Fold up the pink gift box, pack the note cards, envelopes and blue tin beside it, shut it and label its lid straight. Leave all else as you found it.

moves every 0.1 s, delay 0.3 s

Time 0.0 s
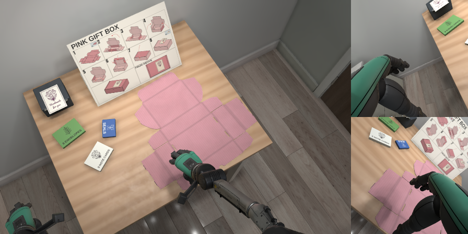C566 R509789323499600500436500577096t515488623i521606624m504606625r487607622l472604602e558683253 L396770282500600500563500423096t515512623i521394624m504394625r487393622l472396602e374752191

hold
B500499500
B500495499
B501490498
B501484497
B501479497
B501475496
B501471495
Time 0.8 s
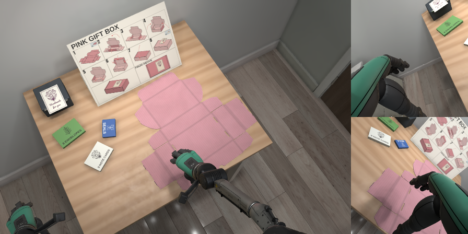C566 R511789324500600500437500577096t515488623i521606624m504606625r487607622l472604602e560683255 L397770283500600500563500423096t515512623i521394624m504394625r487393622l472396602e375752193

B501466494
B502461494
B502458493
B502454493
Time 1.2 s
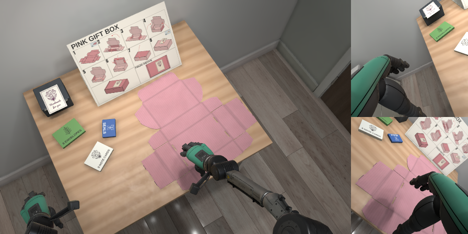C566 R521789331499600500438500578096t515488623i521606624m504606625r487607622l472604602e569683261 L407770291500600500562500422096t515512623i521394624m504394625r487393622l472396602e383752201

B502450492
B502447491
B502445491
B503443491
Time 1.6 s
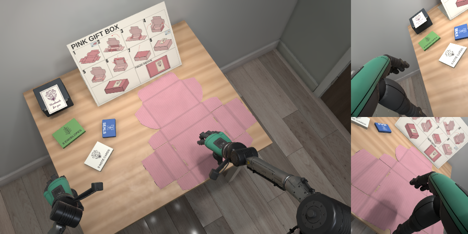C566 R537789342499600500439500579096t515488623i521606624m504606625r487607622l472604602e584683271 L423770305500600500561500421096t515512623i521394624m504394625r487393622l472396602e397752215

B503441490
B502439490
B502438490
B502437490
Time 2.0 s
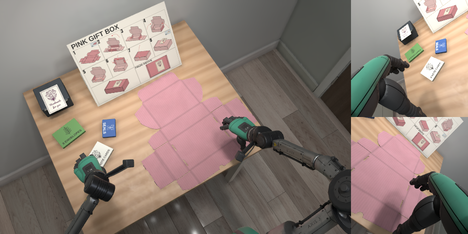C566 R559789356499600500441500581096t515488623i521606624m504606625r487607622l472604602e604683284 L444770322500600500559500419096t515512623i521394624m504394625r487393622l472396602e416752233

B503437489
B503437490
B503438490
B502439490
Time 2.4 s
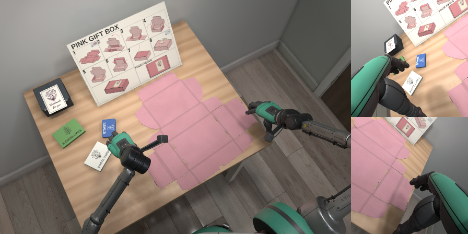C566 R585789371499600500444500583096t515488623i521606624m504606625r487607622l472604602e627683297 L468770340500600500556500417096t515512623i521394624m504394625r487393622l472396602e437752252

R500499499 B502441490
B502442490
B502444491
B502447491
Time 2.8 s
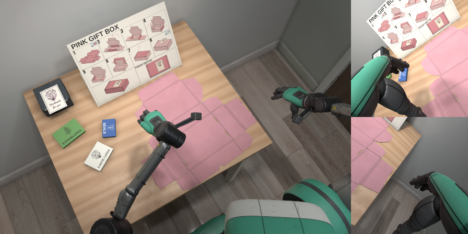C566 R611789386499600500446500584096t515488623i521606624m504606625r487607622l472604602e651683311 L493770359500600500553500415096t515512623i521394624m504394625r487393622l472396602e460752271

B503450492
B503453492
B502457493
B501461494
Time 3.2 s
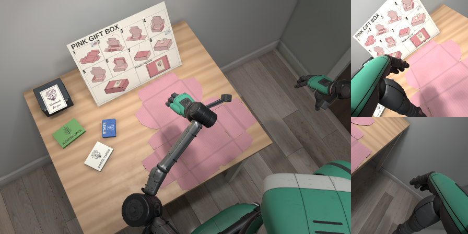C566 R635789398499600500449500586096t515488623i521606624m504606625r487607622l472604602e672683322 L517770374500600500551500414096t515512623i521394624m504394625r487393622l472396602e481752288

B501465494
B501469495
B501474496
B501479497
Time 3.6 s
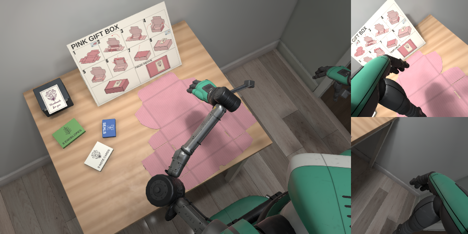C566 R653789407499600500451500587096t515488623i521606624m504606625r487607622l472604602e690683330 L535771386500600500549500413096t515512623i521394624m504394625r487393622l472396602e497752300

B501483497
B501488498
B501494499
hold
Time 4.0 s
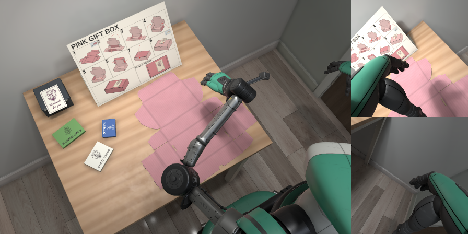C566 R665789412499600500452500588096t515488623i521606624m504606625r487607622l472604602e700683335 L546770393500600500548500412096t515512623i521394624m504394625r487393622l472396602e507752308

hold
hold
hold
hold
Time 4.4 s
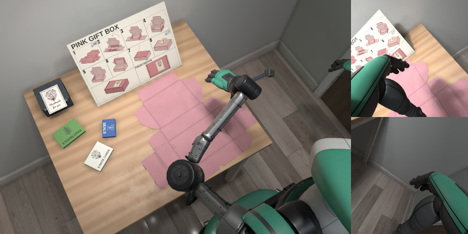C566 R668789414499600500452500588096t515488623i521606624m504606625r487607622l472604602e703683336 L550770395500600500548500412096t515512623i521394624m504394625r487393622l472396602e510752310

Rt500502501i500498501m500498500r500498500l500499501 L479509492498502500500t500498501i500502501m500502500r500502500l500501501
Rt500507501i500493501m500492500r500492500l500495503 L455518483497504499500t500493501i500507501m500508500r500508500l500505503
Rt500511501i500489501m500488500r500488500l500492504 L443522478497505498500t500489501i500511501m500512500r500512500l500508504
Rt500512500i500487500m500488500r500488500l501492504 L444522478497506498500t500488500i500513500m500512500r500512500l500508504
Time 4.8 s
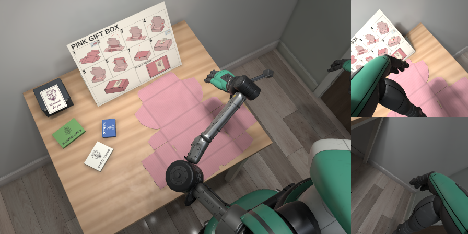C566 R668789414499600500452500588096t515488623i521606624m504606625r487607622l472604602e703683336 L549770395500600500548500412096t515512623i521394624m504394625r487393622l472396602e510752310

Rt500512500i500489500m500488500r500488500l501492504 L447522479496506498500t500488500i500511500m500512500r500512500l501508504e478503460
Rt500512500i500489500m500488500r500488500l500492503 L448522480496506499500t500488500i500511500m500512500r500512500l501508503e482500462
Rt500514500i500488500m500488500r500488500l500491502 L447522480496505499500t500486500i500512500m500512500r500512500l501511502e486500464
Rt500513500i500489500m500488500r500488500l500488501 L446521479496505499500t500487500i500512500m500512500r500512500l500512500e489500467
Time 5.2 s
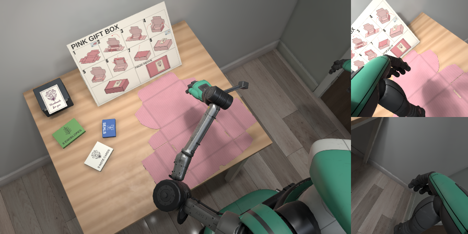C566 R668789414499600500452500588080t515499624i521593626m504595625r488595622l472597606e703683336 L528779387502600496541495409080t515501624i521406626m504405625r488405622l472403606e499756295

Rt500504500i500498500m500499500r500495500l500492500 L446522479497505498500t500496500i500502500m500501500r500505500l499507499e491499471
Rt501517498i500492499m500496499r500495500l500493500 L447522479497505498500t501483497i500508499m500504499r500505500l499506499
Rt500501500i500497500m500496500r500498500l500499500 L447521479496505499500t500499500i500503500m500504500l500501500
Rt500507499i500494499m500495499l500497500 L451520481496505499500t500493499i500506499m500504499l500502500
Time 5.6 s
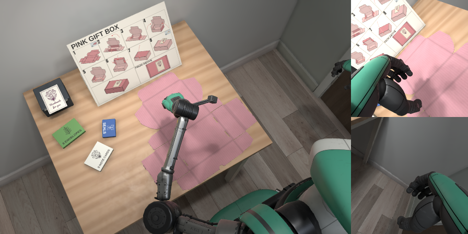C566 R668789414499600500452500588049t515515624i521579625m504579625r488579622l473584609e703683336 L505788379503599489533489406049t515485624i521421625m504421625r488420622l473418610e493756279

Rt499495500i500501500m500498500 L469513488t501482496i500512498m500508499
Rt500497500i500501500 L489504496500501500500t500503500i500499500m500501500
Rt500496501 Lt499509502m500499501
hold
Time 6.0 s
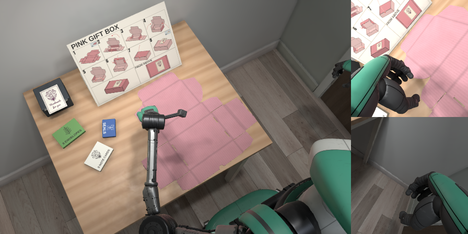C566 R668789414499600500452500588037t515522624i521573625m504575625r488575622l472578609e703683336 L483798370505598483526483405037t515478624i521427625m504425625r488425622l472422609e490756271

hold
hold
hold
R499499501500501501500
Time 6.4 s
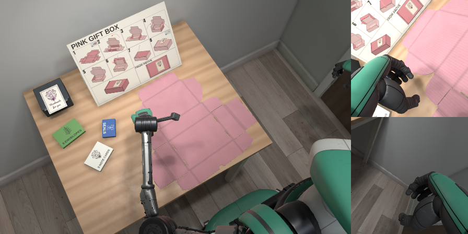C566 R668789414499600500452500588040t515519624i521574625m504575625r488575622l472577609e703683336 L480799369504598483525483405038t515479624i521427625m504426625r488425622l472423609e490756270

R496499503501502504500
R494499505501503507500
R491499507501505509500
R489498510501507511500
R486497512502508514500
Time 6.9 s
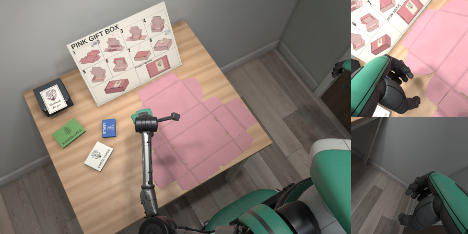C566 R667789414497600500453498588040t515519625i521574625m504575625r488575622l472577609e704684336 L480799369504598483525483405040t515481625i521426625m504426625r488425622l472423609e490756270

R484497514501509517500
R481496516501510519500
R479495517500511520500
R477495518499512522500
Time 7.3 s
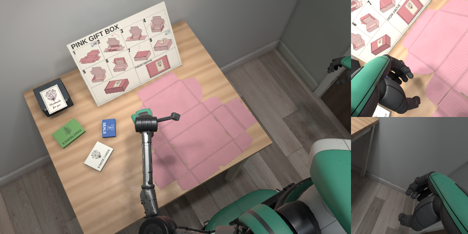C566 R662788419481598504463489592040t515519625i521574625m504575625r488575622l472577609e709690337 L480799369504598483525483405040t515481625i521426625m504426625r488425622l472423609e490756270

R474494520498513524500
R471494521497513525500e513542511
R468494521495513526500e510544512
R464494520493513526500e504546516
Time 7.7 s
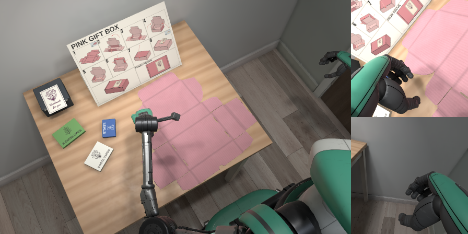C566 R652786426454588509483481597040t515519625i521574625m504575625r488575622l472577609e716702339 L480799369504598483525483405040t515481625i521426625m504426625r488425622l472423609e490756270

R458493519491512527500e499548519
R452492517489510527500e494548523
R446492513486508526500
R439492509483506525500
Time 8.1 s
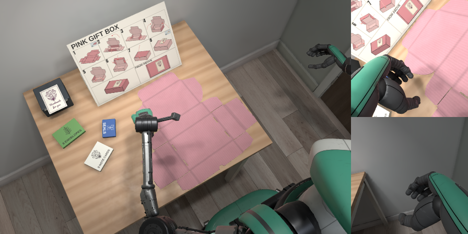C566 R638783436426566515508486599040t515519625i521574625m504575625r488575622l472577609e720720345 L480799369504598483525483405040t515481625i521426625m504426625r488425622l472423609e490756270

R433490504482503523500e472540529
R429491500482501519500e465534531
R430497498484500510500
R436512496486498497500
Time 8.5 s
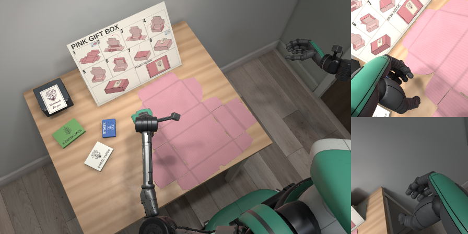C566 R614778442408536515521512597040t515519625i521574625m504575625r488575622l472577609e715740355 L480799369504598483525483405040t515481625i521426625m504426625r488425622l472423609e490756270

R442522494492495484500e450523525
R450529491501489475500e449522520
R460529490508484471500e453518515
R469526491512481470500e458514511
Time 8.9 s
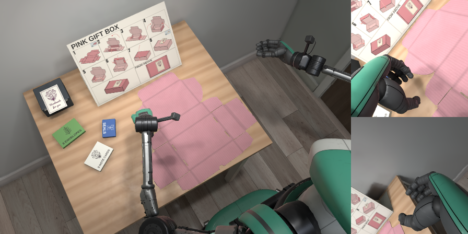C566 R584778442403525507517538591040t515519625i521574625m504575625r488575622l472577609e698753369 L480799369504598483525483405040t515481625i521426625m504426625r488425622l472423609e490756270

R475523491514479471500e460512507
R478522490513478472500e462510504
R481520488512477473500e463509502
R483518485510477474500e465508501
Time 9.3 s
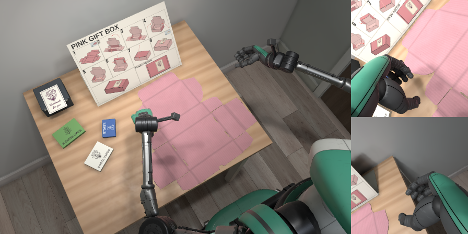C566 R567791437421561492510525596040t515519625i521574625m504575625r488575622l472577609e678761376 L480799369504598483525483405040t515481625i521426625m504426625r488425622l472423609e490756270

R484515484509476476500e466506500
R484511483508476479500e468504498
R485506482506477481500e469503497
R486502482505477484500e471502496
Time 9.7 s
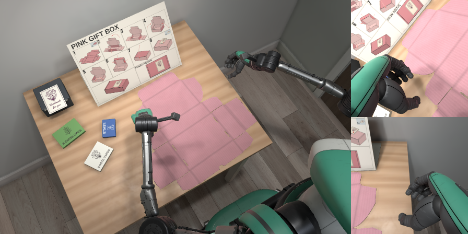C566 R559801432456588483483510598040t515519625i521574625m504575625r488575622l472577609e662765378 L480799369504598483525483405040t515481625i521426625m504426625r488425622l472423609e490756270

R485499483504478487500e474502495
R485495485504479490500e476500495
R486494485503481492500e479501495
R487493487502483494500e482500496
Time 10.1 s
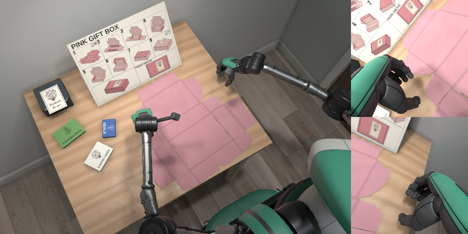C566 R554805424489598482453511588040t515519625i521574625m504575625r488575622l472577609e649767377 L480799369504598483525483405040t515481625i521426625m504426625r488425622l472423609e490756270

R489494488502485495500e484500496
R490493490502487496500e487499496
R492494491501489497500e489499496
R493496493501491498500e492500497
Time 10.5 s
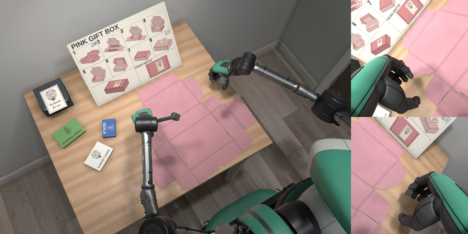C566 R548803418507599485432515572040t515519625i521574625m504575625r488575622l472577609e639767375 L480799369504598483525483405040t515481625i521426625m504426625r488425622l472423609e490756270

R496497495501494499500e495500498
R498498497
R499499499500499500500
R500500500
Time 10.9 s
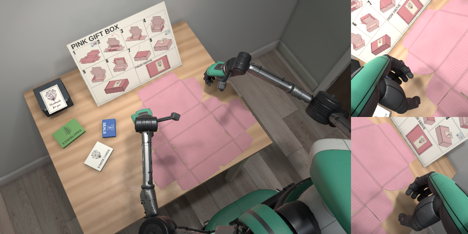C566 R545800415514598489421517559040t515519625i521574625m504575625r488575622l472577609e634766373 L480799369504598483525483405040t515481625i521426625m504426625r488425622l472423609e490756270

hold
hold
R500510499 L501511499
R500522498 L501524498
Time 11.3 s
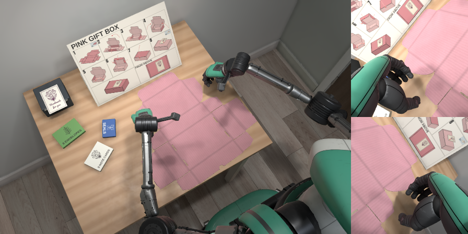C566 R544800414514598490420518557040t515519625i521574625m504575625r488575622l472577609e633766373 L480799369504598483525483405040t515481625i521426625m504426625r488425622l472423609e490756270

R500531498 L500532499
R500532499 L500532500
R501529500 L500529500
R501523500 L500523499
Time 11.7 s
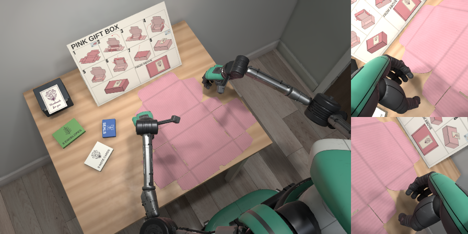C566 R544806414514598490420518557040t515519625i521574625m504575625r488575622l472577609e634768372 L480806369504598483525483405040t515481625i521426625m504426625r488425622l472423609e491758269

R500513500 L501512500
hold
L500500500
hold
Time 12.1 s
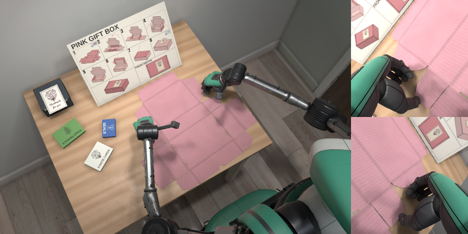C566 R544818414514598490420518557040t515519625i521574625m504575625r488575622l472577609e634772370 L480817369505598483525483405040t515481625i521426625m504426625r488425622l472423609e492762269

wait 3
L499498499
hold
L500499500
hold
hold
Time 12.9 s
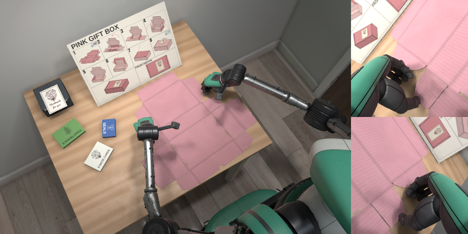C566 R544818414514598490420517557040t515519625i521574625m504575625r488575622l472577609e634773370 L480817369504598483525483405040t515481625i521426625m504426625r488425622l472423609e492762269

R500502499 L501503500
R500507499 L501508500
R501509499 L501510499
R501507499 L501508499
R501505500 L501505500
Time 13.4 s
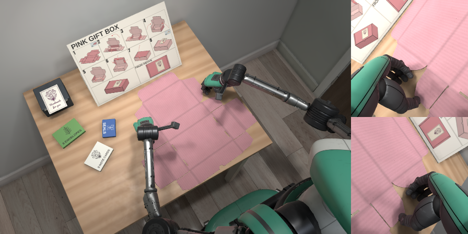C566 R544818414514598490420517557040t515519625i521574625m504575625r488575622l472577609e634773370 L480818369504599483525483405040t515481625i521426625m504426625r488425622l472423609e492762269

R501504500 L501503500
R500503499 L501502499
R500502499 L500502499
R501503499 L500502500
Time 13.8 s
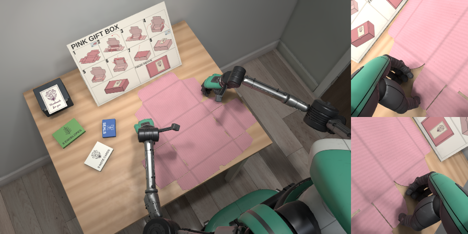C566 R544821414514598490420517557040t515519625i521574625m504575625r488575622l472577609e634774369 L480821369504598483525483405040t515481625i521426625m504426625r488425622l472423609e493763269

L500501500
hold
hold
Ri501500501 Li500499501
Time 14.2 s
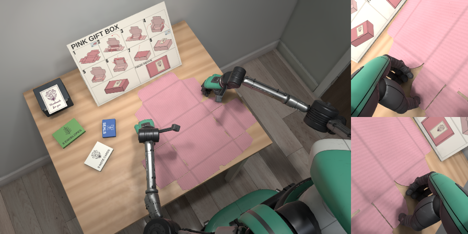C566 R544822414514599490420517557040t515519625i521574625m504575625r488575622l472577609e634774369 L481822369504599484525483405040t515481625i521426625m504426625r488425622l472423609e493764269

L500502500
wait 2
R500503499 Li500498500
hold
Ri500501501 Li500497500
Ri500501500
Ri500502500
R501503498 L500502499
R503503496 L502502497498500500500i501497501
R505503492499499499500 L505503492
R510504485499497499500 L513503483499499500500
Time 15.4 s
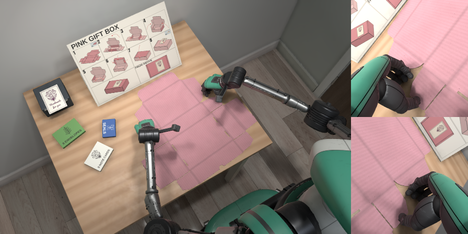C566 R544822414513599490420516557040t515519625i521574626m504575625r488575622l472577609e634774369 L481822369504599484525483405040t515481625i521426625m504426625r488425622l472423609e493764269

R515504480499496499500i501499500 L520504474499498500500
R518504477i501497500 L521504472498498500500i500503500
R518504477 L519504474
R518504477i500496500 L518504476i500505499
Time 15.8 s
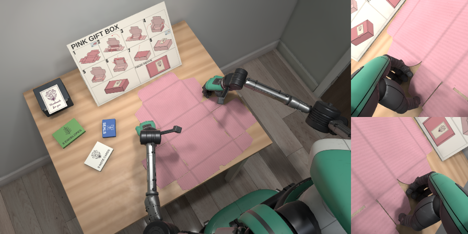C566 R546821411513599491419516556042t515519625i521577626m504575625r488575622l472577609e638776369 L483821366504599484526483405042t515481625i521422626m504426625r488425622l472423609e492763266

R518504477 L518503476i500505499
R517504479i500496500 L516503478i500505499
R515503481 L513502482i500504500
R511503486i500496500 L510502487
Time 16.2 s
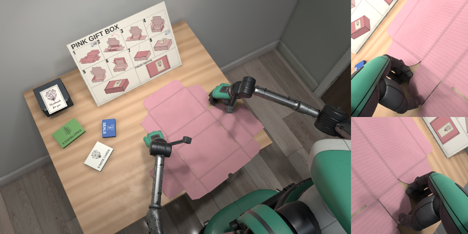C566 R553821401513599491418516555041t515519625i521576626m504575625r488575622l472577609e647781367 L490822355504599484528483405042t515481625i521422626m504426625r488425622l472423609e491761255

R508503491i500497499 L507502491
Ri500497499
R502503498
hold
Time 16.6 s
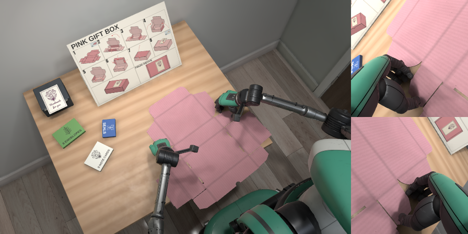C566 R558821394513599491418516555040t515519625i521574626m504575625r488575622l472577609e654783365 L496822348504598483528483406040t515481625i521427625m504426625r488425622l472423609e491758249

Ri500499500
L501501498
R501496499e498496497 L500496498i501500500e502498499
R501487500e497490493 L500486499500500500500e505494498
R500476500i500501501e495484490 L500476500i500499500e507490498
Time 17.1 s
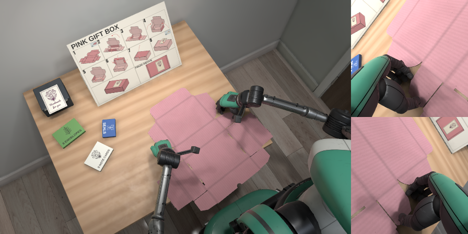C566 R559822393514599490418517554040t515519625i521573625m504575625r488575622l472577609e655784365 L497822347505598483528482406040t515481625i521427625m504426625r488425622l472423609e490757248

R501473499e495482489 L501474499e507489498
R501475500i500502500e495481490 L500476499e507490499
R500480500e496482491 L500479500e507490500
R500485500e496483490 L500485500e508492500
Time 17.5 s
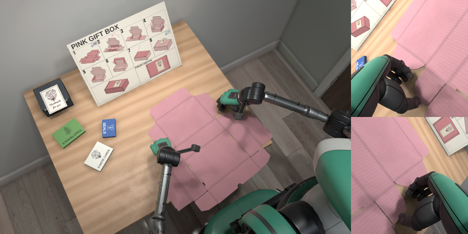C566 R559815393514598490418517554040t515519625i521573625m504575625r488575622l472577609e653780363 L497815346505598483528482406040t515481625i521427625m504426625r488425622l472423609e492755247

R500492500e497487489 L500492500e508496501
Re498495493 L500498500499500500500e506500501
R500502499 Le502503501
hold
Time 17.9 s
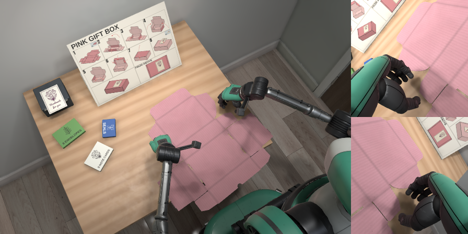C566 R559806393514598490418518554040t515519625i521574625m504575625r488575622l472577609e651772359 L497806346505598483528482406040t515481625i521426625m504426625r488425622l472423609e495751246

hold
hold
B500500503
B499499514
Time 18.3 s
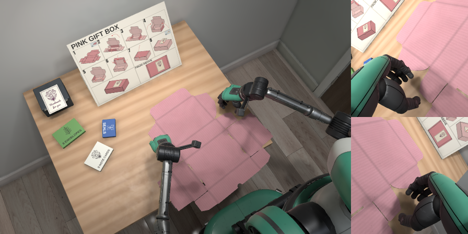C566 R559807393515598490418518554040t515519625i521575625m504575625r488575622l472577609e651771357 L497807346505598482528481406040t515481625i521426625m504426625r488425622l472423609e497751247

B497497528
B496495543
L501499499 B495494554
B494493564
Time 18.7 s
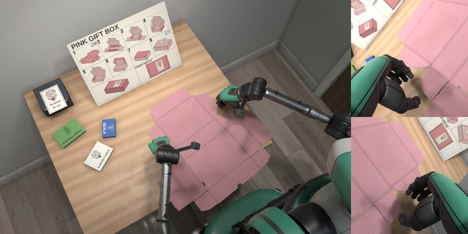C566 R557807391515598490416518552040t515519625i521575625m504575625r488575622l472577609e650771357 L495807343505598482530481407040t515481625i521426625m504426625r488425622l472423609e497751245

B494492570
B494492573
B494492573
B494492569
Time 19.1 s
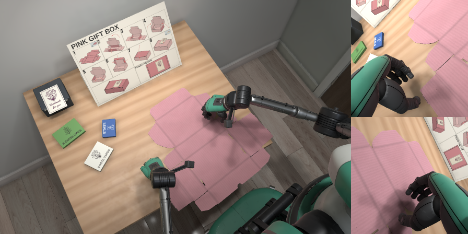C566 R541807380516598493409518537040t515519625i521575625m504575625r488575622l472577609e640771361 L489807322508598483546481413040t515481625i521426625m504426625r488425622l472423609e506751227

B495493562
B496494552
B496496539
B497497525
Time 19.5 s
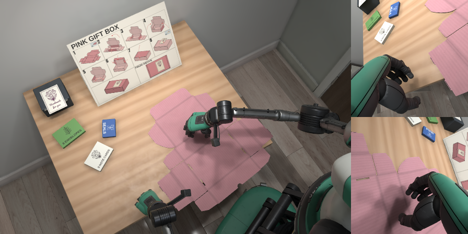C566 R525807362517598497403518517040t515519625i521575625m504575625r488575622l472577609e625771365 L486807294511598486563482424040t515481625i521426625m504426625r488425622l472423609e524751205

B499499511
hold
hold
hold
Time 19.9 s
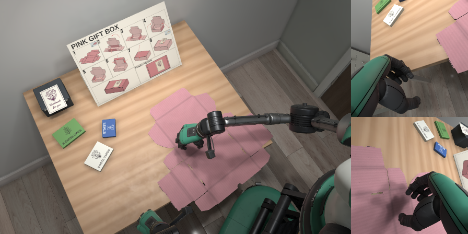C566 R519806352518598498402518507040t515519625i521575625m504575625r488575622l472577609e617771365 L487807281513598487570482431040t515481625i521426625m504426625r488425622l472423609e535751194

hold
R501499500
hold
hold
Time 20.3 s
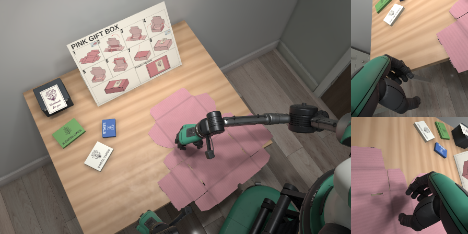C566 R519807352518598498402518507040t515519625i521575625m504575625r488575622l472577609e616771365 L487807281513598487570481431040t515481625i521426625m504426625r488425622l472423609e536751194

hold
R497502518499506504500 L521501511503504502500t500494500i500505500m500505500r500505500l500506500
R494504537499511507500 L542503521506508504500
R494505546499513509500 L552504525508509505500t500494500i500505500m500505500r500505500l500506500
R494504546499514509500 L552503526508509505500t500494500i500505500m500505500r500505500l500505500
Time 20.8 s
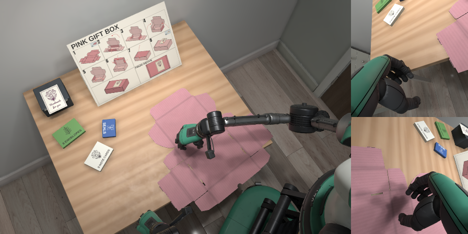C566 R519807352518598498402518507040t515519625i521575625m504575625r488575622l472577609e617771365 L487807281513598487570481431040t515481625i521426625m504426625r488425622l472423609e536751194

R493505544498514509500 L551504526508509505500t500495500i500505500m500505500r500505500l500505500
R492505544498514510500 L550504525508509505500t500494500i500505500m500505500r500505500l500505500
R492505544499513510500 L550504525508509505500t500495500i500505500m500505500r500505500l500505500
R493505544499513509500 L550504525508509505500t500494500i500505500m500505500r500505500l500505500
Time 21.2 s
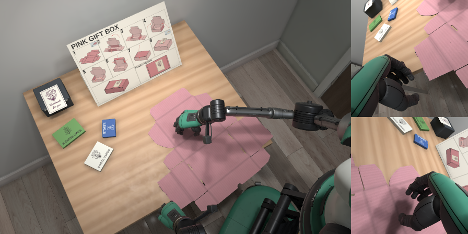C566 R516809369505600494403507525040t515519625i521575625m504575625r488575622l472577609e621772368 L507808291505600496562494422027t515474625i521432625m504432625r488432622l472430609e540753190

R493505544499514509500 L550505525507509505500t500494500i500505500m500505500r500505500l500505500
R493505544499514509500 L550505525508509505500t500494500i500505500m500505500r500505500l500505500
R493505543499514509500 L550504525508509505500t500494500i500505500m500505500r500505500l501505500
R492505543499514510500 L548507524507509505500t500494500i500506500m500505500r500505500l501505500
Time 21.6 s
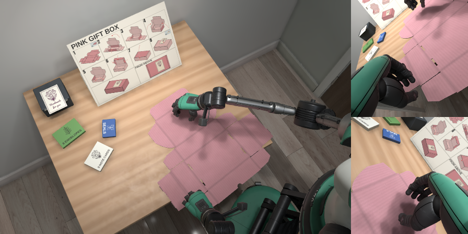C566 R512811388491599492410495543040t515519625i521575625m504575625r488575622l472577609e623772369 L528810301498600508551508414014t515467625i521439625m504438625r488438622l472437609e546760191

R492505543499514510500 L539519520506508504500i500506500m500506500r500506500l500505500
R493505541499513508500 L528530514505505502500t500497499i500502500m500501500l500504500e517514507
R495503525500508505500 L515523506503503501500t501487495i499507497m500503498e510507503
L505509501t503474489i498513494m500506497
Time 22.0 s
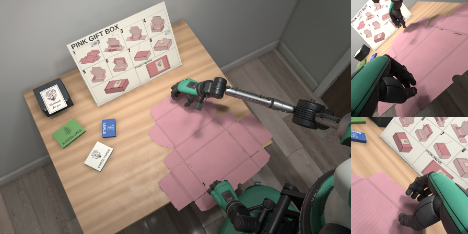C566 R509813407476597493422485561040t515519625i521575625m504575625r488575622l472577609e621771369 L549812312492598520538521410000t515460625i521445626m504445626r488444622l473443609e554770195

L500501500500500500500t504470485i498516492m500508496
R500499499 Lt503481491i499512495m500505498
Lt503491496i503508497m501502499
Lt503500499i505503499m501500500
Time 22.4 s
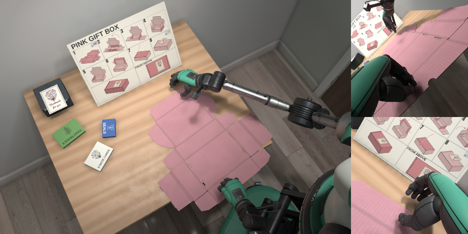C566 R507815419468595496432480570040t515519625i521575625m504575625r488575622l472577609e617769369 L557820316491597525533526409000t514455624i521447626m504448625r488449622l473447609e559774197

Rt515506500i501511500m500505502r500501500 Lt501501499i502503499
Rt540526493i502532497m500524503r499512501l499504500
Rt551547478i504554484m500550497r498535498l496513498
Rt536561462i504550477m500563482r496553487l491529490
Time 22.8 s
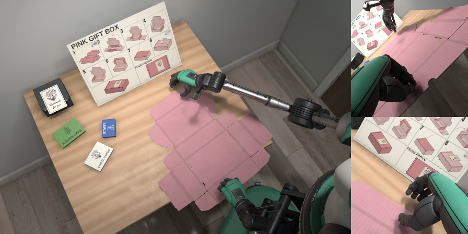C566 R507815418468595496432479570040t515519625i521575625m504575625r488575622l472577609e617769369 L557820316491597524533526409000t514454623i522446626m504448625r488449622l473447609e559774197

Rt501562455i503533478m500547479r496552477l490537480
Rt486541469i502516486m500527481r497532479l492530479
Rt489516488i501504496m500506495r499509493l498511492
Rt496503498i500491507m501496503r500498501l500503498
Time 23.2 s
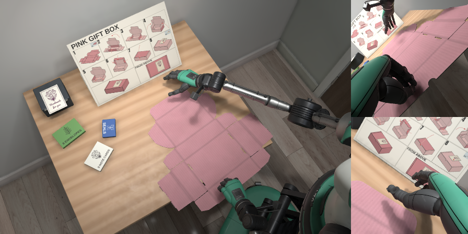C566 R507815418468595496432479570048t570563605i525627612m504625623r485611620l468592607e617769369 L557820316491597524533526409000t514456623i522447626m504448625r488449622l473447609e559774197

Rt502498501i498469514m501477513r501487509l501496503 Lt501497500
Rt504496503i497452508m501456511r503468512l502483509
Rt505495504i498455498m500447500r503453505l505464508
Rt504496502i499471491m500460492r503455495l505459499
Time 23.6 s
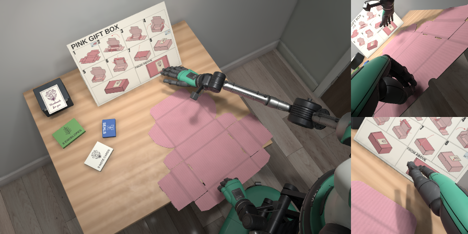C566 R507815418468595496432479570026t559601576i526638603m504647608r483639603l462619590e617769369 L557820316491597524533526409000t514456623i522447625m504448625r488449622l473447609e559774197

Rm500481492r501474493l504472494
Rt501499501
Rr500496498l501495497
R500501500r500498498 L500500499
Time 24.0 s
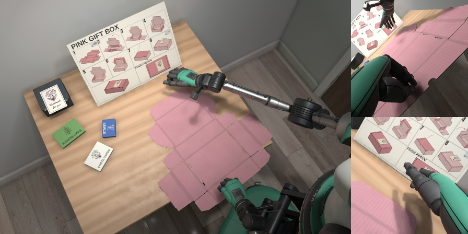C566 R507815418468595496432479570000t564597579i523584607m505590614r486590611l466583598e617769369 L557820316491597524533526409000t515456624i522446626m504448625r488449622l473447609e559774197

R500509499l500498498 L500505499
R500518498 L501510499500499499500
R500520498 L501513499
R499517499 L500513499
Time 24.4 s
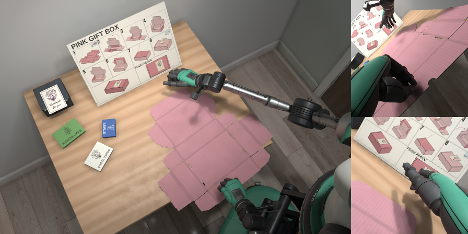C566 R507815418468595496432479570000t565596580i523580605m505584611r487578606l468569592e617769369 L557820316491597524533526409000t515456624i522446626m504448625r488449622l473447609e559774197

R500511500 L500513499
R500506500 L500511499
R500502500 L500506500t502484493i498510496m500504498
L500503500t504470484i498518492m501508496
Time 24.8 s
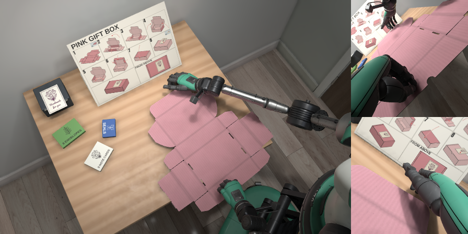C566 R507822418468595496432479570000t565596580i523580605m505584611r487578606l468569591e615769368 L557825316492597524534526410000t515455623i522446626m504448625r488449622l473447609e561775197

Lt506463477i498522489m501510494
Rt501499500 Li500523489
Rt501499500 Lt508465479
Rt499500500
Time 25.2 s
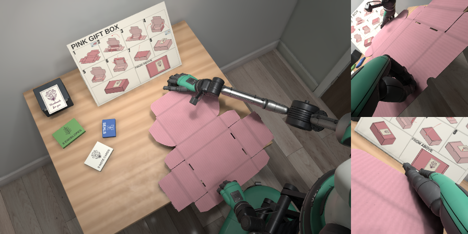C566 R507824418468595496432479570000t565596580i523580605m505584611r487578606l468569591e615769367 L557828316492597524534526410000t513453622i519447625m504448625r488449622l473447609e562776197

R505495495t499500500 Lt506473483i499520491m500509496
R512488488 Lt504480489i499515494m500507497
R514488486500501501500 Lt503488493i500511496m499505498
R510492488 Lt502497497i501506498m500502499
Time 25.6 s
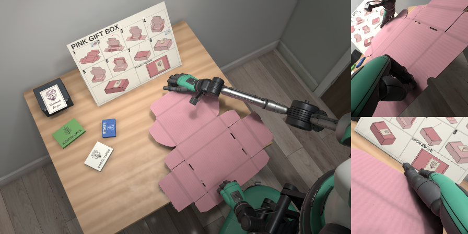C566 R507824418468595496432479570000t565595580i523580605m505584611r487578606l468569591e615769367 L557828316491597524534526410000t513449622i521447626m505447625r488449622l473447609e562776197

R506494491 Lt500505500i499500500m500500501
R505491493
R504488495
R503486496 Lm500499500
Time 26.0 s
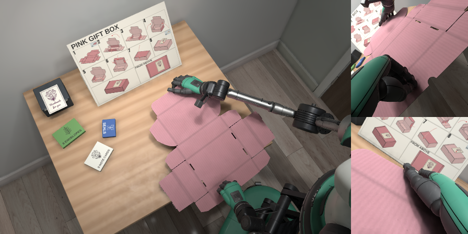C566 R511820413467594497433478571000t564596580i523580605m505584611r487578606l468569591e623774366 L557828316491597524534526410000t513451622i523448626m503447625r488449622l473447609e562776197

R501489497
hold
R500499500
hold
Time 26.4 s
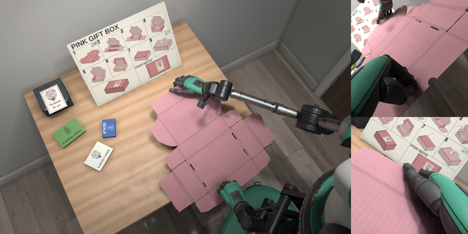C566 R513815411467594497433479571000t564595580i523580605m505584611r487578606l468569591e626775366 L557828316491597524534526410000t513455622i522448626m503448625r488449622l473447609e562776197

hold
R501501500 L499489502m500501500
R502503499500499499500 L496474506501500501500
R503503498e503498503 L491471514505500503500t501499500
R503503498e504499503 L487479523510500504500
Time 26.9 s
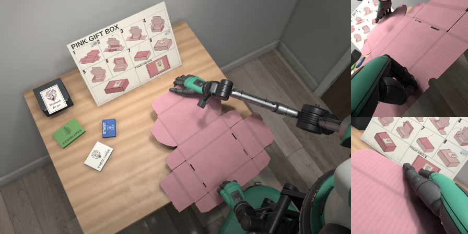C566 R513814410467594497433479571000t564595580i523580605m505584611r487578606l468569591e626775366 L557828316491597524534526410000t513455622i522448626m503447625r488449622l473447609e562776197

R502502499 L484488530513501505500i500501500
L482494532514501505500
L481495532515501506500
L482496531515500506500
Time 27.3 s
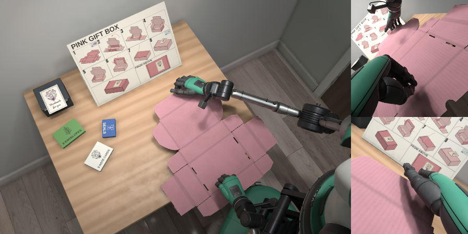C566 R514815410468595497432479570000t564595580i523580605m505584611r487578606l468569591e628775367 L554818322488594531533533412000t514455622i522447626m503448625r488449622l473447609e560776200

L488505522510500504500
L496518509
L500522501i499502499
L501518499501500500500t501498500
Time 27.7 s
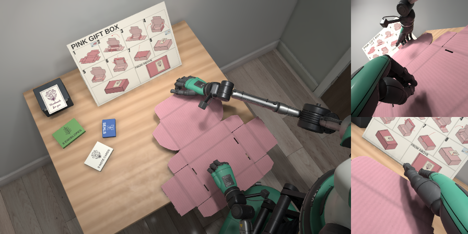C566 R514816410468595496432479570000t564595580i523580605m505584611r487578606l468569591e628775367 L546815336482584551529554421000t514455622i523447626m503448625r488449622l473447609e564781207

R501494498 L500513499t501497500i499502499m501501499
R502485497i500501500 L500511499t503484493i499511496m501506497
R504474495497500498500 Lt505473484i498519491m501510495
R507464491494500496500 Lt504476487i497518492m501510495r500504500l500504500
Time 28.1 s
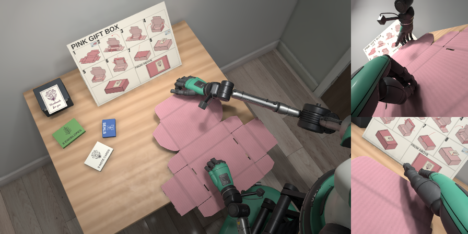C566 R514815409468595496432479570000t564595580i523580605m505584611r487578606l468569591e628775367 L545822339481582554528557423000t513454621i522447626m503448626r488449622l473447609e569784210

R510454487492500494500 L500507499t504482492i499514494m501509496
R514448482489500492500 Lt506486495i503511496m501508497
R518445476487499491500 Lt505492498i502508497m501506498r500503499
R521445471486499491500 Lt504498500i499505498m501505498
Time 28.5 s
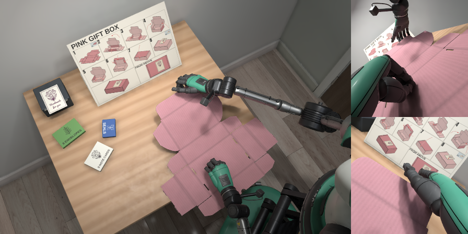C566 R517806407470595493431484571000t564595580i523581605m505584611r487578606l468569591e629774369 L545823339480581555527558424000t510450620i517447625m503445626r488449622l472448609e571785211

R524450466486500490500 Lt503501501i499504498m501504498
R527454463486500489500i499499500
R529460460486500489500
R531465458486500490500i500498500e495491507 Lm501505498r501499499l500496500
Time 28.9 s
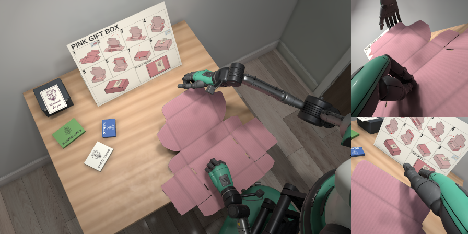C566 R524783396481595476430504572000t564595580i523581605m505584611r487578606l468569591e627770373 L545823339480581555527558424000t512448621i522447626m503445626r487451622l472451609e571785211

R533472456486500490500e505486517
R534478455486500489500i500498500e512482523 Lt503501501r501502499l500501500
R535486455486501489500i500498500e516481522 Lr500501500
R535492454486501489500e520482521
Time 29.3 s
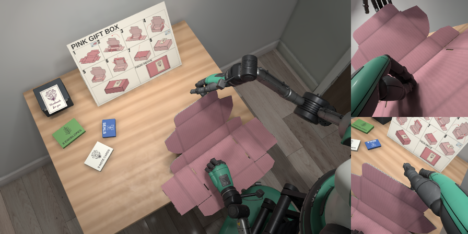C566 R537766378493590458433527569000t564595580i522582605m505584611r487578606l468569591e624767375 L545823339480581555527558424000t512448621i522446626m504444626r487451622l473450609e571785211

R535499455486501489500i501500500e522484518
R533505457486501490500i500501500e523486515
R530510460487502490500e524486514
R528515463487502490500e525485513
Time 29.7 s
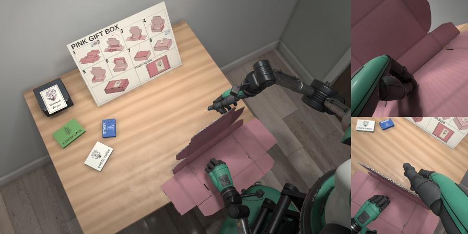C566 R552759358504581441439549563000t564595580i523579605m505584611r487579606l468569591e631760384 L545823339480581555527558424000t513448621i522445626m504444626r488452621l472451609e571785211

R524517468488501491500r501499500e522492507
R520517473490501493500e516501500
R512512483494501495500r500499501
R505505493
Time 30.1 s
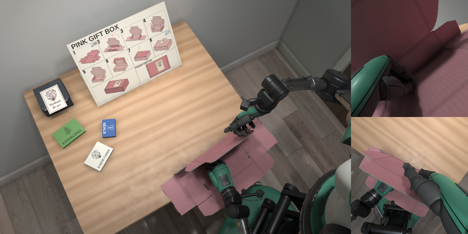C566 R565762340513568428449567554000t564595580i523580605m505584611r487579605l468569591e641754390 L545823339480581555527558424000t513448621i522445626m504444626r488452621l472451609e571785211

hold
hold
hold
hold
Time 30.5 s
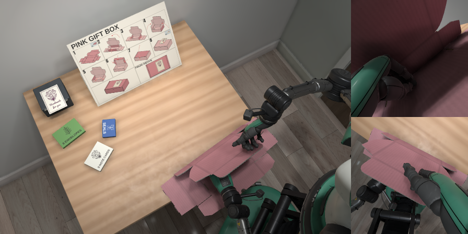C566 R571766332517560422454575548000t564595580i523580605m505584611r487578606l468569591e646754389 L545823339480581555527558424000t513448621i522445626m504444626r488452621l472451609e571785211

R499500501
R498501502
Rr500500499
Rr500501499
R500500500
hold
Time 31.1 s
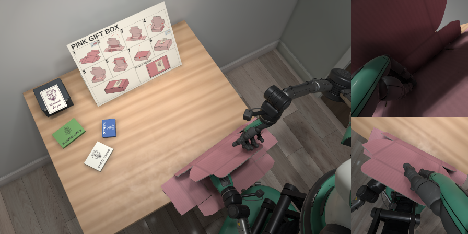C566 R571766332517560422454575548000t564595580i523580605m505584611r487577606l468569591e646754389 L545823339480581555527558424000t513448621i522445626m504444626r488452621l472451609e571785211

L500500500500500500500
hold
Lr500498500l500496500
Lt503499500i499507498
Lt503498499i499508498r500499500
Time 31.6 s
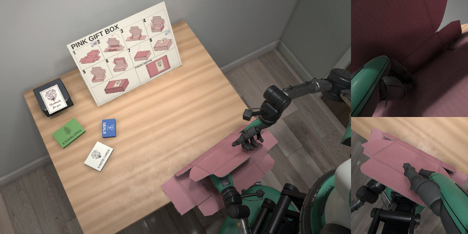C566 R570767332517560422454575548000t564595580i523580605m505584611r487578605l468569591e646754389 L545823339480581555527559424000t513449622i522446626m504444626r488452621l472451609e571785210

L500500500500500500500t503497498i499508497m500506497
Lt503496498i499509496
Lt503495498i499508497
Lt503494497
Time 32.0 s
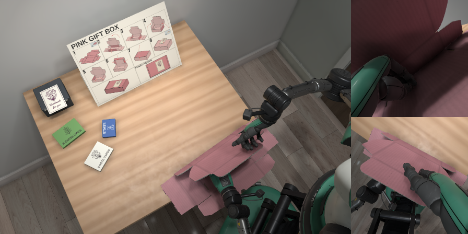C566 R570767332517560422454575548000t564595580i523580605m505584611r487578605l468569591e646754389 L545823339480581555527559424000t513449622i522446626m504445626r488450621l472447609e571785210

R497497503501500501500 Lt503496497i500506498m501503498r500499500l500498501
R489490513504500504500 Lt501516504i501488503m499487503r499483504l498487503
R479484525508499508500 L499500501t499547505i502463503m498466504r498460504l497462500
R471481537511498510500r500500501 L497501506498500499500t498558503i503451499m498455501r499450500l499460496
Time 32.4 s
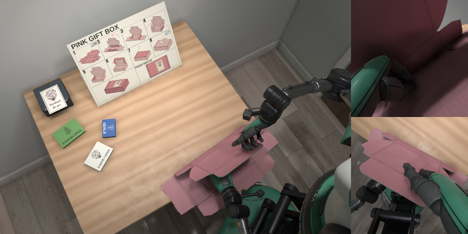C566 R570766332517560422454575548000t564595580i523580605m505584611r487578605l468569591e646754389 L545823339480581555527559424000t513449621i522447626m503445626r488450621l472447609e571785210

R466484545513498510500 L496506508t499562498i499466496m501467498r501463497l502467492
R462490551515499511500 L496512505497499499500t502563492i498480495m502482496l502484493
R459499554515499511500 L497514503t502567486m502487496r501485496l502492496
R459507554515499511500 L498516502t505570482i499495499r500487496l500495497
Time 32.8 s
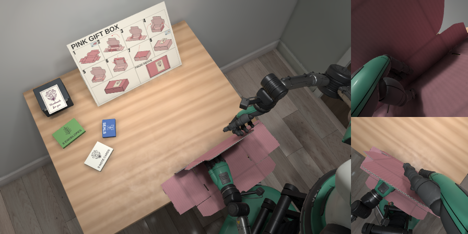C566 R561760345510571431445562556000t564595580i523580605m505584611r487579606l468569591e642751391 L544820341481581556527559424044t512466625i525406628m502408629r486408625l470408608e570785212

R466514553514499510500 L498518500t507568480m500497499r500489496
R482518554513499509500 L499520498t508564478i499501500m500501500
R502519554511500508500 L499522497t509559479i499500500r500501501
R524511548507500506500 L500523498t509556479r500504502l500497498
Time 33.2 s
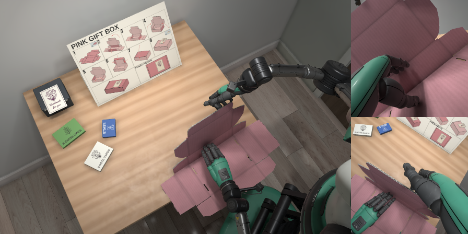C566 R545761368500585448436540566000t564595580i523580605m505584611r487578606l468569591e637747393 L543817344480580556527559424074t513481627i522393624m504392625r488392621l472398604e567785214

R541503540503498502500 L499521498t508553478r500505502
R549501530502491500500 L500513498t508553478
R548503520502483498500 L500504497499500499500t508550478
R540507509502476497500 L500498496498503498500t504540479
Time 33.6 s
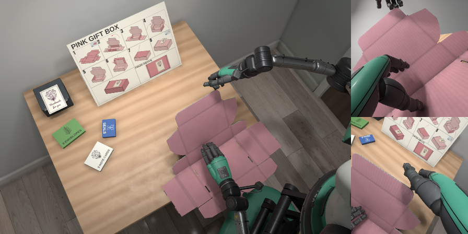C566 R549766389492591459432525569000t564595580i523580605m505584611r487578606l468569591e648745394 L543816344481581555527558423082t516491627i521395624m504393625r488391621l473399604e565784215

R532510499502472496500 L499492495498505496500t500520487
R529512492503470497500 L501484495498507494500t496501500
R528514484505469498500 L502486492496508493500t492484509
R526517472506469499500 L503489492494509493500t492481510
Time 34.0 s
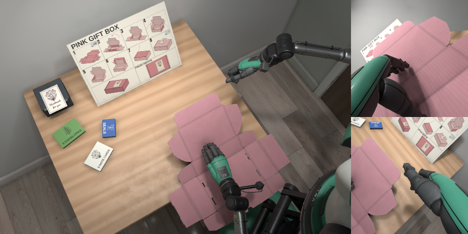C566 R569769396506592462416525549000t564595580i523580605m505584611r487578606l468569591e669733394 L544814343485585551527553420096t525535611i521394624m504394625r488393622l473399604e560782214

R523520461507469500500 L503490492494509492500t494484507
R521521454507470501500 L503491493494509492500
R518519457506474502500 L502492493495508493500
R511511475503485501500 L501495496497504496500
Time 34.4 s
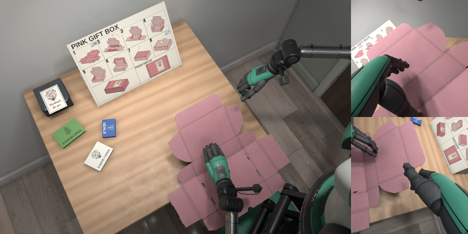C566 R581775387522594476404525509000t564595580i523580605m505584611r487578606l468569591e677723393 L545809340499589546522545413096t517519621i521394624m504394625r488393622l473399604e545773212

R504503492
hold
hold
hold
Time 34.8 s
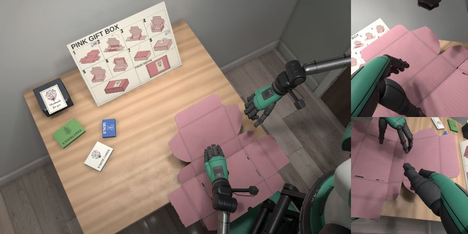C566 R587781374526596491405524481000t564595580i523580605m505584611r487578606l468569591e680715392 L546806337510591540518538409096t515513623i521394624m504394625r488393622l473399604e536764212

R499500500500500500500
hold
L500501500
hold
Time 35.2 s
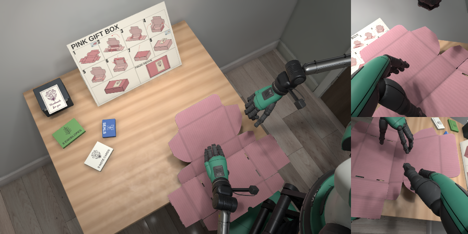C566 R587782374526596490405524482000t564595580i523580605m505584611r487578606l468569591e680715392 L546806337510591540518538409096t515512623i521394624m504394625r488393622l473399604e536764212

hold
hold
B499501498
B496505488
B490511473
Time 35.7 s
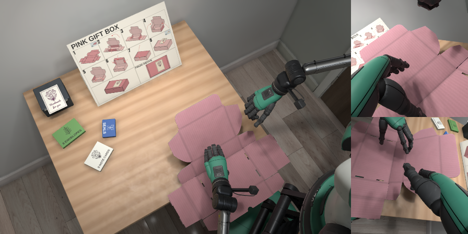C566 R587782374526596490405524482000t564595580i523580605m505584611r487578606l468569591e680716392 L546807337510591540518538409096t515512623i521394624m504394625r488393622l473399604e536764212

R501499498 B483518456
B478523443
B475527435
B474529432
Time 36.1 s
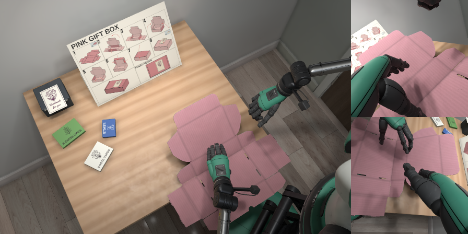C566 R592782372526596488404524487000t564595580i523580605m505584611r487578606l468569591e685716387 L550807338512591539513537408096t515512623i521394624m504394625r488393622l473399604e534764212

B475528433
B478525439
B482520451
B487514466
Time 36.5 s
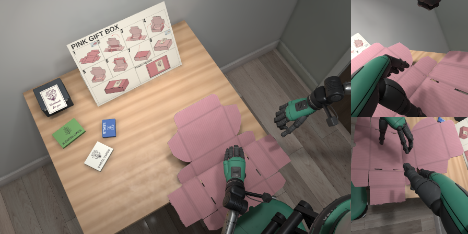C566 R614781360523596484403524506000t564595580i523580605m505584611r487578606l468569591e706716359 L566806334519591536495538407096t515512623i521394624m504394625r488393622l473399604e526764215

B494507483
hold
hold
hold
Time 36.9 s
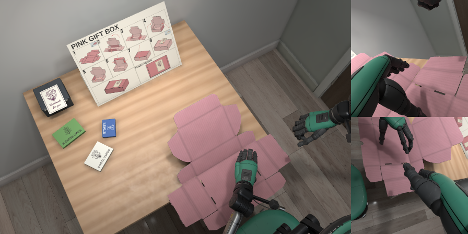C566 R627781349520596482405524518000t564595580i523580605m505584611r487578606l468569591e719716333 L576806330524591534483538409096t515512623i521394624m504394625r488393622l473399604e520764218

hold
hold
hold
Rt507491506i500503506m500501501
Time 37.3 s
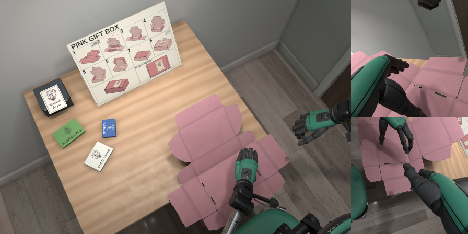C566 R627782351521596481405524518000t564595580i523580605m505584611r487578606l468569591e720716332 L575807332524591533483537409096t515512623i521394624m504394625r488393622l473399604e519764219

Rt512465523i499510516m500504505r500503504l500502503
Rt496434539i499519518m500514511r500513511l502510511
Rt459414538i499520511m499516511r501522514l502526513
Rt446427521i499510504m499515508r501519510l503531507
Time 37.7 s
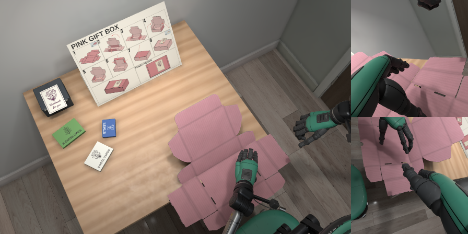C566 R627782350521596481405524518000t568590584i523583609m505585612r487578606l468569591e720716332 L575807331524591533483538409096t515512623i521394624m504394625r488393622l473399604e519764218

Rt459459505i499503500r501514504l502522499
Rt482480497i499501500m500504501
Rt489492497
Ri500503499
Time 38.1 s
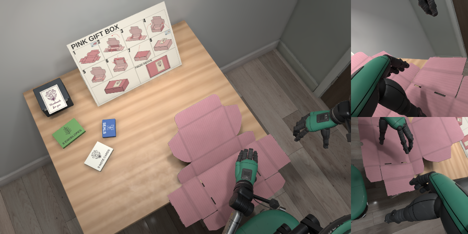C566 R627782350521596481405524518089t531500626i521604625m504604625r488602621l471600604e720716332 L576807331524591533483538409096t515512623i521394624m504394625r488393622l473399604e519764218

hold
Rt499499500
hold
hold
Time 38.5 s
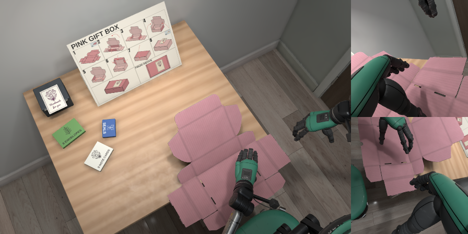C566 R627782350521596481405524518096t516488623i521606624m504606625r488607622l472601604e720716332 L575807331524591533483538409096t515512623i521394624m504394625r488393622l473399604e519764218

hold
R498503498500500502500 L499500497500499500500t500499500i500501500m500501500l499499500
R490519486501499510500 L493502482501493500500t500494501i500506501m500507500r500506500l499506503
R482537472502498519500 L486504466502487500500t500489501i500511501m500513500r500512500l500510505
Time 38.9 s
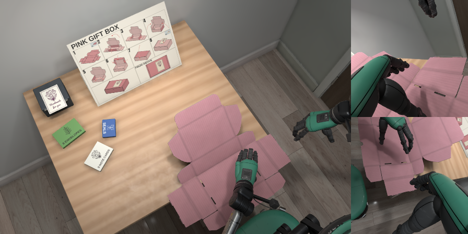C566 R627782350521596481405524518096t515487623i521606624m504606625r488607622l473601604e720716332 L576807331524591533483538409096t515512623i521394624m504394625r488393622l473399604e519764218

R479545465503498525500 L483505457503484500500t500485501i500514501m500513501r500511500l500508504
R478544464503498525500 L483504457503484500500t500486500i500512500m500513500r500511500l500509503
R480533469502501520500 L487504466503487500500t500487500i500511500m500512500r500511500l500511501
R482522475502503514500 L490504475502490500500t500494500i500510500m500512500r500511500l500506500
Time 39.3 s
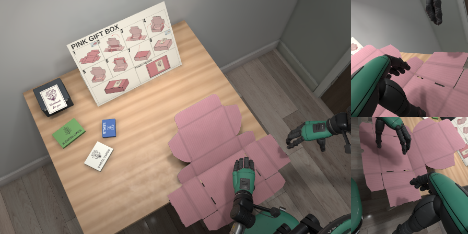C566 R621792343503599484402506517096t515487623i521606624m504606625r488607622l473601604e720713332 L571808322520591538495539408085t515504624i521404626m504404625r488402622l472406607e521766208

R482516478501504511500 L491503479501491500500t500494500i500505500m500505500r500510500l500504500
R480515477501506510500e503544486 L491503478501491500500t499500500i500500499m501500500r500505500l500501500
R474512472502512509500e505564469 L490503474502490500500t500490500i500503500m500501500r500503500
R470508469502518508500e501577452 L489503470502488500500t500499500i500502500m500502500
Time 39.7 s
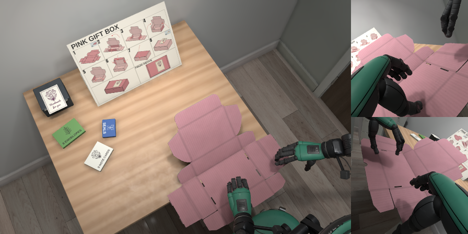C566 R611805331477597488404479519096t515487623i521606624m504606625r488607622l473601604e720723331 L565809309513589544512543410057t515490624i521418626m504419625r488416622l472417609e529765189

R464505467503522508500e490582439 L487503466502487500500t501495500i500504500
R459506463503525508500e476580429 L485505463503485500500t500501500i500501500
R462507465503523508500e470562432 L487508466503487500500t500501500e542489467
R479512478502513505500e481532452 L494516477501492500500i500499500e534497481
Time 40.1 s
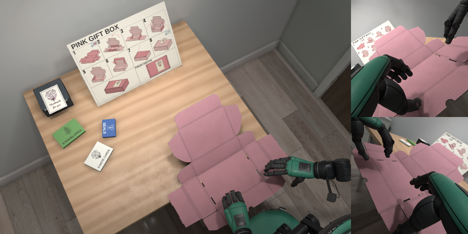C566 R599810320463593495413467537096t515487623i521606624m504606625r488607622l473601604e721748320 L560810298506588548526545415050t515485624i521420625m504420625r488420622l472418609e537762176

R494518491e494511475 L500522490
R500522502 L501524499
R498519507 L499521504
R494510511 L495512508
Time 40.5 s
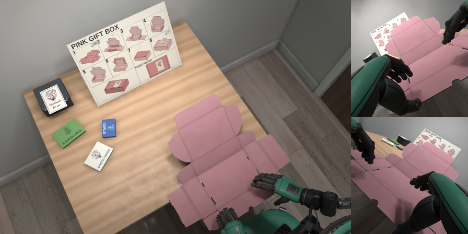C566 R587814308456589508428459557096t515487623i521606624m504606625r488607622l473601604e711773294 L555815286499586551539547421050t515486624i521421625m504420625r488420622l472418609e552758162

R491502514 L493504510
R491500515500499500500 L493501510500499500500
R491500516500498500500 L494501511500498501500
R490500519500497500500 L493501515500497500500
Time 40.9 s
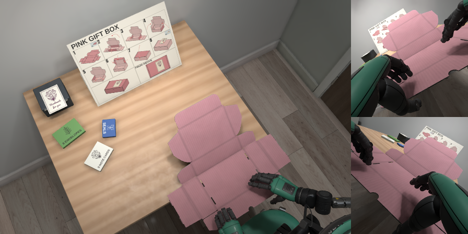C566 R585820312456589508428459556096t515487623i521606624m504606625r488607622l473601604e709775292 L554822288499586551539547421051t515486624i521421625m504420625r488420622l472418609e557763164

R488499523500497500500 L491500518500497500500
R485499527500497500500 L489500521500497500500
R484499528500496500500 L487500523500496500500
R485500527500496500500 L488499523500496500500e489513521
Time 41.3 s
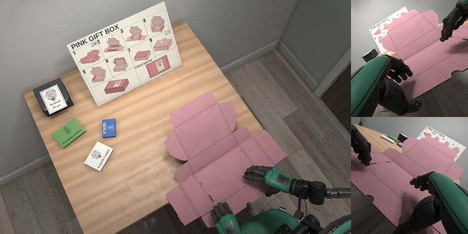C566 R581821319455589507426459554096t515487623i521606624m504606625r488607622l473601604e706776299 L551823294497586551541547422051t515486624i521421625m504420625r488420622l472418609e555766168

R487500524500497500500 L490499520500497500500e490510519
R489499520500498500500 L491499516500497500500
R492499516500498500500 L493499513
R494499511 L496500509500499500500
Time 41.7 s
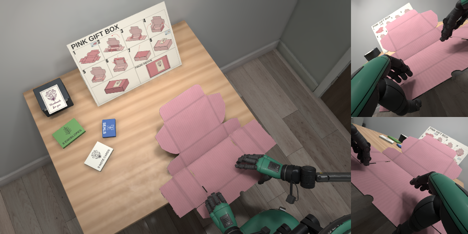C566 R574821331455589504424459550096t515487623i521606624m504606625r488607622l473601604e700775311 L546823303494586550545547424051t515486624i521421625m504420625r488420622l472418609e551772177

R496499507 L497500505500499500500
Rt499501500
L499499501
hold
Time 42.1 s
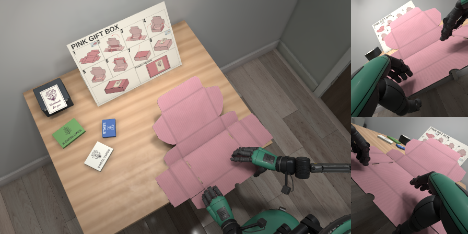C566 R571820337455589503422459548096t516487623i521606624m504606625r488607622l473601604e696774318 L544823308493586550547547425051t515486624i521421625m504420625r488420622l472418609e550775182

hold
R500500500
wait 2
L496484505500501501500t500495500i500504500m500505500r500505500l500504500
L491470512500502502500t500490500i500510500m500510500r500510500l500510500
L482477523501504503500t500488500i500512500m500512500r500512500l500512500
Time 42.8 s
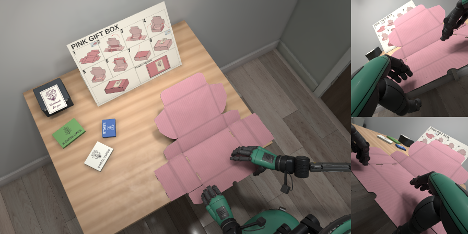C566 R571820337455589503422459548096t515488623i521606624m504606625r488607622l473601604e696774318 L543823309493586550547547426051t515486624i521421625m504420625r488420622l472418609e549776183

L475493532501506504500t500489500i500512500m500512500r500513500l500511500
L471500537501506504500t500490500i500512500m500512500r500513500l500512500
L470501537502506504500t500490500i500508500m500505500r500506500l500505500
L470502537502507505500t500496500i500505500m500506500r500505499l500506500e478498534
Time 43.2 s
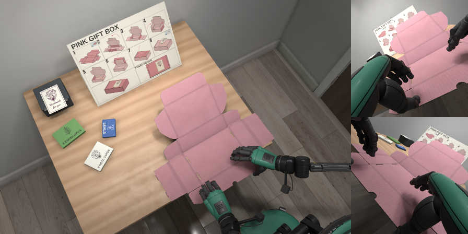C566 R571820337455589503422459548096t515488623i521606624m504606625r488607622l473601604e696774318 L540815314492586551544549424033t515477624i521429625m504429625r488429622l472427609e543774187

L473504534501506505500t500496500i500503500e480496533
L483509520501504503500t500497499i500503499m500502499r500502500
L495515505t501489496i500507498m500503498
L501516497t500499500i500501500m500501500
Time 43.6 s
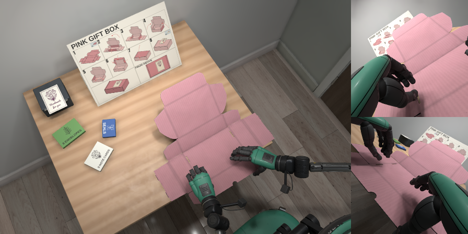C566 R571820337455589503422459548096t515488623i521606624m504606625r488607622l472601604e696774318 L528815330492584553533553422011t515466625i521441625m504440626r488440622l472437609e533775201

L502511496i500498501m500500501
L502507497t499504502
L501505497500499500500
L501505493499497500500t499505502
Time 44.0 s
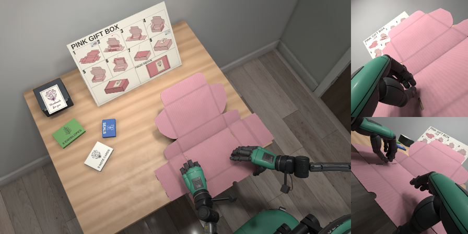C566 R571820337455589503422459548096t515488623i521606624m504606625r488607622l472601604e696774318 L523820335491583554528554421000t516460622i521446624m504444624r488442622l472440609e533776206

L501505489499495500500t499507502
L501504487500494500500t499509503
L501503486500494500500t498511503
L500503489499495500500t498513503
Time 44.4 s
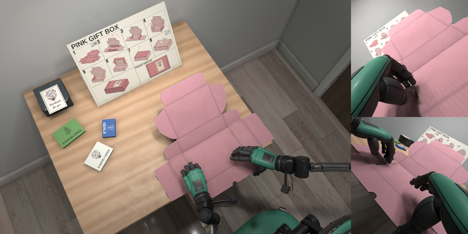C566 R571820337455589503422459548096t515488623i521606624m504606625r488607622l472602604e696774318 L524822334490583555530555422000t516457623i521443625m504443625r488442622l472440609e536777205

L500503492499496500500t497514503
Rt498502501 L500502495t497515503
Rt497503501 L500499498t497515503
Rt497504501 L500494499t496515503
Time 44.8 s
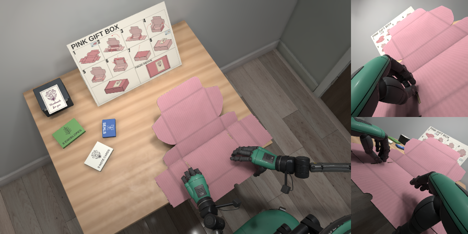C566 R571820337455589503422459548096t517486622i521606624m504606625r488607622l472602604e696774318 L524822329486583554536555425000t517458623i521443625m504443625r488442622l472440609e541779201

Rt496505501 L500490499
Rt496506501 L500492500
Rt496505501 Lt500501500
Rt500501500 Lt502492499
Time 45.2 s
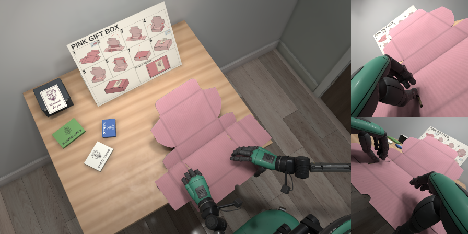C566 R571820337455589503423459548096t517485622i521606624m504606625r488607622l472602604e696774318 L524820328485583553537555425009t515466625i521443625m504443625r488442622l472440609e541779199

Rt502498500 Lt502491498
Lt501492499
Lt501496499
hold
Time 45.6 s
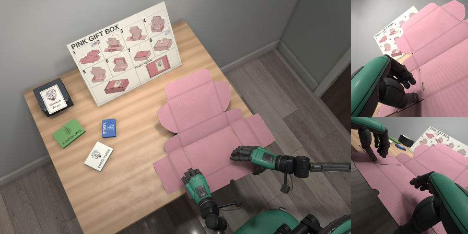C566 R571820337455589503422459548096t513490623i521606624m504606625r488607622l472602603e696774318 L524818328485583553537554425014t513472626i521443625m504443625r488442622l472440609e540778199

L500499500
hold
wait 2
R503497493 L505499504500501501500
R506492487 L510499507500503501500
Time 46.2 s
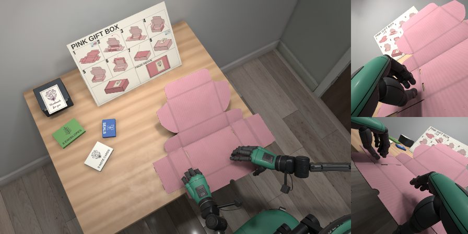C566 R571820337455589503422459548096t515488623i521606624m504606625r488607622l472603603e696774318 L524818328485583553537554425006t515463624i521443625m504443625r488442622l472440609e540778199

R506478488 L512499508500504501500
R502465496e505489512 L512499508500504502500
R491459513499504500500e493491519 L512499509500504502500
R480459530499507501500e480497520 L512499509500504501500
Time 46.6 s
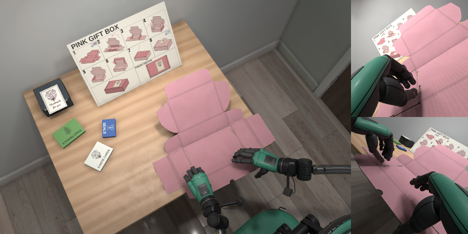C566 R572818334455589503422459548096t515488623i521606624m504606625r488607622l472603603e697774317 L527818330486583553535555424006t515463624i521443625m504443625r488442622l472440609e540779200

R474463541499509502500e471501519 L512499509500504501500
R472467546498511502500e466502517 L512499508500504502500
R471468547498511501500 L512499508500504502500
R471468547499511501500 L512499508500504501500
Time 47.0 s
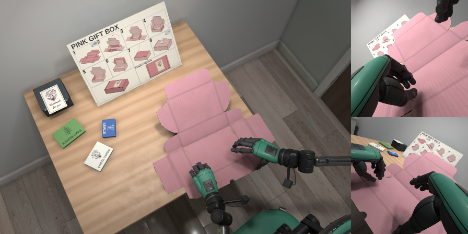C566 R568801342454589506426459554096t515488623i521606624m504606625r488607622l472603603e695771323 L532817333487583554529556422006t515463624i521443625m504443625r488442622l472440609e540779203

R471469547499511502500 L512499508500504501500
R471469547499511502500 L512498508500504501500
R471471548499511502500 L512499508500504501500
R471475549499510502500e458486513 L512499508500504502500
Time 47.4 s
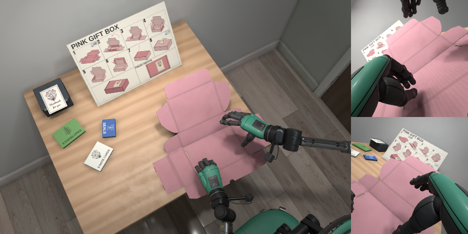C566 R555787362454588510437459566096t515488623i521606624m504606625r488607622l472603603e679771331 L537817337488583555523556420006t515463624i521443625m504443625r488442622l472440609e540780206

R471486552500507501500e461482513 L512499509501505502500
R472497555 L511499508501504501500
R472505557 L507500504500502500500
R474506554501501501500
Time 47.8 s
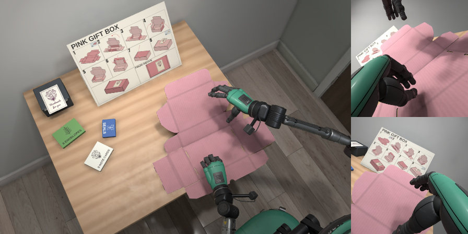C566 R543776383454588515448460575096t515488623i521606624m504606625r488607622l472603603e661767337 L543816340489582556517557419006t515463624i521443625m504443625r488442622l472440609e539780209

R485505534 L500499500
hold
R501501501
hold
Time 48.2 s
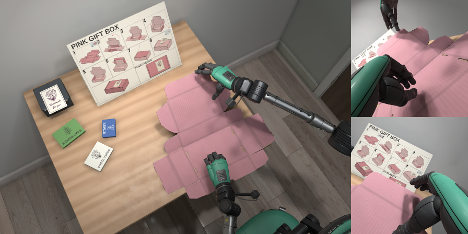C566 R532778406454588515449460576096t515488623i521606624m504606625r488607622l472603603e644757341 L545816342490582556514557419006t515463624i521443625m504443625r488442622l472440609e539780211

hold
Rt517505501i501506497m500503500r500501500
Rt546537498i502518491m500514497r499508497l499503498
Rt558568481i505531480m500529491r498516493l496505497
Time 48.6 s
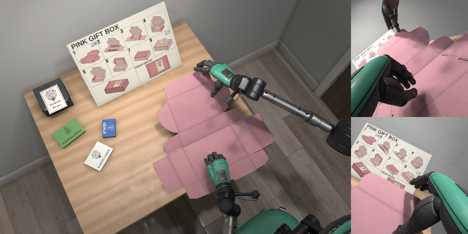C566 R532778407454587516449459576096t515488623i521606624m504606625r488607622l472603603e642756341 L545816342490582557514557419006t515463624i521443625m504443625r488442622l472440609e539780211

Rt538588461i505531477m500538482r496524488l492513490
Rt497581455i503518484m500530481r496525484l489519483
Rm500515488l492513487
Rt483522487i501503497m500506494r498512489
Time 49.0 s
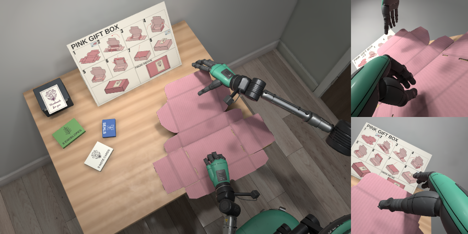C566 R532778407454587516449459576079t572536614i524630611m504629620r486619617l470605602e642756341 L545816342490582556514557419006t515463624i521443625m504443625r488442622l472440609e539780211

Rt491507497i500493505m500499501r499505494l498503496
Rt498500501i498471514m501480512r500493505l499500500
Rt501497502i497450510m501453516r502467515l502486507
Rt505496502i497453500m501445505r504448510l505465508
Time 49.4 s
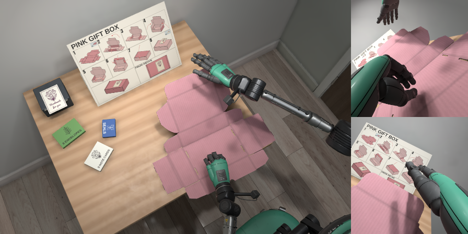C566 R532778407454587516449459576031t561601576i527642599m504652604r483642601l461618591e642756341 L545816342490582556514557419006t515463624i521443625m504443625r488442622l472440609e539780211

Rt502498502i499470492m500458495r503453499l506456499
Rt502497503m500479493r502472494l504470494
Rt502498501i500496497m500492496
Rt502498500r500494497l501496497
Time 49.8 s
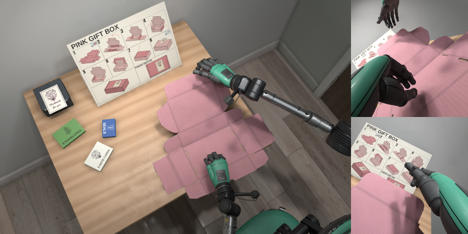C566 R532778407454587516449459576000t562598578i523588609m505598617r486598614l465592600e642756341 L545816342490582556514557419006t515463624i521443625m504443625r488442622l472440609e539780211

Rr500497497l501497498 B501500500
B506499500
Rl500499499 B514497500
B520496500
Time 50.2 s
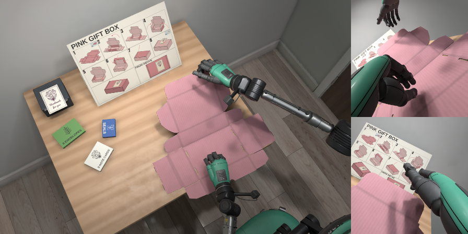C566 R532778407454587516449459576000t564596580i523581605m505585611r487579607l468570592e642756341 L545816342490582556514557419006t515463624i521443625m504443625r488442622l472440609e539780211

B519496500
B512498500
hold
hold
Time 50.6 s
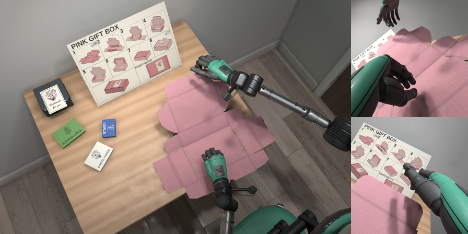C566 R529778412454587516450459576000t564596580i523581605m505585611r487578606l468568591e640756346 L542816347490582557514557419006t515463624i521443625m504443625r488442622l472440609e537780216

hold
hold
hold
hold
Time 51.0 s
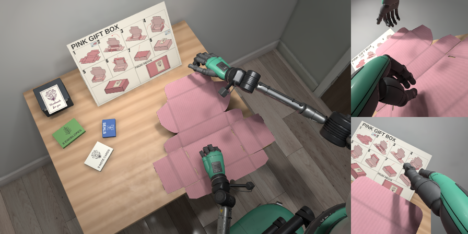C566 R528778414454587516449459576000t564596580i523581605m505585611r487578606l468569591e638756349 L542816349490582557514557419006t515464624i521443625m504443625r488442622l472440609e536780219

hold
hold
hold
R500502501 L500501500
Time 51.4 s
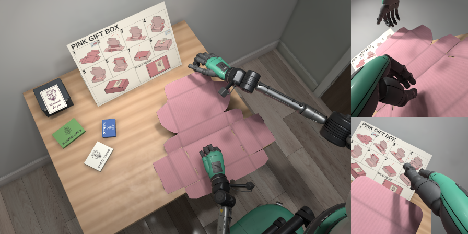C566 R528778415454587516449459576000t564596580i523581605m505585611r487578606l468569591e638756349 L541817349490582556514557419006t515464624i521443625m504443625r488442622l472440609e536780218

R497516507 L501508500
R494529513 L501514499
R494531513 L501514499
R496524509 L501512499
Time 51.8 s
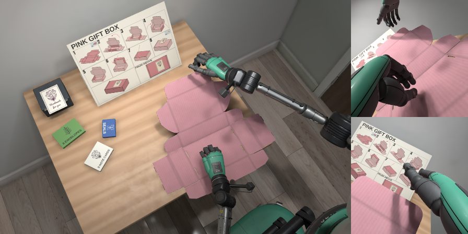C566 R528779415454587516449459576000t564596580i523581605m505585611r487578606l468569591e638756349 L542817349490582557514557419006t515463624i521443625m504443625r488442622l472440609e536780218

R500516501 L500510499
R504511493 L500509499t499505502
R506506489 L500508500t499509503
R506501489 L500509500t499512504
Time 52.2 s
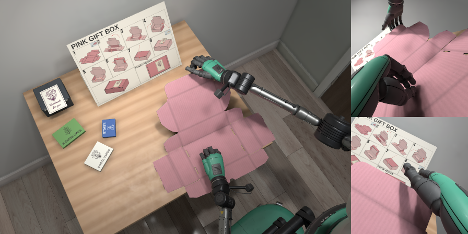C566 R526791419454587516449459576000t564596580i523581605m505585611r487578606l468569591e632755347 L542822349491582557514558420000t516458622i521443625m504443625r488442622l472440609e539782218

R505496490 Lt499515504
R504496491 Lt499517505
R503498495i500498500 Lt499520505
Ri500497500 Lt499522505
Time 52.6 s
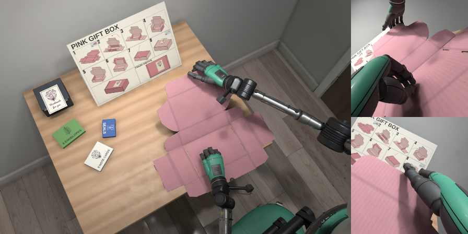C566 R528792414454587517450459576000t564596580i523582605m505585611r487578606l468569591e636759345 L542822349491581557514558420000t516454621i521442626m504443625r488442622l472440609e541783218

Lt499524505
Ri500496500 Lt499525505
R500498498498500498500 Lt499526506
R508477487488500493500i500496500 Lt499528506
R516454473478500488500 Lt499529505
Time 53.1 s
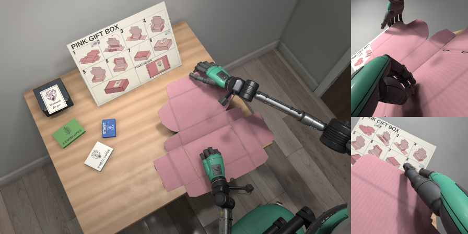C566 R530790413454587517450459576000t564596580i523583605m505585611r487578606l468569591e639761345 L542822349491581558514558420000t515455622i521442626m504443625r488442622l472440609e541783218

R521447462473499485500i500499500e503476518 Lt499530505
R522452455472499484500i500501500e497475515 Lt499531504
R522460452473499485500i500502500 L499511498498500500500t499532504
R523466451475500486500 Lt499533504
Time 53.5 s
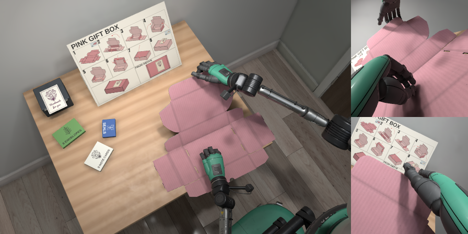C566 R533781406461592502447476582000t564596580i523579605m505585611r487578606l468569591e641757349 L542822349491581558514559420000t516457623i521442626m504443625r488442622l472440609e541783218

R524475449478500488500 Lt499533504
R525482448481500490500 Lt498533504
R525491447482500491500 Lt498534504
R523497451484501492500e511505501
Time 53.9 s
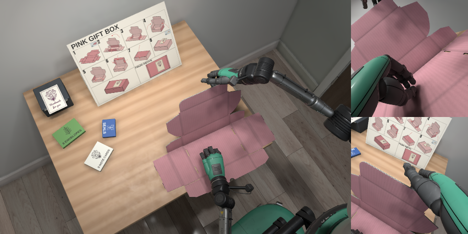C566 R544764385480592466447519582000t564596580i523580605m505585611r487578606l468569591e640750353 L542821349491581558514559420002t516459623i521442626m504443625r488442622l472440609e540783218

R514500470490500495500e511499504 Lt498535504
R505500490r500499500
hold
hold
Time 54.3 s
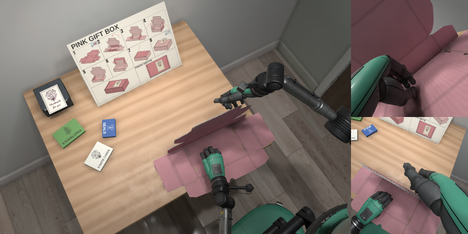C566 R554759361490582444451545575000t564596580i523581605m505585611r487579606l468569591e642753352 L542821349491581558514559420003t516460623i521442626m504443625r488442622l472440609e540783218

hold
R499500501499500500500 Lt499533502
R504503490496501498500e505500502
R512508470490501495500e515499505 Lt499532503
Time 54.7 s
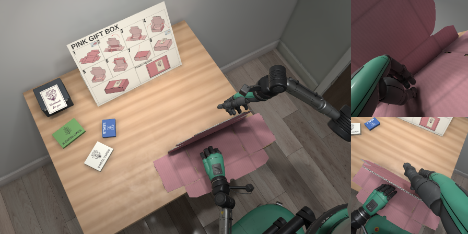C566 R556759358492581442452548573000t564596580i523581605m505585611r487578606l468569591e644752353 L542821349491581558514559420004t515461624i521442626m504443625r488442622l472440609e540782218

R518513459486501493500e521499506 Lt498532503
R518516460486502493500e522499505
R515517468488502494500e520499504
R511515476491501496500e516500502
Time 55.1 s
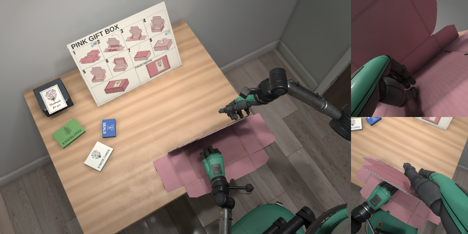C566 R558760352493577436454554570000t564596580i523581605m505585611r487578606l468569591e647752354 L542821349491581558514559420004t516461623i521442626m504443625r488442622l472440609e540783218

R507510485495500498500
R502505494498500499500 Lt498531504
R500502500
hold
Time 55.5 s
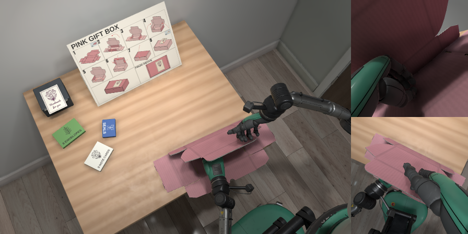C566 R565766337497566425460569561000t564596580i523581605m505585611r487578606l468569591e655752355 L542821349491581558514559420005t516462623i521442626m504443625r488442622l472440609e540783218

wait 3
R498501502
Lt497531504
hold
Rr500501501 L499514499t497530504
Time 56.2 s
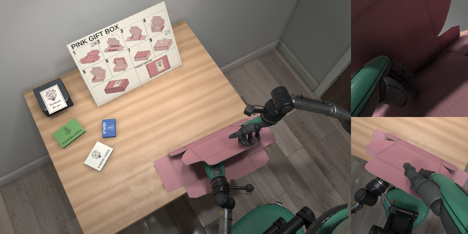C566 R566767335498564424461570560000t564596580i523581605m505585611r487578606l468569591e656752355 L542821349491581558514559420005t516462623i521442626m504443625r488442622l472440609e540782218

hold
R497500504500500500500 Lt498534502i500497500m500497500r500497500l500497500
R491492517505500502500 L498514500t498541500i500492500m500491500r500491500l500492500
R485483532510499505500 L498513501t499547498i500487500m500486500r500491499l500491500
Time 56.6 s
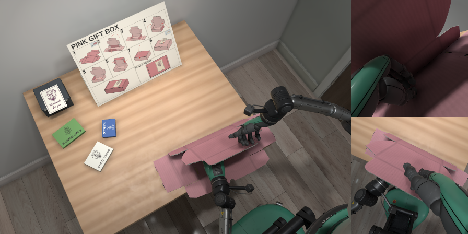C566 R566767335498564424461570560000t564596580i523581605m505585611r487578606l468569591e656752355 L542821349491581558514559420004t515462624i521442626m504443625r488442622l472440609e540782218

R479480544514498507500 L498512501t500550497i500484500m500483500r500488500l499484500
R474483551516498508500 L499512500t501552496i500482500m500484500r500486500l500484500
R471490557517499508500r500500499 L499511500t501555494i500482500m500483500r500481501l500483500
R470498561518499509500 L499512500t500557492i500482500m500483500r500478500l501486498
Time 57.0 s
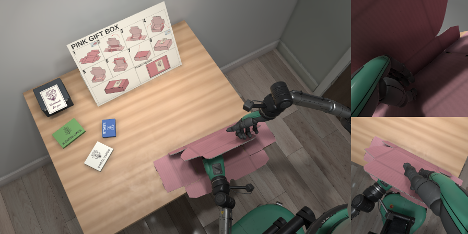C566 R563764342496570428458564565000t564596580i523581605m505585611r487579606l468569591e654749356 L542820350491581558514559420016t515466624i521435626m504434625r488435621l472433609e540782219

R470507562518499509500 L499514500t501559487i500483500m500482500r500482500l501487496
R474514561518500509500 L499515500t500561481i500484499m500482500r500482499l501487494
R489520560519500510500 L498516500t501559479i500489498m500487499r500489500
R509521557519500510500e527508503 L498517499t500555479r500492500
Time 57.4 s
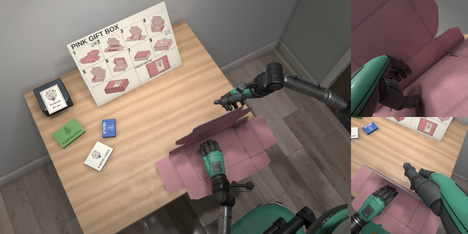C566 R552759366489584447450541576000t564596580i523581605m505585611r487579606l468569591e647742358 L542818351491581558514559420053t519480626i521411626m504412626r488413622l472411609e538782220

R533514548514501507500e543507505 L498517499r500496500l499494497
R550505535507499503500e550503504 L496513499t498544479l499494497
R555502521501491498500 L486497497495500501500t497537480
R552503511498482494500 L473481494491501500500t495526484
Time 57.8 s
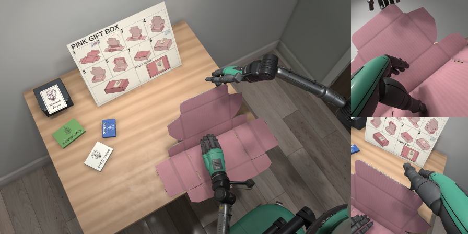C566 R548766391478593471446513583000t564596580i523581605m505585611r487579605l468569591e650742359 L542815352492581557514558420089t520499627i521395624m504394625r488395622l473401605e535780221

R542506501496475490500 L457476494487502498500t495505496
R533509492495471488500 L445488488479503497500t497486508
R527512484496468489500 L437496485475503497500t498480511
R523514478499467491500 L436496485474502496500t499481509
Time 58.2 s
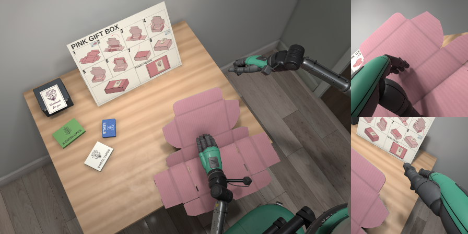C566 R570768402483595473436510576000t564596580i523581605m505585611r487579605l468569591e668742360 L537811351492587549514550414096t519534612i521394624m504394625r488393622l472395602e525773223

R518516468502468494500 L437497485474502496500
R513518459505467497500 L441500486475503496500
R511520453506467499500 L452513488479503496500
R510519454506470501500 L464525491484502497500
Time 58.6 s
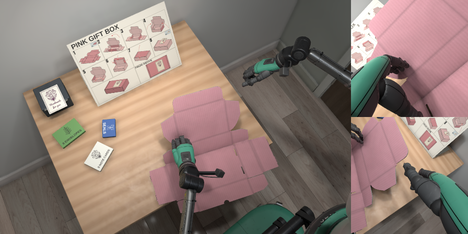C566 R584773395511594468412524540000t564596580i523581605m505585611r487579605l468569591e670741360 L511809345496598517512517402096t515517621i521394624m504394625r488393622l472395602e507751229

R506513471503481501500 L480521495491501498500
R502505489501493500500
hold
L500500499
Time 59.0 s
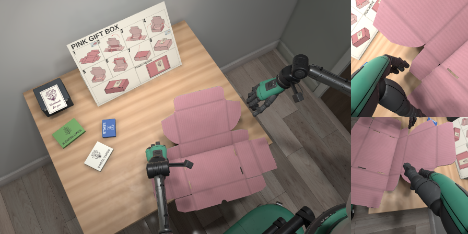C566 R589781378524596485403524498000t564596580i523581605m505585611r487579605l468569591e677745357 L490814339501599486508486401096t515513623i521394624m504394625r488393622l472395602e506746241

hold
hold
L500501500
R501499499
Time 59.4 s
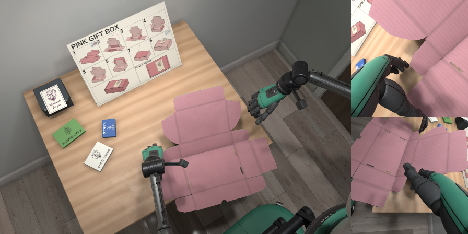C566 R590782375525596488403524492000t564596580i523581605m505585611r487579605l468569591e678745357 L488816338502599483508483402096t515513623i521394624m504394625r488393622l472395602e507746243

hold
hold
hold
Rt501499501i500500501
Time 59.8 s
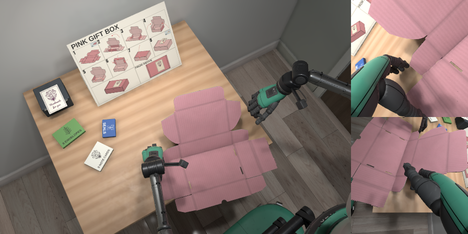C566 R590782375525596488403524492000t564596580i523581605m505585611r487579605l468569591e678745357 L488816338502599483508483402096t515513623i521394624m504394625r488393622l472395602e507747242

Rt510485510i499504509m500502502r500501501
Rt510455529i499513518m500505506r500505507l501504505
Rt487426541i498521517m499515512r500516513l502515513
Rt446411533m499515511r501521513l503528512
Rt448436516i499506502r501518508l502530504
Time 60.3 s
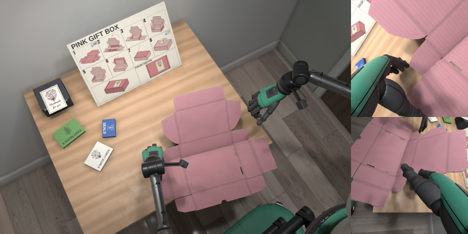C566 R590782375525596488403524492000t570588586i523584612m505586612r487579606l468569591e678745357 L488816338502599483508483402096t515513623i521394624m504394625r488393622l472395602e507747242

Rt462464500i500503499m500507502l502517499
Rr500504501l502504499
Rt493495498r500503500l501501500
hold
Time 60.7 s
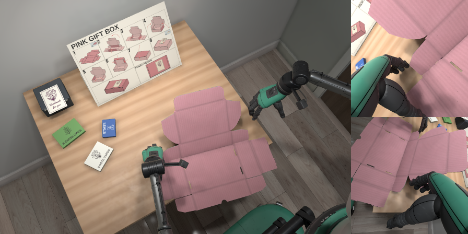C566 R590782375525596488403524492092t526496626i521603625m504602625r487603621l471602603e678745357 L488816338502599483508483402096t515513623i521394624m504394625r488393622l472395602e507747242

R501501497 L500500499
R507509481500505506500e525499493 L495500498
R514518461500511512500 L489499496
R518522449500515514500 L488498493500502500500
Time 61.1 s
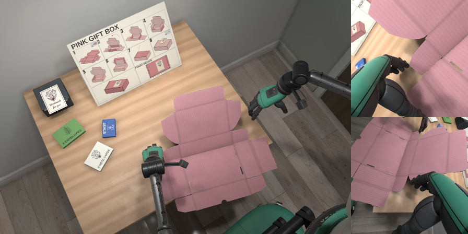C566 R590782375525596488403524492096t516488623i521606624m504606625r487606622l472603603e678745357 L488816338502599483508483402096t515513623i521394624m504394625r488393622l472395602e507747242

R519522447500515515500 L490498491500505501500
R518523447500515515500 L494500490499507501500
R515523447500514515500 L496501490499508500500
R503521450500514514500 L498502491500508500500
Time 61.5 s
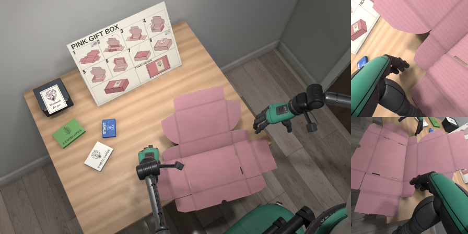C566 R594789358507599486401508509096t516488623i521606624m504606625r487607621l472603603e695744350 L484816336501599483506483402096t515513623i521394624m504394625r488393622l472395602e507746242

R490518455501513513500e507525482 L499501491500507500500
R477516460502514512500e494559471 L500503493500505500500
R465516464503517510500e482580458 L500507495
R457515467505518510500e469584446 L500508498
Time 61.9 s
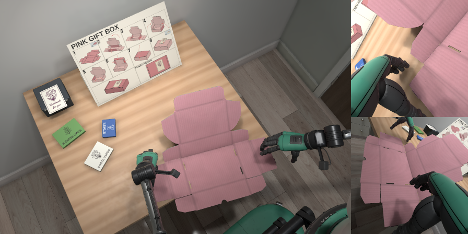C566 R597799337483598488405487529096t515488623i521606624m504606625r487607621l472603603e711736341 L483816332499598483495483402096t515513623i521394624m504394625r488393622l472395602e506746240

R454514466505518509500e461574437 L500508499
R454515465505518509500e457560431 L500507499
R453514465505518510500e456546423 L500504500
R464517471504514507500e466528435 L501503500
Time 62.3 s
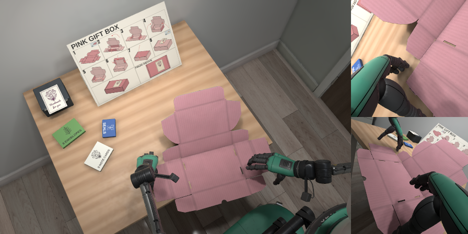C566 R581805322466594499418471550096t515488623i521606624m504606625r487607621l472603603e704766325 L482819331498598483492483402096t515513623i521394624m504394625r488393622l472395602e506747239

R483521482
R496525494501501501500 Lm500500501
R500526502 Lm500500501
R499519506
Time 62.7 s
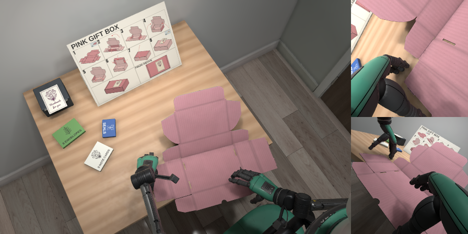C566 R564811310458590513435460565096t515488623i521606624m504606625r488607621l472603603e687785296 L482820331498599483492483402096t515513623i521394624m504394625r488393622l472395602e507748239

R497509509
R497501508
L500502500
R500500502
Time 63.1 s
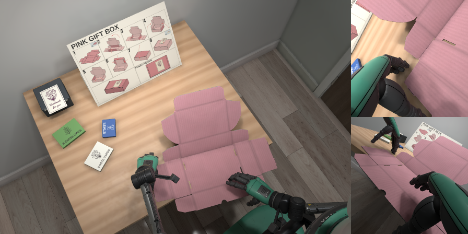C566 R564820311457589513436460565096t515488623i521606624m504606625r487607621l472603603e686786293 L483820331498599483492483402096t515512623i521394624m504394626r488393622l472395602e507748239

R500500501
Lm501498500
hold
R499500501 L501502498
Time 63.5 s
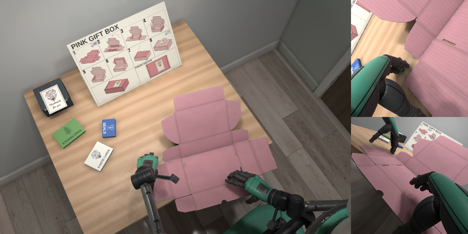C566 R563820313457589513436460565096t515488623i521606624m504606625r487607621l472603603e686786294 L483820331498599483492483402096t515512623i521394624m504395626r488393622l472395602e507748239

R499500504501501500500 L502501494499501500500
R499500508501500500500 L503501490498500500500m500498500
R501500511500496500500 L503501487499496500500
R504500514500493500500 L504501486499493500500m500502500
R506500515500491500500 L504501487499492500500m500503500
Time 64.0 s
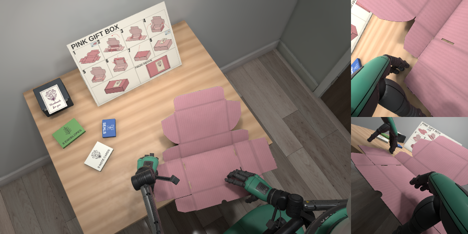C566 R563820314457589514436459565096t515488623i521606624m504606625r487607621l472603603e685786294 L483820329498599483491483402096t515512623i521394624m504392625r488393622l472395602e507748238

R506499515500491500500 L504501489499491499500m500504500
R505499515500491500500 L504501489499491499500m500504501
R505500516500491500500 L505501488499491500500
R505500517500491500500 L506501488499490500500m500503501
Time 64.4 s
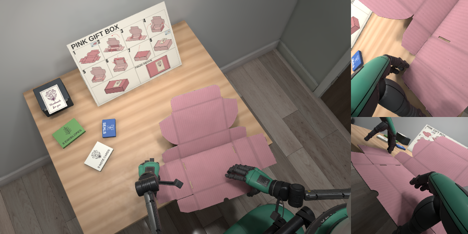C566 R564821320456589510429459558096t516488623i521606624m504606625r487607621l472603603e688784302 L484821324499599483501483401096t515512623i521394624m504391625r488393622l472395602e505747231

R505500517500491500500 L507501489499490500500m500503501
R504500516500491500500 L507501490500491500500m500504501e498495489
R503499514500492500500 L507501491500493500500
R502499512500494500500 L505501492499494500500
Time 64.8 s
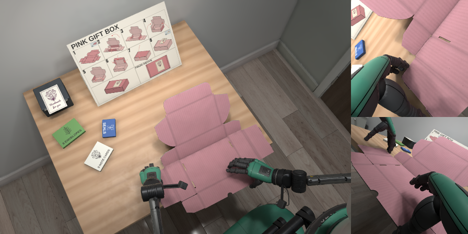C566 R567820326455589504422459547096t516488623i521606624m504606625r487607621l472603603e692779315 L487821320502599483515483403096t515512623i521394624m504392625r488393622l472395602e505746225

R502500510499495500500 L504501494499495499500
R502500507 L504501496499496499500
R501499504500498500500
L501501498499499500500
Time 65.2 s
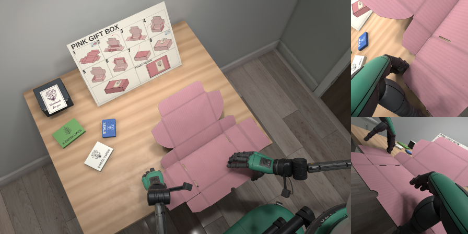C566 R568820331455589499418459539096t516488623i521606624m504606625r487607621l472603603e694773326 L489821316504599484525483405096t515512623i521394624m504394625r488393622l472395602e504744221

hold
R500500500
hold
hold
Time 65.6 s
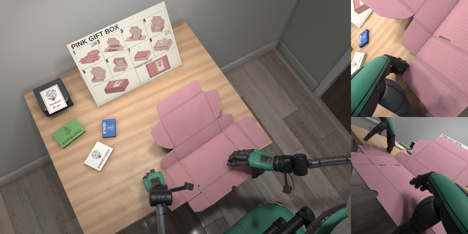C566 R568820333455589497416459537096t516488623i521606624m504606625r487607621l472603603e694770329 L490821315504599484528483406096t515512623i521394624m504394625r488393622l472395602e504744220

R504494494t499504501i500496501m500498500r500499500l500499501 L499490502
R507486489t499512501i500489501m500492500r500493500l500495503 L500479502500500500500
R505475492t500516501i500484501m500487500r500488500l500491505 L514469497506499501500m500499500
R500470499500498498500t500507500i500489500m500487500r500488500l500492504 L531468490513497502500
R490479508503491492500t500505500m500494500r500495500l500496502e483484532 L543479490519495503500
R480494516505483485500t500503500m500500501r500495500l500497501e465485539 L549491495523495503500
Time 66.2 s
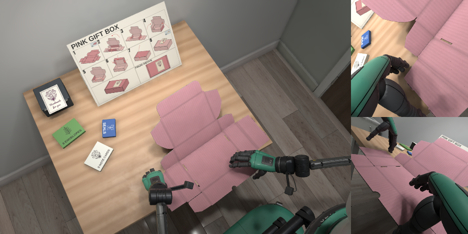C566 R570817331455589497417459537094t515493624i521600625m504603625r488604622l472601604e696770328 L490817316504599483528483406096t515512623i521394624m504396626r488393622l472395602e504743219

R475502521506480482500t500509500i500497500m500500501l500498501e455484538 L550498498524495503500
R475502520505480483500t500501500i500499500m500497500e453482534 L548500499523496503500e514513477
R477502518505480483500 L547500499523496503500
R477502516505480483500i500501500 L547500498523496503500
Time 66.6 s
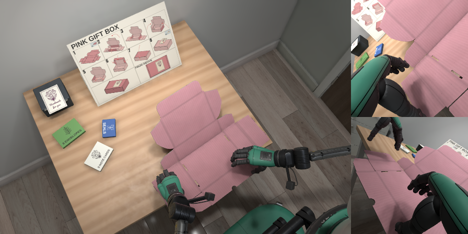C566 R567810333466594496408468524073t515503624i521590625m504592625r488593622l472593608e689764340 L506807313500600509535508407096t515512623i521394624m504395626r488393622l472395602e505738204

R476501517506480483500i500501500 L548499498524496503500
R475502518506479483500 L549504498524497504500
R472504520507477481500 L551513497521503504500
R474506518506478481500 L547523495518509505500e527529495
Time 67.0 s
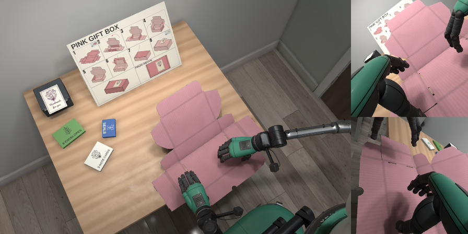C566 R557812341493600497400493493069t515505624i521588625m504589625r488590622l472591608e669757352 L526807313495591541540540417096t515512623i521394624m504394626r488393622l472395602e511745196

R484511510504486489500 L530531492514508505500e520521499
R495517504 L513534493511505505500
R502518501501500500500 L502531499508503504500
R502514501 L496523508506502503500
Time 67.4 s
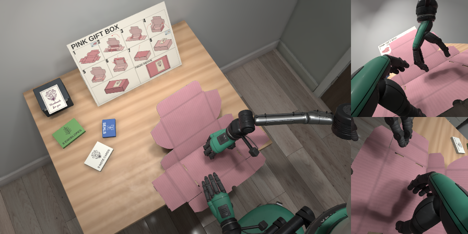C566 R547814350520598508410521462070t515504624i521589625m504589625r488590622l472591608e642751353 L546810312492573568534566433096t515512623i521394624m504394626r488393622l472395602e523760192

R501511501 L489514516
R501510501 L486505519501500500500
R501511501m500502500 L487496516
R502512502i499504500 L492489510
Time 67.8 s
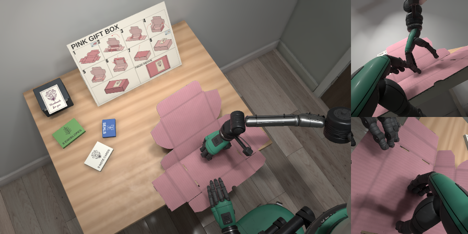C566 R546820350522597510412524459069t515504624i521588625m504589625r488590622l472591608e638752351 L548822312492563577527576441096t515512623i521394624m504394626r488393622l472395602e528767195

L496483506
Ri499507501m499504501 L497479504499500500500
Ri499507501m499505501 L498479503498500499500m500499500
Ri499508500 L498480504496500498500t501496501
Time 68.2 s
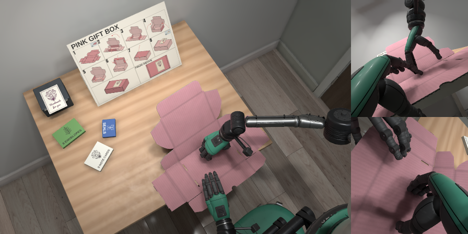C566 R545820350520598509412522459067t515504624i522585625m504587625r488590622l472591608e638753351 L544822318492562578527577441096t515513623i521394624m504394626r488393622l472395602e528768198

Ri499509500 L496480506495500497500t501495502
Ri500509500m500505501 L493480509494499497500t501494502
Ri500509500 L491482513493498497500t501493502
Ri500510500m501504501 L489484516493496497500t501492502
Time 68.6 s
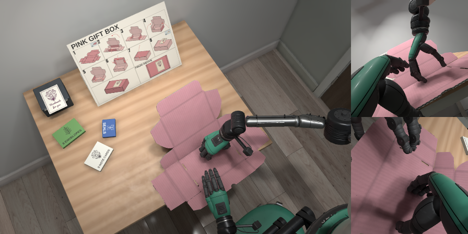C566 R545820350519598509411521459068t515504624i521586626m503588625r488590622l472591608e638753351 L543814319493565576528574439096t515516621i521394624m504394626r488393622l472395602e526765196

Ri500510499 L486487516494492496500t501492502
Ri501510499 L484490517494489496500t501493502
Ri501511498 L483495517494489496500t501494502
L483499517494489496500t502493502
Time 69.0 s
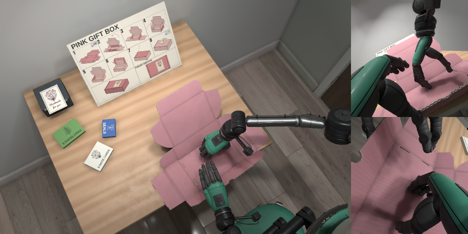C566 R545820351519598509411521459069t515504624i520587626m503589625r488590622l472591608e638753351 L540807324494571570532568434096t514514622i521394624m504394626r488393622l472395602e523764198

Rm501502501 L484503517495490496500t502491502e499508521
Ri501510499 L485506516496492497500
L487508513497494498500t502493502
Rm502501501 L490508510498495499500t502496501
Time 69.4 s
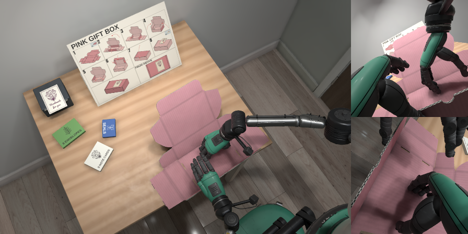C566 R545820351519598510411521459071t515504624i520589625m503591625r488590622l472591608e638753351 L534804330488578562546560434096t514515622i521394624m504394626r488393622l472395602e523767204

L492507508
L494506505
Rm502500501
Ri501510499 L498503502
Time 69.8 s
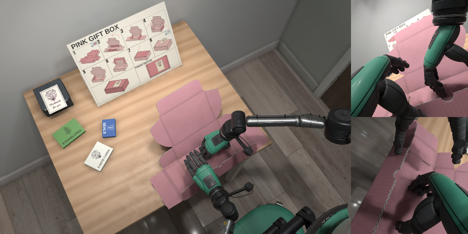C566 R545820351519598510411521459071t515504624i521589625m504591625r488590622l472591608e638753351 L529806335485581557554554436096t515511623i521394624m504394626r488393622l472395602e523769211

Rm501499501 Lt501497500
Ri502510499
hold
L498502501
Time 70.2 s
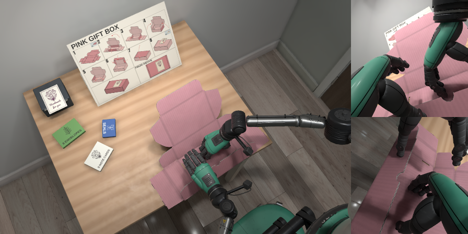C566 R545820351519598510411521459071t515504624i521589625m505591625r488590622l472591608e638753351 L529807336485581556554554436096t516511623i521394624m504394626r488393622l472395602e523770212

L502489494500500499500t501496501
Rm500498501 L506470483499500498500
L492467475495503493500t500496501
L471476472489507485500e464441473
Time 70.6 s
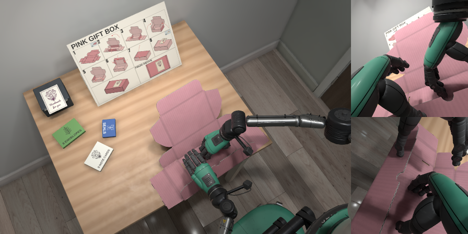C566 R545820351519598510411521459071t515504624i521589625m505591625r488590622l472591608e638753351 L529807336485582556554554436096t516511622i521394624m504394626r488393622l472395602e523770212

R504512498m500498502 L461484474487509482500t499502500e464430477
R505512498501499496500m500497502 L462488478488508483500t499504500e475438482
R506512498 L464492481488507484500t499504500
R507512498501498496500m500499501 L463496486487504484500
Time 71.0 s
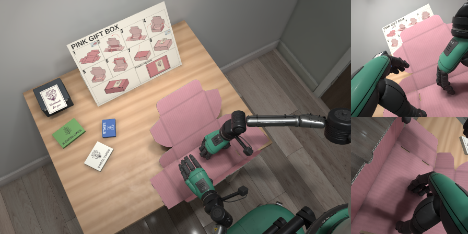C566 R545820351519598510411521459071t515504624i521589625m505590625r488590622l472591608e638753351 L523795325501588547556539427096t516508623i521394624m504394626r488393622l472395602e514756204

Ri502508500 L462500492485501484500
R506512497500498495500 L461505496483500483500
R506513497500498495500m500498501 L457507497481500481500
R506513497501498496500i501505499 L459508498481500481500
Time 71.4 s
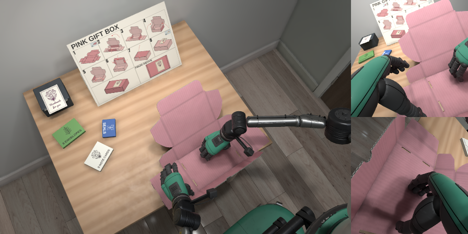C566 R545820350518598510412521458072t515504624i521592625m504590626r488590622l472591608e639753351 L508792317524593529556512418096t515512623i521394624m504394626r488393622l472395602e506735199

Ri502504499m500498500 L476505500488501488500
L492502501
Ri502503500 L499500500
hold
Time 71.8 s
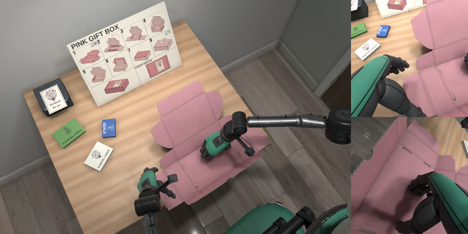C566 R546820349518598510413520456072t515504624i521592625m504589626r488590622l472591608e639753351 L492795316547588505554476419096t515512623i521394624m504394626r488393622l472395602e503737210

Ri502502500m500499500 L499502501499500500500
R506512497i502501500 L496507506497500498500
R508512495 L493512511495500496500
R509512494i502500501 L493513513494500496500
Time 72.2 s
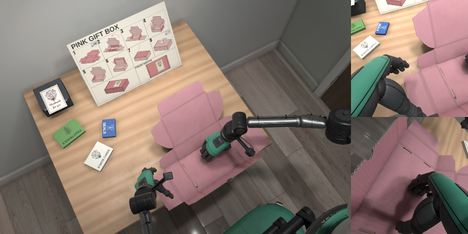C566 R546820349518598510413520456072t515504624i521592625m504589626r488590622l472591608e639753351 L492795315548588503553474419096t515512623i521394624m504394626r488393622l472395602e503738212

R509512494m500501500 L493513514494500496500
R509512495i502499501 L492513513494500496500
R508512496 L493512512494501496500
Ri502499501 L496507507
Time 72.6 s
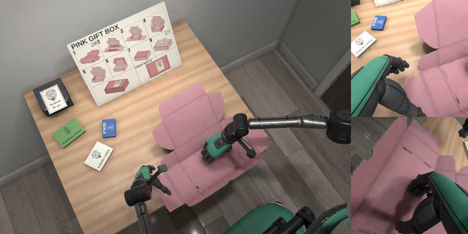C566 R547820347518598510413520456071t515504624i521592625m504588626r488590622l472591608e641753351 L490799319552585497551465421096t515512623i521394624m504394626r488393622l472395602e503741220

hold
Ri502499501
Ri502499500
L501504503499500500500
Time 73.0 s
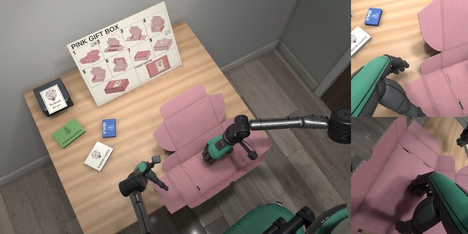C566 R548820346518598509413520456071t515504624i521591626m504589625r488590622l472591608e642754351 L488803323556582491549458423096t515512623i521394624m504394626r488393622l472395602e504744230

Ri502498500 L505515512498500499500
L511524521497500498500
L519527522498500498500
Rm500501500 L524521516
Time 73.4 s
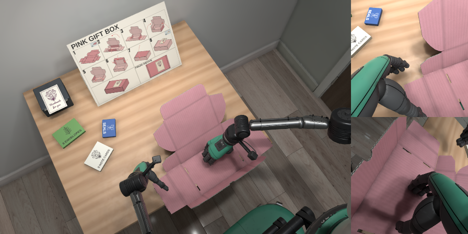C566 R548820346518598510413520456070t515504624i521590625m504589625r488590622l472591608e642754351 L488804324556582490549458424096t515512623i521394624m504394626r488393622l472395602e504744231

Ri502498501 L522502500499499500500
L519485488
L518481486501500501500e493490474
Rm500501500 L520484491503500501500
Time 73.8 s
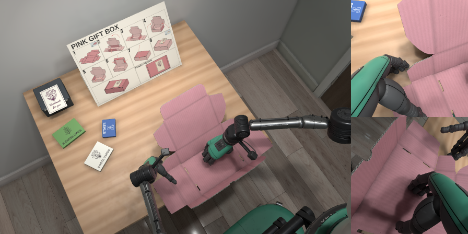C566 R548820346518598509413520455070t515504624i521590625m504589625r488590622l472591608e642754351 L497813331558581488548454425096t515512623i521394624m504394626r488393622l472395602e507749239

Ri501499500 L522487496503500501500
Rm500502500 L523490500502501501500
L524493505502501501500
Ri500500501 L524496509502500501500
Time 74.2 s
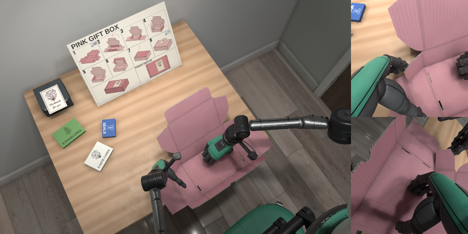C566 R548820346518598510413520455070t515504624i522588626m504589625r488590622l472591608e642754351 L505806325556582490550457424096t515512623i520394624m504394626r488393622l472395602e505746229

L522500513502500501500
Ri500501501 L520503516503500501500i502500500
L516507518503501501500
Ri500501500 L512510518502501502500i502502501
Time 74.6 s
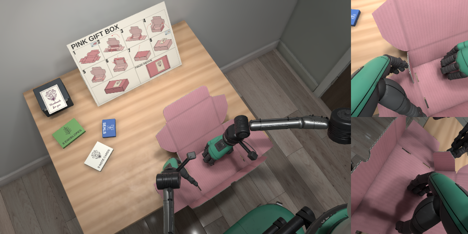C566 R548820346518598510413520455069t515504624i522588625m504589625r488590622l472591608e642754351 L515803327554584493550461423096t515512623i520394624m504394626r488393622l472395602e505746226

L508511517502500502500i501503501
Ri499502500 L505511515502500501500i501504501
Rm500501501 L502510511503500501500i500503501
L501506503504500502500
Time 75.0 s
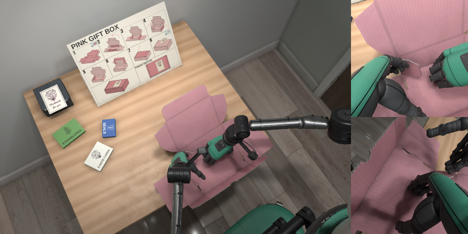C566 R548820346518598509413520455070t515504624i522588625m504590625r488590622l472591608e642754351 L522806334552585496551465421096t515512623i522395624m504394626r488393622l472395602e506749231

L506494480507500505500i499499500
Ri499503500 L510485458511500508500i499496499
L511485449518499513500
L511490449522500515500i500497499
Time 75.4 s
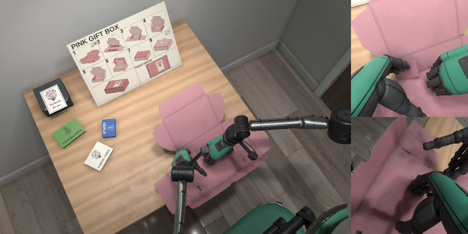C566 R548820346518598509413520455070t515504624i521588625m504590625r488590622l472591608e642754351 L523809337550587500552471419096t515512623i522399626m504394626r488393622l472395602e508751233

L512493449519501513500
Ri499504500 L511496449514501509500
Rm501501501 L510498447508501505500
L510500443
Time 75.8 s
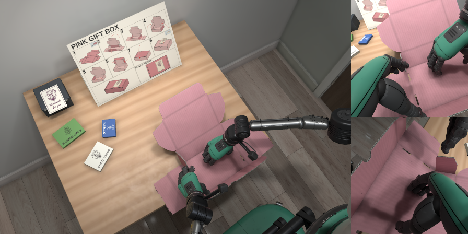C566 R548820345518598510413521455070t515504624i521588625m503590625r488590622l472591608e642754351 L527803316533591525555503416096t515512623i521395624m504394626r488393622l472395602e507743205

L507508445
Ri500505500 L503518450500501499500
L500534465
L497548484
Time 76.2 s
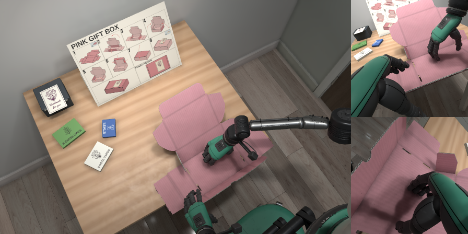C566 R548820345518598510413520455070t515504624i521588625m503590625r488590622l472591608e642754351 L531802293527590535554516417096t515512623i521395624m504394626r488393622l472395602e510722187

Rm501500501 L491536504
Ri499505500 L484508518
Rm501500501 L485492519
Rm501500501
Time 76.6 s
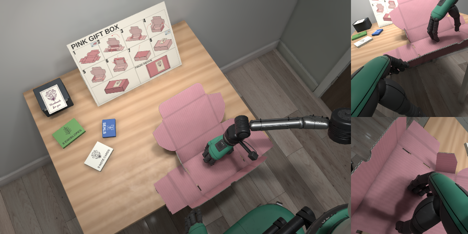C566 R548820346518598510413520455070t515504624i521589625m504590625r488590622l472591608e642754351 L531818281528589535553515417096t515512623i521395624m504394626r488393622l472395602e511719185

L498498503
Rm501499501
Li500498499
Ri499506499 Li500497499
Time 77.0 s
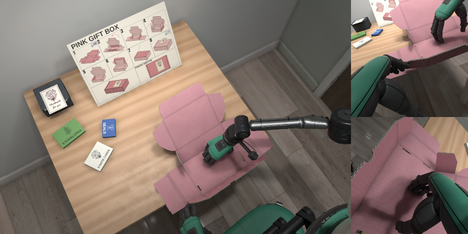C566 R548820346518598510413520455070t515504624i521589626m504590625r488590622l472591608e642754351 L527816286528590534553515417096t515512623i521396625m504394626r488393622l472395602e510723186

hold
hold
Li501496499
Ri498507500m501499501
hold
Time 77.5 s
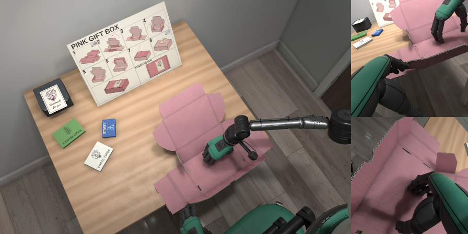C566 R548820346518598510413520455070t515504624i521588625m504590625r488590622l472591608e642754351 L527816286528590535553515417096t515512623i521395625m504394626r488393622l472395602e510723186

hold
Rm501499501
hold
L500501502
Ri499507499 Le500501499
Rm501499501 Le500501500
Ri499508499 Le500500500
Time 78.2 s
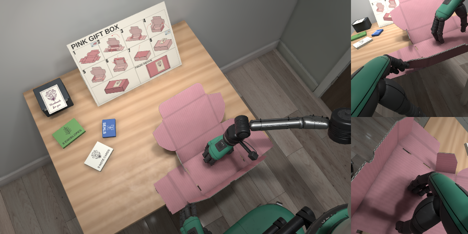C566 R548820346518598510413520455070t515504624i521589626m504590625r488590622l472591608e642754351 L527816286528590535553515417096t515512623i521395624m504394626r488393622l472395602e510723186

Le500500500
Li500496499e500500500
Le500501500
Le515519482
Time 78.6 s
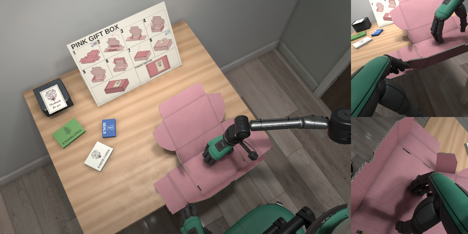C566 R548820346518598510413520455070t515504624i521589625m504589625r488590622l472591608e642754351 L527816286528590535553515417096t515512623i521395624m504394626r488393622l472395602e510724186

Le521524477
Le525525473
Ri499509499 L490500494499498501500i501499500e527522472
Le526517473
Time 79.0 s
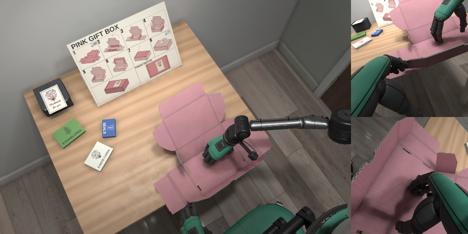C566 R548820346518598510413520455070t515504624i521589625m504589625r488590622l472591608e642754351 L528816287528589535553516416096t515512623i521393623m504394626r488393622l472395602e511724186

Li501499500e522514479
Rm500499501 Le515513488
Le511512493
Le511511493
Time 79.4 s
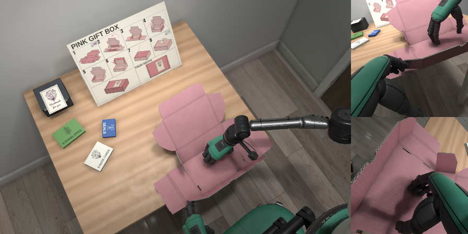C566 R548820346518598510413520455070t515504624i521589625m505590625r488590622l472591608e642753351 L528816287529589534553515417096t515512623i521393624m504394626r488393622l472395602e517732179

Li500500499e512512494
Li500501500e513512493
Rm500498500 Le512512495
L498497510
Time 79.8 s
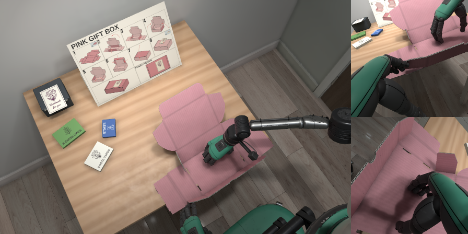C566 R548820346518598510413520455070t515504624i521589625m504590625r488590622l472591608e642754352 L527816286528590534553515417096t515512623i522393624m504394626r488393622l472395602e523737175

L498493520
L501491525
Rm500501500 L505492524
L509494523
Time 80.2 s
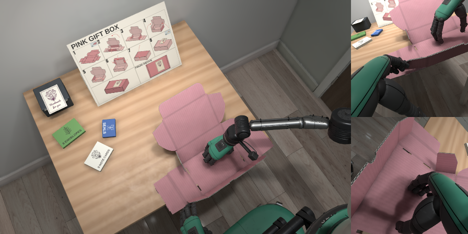C566 R548820346518598510413521455070t515504624i520590625m504589625r488590622l472591608e642754352 L527816288528590534553515417096t515512623i521395624m504394626r488393622l472395602e526742174

Ri500507499 L513496521i501500500
R503512501 L518499518i500501500
L521501514i500503501
Ri500507500m499502500 L522503509i500504501
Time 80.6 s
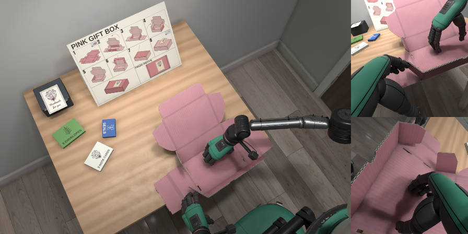C566 R548820346518598510413521455070t515504624i521590625m504588625r488590622l472591608e642754352 L529812297528590534553515417096t515512623i521395624m504394626r488393622l472395602e525748179

L522506505i501505502
L519507501i501504501
L516507498i501504501
Ri501506500m500502501 L512506497
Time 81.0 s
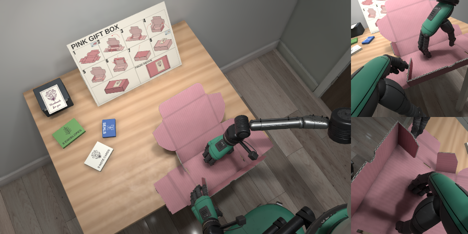C566 R548820346518598510413521455070t515504624i521590625m504588625r488590622l472591608e642754352 L538812303528590534553515417096t515512623i520397625m504394626r488393622l472395602e530758182

R503512501502500496500 L507504498i501503501
L488490506i500503501
L467475515
L455470511499506501500i500497500
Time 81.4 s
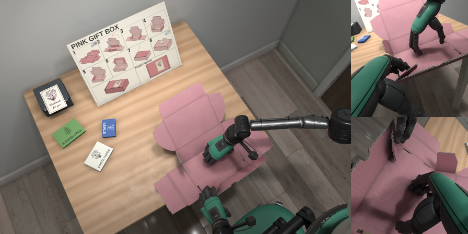C566 R548820346518598509413521455070t515504624i521590625m504589625r488590622l472591608e642754352 L545815302528590535553516417096t515512623i521402626m504394626r488393622l472395602e536763181

L454474501500513503500i500492498
L464483494501514503500i500492498
Ri500506500 L478494492500513502500i500494498
L486500491500513502500
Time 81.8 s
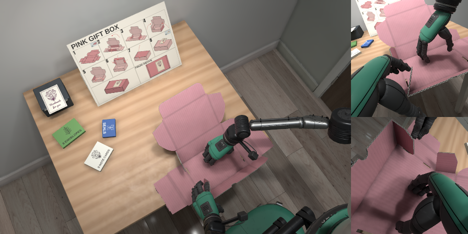C566 R548820346518598510413521455070t515504624i521590625m504589625r488590622l472591608e642754352 L535807306528590533550515415096t515512623i521403627m504394626r488393622l472395602e525756185

L485501490500512503500
L484502490500511503500
L484502490500512503500
Rm500503500 L484502489500513503500
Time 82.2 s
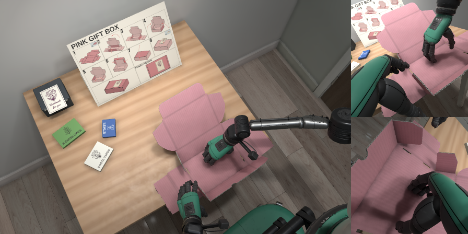C566 R548820346518598510413521455070t515504624i521590625m504589625r488590622l472591608e642754352 L524803302531591528531518407096t515512623i521396625m504394626r488393622l472395602e512733187

Ri501505500 L485501489500514503500
L485501489501515503500
L484503488502516503500e504511497
L482511482507517504500e510523492
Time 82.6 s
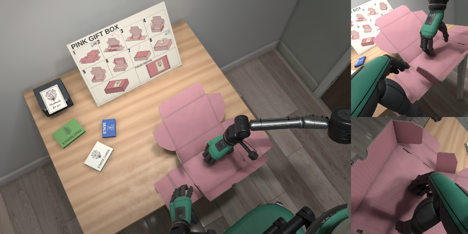C566 R548820346518598510413521455070t515504624i521590626m504589625r488590622l472591608e642754352 L517803297530593523513519403096t515512623i521397625m504394626r488393622l472395602e510726188

Rm500502500 L481521474512518506500e517533488
L485534471521513506500
L491544470528507505500
L496553469531501504500
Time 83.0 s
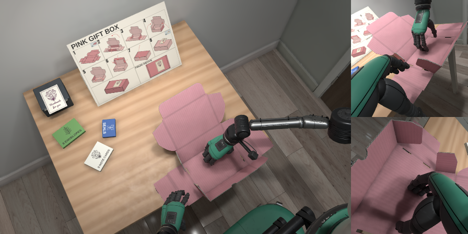C566 R548820346518598510413521455071t515504624i521590626m504590625r488590622l472591608e642753351 L511805291530593520490524404096t515512623i521397625m504394626r488393622l472395602e512730186

L499554472531497504500
L504550486524487504500e557559520
Ri500505499m500501500 L508543500514476503500e562547517
Ri500506499 L509537508507470501500
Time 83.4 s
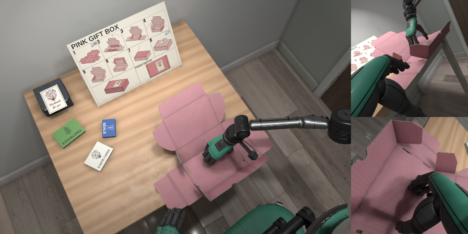C566 R548820346518598510413521455071t515504624i521589626m504590625r488590622l472591608e642753351 L506821279527582551476557421096t515512623i521397625m504394626r488393622l472395602e530757181

Rm500500501 L508531510504469500500
L505520508502478500500
L502509504500490500500
Rm501499501
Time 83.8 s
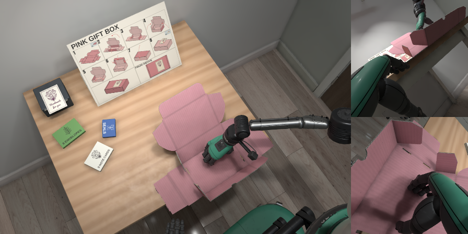C566 R548820346518598510413521455071t515504624i521589625m504590625r488590622l472591608e642754351 L507839277505566575496575434096t515512623i521397625m504394626r488393622l472395602e555777188

hold
Ri500506500
hold
L499500502
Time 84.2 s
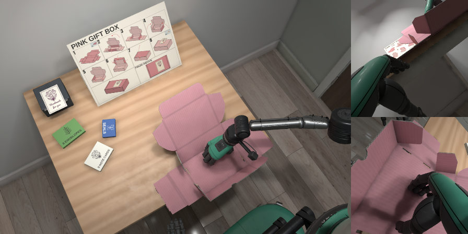C566 R548820346518598510413521455071t515504624i521589625m504590625r488590622l472591608e642754351 L508844278489565576509576436096t515512623i521397625m504394626r488393622l472395602e566781191

L499500503
Rm500499501 L499500503
hold
Rm500498501
hold
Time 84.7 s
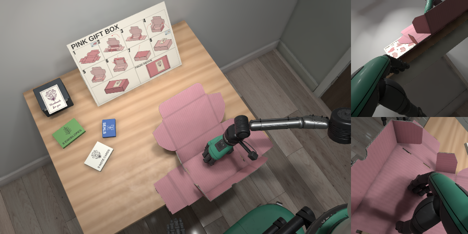C566 R548820346518598510413521455071t515504624i521589625m504590625r488590622l472591608e642753351 L508844279489565576509576436096t515512623i521397625m504394626r488393622l472395602e566781191

L496500506t500497501i500503500m500504499r500504500l500503502
Ri500507500 L486498520501501500500t500491501i500509500m500510499r500509500l500507504
L479496529t500489501i500510500m500512500r500511500l500509505
Rm501498501 L484496521t500488500i500507499m500513500r500511500l500509504
L492495508499502500500t500489500i500508499m500513500r500511500l501510504
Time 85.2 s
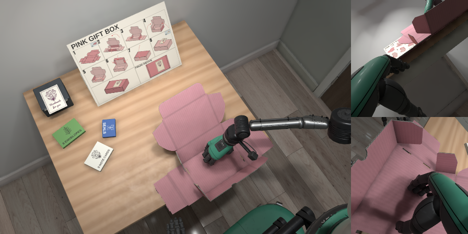C566 R548820346518598510413521455070t515504624i521589625m504590625r488590622l472591608e641754351 L508844280489565576509576436096t515512623i521398625m504395625r488394622l472396602e566781191

Rm501498501 L494486501499506500500t500488500i500511500m500512500r500511500l500508502
L492475502500512500500t500492500i500506500m500502500r500507500l500507501
L490469505499521500500t500486499i500505500m500503500r500506500l500506500
Ri500507499 L489466508498528500500t500499500m500503500r500502500l500502500
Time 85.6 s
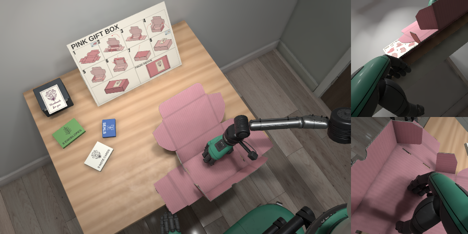C566 R548820346518598510413520455070t515504624i521588626m504590625r488590622l472591608e642753351 L502842288491564576507577436072t515497624i521410625m504411625r488409622l472408608e560783197

Ri500508499 L493464512496530500500t500497500i500503500m500502500r500504500l500503500
L497463516495529500500t501484498i500510499m500506499
L501465519495528501500t502471494i500515498m500508499e456481521
Rm500499501 L504469521496526502500t499504500i500498500m500501500e463483525
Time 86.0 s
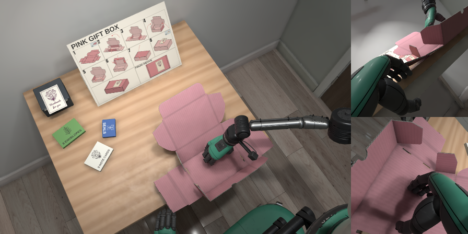C566 R548820346518598510413521455070t515504624i521589626m504589626r488590622l472591608e642753351 L499830290512565575488576436051t515484624i521419625m504418625r488417622l472416609e545778195

L507473520495520503500t499515502m500496501
L510476521494514503500m500494502
L513479521494509504500m500495501
Ri500509499 L515481522494506504500
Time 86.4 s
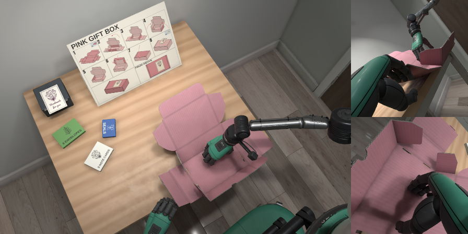C566 R548820346518598510413521455070t515504624i521589626m504589625r488590622l472591608e641753351 L501815296538570560461571441025t516467622i521430624m504426624r488420622l472418609e527770203

L516484522495504504500
L516486523495503504500
L516489523495502505500
L516492523495502505500
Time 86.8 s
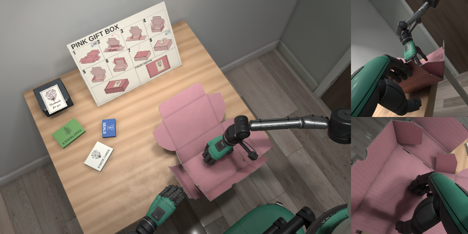C566 R548820346518598510413521455070t515504624i521589626m504589625r488590622l472591608e641753351 L507806304543578547448563443050t515485624i521421625m504420626r488420622l472418609e522767207

L515496523495502505500
Ri500510499 L513498520496502504500
Rm500499500 L507500512m499500500
hold
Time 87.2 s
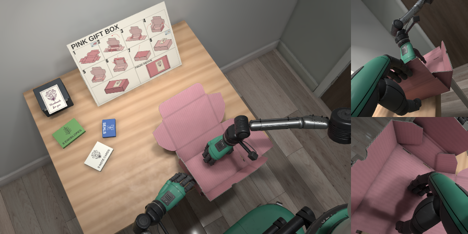C566 R548820346518598510413521455070t515504624i521589625m504589625r488590622l472591608e641753351 L514801312538584539441555441050t515485624i521421625m504420626r488420622l472418609e520766211

Lm500501500
Lm501501500
Li500498501
Lm500501500
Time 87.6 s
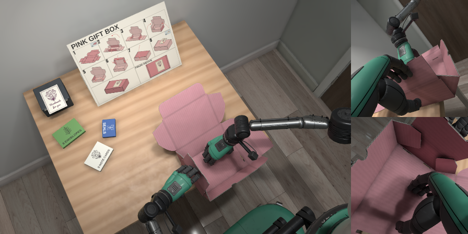C566 R548820346518598510413521455070t515504624i521589625m504589625r488590622l472591608e642753351 L518801317536587535438550440050t515485624i521422625m503419626r488420622l472418609e519766214

L499502501i500497500
hold
hold
hold
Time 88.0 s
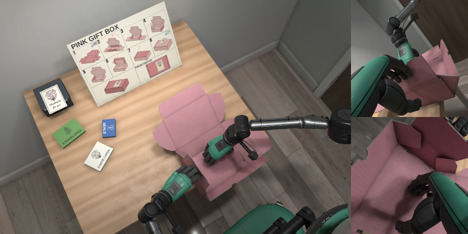C566 R548820346518598510413521455070t515504624i521590625m504589625r488590622l472591608e642753351 L518801317536586535438550440050t515485624i521422626m504420626r488420622l472418609e519766214

Rm500500501 L498476495499499500500t500496500i500503500m500504500r500504500l500504500e492488488
L500454489498497498500t500495500i500505500m500505500r500505500l500505500e488479478
Ri500509499 L510459491492489492500t500495500i500505500m500505500r500505500l500505500
L522479497487481485500t500496500i500505500m500505500r500505500l500505500
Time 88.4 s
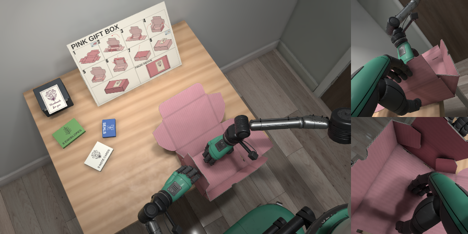C566 R548820346518598510413521455070t515504624i521590625m504589625r488590622l472591608e642753351 L518800317536586535438550440050t515485624i521421625m504421626r488420622l472418609e519766214

R502512503 L528493502484477481500i500501500m500501500l500503500
R501512505 L529499503484476481500t501493499i500503500m500501499r500505500l500505500
R500512508m499501500 L529501503484476481500t501492498i500504499m500503499r500501500l500501500
R498512510i500508499 L529502504484476481500t500492498i500505499
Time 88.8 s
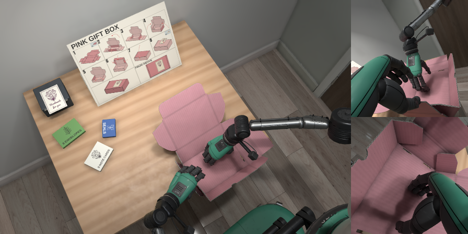C566 R548820346518598510413521455070t515504624i521589625m504589625r488590622l472591608e642753351 L524786313541586531459548423038t515480624i521427625m504427626r488427622l472425609e516758204

R497512512 L528506506487476483500t500499500i500501500m500500501l500498500
R496512513 L529510507489477485500t499505502i500498501m500499501l500499500
R497512513 L531516510493480488500e508512499
R497512512i498505500 L532523514499483492500e528542500
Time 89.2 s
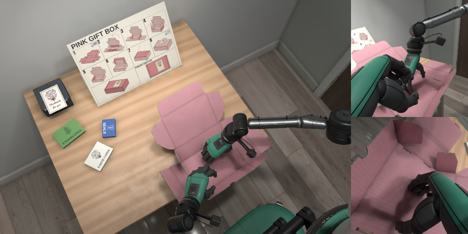C566 R547820348518598509414521454071t515504624i522591625m504590625r488590622l472591608e640753351 L537786314553580528501532405026t516472623i521431624m504430625r488429622l472427609e515751195

R498512512i498504500 L533530517502483495500t500501500e550561501
R499512511i497503500m499499501 L536535519503481496500e574568503
R499512511i497502500 L537539521502480497500
L522537520501486498500
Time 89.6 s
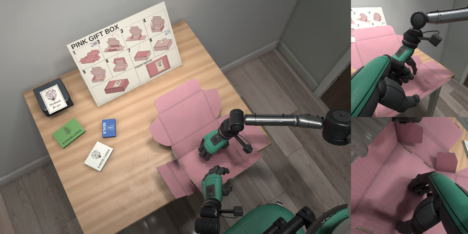C566 R544820351518598509414520454072t515504624i522592625m504590625r488590622l472591608e636753350 L552794318556574538531523408034t515477625i521429625m504429626r488429622l472426609e519757194

Ri497501500 L502530517
L493520511
Ri497500500m501499500
hold
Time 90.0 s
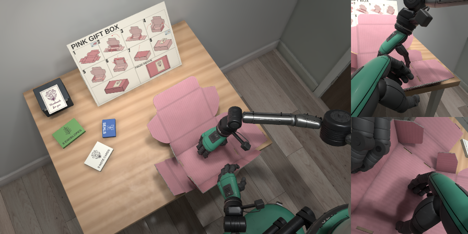C566 R543820354518598509414520454072t515504624i522592625m503590625r488590622l472591608e634752349 L564807327549570552552524418034t515477625i521429625m504429626r488429622l472426609e549780196

Ri497500501m501501501
R499501501500500500500m501501501
hold
Ri499499500
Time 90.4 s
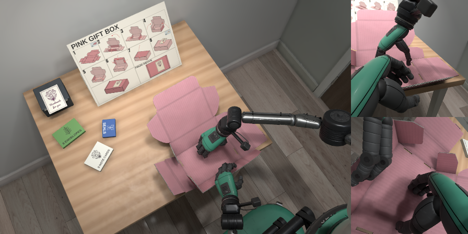C566 R543820354518598509414521454071t515504624i521591625m504589625r488590622l472591608e634752349 L562811328549570552552524418034t515477625i521429625m504429626r488429622l472426609e549781199

R501501501i501499499m500501499
Ri501498499
Ri502498499 L500500500
Ri502499500
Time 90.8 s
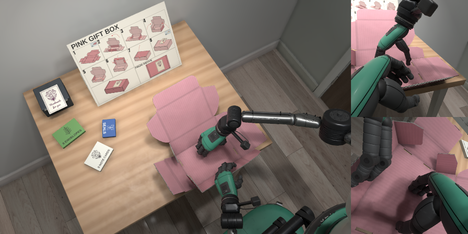C566 R542820354517598509414519453071t515504624i519591626m504589626r488590622l472591608e634752349 L562811329549570552552524418034t515477625i521429625m504429626r488429622l472426609e550781199

hold
Rt500498500i500502500m500502500r500502500l500502499 L499502501t500496500i500504500m500504500r500504500l500504500
Rt500492500i500509500m499509500r500507500l500507497 L495509503t500494500i500505500m500506500r500506500l500505500
Rt500487500i500513500m499516500r500513500l500508497 L492516505i500505500m500506500r500506500l500505500
Rt500486499i500518497m500519499r500510500l499512494 L492516506t500495500i500505500m500506500r500506500l500505500
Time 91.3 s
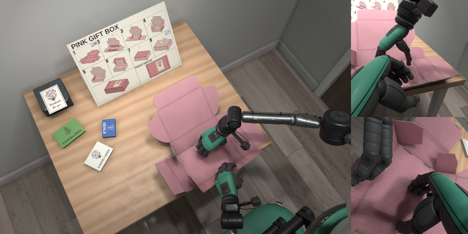C566 R542820354518598509414520454070t515504624i521589625m504589625r488590622l472591608e634752349 L562811329549570552552524418034t515477625i521429625m504429626r488429622l472426609e550781199

Ri500513497m500518499r500507500 L494513506t500495500i500505500m500506500r500501500l500505500
Ri500504499m500516499r500505500 L496509505i500506500m500506500l500505500
L499506502t500495500i500506500m500506500l500505500
Ri500497502 L500503501t500495500i500506500m500501500l501500500
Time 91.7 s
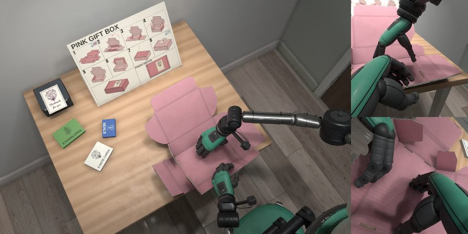C566 R542819354518598509414520454096t515491624i521603625m504601625r488602622l472599605e634752350 L560816331549570552552524418021t515471625i521435626m504436626r488435622l472432609e547781201

Rm499507499 L500503501499501499500t500500499i500506500m500500499l500499500
Rm499505499 L500502502496501497500i500506500
R502500501501501496500m499503499 L498501504492500495500t500498499m500502499r500501500
R510484507501504494500m499502500 L496499506488499492500t502481494i500508496m500506498r500502499l500501500
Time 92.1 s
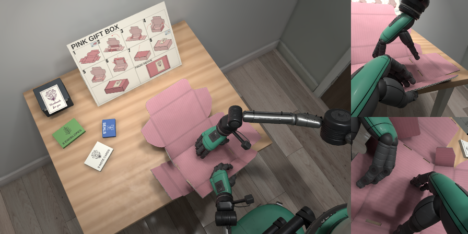C566 R543819354517598509413519454096t515488623i521607624m504611625r487607622l472604602e635752350 L559817332549570552552525418012t515467625i521442626m504439626r488435622l472437609e546782203

R517468515498507495500m500499500 L495498508485500490500t504466486i499514492m500510496r500504499
R520467521491516496500m500494501 L495498509483500489500t505461480i498519489m500513495r500506498l500503500
R519476522485524495500m501493501 L495500509482500488500t504467482i498520489m501513494
R517485521482528494500 L495502508484500489500t504469483i498521489m501513494r500505498
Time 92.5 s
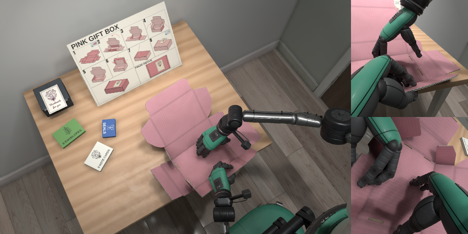C566 R544817355521597509413523456096t515488623i521604625m503615624r487607622l472604602e636751351 L558817333553571545553514416007t515465624i521448626m504439625r488435622l473436609e544782206

R515490520482529495500 L496502506487500492500r500504499l500502500
R514493520482529495500m500499500e513498505
R515494520482528495500 Ll500502500
R515494519482528495500
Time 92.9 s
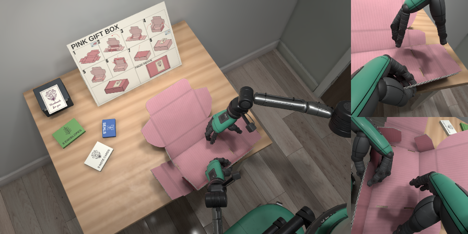C566 R553806363526595484405523480096t515487623i521604625m504608625r487607622l472604602e643748355 L556816337564571529553486416000t516459622i522447625m504442625r488439621l473439609e539782216

R516495519483528495500
R517495519483528495500 Lr501504499l500502499
R517495519482529495500
R516495518482529495500
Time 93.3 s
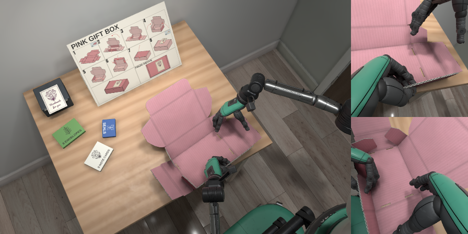C566 R559802370518584449405529515096t515488623i521604625m504607625r487607622l472604602e649748356 L555815337567570525552480417000t516459622i521447625m504442625r488440621l473440609e538782219

R517495517482528495500
R517495516482528495500
R517495516483528495500e525498501 L501504499498500500500
R517497516483528495500
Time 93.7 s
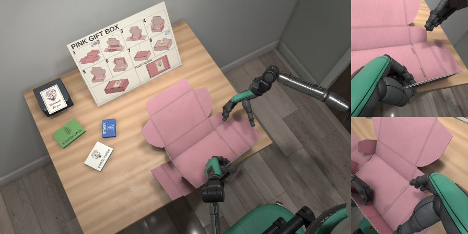C566 R565799377496567426421543543096t515488623i521604625m504607625r487607622l472604602e658749357 L555815337567570525552480417000t516459622i521447625m504442625r488441621l473441609e538782219

R515502514483527495500
R509518509485523496500
R503528505490516497500
R500521502495508498500 Lt502469483i498521489l501501500
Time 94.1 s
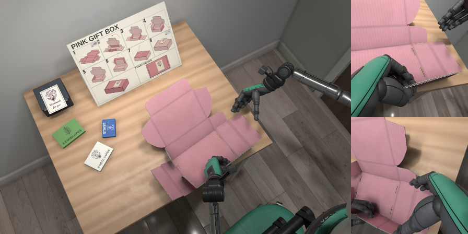C566 R572797383467548419446561558096t515488623i521604625m504607625r487607622l472604602e669749357 L555815338567570525552480417000t516459622i521447625m504442625r488441621l473441609e538782219

R500507501
R500501499
R500500499500500500500
hold
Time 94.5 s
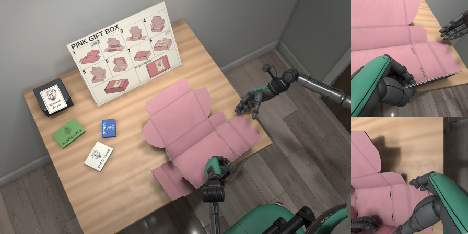C566 R573804386449537422463572559096t515488623i521604625m504607625r487607622l472604602e672753354 L555815338567570525552480417000t516459622i521447625m504443625r488441621l473441609e538782219

hold
Rt500497499i500507497m500502499
Rt500489494i500515492m500509495r500505497l500502499
Rt500482489i500520488m500517489r500514492l499509494
Rt501481486i500519486m500518487r500517489l499514489 Lt502470484m501510495r500504499
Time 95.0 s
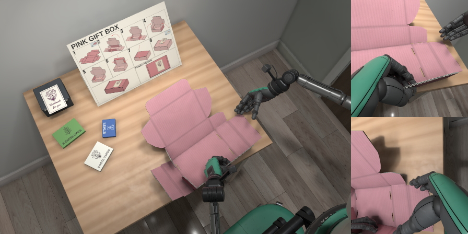C566 R573804386448537423464572559096t515487623i521604625m504607625r487607622l472604602e672753354 L555815338567570525552480417000t516459622i522447625m504443625r488441621l473441609e538782219

Rt500487489i500515487m500511491r500517487l499515487
Rt499493494m500508493r500510491
Rt497498497r500506494
Rt499499499l499504495
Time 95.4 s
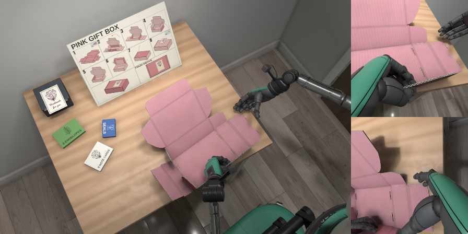C566 R573804386448537423464572559096t516468611i521624614m504625613r487622612l471616594e672753354 L555815338567570525552480417000t516459622i522447625m504443625r488441621l473441609e538782219

R497501500t501500499l499504495
R484504497500498500500
R471506492500496500500l499503496
R465506488500495500500
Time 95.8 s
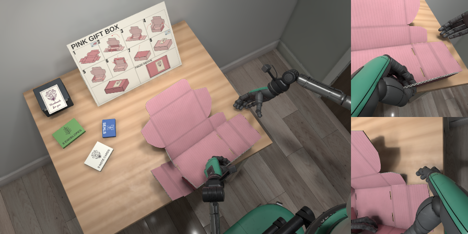C566 R573805386448537423464572559096t514464606i521630607m504630608r487630605l470622588e672753354 L555815338567570525552480417000t516459622i522447625m505443624r488441621l473441609e538782219

R466504486501496500500
R468502483
R470501480500500500500r500501500e484500498 Lr500505498l501502499
R471501478
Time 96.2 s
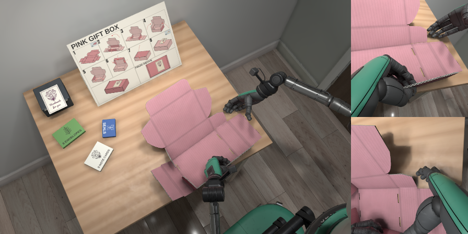C566 R562807382453536420460573556096t515464606i521630607m504630608r488630605l470623586e662754354 L555815338567570525552480417000t516459622i522447625m505443624r488441621l473441609e538782219

R475500479501500501500
R489500482505500505500
R503500485510500508500r499500500 Lt501470484m500508496l499498501
R510502487512500510500l499502498
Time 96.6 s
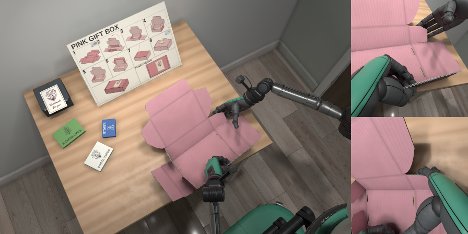C566 R549807374454537420460572557096t515464606i521630607m504630608r488631605l470624585e653755354 L556815337567570525552480417000t516459623i522447625m505444624r488442621l474443608e538782220

R509503487512500510500
R508504488512500510500
R508505488513500510500i500499500l501500500 Li498522488m500507497l499501500
R508506489513500510500l500499501
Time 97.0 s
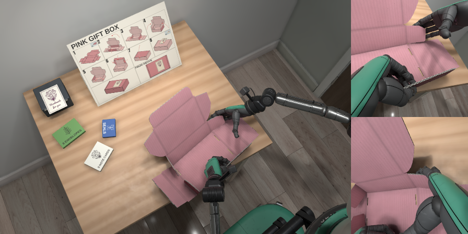C566 R550807368449544426452557567096t515464606i521630607m504630608r487631604l469625583e661757352 L555815337566570525552479417000t516459623i522447625m505445624r488444620l473441609e538782219

R508507489512499510500l500499501
R508508489512499510500e518503494
R507508490512500510500i501498501 Ll500501500
R506506493507500510500i501498502
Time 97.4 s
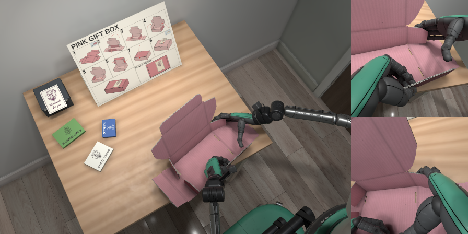C566 R553810363442550436446536576096t515464606i521630606m504630608r487631604l469625583e672760350 L555815337567570525552479417000t516459623i520447624m504445624r488444620l472442609e538782219

R505505496502501508500
hold
Lt500470484l500501500
hold
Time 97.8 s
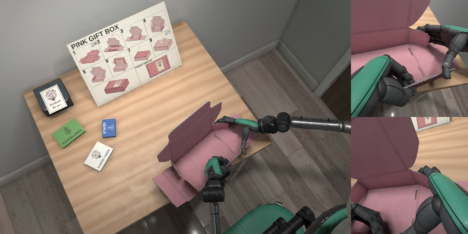C566 R555813360435550442442517580096t515464606i521631606m504630608r487631604l469625583e679762347 L556815337567570525552479417000t516459623i520447624m504445624r488444620l472443609e538782219

hold
R500500500500500501500
R500501500501500501500i501498502 Ll500501500
R500502500502500502500
R500503499503500502500
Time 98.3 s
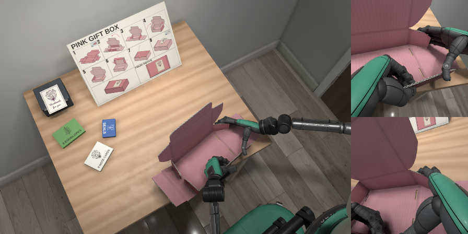C566 R556813360433548443442516580096t515464606i521630607m504630608r487631604l469625583e680762346 L556815337567570525552479417000t516459623i520447624m504445624r488444620l472444609e538782219

R500503499503500502500
R500503499503500502500i500498501 Ll500501500
R500504499503500502500
R499500500500500500500t497501501i500498501 L499500501500500500500
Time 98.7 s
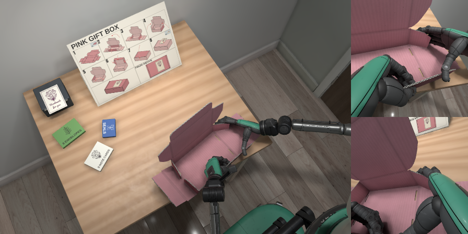C566 R556814360432548445442512581096t516463606i521630607m504630608r487631604l469625583e680763345 L556815337567570525552479417000t516459623i520447624m504445624r488444620l472445609e538782219

R499500500500500500500t495501502
Rt495501501 Lm500507496r501501500l501501500
Rt495501501
hold
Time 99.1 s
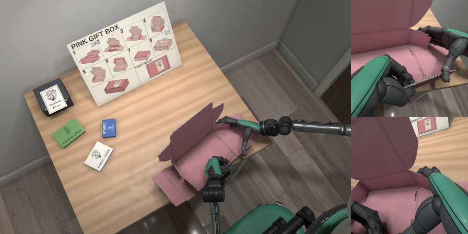C566 R556813360432548445442510581096t517463606i521629607m504630608r487631604l469625583e681763344 L555815337567570525552480417000t515459623i520447624m504445624r488444620l472446609e538782219

Rt494501500i502499500
Rt494501500 L500501500
R500502498502501501500 L499501500500501500500
R500501498502502501500t494501500 L498501500500503500500t501471485l500502499
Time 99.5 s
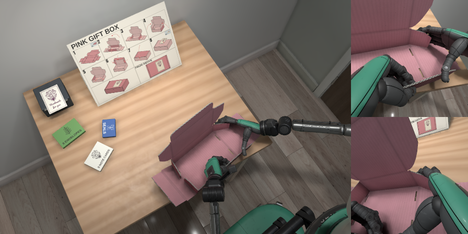C566 R556813360431548445442510581096t517463607i520629607m504630608r487631604l469625583e681763345 L555815338567570525552480417000t515459623i520447624m504445624r489444620l473446609e538782219

R500502497501503501500t493501500i501500501 L496501500499504500500
R500502497501504501500 L495500501499505500500
R500502498501504501500e504509490 L495500501500505500500
R500502498501504501500 L496501500500504500500
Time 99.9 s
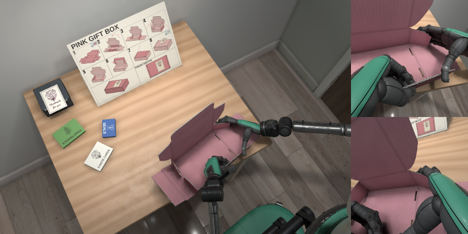C566 R556813360430548447444509582096t516463606i521629607m504630608r487631604l469625583e681763344 L555815337567570523550480416000t515459623i520447624m504445624r489444620l473447609e538781220

L498501500
Rt494502501
Ri500498501
hold
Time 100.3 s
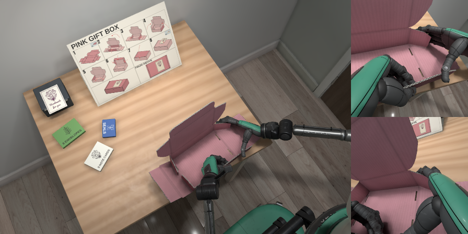C566 R556813360427548451449509586096t515463606i522630607m504630608r487631604l469625583e682767341 L553815338568570519545480413000t515459623i520447624m504445624r489444620l473447608e535780221

Rt495502502m500499501r500498501l500499501 Lt500474487i499520489m501506497
Rt499502502m500499500r500494505l502496506 Lt500488495i500510496m500503499
Rt500510507i500494504m500497501 Lt500501500i499500500m499500500r500499500l500499500
Rt500518511i499489506m500494502 Li499499500m500499500
Rt499522513i499488507m500494503 Lt500501500i499498500m500498500r500498500l500498500
Ri500490506r500499501 Lt500501500i500498500m500497500r500497500l500497500
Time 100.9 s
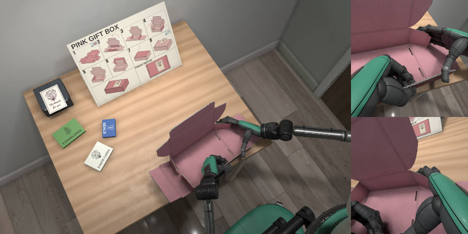C566 R556813360427548451449509586096t516464607i521630607m504630609r487629606l470623585e682767340 L553815337568570519545480413000t515460623i521447625m504445624r489444620l473447608e535780221

Rt497516508i500493504m500497502r500498502l500499501 Lt500503500i500496500m500496500r500496500l500496500
Rt496511506i500495503r500497502l501498502 Lt500510501i501488500m500490500r500489501l499488501
Rt496505503i500498502m500500501 Lt500516501i501480500m500485501r499485501l500486501
Rt495496498i500501500m500503500 Lt500519501i501476499m500484501r499481501l499484501
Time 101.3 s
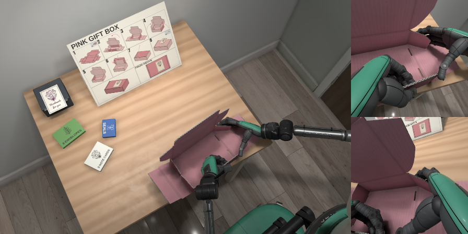C566 R556813359427548451449509585096t520474614i520622612m504623611r487625609l471620589e682767340 L553815337568571519545479413004t515462623i520444625m504443624r489442620l473445608e535780221

Rt494492495i501502499m500504499 Lt500514500i500487500m500488500l500487500
Lt500508500m500493500r500494500l500489500
Ri500501499 Li500501501
Rt496501500i500499500m500500501r500498502l500499502
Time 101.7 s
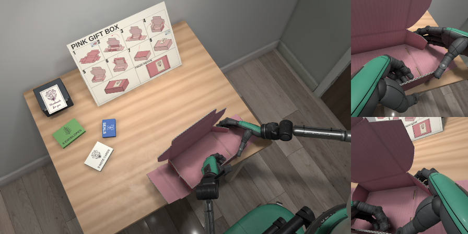C566 R555813360427548451449509585096t520477616i520623612m504623612r487622611l471619591e682767340 L553815337568571519545479413036t515477624i521425625m504427625r488426621l473430610e535780221

Rt496501501i500499501
Rt496500500i500499501 L499499500
L497497499
L486486495501501501500
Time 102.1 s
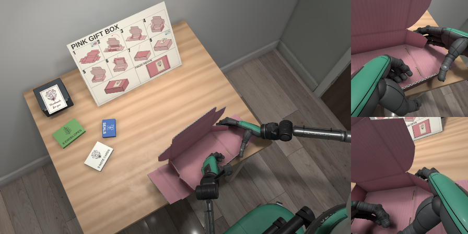C566 R555813360427548452449509586096t519469611i521625610m504626612r487622612l471618591e682767340 L553815337568571519545479413050t515485624i521420625m504421625r488420621l473419610e535780221

L471471489502502502500
L463466479506505506500
L463469470512510512500
R501502499 L464473464515513515500
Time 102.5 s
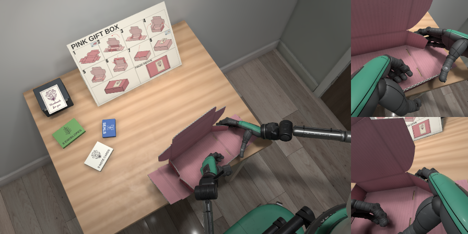C566 R555813360427548452449509586096t518468611i521626611m504625613r487621613l472616594e682768340 L551813337568571519545480413050t515485624i521420625m504421625r488420621l473419610e534779221

L465474462517514516500
L465475462517514517500
Rt497501501 L465476462517514517500
L461482465517514517500
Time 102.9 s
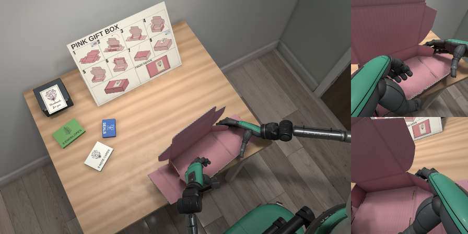C566 R555813360427548452449509586096t518467610i521626611m504625613r487621613l472616594e682768340 L535800325559577522535500406050t515485624i521420625m504421625r488420621l473419610e525770208

L456492469517514517500
L452503474516514516500
L449512478516513515500
L447517480516513515500
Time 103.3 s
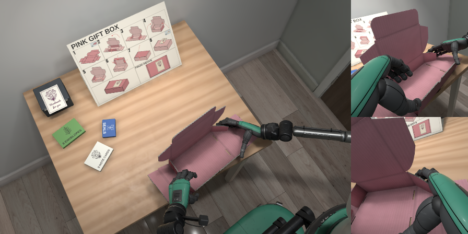C566 R555813359427548452449509586096t518467611i521626611m504625613r487621613l472616593e682768340 L518790310545583533512531406050t515485624i521420625m504421625r488420621l473419610e523760192

L448518481515513515500
L458525488513511514500
L472537497510508511500
L491547508506505506500
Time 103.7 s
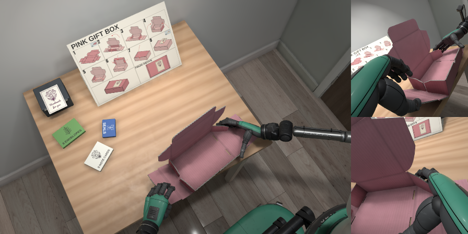C566 R556813359427548452449508586096t519468611i521626611m504625613r487621613l472616593e682768340 L496794301533582546485553416050t515485624i521420625m504421625r488420621l473419610e527766196

L507550516
L515528518500502501500
L515495516499503501500
L516476515498504501500
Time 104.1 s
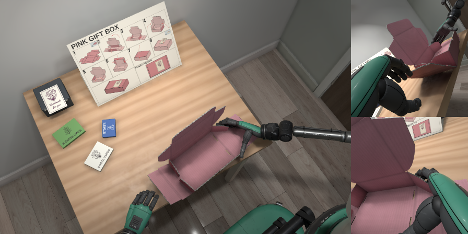C566 R555813359427548452449508586096t519468611i521626611m504625613r487621613l472616593e682768340 L483808300527578556467562429050t515485624i521420625m504421625r488420621l473419610e525771210

L518475515498504501500
L518478516498504501500
L519481517497505502500e495495499
L520485518496506502500
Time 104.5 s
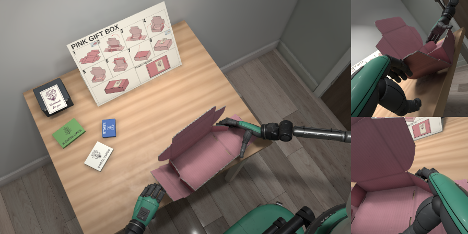C566 R556813359427548452449509586096t519468611i521626611m504625613r487621613l472616593e682768340 L490810307529579554463561430050t515485624i521420625m504421625r488420621l473419610e526773213

L521488518496506502500
L521492520496507503500
L522495522495509503500
L519498522494512504500
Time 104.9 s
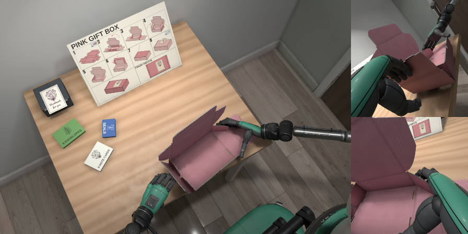C566 R556813359427548452449509586096t519468611i521626610m504625613r487621613l472616593e682767340 L499802314530582548456557431050t515485624i521421625m504421625r488420621l473419610e525771213

L515501521493514505500
L511504520492514507500
L509507519491511509500i501493501
L507508516490508511500i501493501
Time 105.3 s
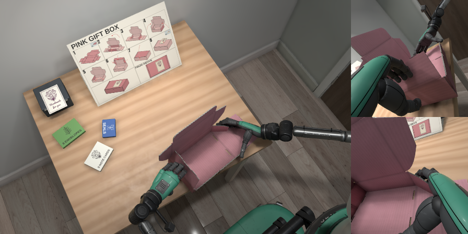C566 R556813360427548452449509586096t519468611i521626610m504625613r487621613l472616593e682767340 L507800322531587538444549433048t515485624i521424625m504421625r488420621l473419610e522770221

L507509512489506513500i500493500
L506510510489504514500i500494500
L506511507489501513500
L504512506490501512500
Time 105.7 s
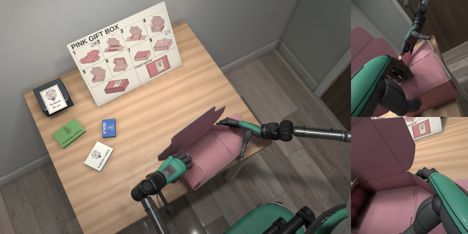C566 R556813360427548452449508586096t519468611i521626610m504625613r487621613l472616593e683767340 L511803329525595521428532439049t515485624i521423625m504421625r488420621l473419610e518766233

L504513505492503510500i500502500
L503515504495503507500i500503500
L501517501i500503500
L500517500m500498501
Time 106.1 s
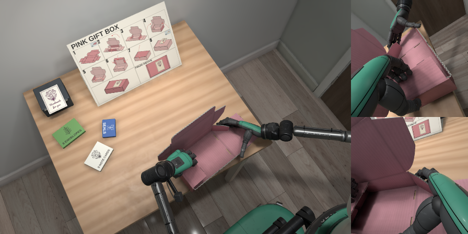C566 R556813360427548452449508586096t519468611i521626610m504625613r487621613l472616593e683767340 L513807331506600505421508439051t515485624i521417625m504422625r488420621l473419610e517764239

R500502499 L500516499
L499511499
L500506500i500501500
Ri500499501 L500502500m501500500
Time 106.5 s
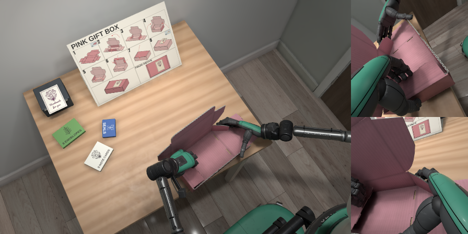C566 R556813360427548452449508586096t519468611i521626610m504625613r487621613l472616593e682767340 L514814332500600500419500441051t515486624i521420625m504421625r488420621l473419610e518764242

Lm501500500
L499501500499500500500t500498500i499501500m500501500r500501500l500499500
L498503499498499501500t500492500i499504500m500503500r500506500l500505500
L496506498498497502500i500504500
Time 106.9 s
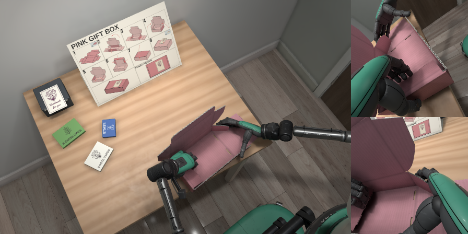C566 R556813360427548452449508586096t519468611i521626610m504625613r487621613l472616593e682767340 L514816332500600501419500441051t515486624i521421625m504420626r488420621l473419610e519765242

L496507498498497503500i500504499m500503499r500505500l500505499
L496508498497498504500t501494499i500506499m500504499r500504500l500504500
L497507498497499504500m500504499
L497505499498500502500t500496499r500501500l500503500
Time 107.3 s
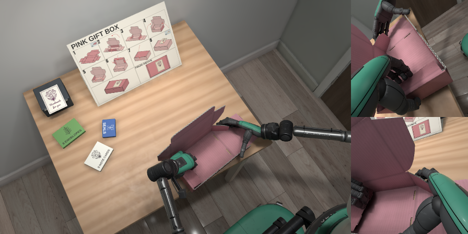C566 R556813360427548452449508586096t519468611i521626611m504625613r487621613l472616593e682767340 L513817331498600499420498440045t515482624i521422625m504421626r488424621l473423610e519765242

L497503498499500501500t500497500m500502500
L497502498t500497500i500502500l500502500
L496501498i500503500m500502500
L496501498t500498500l500502500
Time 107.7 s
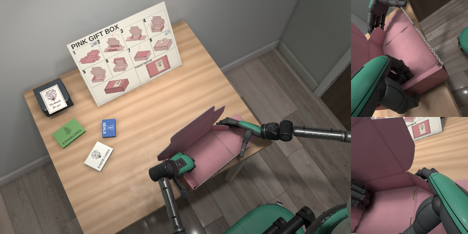C566 R556813360427548452449508586096t519468611i521626610m504625613r487621613l472616593e682767340 L512820331494600495421492439036t516477623i521427624m504425624r488428621l473427609e519765242

L496500497t500498500i500503500m500502500
Lt500498500i499504500m500502500l500502500
L498499499501500500500t500498500m500503500
Lt500498500l500502500
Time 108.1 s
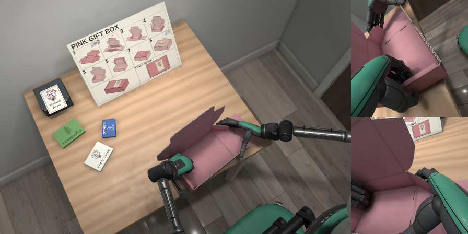C566 R556813360427548452449508586096t519468611i521626610m504625613r487621613l472616593e682768340 L510820330493600495422492439032t516474623i521428625m504427625r488428621l473429609e519765242

L499500500500500500500t500498500i500504500m500503500
Lt500498500i500505500m500503500l499502500
Lm500503500l499502500
R500500500500500500500 L500500500t500497499i500505499m500504499l500502500
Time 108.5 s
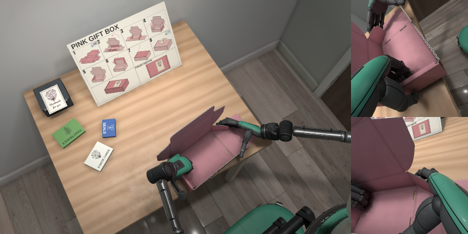C566 R555813360427548452449508586096t519468611i521626611m504625613r487621613l472616593e682768339 L510820329494600496421492439028t516471623i521429625m504428625r488428621l473431609e519765241

Lt500496499i500506499m500504499l500502500
Lt500494499i500507499m500504499r500501500l500502500
Lt500493498
Lt500491498i499507498m500504499
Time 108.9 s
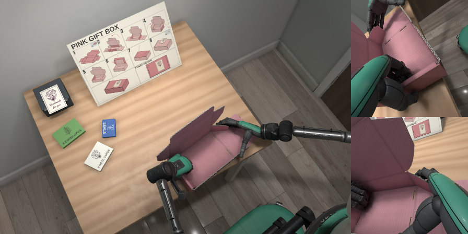C566 R555813360426548452450509586096t519468611i521626611m504625613r487621613l472616593e682768339 L510820329494600495421492439025t516470623i521431626m504430625r488428621l472433609e519765241

Lt500490497i499508498m500505499r500501500l500501500
L499502498500501499500t501489497
L498502497501501498500t501488497i500509498r500501500
L497501497502500498500t501487497i500510498m500505499r500501500
L497501497503500497500t501487496i500511497m500506498r500502500
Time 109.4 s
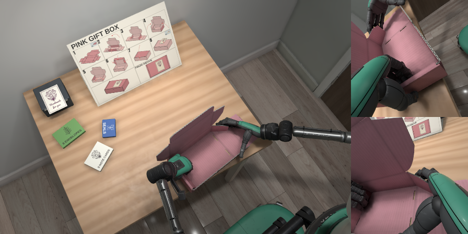C566 R555813360426548452450509586096t519468611i521626611m504625613r487621613l472616593e682768339 L510820329494600495421492439023t516470623i521432625m504431625r488429621l472435609e519765241

L497500498503500497500t501487496i499512497m500507498l500501500
L498499498502500497500t501487496i499512497m500507498r500502500l500502500
L499498499t501488496r500502500
Lt501488496i500511497m500506499l500502500
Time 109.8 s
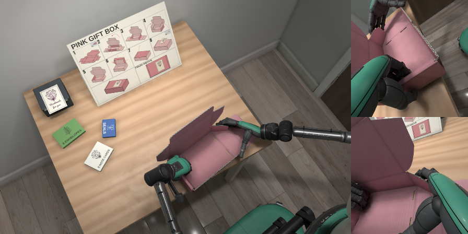C566 R555813360426548452450509586096t519468611i521626611m504625613r487621613l472616593e682768339 L509821328497600498421497439017t516465623i521434625m504433625r488430621l472436609e519765240

L500499501t502487495i500511496m500506498r500502500
Lt502486495i500512496r500502500l500502500
R497499500498497499500t498500500 Lt502484494i499513496m500506498r500502500
R491497502493492495500t500501500i501500500l500501500e484481523 Lt502485494r500502499
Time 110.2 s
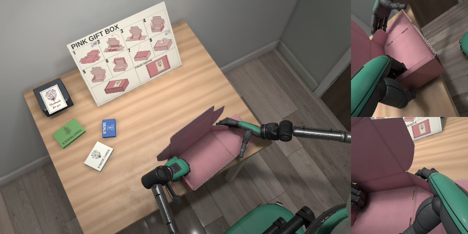C566 R555813360427548452449509586096t518468611i521626611m504625613r487621613l472616593e682768339 L509820328500600500421500439009t516461622i521437625m504437625r488433621l472438609e519765239

R489494502491490493500t501499499i500501499m500501499r500501499l500501499e481485520 L501500501500501500500t502483493i499512496m500505498r500503499l500502500
R497495493494496495500t501498498i500501499m500502498r500502498l500502498 L501500501500505500500t502482492i500513495m500506498
R507499482497505498500t501497497i500501499m500503498r500503498 L501499501501509500500t502480491i500514495r500501500l500502500
R513499476499510500500t500497497i500501499m500503498r500504497l499503497 L501498501501512500500t502479491i500515495m501506498r500501500
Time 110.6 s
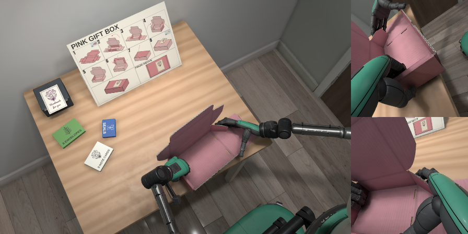C566 R554813360431548446446514583096t517468611i521627610m504625613r487621613l472616593e680764344 L508820328500600500421500439005t516459622i520440624m504440624r488435621l472439609e519765239

R513499474499511501500t500497497i500501499m500503498 L502499501500513500500t502478490i499516494m501507497l500501500
R510500477500510501500m500502498r500502498 L502499501500511499500t502477489i499517493r500501500l500501500
R507500481500509501500m500501498 L501499501500509499500t502475488i499518493m500508497r500501500l500502500
R505500486500507500500i501497501 L500500501500507500500
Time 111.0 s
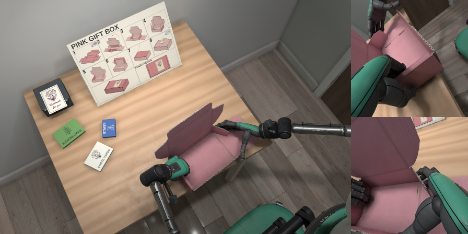C566 R556812355431548446450521584096t518465608i521632606m504629610r487624611l471618591e683764343 L508821328500600500414500448004t516459622i521440625m504441624r488437620l473442609e518764242

R503499491499504500500i501496502 L501499501500505500500t502473486i498519492m500509496r500502500l500501500
Ll501502499
R500499498500500501500m500500501 L501500501500501500500t502471485i497520492r500502500
R500499499i501496503 L501500501
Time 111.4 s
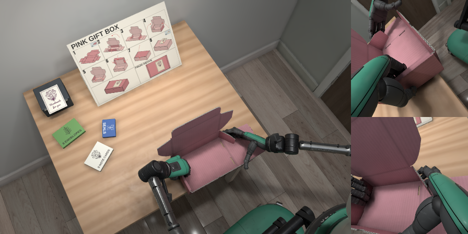C566 R559812348424548457462521590096t518463606i521634604m504631608r487626609l471620589e688774328 L508820328500600500408500460004t517459622i523441625m504441625r488438620l472443610e518762247

Lt503470484i500521491m501510496r500502500
R502499500t497502502i500495504m500497502r500498502l501498502 Lt504471485i502520492m501509496
R519497509500500500500t497508507i500497503m500491507r500492506l501494506 Lt502478490i500515494m501507497l501501500
R538492517501499498500t498512510m500487510r500488509l501490509e533470516 Lt499483493i496512495m500505497
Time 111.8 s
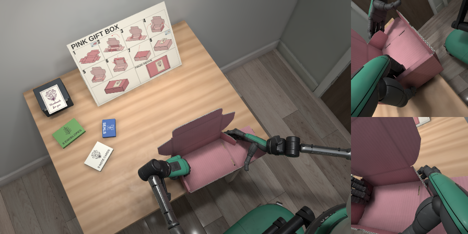C566 R559812347423547458463521591096t518463606i521633604m504631608r487626609l471620589e689775326 L508820328500600500407500463003t515459622i518441625m503441625r488441620l472443609e519762248

R540478505507497491500t499512508m500487509r500488508l500489509e534465517 Lt499487495i498510496m500504498l500501500
R527464485514494484500t500509505m500487508r500488507l500490507 Lt499489496i498509496
R501466468515494482500t500505503m500488508r500494503l500496503 Lt499492497i499507497m500503498r500499500
R478476460513495483500t500504502m500496503r500496502l500497502 Lt499495498i500506498m500502499
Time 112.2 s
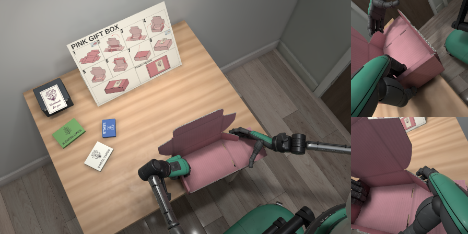C566 R567810350423548458463521591096t515470613i521629607m504623615r487619614l472614595e696769329 L508820328500600500407500463004t517460623i522441625m504441625r488441621l473443609e519762248

R463486457511496487500t500504502m500495502l500499501 Lt498498499i500505498m500501499r500499501
R458493458509496489500t500506504m500497501e438532495 Li500504499r500499501
R457496458508496490500t500501501i500499501m500499500r500506497l500506496e433525493
R457496458508497491500t500502500i500494505m500497501r500504498l500504497e432519490 Lt499496499
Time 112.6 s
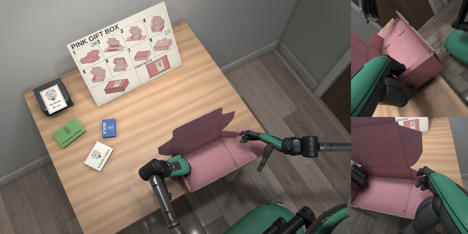C566 R571799340441572464461513591096t515480619i521629607m504609624r487608621l472606601e695768332 L509820328500600500407500463005t516461623i521441625m504441625r488441621l472443609e519762248

R457498458508497492500t500503502i500496504m500499501r500498501l500498501e432513486 Lr500501500
R456500459507497492500t500504502i500492507l500496503e433506483
R455502461506498493500i500488509e436500480
R455504463505498494500i500486509e441495478 Lt499497500
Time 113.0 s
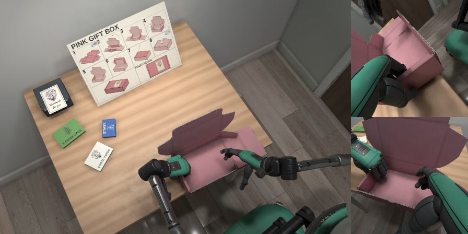C566 R553797323455584471458508590096t515484621i521628609m504607625r487612619l472609599e667779329 L509820328500600500407500463006t516462623i521441625m504441624r488440621l473443609e519762248

R455511474504498495500i500486508e450491481 Li500503499
R458516486503499496500t500504501i500500499m500499500e457484493
R473513496502500498500t500499500i500499500m500500499e474486501 Lt500496499i500504499m500502500
Ri500498501
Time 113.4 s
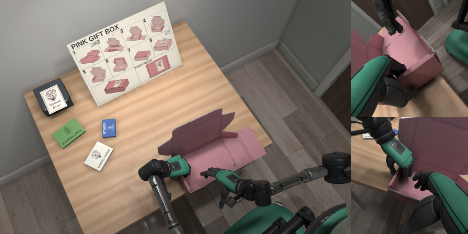C566 R534799306466591478455505589096t515488623i521615619m504606626r487607621l472605602e639780322 L509820328500600500407500463006t516462623i521441625m504441624r488441621l473443609e519762248

Rt500502501m500499500
Rt500508502i500495502m500498501
Rt500499500i500498502m500501501
Ri500498502m500502500 Lt499495499i499505499m501503499
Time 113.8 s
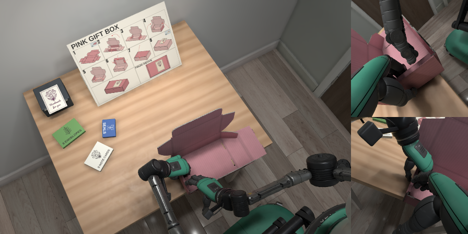C566 R521803303470593481454504589096t515488623i521610621m504606625r487607622l472605602e627775320 L508820328500600500407500463006t516462624i521441626m504441625r488441621l473443609e519762248

L500499499
Ri500499500
L501499499
Lt500494498i500505498
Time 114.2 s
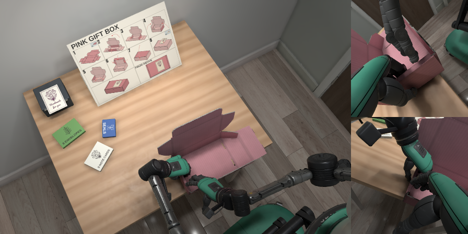C566 R522803303469593480455504589096t515490624i521607624m504606626r487607622l472605602e627775320 L509820328500600500407500463006t516462624i521441626m504441625r488441621l473443609e519762248

L500499499
hold
R501501501500498500500
R502505502499494499500
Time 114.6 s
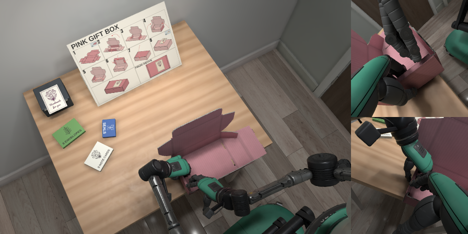C566 R522803303469593480455504589096t515488623i521602625m504607625r487607622l472605602e627775320 L509820328500600500407500463006t516462624i521441626m505442625r488441621l473444609e518762247

R503507502499493499500
R502507501
R501508500
R501510500i500505498
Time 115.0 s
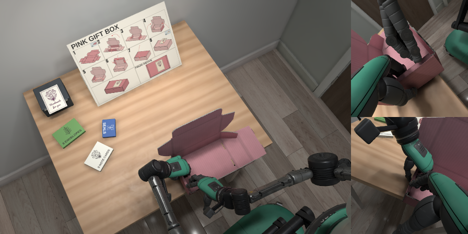C566 R522804303471593479451505587096t515488623i521602625m504607625r487607622l472605602e628775321 L509820328500600500407500463006t516462624i521441626m505442625r488441621l473444609e518762247

R501513500 Lt500493497i500506498m500504498r500501500
R501515500i499505498 Lt500492497
R500515501 Lt501490497i500507498
R500514502 Li500506499r500501500
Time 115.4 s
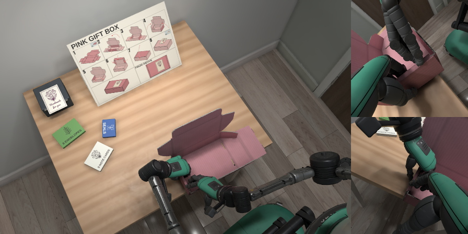C566 R523806303470593478448504585096t515488623i522603625m504607625r487607622l472605602e630776322 L509820328500600500407500462006t516462624i521441626m505442625r488441621l473444609e518762247

R501513503
hold
Ri495502499 Lr500501500
hold
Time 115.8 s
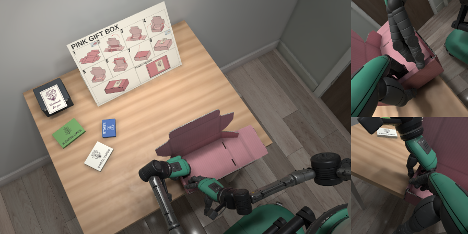C566 R522807303468593480448501585096t515488623i525606624m504607625r487607622l472605602e631776321 L509820328500600500407500462006t515463624i521442626m504442625r488442621l473444609e519762247

R501511503i494501499 Lt502486495i499507497m500504498
R500504503 Lt504474489i499513495m500507497r500503499l500501500
R500496502i493500499 Lt506463479i499520491m500511495r500505498l500502499
R500491501i494501499 Lt506463479i499521491
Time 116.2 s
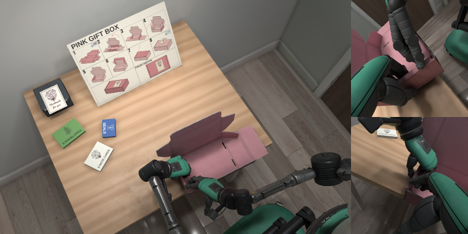C566 R523807303468593480448500585096t515488623i525607624m504607625r487607622l472605602e631776321 L509820328500600500407500462006t515463624i521442626m504442625r488443622l473444609e518762247

R500487500e494495503 Lt506463479i498522490m501512494
R500486500e495494504 Lt503469484i495519492m501510496r500503499
R500487500i503503499 Lt503472486i497518492m500509496l499500500
R500492500i504503499 L500500501500501500500t503473487r500501500
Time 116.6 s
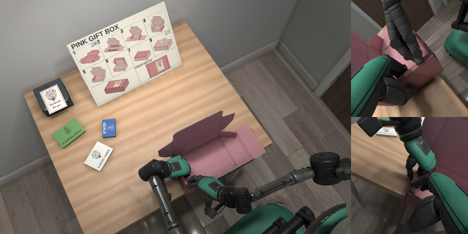C566 R523806303471593479448503585096t515488623i519603625m504607625r487607622l472605602e630776322 L509820328500600500407500463003t517461624i524442626m504443625r488444621l473445609e518762247

L500500501500503500500t502474488m500507497r500501500
L500500500500503501500
L501500500500503501500
L501499500500503500500
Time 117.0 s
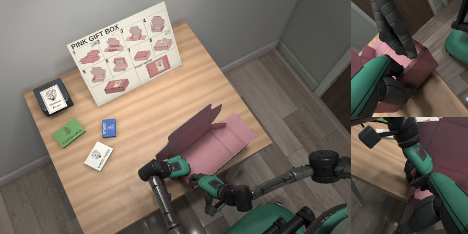C566 R523801303472593478448505586096t515487623i519602625m504607625r487607622l472605602e628774323 L509820328500600500407500463003t517460623i518441626m504444624r488447620l472445608e519762248

L500499500500503500500
L500500500500503500500
hold
Lt500474488m501507496r500501500
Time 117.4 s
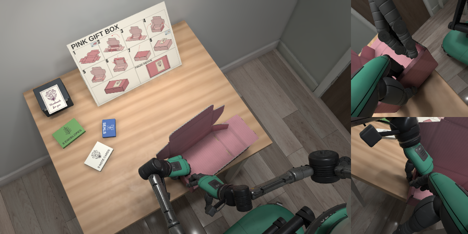C566 R523801303472593477448505586096t515488623i521602625m504607625r487607622l472605602e628774323 L509820328500600500405500467003t517460624i518441626m503444625r488447620l472445608e519761249

hold
hold
R515490515500493499500 Lt500485494i502511496m500504498
R531482530499486497500 Lt500499500i500501500m500501500r500499500
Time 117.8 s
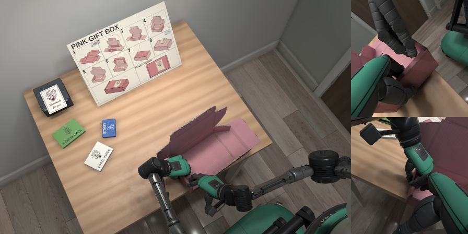C566 R523801303472593477448505585096t515488623i521602625m504607625r487607622l472605602e628774323 L509820328500600500405500470003t516460624i518441626m504444625r488448620l472445608e519761250

R541483539499490495500 Lt500501500i499499500m500499500l500499500
R544490541500497494500e536494528 Lt500501500i499499500m500498500r500498500l500498500
R545493542500501493500e536493525 L500499499500495500500t500501500i499498500m500498500r500497500l500497500
R545494542500503492500e536492522 L499498499500489500500t500502500i500498500m500497500r500497500l500497500
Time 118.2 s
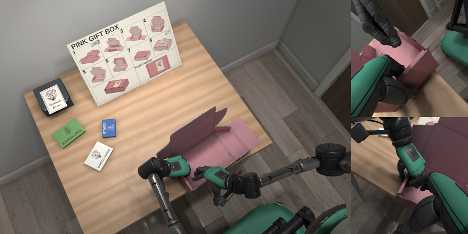C566 R531796311477594474439507579096t515488623i521602625m504607625r487607622l472605602e635774329 L509820328500600500405500470005t517462624i519439626m503444625r488447621l472445608e519761250

R545494542500503492500e537491519 L499496499500482500500t499509500i501494499m500493500r500490500l500492500
R545494543500502493500e538488518 L500492499500478500500t499512500i502492499m500489500r500487501l499491501
R541497546499499494500 L501476500500484500500t499510500i502494499m500492500r500489501l500490501
R536501550499496495500 L503461502499493501500i502497500r500494501l500492500
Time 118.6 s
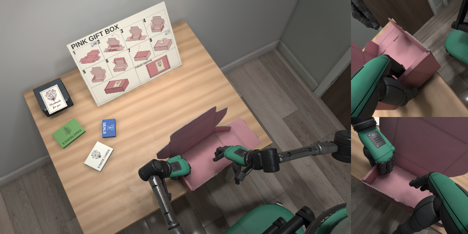C566 R551794329486596474442513580096t515488623i521602625m504607625r487607622l472605602e651771339 L509820328500600500409500460011t517464624i518437626m503440625r487444621l472442608e518762247

R531504554499494497500 L511461510496495505500
R528507555499492498500 L523473519493492509500i501500500r500499500
R525509556499491499500 L533489526490489511500r500499500l500499500
R520511556501490498500 L535504527489488512500
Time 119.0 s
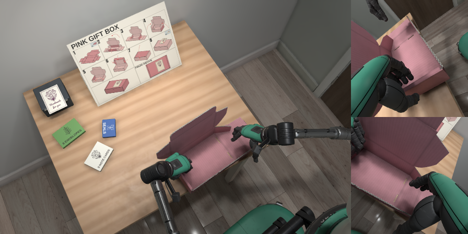C566 R568793348494596473440518578096t515488623i521602625m504607625r487607622l472605602e667766345 L509808328498600499418498442030t515475624i520430625m503431625r487431622l472430609e517763240

R503518553506486497500 L523525518493492508500
R486528546510483495500 L508538506
R481541530509486496500 L500530499500500500500m501500500
R486548516506492497500
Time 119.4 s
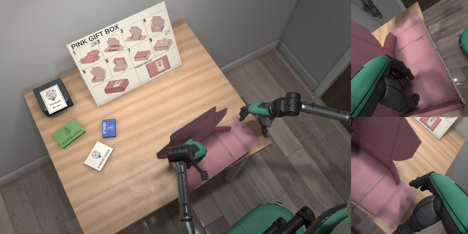C566 R578798372501596473430520569096t515488623i521602625m504607625r487607622l472605602e678759349 L522806338483597484430477432030t515476624i521430625m503431625r487430622l472428609e518762248

R494534506504496499500
R499512501502499500500
hold
hold
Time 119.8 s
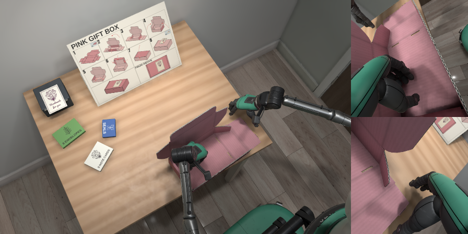C566 R572815384510598483420519557096t515488623i521602625m504607625r487607622l472605602e668761349 L523815338483597483431476432030t515476624i521430625m504431625r487430622l472428609e521764249

hold
hold
R499500499 L500500500
hold
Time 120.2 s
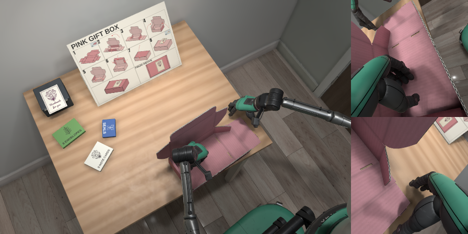C566 R573816385510598484420518557096t515488623i521602625m504607625r487607622l472605602e667762349 L523815338483597483431476432030t515476624i521430625m504431625r487430622l472428609e521764249

hold
hold
R501505496 L500501500
R503510494500501500500 L499502499499501500500
R503510496
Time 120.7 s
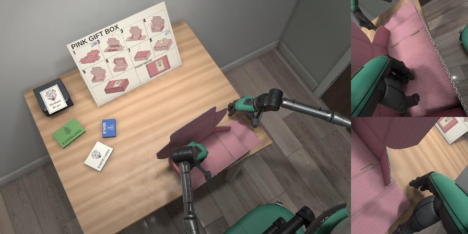C566 R572816384510598484420518557096t515488623i521602625m504607625r487607622l472605602e667762349 L523815338483597483431476432030t515476624i521430625m504431625r487430622l472428609e521764249

R502507498
R501505499
R500504499
R503503496
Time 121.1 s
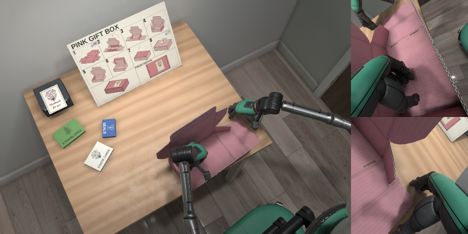C566 R573819383510598484420518558096t515488623i521602625m504607625r487607622l472605602e668763348 L523816338483597483430475433030t515476624i521430625m504431625r487430622l472428609e521764249

R506503492e509498500
R509502487500502500500 L500501500500503500500
R512502483499504499500m501496501 L501502499500505500500
R513502481499507499500m501496501 L501502497500507500500
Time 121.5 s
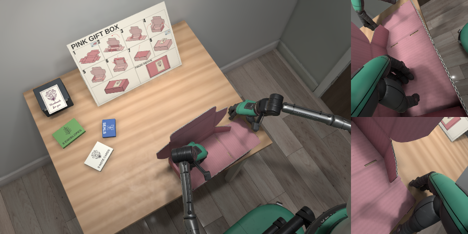C566 R574820382509598485420517558096t515488623i521602625m503609625r487607622l472605602e669763347 L523816338482597483430475433030t515476624i521430625m504431625r487430622l472428609e521764250

R514502480499508499500m501495501 L501500496501508500500
R514502479499508499500 L500499497500508500500
R513502479499508499500m500495501 L500500497500508500500
R511502481499508499500 L501500497500508500500
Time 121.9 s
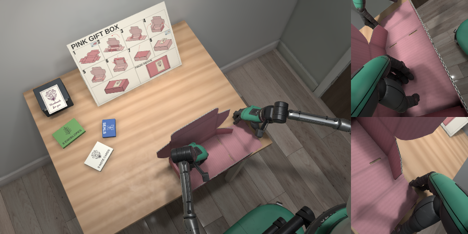C566 R578820375508599485425516564096t515488623i521602625m504609625r487607622l472605602e675764346 L523817337481597484425475439030t515476624i521430625m504431625r487430622l472428609e521764250

R509502483499507499500 L501500497500506500500
R506502487499505499500m500496501 L500499498500504500500
R504502492 L499500499500503500500
R503502496498501499500
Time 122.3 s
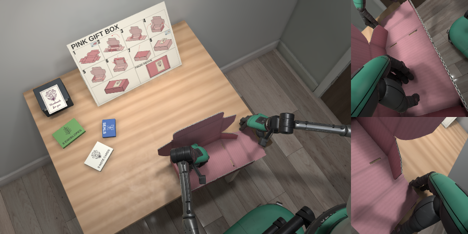C566 R582820367505599484433515572096t515488623i521602625m504607625r487607622l472605602e681765343 L523817336479597487418475448030t515476624i521430625m504431625r487430622l472428609e521764250

R502502498m499496501 L500500500
hold
hold
R500495502 L501507498500499500500
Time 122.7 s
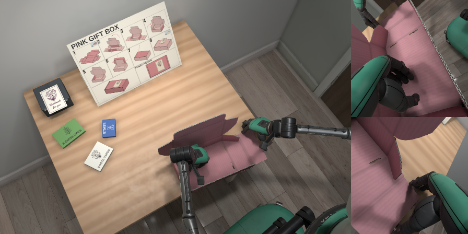C566 R583820364505598483435516575096t515487623i521602625m504607625r487607622l472605602e682765342 L523817336479597488417476451030t515476624i521430625m504431625r487430622l472428609e521763250

R498487506498502499500 L502515498500498499500
R492481506493509504500m501500500 L502516498
R487481503488516509500m500503499 L501511500500499500500
R485482501485520511500m500503499 L500509499
R483484499484521511500 L499509498
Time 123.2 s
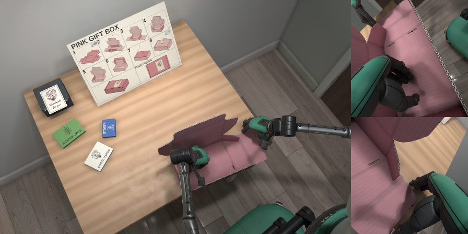C566 R583818365505598482436517575096t515488623i521602625m503603626r487607622l472605602e681765342 L523820335480597487417476449030t515476624i521430625m504431625r487430622l472428609e521764249

R477491495486518510500 L498509498i500495502m499498501
R474499488489514508500 Li500494502m499497502
R485502478494508504500 Li500493503m499496502
R500501470e508504493 Li500491503m500495502
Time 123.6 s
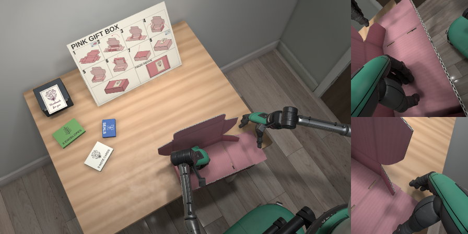C566 R576810365483592464455525586096t515487623i521602625m504606625r487607622l472605602e679767341 L524821335480597488417477448027t515476624i521435624m504433624r487430622l472428609e522765250

R504500470
R499500473500500500500 Li500490502m500495502
R492501475 Li501489502m500495502
R488501477i500504499
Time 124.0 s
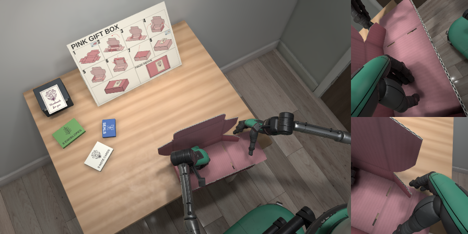C566 R570809356471586458464531588096t515488623i521602625m504606625r487607622l472605602e677771338 L524821336481597488417477449027t515476624i521435624m504433625r487430622l472428609e522765250

R485501480i500504498 Li500488502m500494502
R481501482i501504499 Li500487502
R477500487 Li500487502
R475500493 Li500486502m499494502
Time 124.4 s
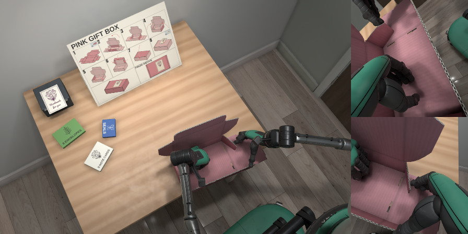C566 R568809345471586459465531588096t515488623i521604625m504606625r487607622l472605602e676774335 L524821335481597488417477448028t515476624i521434625m504432625r487430622l472428609e522765250

R474500499
R476501503i501499500 Li500485502
R479501506
R482500509i501499501 Li500485502
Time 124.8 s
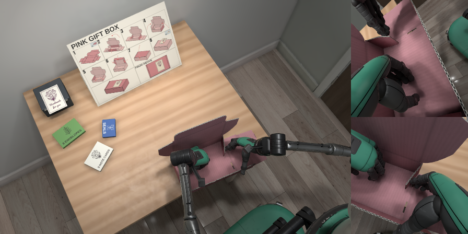C566 R559809340471586458465531588096t515488623i521608623m504606625r487607622l472605602e666776333 L524821335481597488417477448029t515476624i521434625m504431625r487430622l472428609e522765250

R487500509i500497501 Li501484502
R494498505
R513488490i500501500e513499503 Li501483502
R532478474i500501500m501501500 Lm500495502
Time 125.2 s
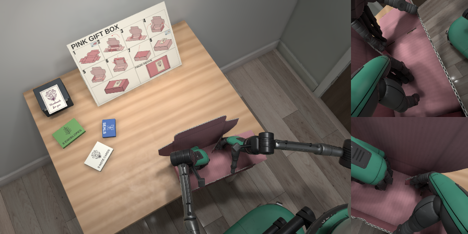C566 R550809341471586458465531588096t515488623i521606624m504606625r487607622l472605602e658776334 L524821335481597488417477449029t515476624i521433625m504431625r487430622l472428609e522765249

R547480467i500499500
R552486467i499500500 Li500482502m500495503
R553493466i500502499
R551501465e550493491
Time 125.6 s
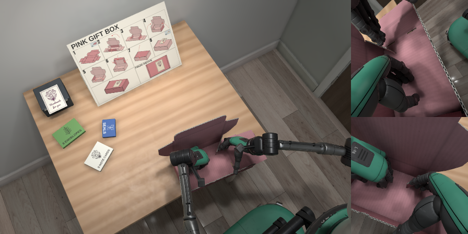C566 R555804337471586459465531588096t515488623i521606624m504606625r487607622l472605602e662776334 L523821335481597488417477449029t515476624i521433625m504430625r487430622l472428609e522765249

R542518473e546490490 Li500482502
R529531486e537490491 Li500481502
R510524507i500499501 Lm499496502
R494510525
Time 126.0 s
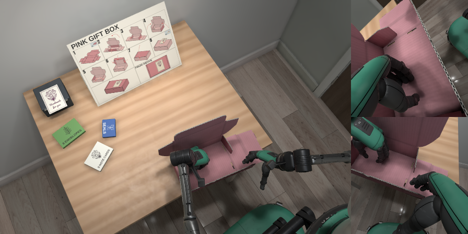C566 R577801322470586459465530589096t515488623i521606624m504606625r487607622l472605602e683775330 L523821335481597488417477449030t515476624i521432625m504430625r487430622l472428609e522765249

R484501528i500499500
R481500521 Li501481502
R487500511
Ri500500501 Lm500497502
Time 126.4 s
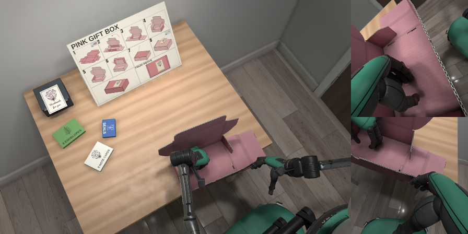C566 R583809323471586459465531588096t515488623i521606624m504606625r487607622l472605602e691772329 L523821335480597488417477448030t515476624i521432625m504430626r487430622l472428609e522765249

hold
Li501481501
Ri501501500 Lm500498501
Ri501503499
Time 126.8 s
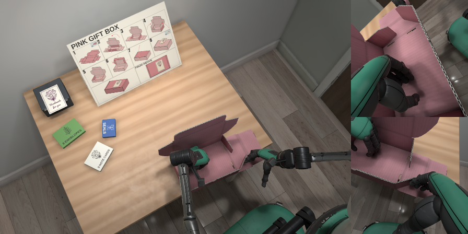C566 R579809328471586458465531588096t515488623i521603625m504606625r487607622l472605602e686773330 L523821335481597488417477448031t515476624i521431626m504429626r487430622l472428609e522765249

R498501502i501504498
R499501503i501505498
R499501503 Li501480501m500498501
R499501502i502507497 Lm500499501
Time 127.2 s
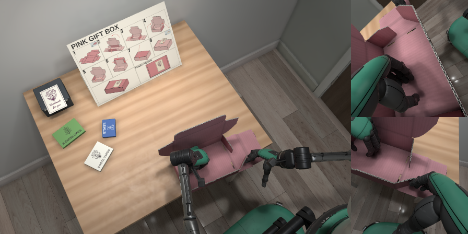C566 R579809328471586458465531588096t515488623i520603625m504606625r487607622l472605602e687773330 L523821335481597488417477448030t515476624i521431626m504430626r487430622l472428609e522765249

Ri501508497
Ri501508497
R495500503 Lm500499500
R486500506i501506497
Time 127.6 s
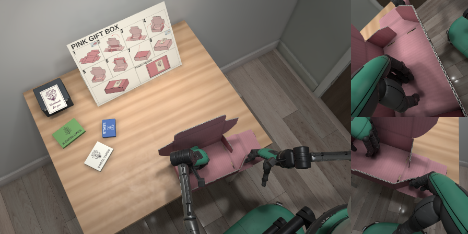C566 R579809329471586458465531588096t515488623i521602625m504606625r487607622l472605602e687773330 L523821335481597488417477448031t515476624i521431625m504430626r487430622l472428609e522765249

R478501507
R473501503 Li501480501m499500500
R473500498
R475500493
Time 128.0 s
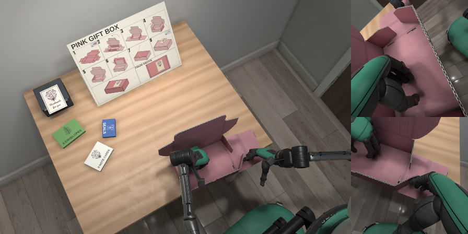C566 R576809330471586458465531588096t515488623i521606624m504606625r487607622l472605602e684774331 L523821335481597488417477448031t515476624i521431625m504429625r487430622l472428609e522765249

R478500489
R482500485i500505498e481504497 Lm500500501
R486501483
R490501483 Li501480502m501501501
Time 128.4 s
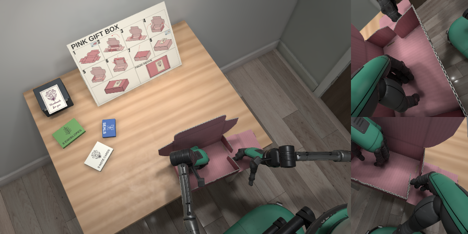C566 R566809329471586458465531588096t515488623i521606624m504606625r487607622l472605602e673778330 L523821335481597488417477448031t515476624i521431625m503430625r487430622l472428609e522765250

R494501484i501501499
R497501488i501500500
R501495498i501499500
R508483519 Lm500499500
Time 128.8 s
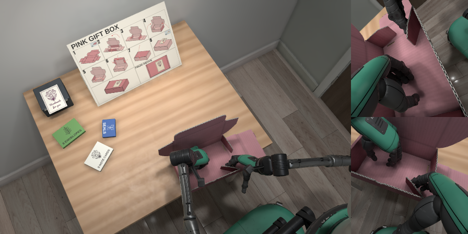C566 R559809322471586458465531588096t515488623i521609623m504606625r487607622l472605602e666780328 L523821335481597488417477448030t515476624i521431625m504431625r487430622l472428609e522765250

R517477533502495501500
R527484531506485504500i500501500 Li500480501
R532496523510477507500
R532504516512473509500
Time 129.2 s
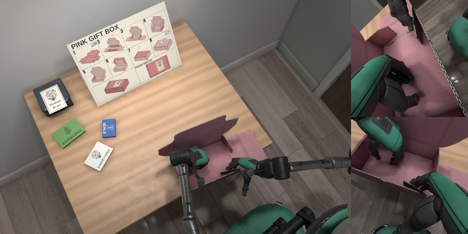C566 R560806322471586458465531588096t515488623i521605624m504606625r487607622l472605602e666780329 L523821335481597488417477448030t515476624i521431625m504431626r487430622l472428609e522765250

R529507512513472509500e551465513 Lm500499500
R528508511513472509500
R527508512512472509500 Li501479502
R527508512512472509500
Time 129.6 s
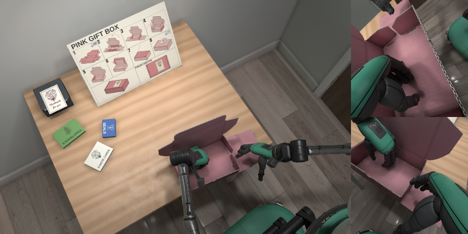C566 R573803332475589463438515577096t515488623i521606624m504606625r487607622l472605602e686770335 L523821335481597488417477448030t515476624i521431625m504431626r487430622l472428609e522765250

R527509511512473509500
R526511509512476510500
R523512506512480511500
R517511504509488509500
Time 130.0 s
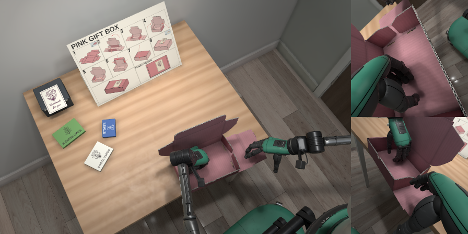C566 R586806336477593471411493545096t515488623i521606624m504606625r487607622l472605602e703753340 L523821335481597488417477448030t515476624i521431625m504430625r487430622l472428609e522765250

R509508501505495507500
R504508499502498505500
R503507497502499505500e500496501
R503507497502499505500e500495502
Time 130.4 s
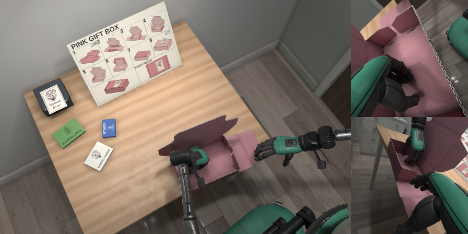C566 R595811339471594480405474516096t515488623i521606624m504606625r487607622l472605602e710740341 L523821335481597488417477448030t515476624i521431625m504430626r487430622l472428609e522765250

R503508499503500504500e499495503
R502509500503501504500e495493507
R503507499502500505500e492488511
R506506498502499505500e492487511
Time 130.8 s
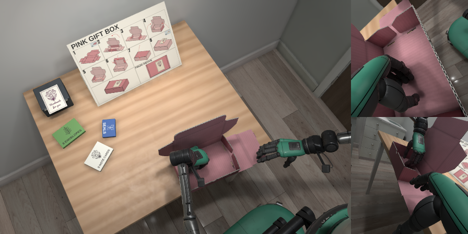C566 R597814337464592483407466513096t515488623i521606624m504606625r487607622l472605602e711738341 L523821335481597488417477448030t515476624i521431625m504430626r487430622l472428609e522765250

R506507497502499505500
R505508497502499504500
R509515494504499509500
R516528489509499519500
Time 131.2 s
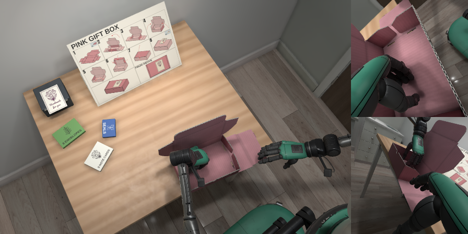C566 R599817337458590487410459511096t515488623i521606624m504606625r487607622l472605602e708734345 L523821335481597488417477448030t515476624i521431625m504430626r487430622l472428609e522765250

R519538485511504523500
R514539485510513521500
R505535490508523515500
R496529495505530508500
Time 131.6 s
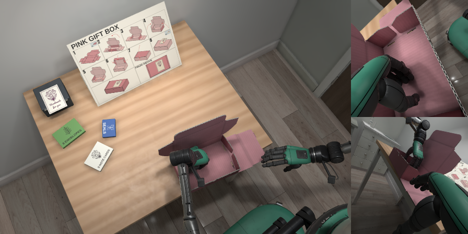C566 R603823334444582493417444506096t515488623i521606624m504606625r487607622l472605602e707737345 L523821335481597488417477448030t515476624i521431626m504430626r487430622l472428609e522765250

R491525498503533503500
R492520499502528501500
R496512500501515500500
R498504501500505500500 Li501479501
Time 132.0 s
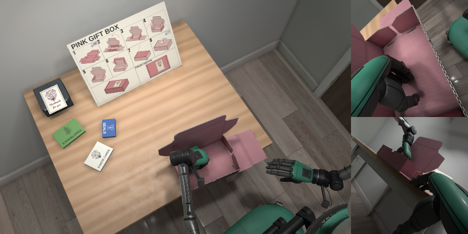C566 R605837330428566522437425519096t515488623i521606624m504606625r487607622l472605602e701757338 L523821335481597488417477448030t515476624i521431626m504430626r487430622l472428609e522765250

hold
hold
R491501522499497500500t500502501i500498501m500498500r500498500l500499501
R485502539499495500500t500507501i500493501m500492500r500492500l500495503
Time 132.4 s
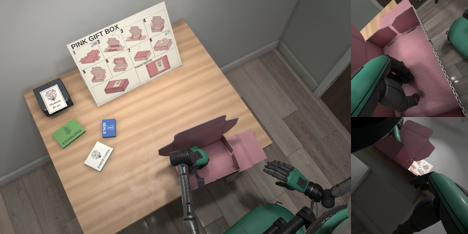C566 R603842330435565540445424533096t515488623i521606624m504606625r487607622l472605602e697767331 L523821335481597488417477448030t515476624i521431626m504430626r487430622l472428609e522765250

R488502533500496500500t500511501i500489501m500488500r500488500l500491504e492494513
R495500514500498500500t500514501i500489500m500488500r500488500l500490505
R500489505500496500500i500493499m500488500r500488500l500493503 L500511498
R502476505499492500500i500492499m500488500r500488500l500498501
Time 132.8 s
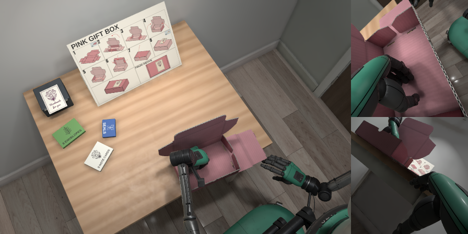C566 R600843338434565538444424532096t515490623i521603625m504603625r487603622l472602603e695765334 L523821335481597488417477448030t515476624i521431625m504430626r487430622l472428609e522765250

R499467509499485499500i500488500m500489500r500489500l500495502
R495464511499480499500t500501498i500489500m500495500r500495500l500494501 Li500479501
R490463511499478497500t500507499i500495500m500497500r500496500
R486463510499478496500t500502500r500498500l500496500
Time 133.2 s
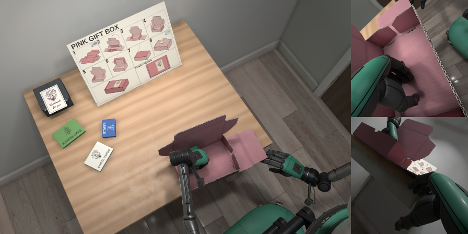C566 R600838342431565533442424528069t515505626i521590625m504587625r487587622l472592608e697760338 L523821335481597488417477448031t515476624i521430625m504430626r487430622l472428609e522765250

R481466509499479496500t500510500i500494500m500497500l500496500
R478469508499480495500t501523498i499486499m500494499
R477473505499484494500t502533494i499482497m500492498 Li501480501
R477476503500489493500t500497500i500505500m500504500
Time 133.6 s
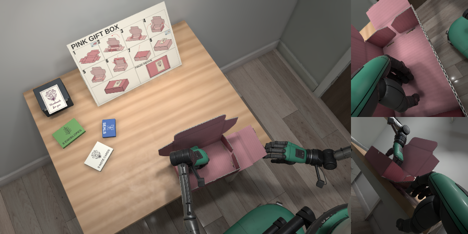C566 R597822345427568510433426509056t515509624i521580625m504579625r487580622l473585609e703745345 L523821335481597488417477448031t515476624i520430625m504430626r487430622l472428609e522765250

R475478500500493493500m499509501e489487511 Li502481501
R473481499500495493500m499510502
R472483498501497493500m499507501
R472486498501498493500 Li501482502
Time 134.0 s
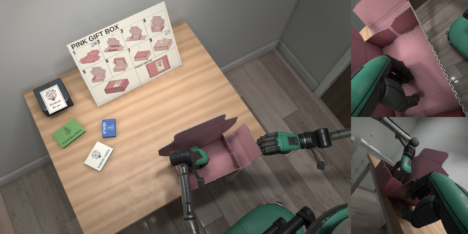C566 R588811347433574494427433493022t516532622i520567624m504572624r487580622l473582610e701737349 L523821336481597488417477448031t515476624i521430625m504430626r487430622l472428609e522765250

R471488498501498493500
R471491499501498493500
R472495499501498493500m501501500
R473498499501498493500m501500500
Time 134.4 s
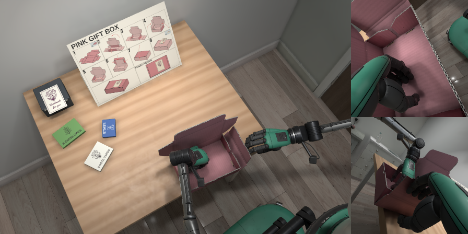C566 R577804346441580491420441488051t515515624i521579625m503582625r487580622l473582610e694734354 L523821336481597488417477448031t515476624i521430625m504430626r487430622l472428609e522765250

R474501500501495493500i500501500m501498500 Li502482501
R476503503502492492500m500497500
R478505504503491489500i500505501
R480507504504491486500i500506501
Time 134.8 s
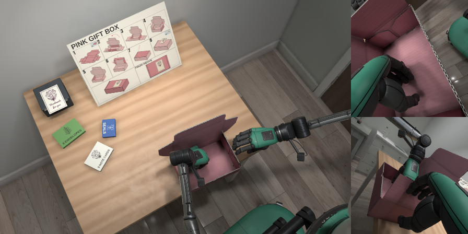C566 R566801345450586491415449485051t515514624i521577625m504583625r487580622l473582610e683731360 L523821336481597488417478448031t515476624i521430626m504430626r487430622l472428609e522765250

R483509503505493484500 Li501482502
R486510501506495483500i500505500
R489511500506497483500e444467483
R491512500506498483500e456479483
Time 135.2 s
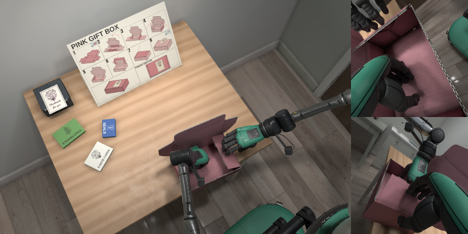C566 R558803346465593488411463472050t515514624i521578625m504580625r487580622l473582610e660715364 L523821336481597488418477448031t515476624i521430625m504430626r487430622l472428609e522765250

R492513500506498485500i500499500e468492487 Li501483501
R494515499505497488500i500497500e476502491
R495514500
R500519500
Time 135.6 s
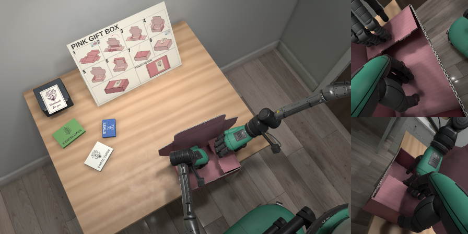C566 R554807346489599495407488465051t515514624i521582625m504579625r487580622l473582610e638701359 L523821336481597488417478448031t515476624i521430626m504430626r487430622l472428609e522765250

R500517501500500499500
R500516501 Li501483502
R500511501
R500505500 Li502484502
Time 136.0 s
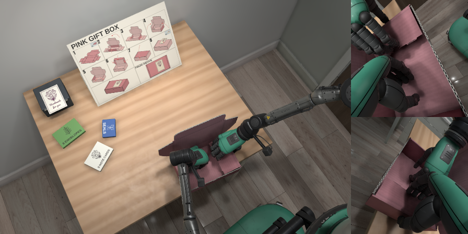C566 R553814346500600500407499462051t515514624i521580625m504579625r487580622l473582610e631704357 L523821336481597488417478448031t515476624i521430625m504430626r487430622l472428609e522765250

hold
hold
R499504502501499498500t500503500r500497500l500499500
R498507504501498496500t500505500r500495500l500497500 Li501484501
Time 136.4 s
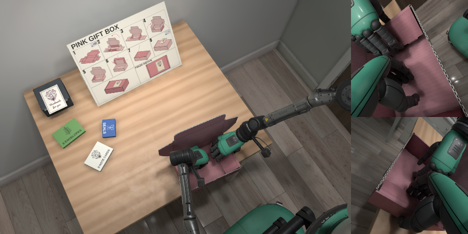C566 R553818346500600500408500462050t515514624i521579625m504579625r487580622l473582610e630708357 L523821336481597488417478448031t515476624i521430626m504430626r487430622l472428609e522765250

R499508504502499495500r500495500l500497500e492503496
R500508503502500496500t499500500l500496500e495505498
R502506503501500497500t500507499i500495500m500497500r500499500l500496500e497503499
R503506502501500497500i500496500m500498500r500499500e498502499
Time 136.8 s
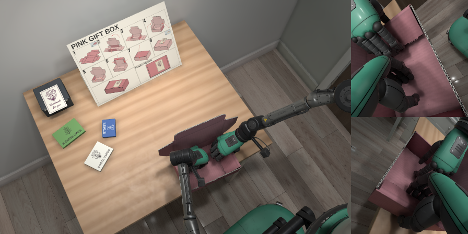C566 R553819347503600501408503461048t516516624i521579625m504579625r487577622l473581610e628708356 L523821336481597488418478448031t515476624i521430626m504430626r487430622l472428609e522765250

R503504502t500507499i500495499m500497499l500497500e501502501
R502501502t500505499i500495499m500497499l500497500e503501502
R503501502t500506499i500494499m500496499r500499500e503501502 Li501485502
R503500503r500498500e504500502
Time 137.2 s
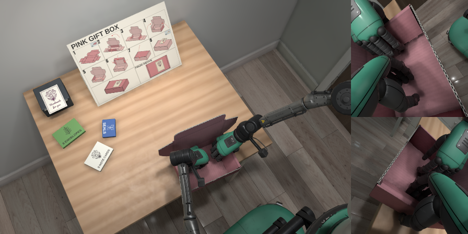C566 R554821348508600503408508460041t515521624i521577626m504578625r487574621l473576610e627709355 L523821336481597488417478448031t515476624i521430625m504430626r487430622l472428609e522765250

R503500503499500500500t500506499i500493499m500496499r500499500l500498500e508502504
R503500502499500501500t500505499i499493499m500496500r500499500e509504505
R503499503499500503500t500505499r500499500l500498500e512503506
R503498503498500504500t500505499i500493499m500496500l500498500
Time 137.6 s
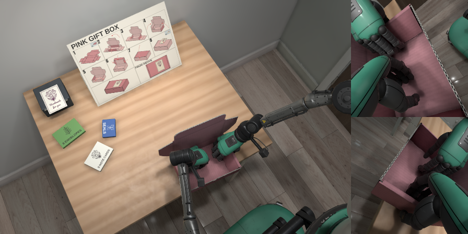C566 R555822348508600503409509461034t516526623i521575625m504575625r487574621l473573610e628709356 L523821336481597488417478448031t515476624i521430625m504430626r487430622l472428609e522765250

R504498503498500504500t500507499i500493499m500496499r500498500l500498500 Li501486502
R503498502498500504500t500506499i500492499m500495499l500498500
Rt500507499i500490499m500494499r500498500l500498500
R500499502499500501500t501508498i500489498m500493499r500498500l500498500
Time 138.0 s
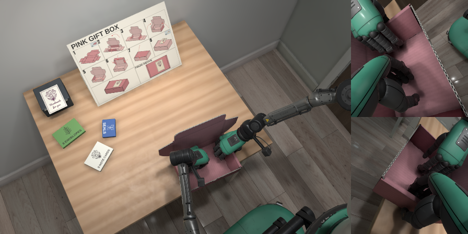C566 R556821349504600502408505460026t516531622i521572625m504573625r487573621l473571610e633711358 L523821336481598488417478448031t515476624i521430625m504430626r487430622l472428609e522765250

Rt501510497i500488497m500493498l500497500 Li500488501
Rt501512496i499487497m500492498r500498499
Rt501513496r500497499l499498500 Li500489501
R501499502500500501500t501514495i499488497l499498500
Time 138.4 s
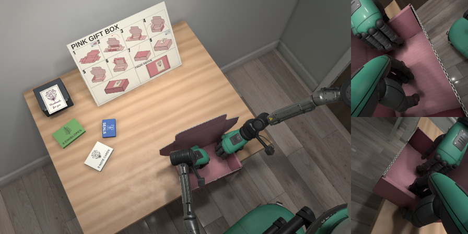C566 R557821349501600500408500460023t516533623i521570626m504571625r487571622l473569610e637713360 L524821336481598488417478448031t515476624i522429626m504430626r487430622l472428609e522765250

R502499502499500503500t501516495i500489497m500494498 Li500490502
R504498503496500507500t501515495i500489497m500494498r500499500l500498500
R505495503494500512500t501515494i500488496m500494498r500499500l500498500
R506493504494500514500t502515494i499488496m500494498l500497500 Li500490502
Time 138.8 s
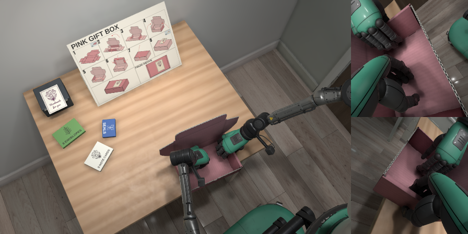C566 R558821349500600500408500460015t516536622i521566625m504566625r487568621l472566610e638713360 L524821336481598488417478448031t515476624i521429625m504430626r487430622l472428609e522765250

R506491504494500513500t502514494i499487496m500493498r500499500l501497499
R503493503497500506500t502513495i499487496m500493498r500499500l501496499 Li499490501
R499495502501500498500t502514494i500485495m501492497r500498500 Li499491501
R492496499504500492500t502516493i500484494m501492497 Li499493501
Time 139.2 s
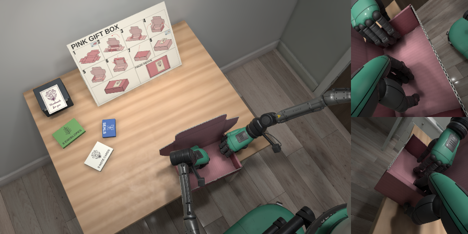C566 R559820350486599493409484461005t516542621i521562624m504563624r487567621l472564610e652723364 L524820336482598488417478448031t515476624i521430626m504430626r487430622l472428609e522765250

R489497498505501488500t502518492i500484494m501492497r500498500 Li500494501
R491497499504501491500t502521490i499484494m500492497r500498500 Li500494501
Rt502523489l500499500 Li500492501
Rt502524488i498483494m500492497r500498500
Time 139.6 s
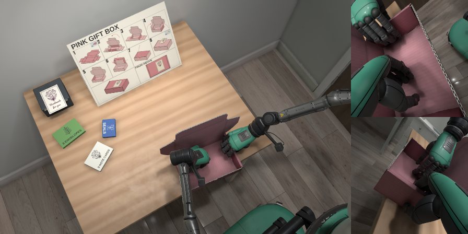C566 R560820350486599493410484460004t516542621i521560625m504561624r488565621l472562609e651722364 L524820336482598488417479448032t515476624i521428626m504430626r487430622l472428609e522765250

Rt503526487i499482493m500491496r500498500 Li501490501
Rt503527486i499481492m501490496r500498500l500498500 L499509496t500502500i501487501m500498500r500498500l500498500
Rt502521490i499484493m501491496 L500490492500495501500t500508500i501480501m500491500r500492500l500492500
Rt501516493i499487495m500493497 L504469487501488501500t500513500i501473500m500485500r500487500l500488500e489497476
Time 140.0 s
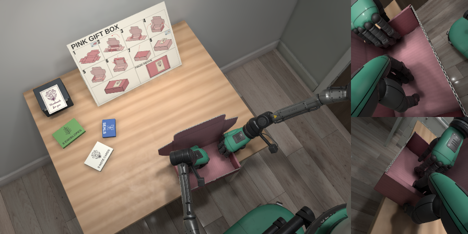C566 R558820349494600496408493461004t516542622i521560625m504561624r488563621l472562609e644717362 L524821336481598488417478448030t515476624i520432625m504431625r487430622l472428609e522765250

R500499500t501512495i499489496m500494498 L513463487504478500500t500517500i501478498m500482500r500486500l500484500
R500500501t500510497i500490497m500495499l500498500 L522473488506470499500t500513500i500495499m500488500r500488500l500488499
R499500503t500508497i499491497m500496499 L526484490507466498500i500504500
R497500506t500508498i500492498 L526486493508466498500m500499500r500496500
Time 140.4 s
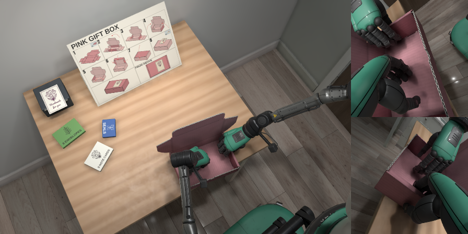C566 R557819350494600496408493461004t516541622i521560625m504560624r487561621l472561609e644716362 L524815333482598487422478441050t515483624i521413626m504422625r487423622l472420609e520765245

R496501507t500507498i500493498m500497499 L530490496508466498500
R496501507 L536493498508466498500
R497500505i499494498 L543495498508465498500
R499500504 L547497499507466498500
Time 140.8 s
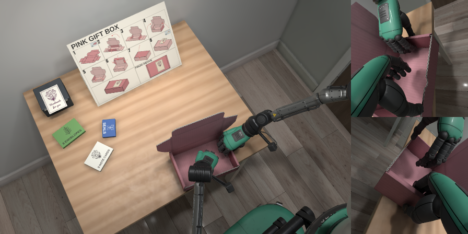C566 R557819351494600497408493461005t516540623i521560625m504560625r488561621l472560610e643716362 L534806329489599491457487411071t515495624i521409625m504410625r487411622l473412609e520768230

R500500502t500507498m500498499r500501501 L545504507507469498500
Ri500494498 L538512514506474498500
Rt500506498 L523511512503484499500
Ri500495498r500499500l501498499
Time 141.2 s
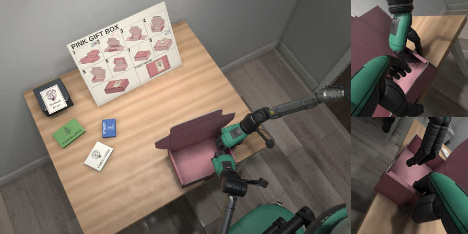C566 R555819354494600496408493461005t516539623i521560625m504560625r488561621l472559610e643718362 L552804328496600499506499400071t515496624i521410625m504411625r487410622l473412609e531777225

L501502501
Rt500509497m500497499l500499500
Ri500496499r500499500 L500500500
Rt501510497 L500500500i500499501
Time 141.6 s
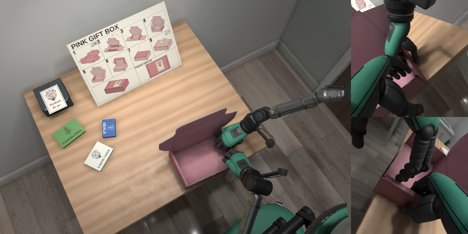C566 R556819354494600496408493461006t515538624i521558625m504560625r487562622l472559609e643718362 L563807332497600504531505405070t515496624i521411625m504411625r487410622l473412609e542784229

Rl500498499 L502503501500499500500
Rr500499500 L504507502500498500500
L504510501
Rl500499500 L502510500
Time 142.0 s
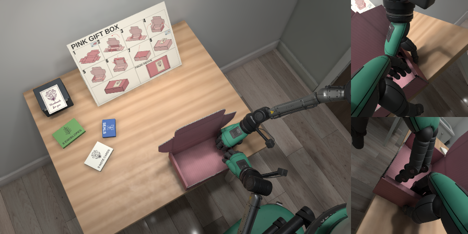C566 R555819354494600497408493461006t514538624i521558625m504559625r487561622l472560610e643718362 L562807332497600504531505405070t515496624i521411625m504411625r487410622l473412609e542784230

Rr500498499 L500510500i501499499
Rm501497499 L500510500500500500500
L500510499
Rt502510497r500499500 L500510499
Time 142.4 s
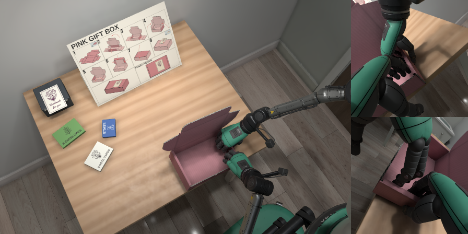C566 R555819354494600496408493460006t514537624i521558625m504559625r487560622l472559609e643718362 L564810333497600504532505406070t515496624i520411626m504411625r487410622l473412609e544784229

L500506500
Rt502511496 L501503500
Ri500497499 Li502501501
hold
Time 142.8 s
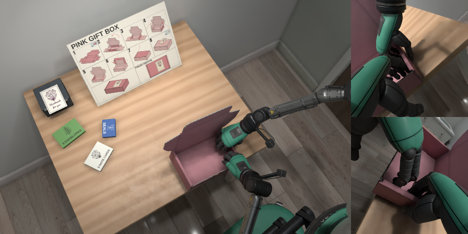C566 R555819354494600496408493460006t514537624i521557625m504559625r487560621l472559609e643718362 L563814333497600504533505406071t515496624i520410625m504411625r487410622l473412609e544785228

Rl499499500
Rt503511496 L500502500
R500501500 L500505500i501502500
R500502500l500498500 L500506500
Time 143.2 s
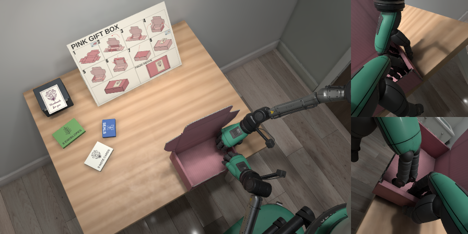C566 R555819354494600497408493460006t515537624i521557625m504559625r487560622l472559609e643718362 L564814333497600505533505406071t515496624i521410625m504411625r487410622l473412609e544785228

hold
Rt502511497
Rl500497499
hold
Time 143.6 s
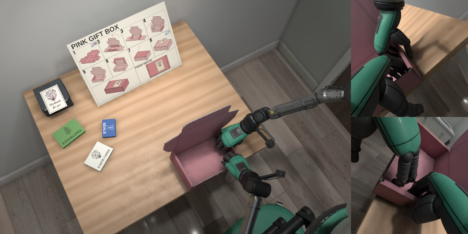C566 R556820354494600496408493460006t515537624i521557625m504559625r487560622l471559610e643718362 L563816333497600505533505406070t515496624i521411626m504411625r487410622l473412609e544785227

hold
Rt503514495l500498500 L505476501499498500500t500495500i500505500m500505500r500505500l499501500
R499500500t503515495m500497498 L505453501499496500500l499501500
R497500504 L486451492500497500500t500498500i500499500m500501500
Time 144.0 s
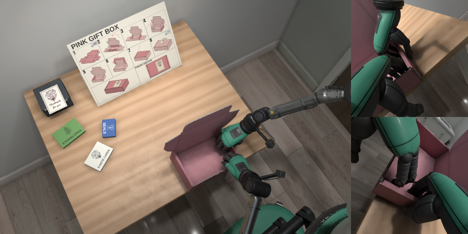C566 R556820354494600497408493460006t515537624i521557625m504559625r487560622l472559610e643718362 L563816333497600505533505406070t515496624i521411625m504411625r487410622l473412609e544785227

R496500508500500500500i499495498 L464465480t500494500i500502500m500501500
R494500511t501511496i499491497m500496498r500498500 L451472473t500489500i500505500m500503500
R492500513501499500500m500495498l501498499 L448475473500501500500t499500500i500501500m500502500l499495498
R492500514t500510496 L446479477500505500500t500504500i500499500l499497498
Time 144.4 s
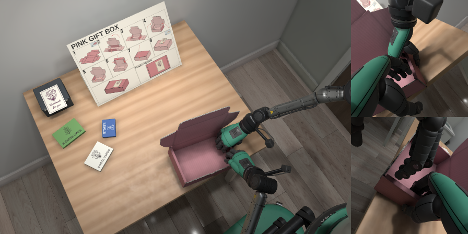C566 R555820355494600496408493461005t517540623i522560626m504559625r487559621l472557610e642719362 L562802331497600504537505407062t515492624i521415626m504415625r487415622l473416611e544784231

R494499514 L445484481500510500500m500499500l500501500
R496499510t500511496m500496498r500498499 L442489486500515500500t500502500l499497499
R497500506500499500500 L440493489501518500500
R498500503l500501500 L439494490501519500500
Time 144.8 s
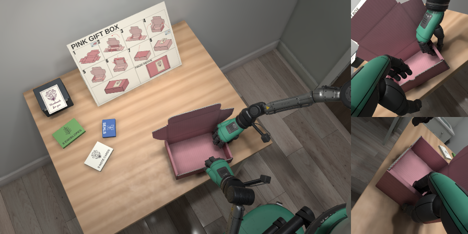C566 R552820360494600497409493459005t517540623i521560626m504559625r487558622l472556609e640721361 L540792321497600504534505406058t515489624i521416626m504416625r487415622l473416611e533778219

R499500501500500500500 L439495490501520500500
L439495491501520499500
L439495491501520499500
L440495491501520500500
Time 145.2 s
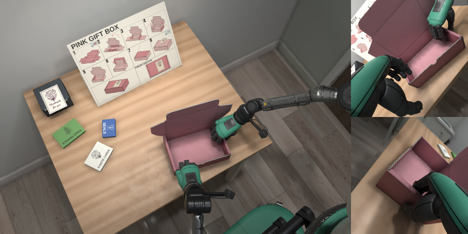C566 R551820363494600497409493459005t517540623i521560626m504559625r487557621l472556609e639723361 L515789316498600505510505401060t515491624i521416626m504416625r487415622l473417611e521767209

L444495491502519500500
Rt499511496r501500500 L466497494501512500500
L488499498
hold
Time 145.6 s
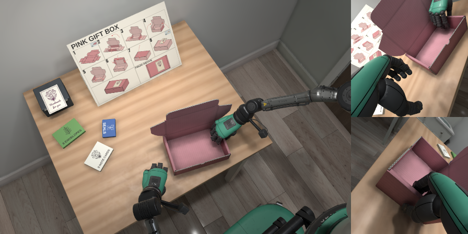C566 R551820363494600497409493459005t517540623i521560626m504559625r487557621l472557609e639723361 L488787313501600506480506402060t515491624i521416626m504416625r487415622l473417611e513759213

hold
hold
hold
R501499499
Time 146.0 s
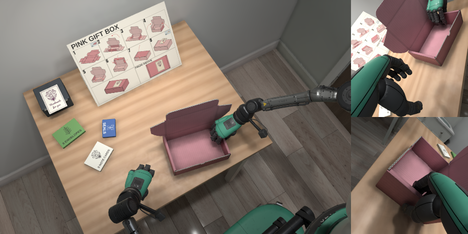C566 R551820363494600497409493459005t516540623i521560626m504559625r488558621l472557609e639723361 L479786312502600507470508405060t515491624i521416626m504416625r487415622l473417611e511757217

hold
hold
R500499500
hold
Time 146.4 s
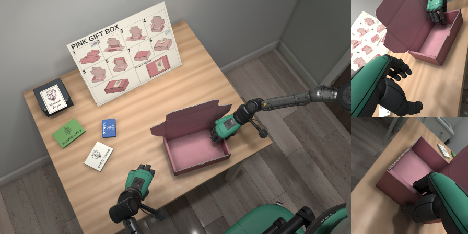C566 R551820363494600497409493459005t516540623i521560626m504559625r488558621l472557609e639722361 L479786312502600507470507405060t515491624i521416626m504416625r487415622l473417611e511757217

Rt498511496
B502500500
B509499500
L500500500 B518498500
B526497500
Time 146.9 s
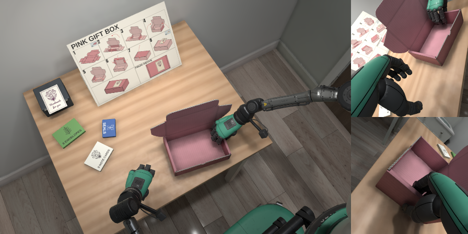C566 R551820363494600497409493459005t516540623i521560626m504559625r488558621l472557609e639722361 L479786312502600507470507405060t515491624i521416626m504416625r487415622l473417611e511757217

B530496500
B532496500
B531496500
Rr499500500 B527497500
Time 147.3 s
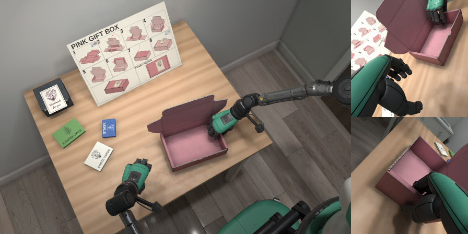C566 R547819370494600497409493459005t516540623i521560626m504559625r488558621l472557609e636722366 L475786319501600507470507405060t515491624i521416626m504416625r487415622l473417611e508757223

B519498500
B510499500
hold
hold
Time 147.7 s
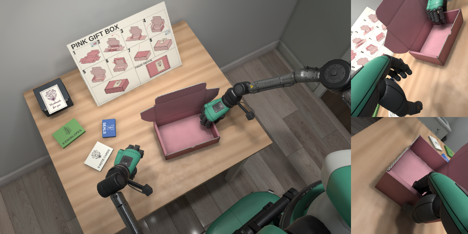C566 R540820382494600497409493459005t516540623i521560626m504559625r487558621l472557609e629722378 L469786330502600507470507405060t515491624i521416626m504416625r487415622l473417611e502757234

hold
Rt498510496r501498499
hold
hold
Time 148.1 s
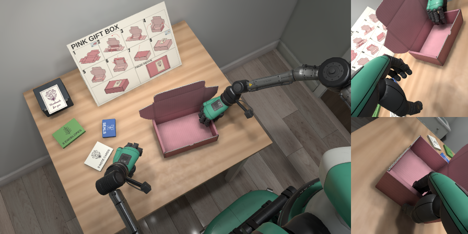C566 R540819382494600497409493459005t516540623i521560626m504559625r487558622l472557609e628722380 L469786331502600507470507405060t515491624i521416626m504416625r487415622l473417611e500757237

Rr500499500
hold
hold
hold
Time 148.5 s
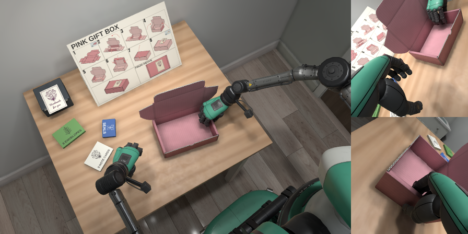C566 R540820383494600497409493459005t515539623i521560625m504559625r488558621l472557609e628722380 L468786331502600507470507405060t515491624i521416626m504416625r487415622l473417611e500757236

R500500500500497500500
R500500500500494500500
R500500500500492500500
R500499500500491500500
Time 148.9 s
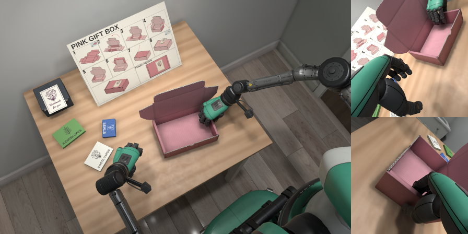C566 R540820383494600497409493459005t515539623i521560626m504559625r488558621l472557609e628722380 L468786331502600507470507405060t515491624i521416626m504416625r487415622l473417611e500757236

R500499500500492500500
R500499500500495500500
hold
R500500500500499500500
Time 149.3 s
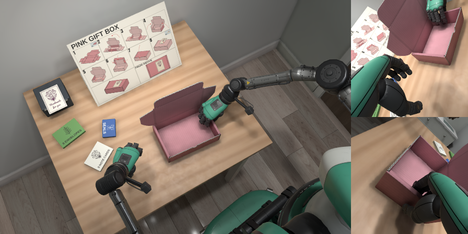C566 R540820383495600496415494448005t515539623i521560625m504559625r488558621l472557609e627724380 L468786331502600507470507405060t515491624i521416626m504416625r487415622l473417611e500757236

hold
hold
Rt499508497i500494498m500497499
Rt500503499i500498499m500499499r500499500
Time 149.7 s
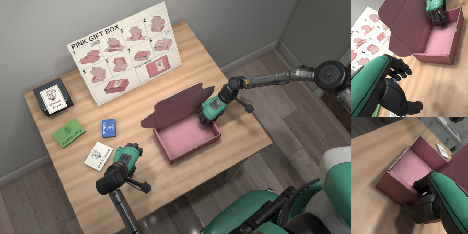C566 R540820383495600496417494445005t515539623i521560626m504559625r488558621l472557609e626725379 L468786331502600507470507405060t515491624i521416626m504416625r487415622l473417611e500757236

Rt500499500i500501500m500501500r500501500l500501500
Rt500499500i500501500r500502500l500502500
Rt500498500i500502500m500502500r500503500l500503500
Rt500498500i500502500m500503500r500503500l500503500
Rt499493500i500506500m500506500r500506500l500507500
Rt499487501i500510500m500511501r500510500l498514500
Rt500485501i500511500m500511501r500511500l500514500
Ri500507500m500507500r500509500l501510500
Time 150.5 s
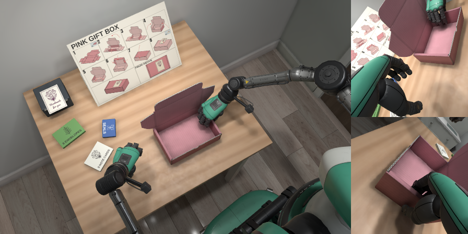C566 R540820383495600496417494445010t516537623i521562626m504561625r487561622l472560609e626725379 L468786331502600507470507405060t515491624i521416626m504416625r487415622l473417611e500757236

Rt500494500
hold
Rm500501500l500501500
hold
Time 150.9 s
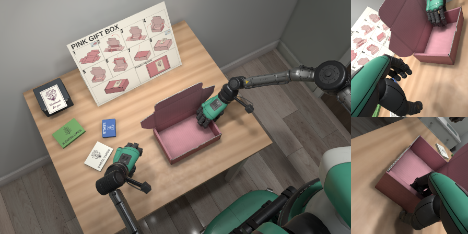C566 R540820383495600496417494445036t515522624i521574626m504573626r487573622l472575609e626725379 L468786331502600507470507405060t515491624i521416626m504416625r487415622l473417611e500757236

R500499499
R500498499
R500495500
R501487499
R501476498
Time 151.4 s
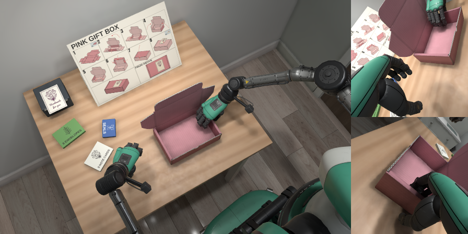C566 R540820383495600496417494445040t515520624i521574626m504574625r487575622l472577609e626725379 L468786331502600507470507405060t515491624i521416626m504416625r487415622l473417611e500757236

R502459497
R505448494
R513453488e524466505
R522465482
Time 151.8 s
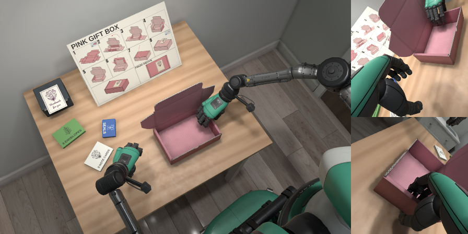C566 R540814382495600496417494445040t515520624i521574626m504574625r487575622l472577609e627721380 L468786331502600507470507405060t515491624i521416626m504416625r487415622l473417611e500757236

R528477477499500500500
R529485475
R519493483e521492501
R507498494e507501501
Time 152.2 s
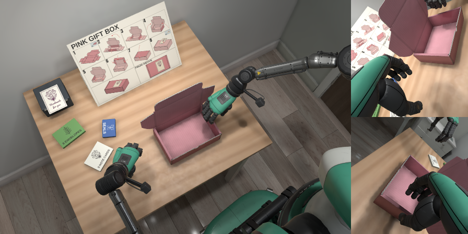C566 R545796377495600497417494445040t515520624i521574626m504574625r487575622l472577609e637706382 L468786331502600507470507405060t515491624i521416626m504416625r487415622l473417611e500757236

hold
hold
hold
hold
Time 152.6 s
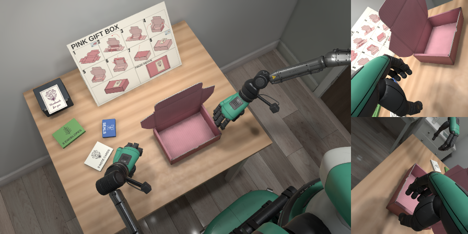C566 R553791370494600496417493445040t515520624i521574626m504574625r487575622l472577609e646701382 L468786331501600507470507405060t515491624i521416626m504416625r487415622l473417611e500757236

R500499499
R497499495499500502500
R491497489497501505500
R486495483494502509500
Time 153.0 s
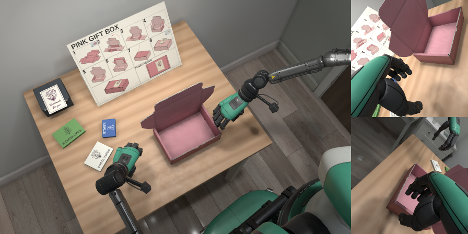C566 R553792371495600496417493445040t515520624i521574626m504574625r487575622l472577609e645701382 L468786331502600507470507405060t515491624i521416626m504416625r487415622l473417611e500757236

R481491478492503513500
R477488475491505516500e506521503
R474483476490507517500e509525503
R474478480490510518500e512530502
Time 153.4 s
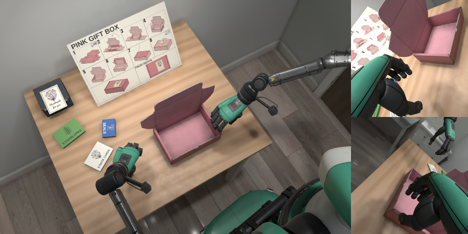C566 R549790366488599491417485447040t515520624i521574626m504574625r487575622l472577609e646704383 L468786331502600507470507405060t515491624i521416626m504416625r487415622l473417611e500757236

R477476486489514518500e517535501
R481471497490518518500e521533499
R488476506491520515500
R495478517492523511500
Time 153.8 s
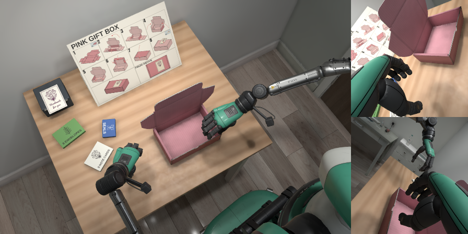C566 R538784356463591481419458459040t515520624i521574626m504574625r487575622l472577609e650715384 L468786331502600507470507405060t515491624i521416626m504416625r487415622l473417611e500757236

R504484525493524506500e529535490
R514492531494524501500e531531488
R523501533496524496500e532527486
R531508531497522492500e532522485
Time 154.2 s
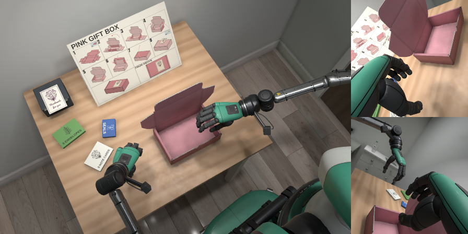C566 R531772358439578484423438489040t515520624i521574626m504574625r487575622l472577609e659729382 L468786331502600507470507405060t515491624i521416626m504416625r487415622l473417611e500757236

R537512527497518488500e531517484
R542517522498514485500e530512484
R545518515499511483500e528508484
R545518509499508482500e525504486
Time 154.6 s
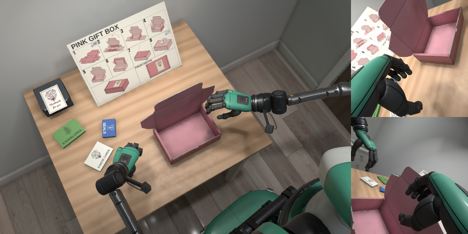C566 R540771372440580500422441521040t515520624i521574626m504574625r487575622l472577609e672740377 L468786331502600507470507405060t515491624i521416626m504416625r487415622l473417611e500757236

R543517503498505481500e522501488
R540515499498502482500e519499489
R536511496499500484500e517497490
R531509495499499487500e514496492
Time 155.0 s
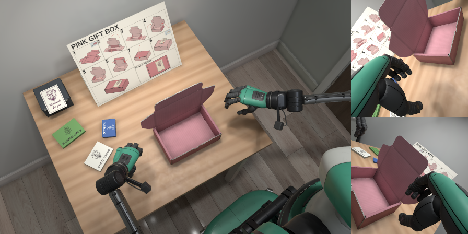C566 R560779379462592506415462537040t515520624i521574626m504574625r487575622l472577609e685743370 L468786331502600507470507405060t515491624i521416626m504416625r487415622l473417611e500757236

R524506495499498489500e510497495
R517504496499498492500e506498497
R510502498500499495500e504499498
R505501499
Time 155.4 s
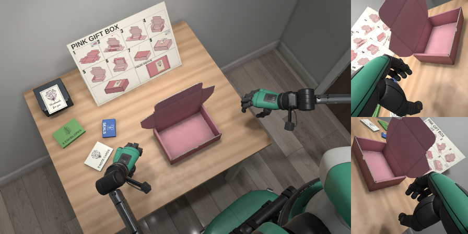C566 R577785378484599504409483539040t515520624i521574626m504574625r487575622l472577609e692742365 L468786331502600507470507405060t515491624i521416626m504416625r487415622l473417611e500757236

hold
hold
hold
R499500500 B501504498
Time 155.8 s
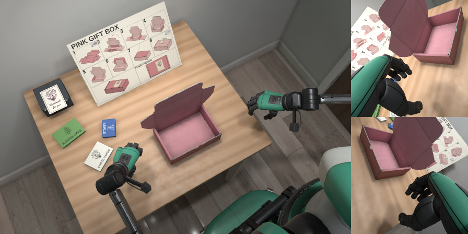C566 R582786376492600504408491537040t515520624i521574626m504574625r487575622l472577609e694741364 L468786331502600507470507405060t515491624i521416626m504416625r487415622l473417611e500757236

B503512493
B506523486
B509534480
B511543475
B514551471
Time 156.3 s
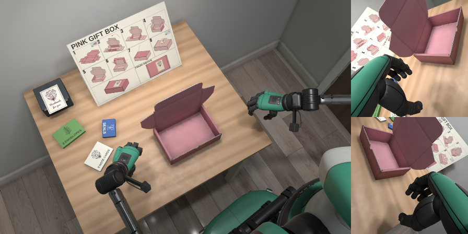C566 R582787376492600503408491538040t515520624i521574626m504574625r487575622l472577609e693741363 L468785332501600507469507405060t515491624i521416626m504416625r487415622l473417611e498757237

B516557467
B517561465
B517563463
B518565462
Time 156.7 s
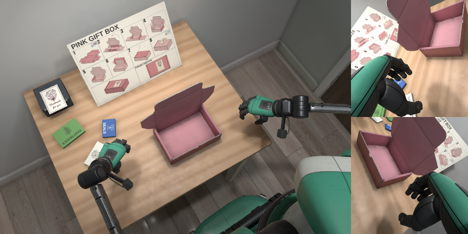C566 R572786371492600504411491544040t515520624i521574626m504574625r487575622l472577609e682741350 L455786335502600507463507408060t515491624i521416626m504416625r487415622l473417611e479757238

B518565462
B518562463
B516558466
B514552469
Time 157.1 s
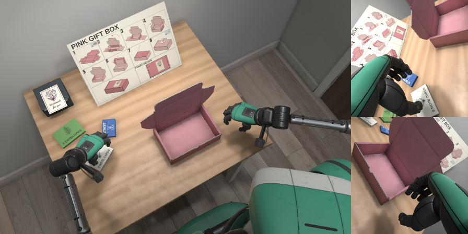C566 R556786365493600505416491554040t515520624i521574626m504574625r487575622l472577609e664741332 L436786342503600507453507412060t515491624i521416626m504416625r487415622l473417611e449757243

B512545474
B510536479
B507527484
B504517490
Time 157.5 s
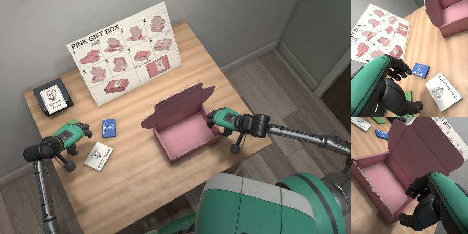C566 R541786362494600506422491562040t515520624i521574626m504574625r487575622l472577609e645741318 L419786351504600506444507418060t515491624i521416626m504416625r487415622l473417611e423757251

hold
hold
hold
hold
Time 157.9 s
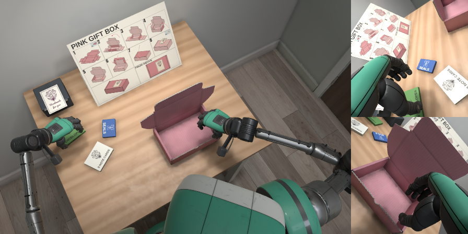C566 R533786361494600506425491566040t515520624i521574626m504574625r487575622l472577609e635741311 L411786356504600506440507421060t515491624i521416626m504416625r487415622l473417611e410757256

hold
hold
hold
hold
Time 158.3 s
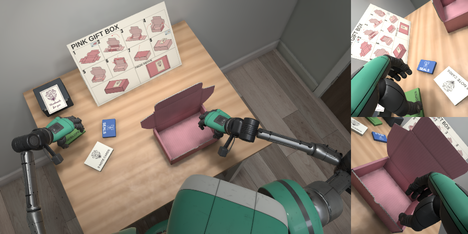C566 R534786360493600506425491566040t515520624i521574626m504574625r487575622l472577609e635741311 L412786356504600506440507421060t515491624i521416626m504416625r487415622l473417611e410757256

hold
hold
L504507498500486499500t500503500i500497500m500497500r500497500l500494499
L509513497499472498500t500509500i500491500m500491500r500491500l499490497
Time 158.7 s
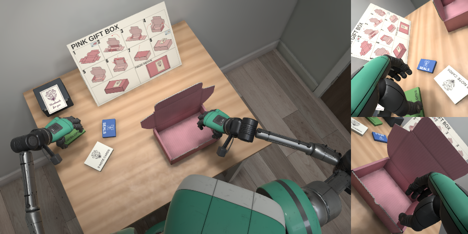C566 R534786360494600506425491566040t515520624i521574626m504574625r487575622l472577609e635741311 L411786356504600506440507420060t515491624i521416626m504416625r487415622l473417611e410757256

L511516496499467498500t500514500i500486500m500486500r500486500l499487495
L512515496500467499500t500514500m500486500r500488500l500490496
L512516496500466499500i500493500r500492499l500491496
L511516496499466498500i500496500e514517489
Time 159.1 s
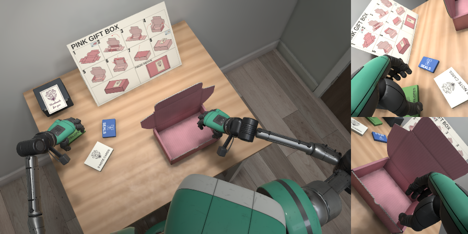C566 R534787361494600506425491566040t515520624i521574626m504574625r487575622l472577609e635741311 L413789355504600506457507410067t515494625i521412626m504412626r487411622l473411609e410759251

L511516497499466498500r500498500
L511516497499466498500
L512516496499466498500
L512516496499466498500
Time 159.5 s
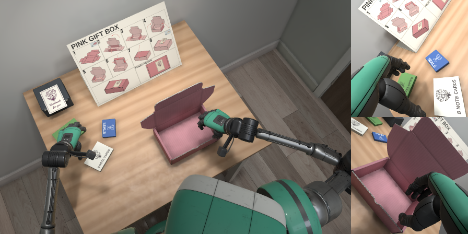C566 R534786360494600506425491566040t515520624i521574626m504574625r487575622l472577609e635741311 L418796354503600507505507400094t515508624i521399626m504398626r487399621l473399604e414764243

L511517496498466498500
L511517496498467498500
L511517496498467499500
L511516497498468499500
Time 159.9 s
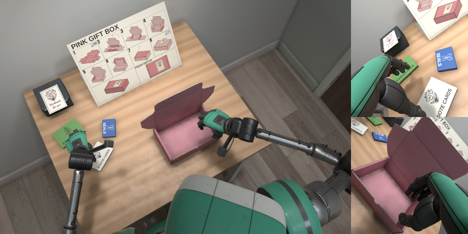C566 R534786360494600506425491566040t515520624i521574626m504574625r487575622l472577609e635741311 L423802352503600508553505415095t515508624i521398625m504398626r487398622l473398604e424774244

L508510498499480499500
L504504499499493500500
L501501500499499500500
hold
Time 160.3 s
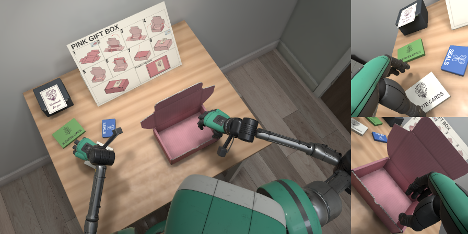C566 R534786360494600506425491566040t515520624i521574626m504574625r487575622l472577609e635741311 L427809351502600507586502450095t515508624i521398625m504398626r487398622l473398604e436781251

L499501500t500498500m500502500r500502500l500502501
L499508500t500497500i500503500m500503500r500503500
L499516500t500498500
L500522500t500499500i500499500m500501500
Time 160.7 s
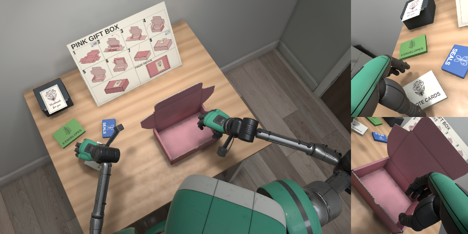C566 R534786360494600506425491566040t515520624i521574626m504574625r487575622l472577609e635741311 L428810350502600507589501455095t515508624i521398625m504398626r487398622l473398604e438782253

L500523499i500500499
L500519499i500501500
L500513500
L500507500
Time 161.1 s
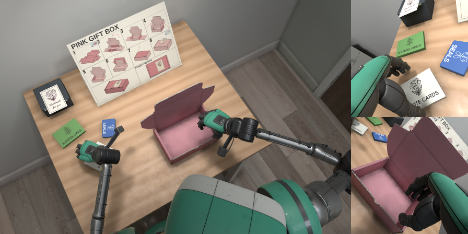C566 R534786360494600506425491566040t515520624i521574626m504574625r487575622l472577609e635741311 L428816351502600507589501455090t515505624i521400626m504401625r487400622l473400605e439783251

L500504500
L500502500
hold
hold
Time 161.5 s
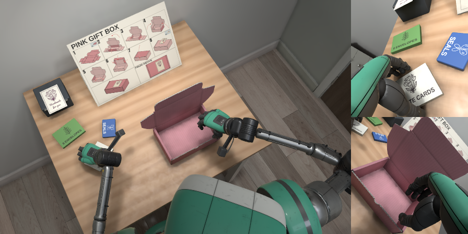C566 R534786360494600506425491566040t515520624i521574626m504574625r487575622l472577609e635741311 L428822350502600507589501455089t515505625i521401626m504401625r487400622l473400605e440783250

Lt500495500i500505500m500505500r500505500l500502501
Lt500489500i500510500m500511500r500511500l500506503
Lt500489500i500511500m500512500r500511500l500507503
Li500510500m500512500r500511500l500508503
Lt500504500i500498500m500512500r500499500l500510502
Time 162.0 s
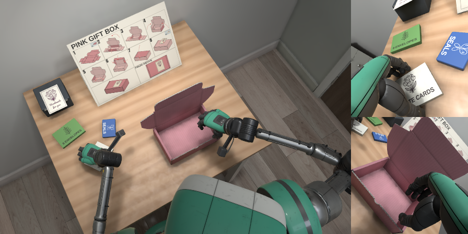C566 R534786360494600506425491566040t515520624i521574626m504574625r487575622l472577609e635741311 L428823350502600507589501455084t515502625i521404626m504402625r487404622l473402605e440783250

Lt500496500i500499500m500499500r501500500l500504501
Lt500489500i500502500m500498500
Lt500486500m500497500r500501500
Li500504500m500501500l500501500
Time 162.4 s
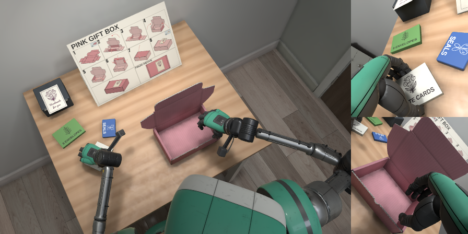C566 R534786360494600506425491566040t515520624i521574626m504574625r487575622l472577609e635741311 L428823351502600507589502455074t515500624i521410626m504413625r487411622l473413609e440783250

Lt499491500m500502500
Li500505500
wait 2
R522506510498494496500
R544513520495487493500 L500499500
R554514526494485492500 L500497500
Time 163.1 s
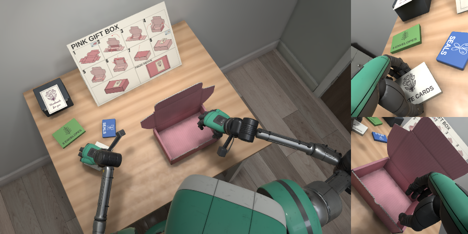C566 R534786360494600506425491566040t515520624i521574626m504574625r487575622l472577609e635741311 L428823350502600507589501455070t515496624i521411625m504410625r488410622l473413609e440783250

R554514526495485492500 L502491500500502500500
R553514525495485491500 L513477497500508500500e491497496
R549514522495485491500 L526466494500517499500
R530508513497490495500 L539468491500526499500
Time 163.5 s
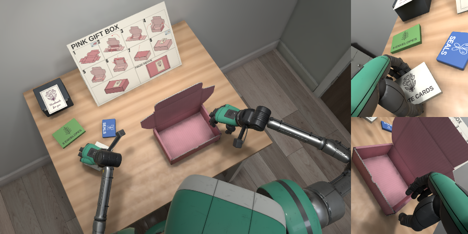C566 R549791367501600500416501554040t515520624i521574626m504574625r487575622l472577609e639732309 L428822350502600507589501455071t515496624i521411625m504410625r488410622l473413609e440783250

R511502504 L549476489500531500500
R501500499 L553481487500534500500
L554483487500535499500
L554483488499535499500
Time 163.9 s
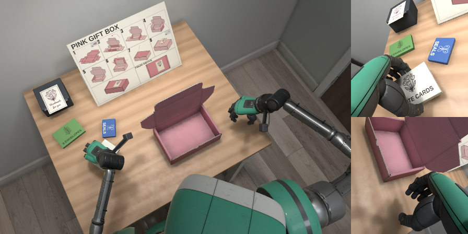C566 R568796375512599495408513537040t515520624i521574626m504574625r487575622l472577609e640731309 L438811348504600506577501436071t515496624i521411625m504410625r488410622l473413609e436782247

L553483490499534499500e488492502
L552485495500534499500e490494510
L551488501500535499500
L548493515500535499500
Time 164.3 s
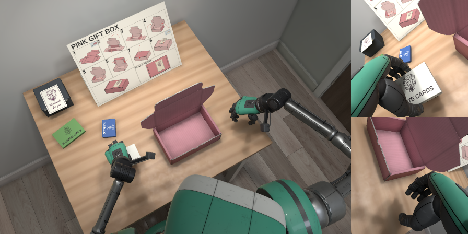C566 R569796375513599495408514537040t515520624i521574626m504574625r487575622l472577609e640731309 L461804342506600503536501407071t515496624i521411625m504410625r488410622l473413609e432780242

L545496528500534499500
L544498535500534498500
L544499536500535498500
L544499536501535499500
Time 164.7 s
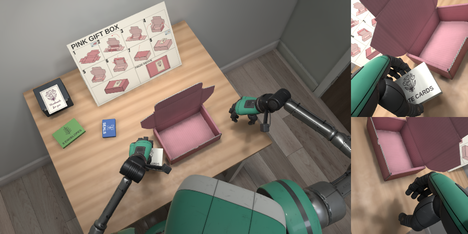C566 R569796375513599495408514537040t515520624i521574626m504574625r487575622l472577609e640731309 L482799342507600500486501401071t515496624i521411625m504410625r488410622l473413609e430778251

L545499535501534499500
L545499535501534498500
L542499533501532498500
L527498522501520499500
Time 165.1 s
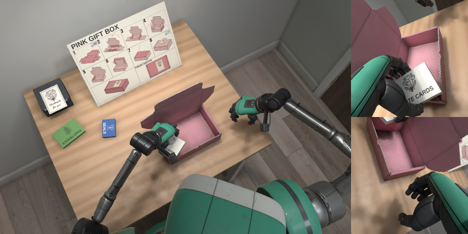C566 R569796375513599495408514537040t515520624i521574626m504574625r487575622l472577609e640731309 L501799356506600496440500420071t515496624i521410625m504410625r488410622l473413609e437776273

hold
hold
hold
hold
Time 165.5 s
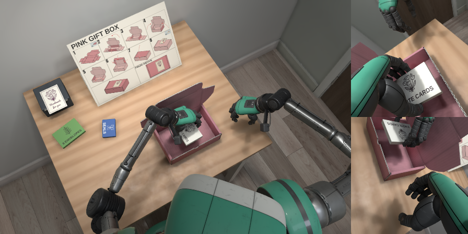C566 R569796375513599495408514537040t515520624i521574626m504574625r487575622l472577609e640731309 L517799368504600493412501452071t515496624i521410625m504410625r487410622l473413609e449768292

hold
R501500501 L501499501
hold
R500500500
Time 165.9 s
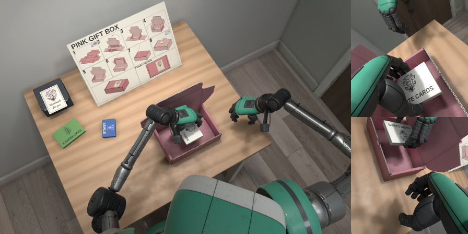C566 R568796375513599495408514537040t515520624i521574626m504574625r487575622l472577609e640731309 L517799368505600494412501453071t515496624i521410625m504410625r487410622l473413609e449768292

L500499500
Lt501491500
hold
L500506501500501500500
L499518503
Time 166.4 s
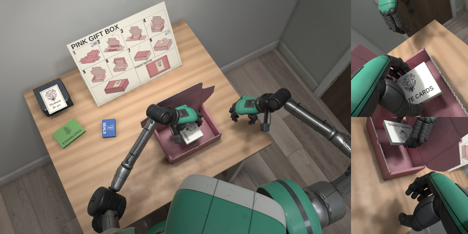C566 R569797375513599495408514537040t515520624i521574626m504574625r487575622l472577609e640731309 L517799368505600494412501452071t515496624i521410625m504410625r487410622l473413609e449768292

L499527503
L499530501
L499531499
L500532499
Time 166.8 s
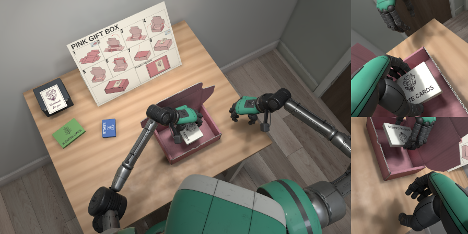C566 R569797375513599495408514537040t515520624i521574626m504574625r487575622l472577609e640731309 L517802369505600494412501453071t516496624i521410625m504410625r487410622l473413609e450769292

L500527499
L500518499
L500510500
L500505500
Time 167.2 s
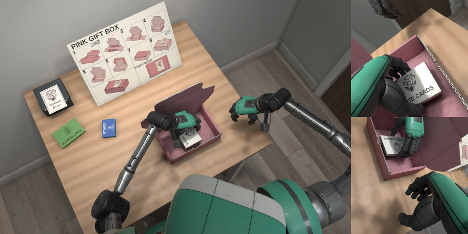C566 R569797375513599495408514537040t515520624i521574626m504574625r487575622l472577609e640731309 L517816369505600494412501453071t516496624i521410625m504410625r487410622l473413609e452771290

L500503500t499491500i499505500r501501500
hold
L500501500500500501500
hold
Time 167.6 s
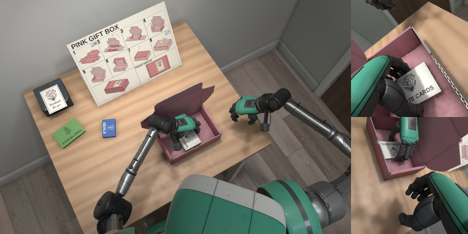C566 R569797375513599495408514537040t515520624i521574626m504574625r487575622l472577609e640731309 L517822369505600494412501453071t516496624i521410625m504410625r488410622l473413609e453772289

hold
Lt500496500i500502500m500501500
Lt501500500i500500501m500501500r500501500
Lt500501500i500499500m500499500r500499500l500499500
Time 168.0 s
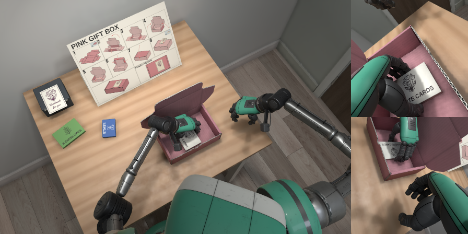C566 R569797375513599495408514537040t515520624i521574626m504574625r487575622l472577609e640731309 L517822370504600495412501453071t515495624i520410625m504410625r488410622l473413609e453772289

Lt500501500i500498500m500498500r500498500
Lt500502500m500497500r500497500l501500500
Lt500502500i500497500m500496500r500496500l501499500
Lt500508500i500492500m500490501r500492500l500491497
Lt499512499i500489499m500483500r500488500l499487495
Lm500484500r500491500l499489495
Lt500504500m500488500l499493497
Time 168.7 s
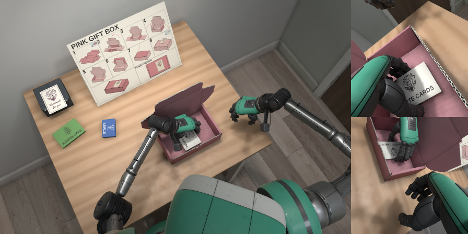C566 R569797375513599495408514537040t515520624i521574626m504574625r487575622l472577609e640731309 L517822369504600495412501453076t516499624i520407625m504408624r488407622l473412609e453772289

Lt500501500
Lm500498500
L500499499m500501500
L500497500i501500501m500503500r499500500
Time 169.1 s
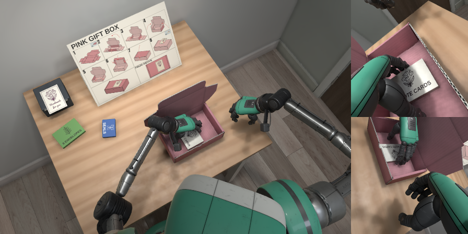C566 R569797375513599495408514537040t515520624i521574626m504574625r487575622l472577609e640731309 L517822369504600495412501453096t515510623i521396624m504391625r488396622l472399604e453772289

L500491500m500505500
L501482499m500506500
L501466497
L502445496
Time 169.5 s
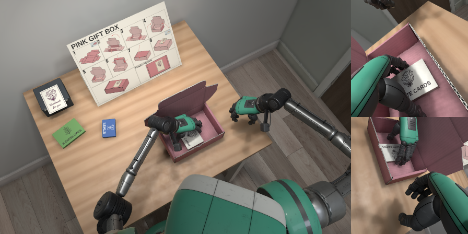C566 R569797375513599495408514537040t515520624i521574626m504574625r487575622l472577609e640731309 L517822369504600494412501453096t515510623i521396624m504390625r488396622l472397603e453772289

L491447488499495500500
L469471474497486501500
L452492464495478502500
L447498460494476502500
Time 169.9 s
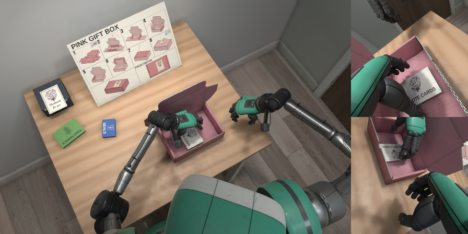C566 R569797375513599495408514537040t515520624i521574626m504574625r487575622l472577609e640731309 L518807368504600495412501453096t515510623i521396625m504395625r487396622l472397603e451770290

L447499460494476502500
L447499461494476502500
L446500467495475502500
L442502477496474502500
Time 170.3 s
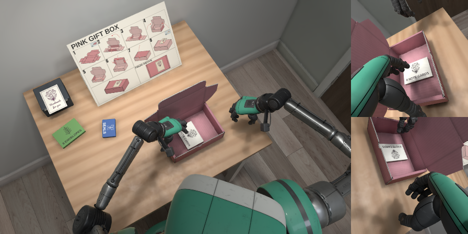C566 R569797375513599495408514537040t515520624i521574626m504574625r487575622l472577609e640731309 L501799355504599491428497431096t515510623i522396625m504396625r487396622l472397603e436773277

L440504492498474502500
L439507510500475502500
L440509521501476502500
L440509525502476502500
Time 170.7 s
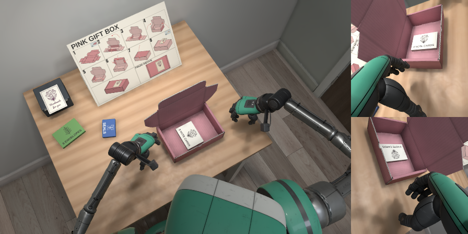C566 R569797375512599495408513537040t515520624i521574626m504574625r487575622l472577609e640731309 L477799342507599487457491410096t515510623i522396625m504396625r487396622l472397603e422771256

L440508525502476502500
L441508525503476502500
L441508525503476503500
L440508524503476503500
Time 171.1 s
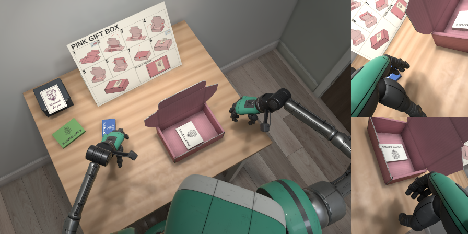C566 R569797375513599495408514537040t515520624i521574626m504574625r487575622l472577609e640731309 L452802350509599491493491401096t515510623i522396625m504396625r487396622l472397603e418768251

L441508525503476502500
L441509525503475502500
L441509525503475503500
L442509525503476503500
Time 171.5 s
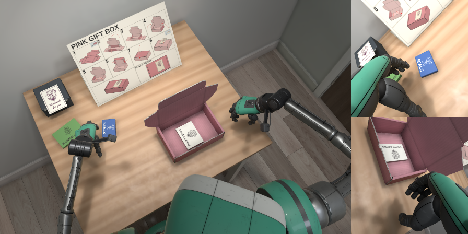C566 R569797375513599495408514537040t515520624i521574626m504574625r487575622l472577609e640731309 L427806361508600497528495404096t515510623i522396625m504396625r487396622l472397603e419768255

L455507519502481502500
L478503509
hold
L501499500501500501500
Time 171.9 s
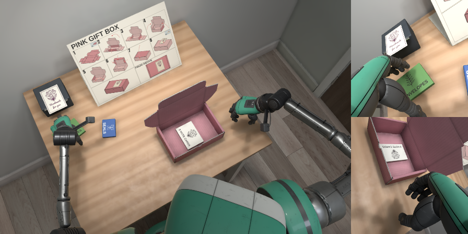C566 R569797375513599495408514537040t515520624i521574626m504574625r487575622l472577609e640731309 L402809373506600504560499420096t515510623i522396625m504396625r487396622l472397603e422768266

hold
hold
L500508500t500496501i499503501m500501500r500503500l500502501
L499516500500500501500t500491503i499506502m500503501
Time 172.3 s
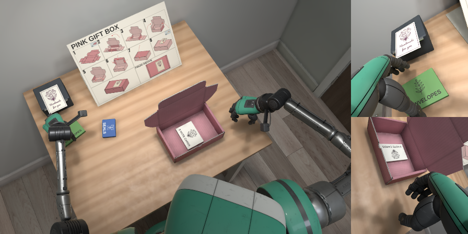C566 R569797375513599495408514537040t515520624i521574626m504574625r487575622l472577609e640731309 L396810375505600505566501425096t515510623i522396625m504396625r487396622l472397603e423767269

L499522499t500497501i500502501m500501501
L500523499t500493502i500504501m500502501
L501520499t500488502i500506501m500504500
L500513500t500479502i500510501m500506500
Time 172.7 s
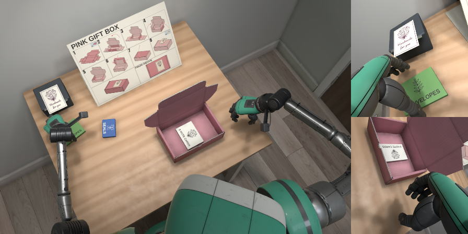C566 R569797375513599495408514537040t515520624i521574626m504574625r487575622l472577609e640731309 L396813375504600505566501425094t515507624i521399626m504397625r487398622l472399604e424768269

L500508500r500504500l500503502
L500507499t500493500i500502500m500502500r500505500
Lt501500500i500499499m500499500
Lt500503500i500498499m500497500
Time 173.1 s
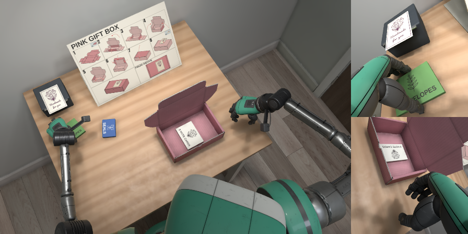C566 R569797375513599495408514537040t515520624i521574626m504574625r487575622l472577609e640731309 L396821375504600506566502425077t515496627i521406628m504401626r487399622l472399604e425769270

Lt500504500i500497499
Lt500503500i500496499m500498500
Lt500497500i500498499
Li500500499m500501500
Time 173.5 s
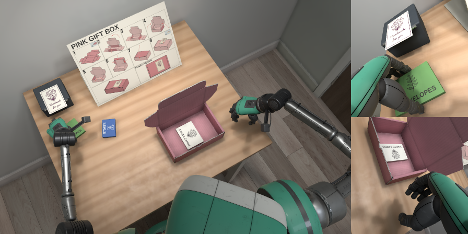C566 R569797375513599495408514537040t515520624i521574626m504574625r487575622l472577609e640731309 L396822375503600507566503425079t515497627i521406627m504402626r487403622l473404606e426769270

Lt500497500m500501500l500499500
Lt500499500
Li500499499
hold
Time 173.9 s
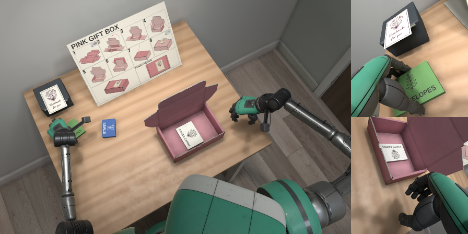C566 R569797375513599495408514537040t515520624i521574626m504574625r487575622l472577609e640731309 L396822375504600506566502425081t515498626i521405627m504400626r487403622l473404607e426769270

Li500498499
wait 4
Lt500499500i500499500
Lt501500500i500499500
Lt500501500m500499500r500499500l500499500
Lt500502500i500499500m500498500r500498500l500498499
hold
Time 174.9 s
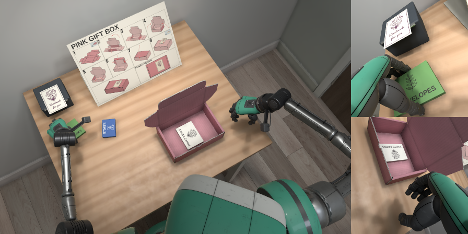C566 R569797375513599495408514537040t515520624i521574626m504574625r487575622l472577609e640731309 L396822375504600506566502425081t515499626i521405627m504401626r487403622l473403606e426769270

Lt500502500
Lm500498500
hold
L500495500t500502500
L500486500
L500476500t500503499i500498499m500499500r500498500l499497499
L500468500t500505499i500496499r500495500l499495498
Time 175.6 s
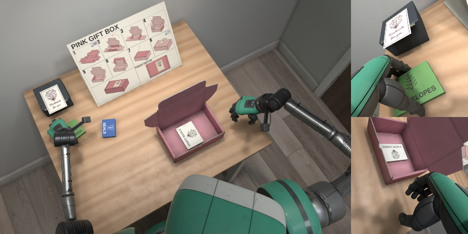C566 R569797375513599495408514537040t515520624i521574626m504574625r487575622l472577609e640731309 L396823375504600506566502425084t515500626i521404627m504399626r487402622l473403606e426769270

L500472500t500506499i500494499m500499500r500495500
L500486500t500505498i500493498
Lt500503499l500498499
Li500496499
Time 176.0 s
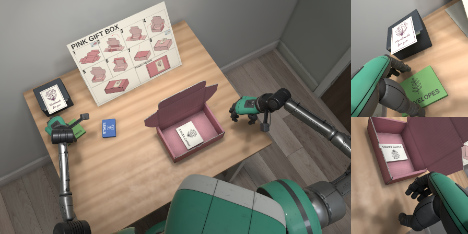C566 R569797375513599495408514537040t515520624i521574626m504574625r487575622l472577609e640731309 L396814375504600506566502425088t515504625i521405627m504397626r487399622l472400605e424768269

Lt500501500m500499499
hold
hold
hold
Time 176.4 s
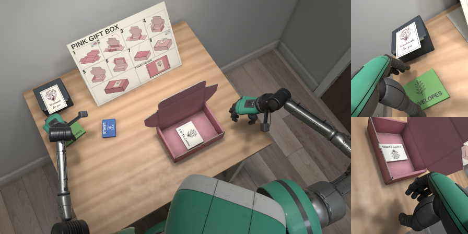C566 R569797375513599495408514537040t515520624i521574626m504574625r487575622l472577609e640731309 L396810375504600506566502425096t515509624i521399626m504397626r487396622l472398604e423767269

hold
L501507499t500497501i500501500m500501500r500502500l500502501
L501515498t500492502i500502501m500503501
L501522498500500499500t500498500m500503500r500501500
L501523498t500496501i500503501m500502500r500501500
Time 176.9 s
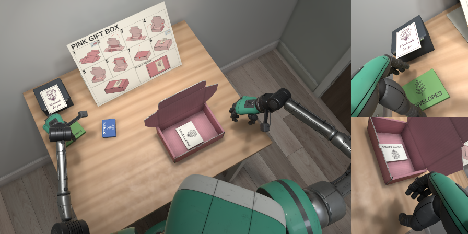C566 R569797375513599495408514537040t515520624i521574626m504574625r487575622l472577609e640731309 L396810375504600506566502425096t515510624i521397625m504396625r487396622l472398603e423767269

L501519499t500492501i500506501m500503500
L500513500t500502500i500500499m500500501
L500507500i500498499m500499500
L500504499m500499500
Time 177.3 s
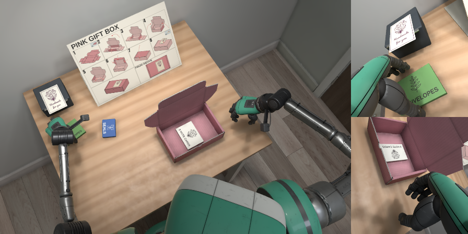C566 R569797375513599495408514537040t515520624i521574626m504574625r487575622l472577609e640731309 L396818374505600506566501425091t515505625i521399626m504399625r487398622l472400604e425769269

L500502500
hold
hold
Lt500498500i500503500m500502500r500502500l500499500
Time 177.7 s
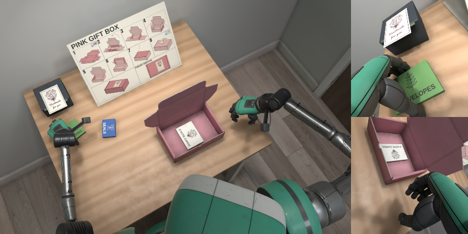C566 R569797375513599495408514537040t515520624i521574626m504574625r487575622l472577609e640731309 L396822374505600506566501425092t515506625i521400625m504399626r487399622l472400604e426770269

Lt500493500i500509500m500508500r500507500l500503502
Lt500489500i500512500m500512500r500511500l500508504
Lt500490500i500511500m500512500r500511500l500510504
Lt500497500i500499500m500512500r500511500l500509503
Lt500498500i500501500m500499500r500499500
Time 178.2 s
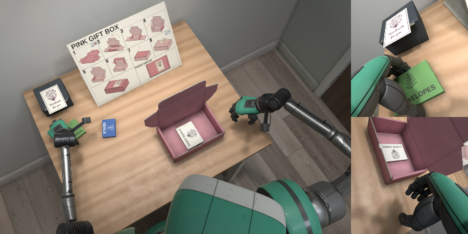C566 R569797375513599495408514537040t515520624i521574626m504574625r487575622l472577609e640731309 L396823375505600506566501425083t515502625i521406625m504403625r487403622l472401605e426770269

Lt500492501i500503500m500498500r500499500
Lt499488501i500505500m500498500r501499500
Lt499490501
Li500505500m500502500l500501500
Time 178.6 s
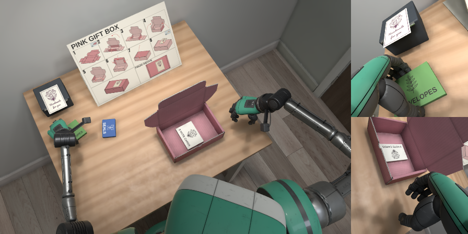C566 R569797375513599495408514537040t515520624i521574626m504574625r487575622l472577609e640731309 L396823375505600506566501425077t516501624i521409625m504410625r487410622l472412609e426770269

Lr500501500
hold
Lt500491500
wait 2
L500499500
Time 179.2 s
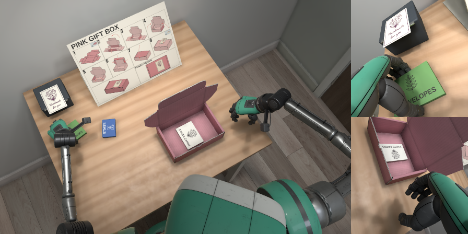C566 R569797375513599495408514537040t515520624i521574626m504574625r487575622l472577609e640731309 L396823375505600506566501425075t515499625i521410625m504409625r488408622l472413609e426770269

L500496500
L502491499500501500500
L513479495499506500500
L526469489498511499500
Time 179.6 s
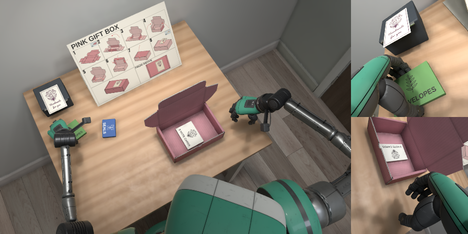C566 R569797375513599495408514537040t515520624i521574626m504574625r487575622l472577609e640731309 L396823374505600506566501425075t515499624i521410625m504409625r487408622l472413609e426770269

L541472483498517499500e488498476
L551482478498521498500
L556489476497523498500
L556490477497523498500
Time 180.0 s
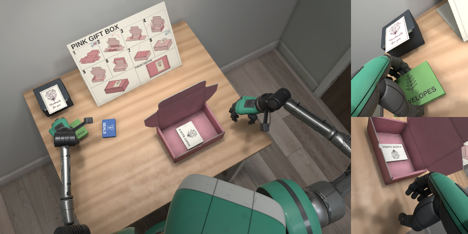C566 R569797375513599495408514537040t515520624i521574626m504574625r487575622l472577609e640731309 L402815372505600504560500420075t515499624i521409625m504409625r487408622l472413609e424770265

L556490477497523498500
L557490477496523498500
L557490477496523498500
L557489477497523497500
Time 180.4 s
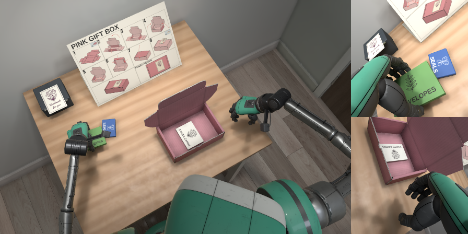C566 R569797375513599495408514537040t515520624i521574626m504574625r487575622l472577609e640731309 L424808362507600499532497405075t515499624i521409625m504409625r487408622l472413609e420770255

L557490476497524497500
L556490477497524498500
L557490477497523498500
L558490481497523498500
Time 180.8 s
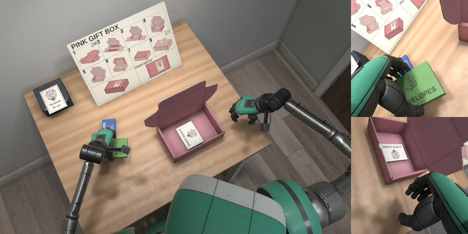C566 R569797375513599495408514537040t515520624i521574626m504574625r487575622l472577609e640731309 L448804351508599492499492400075t515499624i521409625m504409625r487408622l472413609e419769251

L557493497499524498500
L555496516501524497500
L552498529503524497500
L550499535504524497500
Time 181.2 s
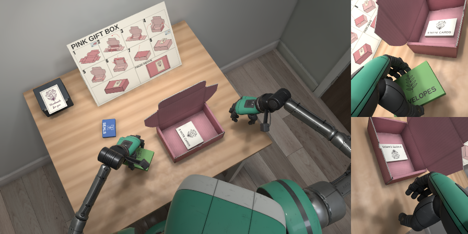C566 R569797375513599495408514537040t515520624i521574626m504574625r487575622l472577609e640731309 L471800341506599486466489407075t515499624i521409625m504409625r487408622l472413609e421770253

L549500537505523497500t501491501m501502500r499501500
L549500537505522497500
L549500537506522497500
L546500535505521498500
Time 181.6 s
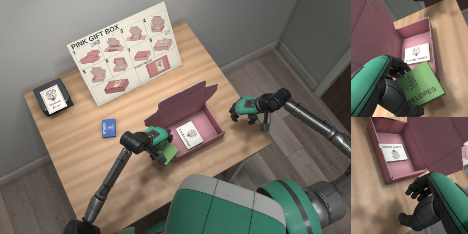C566 R569797375513599495408514537040t515520624i521574626m504574625r487575622l472577609e640731309 L494799351504599487435493425075t515499624i521409625m504409625r487408622l472413609e432773272

L529500522504513498500
L511500509502505499500
L500500501
hold
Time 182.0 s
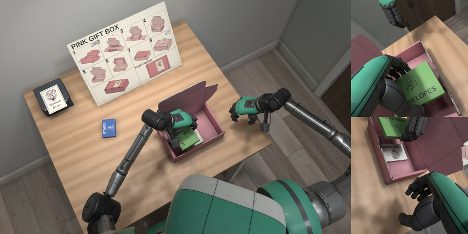C566 R569797375513599495408514537040t515520624i521574626m504574625r487575622l472577609e640731309 L515799366503600492413499450075t516499625i521409625m504409625r487408622l472413609e447769290

hold
hold
L500500501
hold
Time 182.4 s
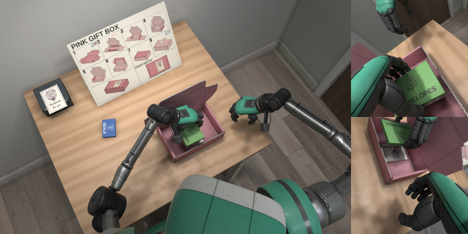C566 R569796375513599495408514537040t515520624i521574626m504574625r487575622l472577609e640731309 L518799368504600494411501454075t516499625i521409625m504409625r487408622l472413609e449768293

hold
hold
L504511506
L509523511501499500500
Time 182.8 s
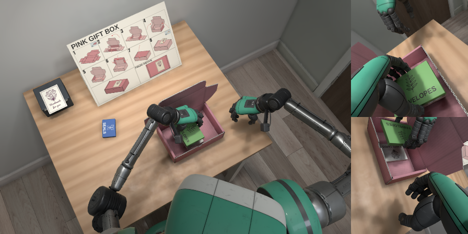C566 R569797375513599495408514537040t515520624i521574626m504574625r487575622l472577609e640731309 L518799368504600494411501454075t516499625i521409625m504409625r487408622l472413609e449768293

L507529508t499491501i500506501m500502500r501501500
L503529503
L500525500
L499520499
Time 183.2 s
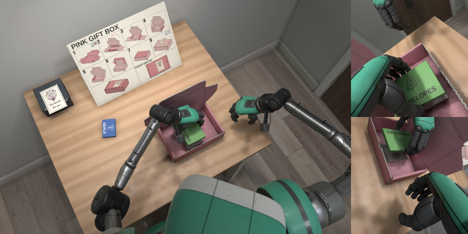C566 R569797375513599495408514537040t515520624i521574626m504574625r487575622l472577609e640731309 L520806371504600494412501453075t516499625i521409625m504409625r487408622l472413609e452768293

L499515499
L500511500
L501508500
L501505500
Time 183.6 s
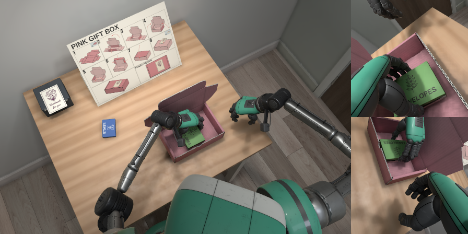C566 R569797375513599495408514537040t515520624i521574626m504574625r487575622l472577609e640731309 L520816371504600495412501453075t515499625i521410626m504409625r488408622l472413609e454770292

hold
hold
Lt500495500i500503500m500501500
Lt501500500i500501500m500501500r500501500
Lt500501500i500499500m500499500r500499500l500499500
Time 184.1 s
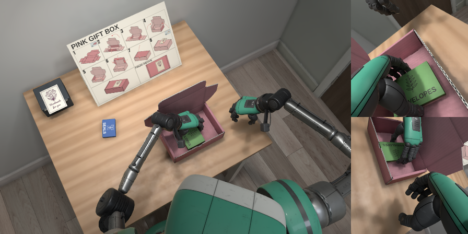C566 R569796375513599495408514537040t515520624i521574626m504574625r487575622l472577609e640731309 L520818371504600495412501453075t515499625i521410626m504409625r488408622l472413609e455771291

Lt500501500i500498500m500498500r500498500l500498500
Lt500502500i500497500m500497500r500497500
Lt500502500i500497500m500496500r500496500l500497500
Lt500508499i500491500m500490500r500491500l500491496
Lt500509499m500489500r500491500l500486494
Li500494499r500492500
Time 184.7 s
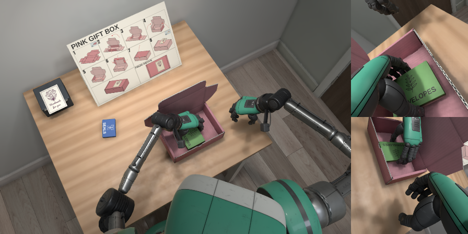C566 R569797375513599495408514537040t515520624i521574626m504574625r487575622l472577609e640731309 L520819371504600495412501453080t515502625i521407625m504407625r487407622l472411609e455771291

Li500496499
hold
Lr500499500
hold
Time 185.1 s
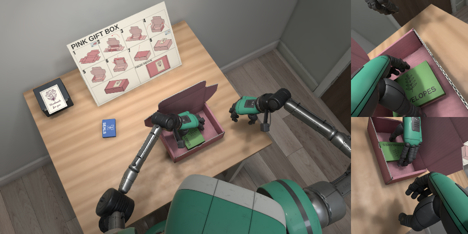C566 R569797375513599495408514537040t515520624i521574626m504574625r487575622l472577609e640731309 L520819371504600495412501453096t515511623i521398625m504395625r487396622l473400604e455771291

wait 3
L500499500
L500497500
L500491499
L500482498
L501469497
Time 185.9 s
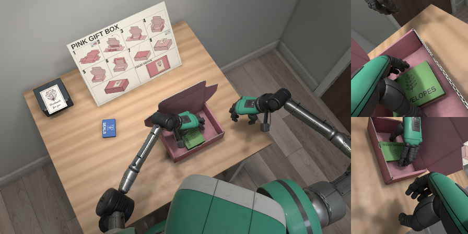C566 R569797375513599495408514537040t515520624i521574626m504574625r487575622l472577609e640731309 L520819371504600495412501453096t515511623i521395624m504395625r487394622l473398603e455771291

L502454496
L491459488500496500500
L470481476499490500500
L454500466499485500500
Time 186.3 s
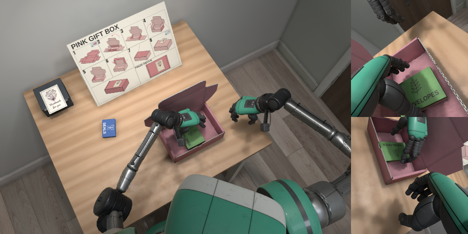C566 R569797375513599495408514537040t515520624i521574626m504574625r487575622l472577609e640731309 L520809370504600495412501453096t515511623i521395625m504395625r487394622l473398603e453770292

L448505463499483500500
L448506462499483500500
L449506463499483500500
L450506464499483500500
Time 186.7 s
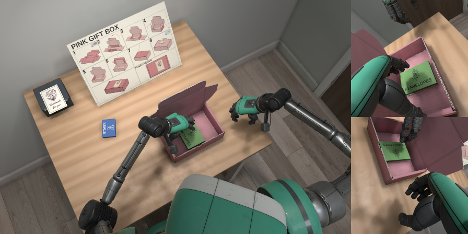C566 R569797375512599495408514537040t515520624i521574626m504574625r487575622l472577609e640731309 L507801360505600496421502439096t515511623i521395624m504395625r487394622l473398603e442772283

L449506464499483500500
L448506467500482501500
L446506474500481501500
L450506495499481500500
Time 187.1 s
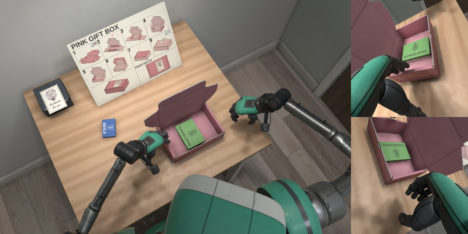C566 R569797375512599495408513537040t515520624i521574626m504574625r487575622l472577609e640731309 L485803345507600497438502421096t515511623i521395624m504395625r487394622l473398603e426773260

L456506523499482500500
L462506544499482500500
L464506551500483501500
L465505552500483501500
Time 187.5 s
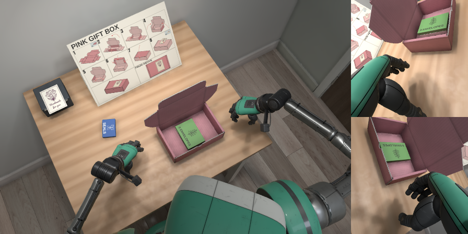C566 R569796375513599495408514537040t515520624i521574626m504574625r487575622l472577609e640731309 L463806339508600499463502407096t515511623i521395625m504395625r487394622l473398603e416766241

L466505551500483500500
L466505551500483500500
L466505551501483501500
L474504540501486501500
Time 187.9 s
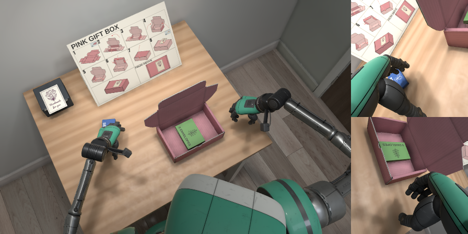C566 R569797375513599495408514537040t515520624i521574626m504574625r487575622l472577609e640731309 L448808361508600500487501401096t515511623i521395625m504395625r487394622l473398603e420770253

L489502520
L498501505
hold
hold
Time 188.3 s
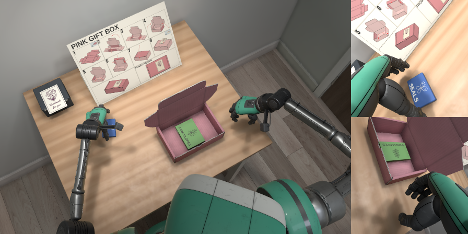C566 R569797375513599495408514537040t515520624i521574626m504574625r487575622l472577609e640731309 L436810380508600501509501400096t515511623i521395625m504395625r487394622l473398603e426770269

hold
L501507501t500497501i500503501m500503500r500503500l500501500
L501515501500500501500
L500521501l499500500
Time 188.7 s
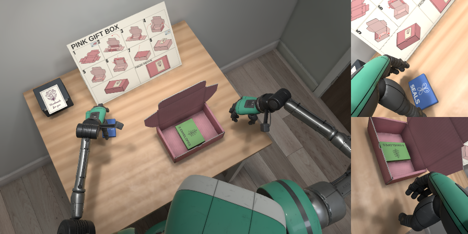C566 R569796375513599495408514537040t515520624i521574626m504574625r487575622l472577609e640731309 L436810380507600502509501400096t515511623i521395625m504395625r487394622l473398603e427770270

L500523500
L500519500
L500513500
L500507500
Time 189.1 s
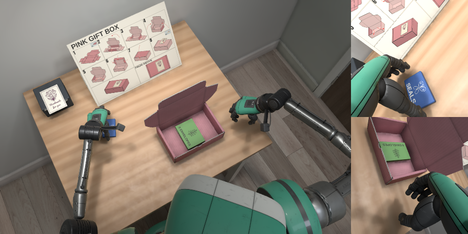C566 R569797375513599495408514537040t515520624i521574626m504574625r487575622l472577609e640731309 L436817380506600502509501400096t515509624i521398625m504397625r487397622l473401605e428771271

L500504500
hold
hold
hold
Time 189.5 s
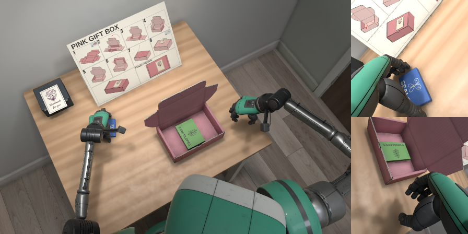C566 R569797375513599495408514537040t515520624i521574626m504574625r487575622l472577609e640731309 L436822381507600502509501400096t515509624i521398625m504397625r487397622l472400605e430772271

hold
hold
L500500499
Lm499500500
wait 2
Lt500495500i500504500m500506500r500505500l500506503
Lt500489500i500510500m500512500r500510500l500510504
Lt500489500i500511500m500513500r500511500l500511504
Lt500489499i500510499m500513500r500511500l500508502
Lt500499500i500499500m501500500r500505500l500501500
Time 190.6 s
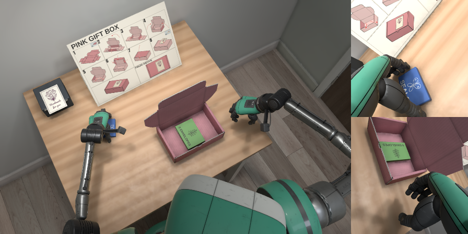C566 R569797375513599495408514537040t515520624i521574626m504574625r487575622l472577609e640731309 L436823380506600502509502400093t515507624i521399626m504398625r487398622l472402606e430772270

Lt500493501i500499500m500499500r500499500l500497499
Lt499489501i500502501r500499500
Lm500500501
Li500505500m500504500l500501501
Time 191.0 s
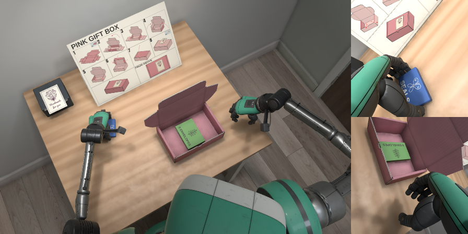C566 R569797375513599495408514537040t515520624i521574626m504574625r487575622l472577609e640731309 L436823380506600502509502400077t516500624i521408625m504409625r487409622l472413609e430772270

hold
hold
hold
hold
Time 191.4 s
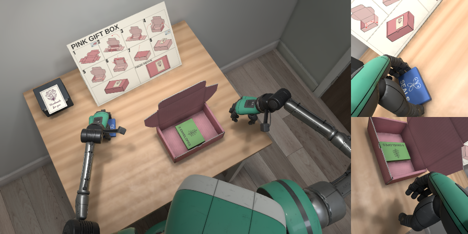C566 R569797375513599495408514537040t515520624i521574626m504574625r487575622l472577609e640731309 L436823380506600502509502400076t515498625i521407626m504407625r487407622l472410609e430772270

L500499499
L500496500
L501491499
L510477492500504500500
L520467482500509500500
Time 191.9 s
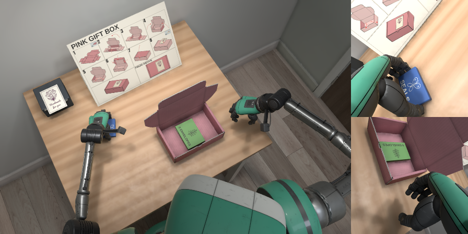C566 R569797375513599495408514537040t515520624i521574626m504574625r487575622l472577609e640731309 L436822380506600502509501400076t515498624i521407625m504407625r487407622l472411609e430772270

L532470472500513500500
L540478465499516500500
L544484462499518499500
L545485462499519499500
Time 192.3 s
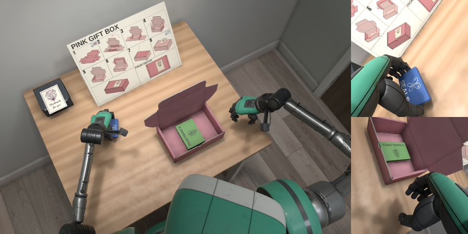C566 R569797375513599495408514537040t515520624i521574626m504574625r487575622l472577609e640731309 L442812375506600502501502400076t515498624i521407625m504407625r487407622l472411609e427772267

L545485461499519499500
L545484461499518499500
L546485462499518499500
L547486467500519500500
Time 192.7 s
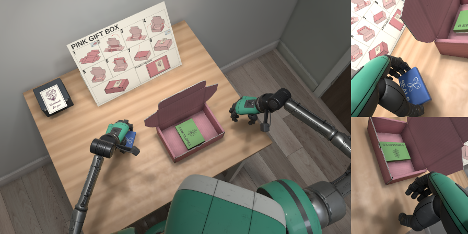C566 R569797375513599495408514537040t515520624i521574626m504574625r487575622l472577609e640731309 L460806359506600500475501403076t515498624i521407625m504407625r487407622l472411609e423772257

L549490488500520499500
L551494512499520499500
L551498529499520499500
L550500536499519499500
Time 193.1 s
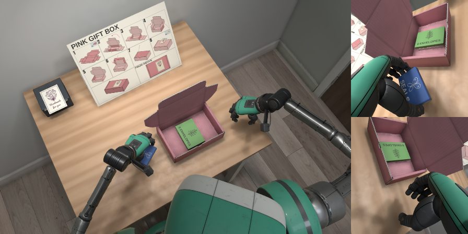C566 R569796375513599495408514537040t515520624i521574626m504574625r487575622l472577609e640731309 L479800343506600498450501413076t515498624i521407625m504407625r487407622l472411609e421771252

L548500537500518499500
L548500537501518499500
L548500537501518499500
L545500535500517499500
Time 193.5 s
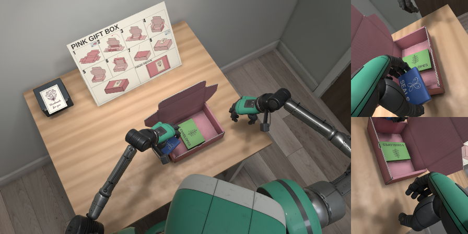C566 R569797375513599495408514537040t515520624i521574626m504574625r487575622l472577609e640731309 L501799355505600494427500431076t515498624i521407625m504407625r487407622l472411609e432773272

L529499522501511500500
hold
L500500501501500499500
L498500499
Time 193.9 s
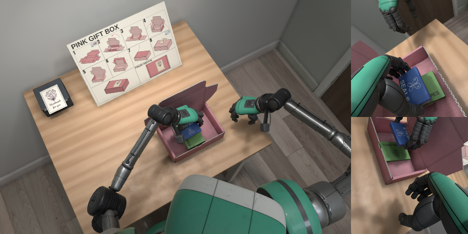C566 R569797375513599495408514537040t515520624i521574626m504574625r487575622l472577609e640731309 L520799369504600493412500452076t515498624i521407625m504407625r487407622l472411609e449768292

hold
L500502501
L499512503
L498523503
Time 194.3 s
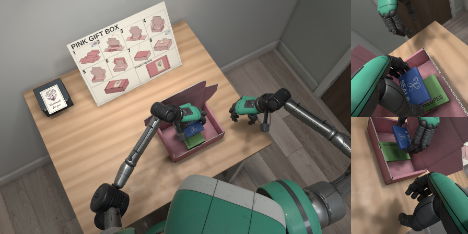C566 R569796375513599495408514537040t515520624i521574626m504574625r487575622l472577609e640731309 L521799370504600494412501453076t515498624i521407625m504407625r487407622l472411609e452767295

L498530502501499500500
L499531500
L500524499
L500515500
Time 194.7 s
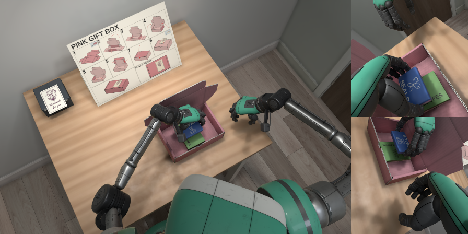C566 R569797375513599495408514537040t515520624i521574626m504574625r487575622l472577609e640731309 L520806371504600494412501453076t515498624i521407625m504407625r487407622l472411609e452768294

L500508500
L500505500
hold
hold
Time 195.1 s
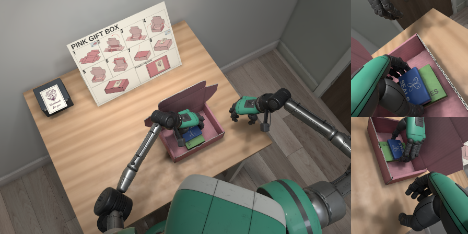C566 R569797375513599495408514537040t515520624i521574626m504574625r487575622l472577609e640731309 L520815371505600495412501452076t515498624i521407625m504407625r487407622l472411609e454770292

R498489523502504502500t500497500i500502500m500502500r500503500l500502500 Lt499493500i499503500m500502500r501501500
R495479546504508504500 Lt500498500i500501500m500501500
R494474556505510505500r500502500l500502500 L500499500t500501500i500499500m500499500r500499500
R494474556505510505500 L500496500t500501500i500499500m500499500r499498500l500499500
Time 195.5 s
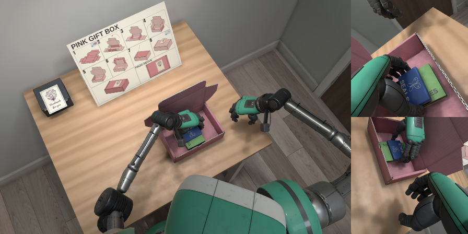C566 R569796376512599495408513537040t515520624i521574626m504575625r487575622l472577609e640731309 L520815371505600495412502452076t515498624i521408625m504407625r487407622l472411609e454770292

R495474556505510506500 L500487499t500502500i500498500m500498500r499497500l500498499
R494473554506510506500 L501477498t500502500i500497500m500497500r500497500l500497499
R490472550506511506500 L502467496t500505500i500494500m500494500r500495500l500493497
R483471541507511506500 L501463494t500508500i500492500m500493500r500493500l500490496
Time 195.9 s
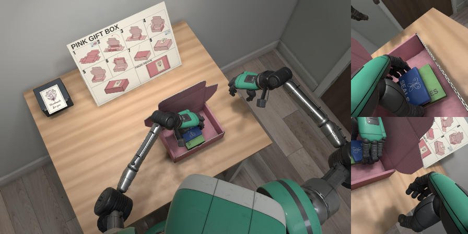C566 R566786400504600500414504550044t515517624i521576626m504576625r487577622l472579609e632739317 L520814371504600495412501452079t515500624i521406625m504406625r487406622l473411609e454770292

R471474511507511506500e495497506 L493475490500500502500t500506500
R460477481507511506500 L485490486500500503500i500498500l499493497
R455479464506511506500 L481499482499499503500l499495498
R455480460505510506500 L480499482500499503500
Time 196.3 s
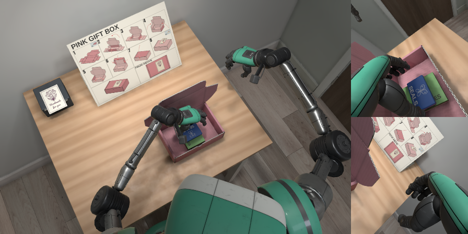C566 R561774419496600508423492563045t515517624i521576626m504576625r487577622l472579609e621742327 L521801369504600495412501452094t515508624i521398625m503399625r487399622l473405607e452768293

R455481460505510506500 L480500484500500503500
R455482461505510506500 L480501485500499503500
R455482462505510506500 L481501484500499503500
R455481462504510506500 L481500483500499504500
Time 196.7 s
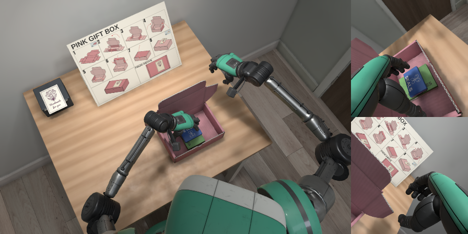C566 R542765405490598518435480573045t515517624i521576626m504576625r487577622l472579609e625742325 L512800362499600496413497451096t515509624i521397625m503398625r487397622l472400605e445770288

R455481461504510506500 L480499484
R458482464504509505500 L481500485499499503500
R474488478503506503500 L489500491
R491496492 L497500497500500501500
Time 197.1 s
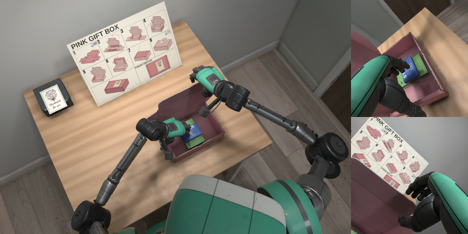C566 R522757389485595527449469580045t515517624i521576626m504576625r487577622l472579609e619747327 L504800356495600496414493450096t515509624i521397625m503398625r487397622l472400605e437770282

R500500500
hold
hold
hold
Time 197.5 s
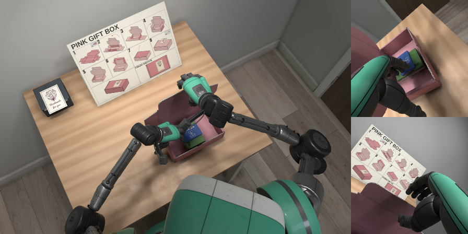C566 R512753381484593532456464582045t515517624i521576626m504576625r487577622l472579609e609751331 L499800352493600496414492449096t515509624i521397625m503398625r487397622l472400605e433770278

R499500499
R499500499
hold
hold
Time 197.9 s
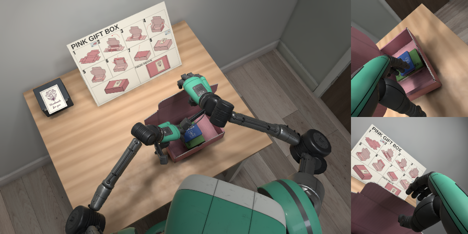C566 R513753382483593532456464582045t515517624i521576626m504576625r487577622l472579609e609751331 L499801352493600496414492450096t515509624i521397625m503398625r487397622l472400605e433770278

hold
R498510504t500503500i500496500m500497500r500497500l500497500 L499513499t500497500i500504500m501504500r501502500l500503501
R497520508t500505500i500494500m500495500r500495500l500495500 L499527499500501500500t500491500i500510500m501509500r501508500l500507503
R496523509t500505500i500494500m500495500r500495500l500495500 L499534500t500488500i500513500m500513500r500512500l500511504
R497520507t500505500i500494500m500495500r500495500l500495500 L500533500t500489500i500512500m500513501r500511500l499512502
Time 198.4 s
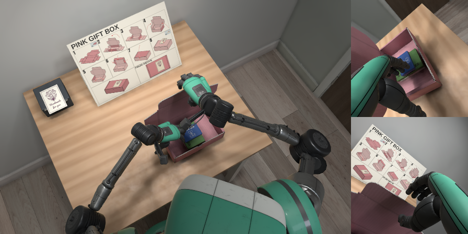C566 R512753381483593532456464582045t515517624i521576626m504576625r487577622l472579609e609751331 L499800353493600496414491450096t515509624i521397625m503398625r487397622l472400605e433770278

R498515505t500504500i500494500m500495500r500495500l500495500 L500530499t500488500i500512500m500512500r500511500l499511500
R498510502t500504500i500494500m500495500r500495500l500495500 L500525499t500488500i500512500m500512500r500512500l499508499
R500505499502500501500t500504500i500494500m500495500r500495500l500495500 L500519500500500500500t500489500i500512500m500512500r500512500l500502499
R502502497503500502500t500504500i500494500m500495500r500495500l500495500 L500513500t500490500i500505500m500505500r500511500l500504500
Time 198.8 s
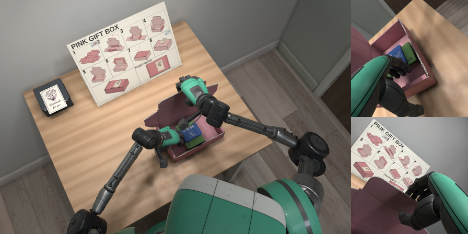C566 R511761385484593531456464582033t515522624i521569626m504571625r487572622l472573609e609754330 L499813352493600496414491450071t515497624i521411625m504411625r487409622l473414610e434773275

R503501496503500502500t500504500i500493500m500495500r500495500l500495500e508499496 L500509500t500497500i500505500m500505500r500505500
R502501497503500502500t500504500i500493500m500495500r500495500l500495500e507498497 L499509499t500497500r500504500
R501501498503500502500t500505500i500493499m500495500r500495500l500495500 Li500501500m500501500
R501501498504500502500t500505500i500498499m500495500r500495500l500495500 Lt500491499i500504500m500502500
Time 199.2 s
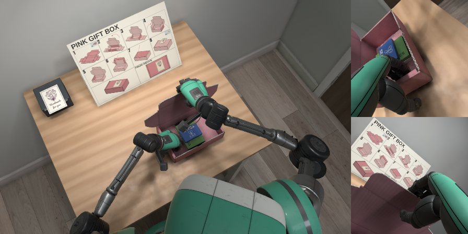C566 R511764385482592534456462581021t515527624i521562626m504564625r487565622l472567609e610755328 L499821353493600496414492450043t515483625i521425625m504425625r488423622l473422609e436775274

R501502497506500503500t500505500m500495500r500495500l500494500 Lt501484496i500508499m500504499
R502503496507500504500t500505500m500494500r500495500l500494500 Lt501482496i499510499m500505499
R503504495509500505500t500505500m500494500r500495500l501500500 Lt500506501i500498501m500498501
R503504495512500507500t499505500r500495500 Lt499510502i500496501
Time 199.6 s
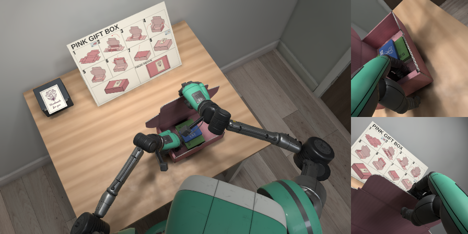C566 R512764384480590538458456579009t515532624i521555625m504558626r487559622l472561609e613755326 L500822353494600497413493450036t515479624i521428625m504428625r488427622l473425609e436775274

R503506494514500508500t500507498i500497499m500499499r500495500l501498499 Lt500511502i500495502
R504508494515500509500t501514494i499493497m501497497r501497499l500497499 Lt500504501i500495502
R503510494516500509500t502520491i499490496m501495496r501494498 Lt500499500i500494502m500497501
R503512495516500509500r501494497
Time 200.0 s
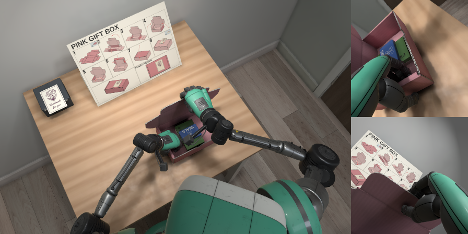C566 R512765382473582551461443572003t515536625i521556625m504553626r487554622l472559610e617758320 L500822353494600497413493450031t515476624i521431624m504430625r488427622l473425609e436775274

R502514495516500510500m500494497e503517473 Li500493501
R502516497516501510500e499518474 Lm500498501
R501519499515501510500 Lm500498501
R500521500515500510500t503517494 Li500493502
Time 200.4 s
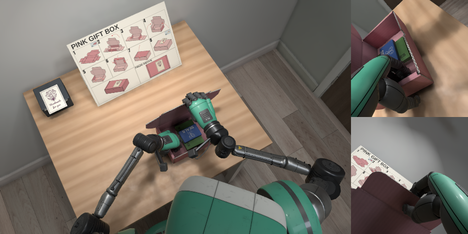C566 R514766379464564568469423556000t515539623i521554624m504553625r487553623l472559609e621763310 L500822353494600497413493450035t515479625i521430625m504428625r488427622l473425609e436775274

R500522501515500510500t502517493i500491497r501495498l501498500 Li500492502
R499523502514500509500
R499521504513500509500 Li501492501
R498519504513499509500 Li501491501
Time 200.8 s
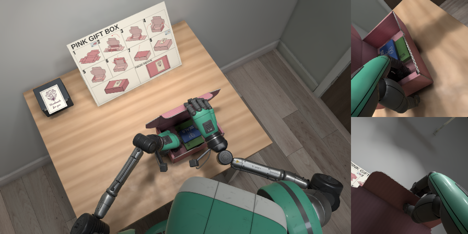C566 R515769377457539582481408534000t515541623i521554624m504554625r487554623l472559609e620769300 L499821353494600497414493450035t515479625i521429625m504428625r488427622l473425609e436775274

R498518505511499507500
R497517505509500506500 Lm499498500
R497516506507500505500 Li501490501
R497515506505499503500
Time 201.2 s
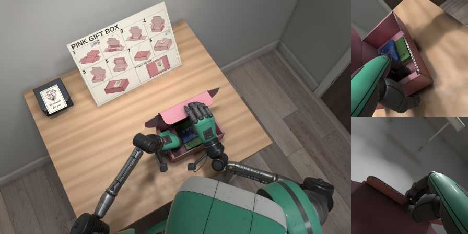C566 R515774377454513588493401512000t515541623i522554625m503554625r487553622l473557609e615774300 L499821353494600497413493450035t515479625i521430625m504428625r488427622l473425609e436775274

R497514506502499502500 Li501490501
Li501490501
R500506502492500496500
R501498499485500492500 Lm500500501
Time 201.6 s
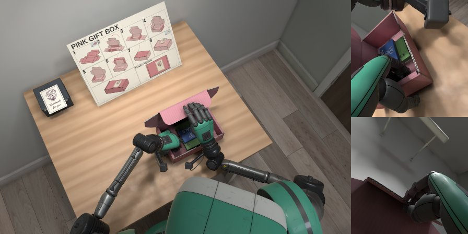C566 R514776378453497588501400497000t515541623i522555625m503556626r487554622l473557609e609776303 L499821353494600497414493450036t515479625i521429625m504427625r488427622l473425609e436775274

R502491499478500489500
R501486499476500488500 Li501489502
R499490499484499492500t502518492m501493497l500499500
Lm500500501
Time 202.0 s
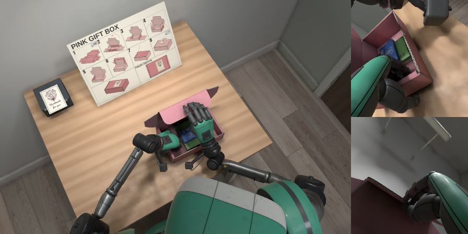C566 R514776378453504588497400503000t515541623i522555625m503556626r487554623l473557609e612775302 L499822353494600497413493450036t515479625i521429625m504427625r488427622l473425609e436775274

hold
R499502502499500500500 Li500487501
hold
hold
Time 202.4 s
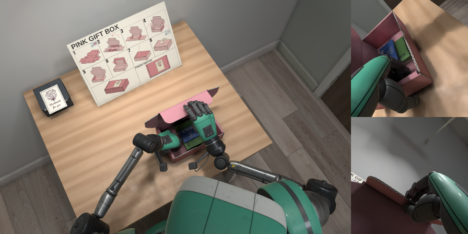C566 R515772378455528585486404525000t515540623i522554625m504554625r487553622l473557609e618773298 L499821353494600497413493450035t515478625i521429625m504427625r488427622l473425609e436775274

Re502494510 Li500487501
Re505487519 Li500487501
Re505484523
Re504484523 Li500491501
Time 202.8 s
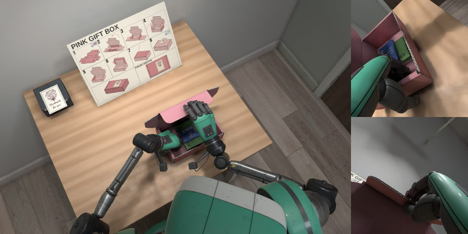C566 R515772378455528585486404525000t515540623i522554625m504554625r487553622l473556609e618773298 L499821353494600497413493450036t515478625i521429625m504427625r488427622l473425609e436775274

Re503484522 Li500493501
R500502502e501487517
Re500493509 Li500494501
Li500495501
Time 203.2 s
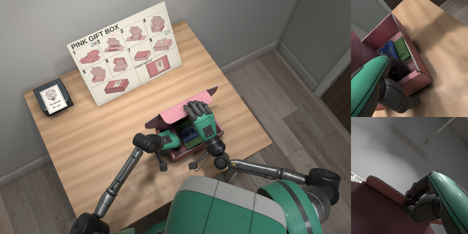C566 R515772377455528585486404525000t515541623i522554625m504554625r487553622l473556609e620766306 L499821353494600497413494450038t515478625i521424625m504428626r488427622l473425609e436775274

Li500496501
Lm501500500
Ri499492497m500495498l500499500 Li500497502
R500499504495501497500t501509496i499496498m500497499r500498499 Lt500498500i500504501m500502500r500502500l500502500
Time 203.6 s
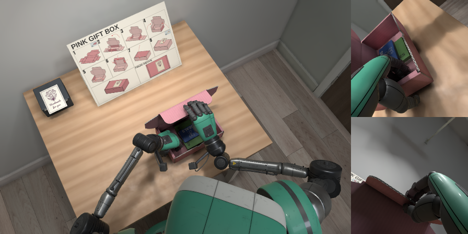C566 R515772377454528584486404525000t515541623i522554625m504554625r487553622l473556609e621763311 L500821353495600497413494450038t515478625i521424625m504428626r488427622l473425609e436775274

R499492506488501493500t500499500i500499500m500499500r500499500l500501500 Lt500494499i500502499m499503499
R499487504484501492500i500501500m500501500r500501500 L498496498t501487498i500506498m500505499l500502500
R502484499485500492500t500499500i500502500m500502500r500502500l500503500 L498471498t500501500i500505499m500501500
R506483490488500494500t500499500i500503500m500503500r500503500l500503500 L499446500500499501500m500499500
R510480481491500495500t500498500i500503500m500503500r500503500l500503500 L498437500500498500500i500500501
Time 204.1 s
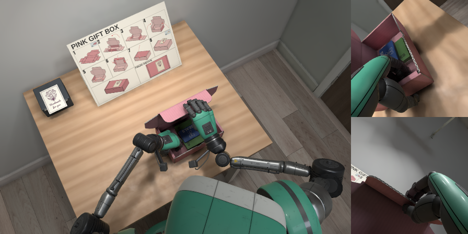C566 R514770378457540581481408535001t516539623i522554625m504554626r487554623l473556609e622761311 L500821353495600497413494450032t515475624i521425625m504430625r488429622l473426609e436775274

R523486484491500498500t500491500i500509500m500510500r501508499l500510500 L494448496499492496500m500499500
R543497496488499502500t500486501i500513501m500513500r501512499l500510500 L485466493500481490500
R554509508482499506500t500489501m500511500l500509500 L478481491500473486500
R551519515474498510500r500508500l499506500 L476487489500470485500
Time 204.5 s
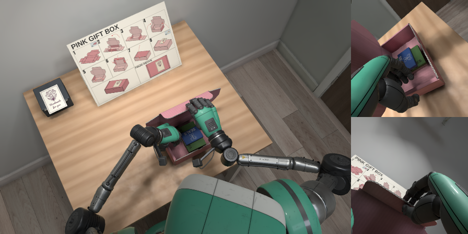C566 R518764373461557572473418550006t515536624i522557625m504558625r487557623l473560609e627754312 L499800352494600496415493448032t515477624i521430625m504430625r488429622l473427609e433771277

R547525519468498512500t500498500 L476489489500470485500
R545526521466498512500 L476489489500470485500
R536520519472499510500 L481491491501475488500
R520510516482500506500 L488495495501484492500
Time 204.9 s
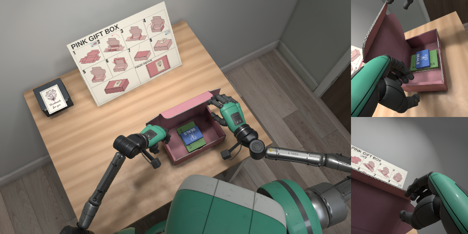C566 R538770375452571551480434573030t515524624i522569626m504570625r488569622l473572609e642730305 L490792348516599498441508419032t515477624i521430626m504430625r488429622l473427609e426772265

R508504514489500503500 L493497498500490495500
R503502514492499503500 L495498499500493497500
R503502514492500502500 L495498499500493497500
R503502513492500502500 L495498498500493496500
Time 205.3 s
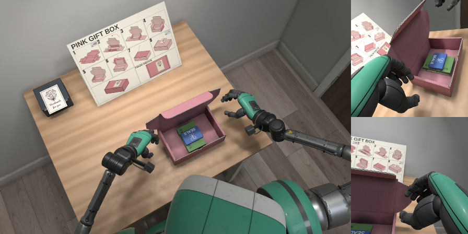C566 R550777382441577524486461591031t515524624i522570626m504570625r488571622l472573609e645716301 L484788346531595506471516406032t515477624i521430626m504430625r488429622l473427609e424774250

R504501513492500503500 L495497498500493496500
R503501514492500504500 L495497498500492496500
R502500517492500503500 L495497500500492496500
R500499520491500503500 L496497503500491496500
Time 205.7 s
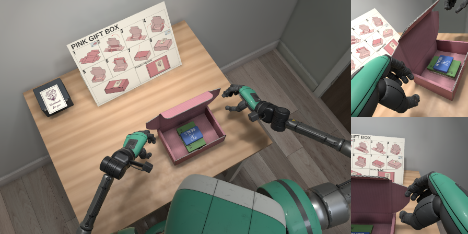C566 R552778387438577514486472595031t515524624i522570626m504570625r488571622l472573609e644720303 L482787345536593510483517403032t515477624i521430626m504430625r488429622l473427609e424774246

R498498522491499504500e491515514 L496497505500490495500
R498498522490499504500e489517515 L496497506500490495500
R498498522490499503500e488520514 L497497506500490495500
R498499521490499503500 L497497505500490495500
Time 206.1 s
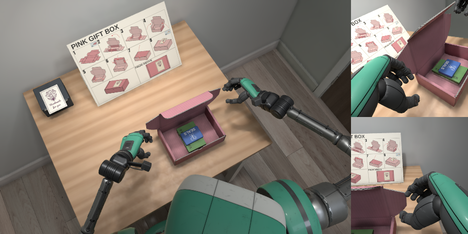C566 R552778395434575504487483598031t515524624i522570626m504570625r488571622l472573609e642726306 L480785346540590514496517402032t515477624i521430626m504430625r488429622l473427609e426776242

R498498516493500503500 L495495509501485493500
R499499507 L493492515501477489500
L492491519501472486500
L492491519501470485500
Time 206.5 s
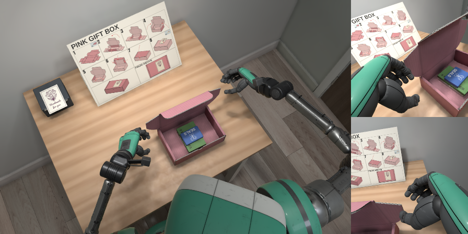C566 R551777403430571492486497599031t515524624i522570626m504570625r488571622l472573609e637734312 L478784349544587521513517402032t515477624i521430626m504430625r488429622l473427609e430778241

R501500500 L492491520501470485500
L493491520500470485500
L495493515500477489500e529507515
L498496507501489495500e509502508
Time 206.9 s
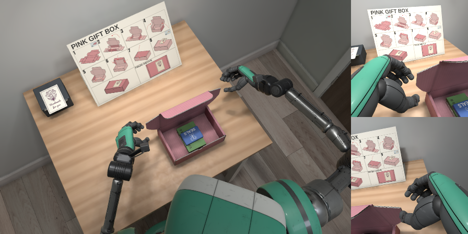C566 R551777404429570492486498599031t515524624i522570626m504570625r488571622l472573609e636735314 L475780358549577541554510416032t515477624i521430626m504430625r488429622l473427609e444785243

Le500500502
L499500500500500500500
hold
hold
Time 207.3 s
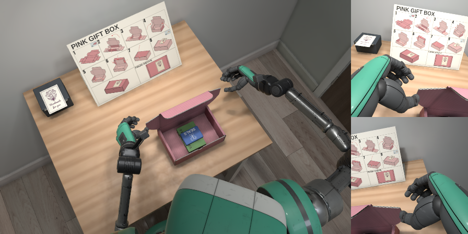C566 R551777404429570492486498599031t515524624i522570626m504570625r488571622l472573609e636736314 L474777364547570554574502433032t515477624i521430626m504430625r488429622l473427609e456789248

L501500500
R501500500
hold
L500500500
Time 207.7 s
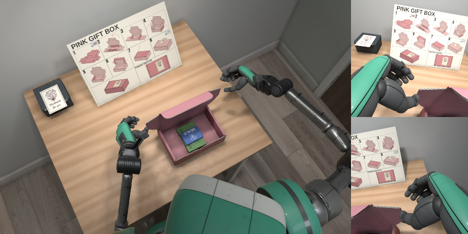C566 R551777404429570492486498599031t515524624i522570626m504570625r488571622l472573609e636736314 L474777364547570554574502433032t515477624i521430626m504430625r488429622l473427609e456789248

hold
hold
R496508490502500501500 L508508500502501501500e496499494
R492515482503501502500 L515515501503502502500e496499490
R487518484 L516519505e497499495
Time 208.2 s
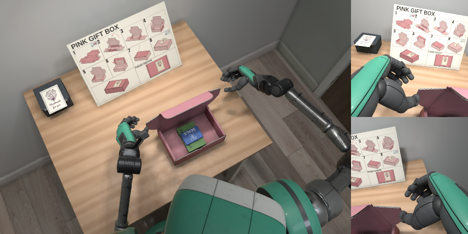C566 R551777404429570492486498599031t515524624i522570626m504570625r488571622l472573609e636735314 L474777364547570554574502433032t515477624i521430626m504430625r488429622l473427609e456789248

R484517492501501501500 L513517509e500500502
R485515497 L509514510501500500500e503501504
R489510499 L506510508e504501503
R495504500 L504505504
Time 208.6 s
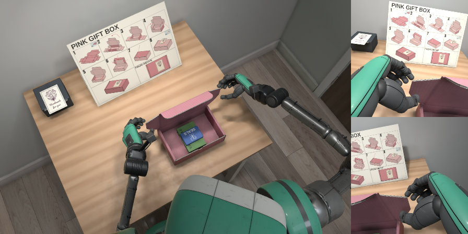C566 R547783399428569495487495599031t515524624i522570626m504570625r488571622l472573609e637735312 L479783365546570555573505432032t515477624i521430626m504430625r488429622l473427609e455788246

hold
hold
hold
R500500500
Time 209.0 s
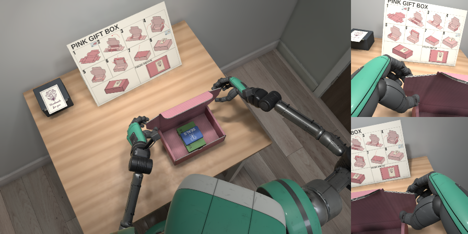C566 R543787399428569495488494599031t515524624i522570626m504570625r488571622l472573609e635739313 L482787368546569556573506432032t515477624i521430626m504430625r488429622l473427609e456789247

hold
L499499500
hold
L499499500
hold
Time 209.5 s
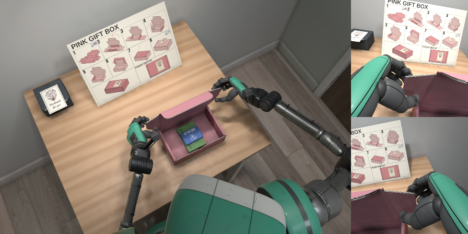C566 R544787399428569495488494599031t515524624i522570626m504570625r488571622l472573609e635739313 L482787368546569556573506432032t515477624i521430626m504430625r488429622l473427609e456789247

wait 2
Rt500505500i499494500m500495500r500495500l500495500 Lt500495500i500506500m500505500r500505500l500505500
R500500500 L501500499
Rt500505500i500493500m500494500r500495500l500495500 L501500499499499500500t500495500i500506500m500505500r500506500l500505500e499499501
R500500499500502500500t500504500i500493500m500494500r500495500l500494500 L500500500500497500500t500496500i500506500m500505500r500506500l500505500e496499502
R500500499500503500500t500504500i500493500m500494500r500495500l500494500 L500500500500496500500t500496500i500506500m500505500r500506500l500505500e496499501
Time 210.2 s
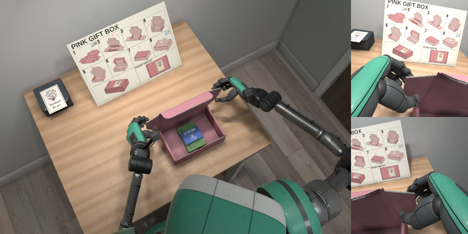C566 R544787399428569495488494599029t515525624i521568626m504569626r488570622l472572609e635739313 L481787368546569556573506432030t515476624i521431626m504431625r488430622l473428609e456789248

R500500498500504500500t500504500i500493499m500494499r500494500l500494500 L501500499500496499500t500496500i500507499m500505500r500506500l500505500e498500501
R501500498500506500500t500504500i500493499m500494499r500494500l500494500 L501499498500495499500t500496500i500507499m500505500r500506500l500505500e500500501
R500501497500507500500t499504500i500494500m500495500r500494500l500494500 L502500498500493500500t500496500i500506500m500505500r500503500l500505500e501500502
R500500496500508500500t499504500i500495500m500496500r500501500l500494500 L503499498501491500500t500496500i500504500m500505500r500499499l500505500e503500503
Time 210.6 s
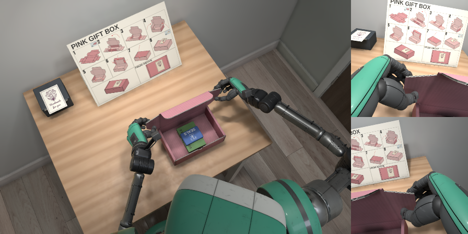C566 R544787399428569497490494599015t515531624i521559626m504562626r488563622l472564609e635738313 L481787368544569557575505434017t515470624i521439626m504438625r488438622l473435609e455788248

R500500495499510501500m500495500l500495500 L504500497501489500500t500495500i500504500m500505500l500505500
R499501494499513501500t500501500m500499500r500498499l500495500 L505501496500487499500t500499500i500501500m500501500r500501499l500506500e512502504
R499501492500516501500t501506498i500497499m500498499r500497499l500495500 L507501495500485499500t501495498i500502499m500502499r500501500l500506500e509501509
R499501490500517501500t502511497i499494498m501497498 L508501495500484499500t501491497i500504498m500503498e508501512
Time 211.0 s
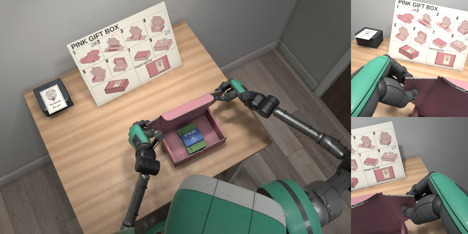C566 R544787398428569504500494600004t515535625i521552626m504556625r487558622l472556610e636739311 L482787367539569561582505443006t515466625i521447626m504444625r487442622l473441609e455788249

R498501489499517501500t502513495i499493497m501496497r501497499 L510501496500483499500t502488496i499506497m500505497r501503499e509500514
R496501489499516501500t502511496 L512501496500483499500t502490497m500506497e510499517
R494501488500516502500t502512496i500493497m500495498l500499500 L514501497501484499500m500507497l500501500e513498518
R493501487500515502500t502510497i500492497m500494498 L515501498501485499500i500506498e518499516
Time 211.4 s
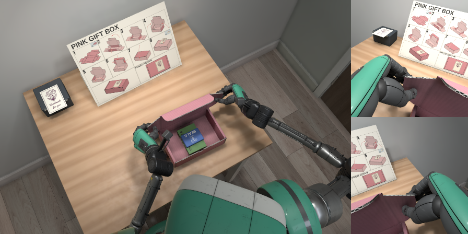C566 R545787396430568520522495597001t514536624i521550625m504555626r487559622l472550610e637744306 L483787365525568569592505461003t515463624i521449625m504443626r487440622l472448609e459789251

R492500487499514502500i499490496r500497499 L515501499500486498500i500507498e523499515
R490500488499512501500 L515500501500488498500i500508497e521498515
R489501488499510501500 L515500502500491499500i499509496r499500500e516497516
R488500489499506501500i499489496m500498500 L515500503500494500500t500492497i499509496m501501499e510496515
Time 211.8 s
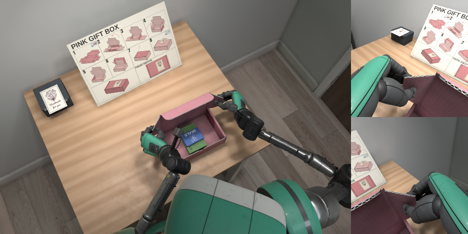C566 R544787392435567536544495589000t515539623i522552626m504554625r488557621l472549610e634753302 L487787364509567573599504485000t515461623i521448625m503445625r488441621l472449609e465789258

R488501491499503500500t501510497i499490497 L514500504500497500500i499509497m501499500e506496514
R487501493 L512500506500499499500t499493497m500500501e503496513
R486501493 L512501507t498493497e501496512
R486501495t498509497m500499499 L511501508e500496512
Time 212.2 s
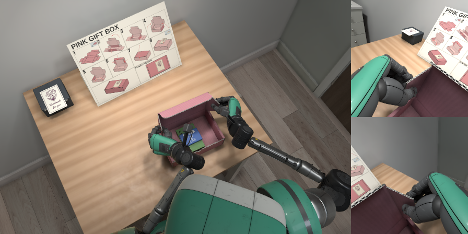C566 R541787388440567545558497582000t516538624i521553626m504552624r488556621l472549610e628762301 L492787364498567574600503499000t517461624i521446626m504448623r487443621l473450609e471788264

R486501496 L510501509e500496512
R487502496 L509501508e498496511
R488502496 L508501506t495493498e497496509
L507501504
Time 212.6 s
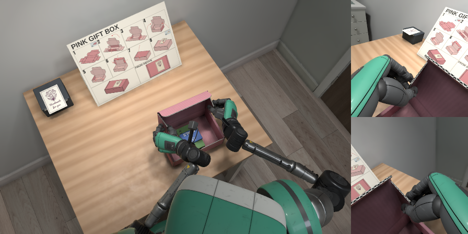C566 R538787386442567547560496580001t518539624i521557627m504552625r488556621l472549610e624765302 L495787366496567575600503502002t518461623i521441627m504448625r487443621l473450609e472786269

R492502496499497501500t495508497i500481494m500498499
R492502496
Lt493493497i500518494
Rt495507497i499483495 Lt494494498i500515496
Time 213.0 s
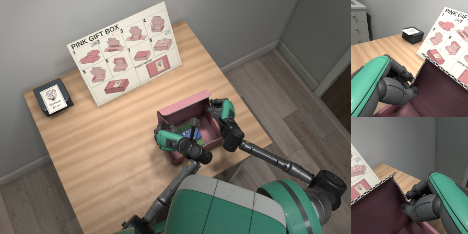C566 R536787387443567547561496579003t518539624i520561628m504553625r488556621l472549610e622767302 L496787367495567574600503503004t518462624i521439628m504447625r487443621l473450609e471785272

R496501497499496501500t498503499i499493498m500499500 L503501500500504499500t498498499i500507498m500501499
R501501497499495501500t500499500i499500500m500501500 L500501496500505499500t501500500i499500500m500499500
R507501500499494501500t500498500i500501500r500501500l500501500 L495501493500505500500t501501500i499500500m500499500r500499500l500499500
R511501503500495500500t500498500i500502500m500502500r500503500l500503500 L491501492499505500500t500502500i500499500m500498500r500497500l500497500
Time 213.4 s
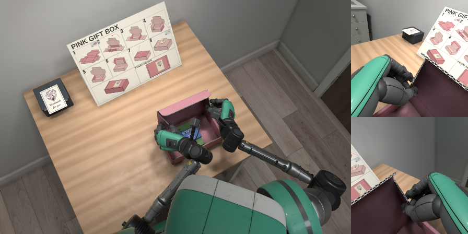C566 R536787387443567547561496579003t518539624i522561628m504553625r488556621l472549610e622767302 L496787367495567574600503503005t518461624i521438628m504446625r487443621l473450609e471785272

R513501505500495499500t500497500i500503500m500503500r500504500l500504500 L488501492499505500500t500503500i500499499m500497500r500497500l500496500
R514501506499495499500t500495500i500506499m500505499r500505500l500505500 L487500492500505500500t500505500i500496499m500495500r500495500l500495500
R515500504499494500500t499490501i500508498m500511500r500510501l499517500 L489500490500505500500t498510500i500492498m500489499r500490500l500488500
R515500500500493500500t498485500i500510498m500515500r500511501l500516500e520473498 L491500487500507500500t498515500i500490498m501483499r500489501l499483500
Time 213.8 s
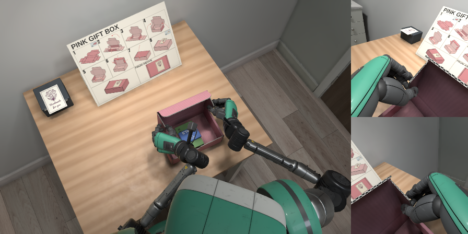C566 R539787387440566544557496582005t518538624i521561628m504555625r488557621l472550610e627763301 L494787365500567574600503498007t519463624i520436628m504445625r487441621l473449609e467786269

R518500496501492500500t498482500i500514498m500516501r500516501l500520500e523465497 L493500483500509500500t498518500i500488498m500484500r500483501l499483501e476501482
R520501493500490499500t498482500i500515499m500516501r500518500l500515500 L495501480499511501500t498518500i501488499m500485500r500483501l500482500e473499479
R516508497494485496500t499489500i500510499m500511500r500513500l501512499 L495508484494514498500t499511500m500491501r500488500e474497480
R511517505487481492500r500505500l500509499 L494517492487518493500t499504500r500496500l501491499e474495483
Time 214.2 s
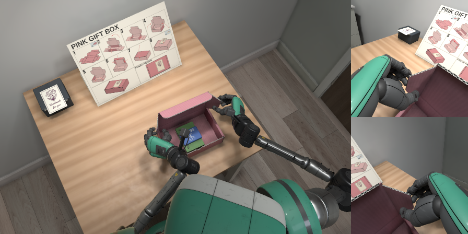C566 R545787388437567538549497587024t517528624i521568626m504566625r488567622l472565610e634754300 L489787360506567574599503490027t517473624i520429626m504433625r487432621l472436609e460787262

R509519512486479492500t500499500 L491519498485521492500r500501500
R508510517491479496500l500503500 L485511502492521495500
R508503520496480500500 L480503504498520497500
R508499521498481501500 L479499504501520498500
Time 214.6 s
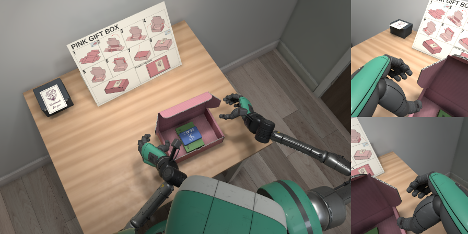C566 R551792386435573519530503595056t515511624i521582625m504582625r488584622l473582609e641738302 L488791354523573564595497469056t515489624i521418625m504418625r487416622l473418609e448786254

R505499522499480502500 L479499506501521498500
R498500524499476502500 L480500513501524497500
R491500525499473503500 L481500521501526496500e462470506
R485499520499476503500 L486499525502523497500
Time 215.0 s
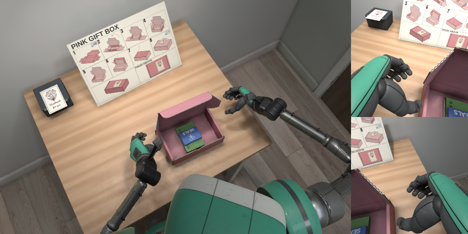C566 R555795393435576492501511599057t515511624i521583625m504582625r488583622l473585609e639736308 L481794355544575548581490442056t515488624i521417625m504418626r487417622l473416609e434780249

R483499513500482502500 L492499524502517498500
R485499505500489501500 L500499519501511499500
R488499500500494500500 L504499514500506499500
R493499499500497500500 L505499507500503499500
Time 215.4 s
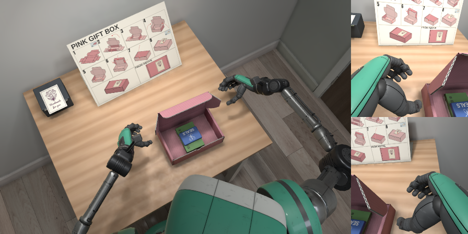C566 R552794402439572468465512593057t515511624i521583625m504582625r488583622l473585609e626748319 L475794362562573531555488418056t515488624i521417625m504418626r487417622l473416609e419769251

R498500499 L502500502
hold
hold
R495499494500503500500t500503500i500498500m500498500r500498500l500498500 L503500505500501500500t500497500i500503500m500503499r500502500l500502500
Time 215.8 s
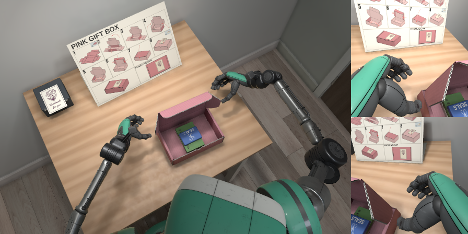C566 R547794403442572461454512588057t515511624i521583625m504582625r488583622l473585609e619751324 L476794367566571524545488412056t515488624i521417625m504418626r487417622l473416609e419768257

R490499489500505500500t500505500i500495500m500495500r500495500l500495500 L506500509500503500500t500494500i500505500m500505499r500505500l500505500
R491499488t500505500i500495500l500495500 L508499507i500505500m500505500
R494499490t500504500i500495500m500495500r500495500l500495500 L508499501t500496500i500505500m500504500r500506499l500505500
R496500491499500500500t500504500i500495500m500495500r500495500l500495500 L509499497t500496500i500505500m500504500r500505499l500504500
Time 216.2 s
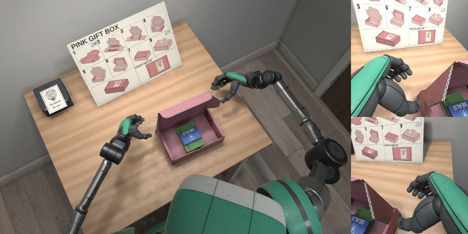C566 R546794402442572461455512589056t515512624i521582625m504582625r488583622l473584609e620751323 L476794368566571524545488411055t515488624i521418625m504418625r487418622l473416609e419768257

R496500492t500504500 L509500496i500501500m500501500
R496499493i500498500m500499500 L508500497t501490499i500504500m500502500
R496500493t501510498i500495499m500498499 L508500499t501483497i499508499m500505499
R495500493t502516497i500491499m500495499 L509500500t502482496i499511498m500506499
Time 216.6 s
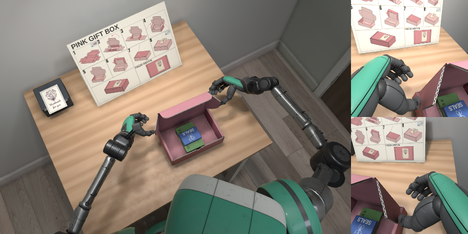C566 R543794398441572463458512590043t515517624i521576625m504575625r488576622l473578609e623750320 L480794369567571522543488410042t515482624i521425625m504424625r487425621l473423609e421769260

R493500493t501498500i500501500m500500501 L510500501t500508501i500498500m500500501
R491500493t500491502i500504501 L511500502t499516503m500497501
R491500494t500487502 L511500503t499520503
R494500496t501492501m500501500 L507500502t500513502m500499500
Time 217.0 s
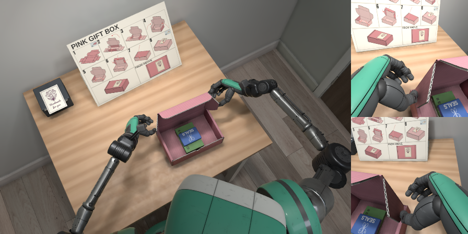C566 R541794395441571463458512590028t515528623i521569625m504572624r488574622l473576609e625750319 L483794369567571522543488410020t516466622i520433624m504429624r487426621l473424609e423770260

R497500498
Lt502504500
Rt503500501 Lt503500500
R499500498t502503500i500497500m500497500r500497500l500497500 L502499499t503495500i500502501m500503500r500502500l500503500
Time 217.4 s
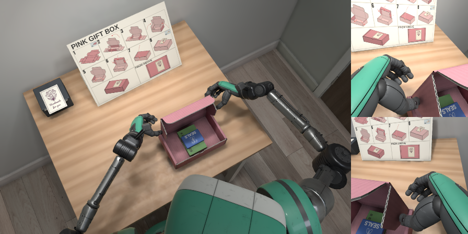C566 R538794393441571463458512590040t513518624i521573626m504573626r488574622l473576609e625750319 L487794370567571522543488410042t513484625i521427625m504427625r487426621l473424609e425772262

R495500491501497500500t502507500i500494500m500494500r500494500l500495500 L511499493500497501500t502493500i500504501m500505500r500504500l500505500
R491500484501495500500t501508500l500495500 L520499487501495501500t502493500i500505500m500505500r500504500
R486499486t501506500i500494500m500494500r500494500l500495500 L520499493t502493500i500507500m500505500r500504500l500505500
R483499491t502505500i500494500m500494500r500494500l500495500 L516499503t503494500i500507500m500505500r500504500l499505500
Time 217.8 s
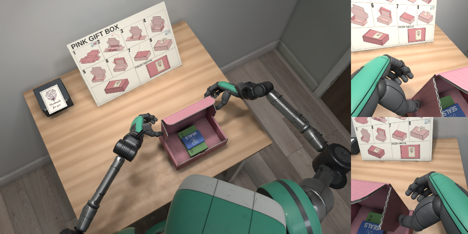C566 R538794392441571463458512590041t514517625i521573626m504573626r488574622l473575609e625750319 L488794369567571522543488410044t513486625i521427625m504427625r487426621l473424609e425772262

R482499495t503500500i500494500m500494500r500494500l500495500 L512500509t503494500i500506500m500505500r500504500l499505500
R483499497t503499500i500494500m500494500r500494500l500495500 L511500510t503494500i500507500m500505500r500504500l500505500
R487499499500500501500i500494500m500494500r500500499l500495500 L509499509t503495500i500506500m500505500r500504500l500505500
R490499500i500494500m500497500l500495500 L508499508t503495500i500507500m500505500r500504500l500505500
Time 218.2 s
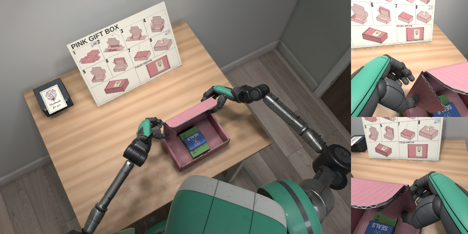C566 R533793387443572461454512588024t512526624i521565626m504565626r488566622l473568609e624751319 L494793367565572525546489412027t512476624i521435626m504434625r487432621l473431609e429775262

Ri500494500m500500499l500495500 L507500507t504500500i500507499m500505500r500504500l500505500
R496500499i500495500l500495500 L506500507t504501500i500507499m500505500r500504500l500505500
Rt501511498i500495498m500496499l500493500 L504499506i500502500m500505500r500504500l500505500
Rt502519495i499492496m501494498r500499500l500499500 L504499505m500506500r500504500l500505500
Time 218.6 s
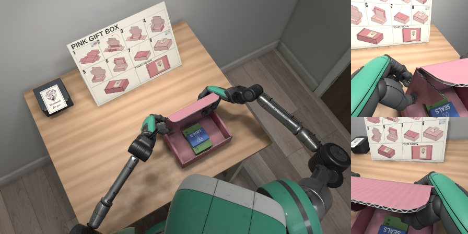C566 R528793387442571460454511588020t514523625i521558626m504559626r488563621l473562609e622752320 L498793371565572525546489412015t511471624i521443626m504440625r487437621l472437609e433776266

Rt502524493i499489495m501493498r500498500l501498499 Lt504495499i500502499m500501499r500506500l500507500
Rt500518494i499490495l501498499 Lt505486497i499507497m500501498r500510500l500506500
Ri500488495m500494498r500498500l500499500 Lt505479495i499510496m500502498
Rt498514495i500487495m500494498 Lt505479494i499510496m500504498r501504499
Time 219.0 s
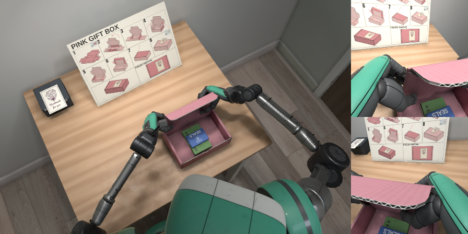C566 R527793387442571460454511588011t516529624i521554625m504557625r488564621l472557610e622753320 L499793373565572525546489412011t511473624i521447626m504446626r487442621l472444609e434776268

R499501499t498515495r500498500 Li499510496m500504498r501505498l500502500
Ri498489495l500499500 Lt504482494i499511496m500504499
R498500499 L500499501
R495500501i499489496r500498500 L496499503
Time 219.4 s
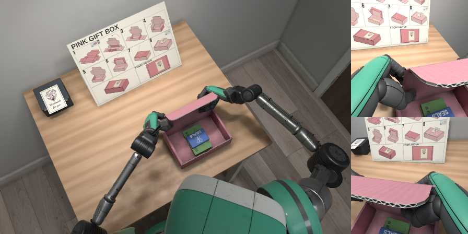C566 R527793387441571460454511588005t517533623i522552625m504554624r488561621l473556609e622753320 L500793373565572525546489412002t512466623i520450624m504448624r487448622l472450609e434776268

R491501504 L492500506t504481494e494495504
R485501508501500498500 L486500510
R481500510t497516495r500498500l500499500e485501512 L481499513500501500500
R482500509500501499500 L483499512
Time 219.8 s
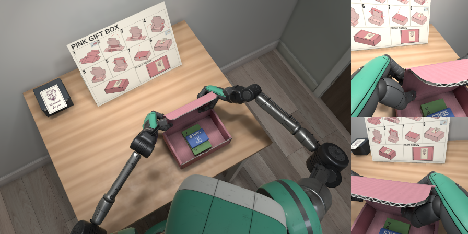C566 R526793388441570460454511588005t517533623i521552625m504554624r488559621l473555609e621753321 L498793374565572525546489412002t512467624i519451625m504449624r487449622l472451609e434776268

R487501507 L488499509
R493501503501500499500r500498499l500499500 L494499504t503481493
hold
hold
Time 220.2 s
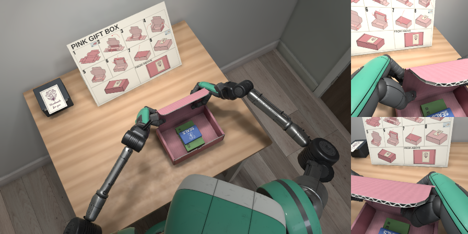C566 R519793392441571461455512589005t517532624i522552625m504554624r488557621l473555609e615754325 L492793378565572525545489412002t512467624i519451625m504449624r487449622l472451609e431773270

Rt496516494i498490495l501498499
R500500499t497512496i498492496m500496498 Lt502486496i501508497
R502501496t499504499i500497499m500499500l500499500 L502500497t501495499i500503499m500501500r500501499
R504501493t500499500i501500500m500501500r500501500l500501500 L504500493t500501500i499499500m500499500r500499500l500499500
R505501493t500499500i501501500m500502500r500502500l500502500 L503500493t500501500i499499500m500498500r500498500l500498500
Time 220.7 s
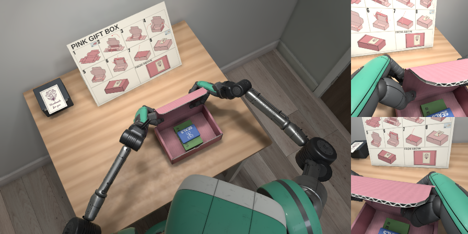C566 R518793393441571461455511589005t517532624i522552625m504554624r488556620l473554609e614755326 L491793379565572525546489412002t511467623i519451625m504449624r487449622l472451609e430772270

R505501495t499499500i500502500m500502500r500503500l500503500 L501501494t500501500i500498500m500498500r500498500l500497500
R506501498t499499500i500502500m500502500r500503500l499503500 L498501495t500501500i500498500m500497500r500498500l500497500
R507501499t499496500i500506500m500507500r500506500l500504500 L496501495t501504500i500493500m500493500r500492500l499493500
R509502500t498490499i500516499m500511499r500511501l500514500 L493501494t503509500i500482500m500489500r499484499l500484500
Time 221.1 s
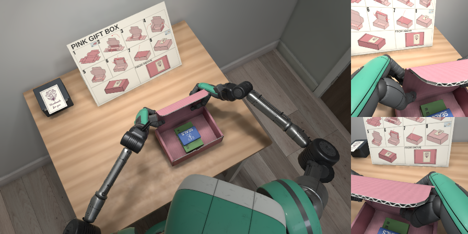C566 R519793390441571461455511589010t518530624i522554625m504555625r488557620l473555609e616754324 L491793377565572525546489412006t511469624i519450625m504448624r486448622l472450609e430773269

R510502500t497484499i499520498m500520499r500515501l499518500 L492501493t504515499i501477499m500482500r501481499l500480500
R511501501t497479498i499522499m500520500r500518501l499517501 L493501492t504518499i502476498m501480499r501483500l501482501
R511500501t497476498i499518500m500519501r500515501l499520500 L495501493t502517500i502482500m501482500r501484500l498479500
R508500500t500487500i499513501m500513501r500515500l501516499 L498500495t500513501i501486501m500483501r501485500l500481499
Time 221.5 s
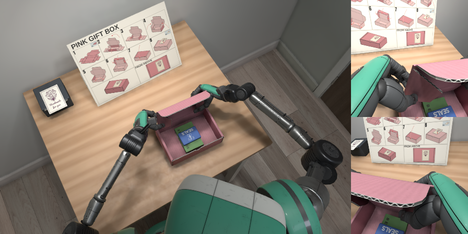C566 R522794390442571461455511589025t517523624i522562625m504563625r488564621l473562609e618754323 L490793375565572525546489412020t512476624i519441625m504440625r486439622l472441609e429773267

R505501498t501498501 L500500496r500489500
R503501496t501504501l501503499 L501501497i500497500r500494500
R501501496t500504501 L501501497t500499500
R500500497t500502500 L502500497t500497500
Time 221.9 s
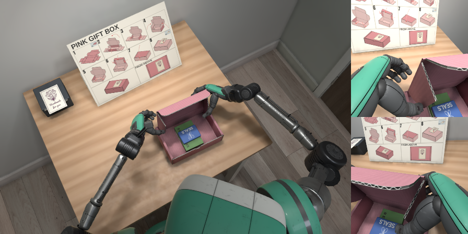C566 R526794390442572461455511589075t514497623i521587625m504587625r488584622l472588610e620753322 L488794372565572525546489412066t515496624i521414625m504417625r487416622l471414610e427773264

Rt500502500 L501500498
L501500498
L502500497
L502501497
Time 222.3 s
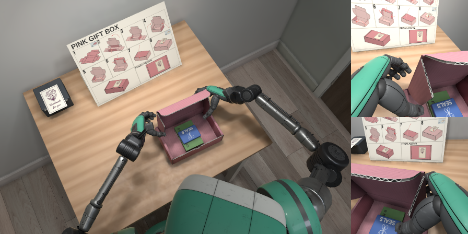C566 R527795388442572461455511589073t515502624i521590625m504589625r488590621l473592608e621753321 L488794371565572525546489412072t515498625i521411625m504411625r487411622l472409609e427773263

R502500501 L501501497
R509500505 L496500496
R519500510 L491499494
R530499517 L485499493
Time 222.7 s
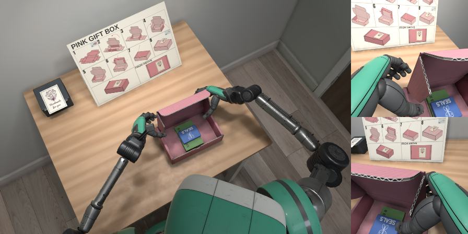C566 R527795388442572461455511589072t515503624i521590625m504589625r488590621l473591608e621753321 L489794370565572525546489412071t515496625i521411625m504411625r487411622l472409609e427773262

R535499522501498500500t500501500 L480495493500500501500
R524498520508488499500 L481475499498500505500
R510498515516479497500 L482453507497499511500
R502497513520474496500 L484441512496499514500e490477536
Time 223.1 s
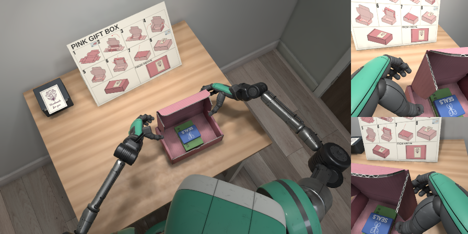C566 R535795392442572461455511589072t515503624i521590625m504589625r488590621l473591608e622752320 L485794367565572525546489412071t515496625i521411625m504411625r487411622l472409609e424772259

R501498513521473496500 L487441515496500516500e495473544
R501497513521473497500 L496446524495500521500e507471559
R502498511520473497500 L510454533494500525500e522467571
R503498511520473496500 L531473535493499525500
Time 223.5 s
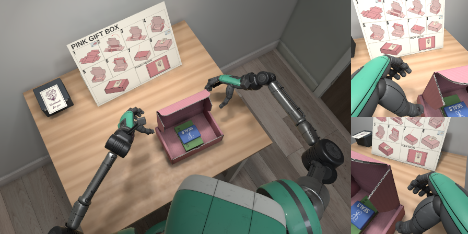C566 R542794399455581462434497575071t515504624i521590625m504589625r488590621l473591608e617753325 L477778369555581523548493413071t515496625i521411625m504411625r487411622l472409609e419765266

R503498512521473497500 L548491533494499523500
R503498511521473497500 L557503529495500520500
R503498511521474496500 L555506525497500518500
R503497511520474496500 L535505515499500511500
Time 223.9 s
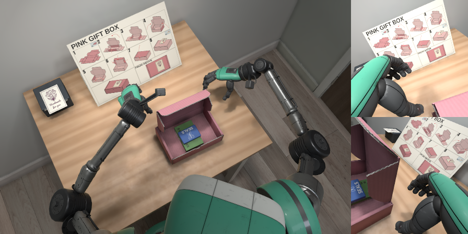C566 R543794405472592474410484540071t515504624i521590625m504589625r488590621l473591608e608751332 L480761381525596516549502413071t515496625i521411625m504411625r487411622l472409609e428752293

R503498510520473496500 L513503505500500504500
R502498510521473497500
R502499509519475497500
R502499506512484498500
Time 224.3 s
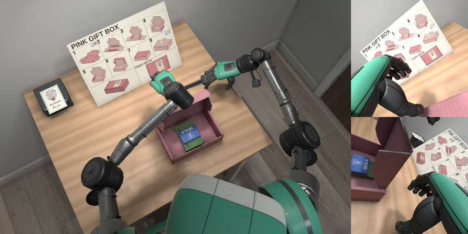C566 R546794411483598495401483497071t515504624i521590625m504589625r488590621l473591608e599747338 L500762391499599511548510413071t515496625i521411625m504411625r487411622l472409609e450744309

hold
R501500500
hold
Rt500504500i500497500m500497500r500497500l500497501 L500501499t500499500i500503500m500503500r500503500l500504501
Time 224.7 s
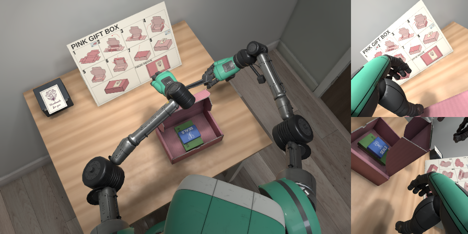C566 R546793415486598515408493461071t515504624i521590625m504589625r488590621l473591608e594744341 L499762391499599512548510413071t515496625i521411625m504411625r487411622l472409609e450744309

Rt500506500i500495500m500495500r500495500l500495501 L503508498498501499500t500497500i500506500m500505500r500505500l500505501
R498501499t500506500i500495500m500495500r500495500l500495501 L507515494497502498500m500505500r500505500
R488505494t500505500i500495500m500495500r500495500l500496500e502502498 L512516483496502497500t500497500e499508495
R476510489t500501500i500499500m500499500r500496500l500496500 L515513473494501497500t500497500m500502500e498509495
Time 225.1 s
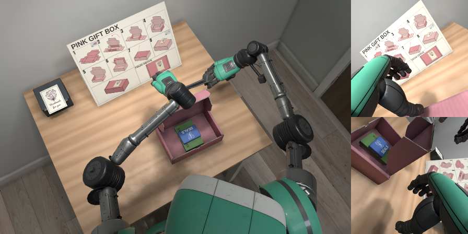C566 R547793415486598515408493461070t515504624i521589625m504589625r488589621l473591609e594744341 L500763391499599512548510413070t515496625i521412625m504411626r487411622l472410609e450744309

R470512487500501500500t500510500i500495500m500498500r500497500 L516513469493500497500t500497500e498508495
R469513486t500502500i500498500m500498500l499500500 L516515469493500496500i500502500m500502500e495503497
R470512487500501500500t500507500i500496500m500497500l500500499 L515517471493500496500t500493499i500505500m500503499e491497498
R471513487t500498500i501500500 L514521473493500497500t500500499i500499500m500499500e491495499
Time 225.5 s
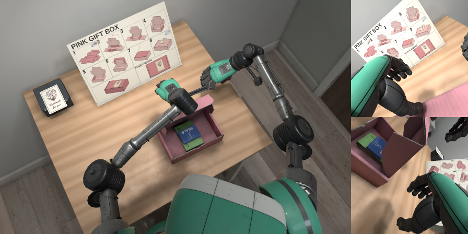C566 R542795413486598515408493461058t515511624i521583625m504583625r488583621l473584610e595745340 L504768384503600505546503411061t515492625i521417625m504416626r487416622l472414610e450747308

R471513486500501500500 L513525475493500497500t500501500i500498500m500499500e493498498
R471513485 L511528477493500497500e497506496
R472512482 L511530479494500497500
R473511480 L510529480495500497500t499501500
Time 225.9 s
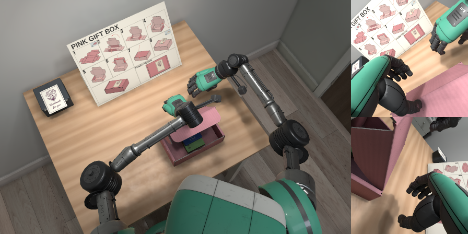C566 R529801408487598515408493462049t515516624i521580625m504581625r488581621l473583609e592750339 L511776371508600495546492412054t515488624i521420625m504418625r487416622l472414610e447747307

R475511478 L508520484498500499500
R476511477 L507510487502500501500
R476511477 L506502488507500503500
R478509478 L505499489510500505500
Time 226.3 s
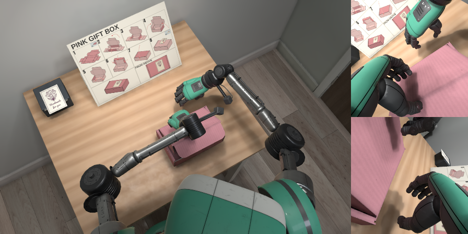C566 R516806400487598515407493463052t515514624i522581625m504580625r488581621l473583609e590754337 L516788361513598486546482413058t516490624i521417625m504417625r487416622l472414610e447752304

R486505486 L504498493508500504500
R495502495
L500500500
hold
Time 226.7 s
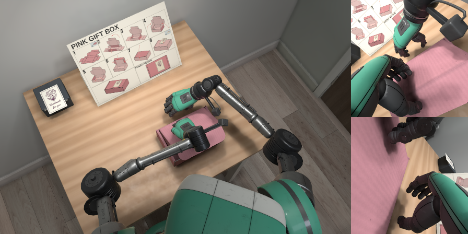C566 R506811391487598515407493463052t515514624i522581625m504580625r488581621l473583609e589759334 L518790356509599494546491412058t515490624i521417625m504417625r487416622l472414610e447754303

hold
Lt500499500
R502501495500499500500 L501501499t500501500i500498500m500498500r500498500l500498500
R505503488500498500500 L502504497501498501500t500502500
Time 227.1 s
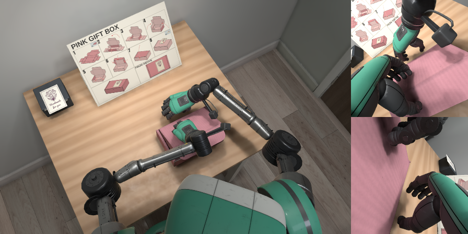C566 R505812390487598515407493463052t515514624i522581625m504580625r488581621l473583609e589759334 L518790356508600497546494412059t515491624i521417625m504417625r487416622l472414610e447754303

R506503486500498500500 L502506497504498502500i500498500m500498500
R504502491 L501507499506499503500
R501501497500499500500 L499506502506500503500
Ri499500500 L498506505505500503500t501500501
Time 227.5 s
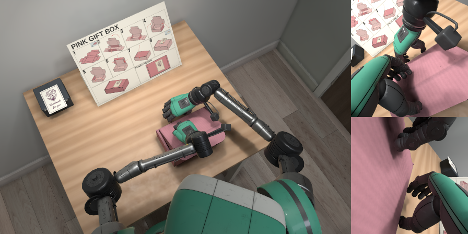C566 R506812387486598515408493461052t515514624i522581625m504580625r488581621l473583609e591760333 L518791355507600499548495412061t515491624i521415625m504415625r487414622l472412609e447754303

L496506506504500502500t501498501
L496507506503500501500
L496507506t502494500e498498501
L497506506t502492500
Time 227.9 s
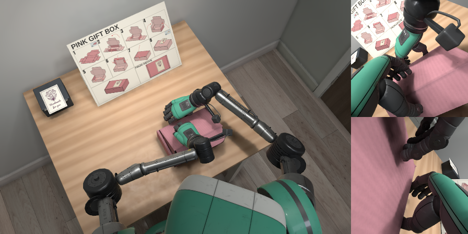C566 R506813385486598515409493460052t514513624i521580625m504580625r488581621l473583609e592761332 L518793356503600506548504412067t514496624i521415625m504415625r487414622l472412610e448755303

Rt502500501i501500500 L496505506t502491500
L497505506t502489500
L497505505501499501500t502489500
Rt503500500 L498505503t502488500
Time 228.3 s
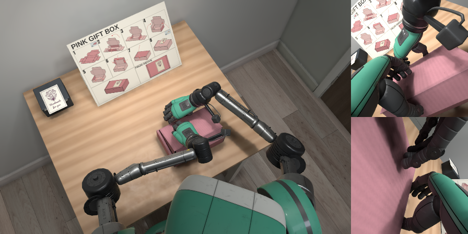C566 R506813385486598515409493460052t514513624i520580625m504580625r488581621l473583609e592761332 L517796358503600508548506412068t514498624i521415625m504415625r487414622l472412610e447755303

Rt504501500 L498505502502500501500t502487500
Ri501500500 Lt502487500
Rt504501500 Lt502487500
Lt502486500
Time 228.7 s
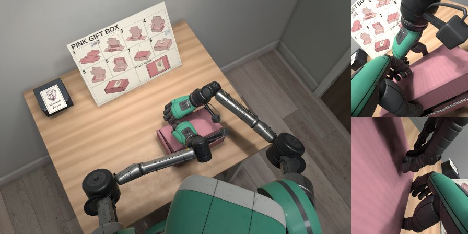C566 R506813385486598515409493460053t513512625i521580625m504580625r488581621l473583609e592761332 L516798359502600509548506413066t515496624i521415625m504415625r487414622l472412610e447755302

Rt504501500
Ri501500500 Lt502486500
Rt505501500 Lt502488501i500498500m500498500r500498500l500499500
L499503502501499501500t502489501
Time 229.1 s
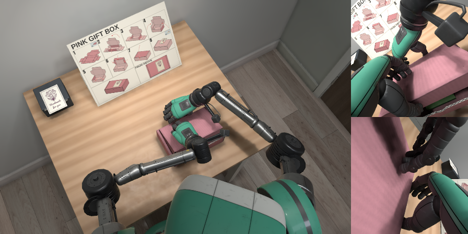C566 R506813386486598515409493460052t514513625i521580625m504580625r488581621l473583609e592761332 L516798359502600509548507412064t515494624i521415625m504415625r487414622l472412610e447755302

L500507501502499501500l500499500
Ri501500500 L501509500505499502500
L502509498508500504500t502489500
L502508496508500504500
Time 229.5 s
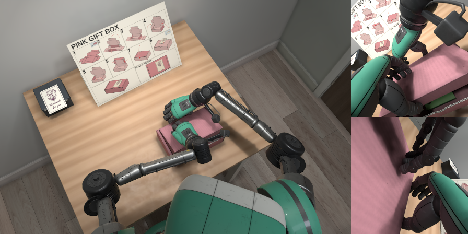C566 R506813386486598515409493460052t514513624i521580625m504580625r488581621l473583609e592761332 L516799359502599510548508413065t515493625i521413625m504413625r487412622l472411609e447755302

Rt505501500 L503507496506500502500t503490500
L502505496
L502503497500499500500
L501503497497499499500t503492500
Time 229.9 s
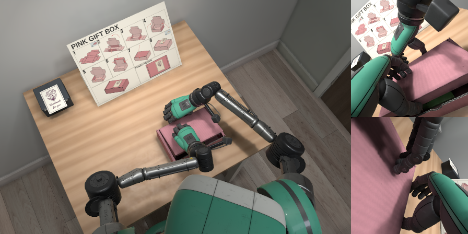C566 R506813386486598515409493460052t515513624i521580625m504580625r488581621l473583609e592761332 L517802358498598519547518414064t515492625i521413625m504413625r487412622l472410609e448757301

L501502498494500498500t502493500
L501503498492501496500
L501504497490501495500t502494499m500505500
R501500500 L502505495489500495500t502495499m500502501e498499499
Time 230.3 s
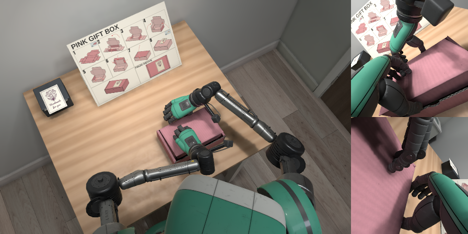C566 R506813385486598515409493460052t516513624i522580625m504580625r488581621l473583609e592761332 L518803356498598518547517414066t515491625i521413625m504409625r487412622l472410609e449758301

R501499501 L503504494489500495500t500495500i500503500m500503501r500504500l500504500
R500498502t501500500i499500500 L504504493490501495500t499492500i500506500m500505501
Rt499500500 L505505491491501495500t499494500i500504500m500505500
Rt497500500 L505505490492500495500t499496500m500506500r500502500l500501500
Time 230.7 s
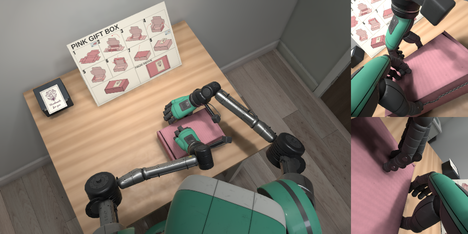C566 R506813385486598515409493460052t518514624i522580625m504580625r488581621l473583609e592761332 L519803355503600506547504412068t516491624i521412625m504406625r487412622l472411609e448758301

Rt497499500 L505504490494500497500t499506500i500497500m500506500r500498500l500497500
L504504492t499508500i500496500m500503501r500496500l500496500
L504503494499500499500m500502501
Rt499500500 L502503496t500503500l500499500
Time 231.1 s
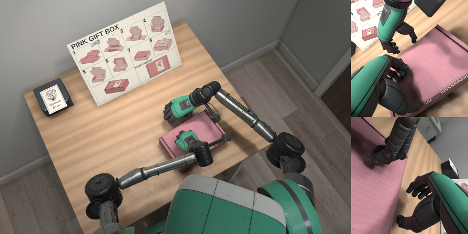C566 R506812386486598515409493460051t517514624i521580625m504580625r488581621l473583609e592760332 L521805351509599495546491412058t516486624i521417625m504411625r487416622l472415609e448759300

hold
Lm500499501
hold
Lm500498502
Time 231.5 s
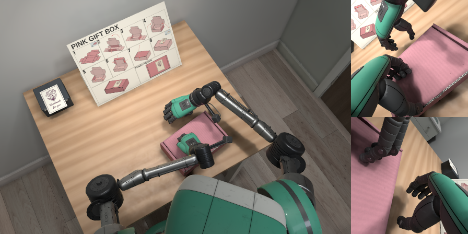C566 R506812386486598515409493460052t515513624i521580625m504580625r488581621l473583609e592760332 L522805349509599494546490412066t515494625i521413625m504414625r487412622l472410609e449760299

R498492505 L494503501499502499500
R494482510 L487503502499503499500
R494476514 L476504504499505500500m500496501
R497476516 L469504505499507500500
R501477517 L470503505499507499500m499493501
R504478517 L476503503499505499500e477493491
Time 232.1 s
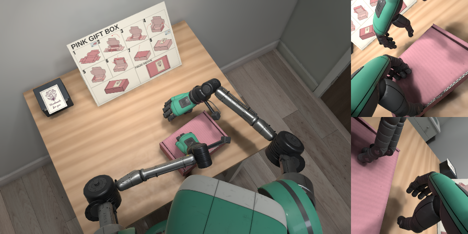C566 R506809388486598515409493460052t515513624i521580625m504580625r488581621l473583609e591759334 L520805349509599494544490411065t515494625i521413625m504416625r487412622l472410609e446760299

R505485512 L486503502m499493502
R502494505 L494503501499501500500m499493502
hold
Lm499493501
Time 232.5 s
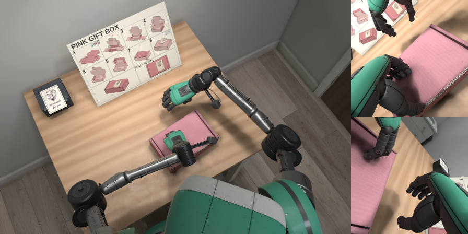C566 R506799394486598515409493460052t515513624i521580625m504580625r488581621l473583609e588754338 L509805351509599493536490407066t515494625i521413625m504415625r487412622l472410609e435757295

hold
Lm499493501
hold
R499501501
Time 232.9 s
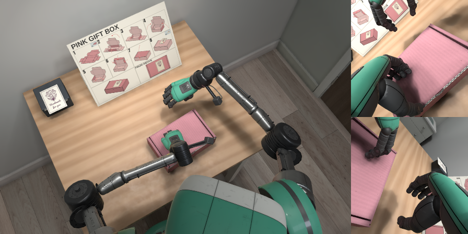C566 R506797396486598515409493460052t515513624i521580625m504580625r488581621l473583609e587753338 L508805351508599493535491407066t515494625i521413625m504413625r487412622l472410609e434756294

Lm500494501
hold
hold
R500487500t500504500i500496500m500495500r500496500l500494501e504493503 L497485500504503500500t500496500i500505500m500502501r500504500l500503500
R502476500499502499500t500510500i500490500m500490500r500490500l500488501 L492468501509506500500t500491500i500511500m500510500r500510500l500509500
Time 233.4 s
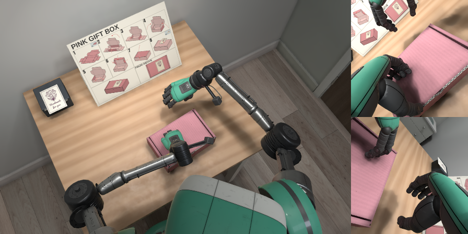C566 R506797396486598515409493460052t515513624i521580625m504580625r488581621l473583609e587753338 L508805351508599493535491407067t515494625i521413625m504413625r487412622l472410609e434756294

R508477499497506497500t500512500i500488500m500488500r500488500l500487500 L479469504514507500500t500489500i500512500m500512499r500512500l500511500
R515488496495511495500t500511500i500490500m500495500r500489500l500495500 L465483506517508500500t500489500i500512500m500512499r500512500l500511500
R519496496495513493500t500503500m500495500r500495500l500497500 L457494508520510503500t500490500i500505500m500511500r500505500l500510500
R519502496494514493500t500503500r500497500 L455499509522513506500t500491500i500505500m500505500r500505500l500504500e461485458
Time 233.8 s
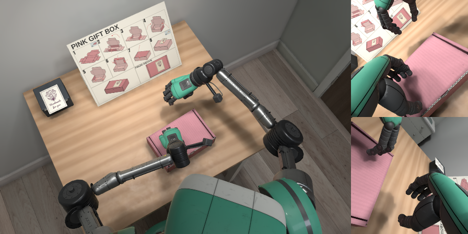C566 R507791396488598514408494462039t515520624i521573625m504573625r488575622l473574610e589751339 L505797352508600502529499404054t515488625i521421625m504418626r487419622l473418609e431754294

R520506496494514493500t500505498i500496499m500497499 L456502509522516511500t500497500i500503500m500505500r500504500l500503500e466484459
R520507496494514493500t500501500i500499500m500499500 L456502509521517515500i500501500m500501500e473485461
R520507496494514493500t500500501i500501500 L457503509520519520500t501494498i500504499m500504499e479486465
R520505497494514493500t500499501 L457502509519520525500t500498500i500501500m500501500
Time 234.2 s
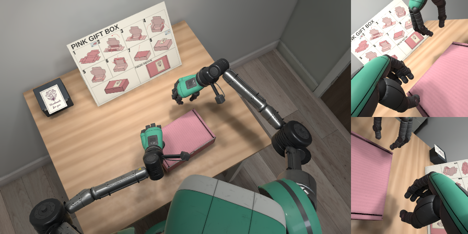C566 R515790394499600507402500481025t515527624i521566625m504567625r488567622l473569609e595750338 L487794357505595530512529405032t515476625i521430625m504429625r487428622l473428609e414749279

R521506497494514493500i500501500 L457502509517521530500t500494499i500502500m500501500
R520507496493514493500 L457503510515522533500t500491498i500504499m500502499
R520507496493514493500 L457503510512523536500t500502500i500499500m501500500
R519506497494513493500 L457503510510524538500m500499501
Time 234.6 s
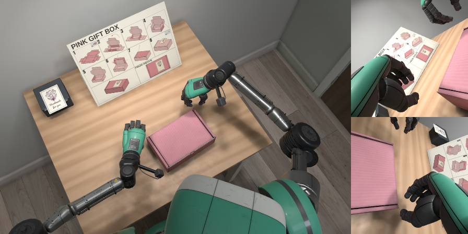C566 R524793392510599497401510502023t515528625i521566625m504566625r488566621l473569609e601749336 L468795363489581557473553420027t515473624i521432625m504432625r487431622l473429610e404742264

R512503498 L457502511507525541500i500497501m500499501e495487491
R504501499499502498500 L458503511505523540500e496488495
R500500500 L467502508502517531500e498494497
L479502504500511520500e499498496
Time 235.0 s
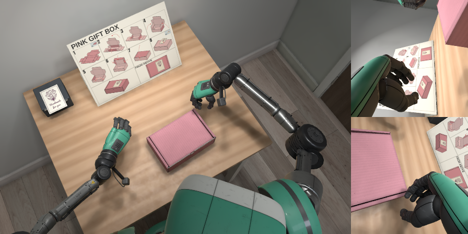C566 R533796390518597486404520519023t515528625i521566625m504566625r488566621l473569609e605749335 L449796368475558577423536447027t515473624i521432625m504432625r487431622l473429610e400737256

L486500504500508515500e500502496
L488500504500507514500e503513493
L487501503499507514500e505521490
L484501503499507514500e505517492
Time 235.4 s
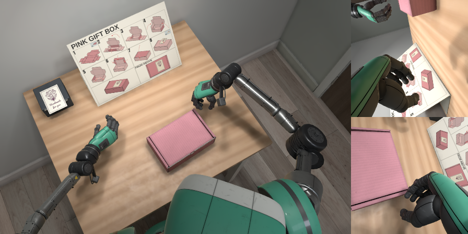C566 R533796390519597485404521520023t515528625i521566625m504566625r488566621l473569609e606749335 L436796372472544585405502468028t515475624i521431625m504432625r487431622l473429610e399734254

L475500506498511522500e502505501
L464500510495516534500e500496510
L457500512492518540500
L455500512489517542500
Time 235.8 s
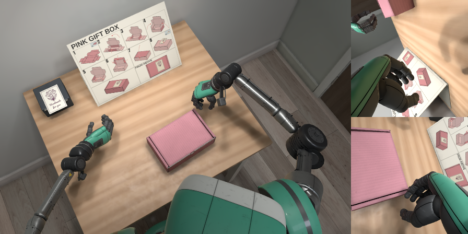C566 R533796390518597485404521519023t515528625i521566625m504566625r488566621l473569609e606749335 L430796374473538588404480479028t515475624i521431625m504432625r487431622l473429610e401741251

L456501512486514541500
L455500512484512540500
L457503513481509537500
L459507514478505535500
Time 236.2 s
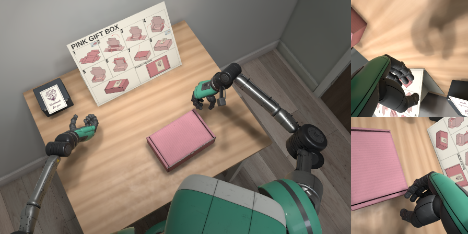C566 R533796390519597485404521519023t515528625i521566625m504566625r488566621l473569609e606748335 L412797379475533591431428507028t515475624i521431625m504432625r487431622l473429610e401738257

L469517515481499524500
L482529516488492509500
L493527510494491501500
L499513504
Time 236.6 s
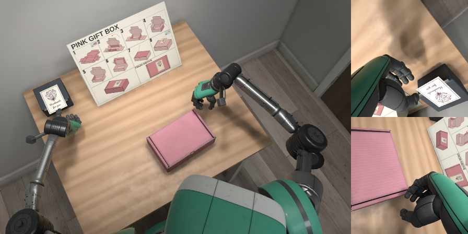C566 R533796390519597485404521519023t515528625i521566625m504566625r488566621l473569609e606748335 L394799385466542584478409536028t515475624i521431625m504432625r487431622l473429610e405737272

L500503500
hold
hold
hold
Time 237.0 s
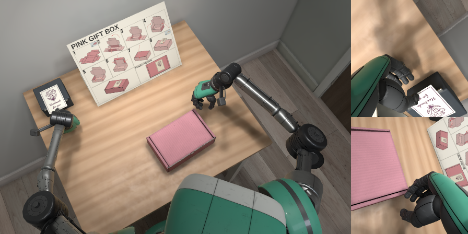C566 R533796390519597485404521519023t515528625i521566625m504566625r488566621l473569609e606748335 L390808388458547577478412542028t515475624i521431625m504432625r487431622l473429610e413740283

L501500501
R501499500 L502500501
hold
hold
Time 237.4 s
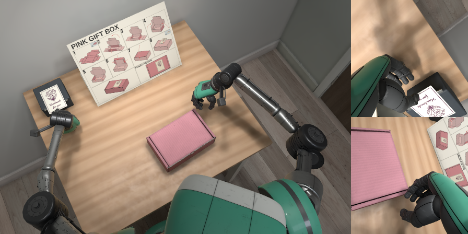C566 R533796390518597485404521519023t515528625i521566625m504566625r488566621l473569609e606748335 L390808388458547577478412541028t515475624i521431625m504432625r487431622l473429610e413740284

hold
L498499503t500497500i500504500m500504500r500504500l500504500
L497499507t500496499i500503499m500502499
L496500508t501484496i500509498m500505498
L496500507t500498500i500502500m500501500
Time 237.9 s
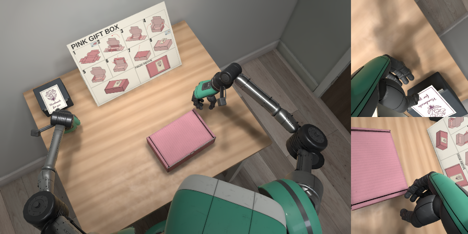C566 R533796390518597485404521519023t515528625i521566625m504566625r488566621l473569609e606748335 L390808388458547577478412541028t515475624i521431625m504432625r487431622l473429610e413740284

L496500507t501494499i500504500m500502500
L496499507t499506502i500497501m500500501
L497499508t500497500i500502500m500501500
L496500507t499505502i500498501m500499501
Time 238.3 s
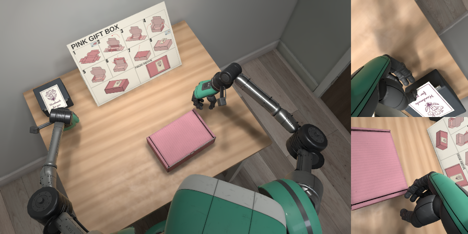C566 R533796390519597485404521519023t515528625i521566625m504566625r488566621l473569609e606748335 L389808392458547578478412541013t516465622i521438624m504436624r487435622l473433610e416741287

L498500505
Li500498500
hold
hold
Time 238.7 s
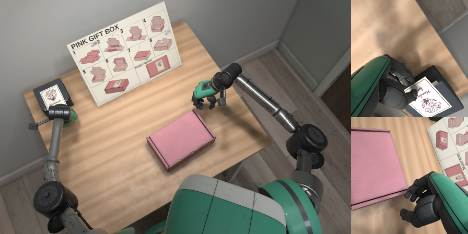C566 R533796390519597485404521519023t515528625i521566625m504566625r488566621l473569609e606748335 L387808395458547578478412541015t515467623i521438625m504436625r487435622l473433610e419741291

hold
hold
L499499498
hold
hold
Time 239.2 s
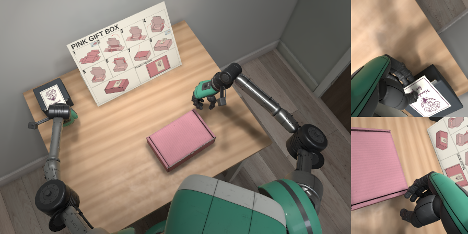C566 R533796390519597485404521519023t515528625i521566625m504566625r488566621l473569609e606748335 L387808395458547578478412541020t515471625i521436625m504435626r487435622l473433610e420741292

hold
Lt500494500i500504501m500506500r500505500l500506500
Li500504501
Lt500494500i500506500m500506500r500505500l500506500
Lt500494499i500508499m500506499r500505500l500506500
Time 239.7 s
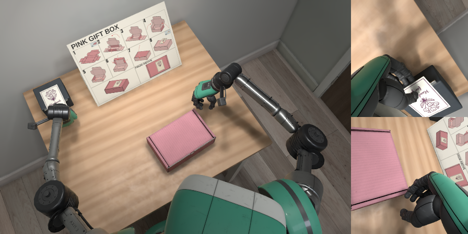C566 R533796390519597485404521519023t515528625i521566625m504566625r488566621l473569609e606748335 L387808395458547578478412541020t515471625i521436625m504435626r487435622l473433610e419740291

Lt500494499i500507499m500506499r500505500l500506500
Lt500499500i500506500m500506500r500506500l500506500
Lm500502500r500506500l500505500
Lt501495498i500501499m500499499r500506500l500504500
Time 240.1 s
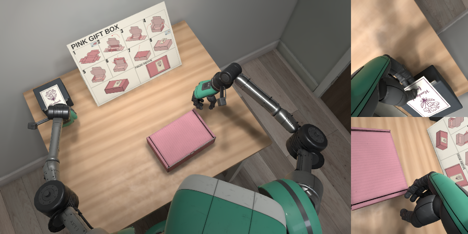C566 R533796390518597485404521519023t515528625i521566625m504566625r488566621l473569609e606748335 L387808395458547578478412541007t515464625i521443626m504443626r487441622l473440610e419740291

Lt501491497i500502498m500499499
Lt501490497i500503498m500500499
Lt501489497i500504499m500502500r500502500l500502499
Li499505498
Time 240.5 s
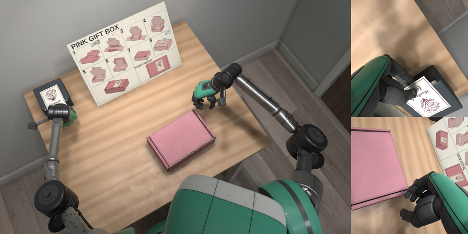C566 R533796390518597485404521519023t515528625i521566625m504566625r488566621l473569609e606748335 L387807395458547578478412541001t515463625i521448626m504447625r487449622l472447610e419740291

Lm500502499l500501500
L500498499t501489497i499506498m500503499
L500492500t501489496
L500484501l500501500
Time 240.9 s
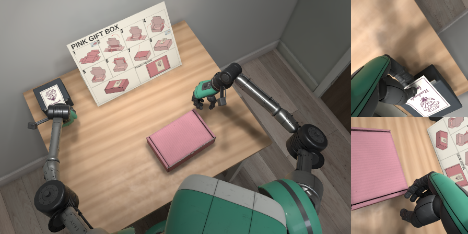C566 R533796390518597485404521519023t515528625i521566625m504566625r488566621l473569609e606748335 L387807395458547578478411541000t515461624i521448625m504447625r487451622l473450609e419740291

L499477503i500506498r500501500
L504471501m501503499
L515466497
L529473492
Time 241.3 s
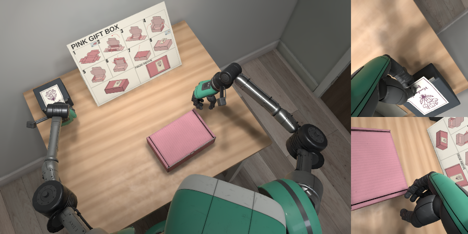C566 R533796390519597485404521519023t515528625i521566625m504566625r488566621l473569609e606748335 L387804395458547577478412541000t515460624i520448625m504448625r487452622l472450609e418739291

L541486489500499500500
L549496488e492497490
L552500488e495498494
R500500500 L551500487500499499500
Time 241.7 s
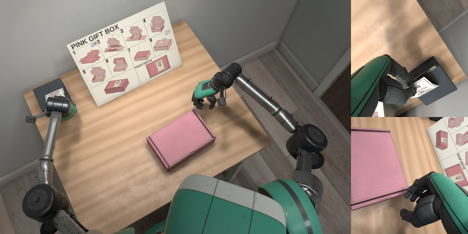C566 R533796390518597485404521519023t515528625i521566625m504566625r488566621l473569609e606748335 L393792394457547578478412541000t515460624i521449625m505448625r487453622l472450609e413735287

L551499487
L551499487500499500500
L552500488
L552500488500499500500
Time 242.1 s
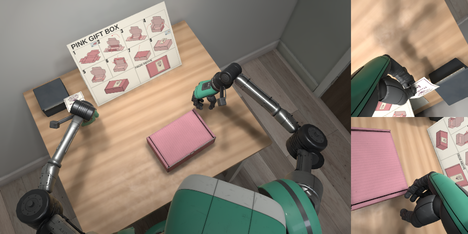C566 R533796390518597485404521519023t515528625i521566625m504566625r488566621l473569609e606749335 L414791388457547577477412541000t515460624i521449625m505448625r487453622l472450609e411734284

L551499488
L552499488500499500500t501490497m500504498
L551500487
L551500487499499500500
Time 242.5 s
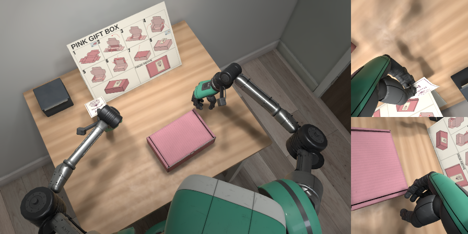C566 R533796390519597485404521519023t515528625i521566625m504566625r488566621l473569609e606749335 L436791382455547576477412540000t515460624i521449625m505448625r487453622l472450609e413736286

L551499487e519503519
L552499487500499499500
L551500488
L551500487500499500500
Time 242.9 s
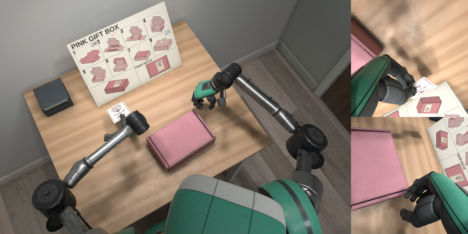C566 R533796390519597485404521519023t515528625i521566625m504566625r488566621l473569609e606749335 L458791376454547576476412540000t515460624i521449625m504449625r487453622l472450609e419739292

L551499487
L551499487500499500500
L551500487
L552500487500499500500
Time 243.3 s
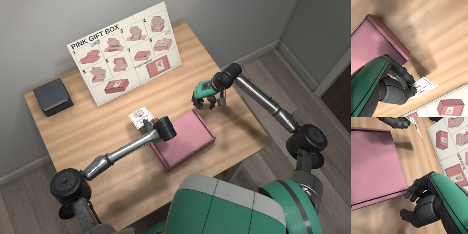C566 R533796390519597485404521519023t515528625i521566625m504566625r488566621l473569609e606749335 L480791370454547575475412540000t515460624i521449625m504449625r487453622l472450609e430741300

L552499487
L548504488500499500500e538499513
L541514489e534501508
L529519491
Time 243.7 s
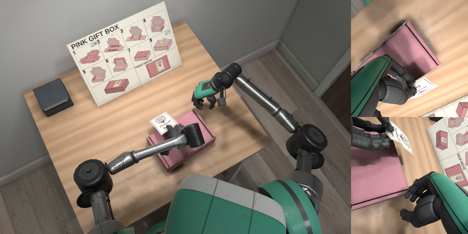C566 R533796390519597485404521519023t515528625i521566625m504566625r488566621l473569609e606749335 L501791364452547575475412539000t515460624i521449625m504449625r487453622l472450609e445744307

L515519492
L506517493
L503514495
L502512496
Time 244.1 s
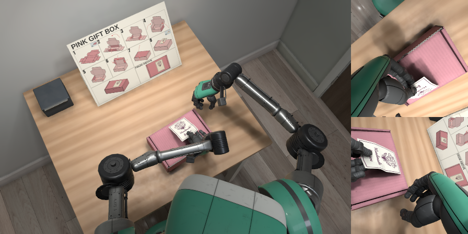C566 R533796390518597485404521519023t515528625i521566625m504566625r488566621l473569609e606748335 L519795359451546574475411539000t515460624i521449625m504449625r487453622l472450609e460746311

L501509497
L501506498
hold
hold
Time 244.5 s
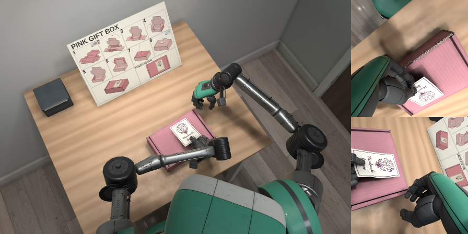C566 R533796390519597485404521519023t515528625i521566625m504566625r488566621l473569609e606749335 L521802357452546574475411539000t515460624i521449625m504449625r487453622l472450609e462749310

hold
R488501492501496504500 Li500504498m500504497
R476503484501492509500
R470504480500490510500
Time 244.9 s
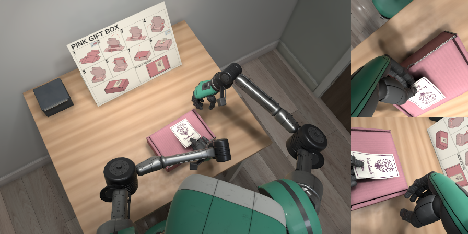C566 R533796390518597485404521519023t515528625i521566625m504566625r488566621l473569609e606749335 L521803356452547574475412539000t515460624i521449625m504449625r487453622l472450609e462749309

R470504481500490510500
R470505481501490510500
R472506480501490510500e494509497
R475511478501492507500
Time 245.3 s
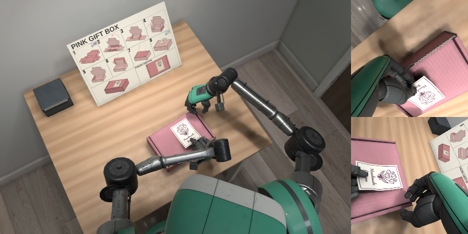C566 R525797385510599487401511510023t515528625i521566625m504566625r488566621l473569609e604752334 L521803356452547574475412539000t515460624i521448625m504449624r487453622l472450609e462749309

R481515479500495504500
R489514487500498502500
R496511495
R500509500
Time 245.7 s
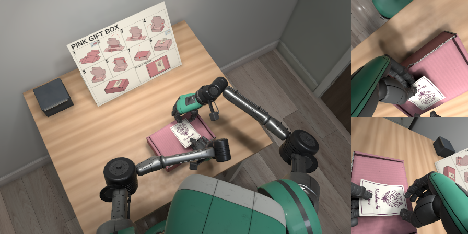C566 R512800376499599490400499496023t515528625i521566625m504566625r488566621l473569609e601756332 L521803356452547574475412539000t515460624i521448625m504449624r487453622l472450609e462749309

R501509500
R501507500
R501508500
R501509500t499500500
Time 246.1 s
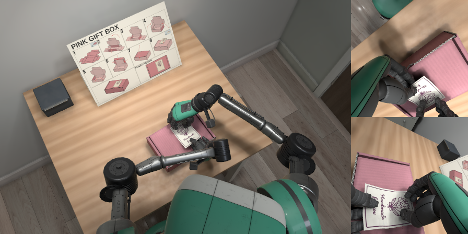C566 R509805373497599490400497495023t515528625i521566625m504566625r488566621l473569609e600758331 L521803356452547574475412539000t515460624i521448625m504449624r487453622l472450609e462749309

R501510500
R501510500499500500500
hold
hold
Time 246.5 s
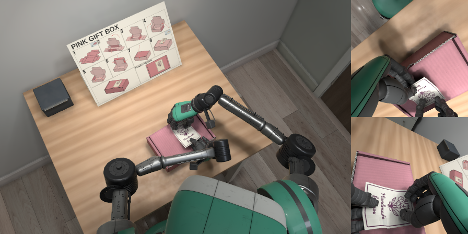C566 R509806373497599490400496495023t516528624i521566625m504565625r488566621l473569609e600759331 L521803356452546574475411539000t515460624i521449625m504448624r487453622l472450609e462749309

hold
Rm499501501
hold
Rt498501500m499502502
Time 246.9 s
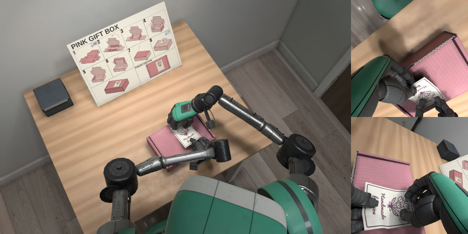C566 R509806373496599490400496495023t516527624i521566625m504565625r488566621l473569609e600759331 L521803356452546574475411539000t515460624i521449625m504448624r487453622l472450609e462749309

hold
Rm500502502
R502511500
Rm500503502
hold
Lt501492497i499503499m500504498
Rm500504502 L499497501t500497500i500501500m500501500
L499495502t500501500i500499500m500499500r500499500l500499500
Rt497502499 L499496503t500501500i500499500m500499500r500498500l500498500
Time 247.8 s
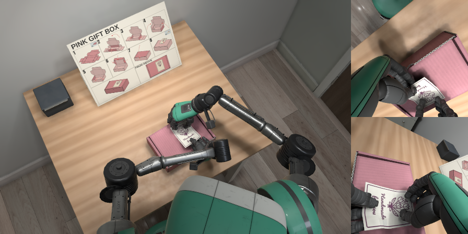C566 R509806373496599490400496495023t516527624i521566625m504565625r488566621l473569609e600759331 L521803356452546574475411539000t515460624i521449625m504448624r487453622l472450609e462749309

Rm500504502 L499497503t500502500i500498500m500498500r500497500l500497500
L499497503t500503500i500498500m500497500r500497500l500497500
Rt497502500 L499497502t500506500i500494500m500493500r500493500l500495500
Rt499503500i500499500m500501501 Li500494500m500492500r501492500l500489500
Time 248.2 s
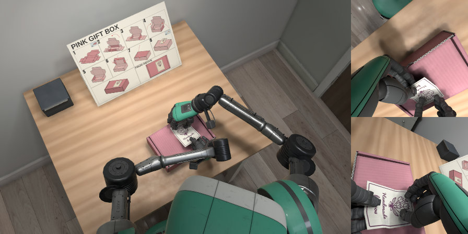C566 R509806373496599490400496495023t516527624i521566625m504565625r488566621l473569609e600759330 L521802356452546574475411539000t515461625i521447625m504447624r487452622l473450609e462749310

Rt500507499i500497499m500499500 Li500495500m500492501r500492499
Rt500511498i500495499m500498500 Li500497500m500494501r500493500l500493500
Rt500510498 Li499498500m500499501
Rt500507498 Lm500502500
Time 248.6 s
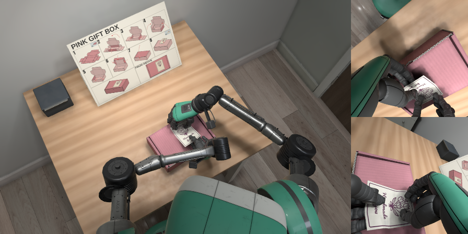C566 R509806373496599490400495495023t516527624i521566625m504565625r488566621l473569609e600759330 L520801357452546574475411539011t515466625i521441625m504441624r487445622l473443609e461748310

Rt500501500i500501500m500500501
Rt500498501 L500500502
Rt500496501i500502501 Lm500501500
Rt499495502i500502501m500502502 Lm500501500
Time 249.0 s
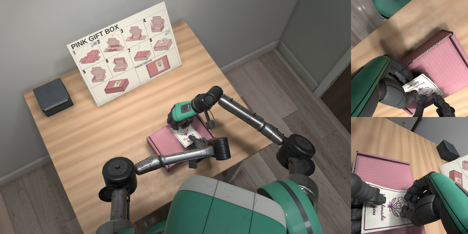C566 R508806373496599490400495495011t516536622i521561624m504563623r488566621l473569609e600759330 L520801357452547574475411539015t515467624i521438625m504437625r487438622l473436609e461748310

Rt499494502i500502501 Li501501500
L501500500
Rt499493502i500503501 L501501499
L501501499
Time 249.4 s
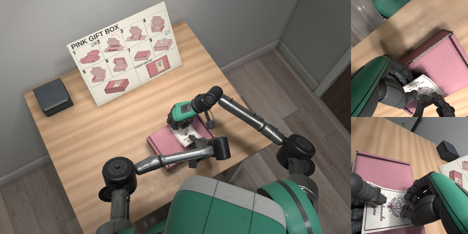C566 R508806373495599491400495495011t516536622i521562625m504563623r488566621l473569609e600759330 L520801357452547574475411539015t515468625i520438625m504438625r487438622l473436609e461748310

L501500499
Ri500502500 L501500499
L501500500
hold
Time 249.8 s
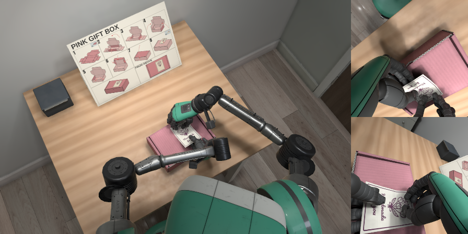C566 R508806373495599490400495495012t516536623i521563625m504563623r488566621l473569609e600759330 L521801356452546574475411539014t515468625i521439625m504439625r487438622l473436609e462748310

hold
hold
hold
L500501502
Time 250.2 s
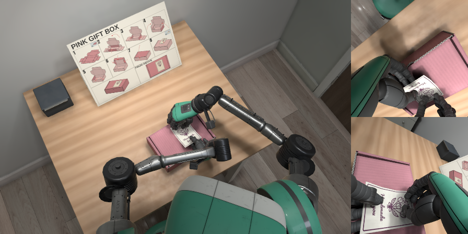C566 R508806373495599490400495495013t516536623i521564625m504563623r488566621l473569609e600759330 L521801356452547574475411539014t515468625i521439625m504439625r487438622l473436609e462748310

R503509500
L500501502
hold
hold
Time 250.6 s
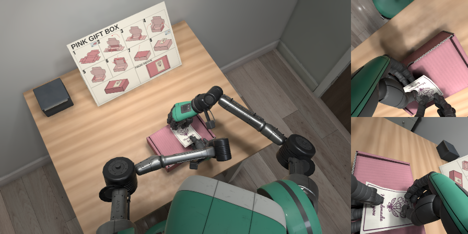C566 R508806373496599490400495495013t516536623i521564625m504563623r488566621l473569609e600759330 L521801356452546574475411539014t515468625i521439625m504439625r487438622l473436609e462748310

hold
L502500499t500505500i500495500m500495500r500495500l500495500
L503500497t500508500i500492500m500492500r500492500l500492500
L505500494
L507499491
L510498486m500497500
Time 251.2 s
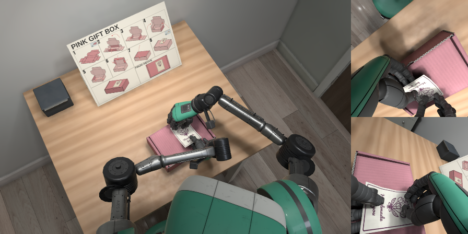C566 R508806373496599490400495495013t516536623i521564625m504563623r488566621l473569609e600759330 L521801356452546574475411539016t515469625i521438625m504438625r487437622l473435609e462748310

R503508500 L509495482m500498500
R503504500 L496489473
R503499500 L479483467e473487502
R502496500 L466481467e462472505
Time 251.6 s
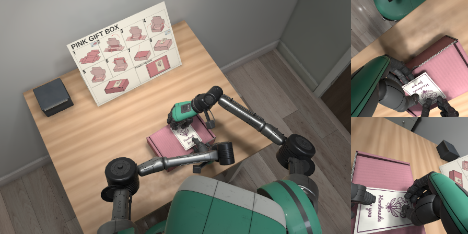C566 R508806373496599490400495495013t516536623i521565625m504563623r488566621l473569609e600759330 L524800352452546574475411539030t515475624i521431625m504431625r487430622l473428609e464749310

R501493499500501499500 L459481470m500501500e458474499
R502494497500507500500t500498500i500501500m500501500 L456481474e456481492
R504497494500513500500 L456482477e457474491
R503500495500511500500 L471489485e473478495
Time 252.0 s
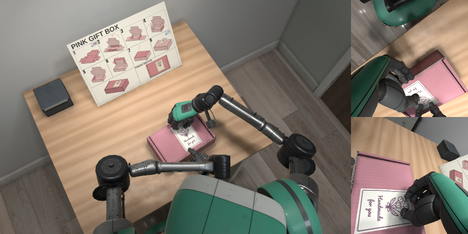C566 R509806373497599490400496495020t515530624i521565625m504565625r488566621l473569609e600759331 L517794339453547575475412539030t515475624i521431625m504430625r487430622l473428609e454744310

Le491490498
hold
hold
hold
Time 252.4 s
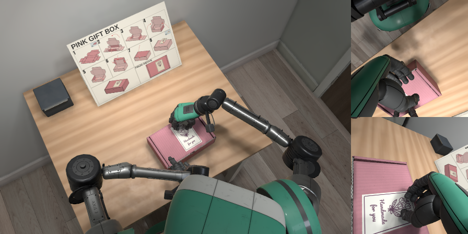C566 R510804371495599490400496508022t515528624i521566625m504566625r488566621l473569609e605759328 L501788330453547575475412539030t515476624i521431625m504431625r487430622l473428609e438735308

R500500499
R501499499500502500500 L495497497e495494499
R503500496500508500500 L478491488e479480493
R504500493500513500500 L468487482e469477486
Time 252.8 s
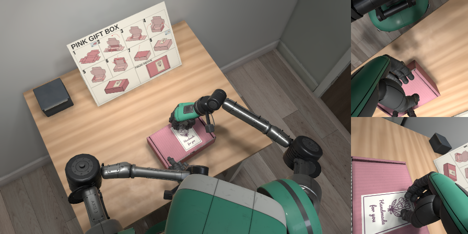C566 R510804372495599490400496509022t515528624i521566625m504566625r488566621l473569609e605758328 L500788330452547574475412539030t515476624i521431625m504431625r487430622l473428609e438734308

R504500491500516500500 L478491487
R505499491500517500500
R506501492500518501500 L500500500500499500500
R506501493500518501500
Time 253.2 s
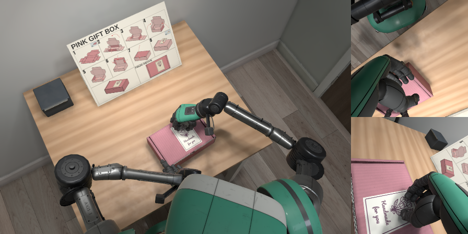C566 R511804370494599491402496519022t515528624i521566625m504566625r488566621l473569609e608758326 L493785326452547574475412539030t515476624i521431625m504431625r487430622l473428609e431728305

R505500493500517500500
R504500492500517500500
R504500491500517500500
R504500491500517500500
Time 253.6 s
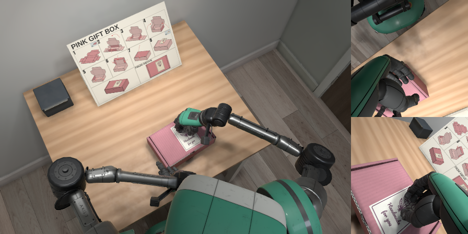C566 R513804367491599493410495544022t515528624i521566625m504566625r488566621l473569609e614759322 L491784325451547574474412539030t515476624i521431625m504431625r487430622l473428609e429727304

R505500492500517500500
R504502493500515500500
R502505496500509500500
R500507499
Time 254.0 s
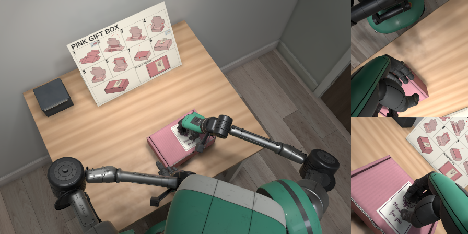C566 R515804364490599495424495565022t515528624i521566625m504566625r488566621l473569609e617761317 L491784325451547574474412539030t515476624i521431625m504431625r487430622l473428609e429727304

R500508500
R500507500
R501508500
R500510500
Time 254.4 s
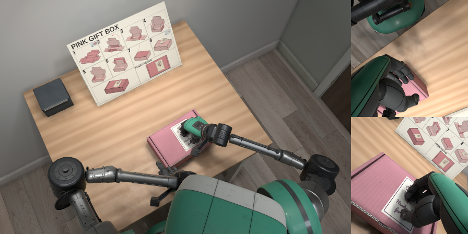C566 R516806362489599497435495575022t515528624i521566625m504566625r488566621l473569609e618763314 L491784325451547574474412539030t515476624i521431625m504431625r487430622l473428609e429728304

Rt501499500m500500501
hold
hold
Rt501500501
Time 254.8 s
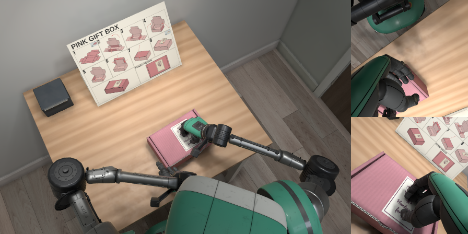C566 R516806362489599498434494575022t514528624i521566625m504566625r488566621l473569609e617763314 L491784324451547574474412539030t515476624i521431625m504431625r487430622l473428609e429727304

Rm500502502
hold
Rt502500501
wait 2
Rt502500500
Rm500503501
Rm500503502
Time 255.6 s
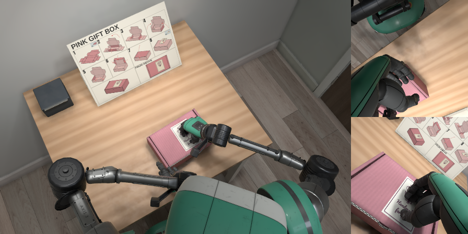C566 R516806362489599498434494575023t515528624i521566625m504565625r488566621l473569609e617763314 L491784324451547574474412539030t515476624i521431625m504431625r487430622l473428609e429728304

R501510499
hold
Rm499504502
R501510499499500500500
Rt503500500
Rm500504502
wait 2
R501502499
R503492500m500505502
R510474506499498500500t500500501
R521459513498496500500t498500500m500499499
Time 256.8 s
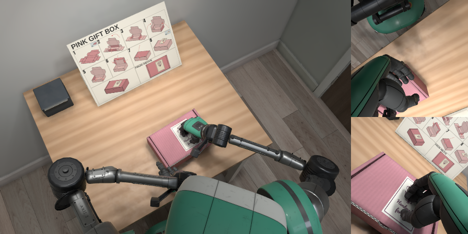C566 R516806362488599498434494575023t515528624i521566625m504565625r488566621l473569609e617763314 L491784324451547574474412539030t515476624i521431625m504431625r487430622l473428609e429728304

R535463521497494500500m500497499
R546473527497493501500m500497499
R552478531497492501500
R552479532496492500500
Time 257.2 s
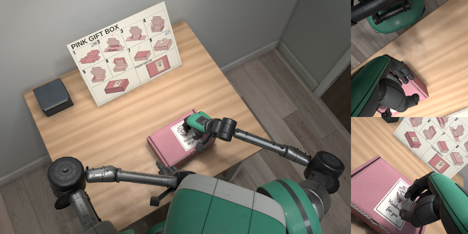C566 R520797364489599496432495574025t516528625i521566625m504569627r488566621l473569609e621758316 L491784325451547574474412539030t515476624i521431625m504431625r487430622l473428609e429728304

R551479532496492500500
R548480528497493501500
R530487517498495501500
R511496506
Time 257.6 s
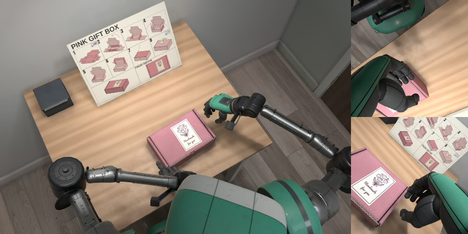C566 R542787376489599490425498566023t515528624i521566625m504567626r488566621l473569609e633743314 L491784325451547574474412539030t515476624i521431625m504431625r487430622l473428609e429727304

hold
hold
hold
hold
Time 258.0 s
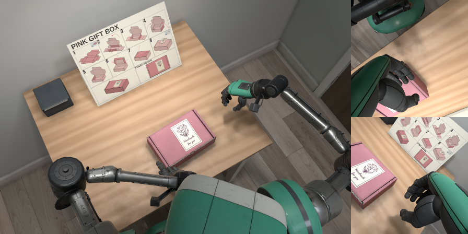C566 R555781384489598486420499560023t515528624i521566625m504566626r488566621l473569609e635738313 L491784325451547574474412539030t515476624i521431625m504431625r487430622l473428609e429727304

hold
hold
hold
hold
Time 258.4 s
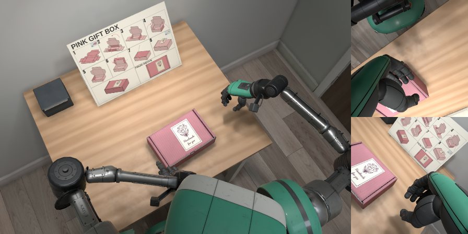C566 R555781384489598486420500560023t515528624i521566625m504566626r488566621l473569609e635738313 L491784325451547574474412539030t515476624i521431625m504431625r487430622l473428609e429727304

hold
hold
hold
hold
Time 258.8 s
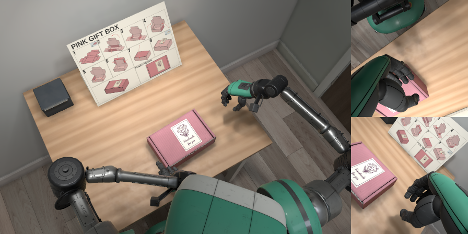C566 R555781384489598486420500560023t515528624i521566625m504566626r488566621l473569609e635738313 L491784325451547574474412539030t515476624i521431625m504431625r487430622l473428609e429727304

hold
hold
hold
hold
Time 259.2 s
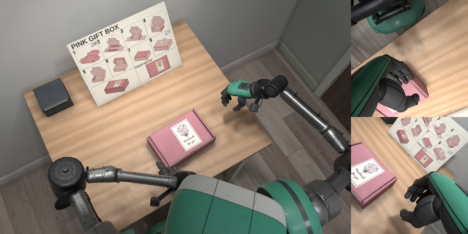C566 R555781384489598486420500560023t515528624i521566625m504566626r488566621l473569609e635738313 L491784325451547574474412539030t515476624i521431625m504431625r487430622l473428609e429727304

done
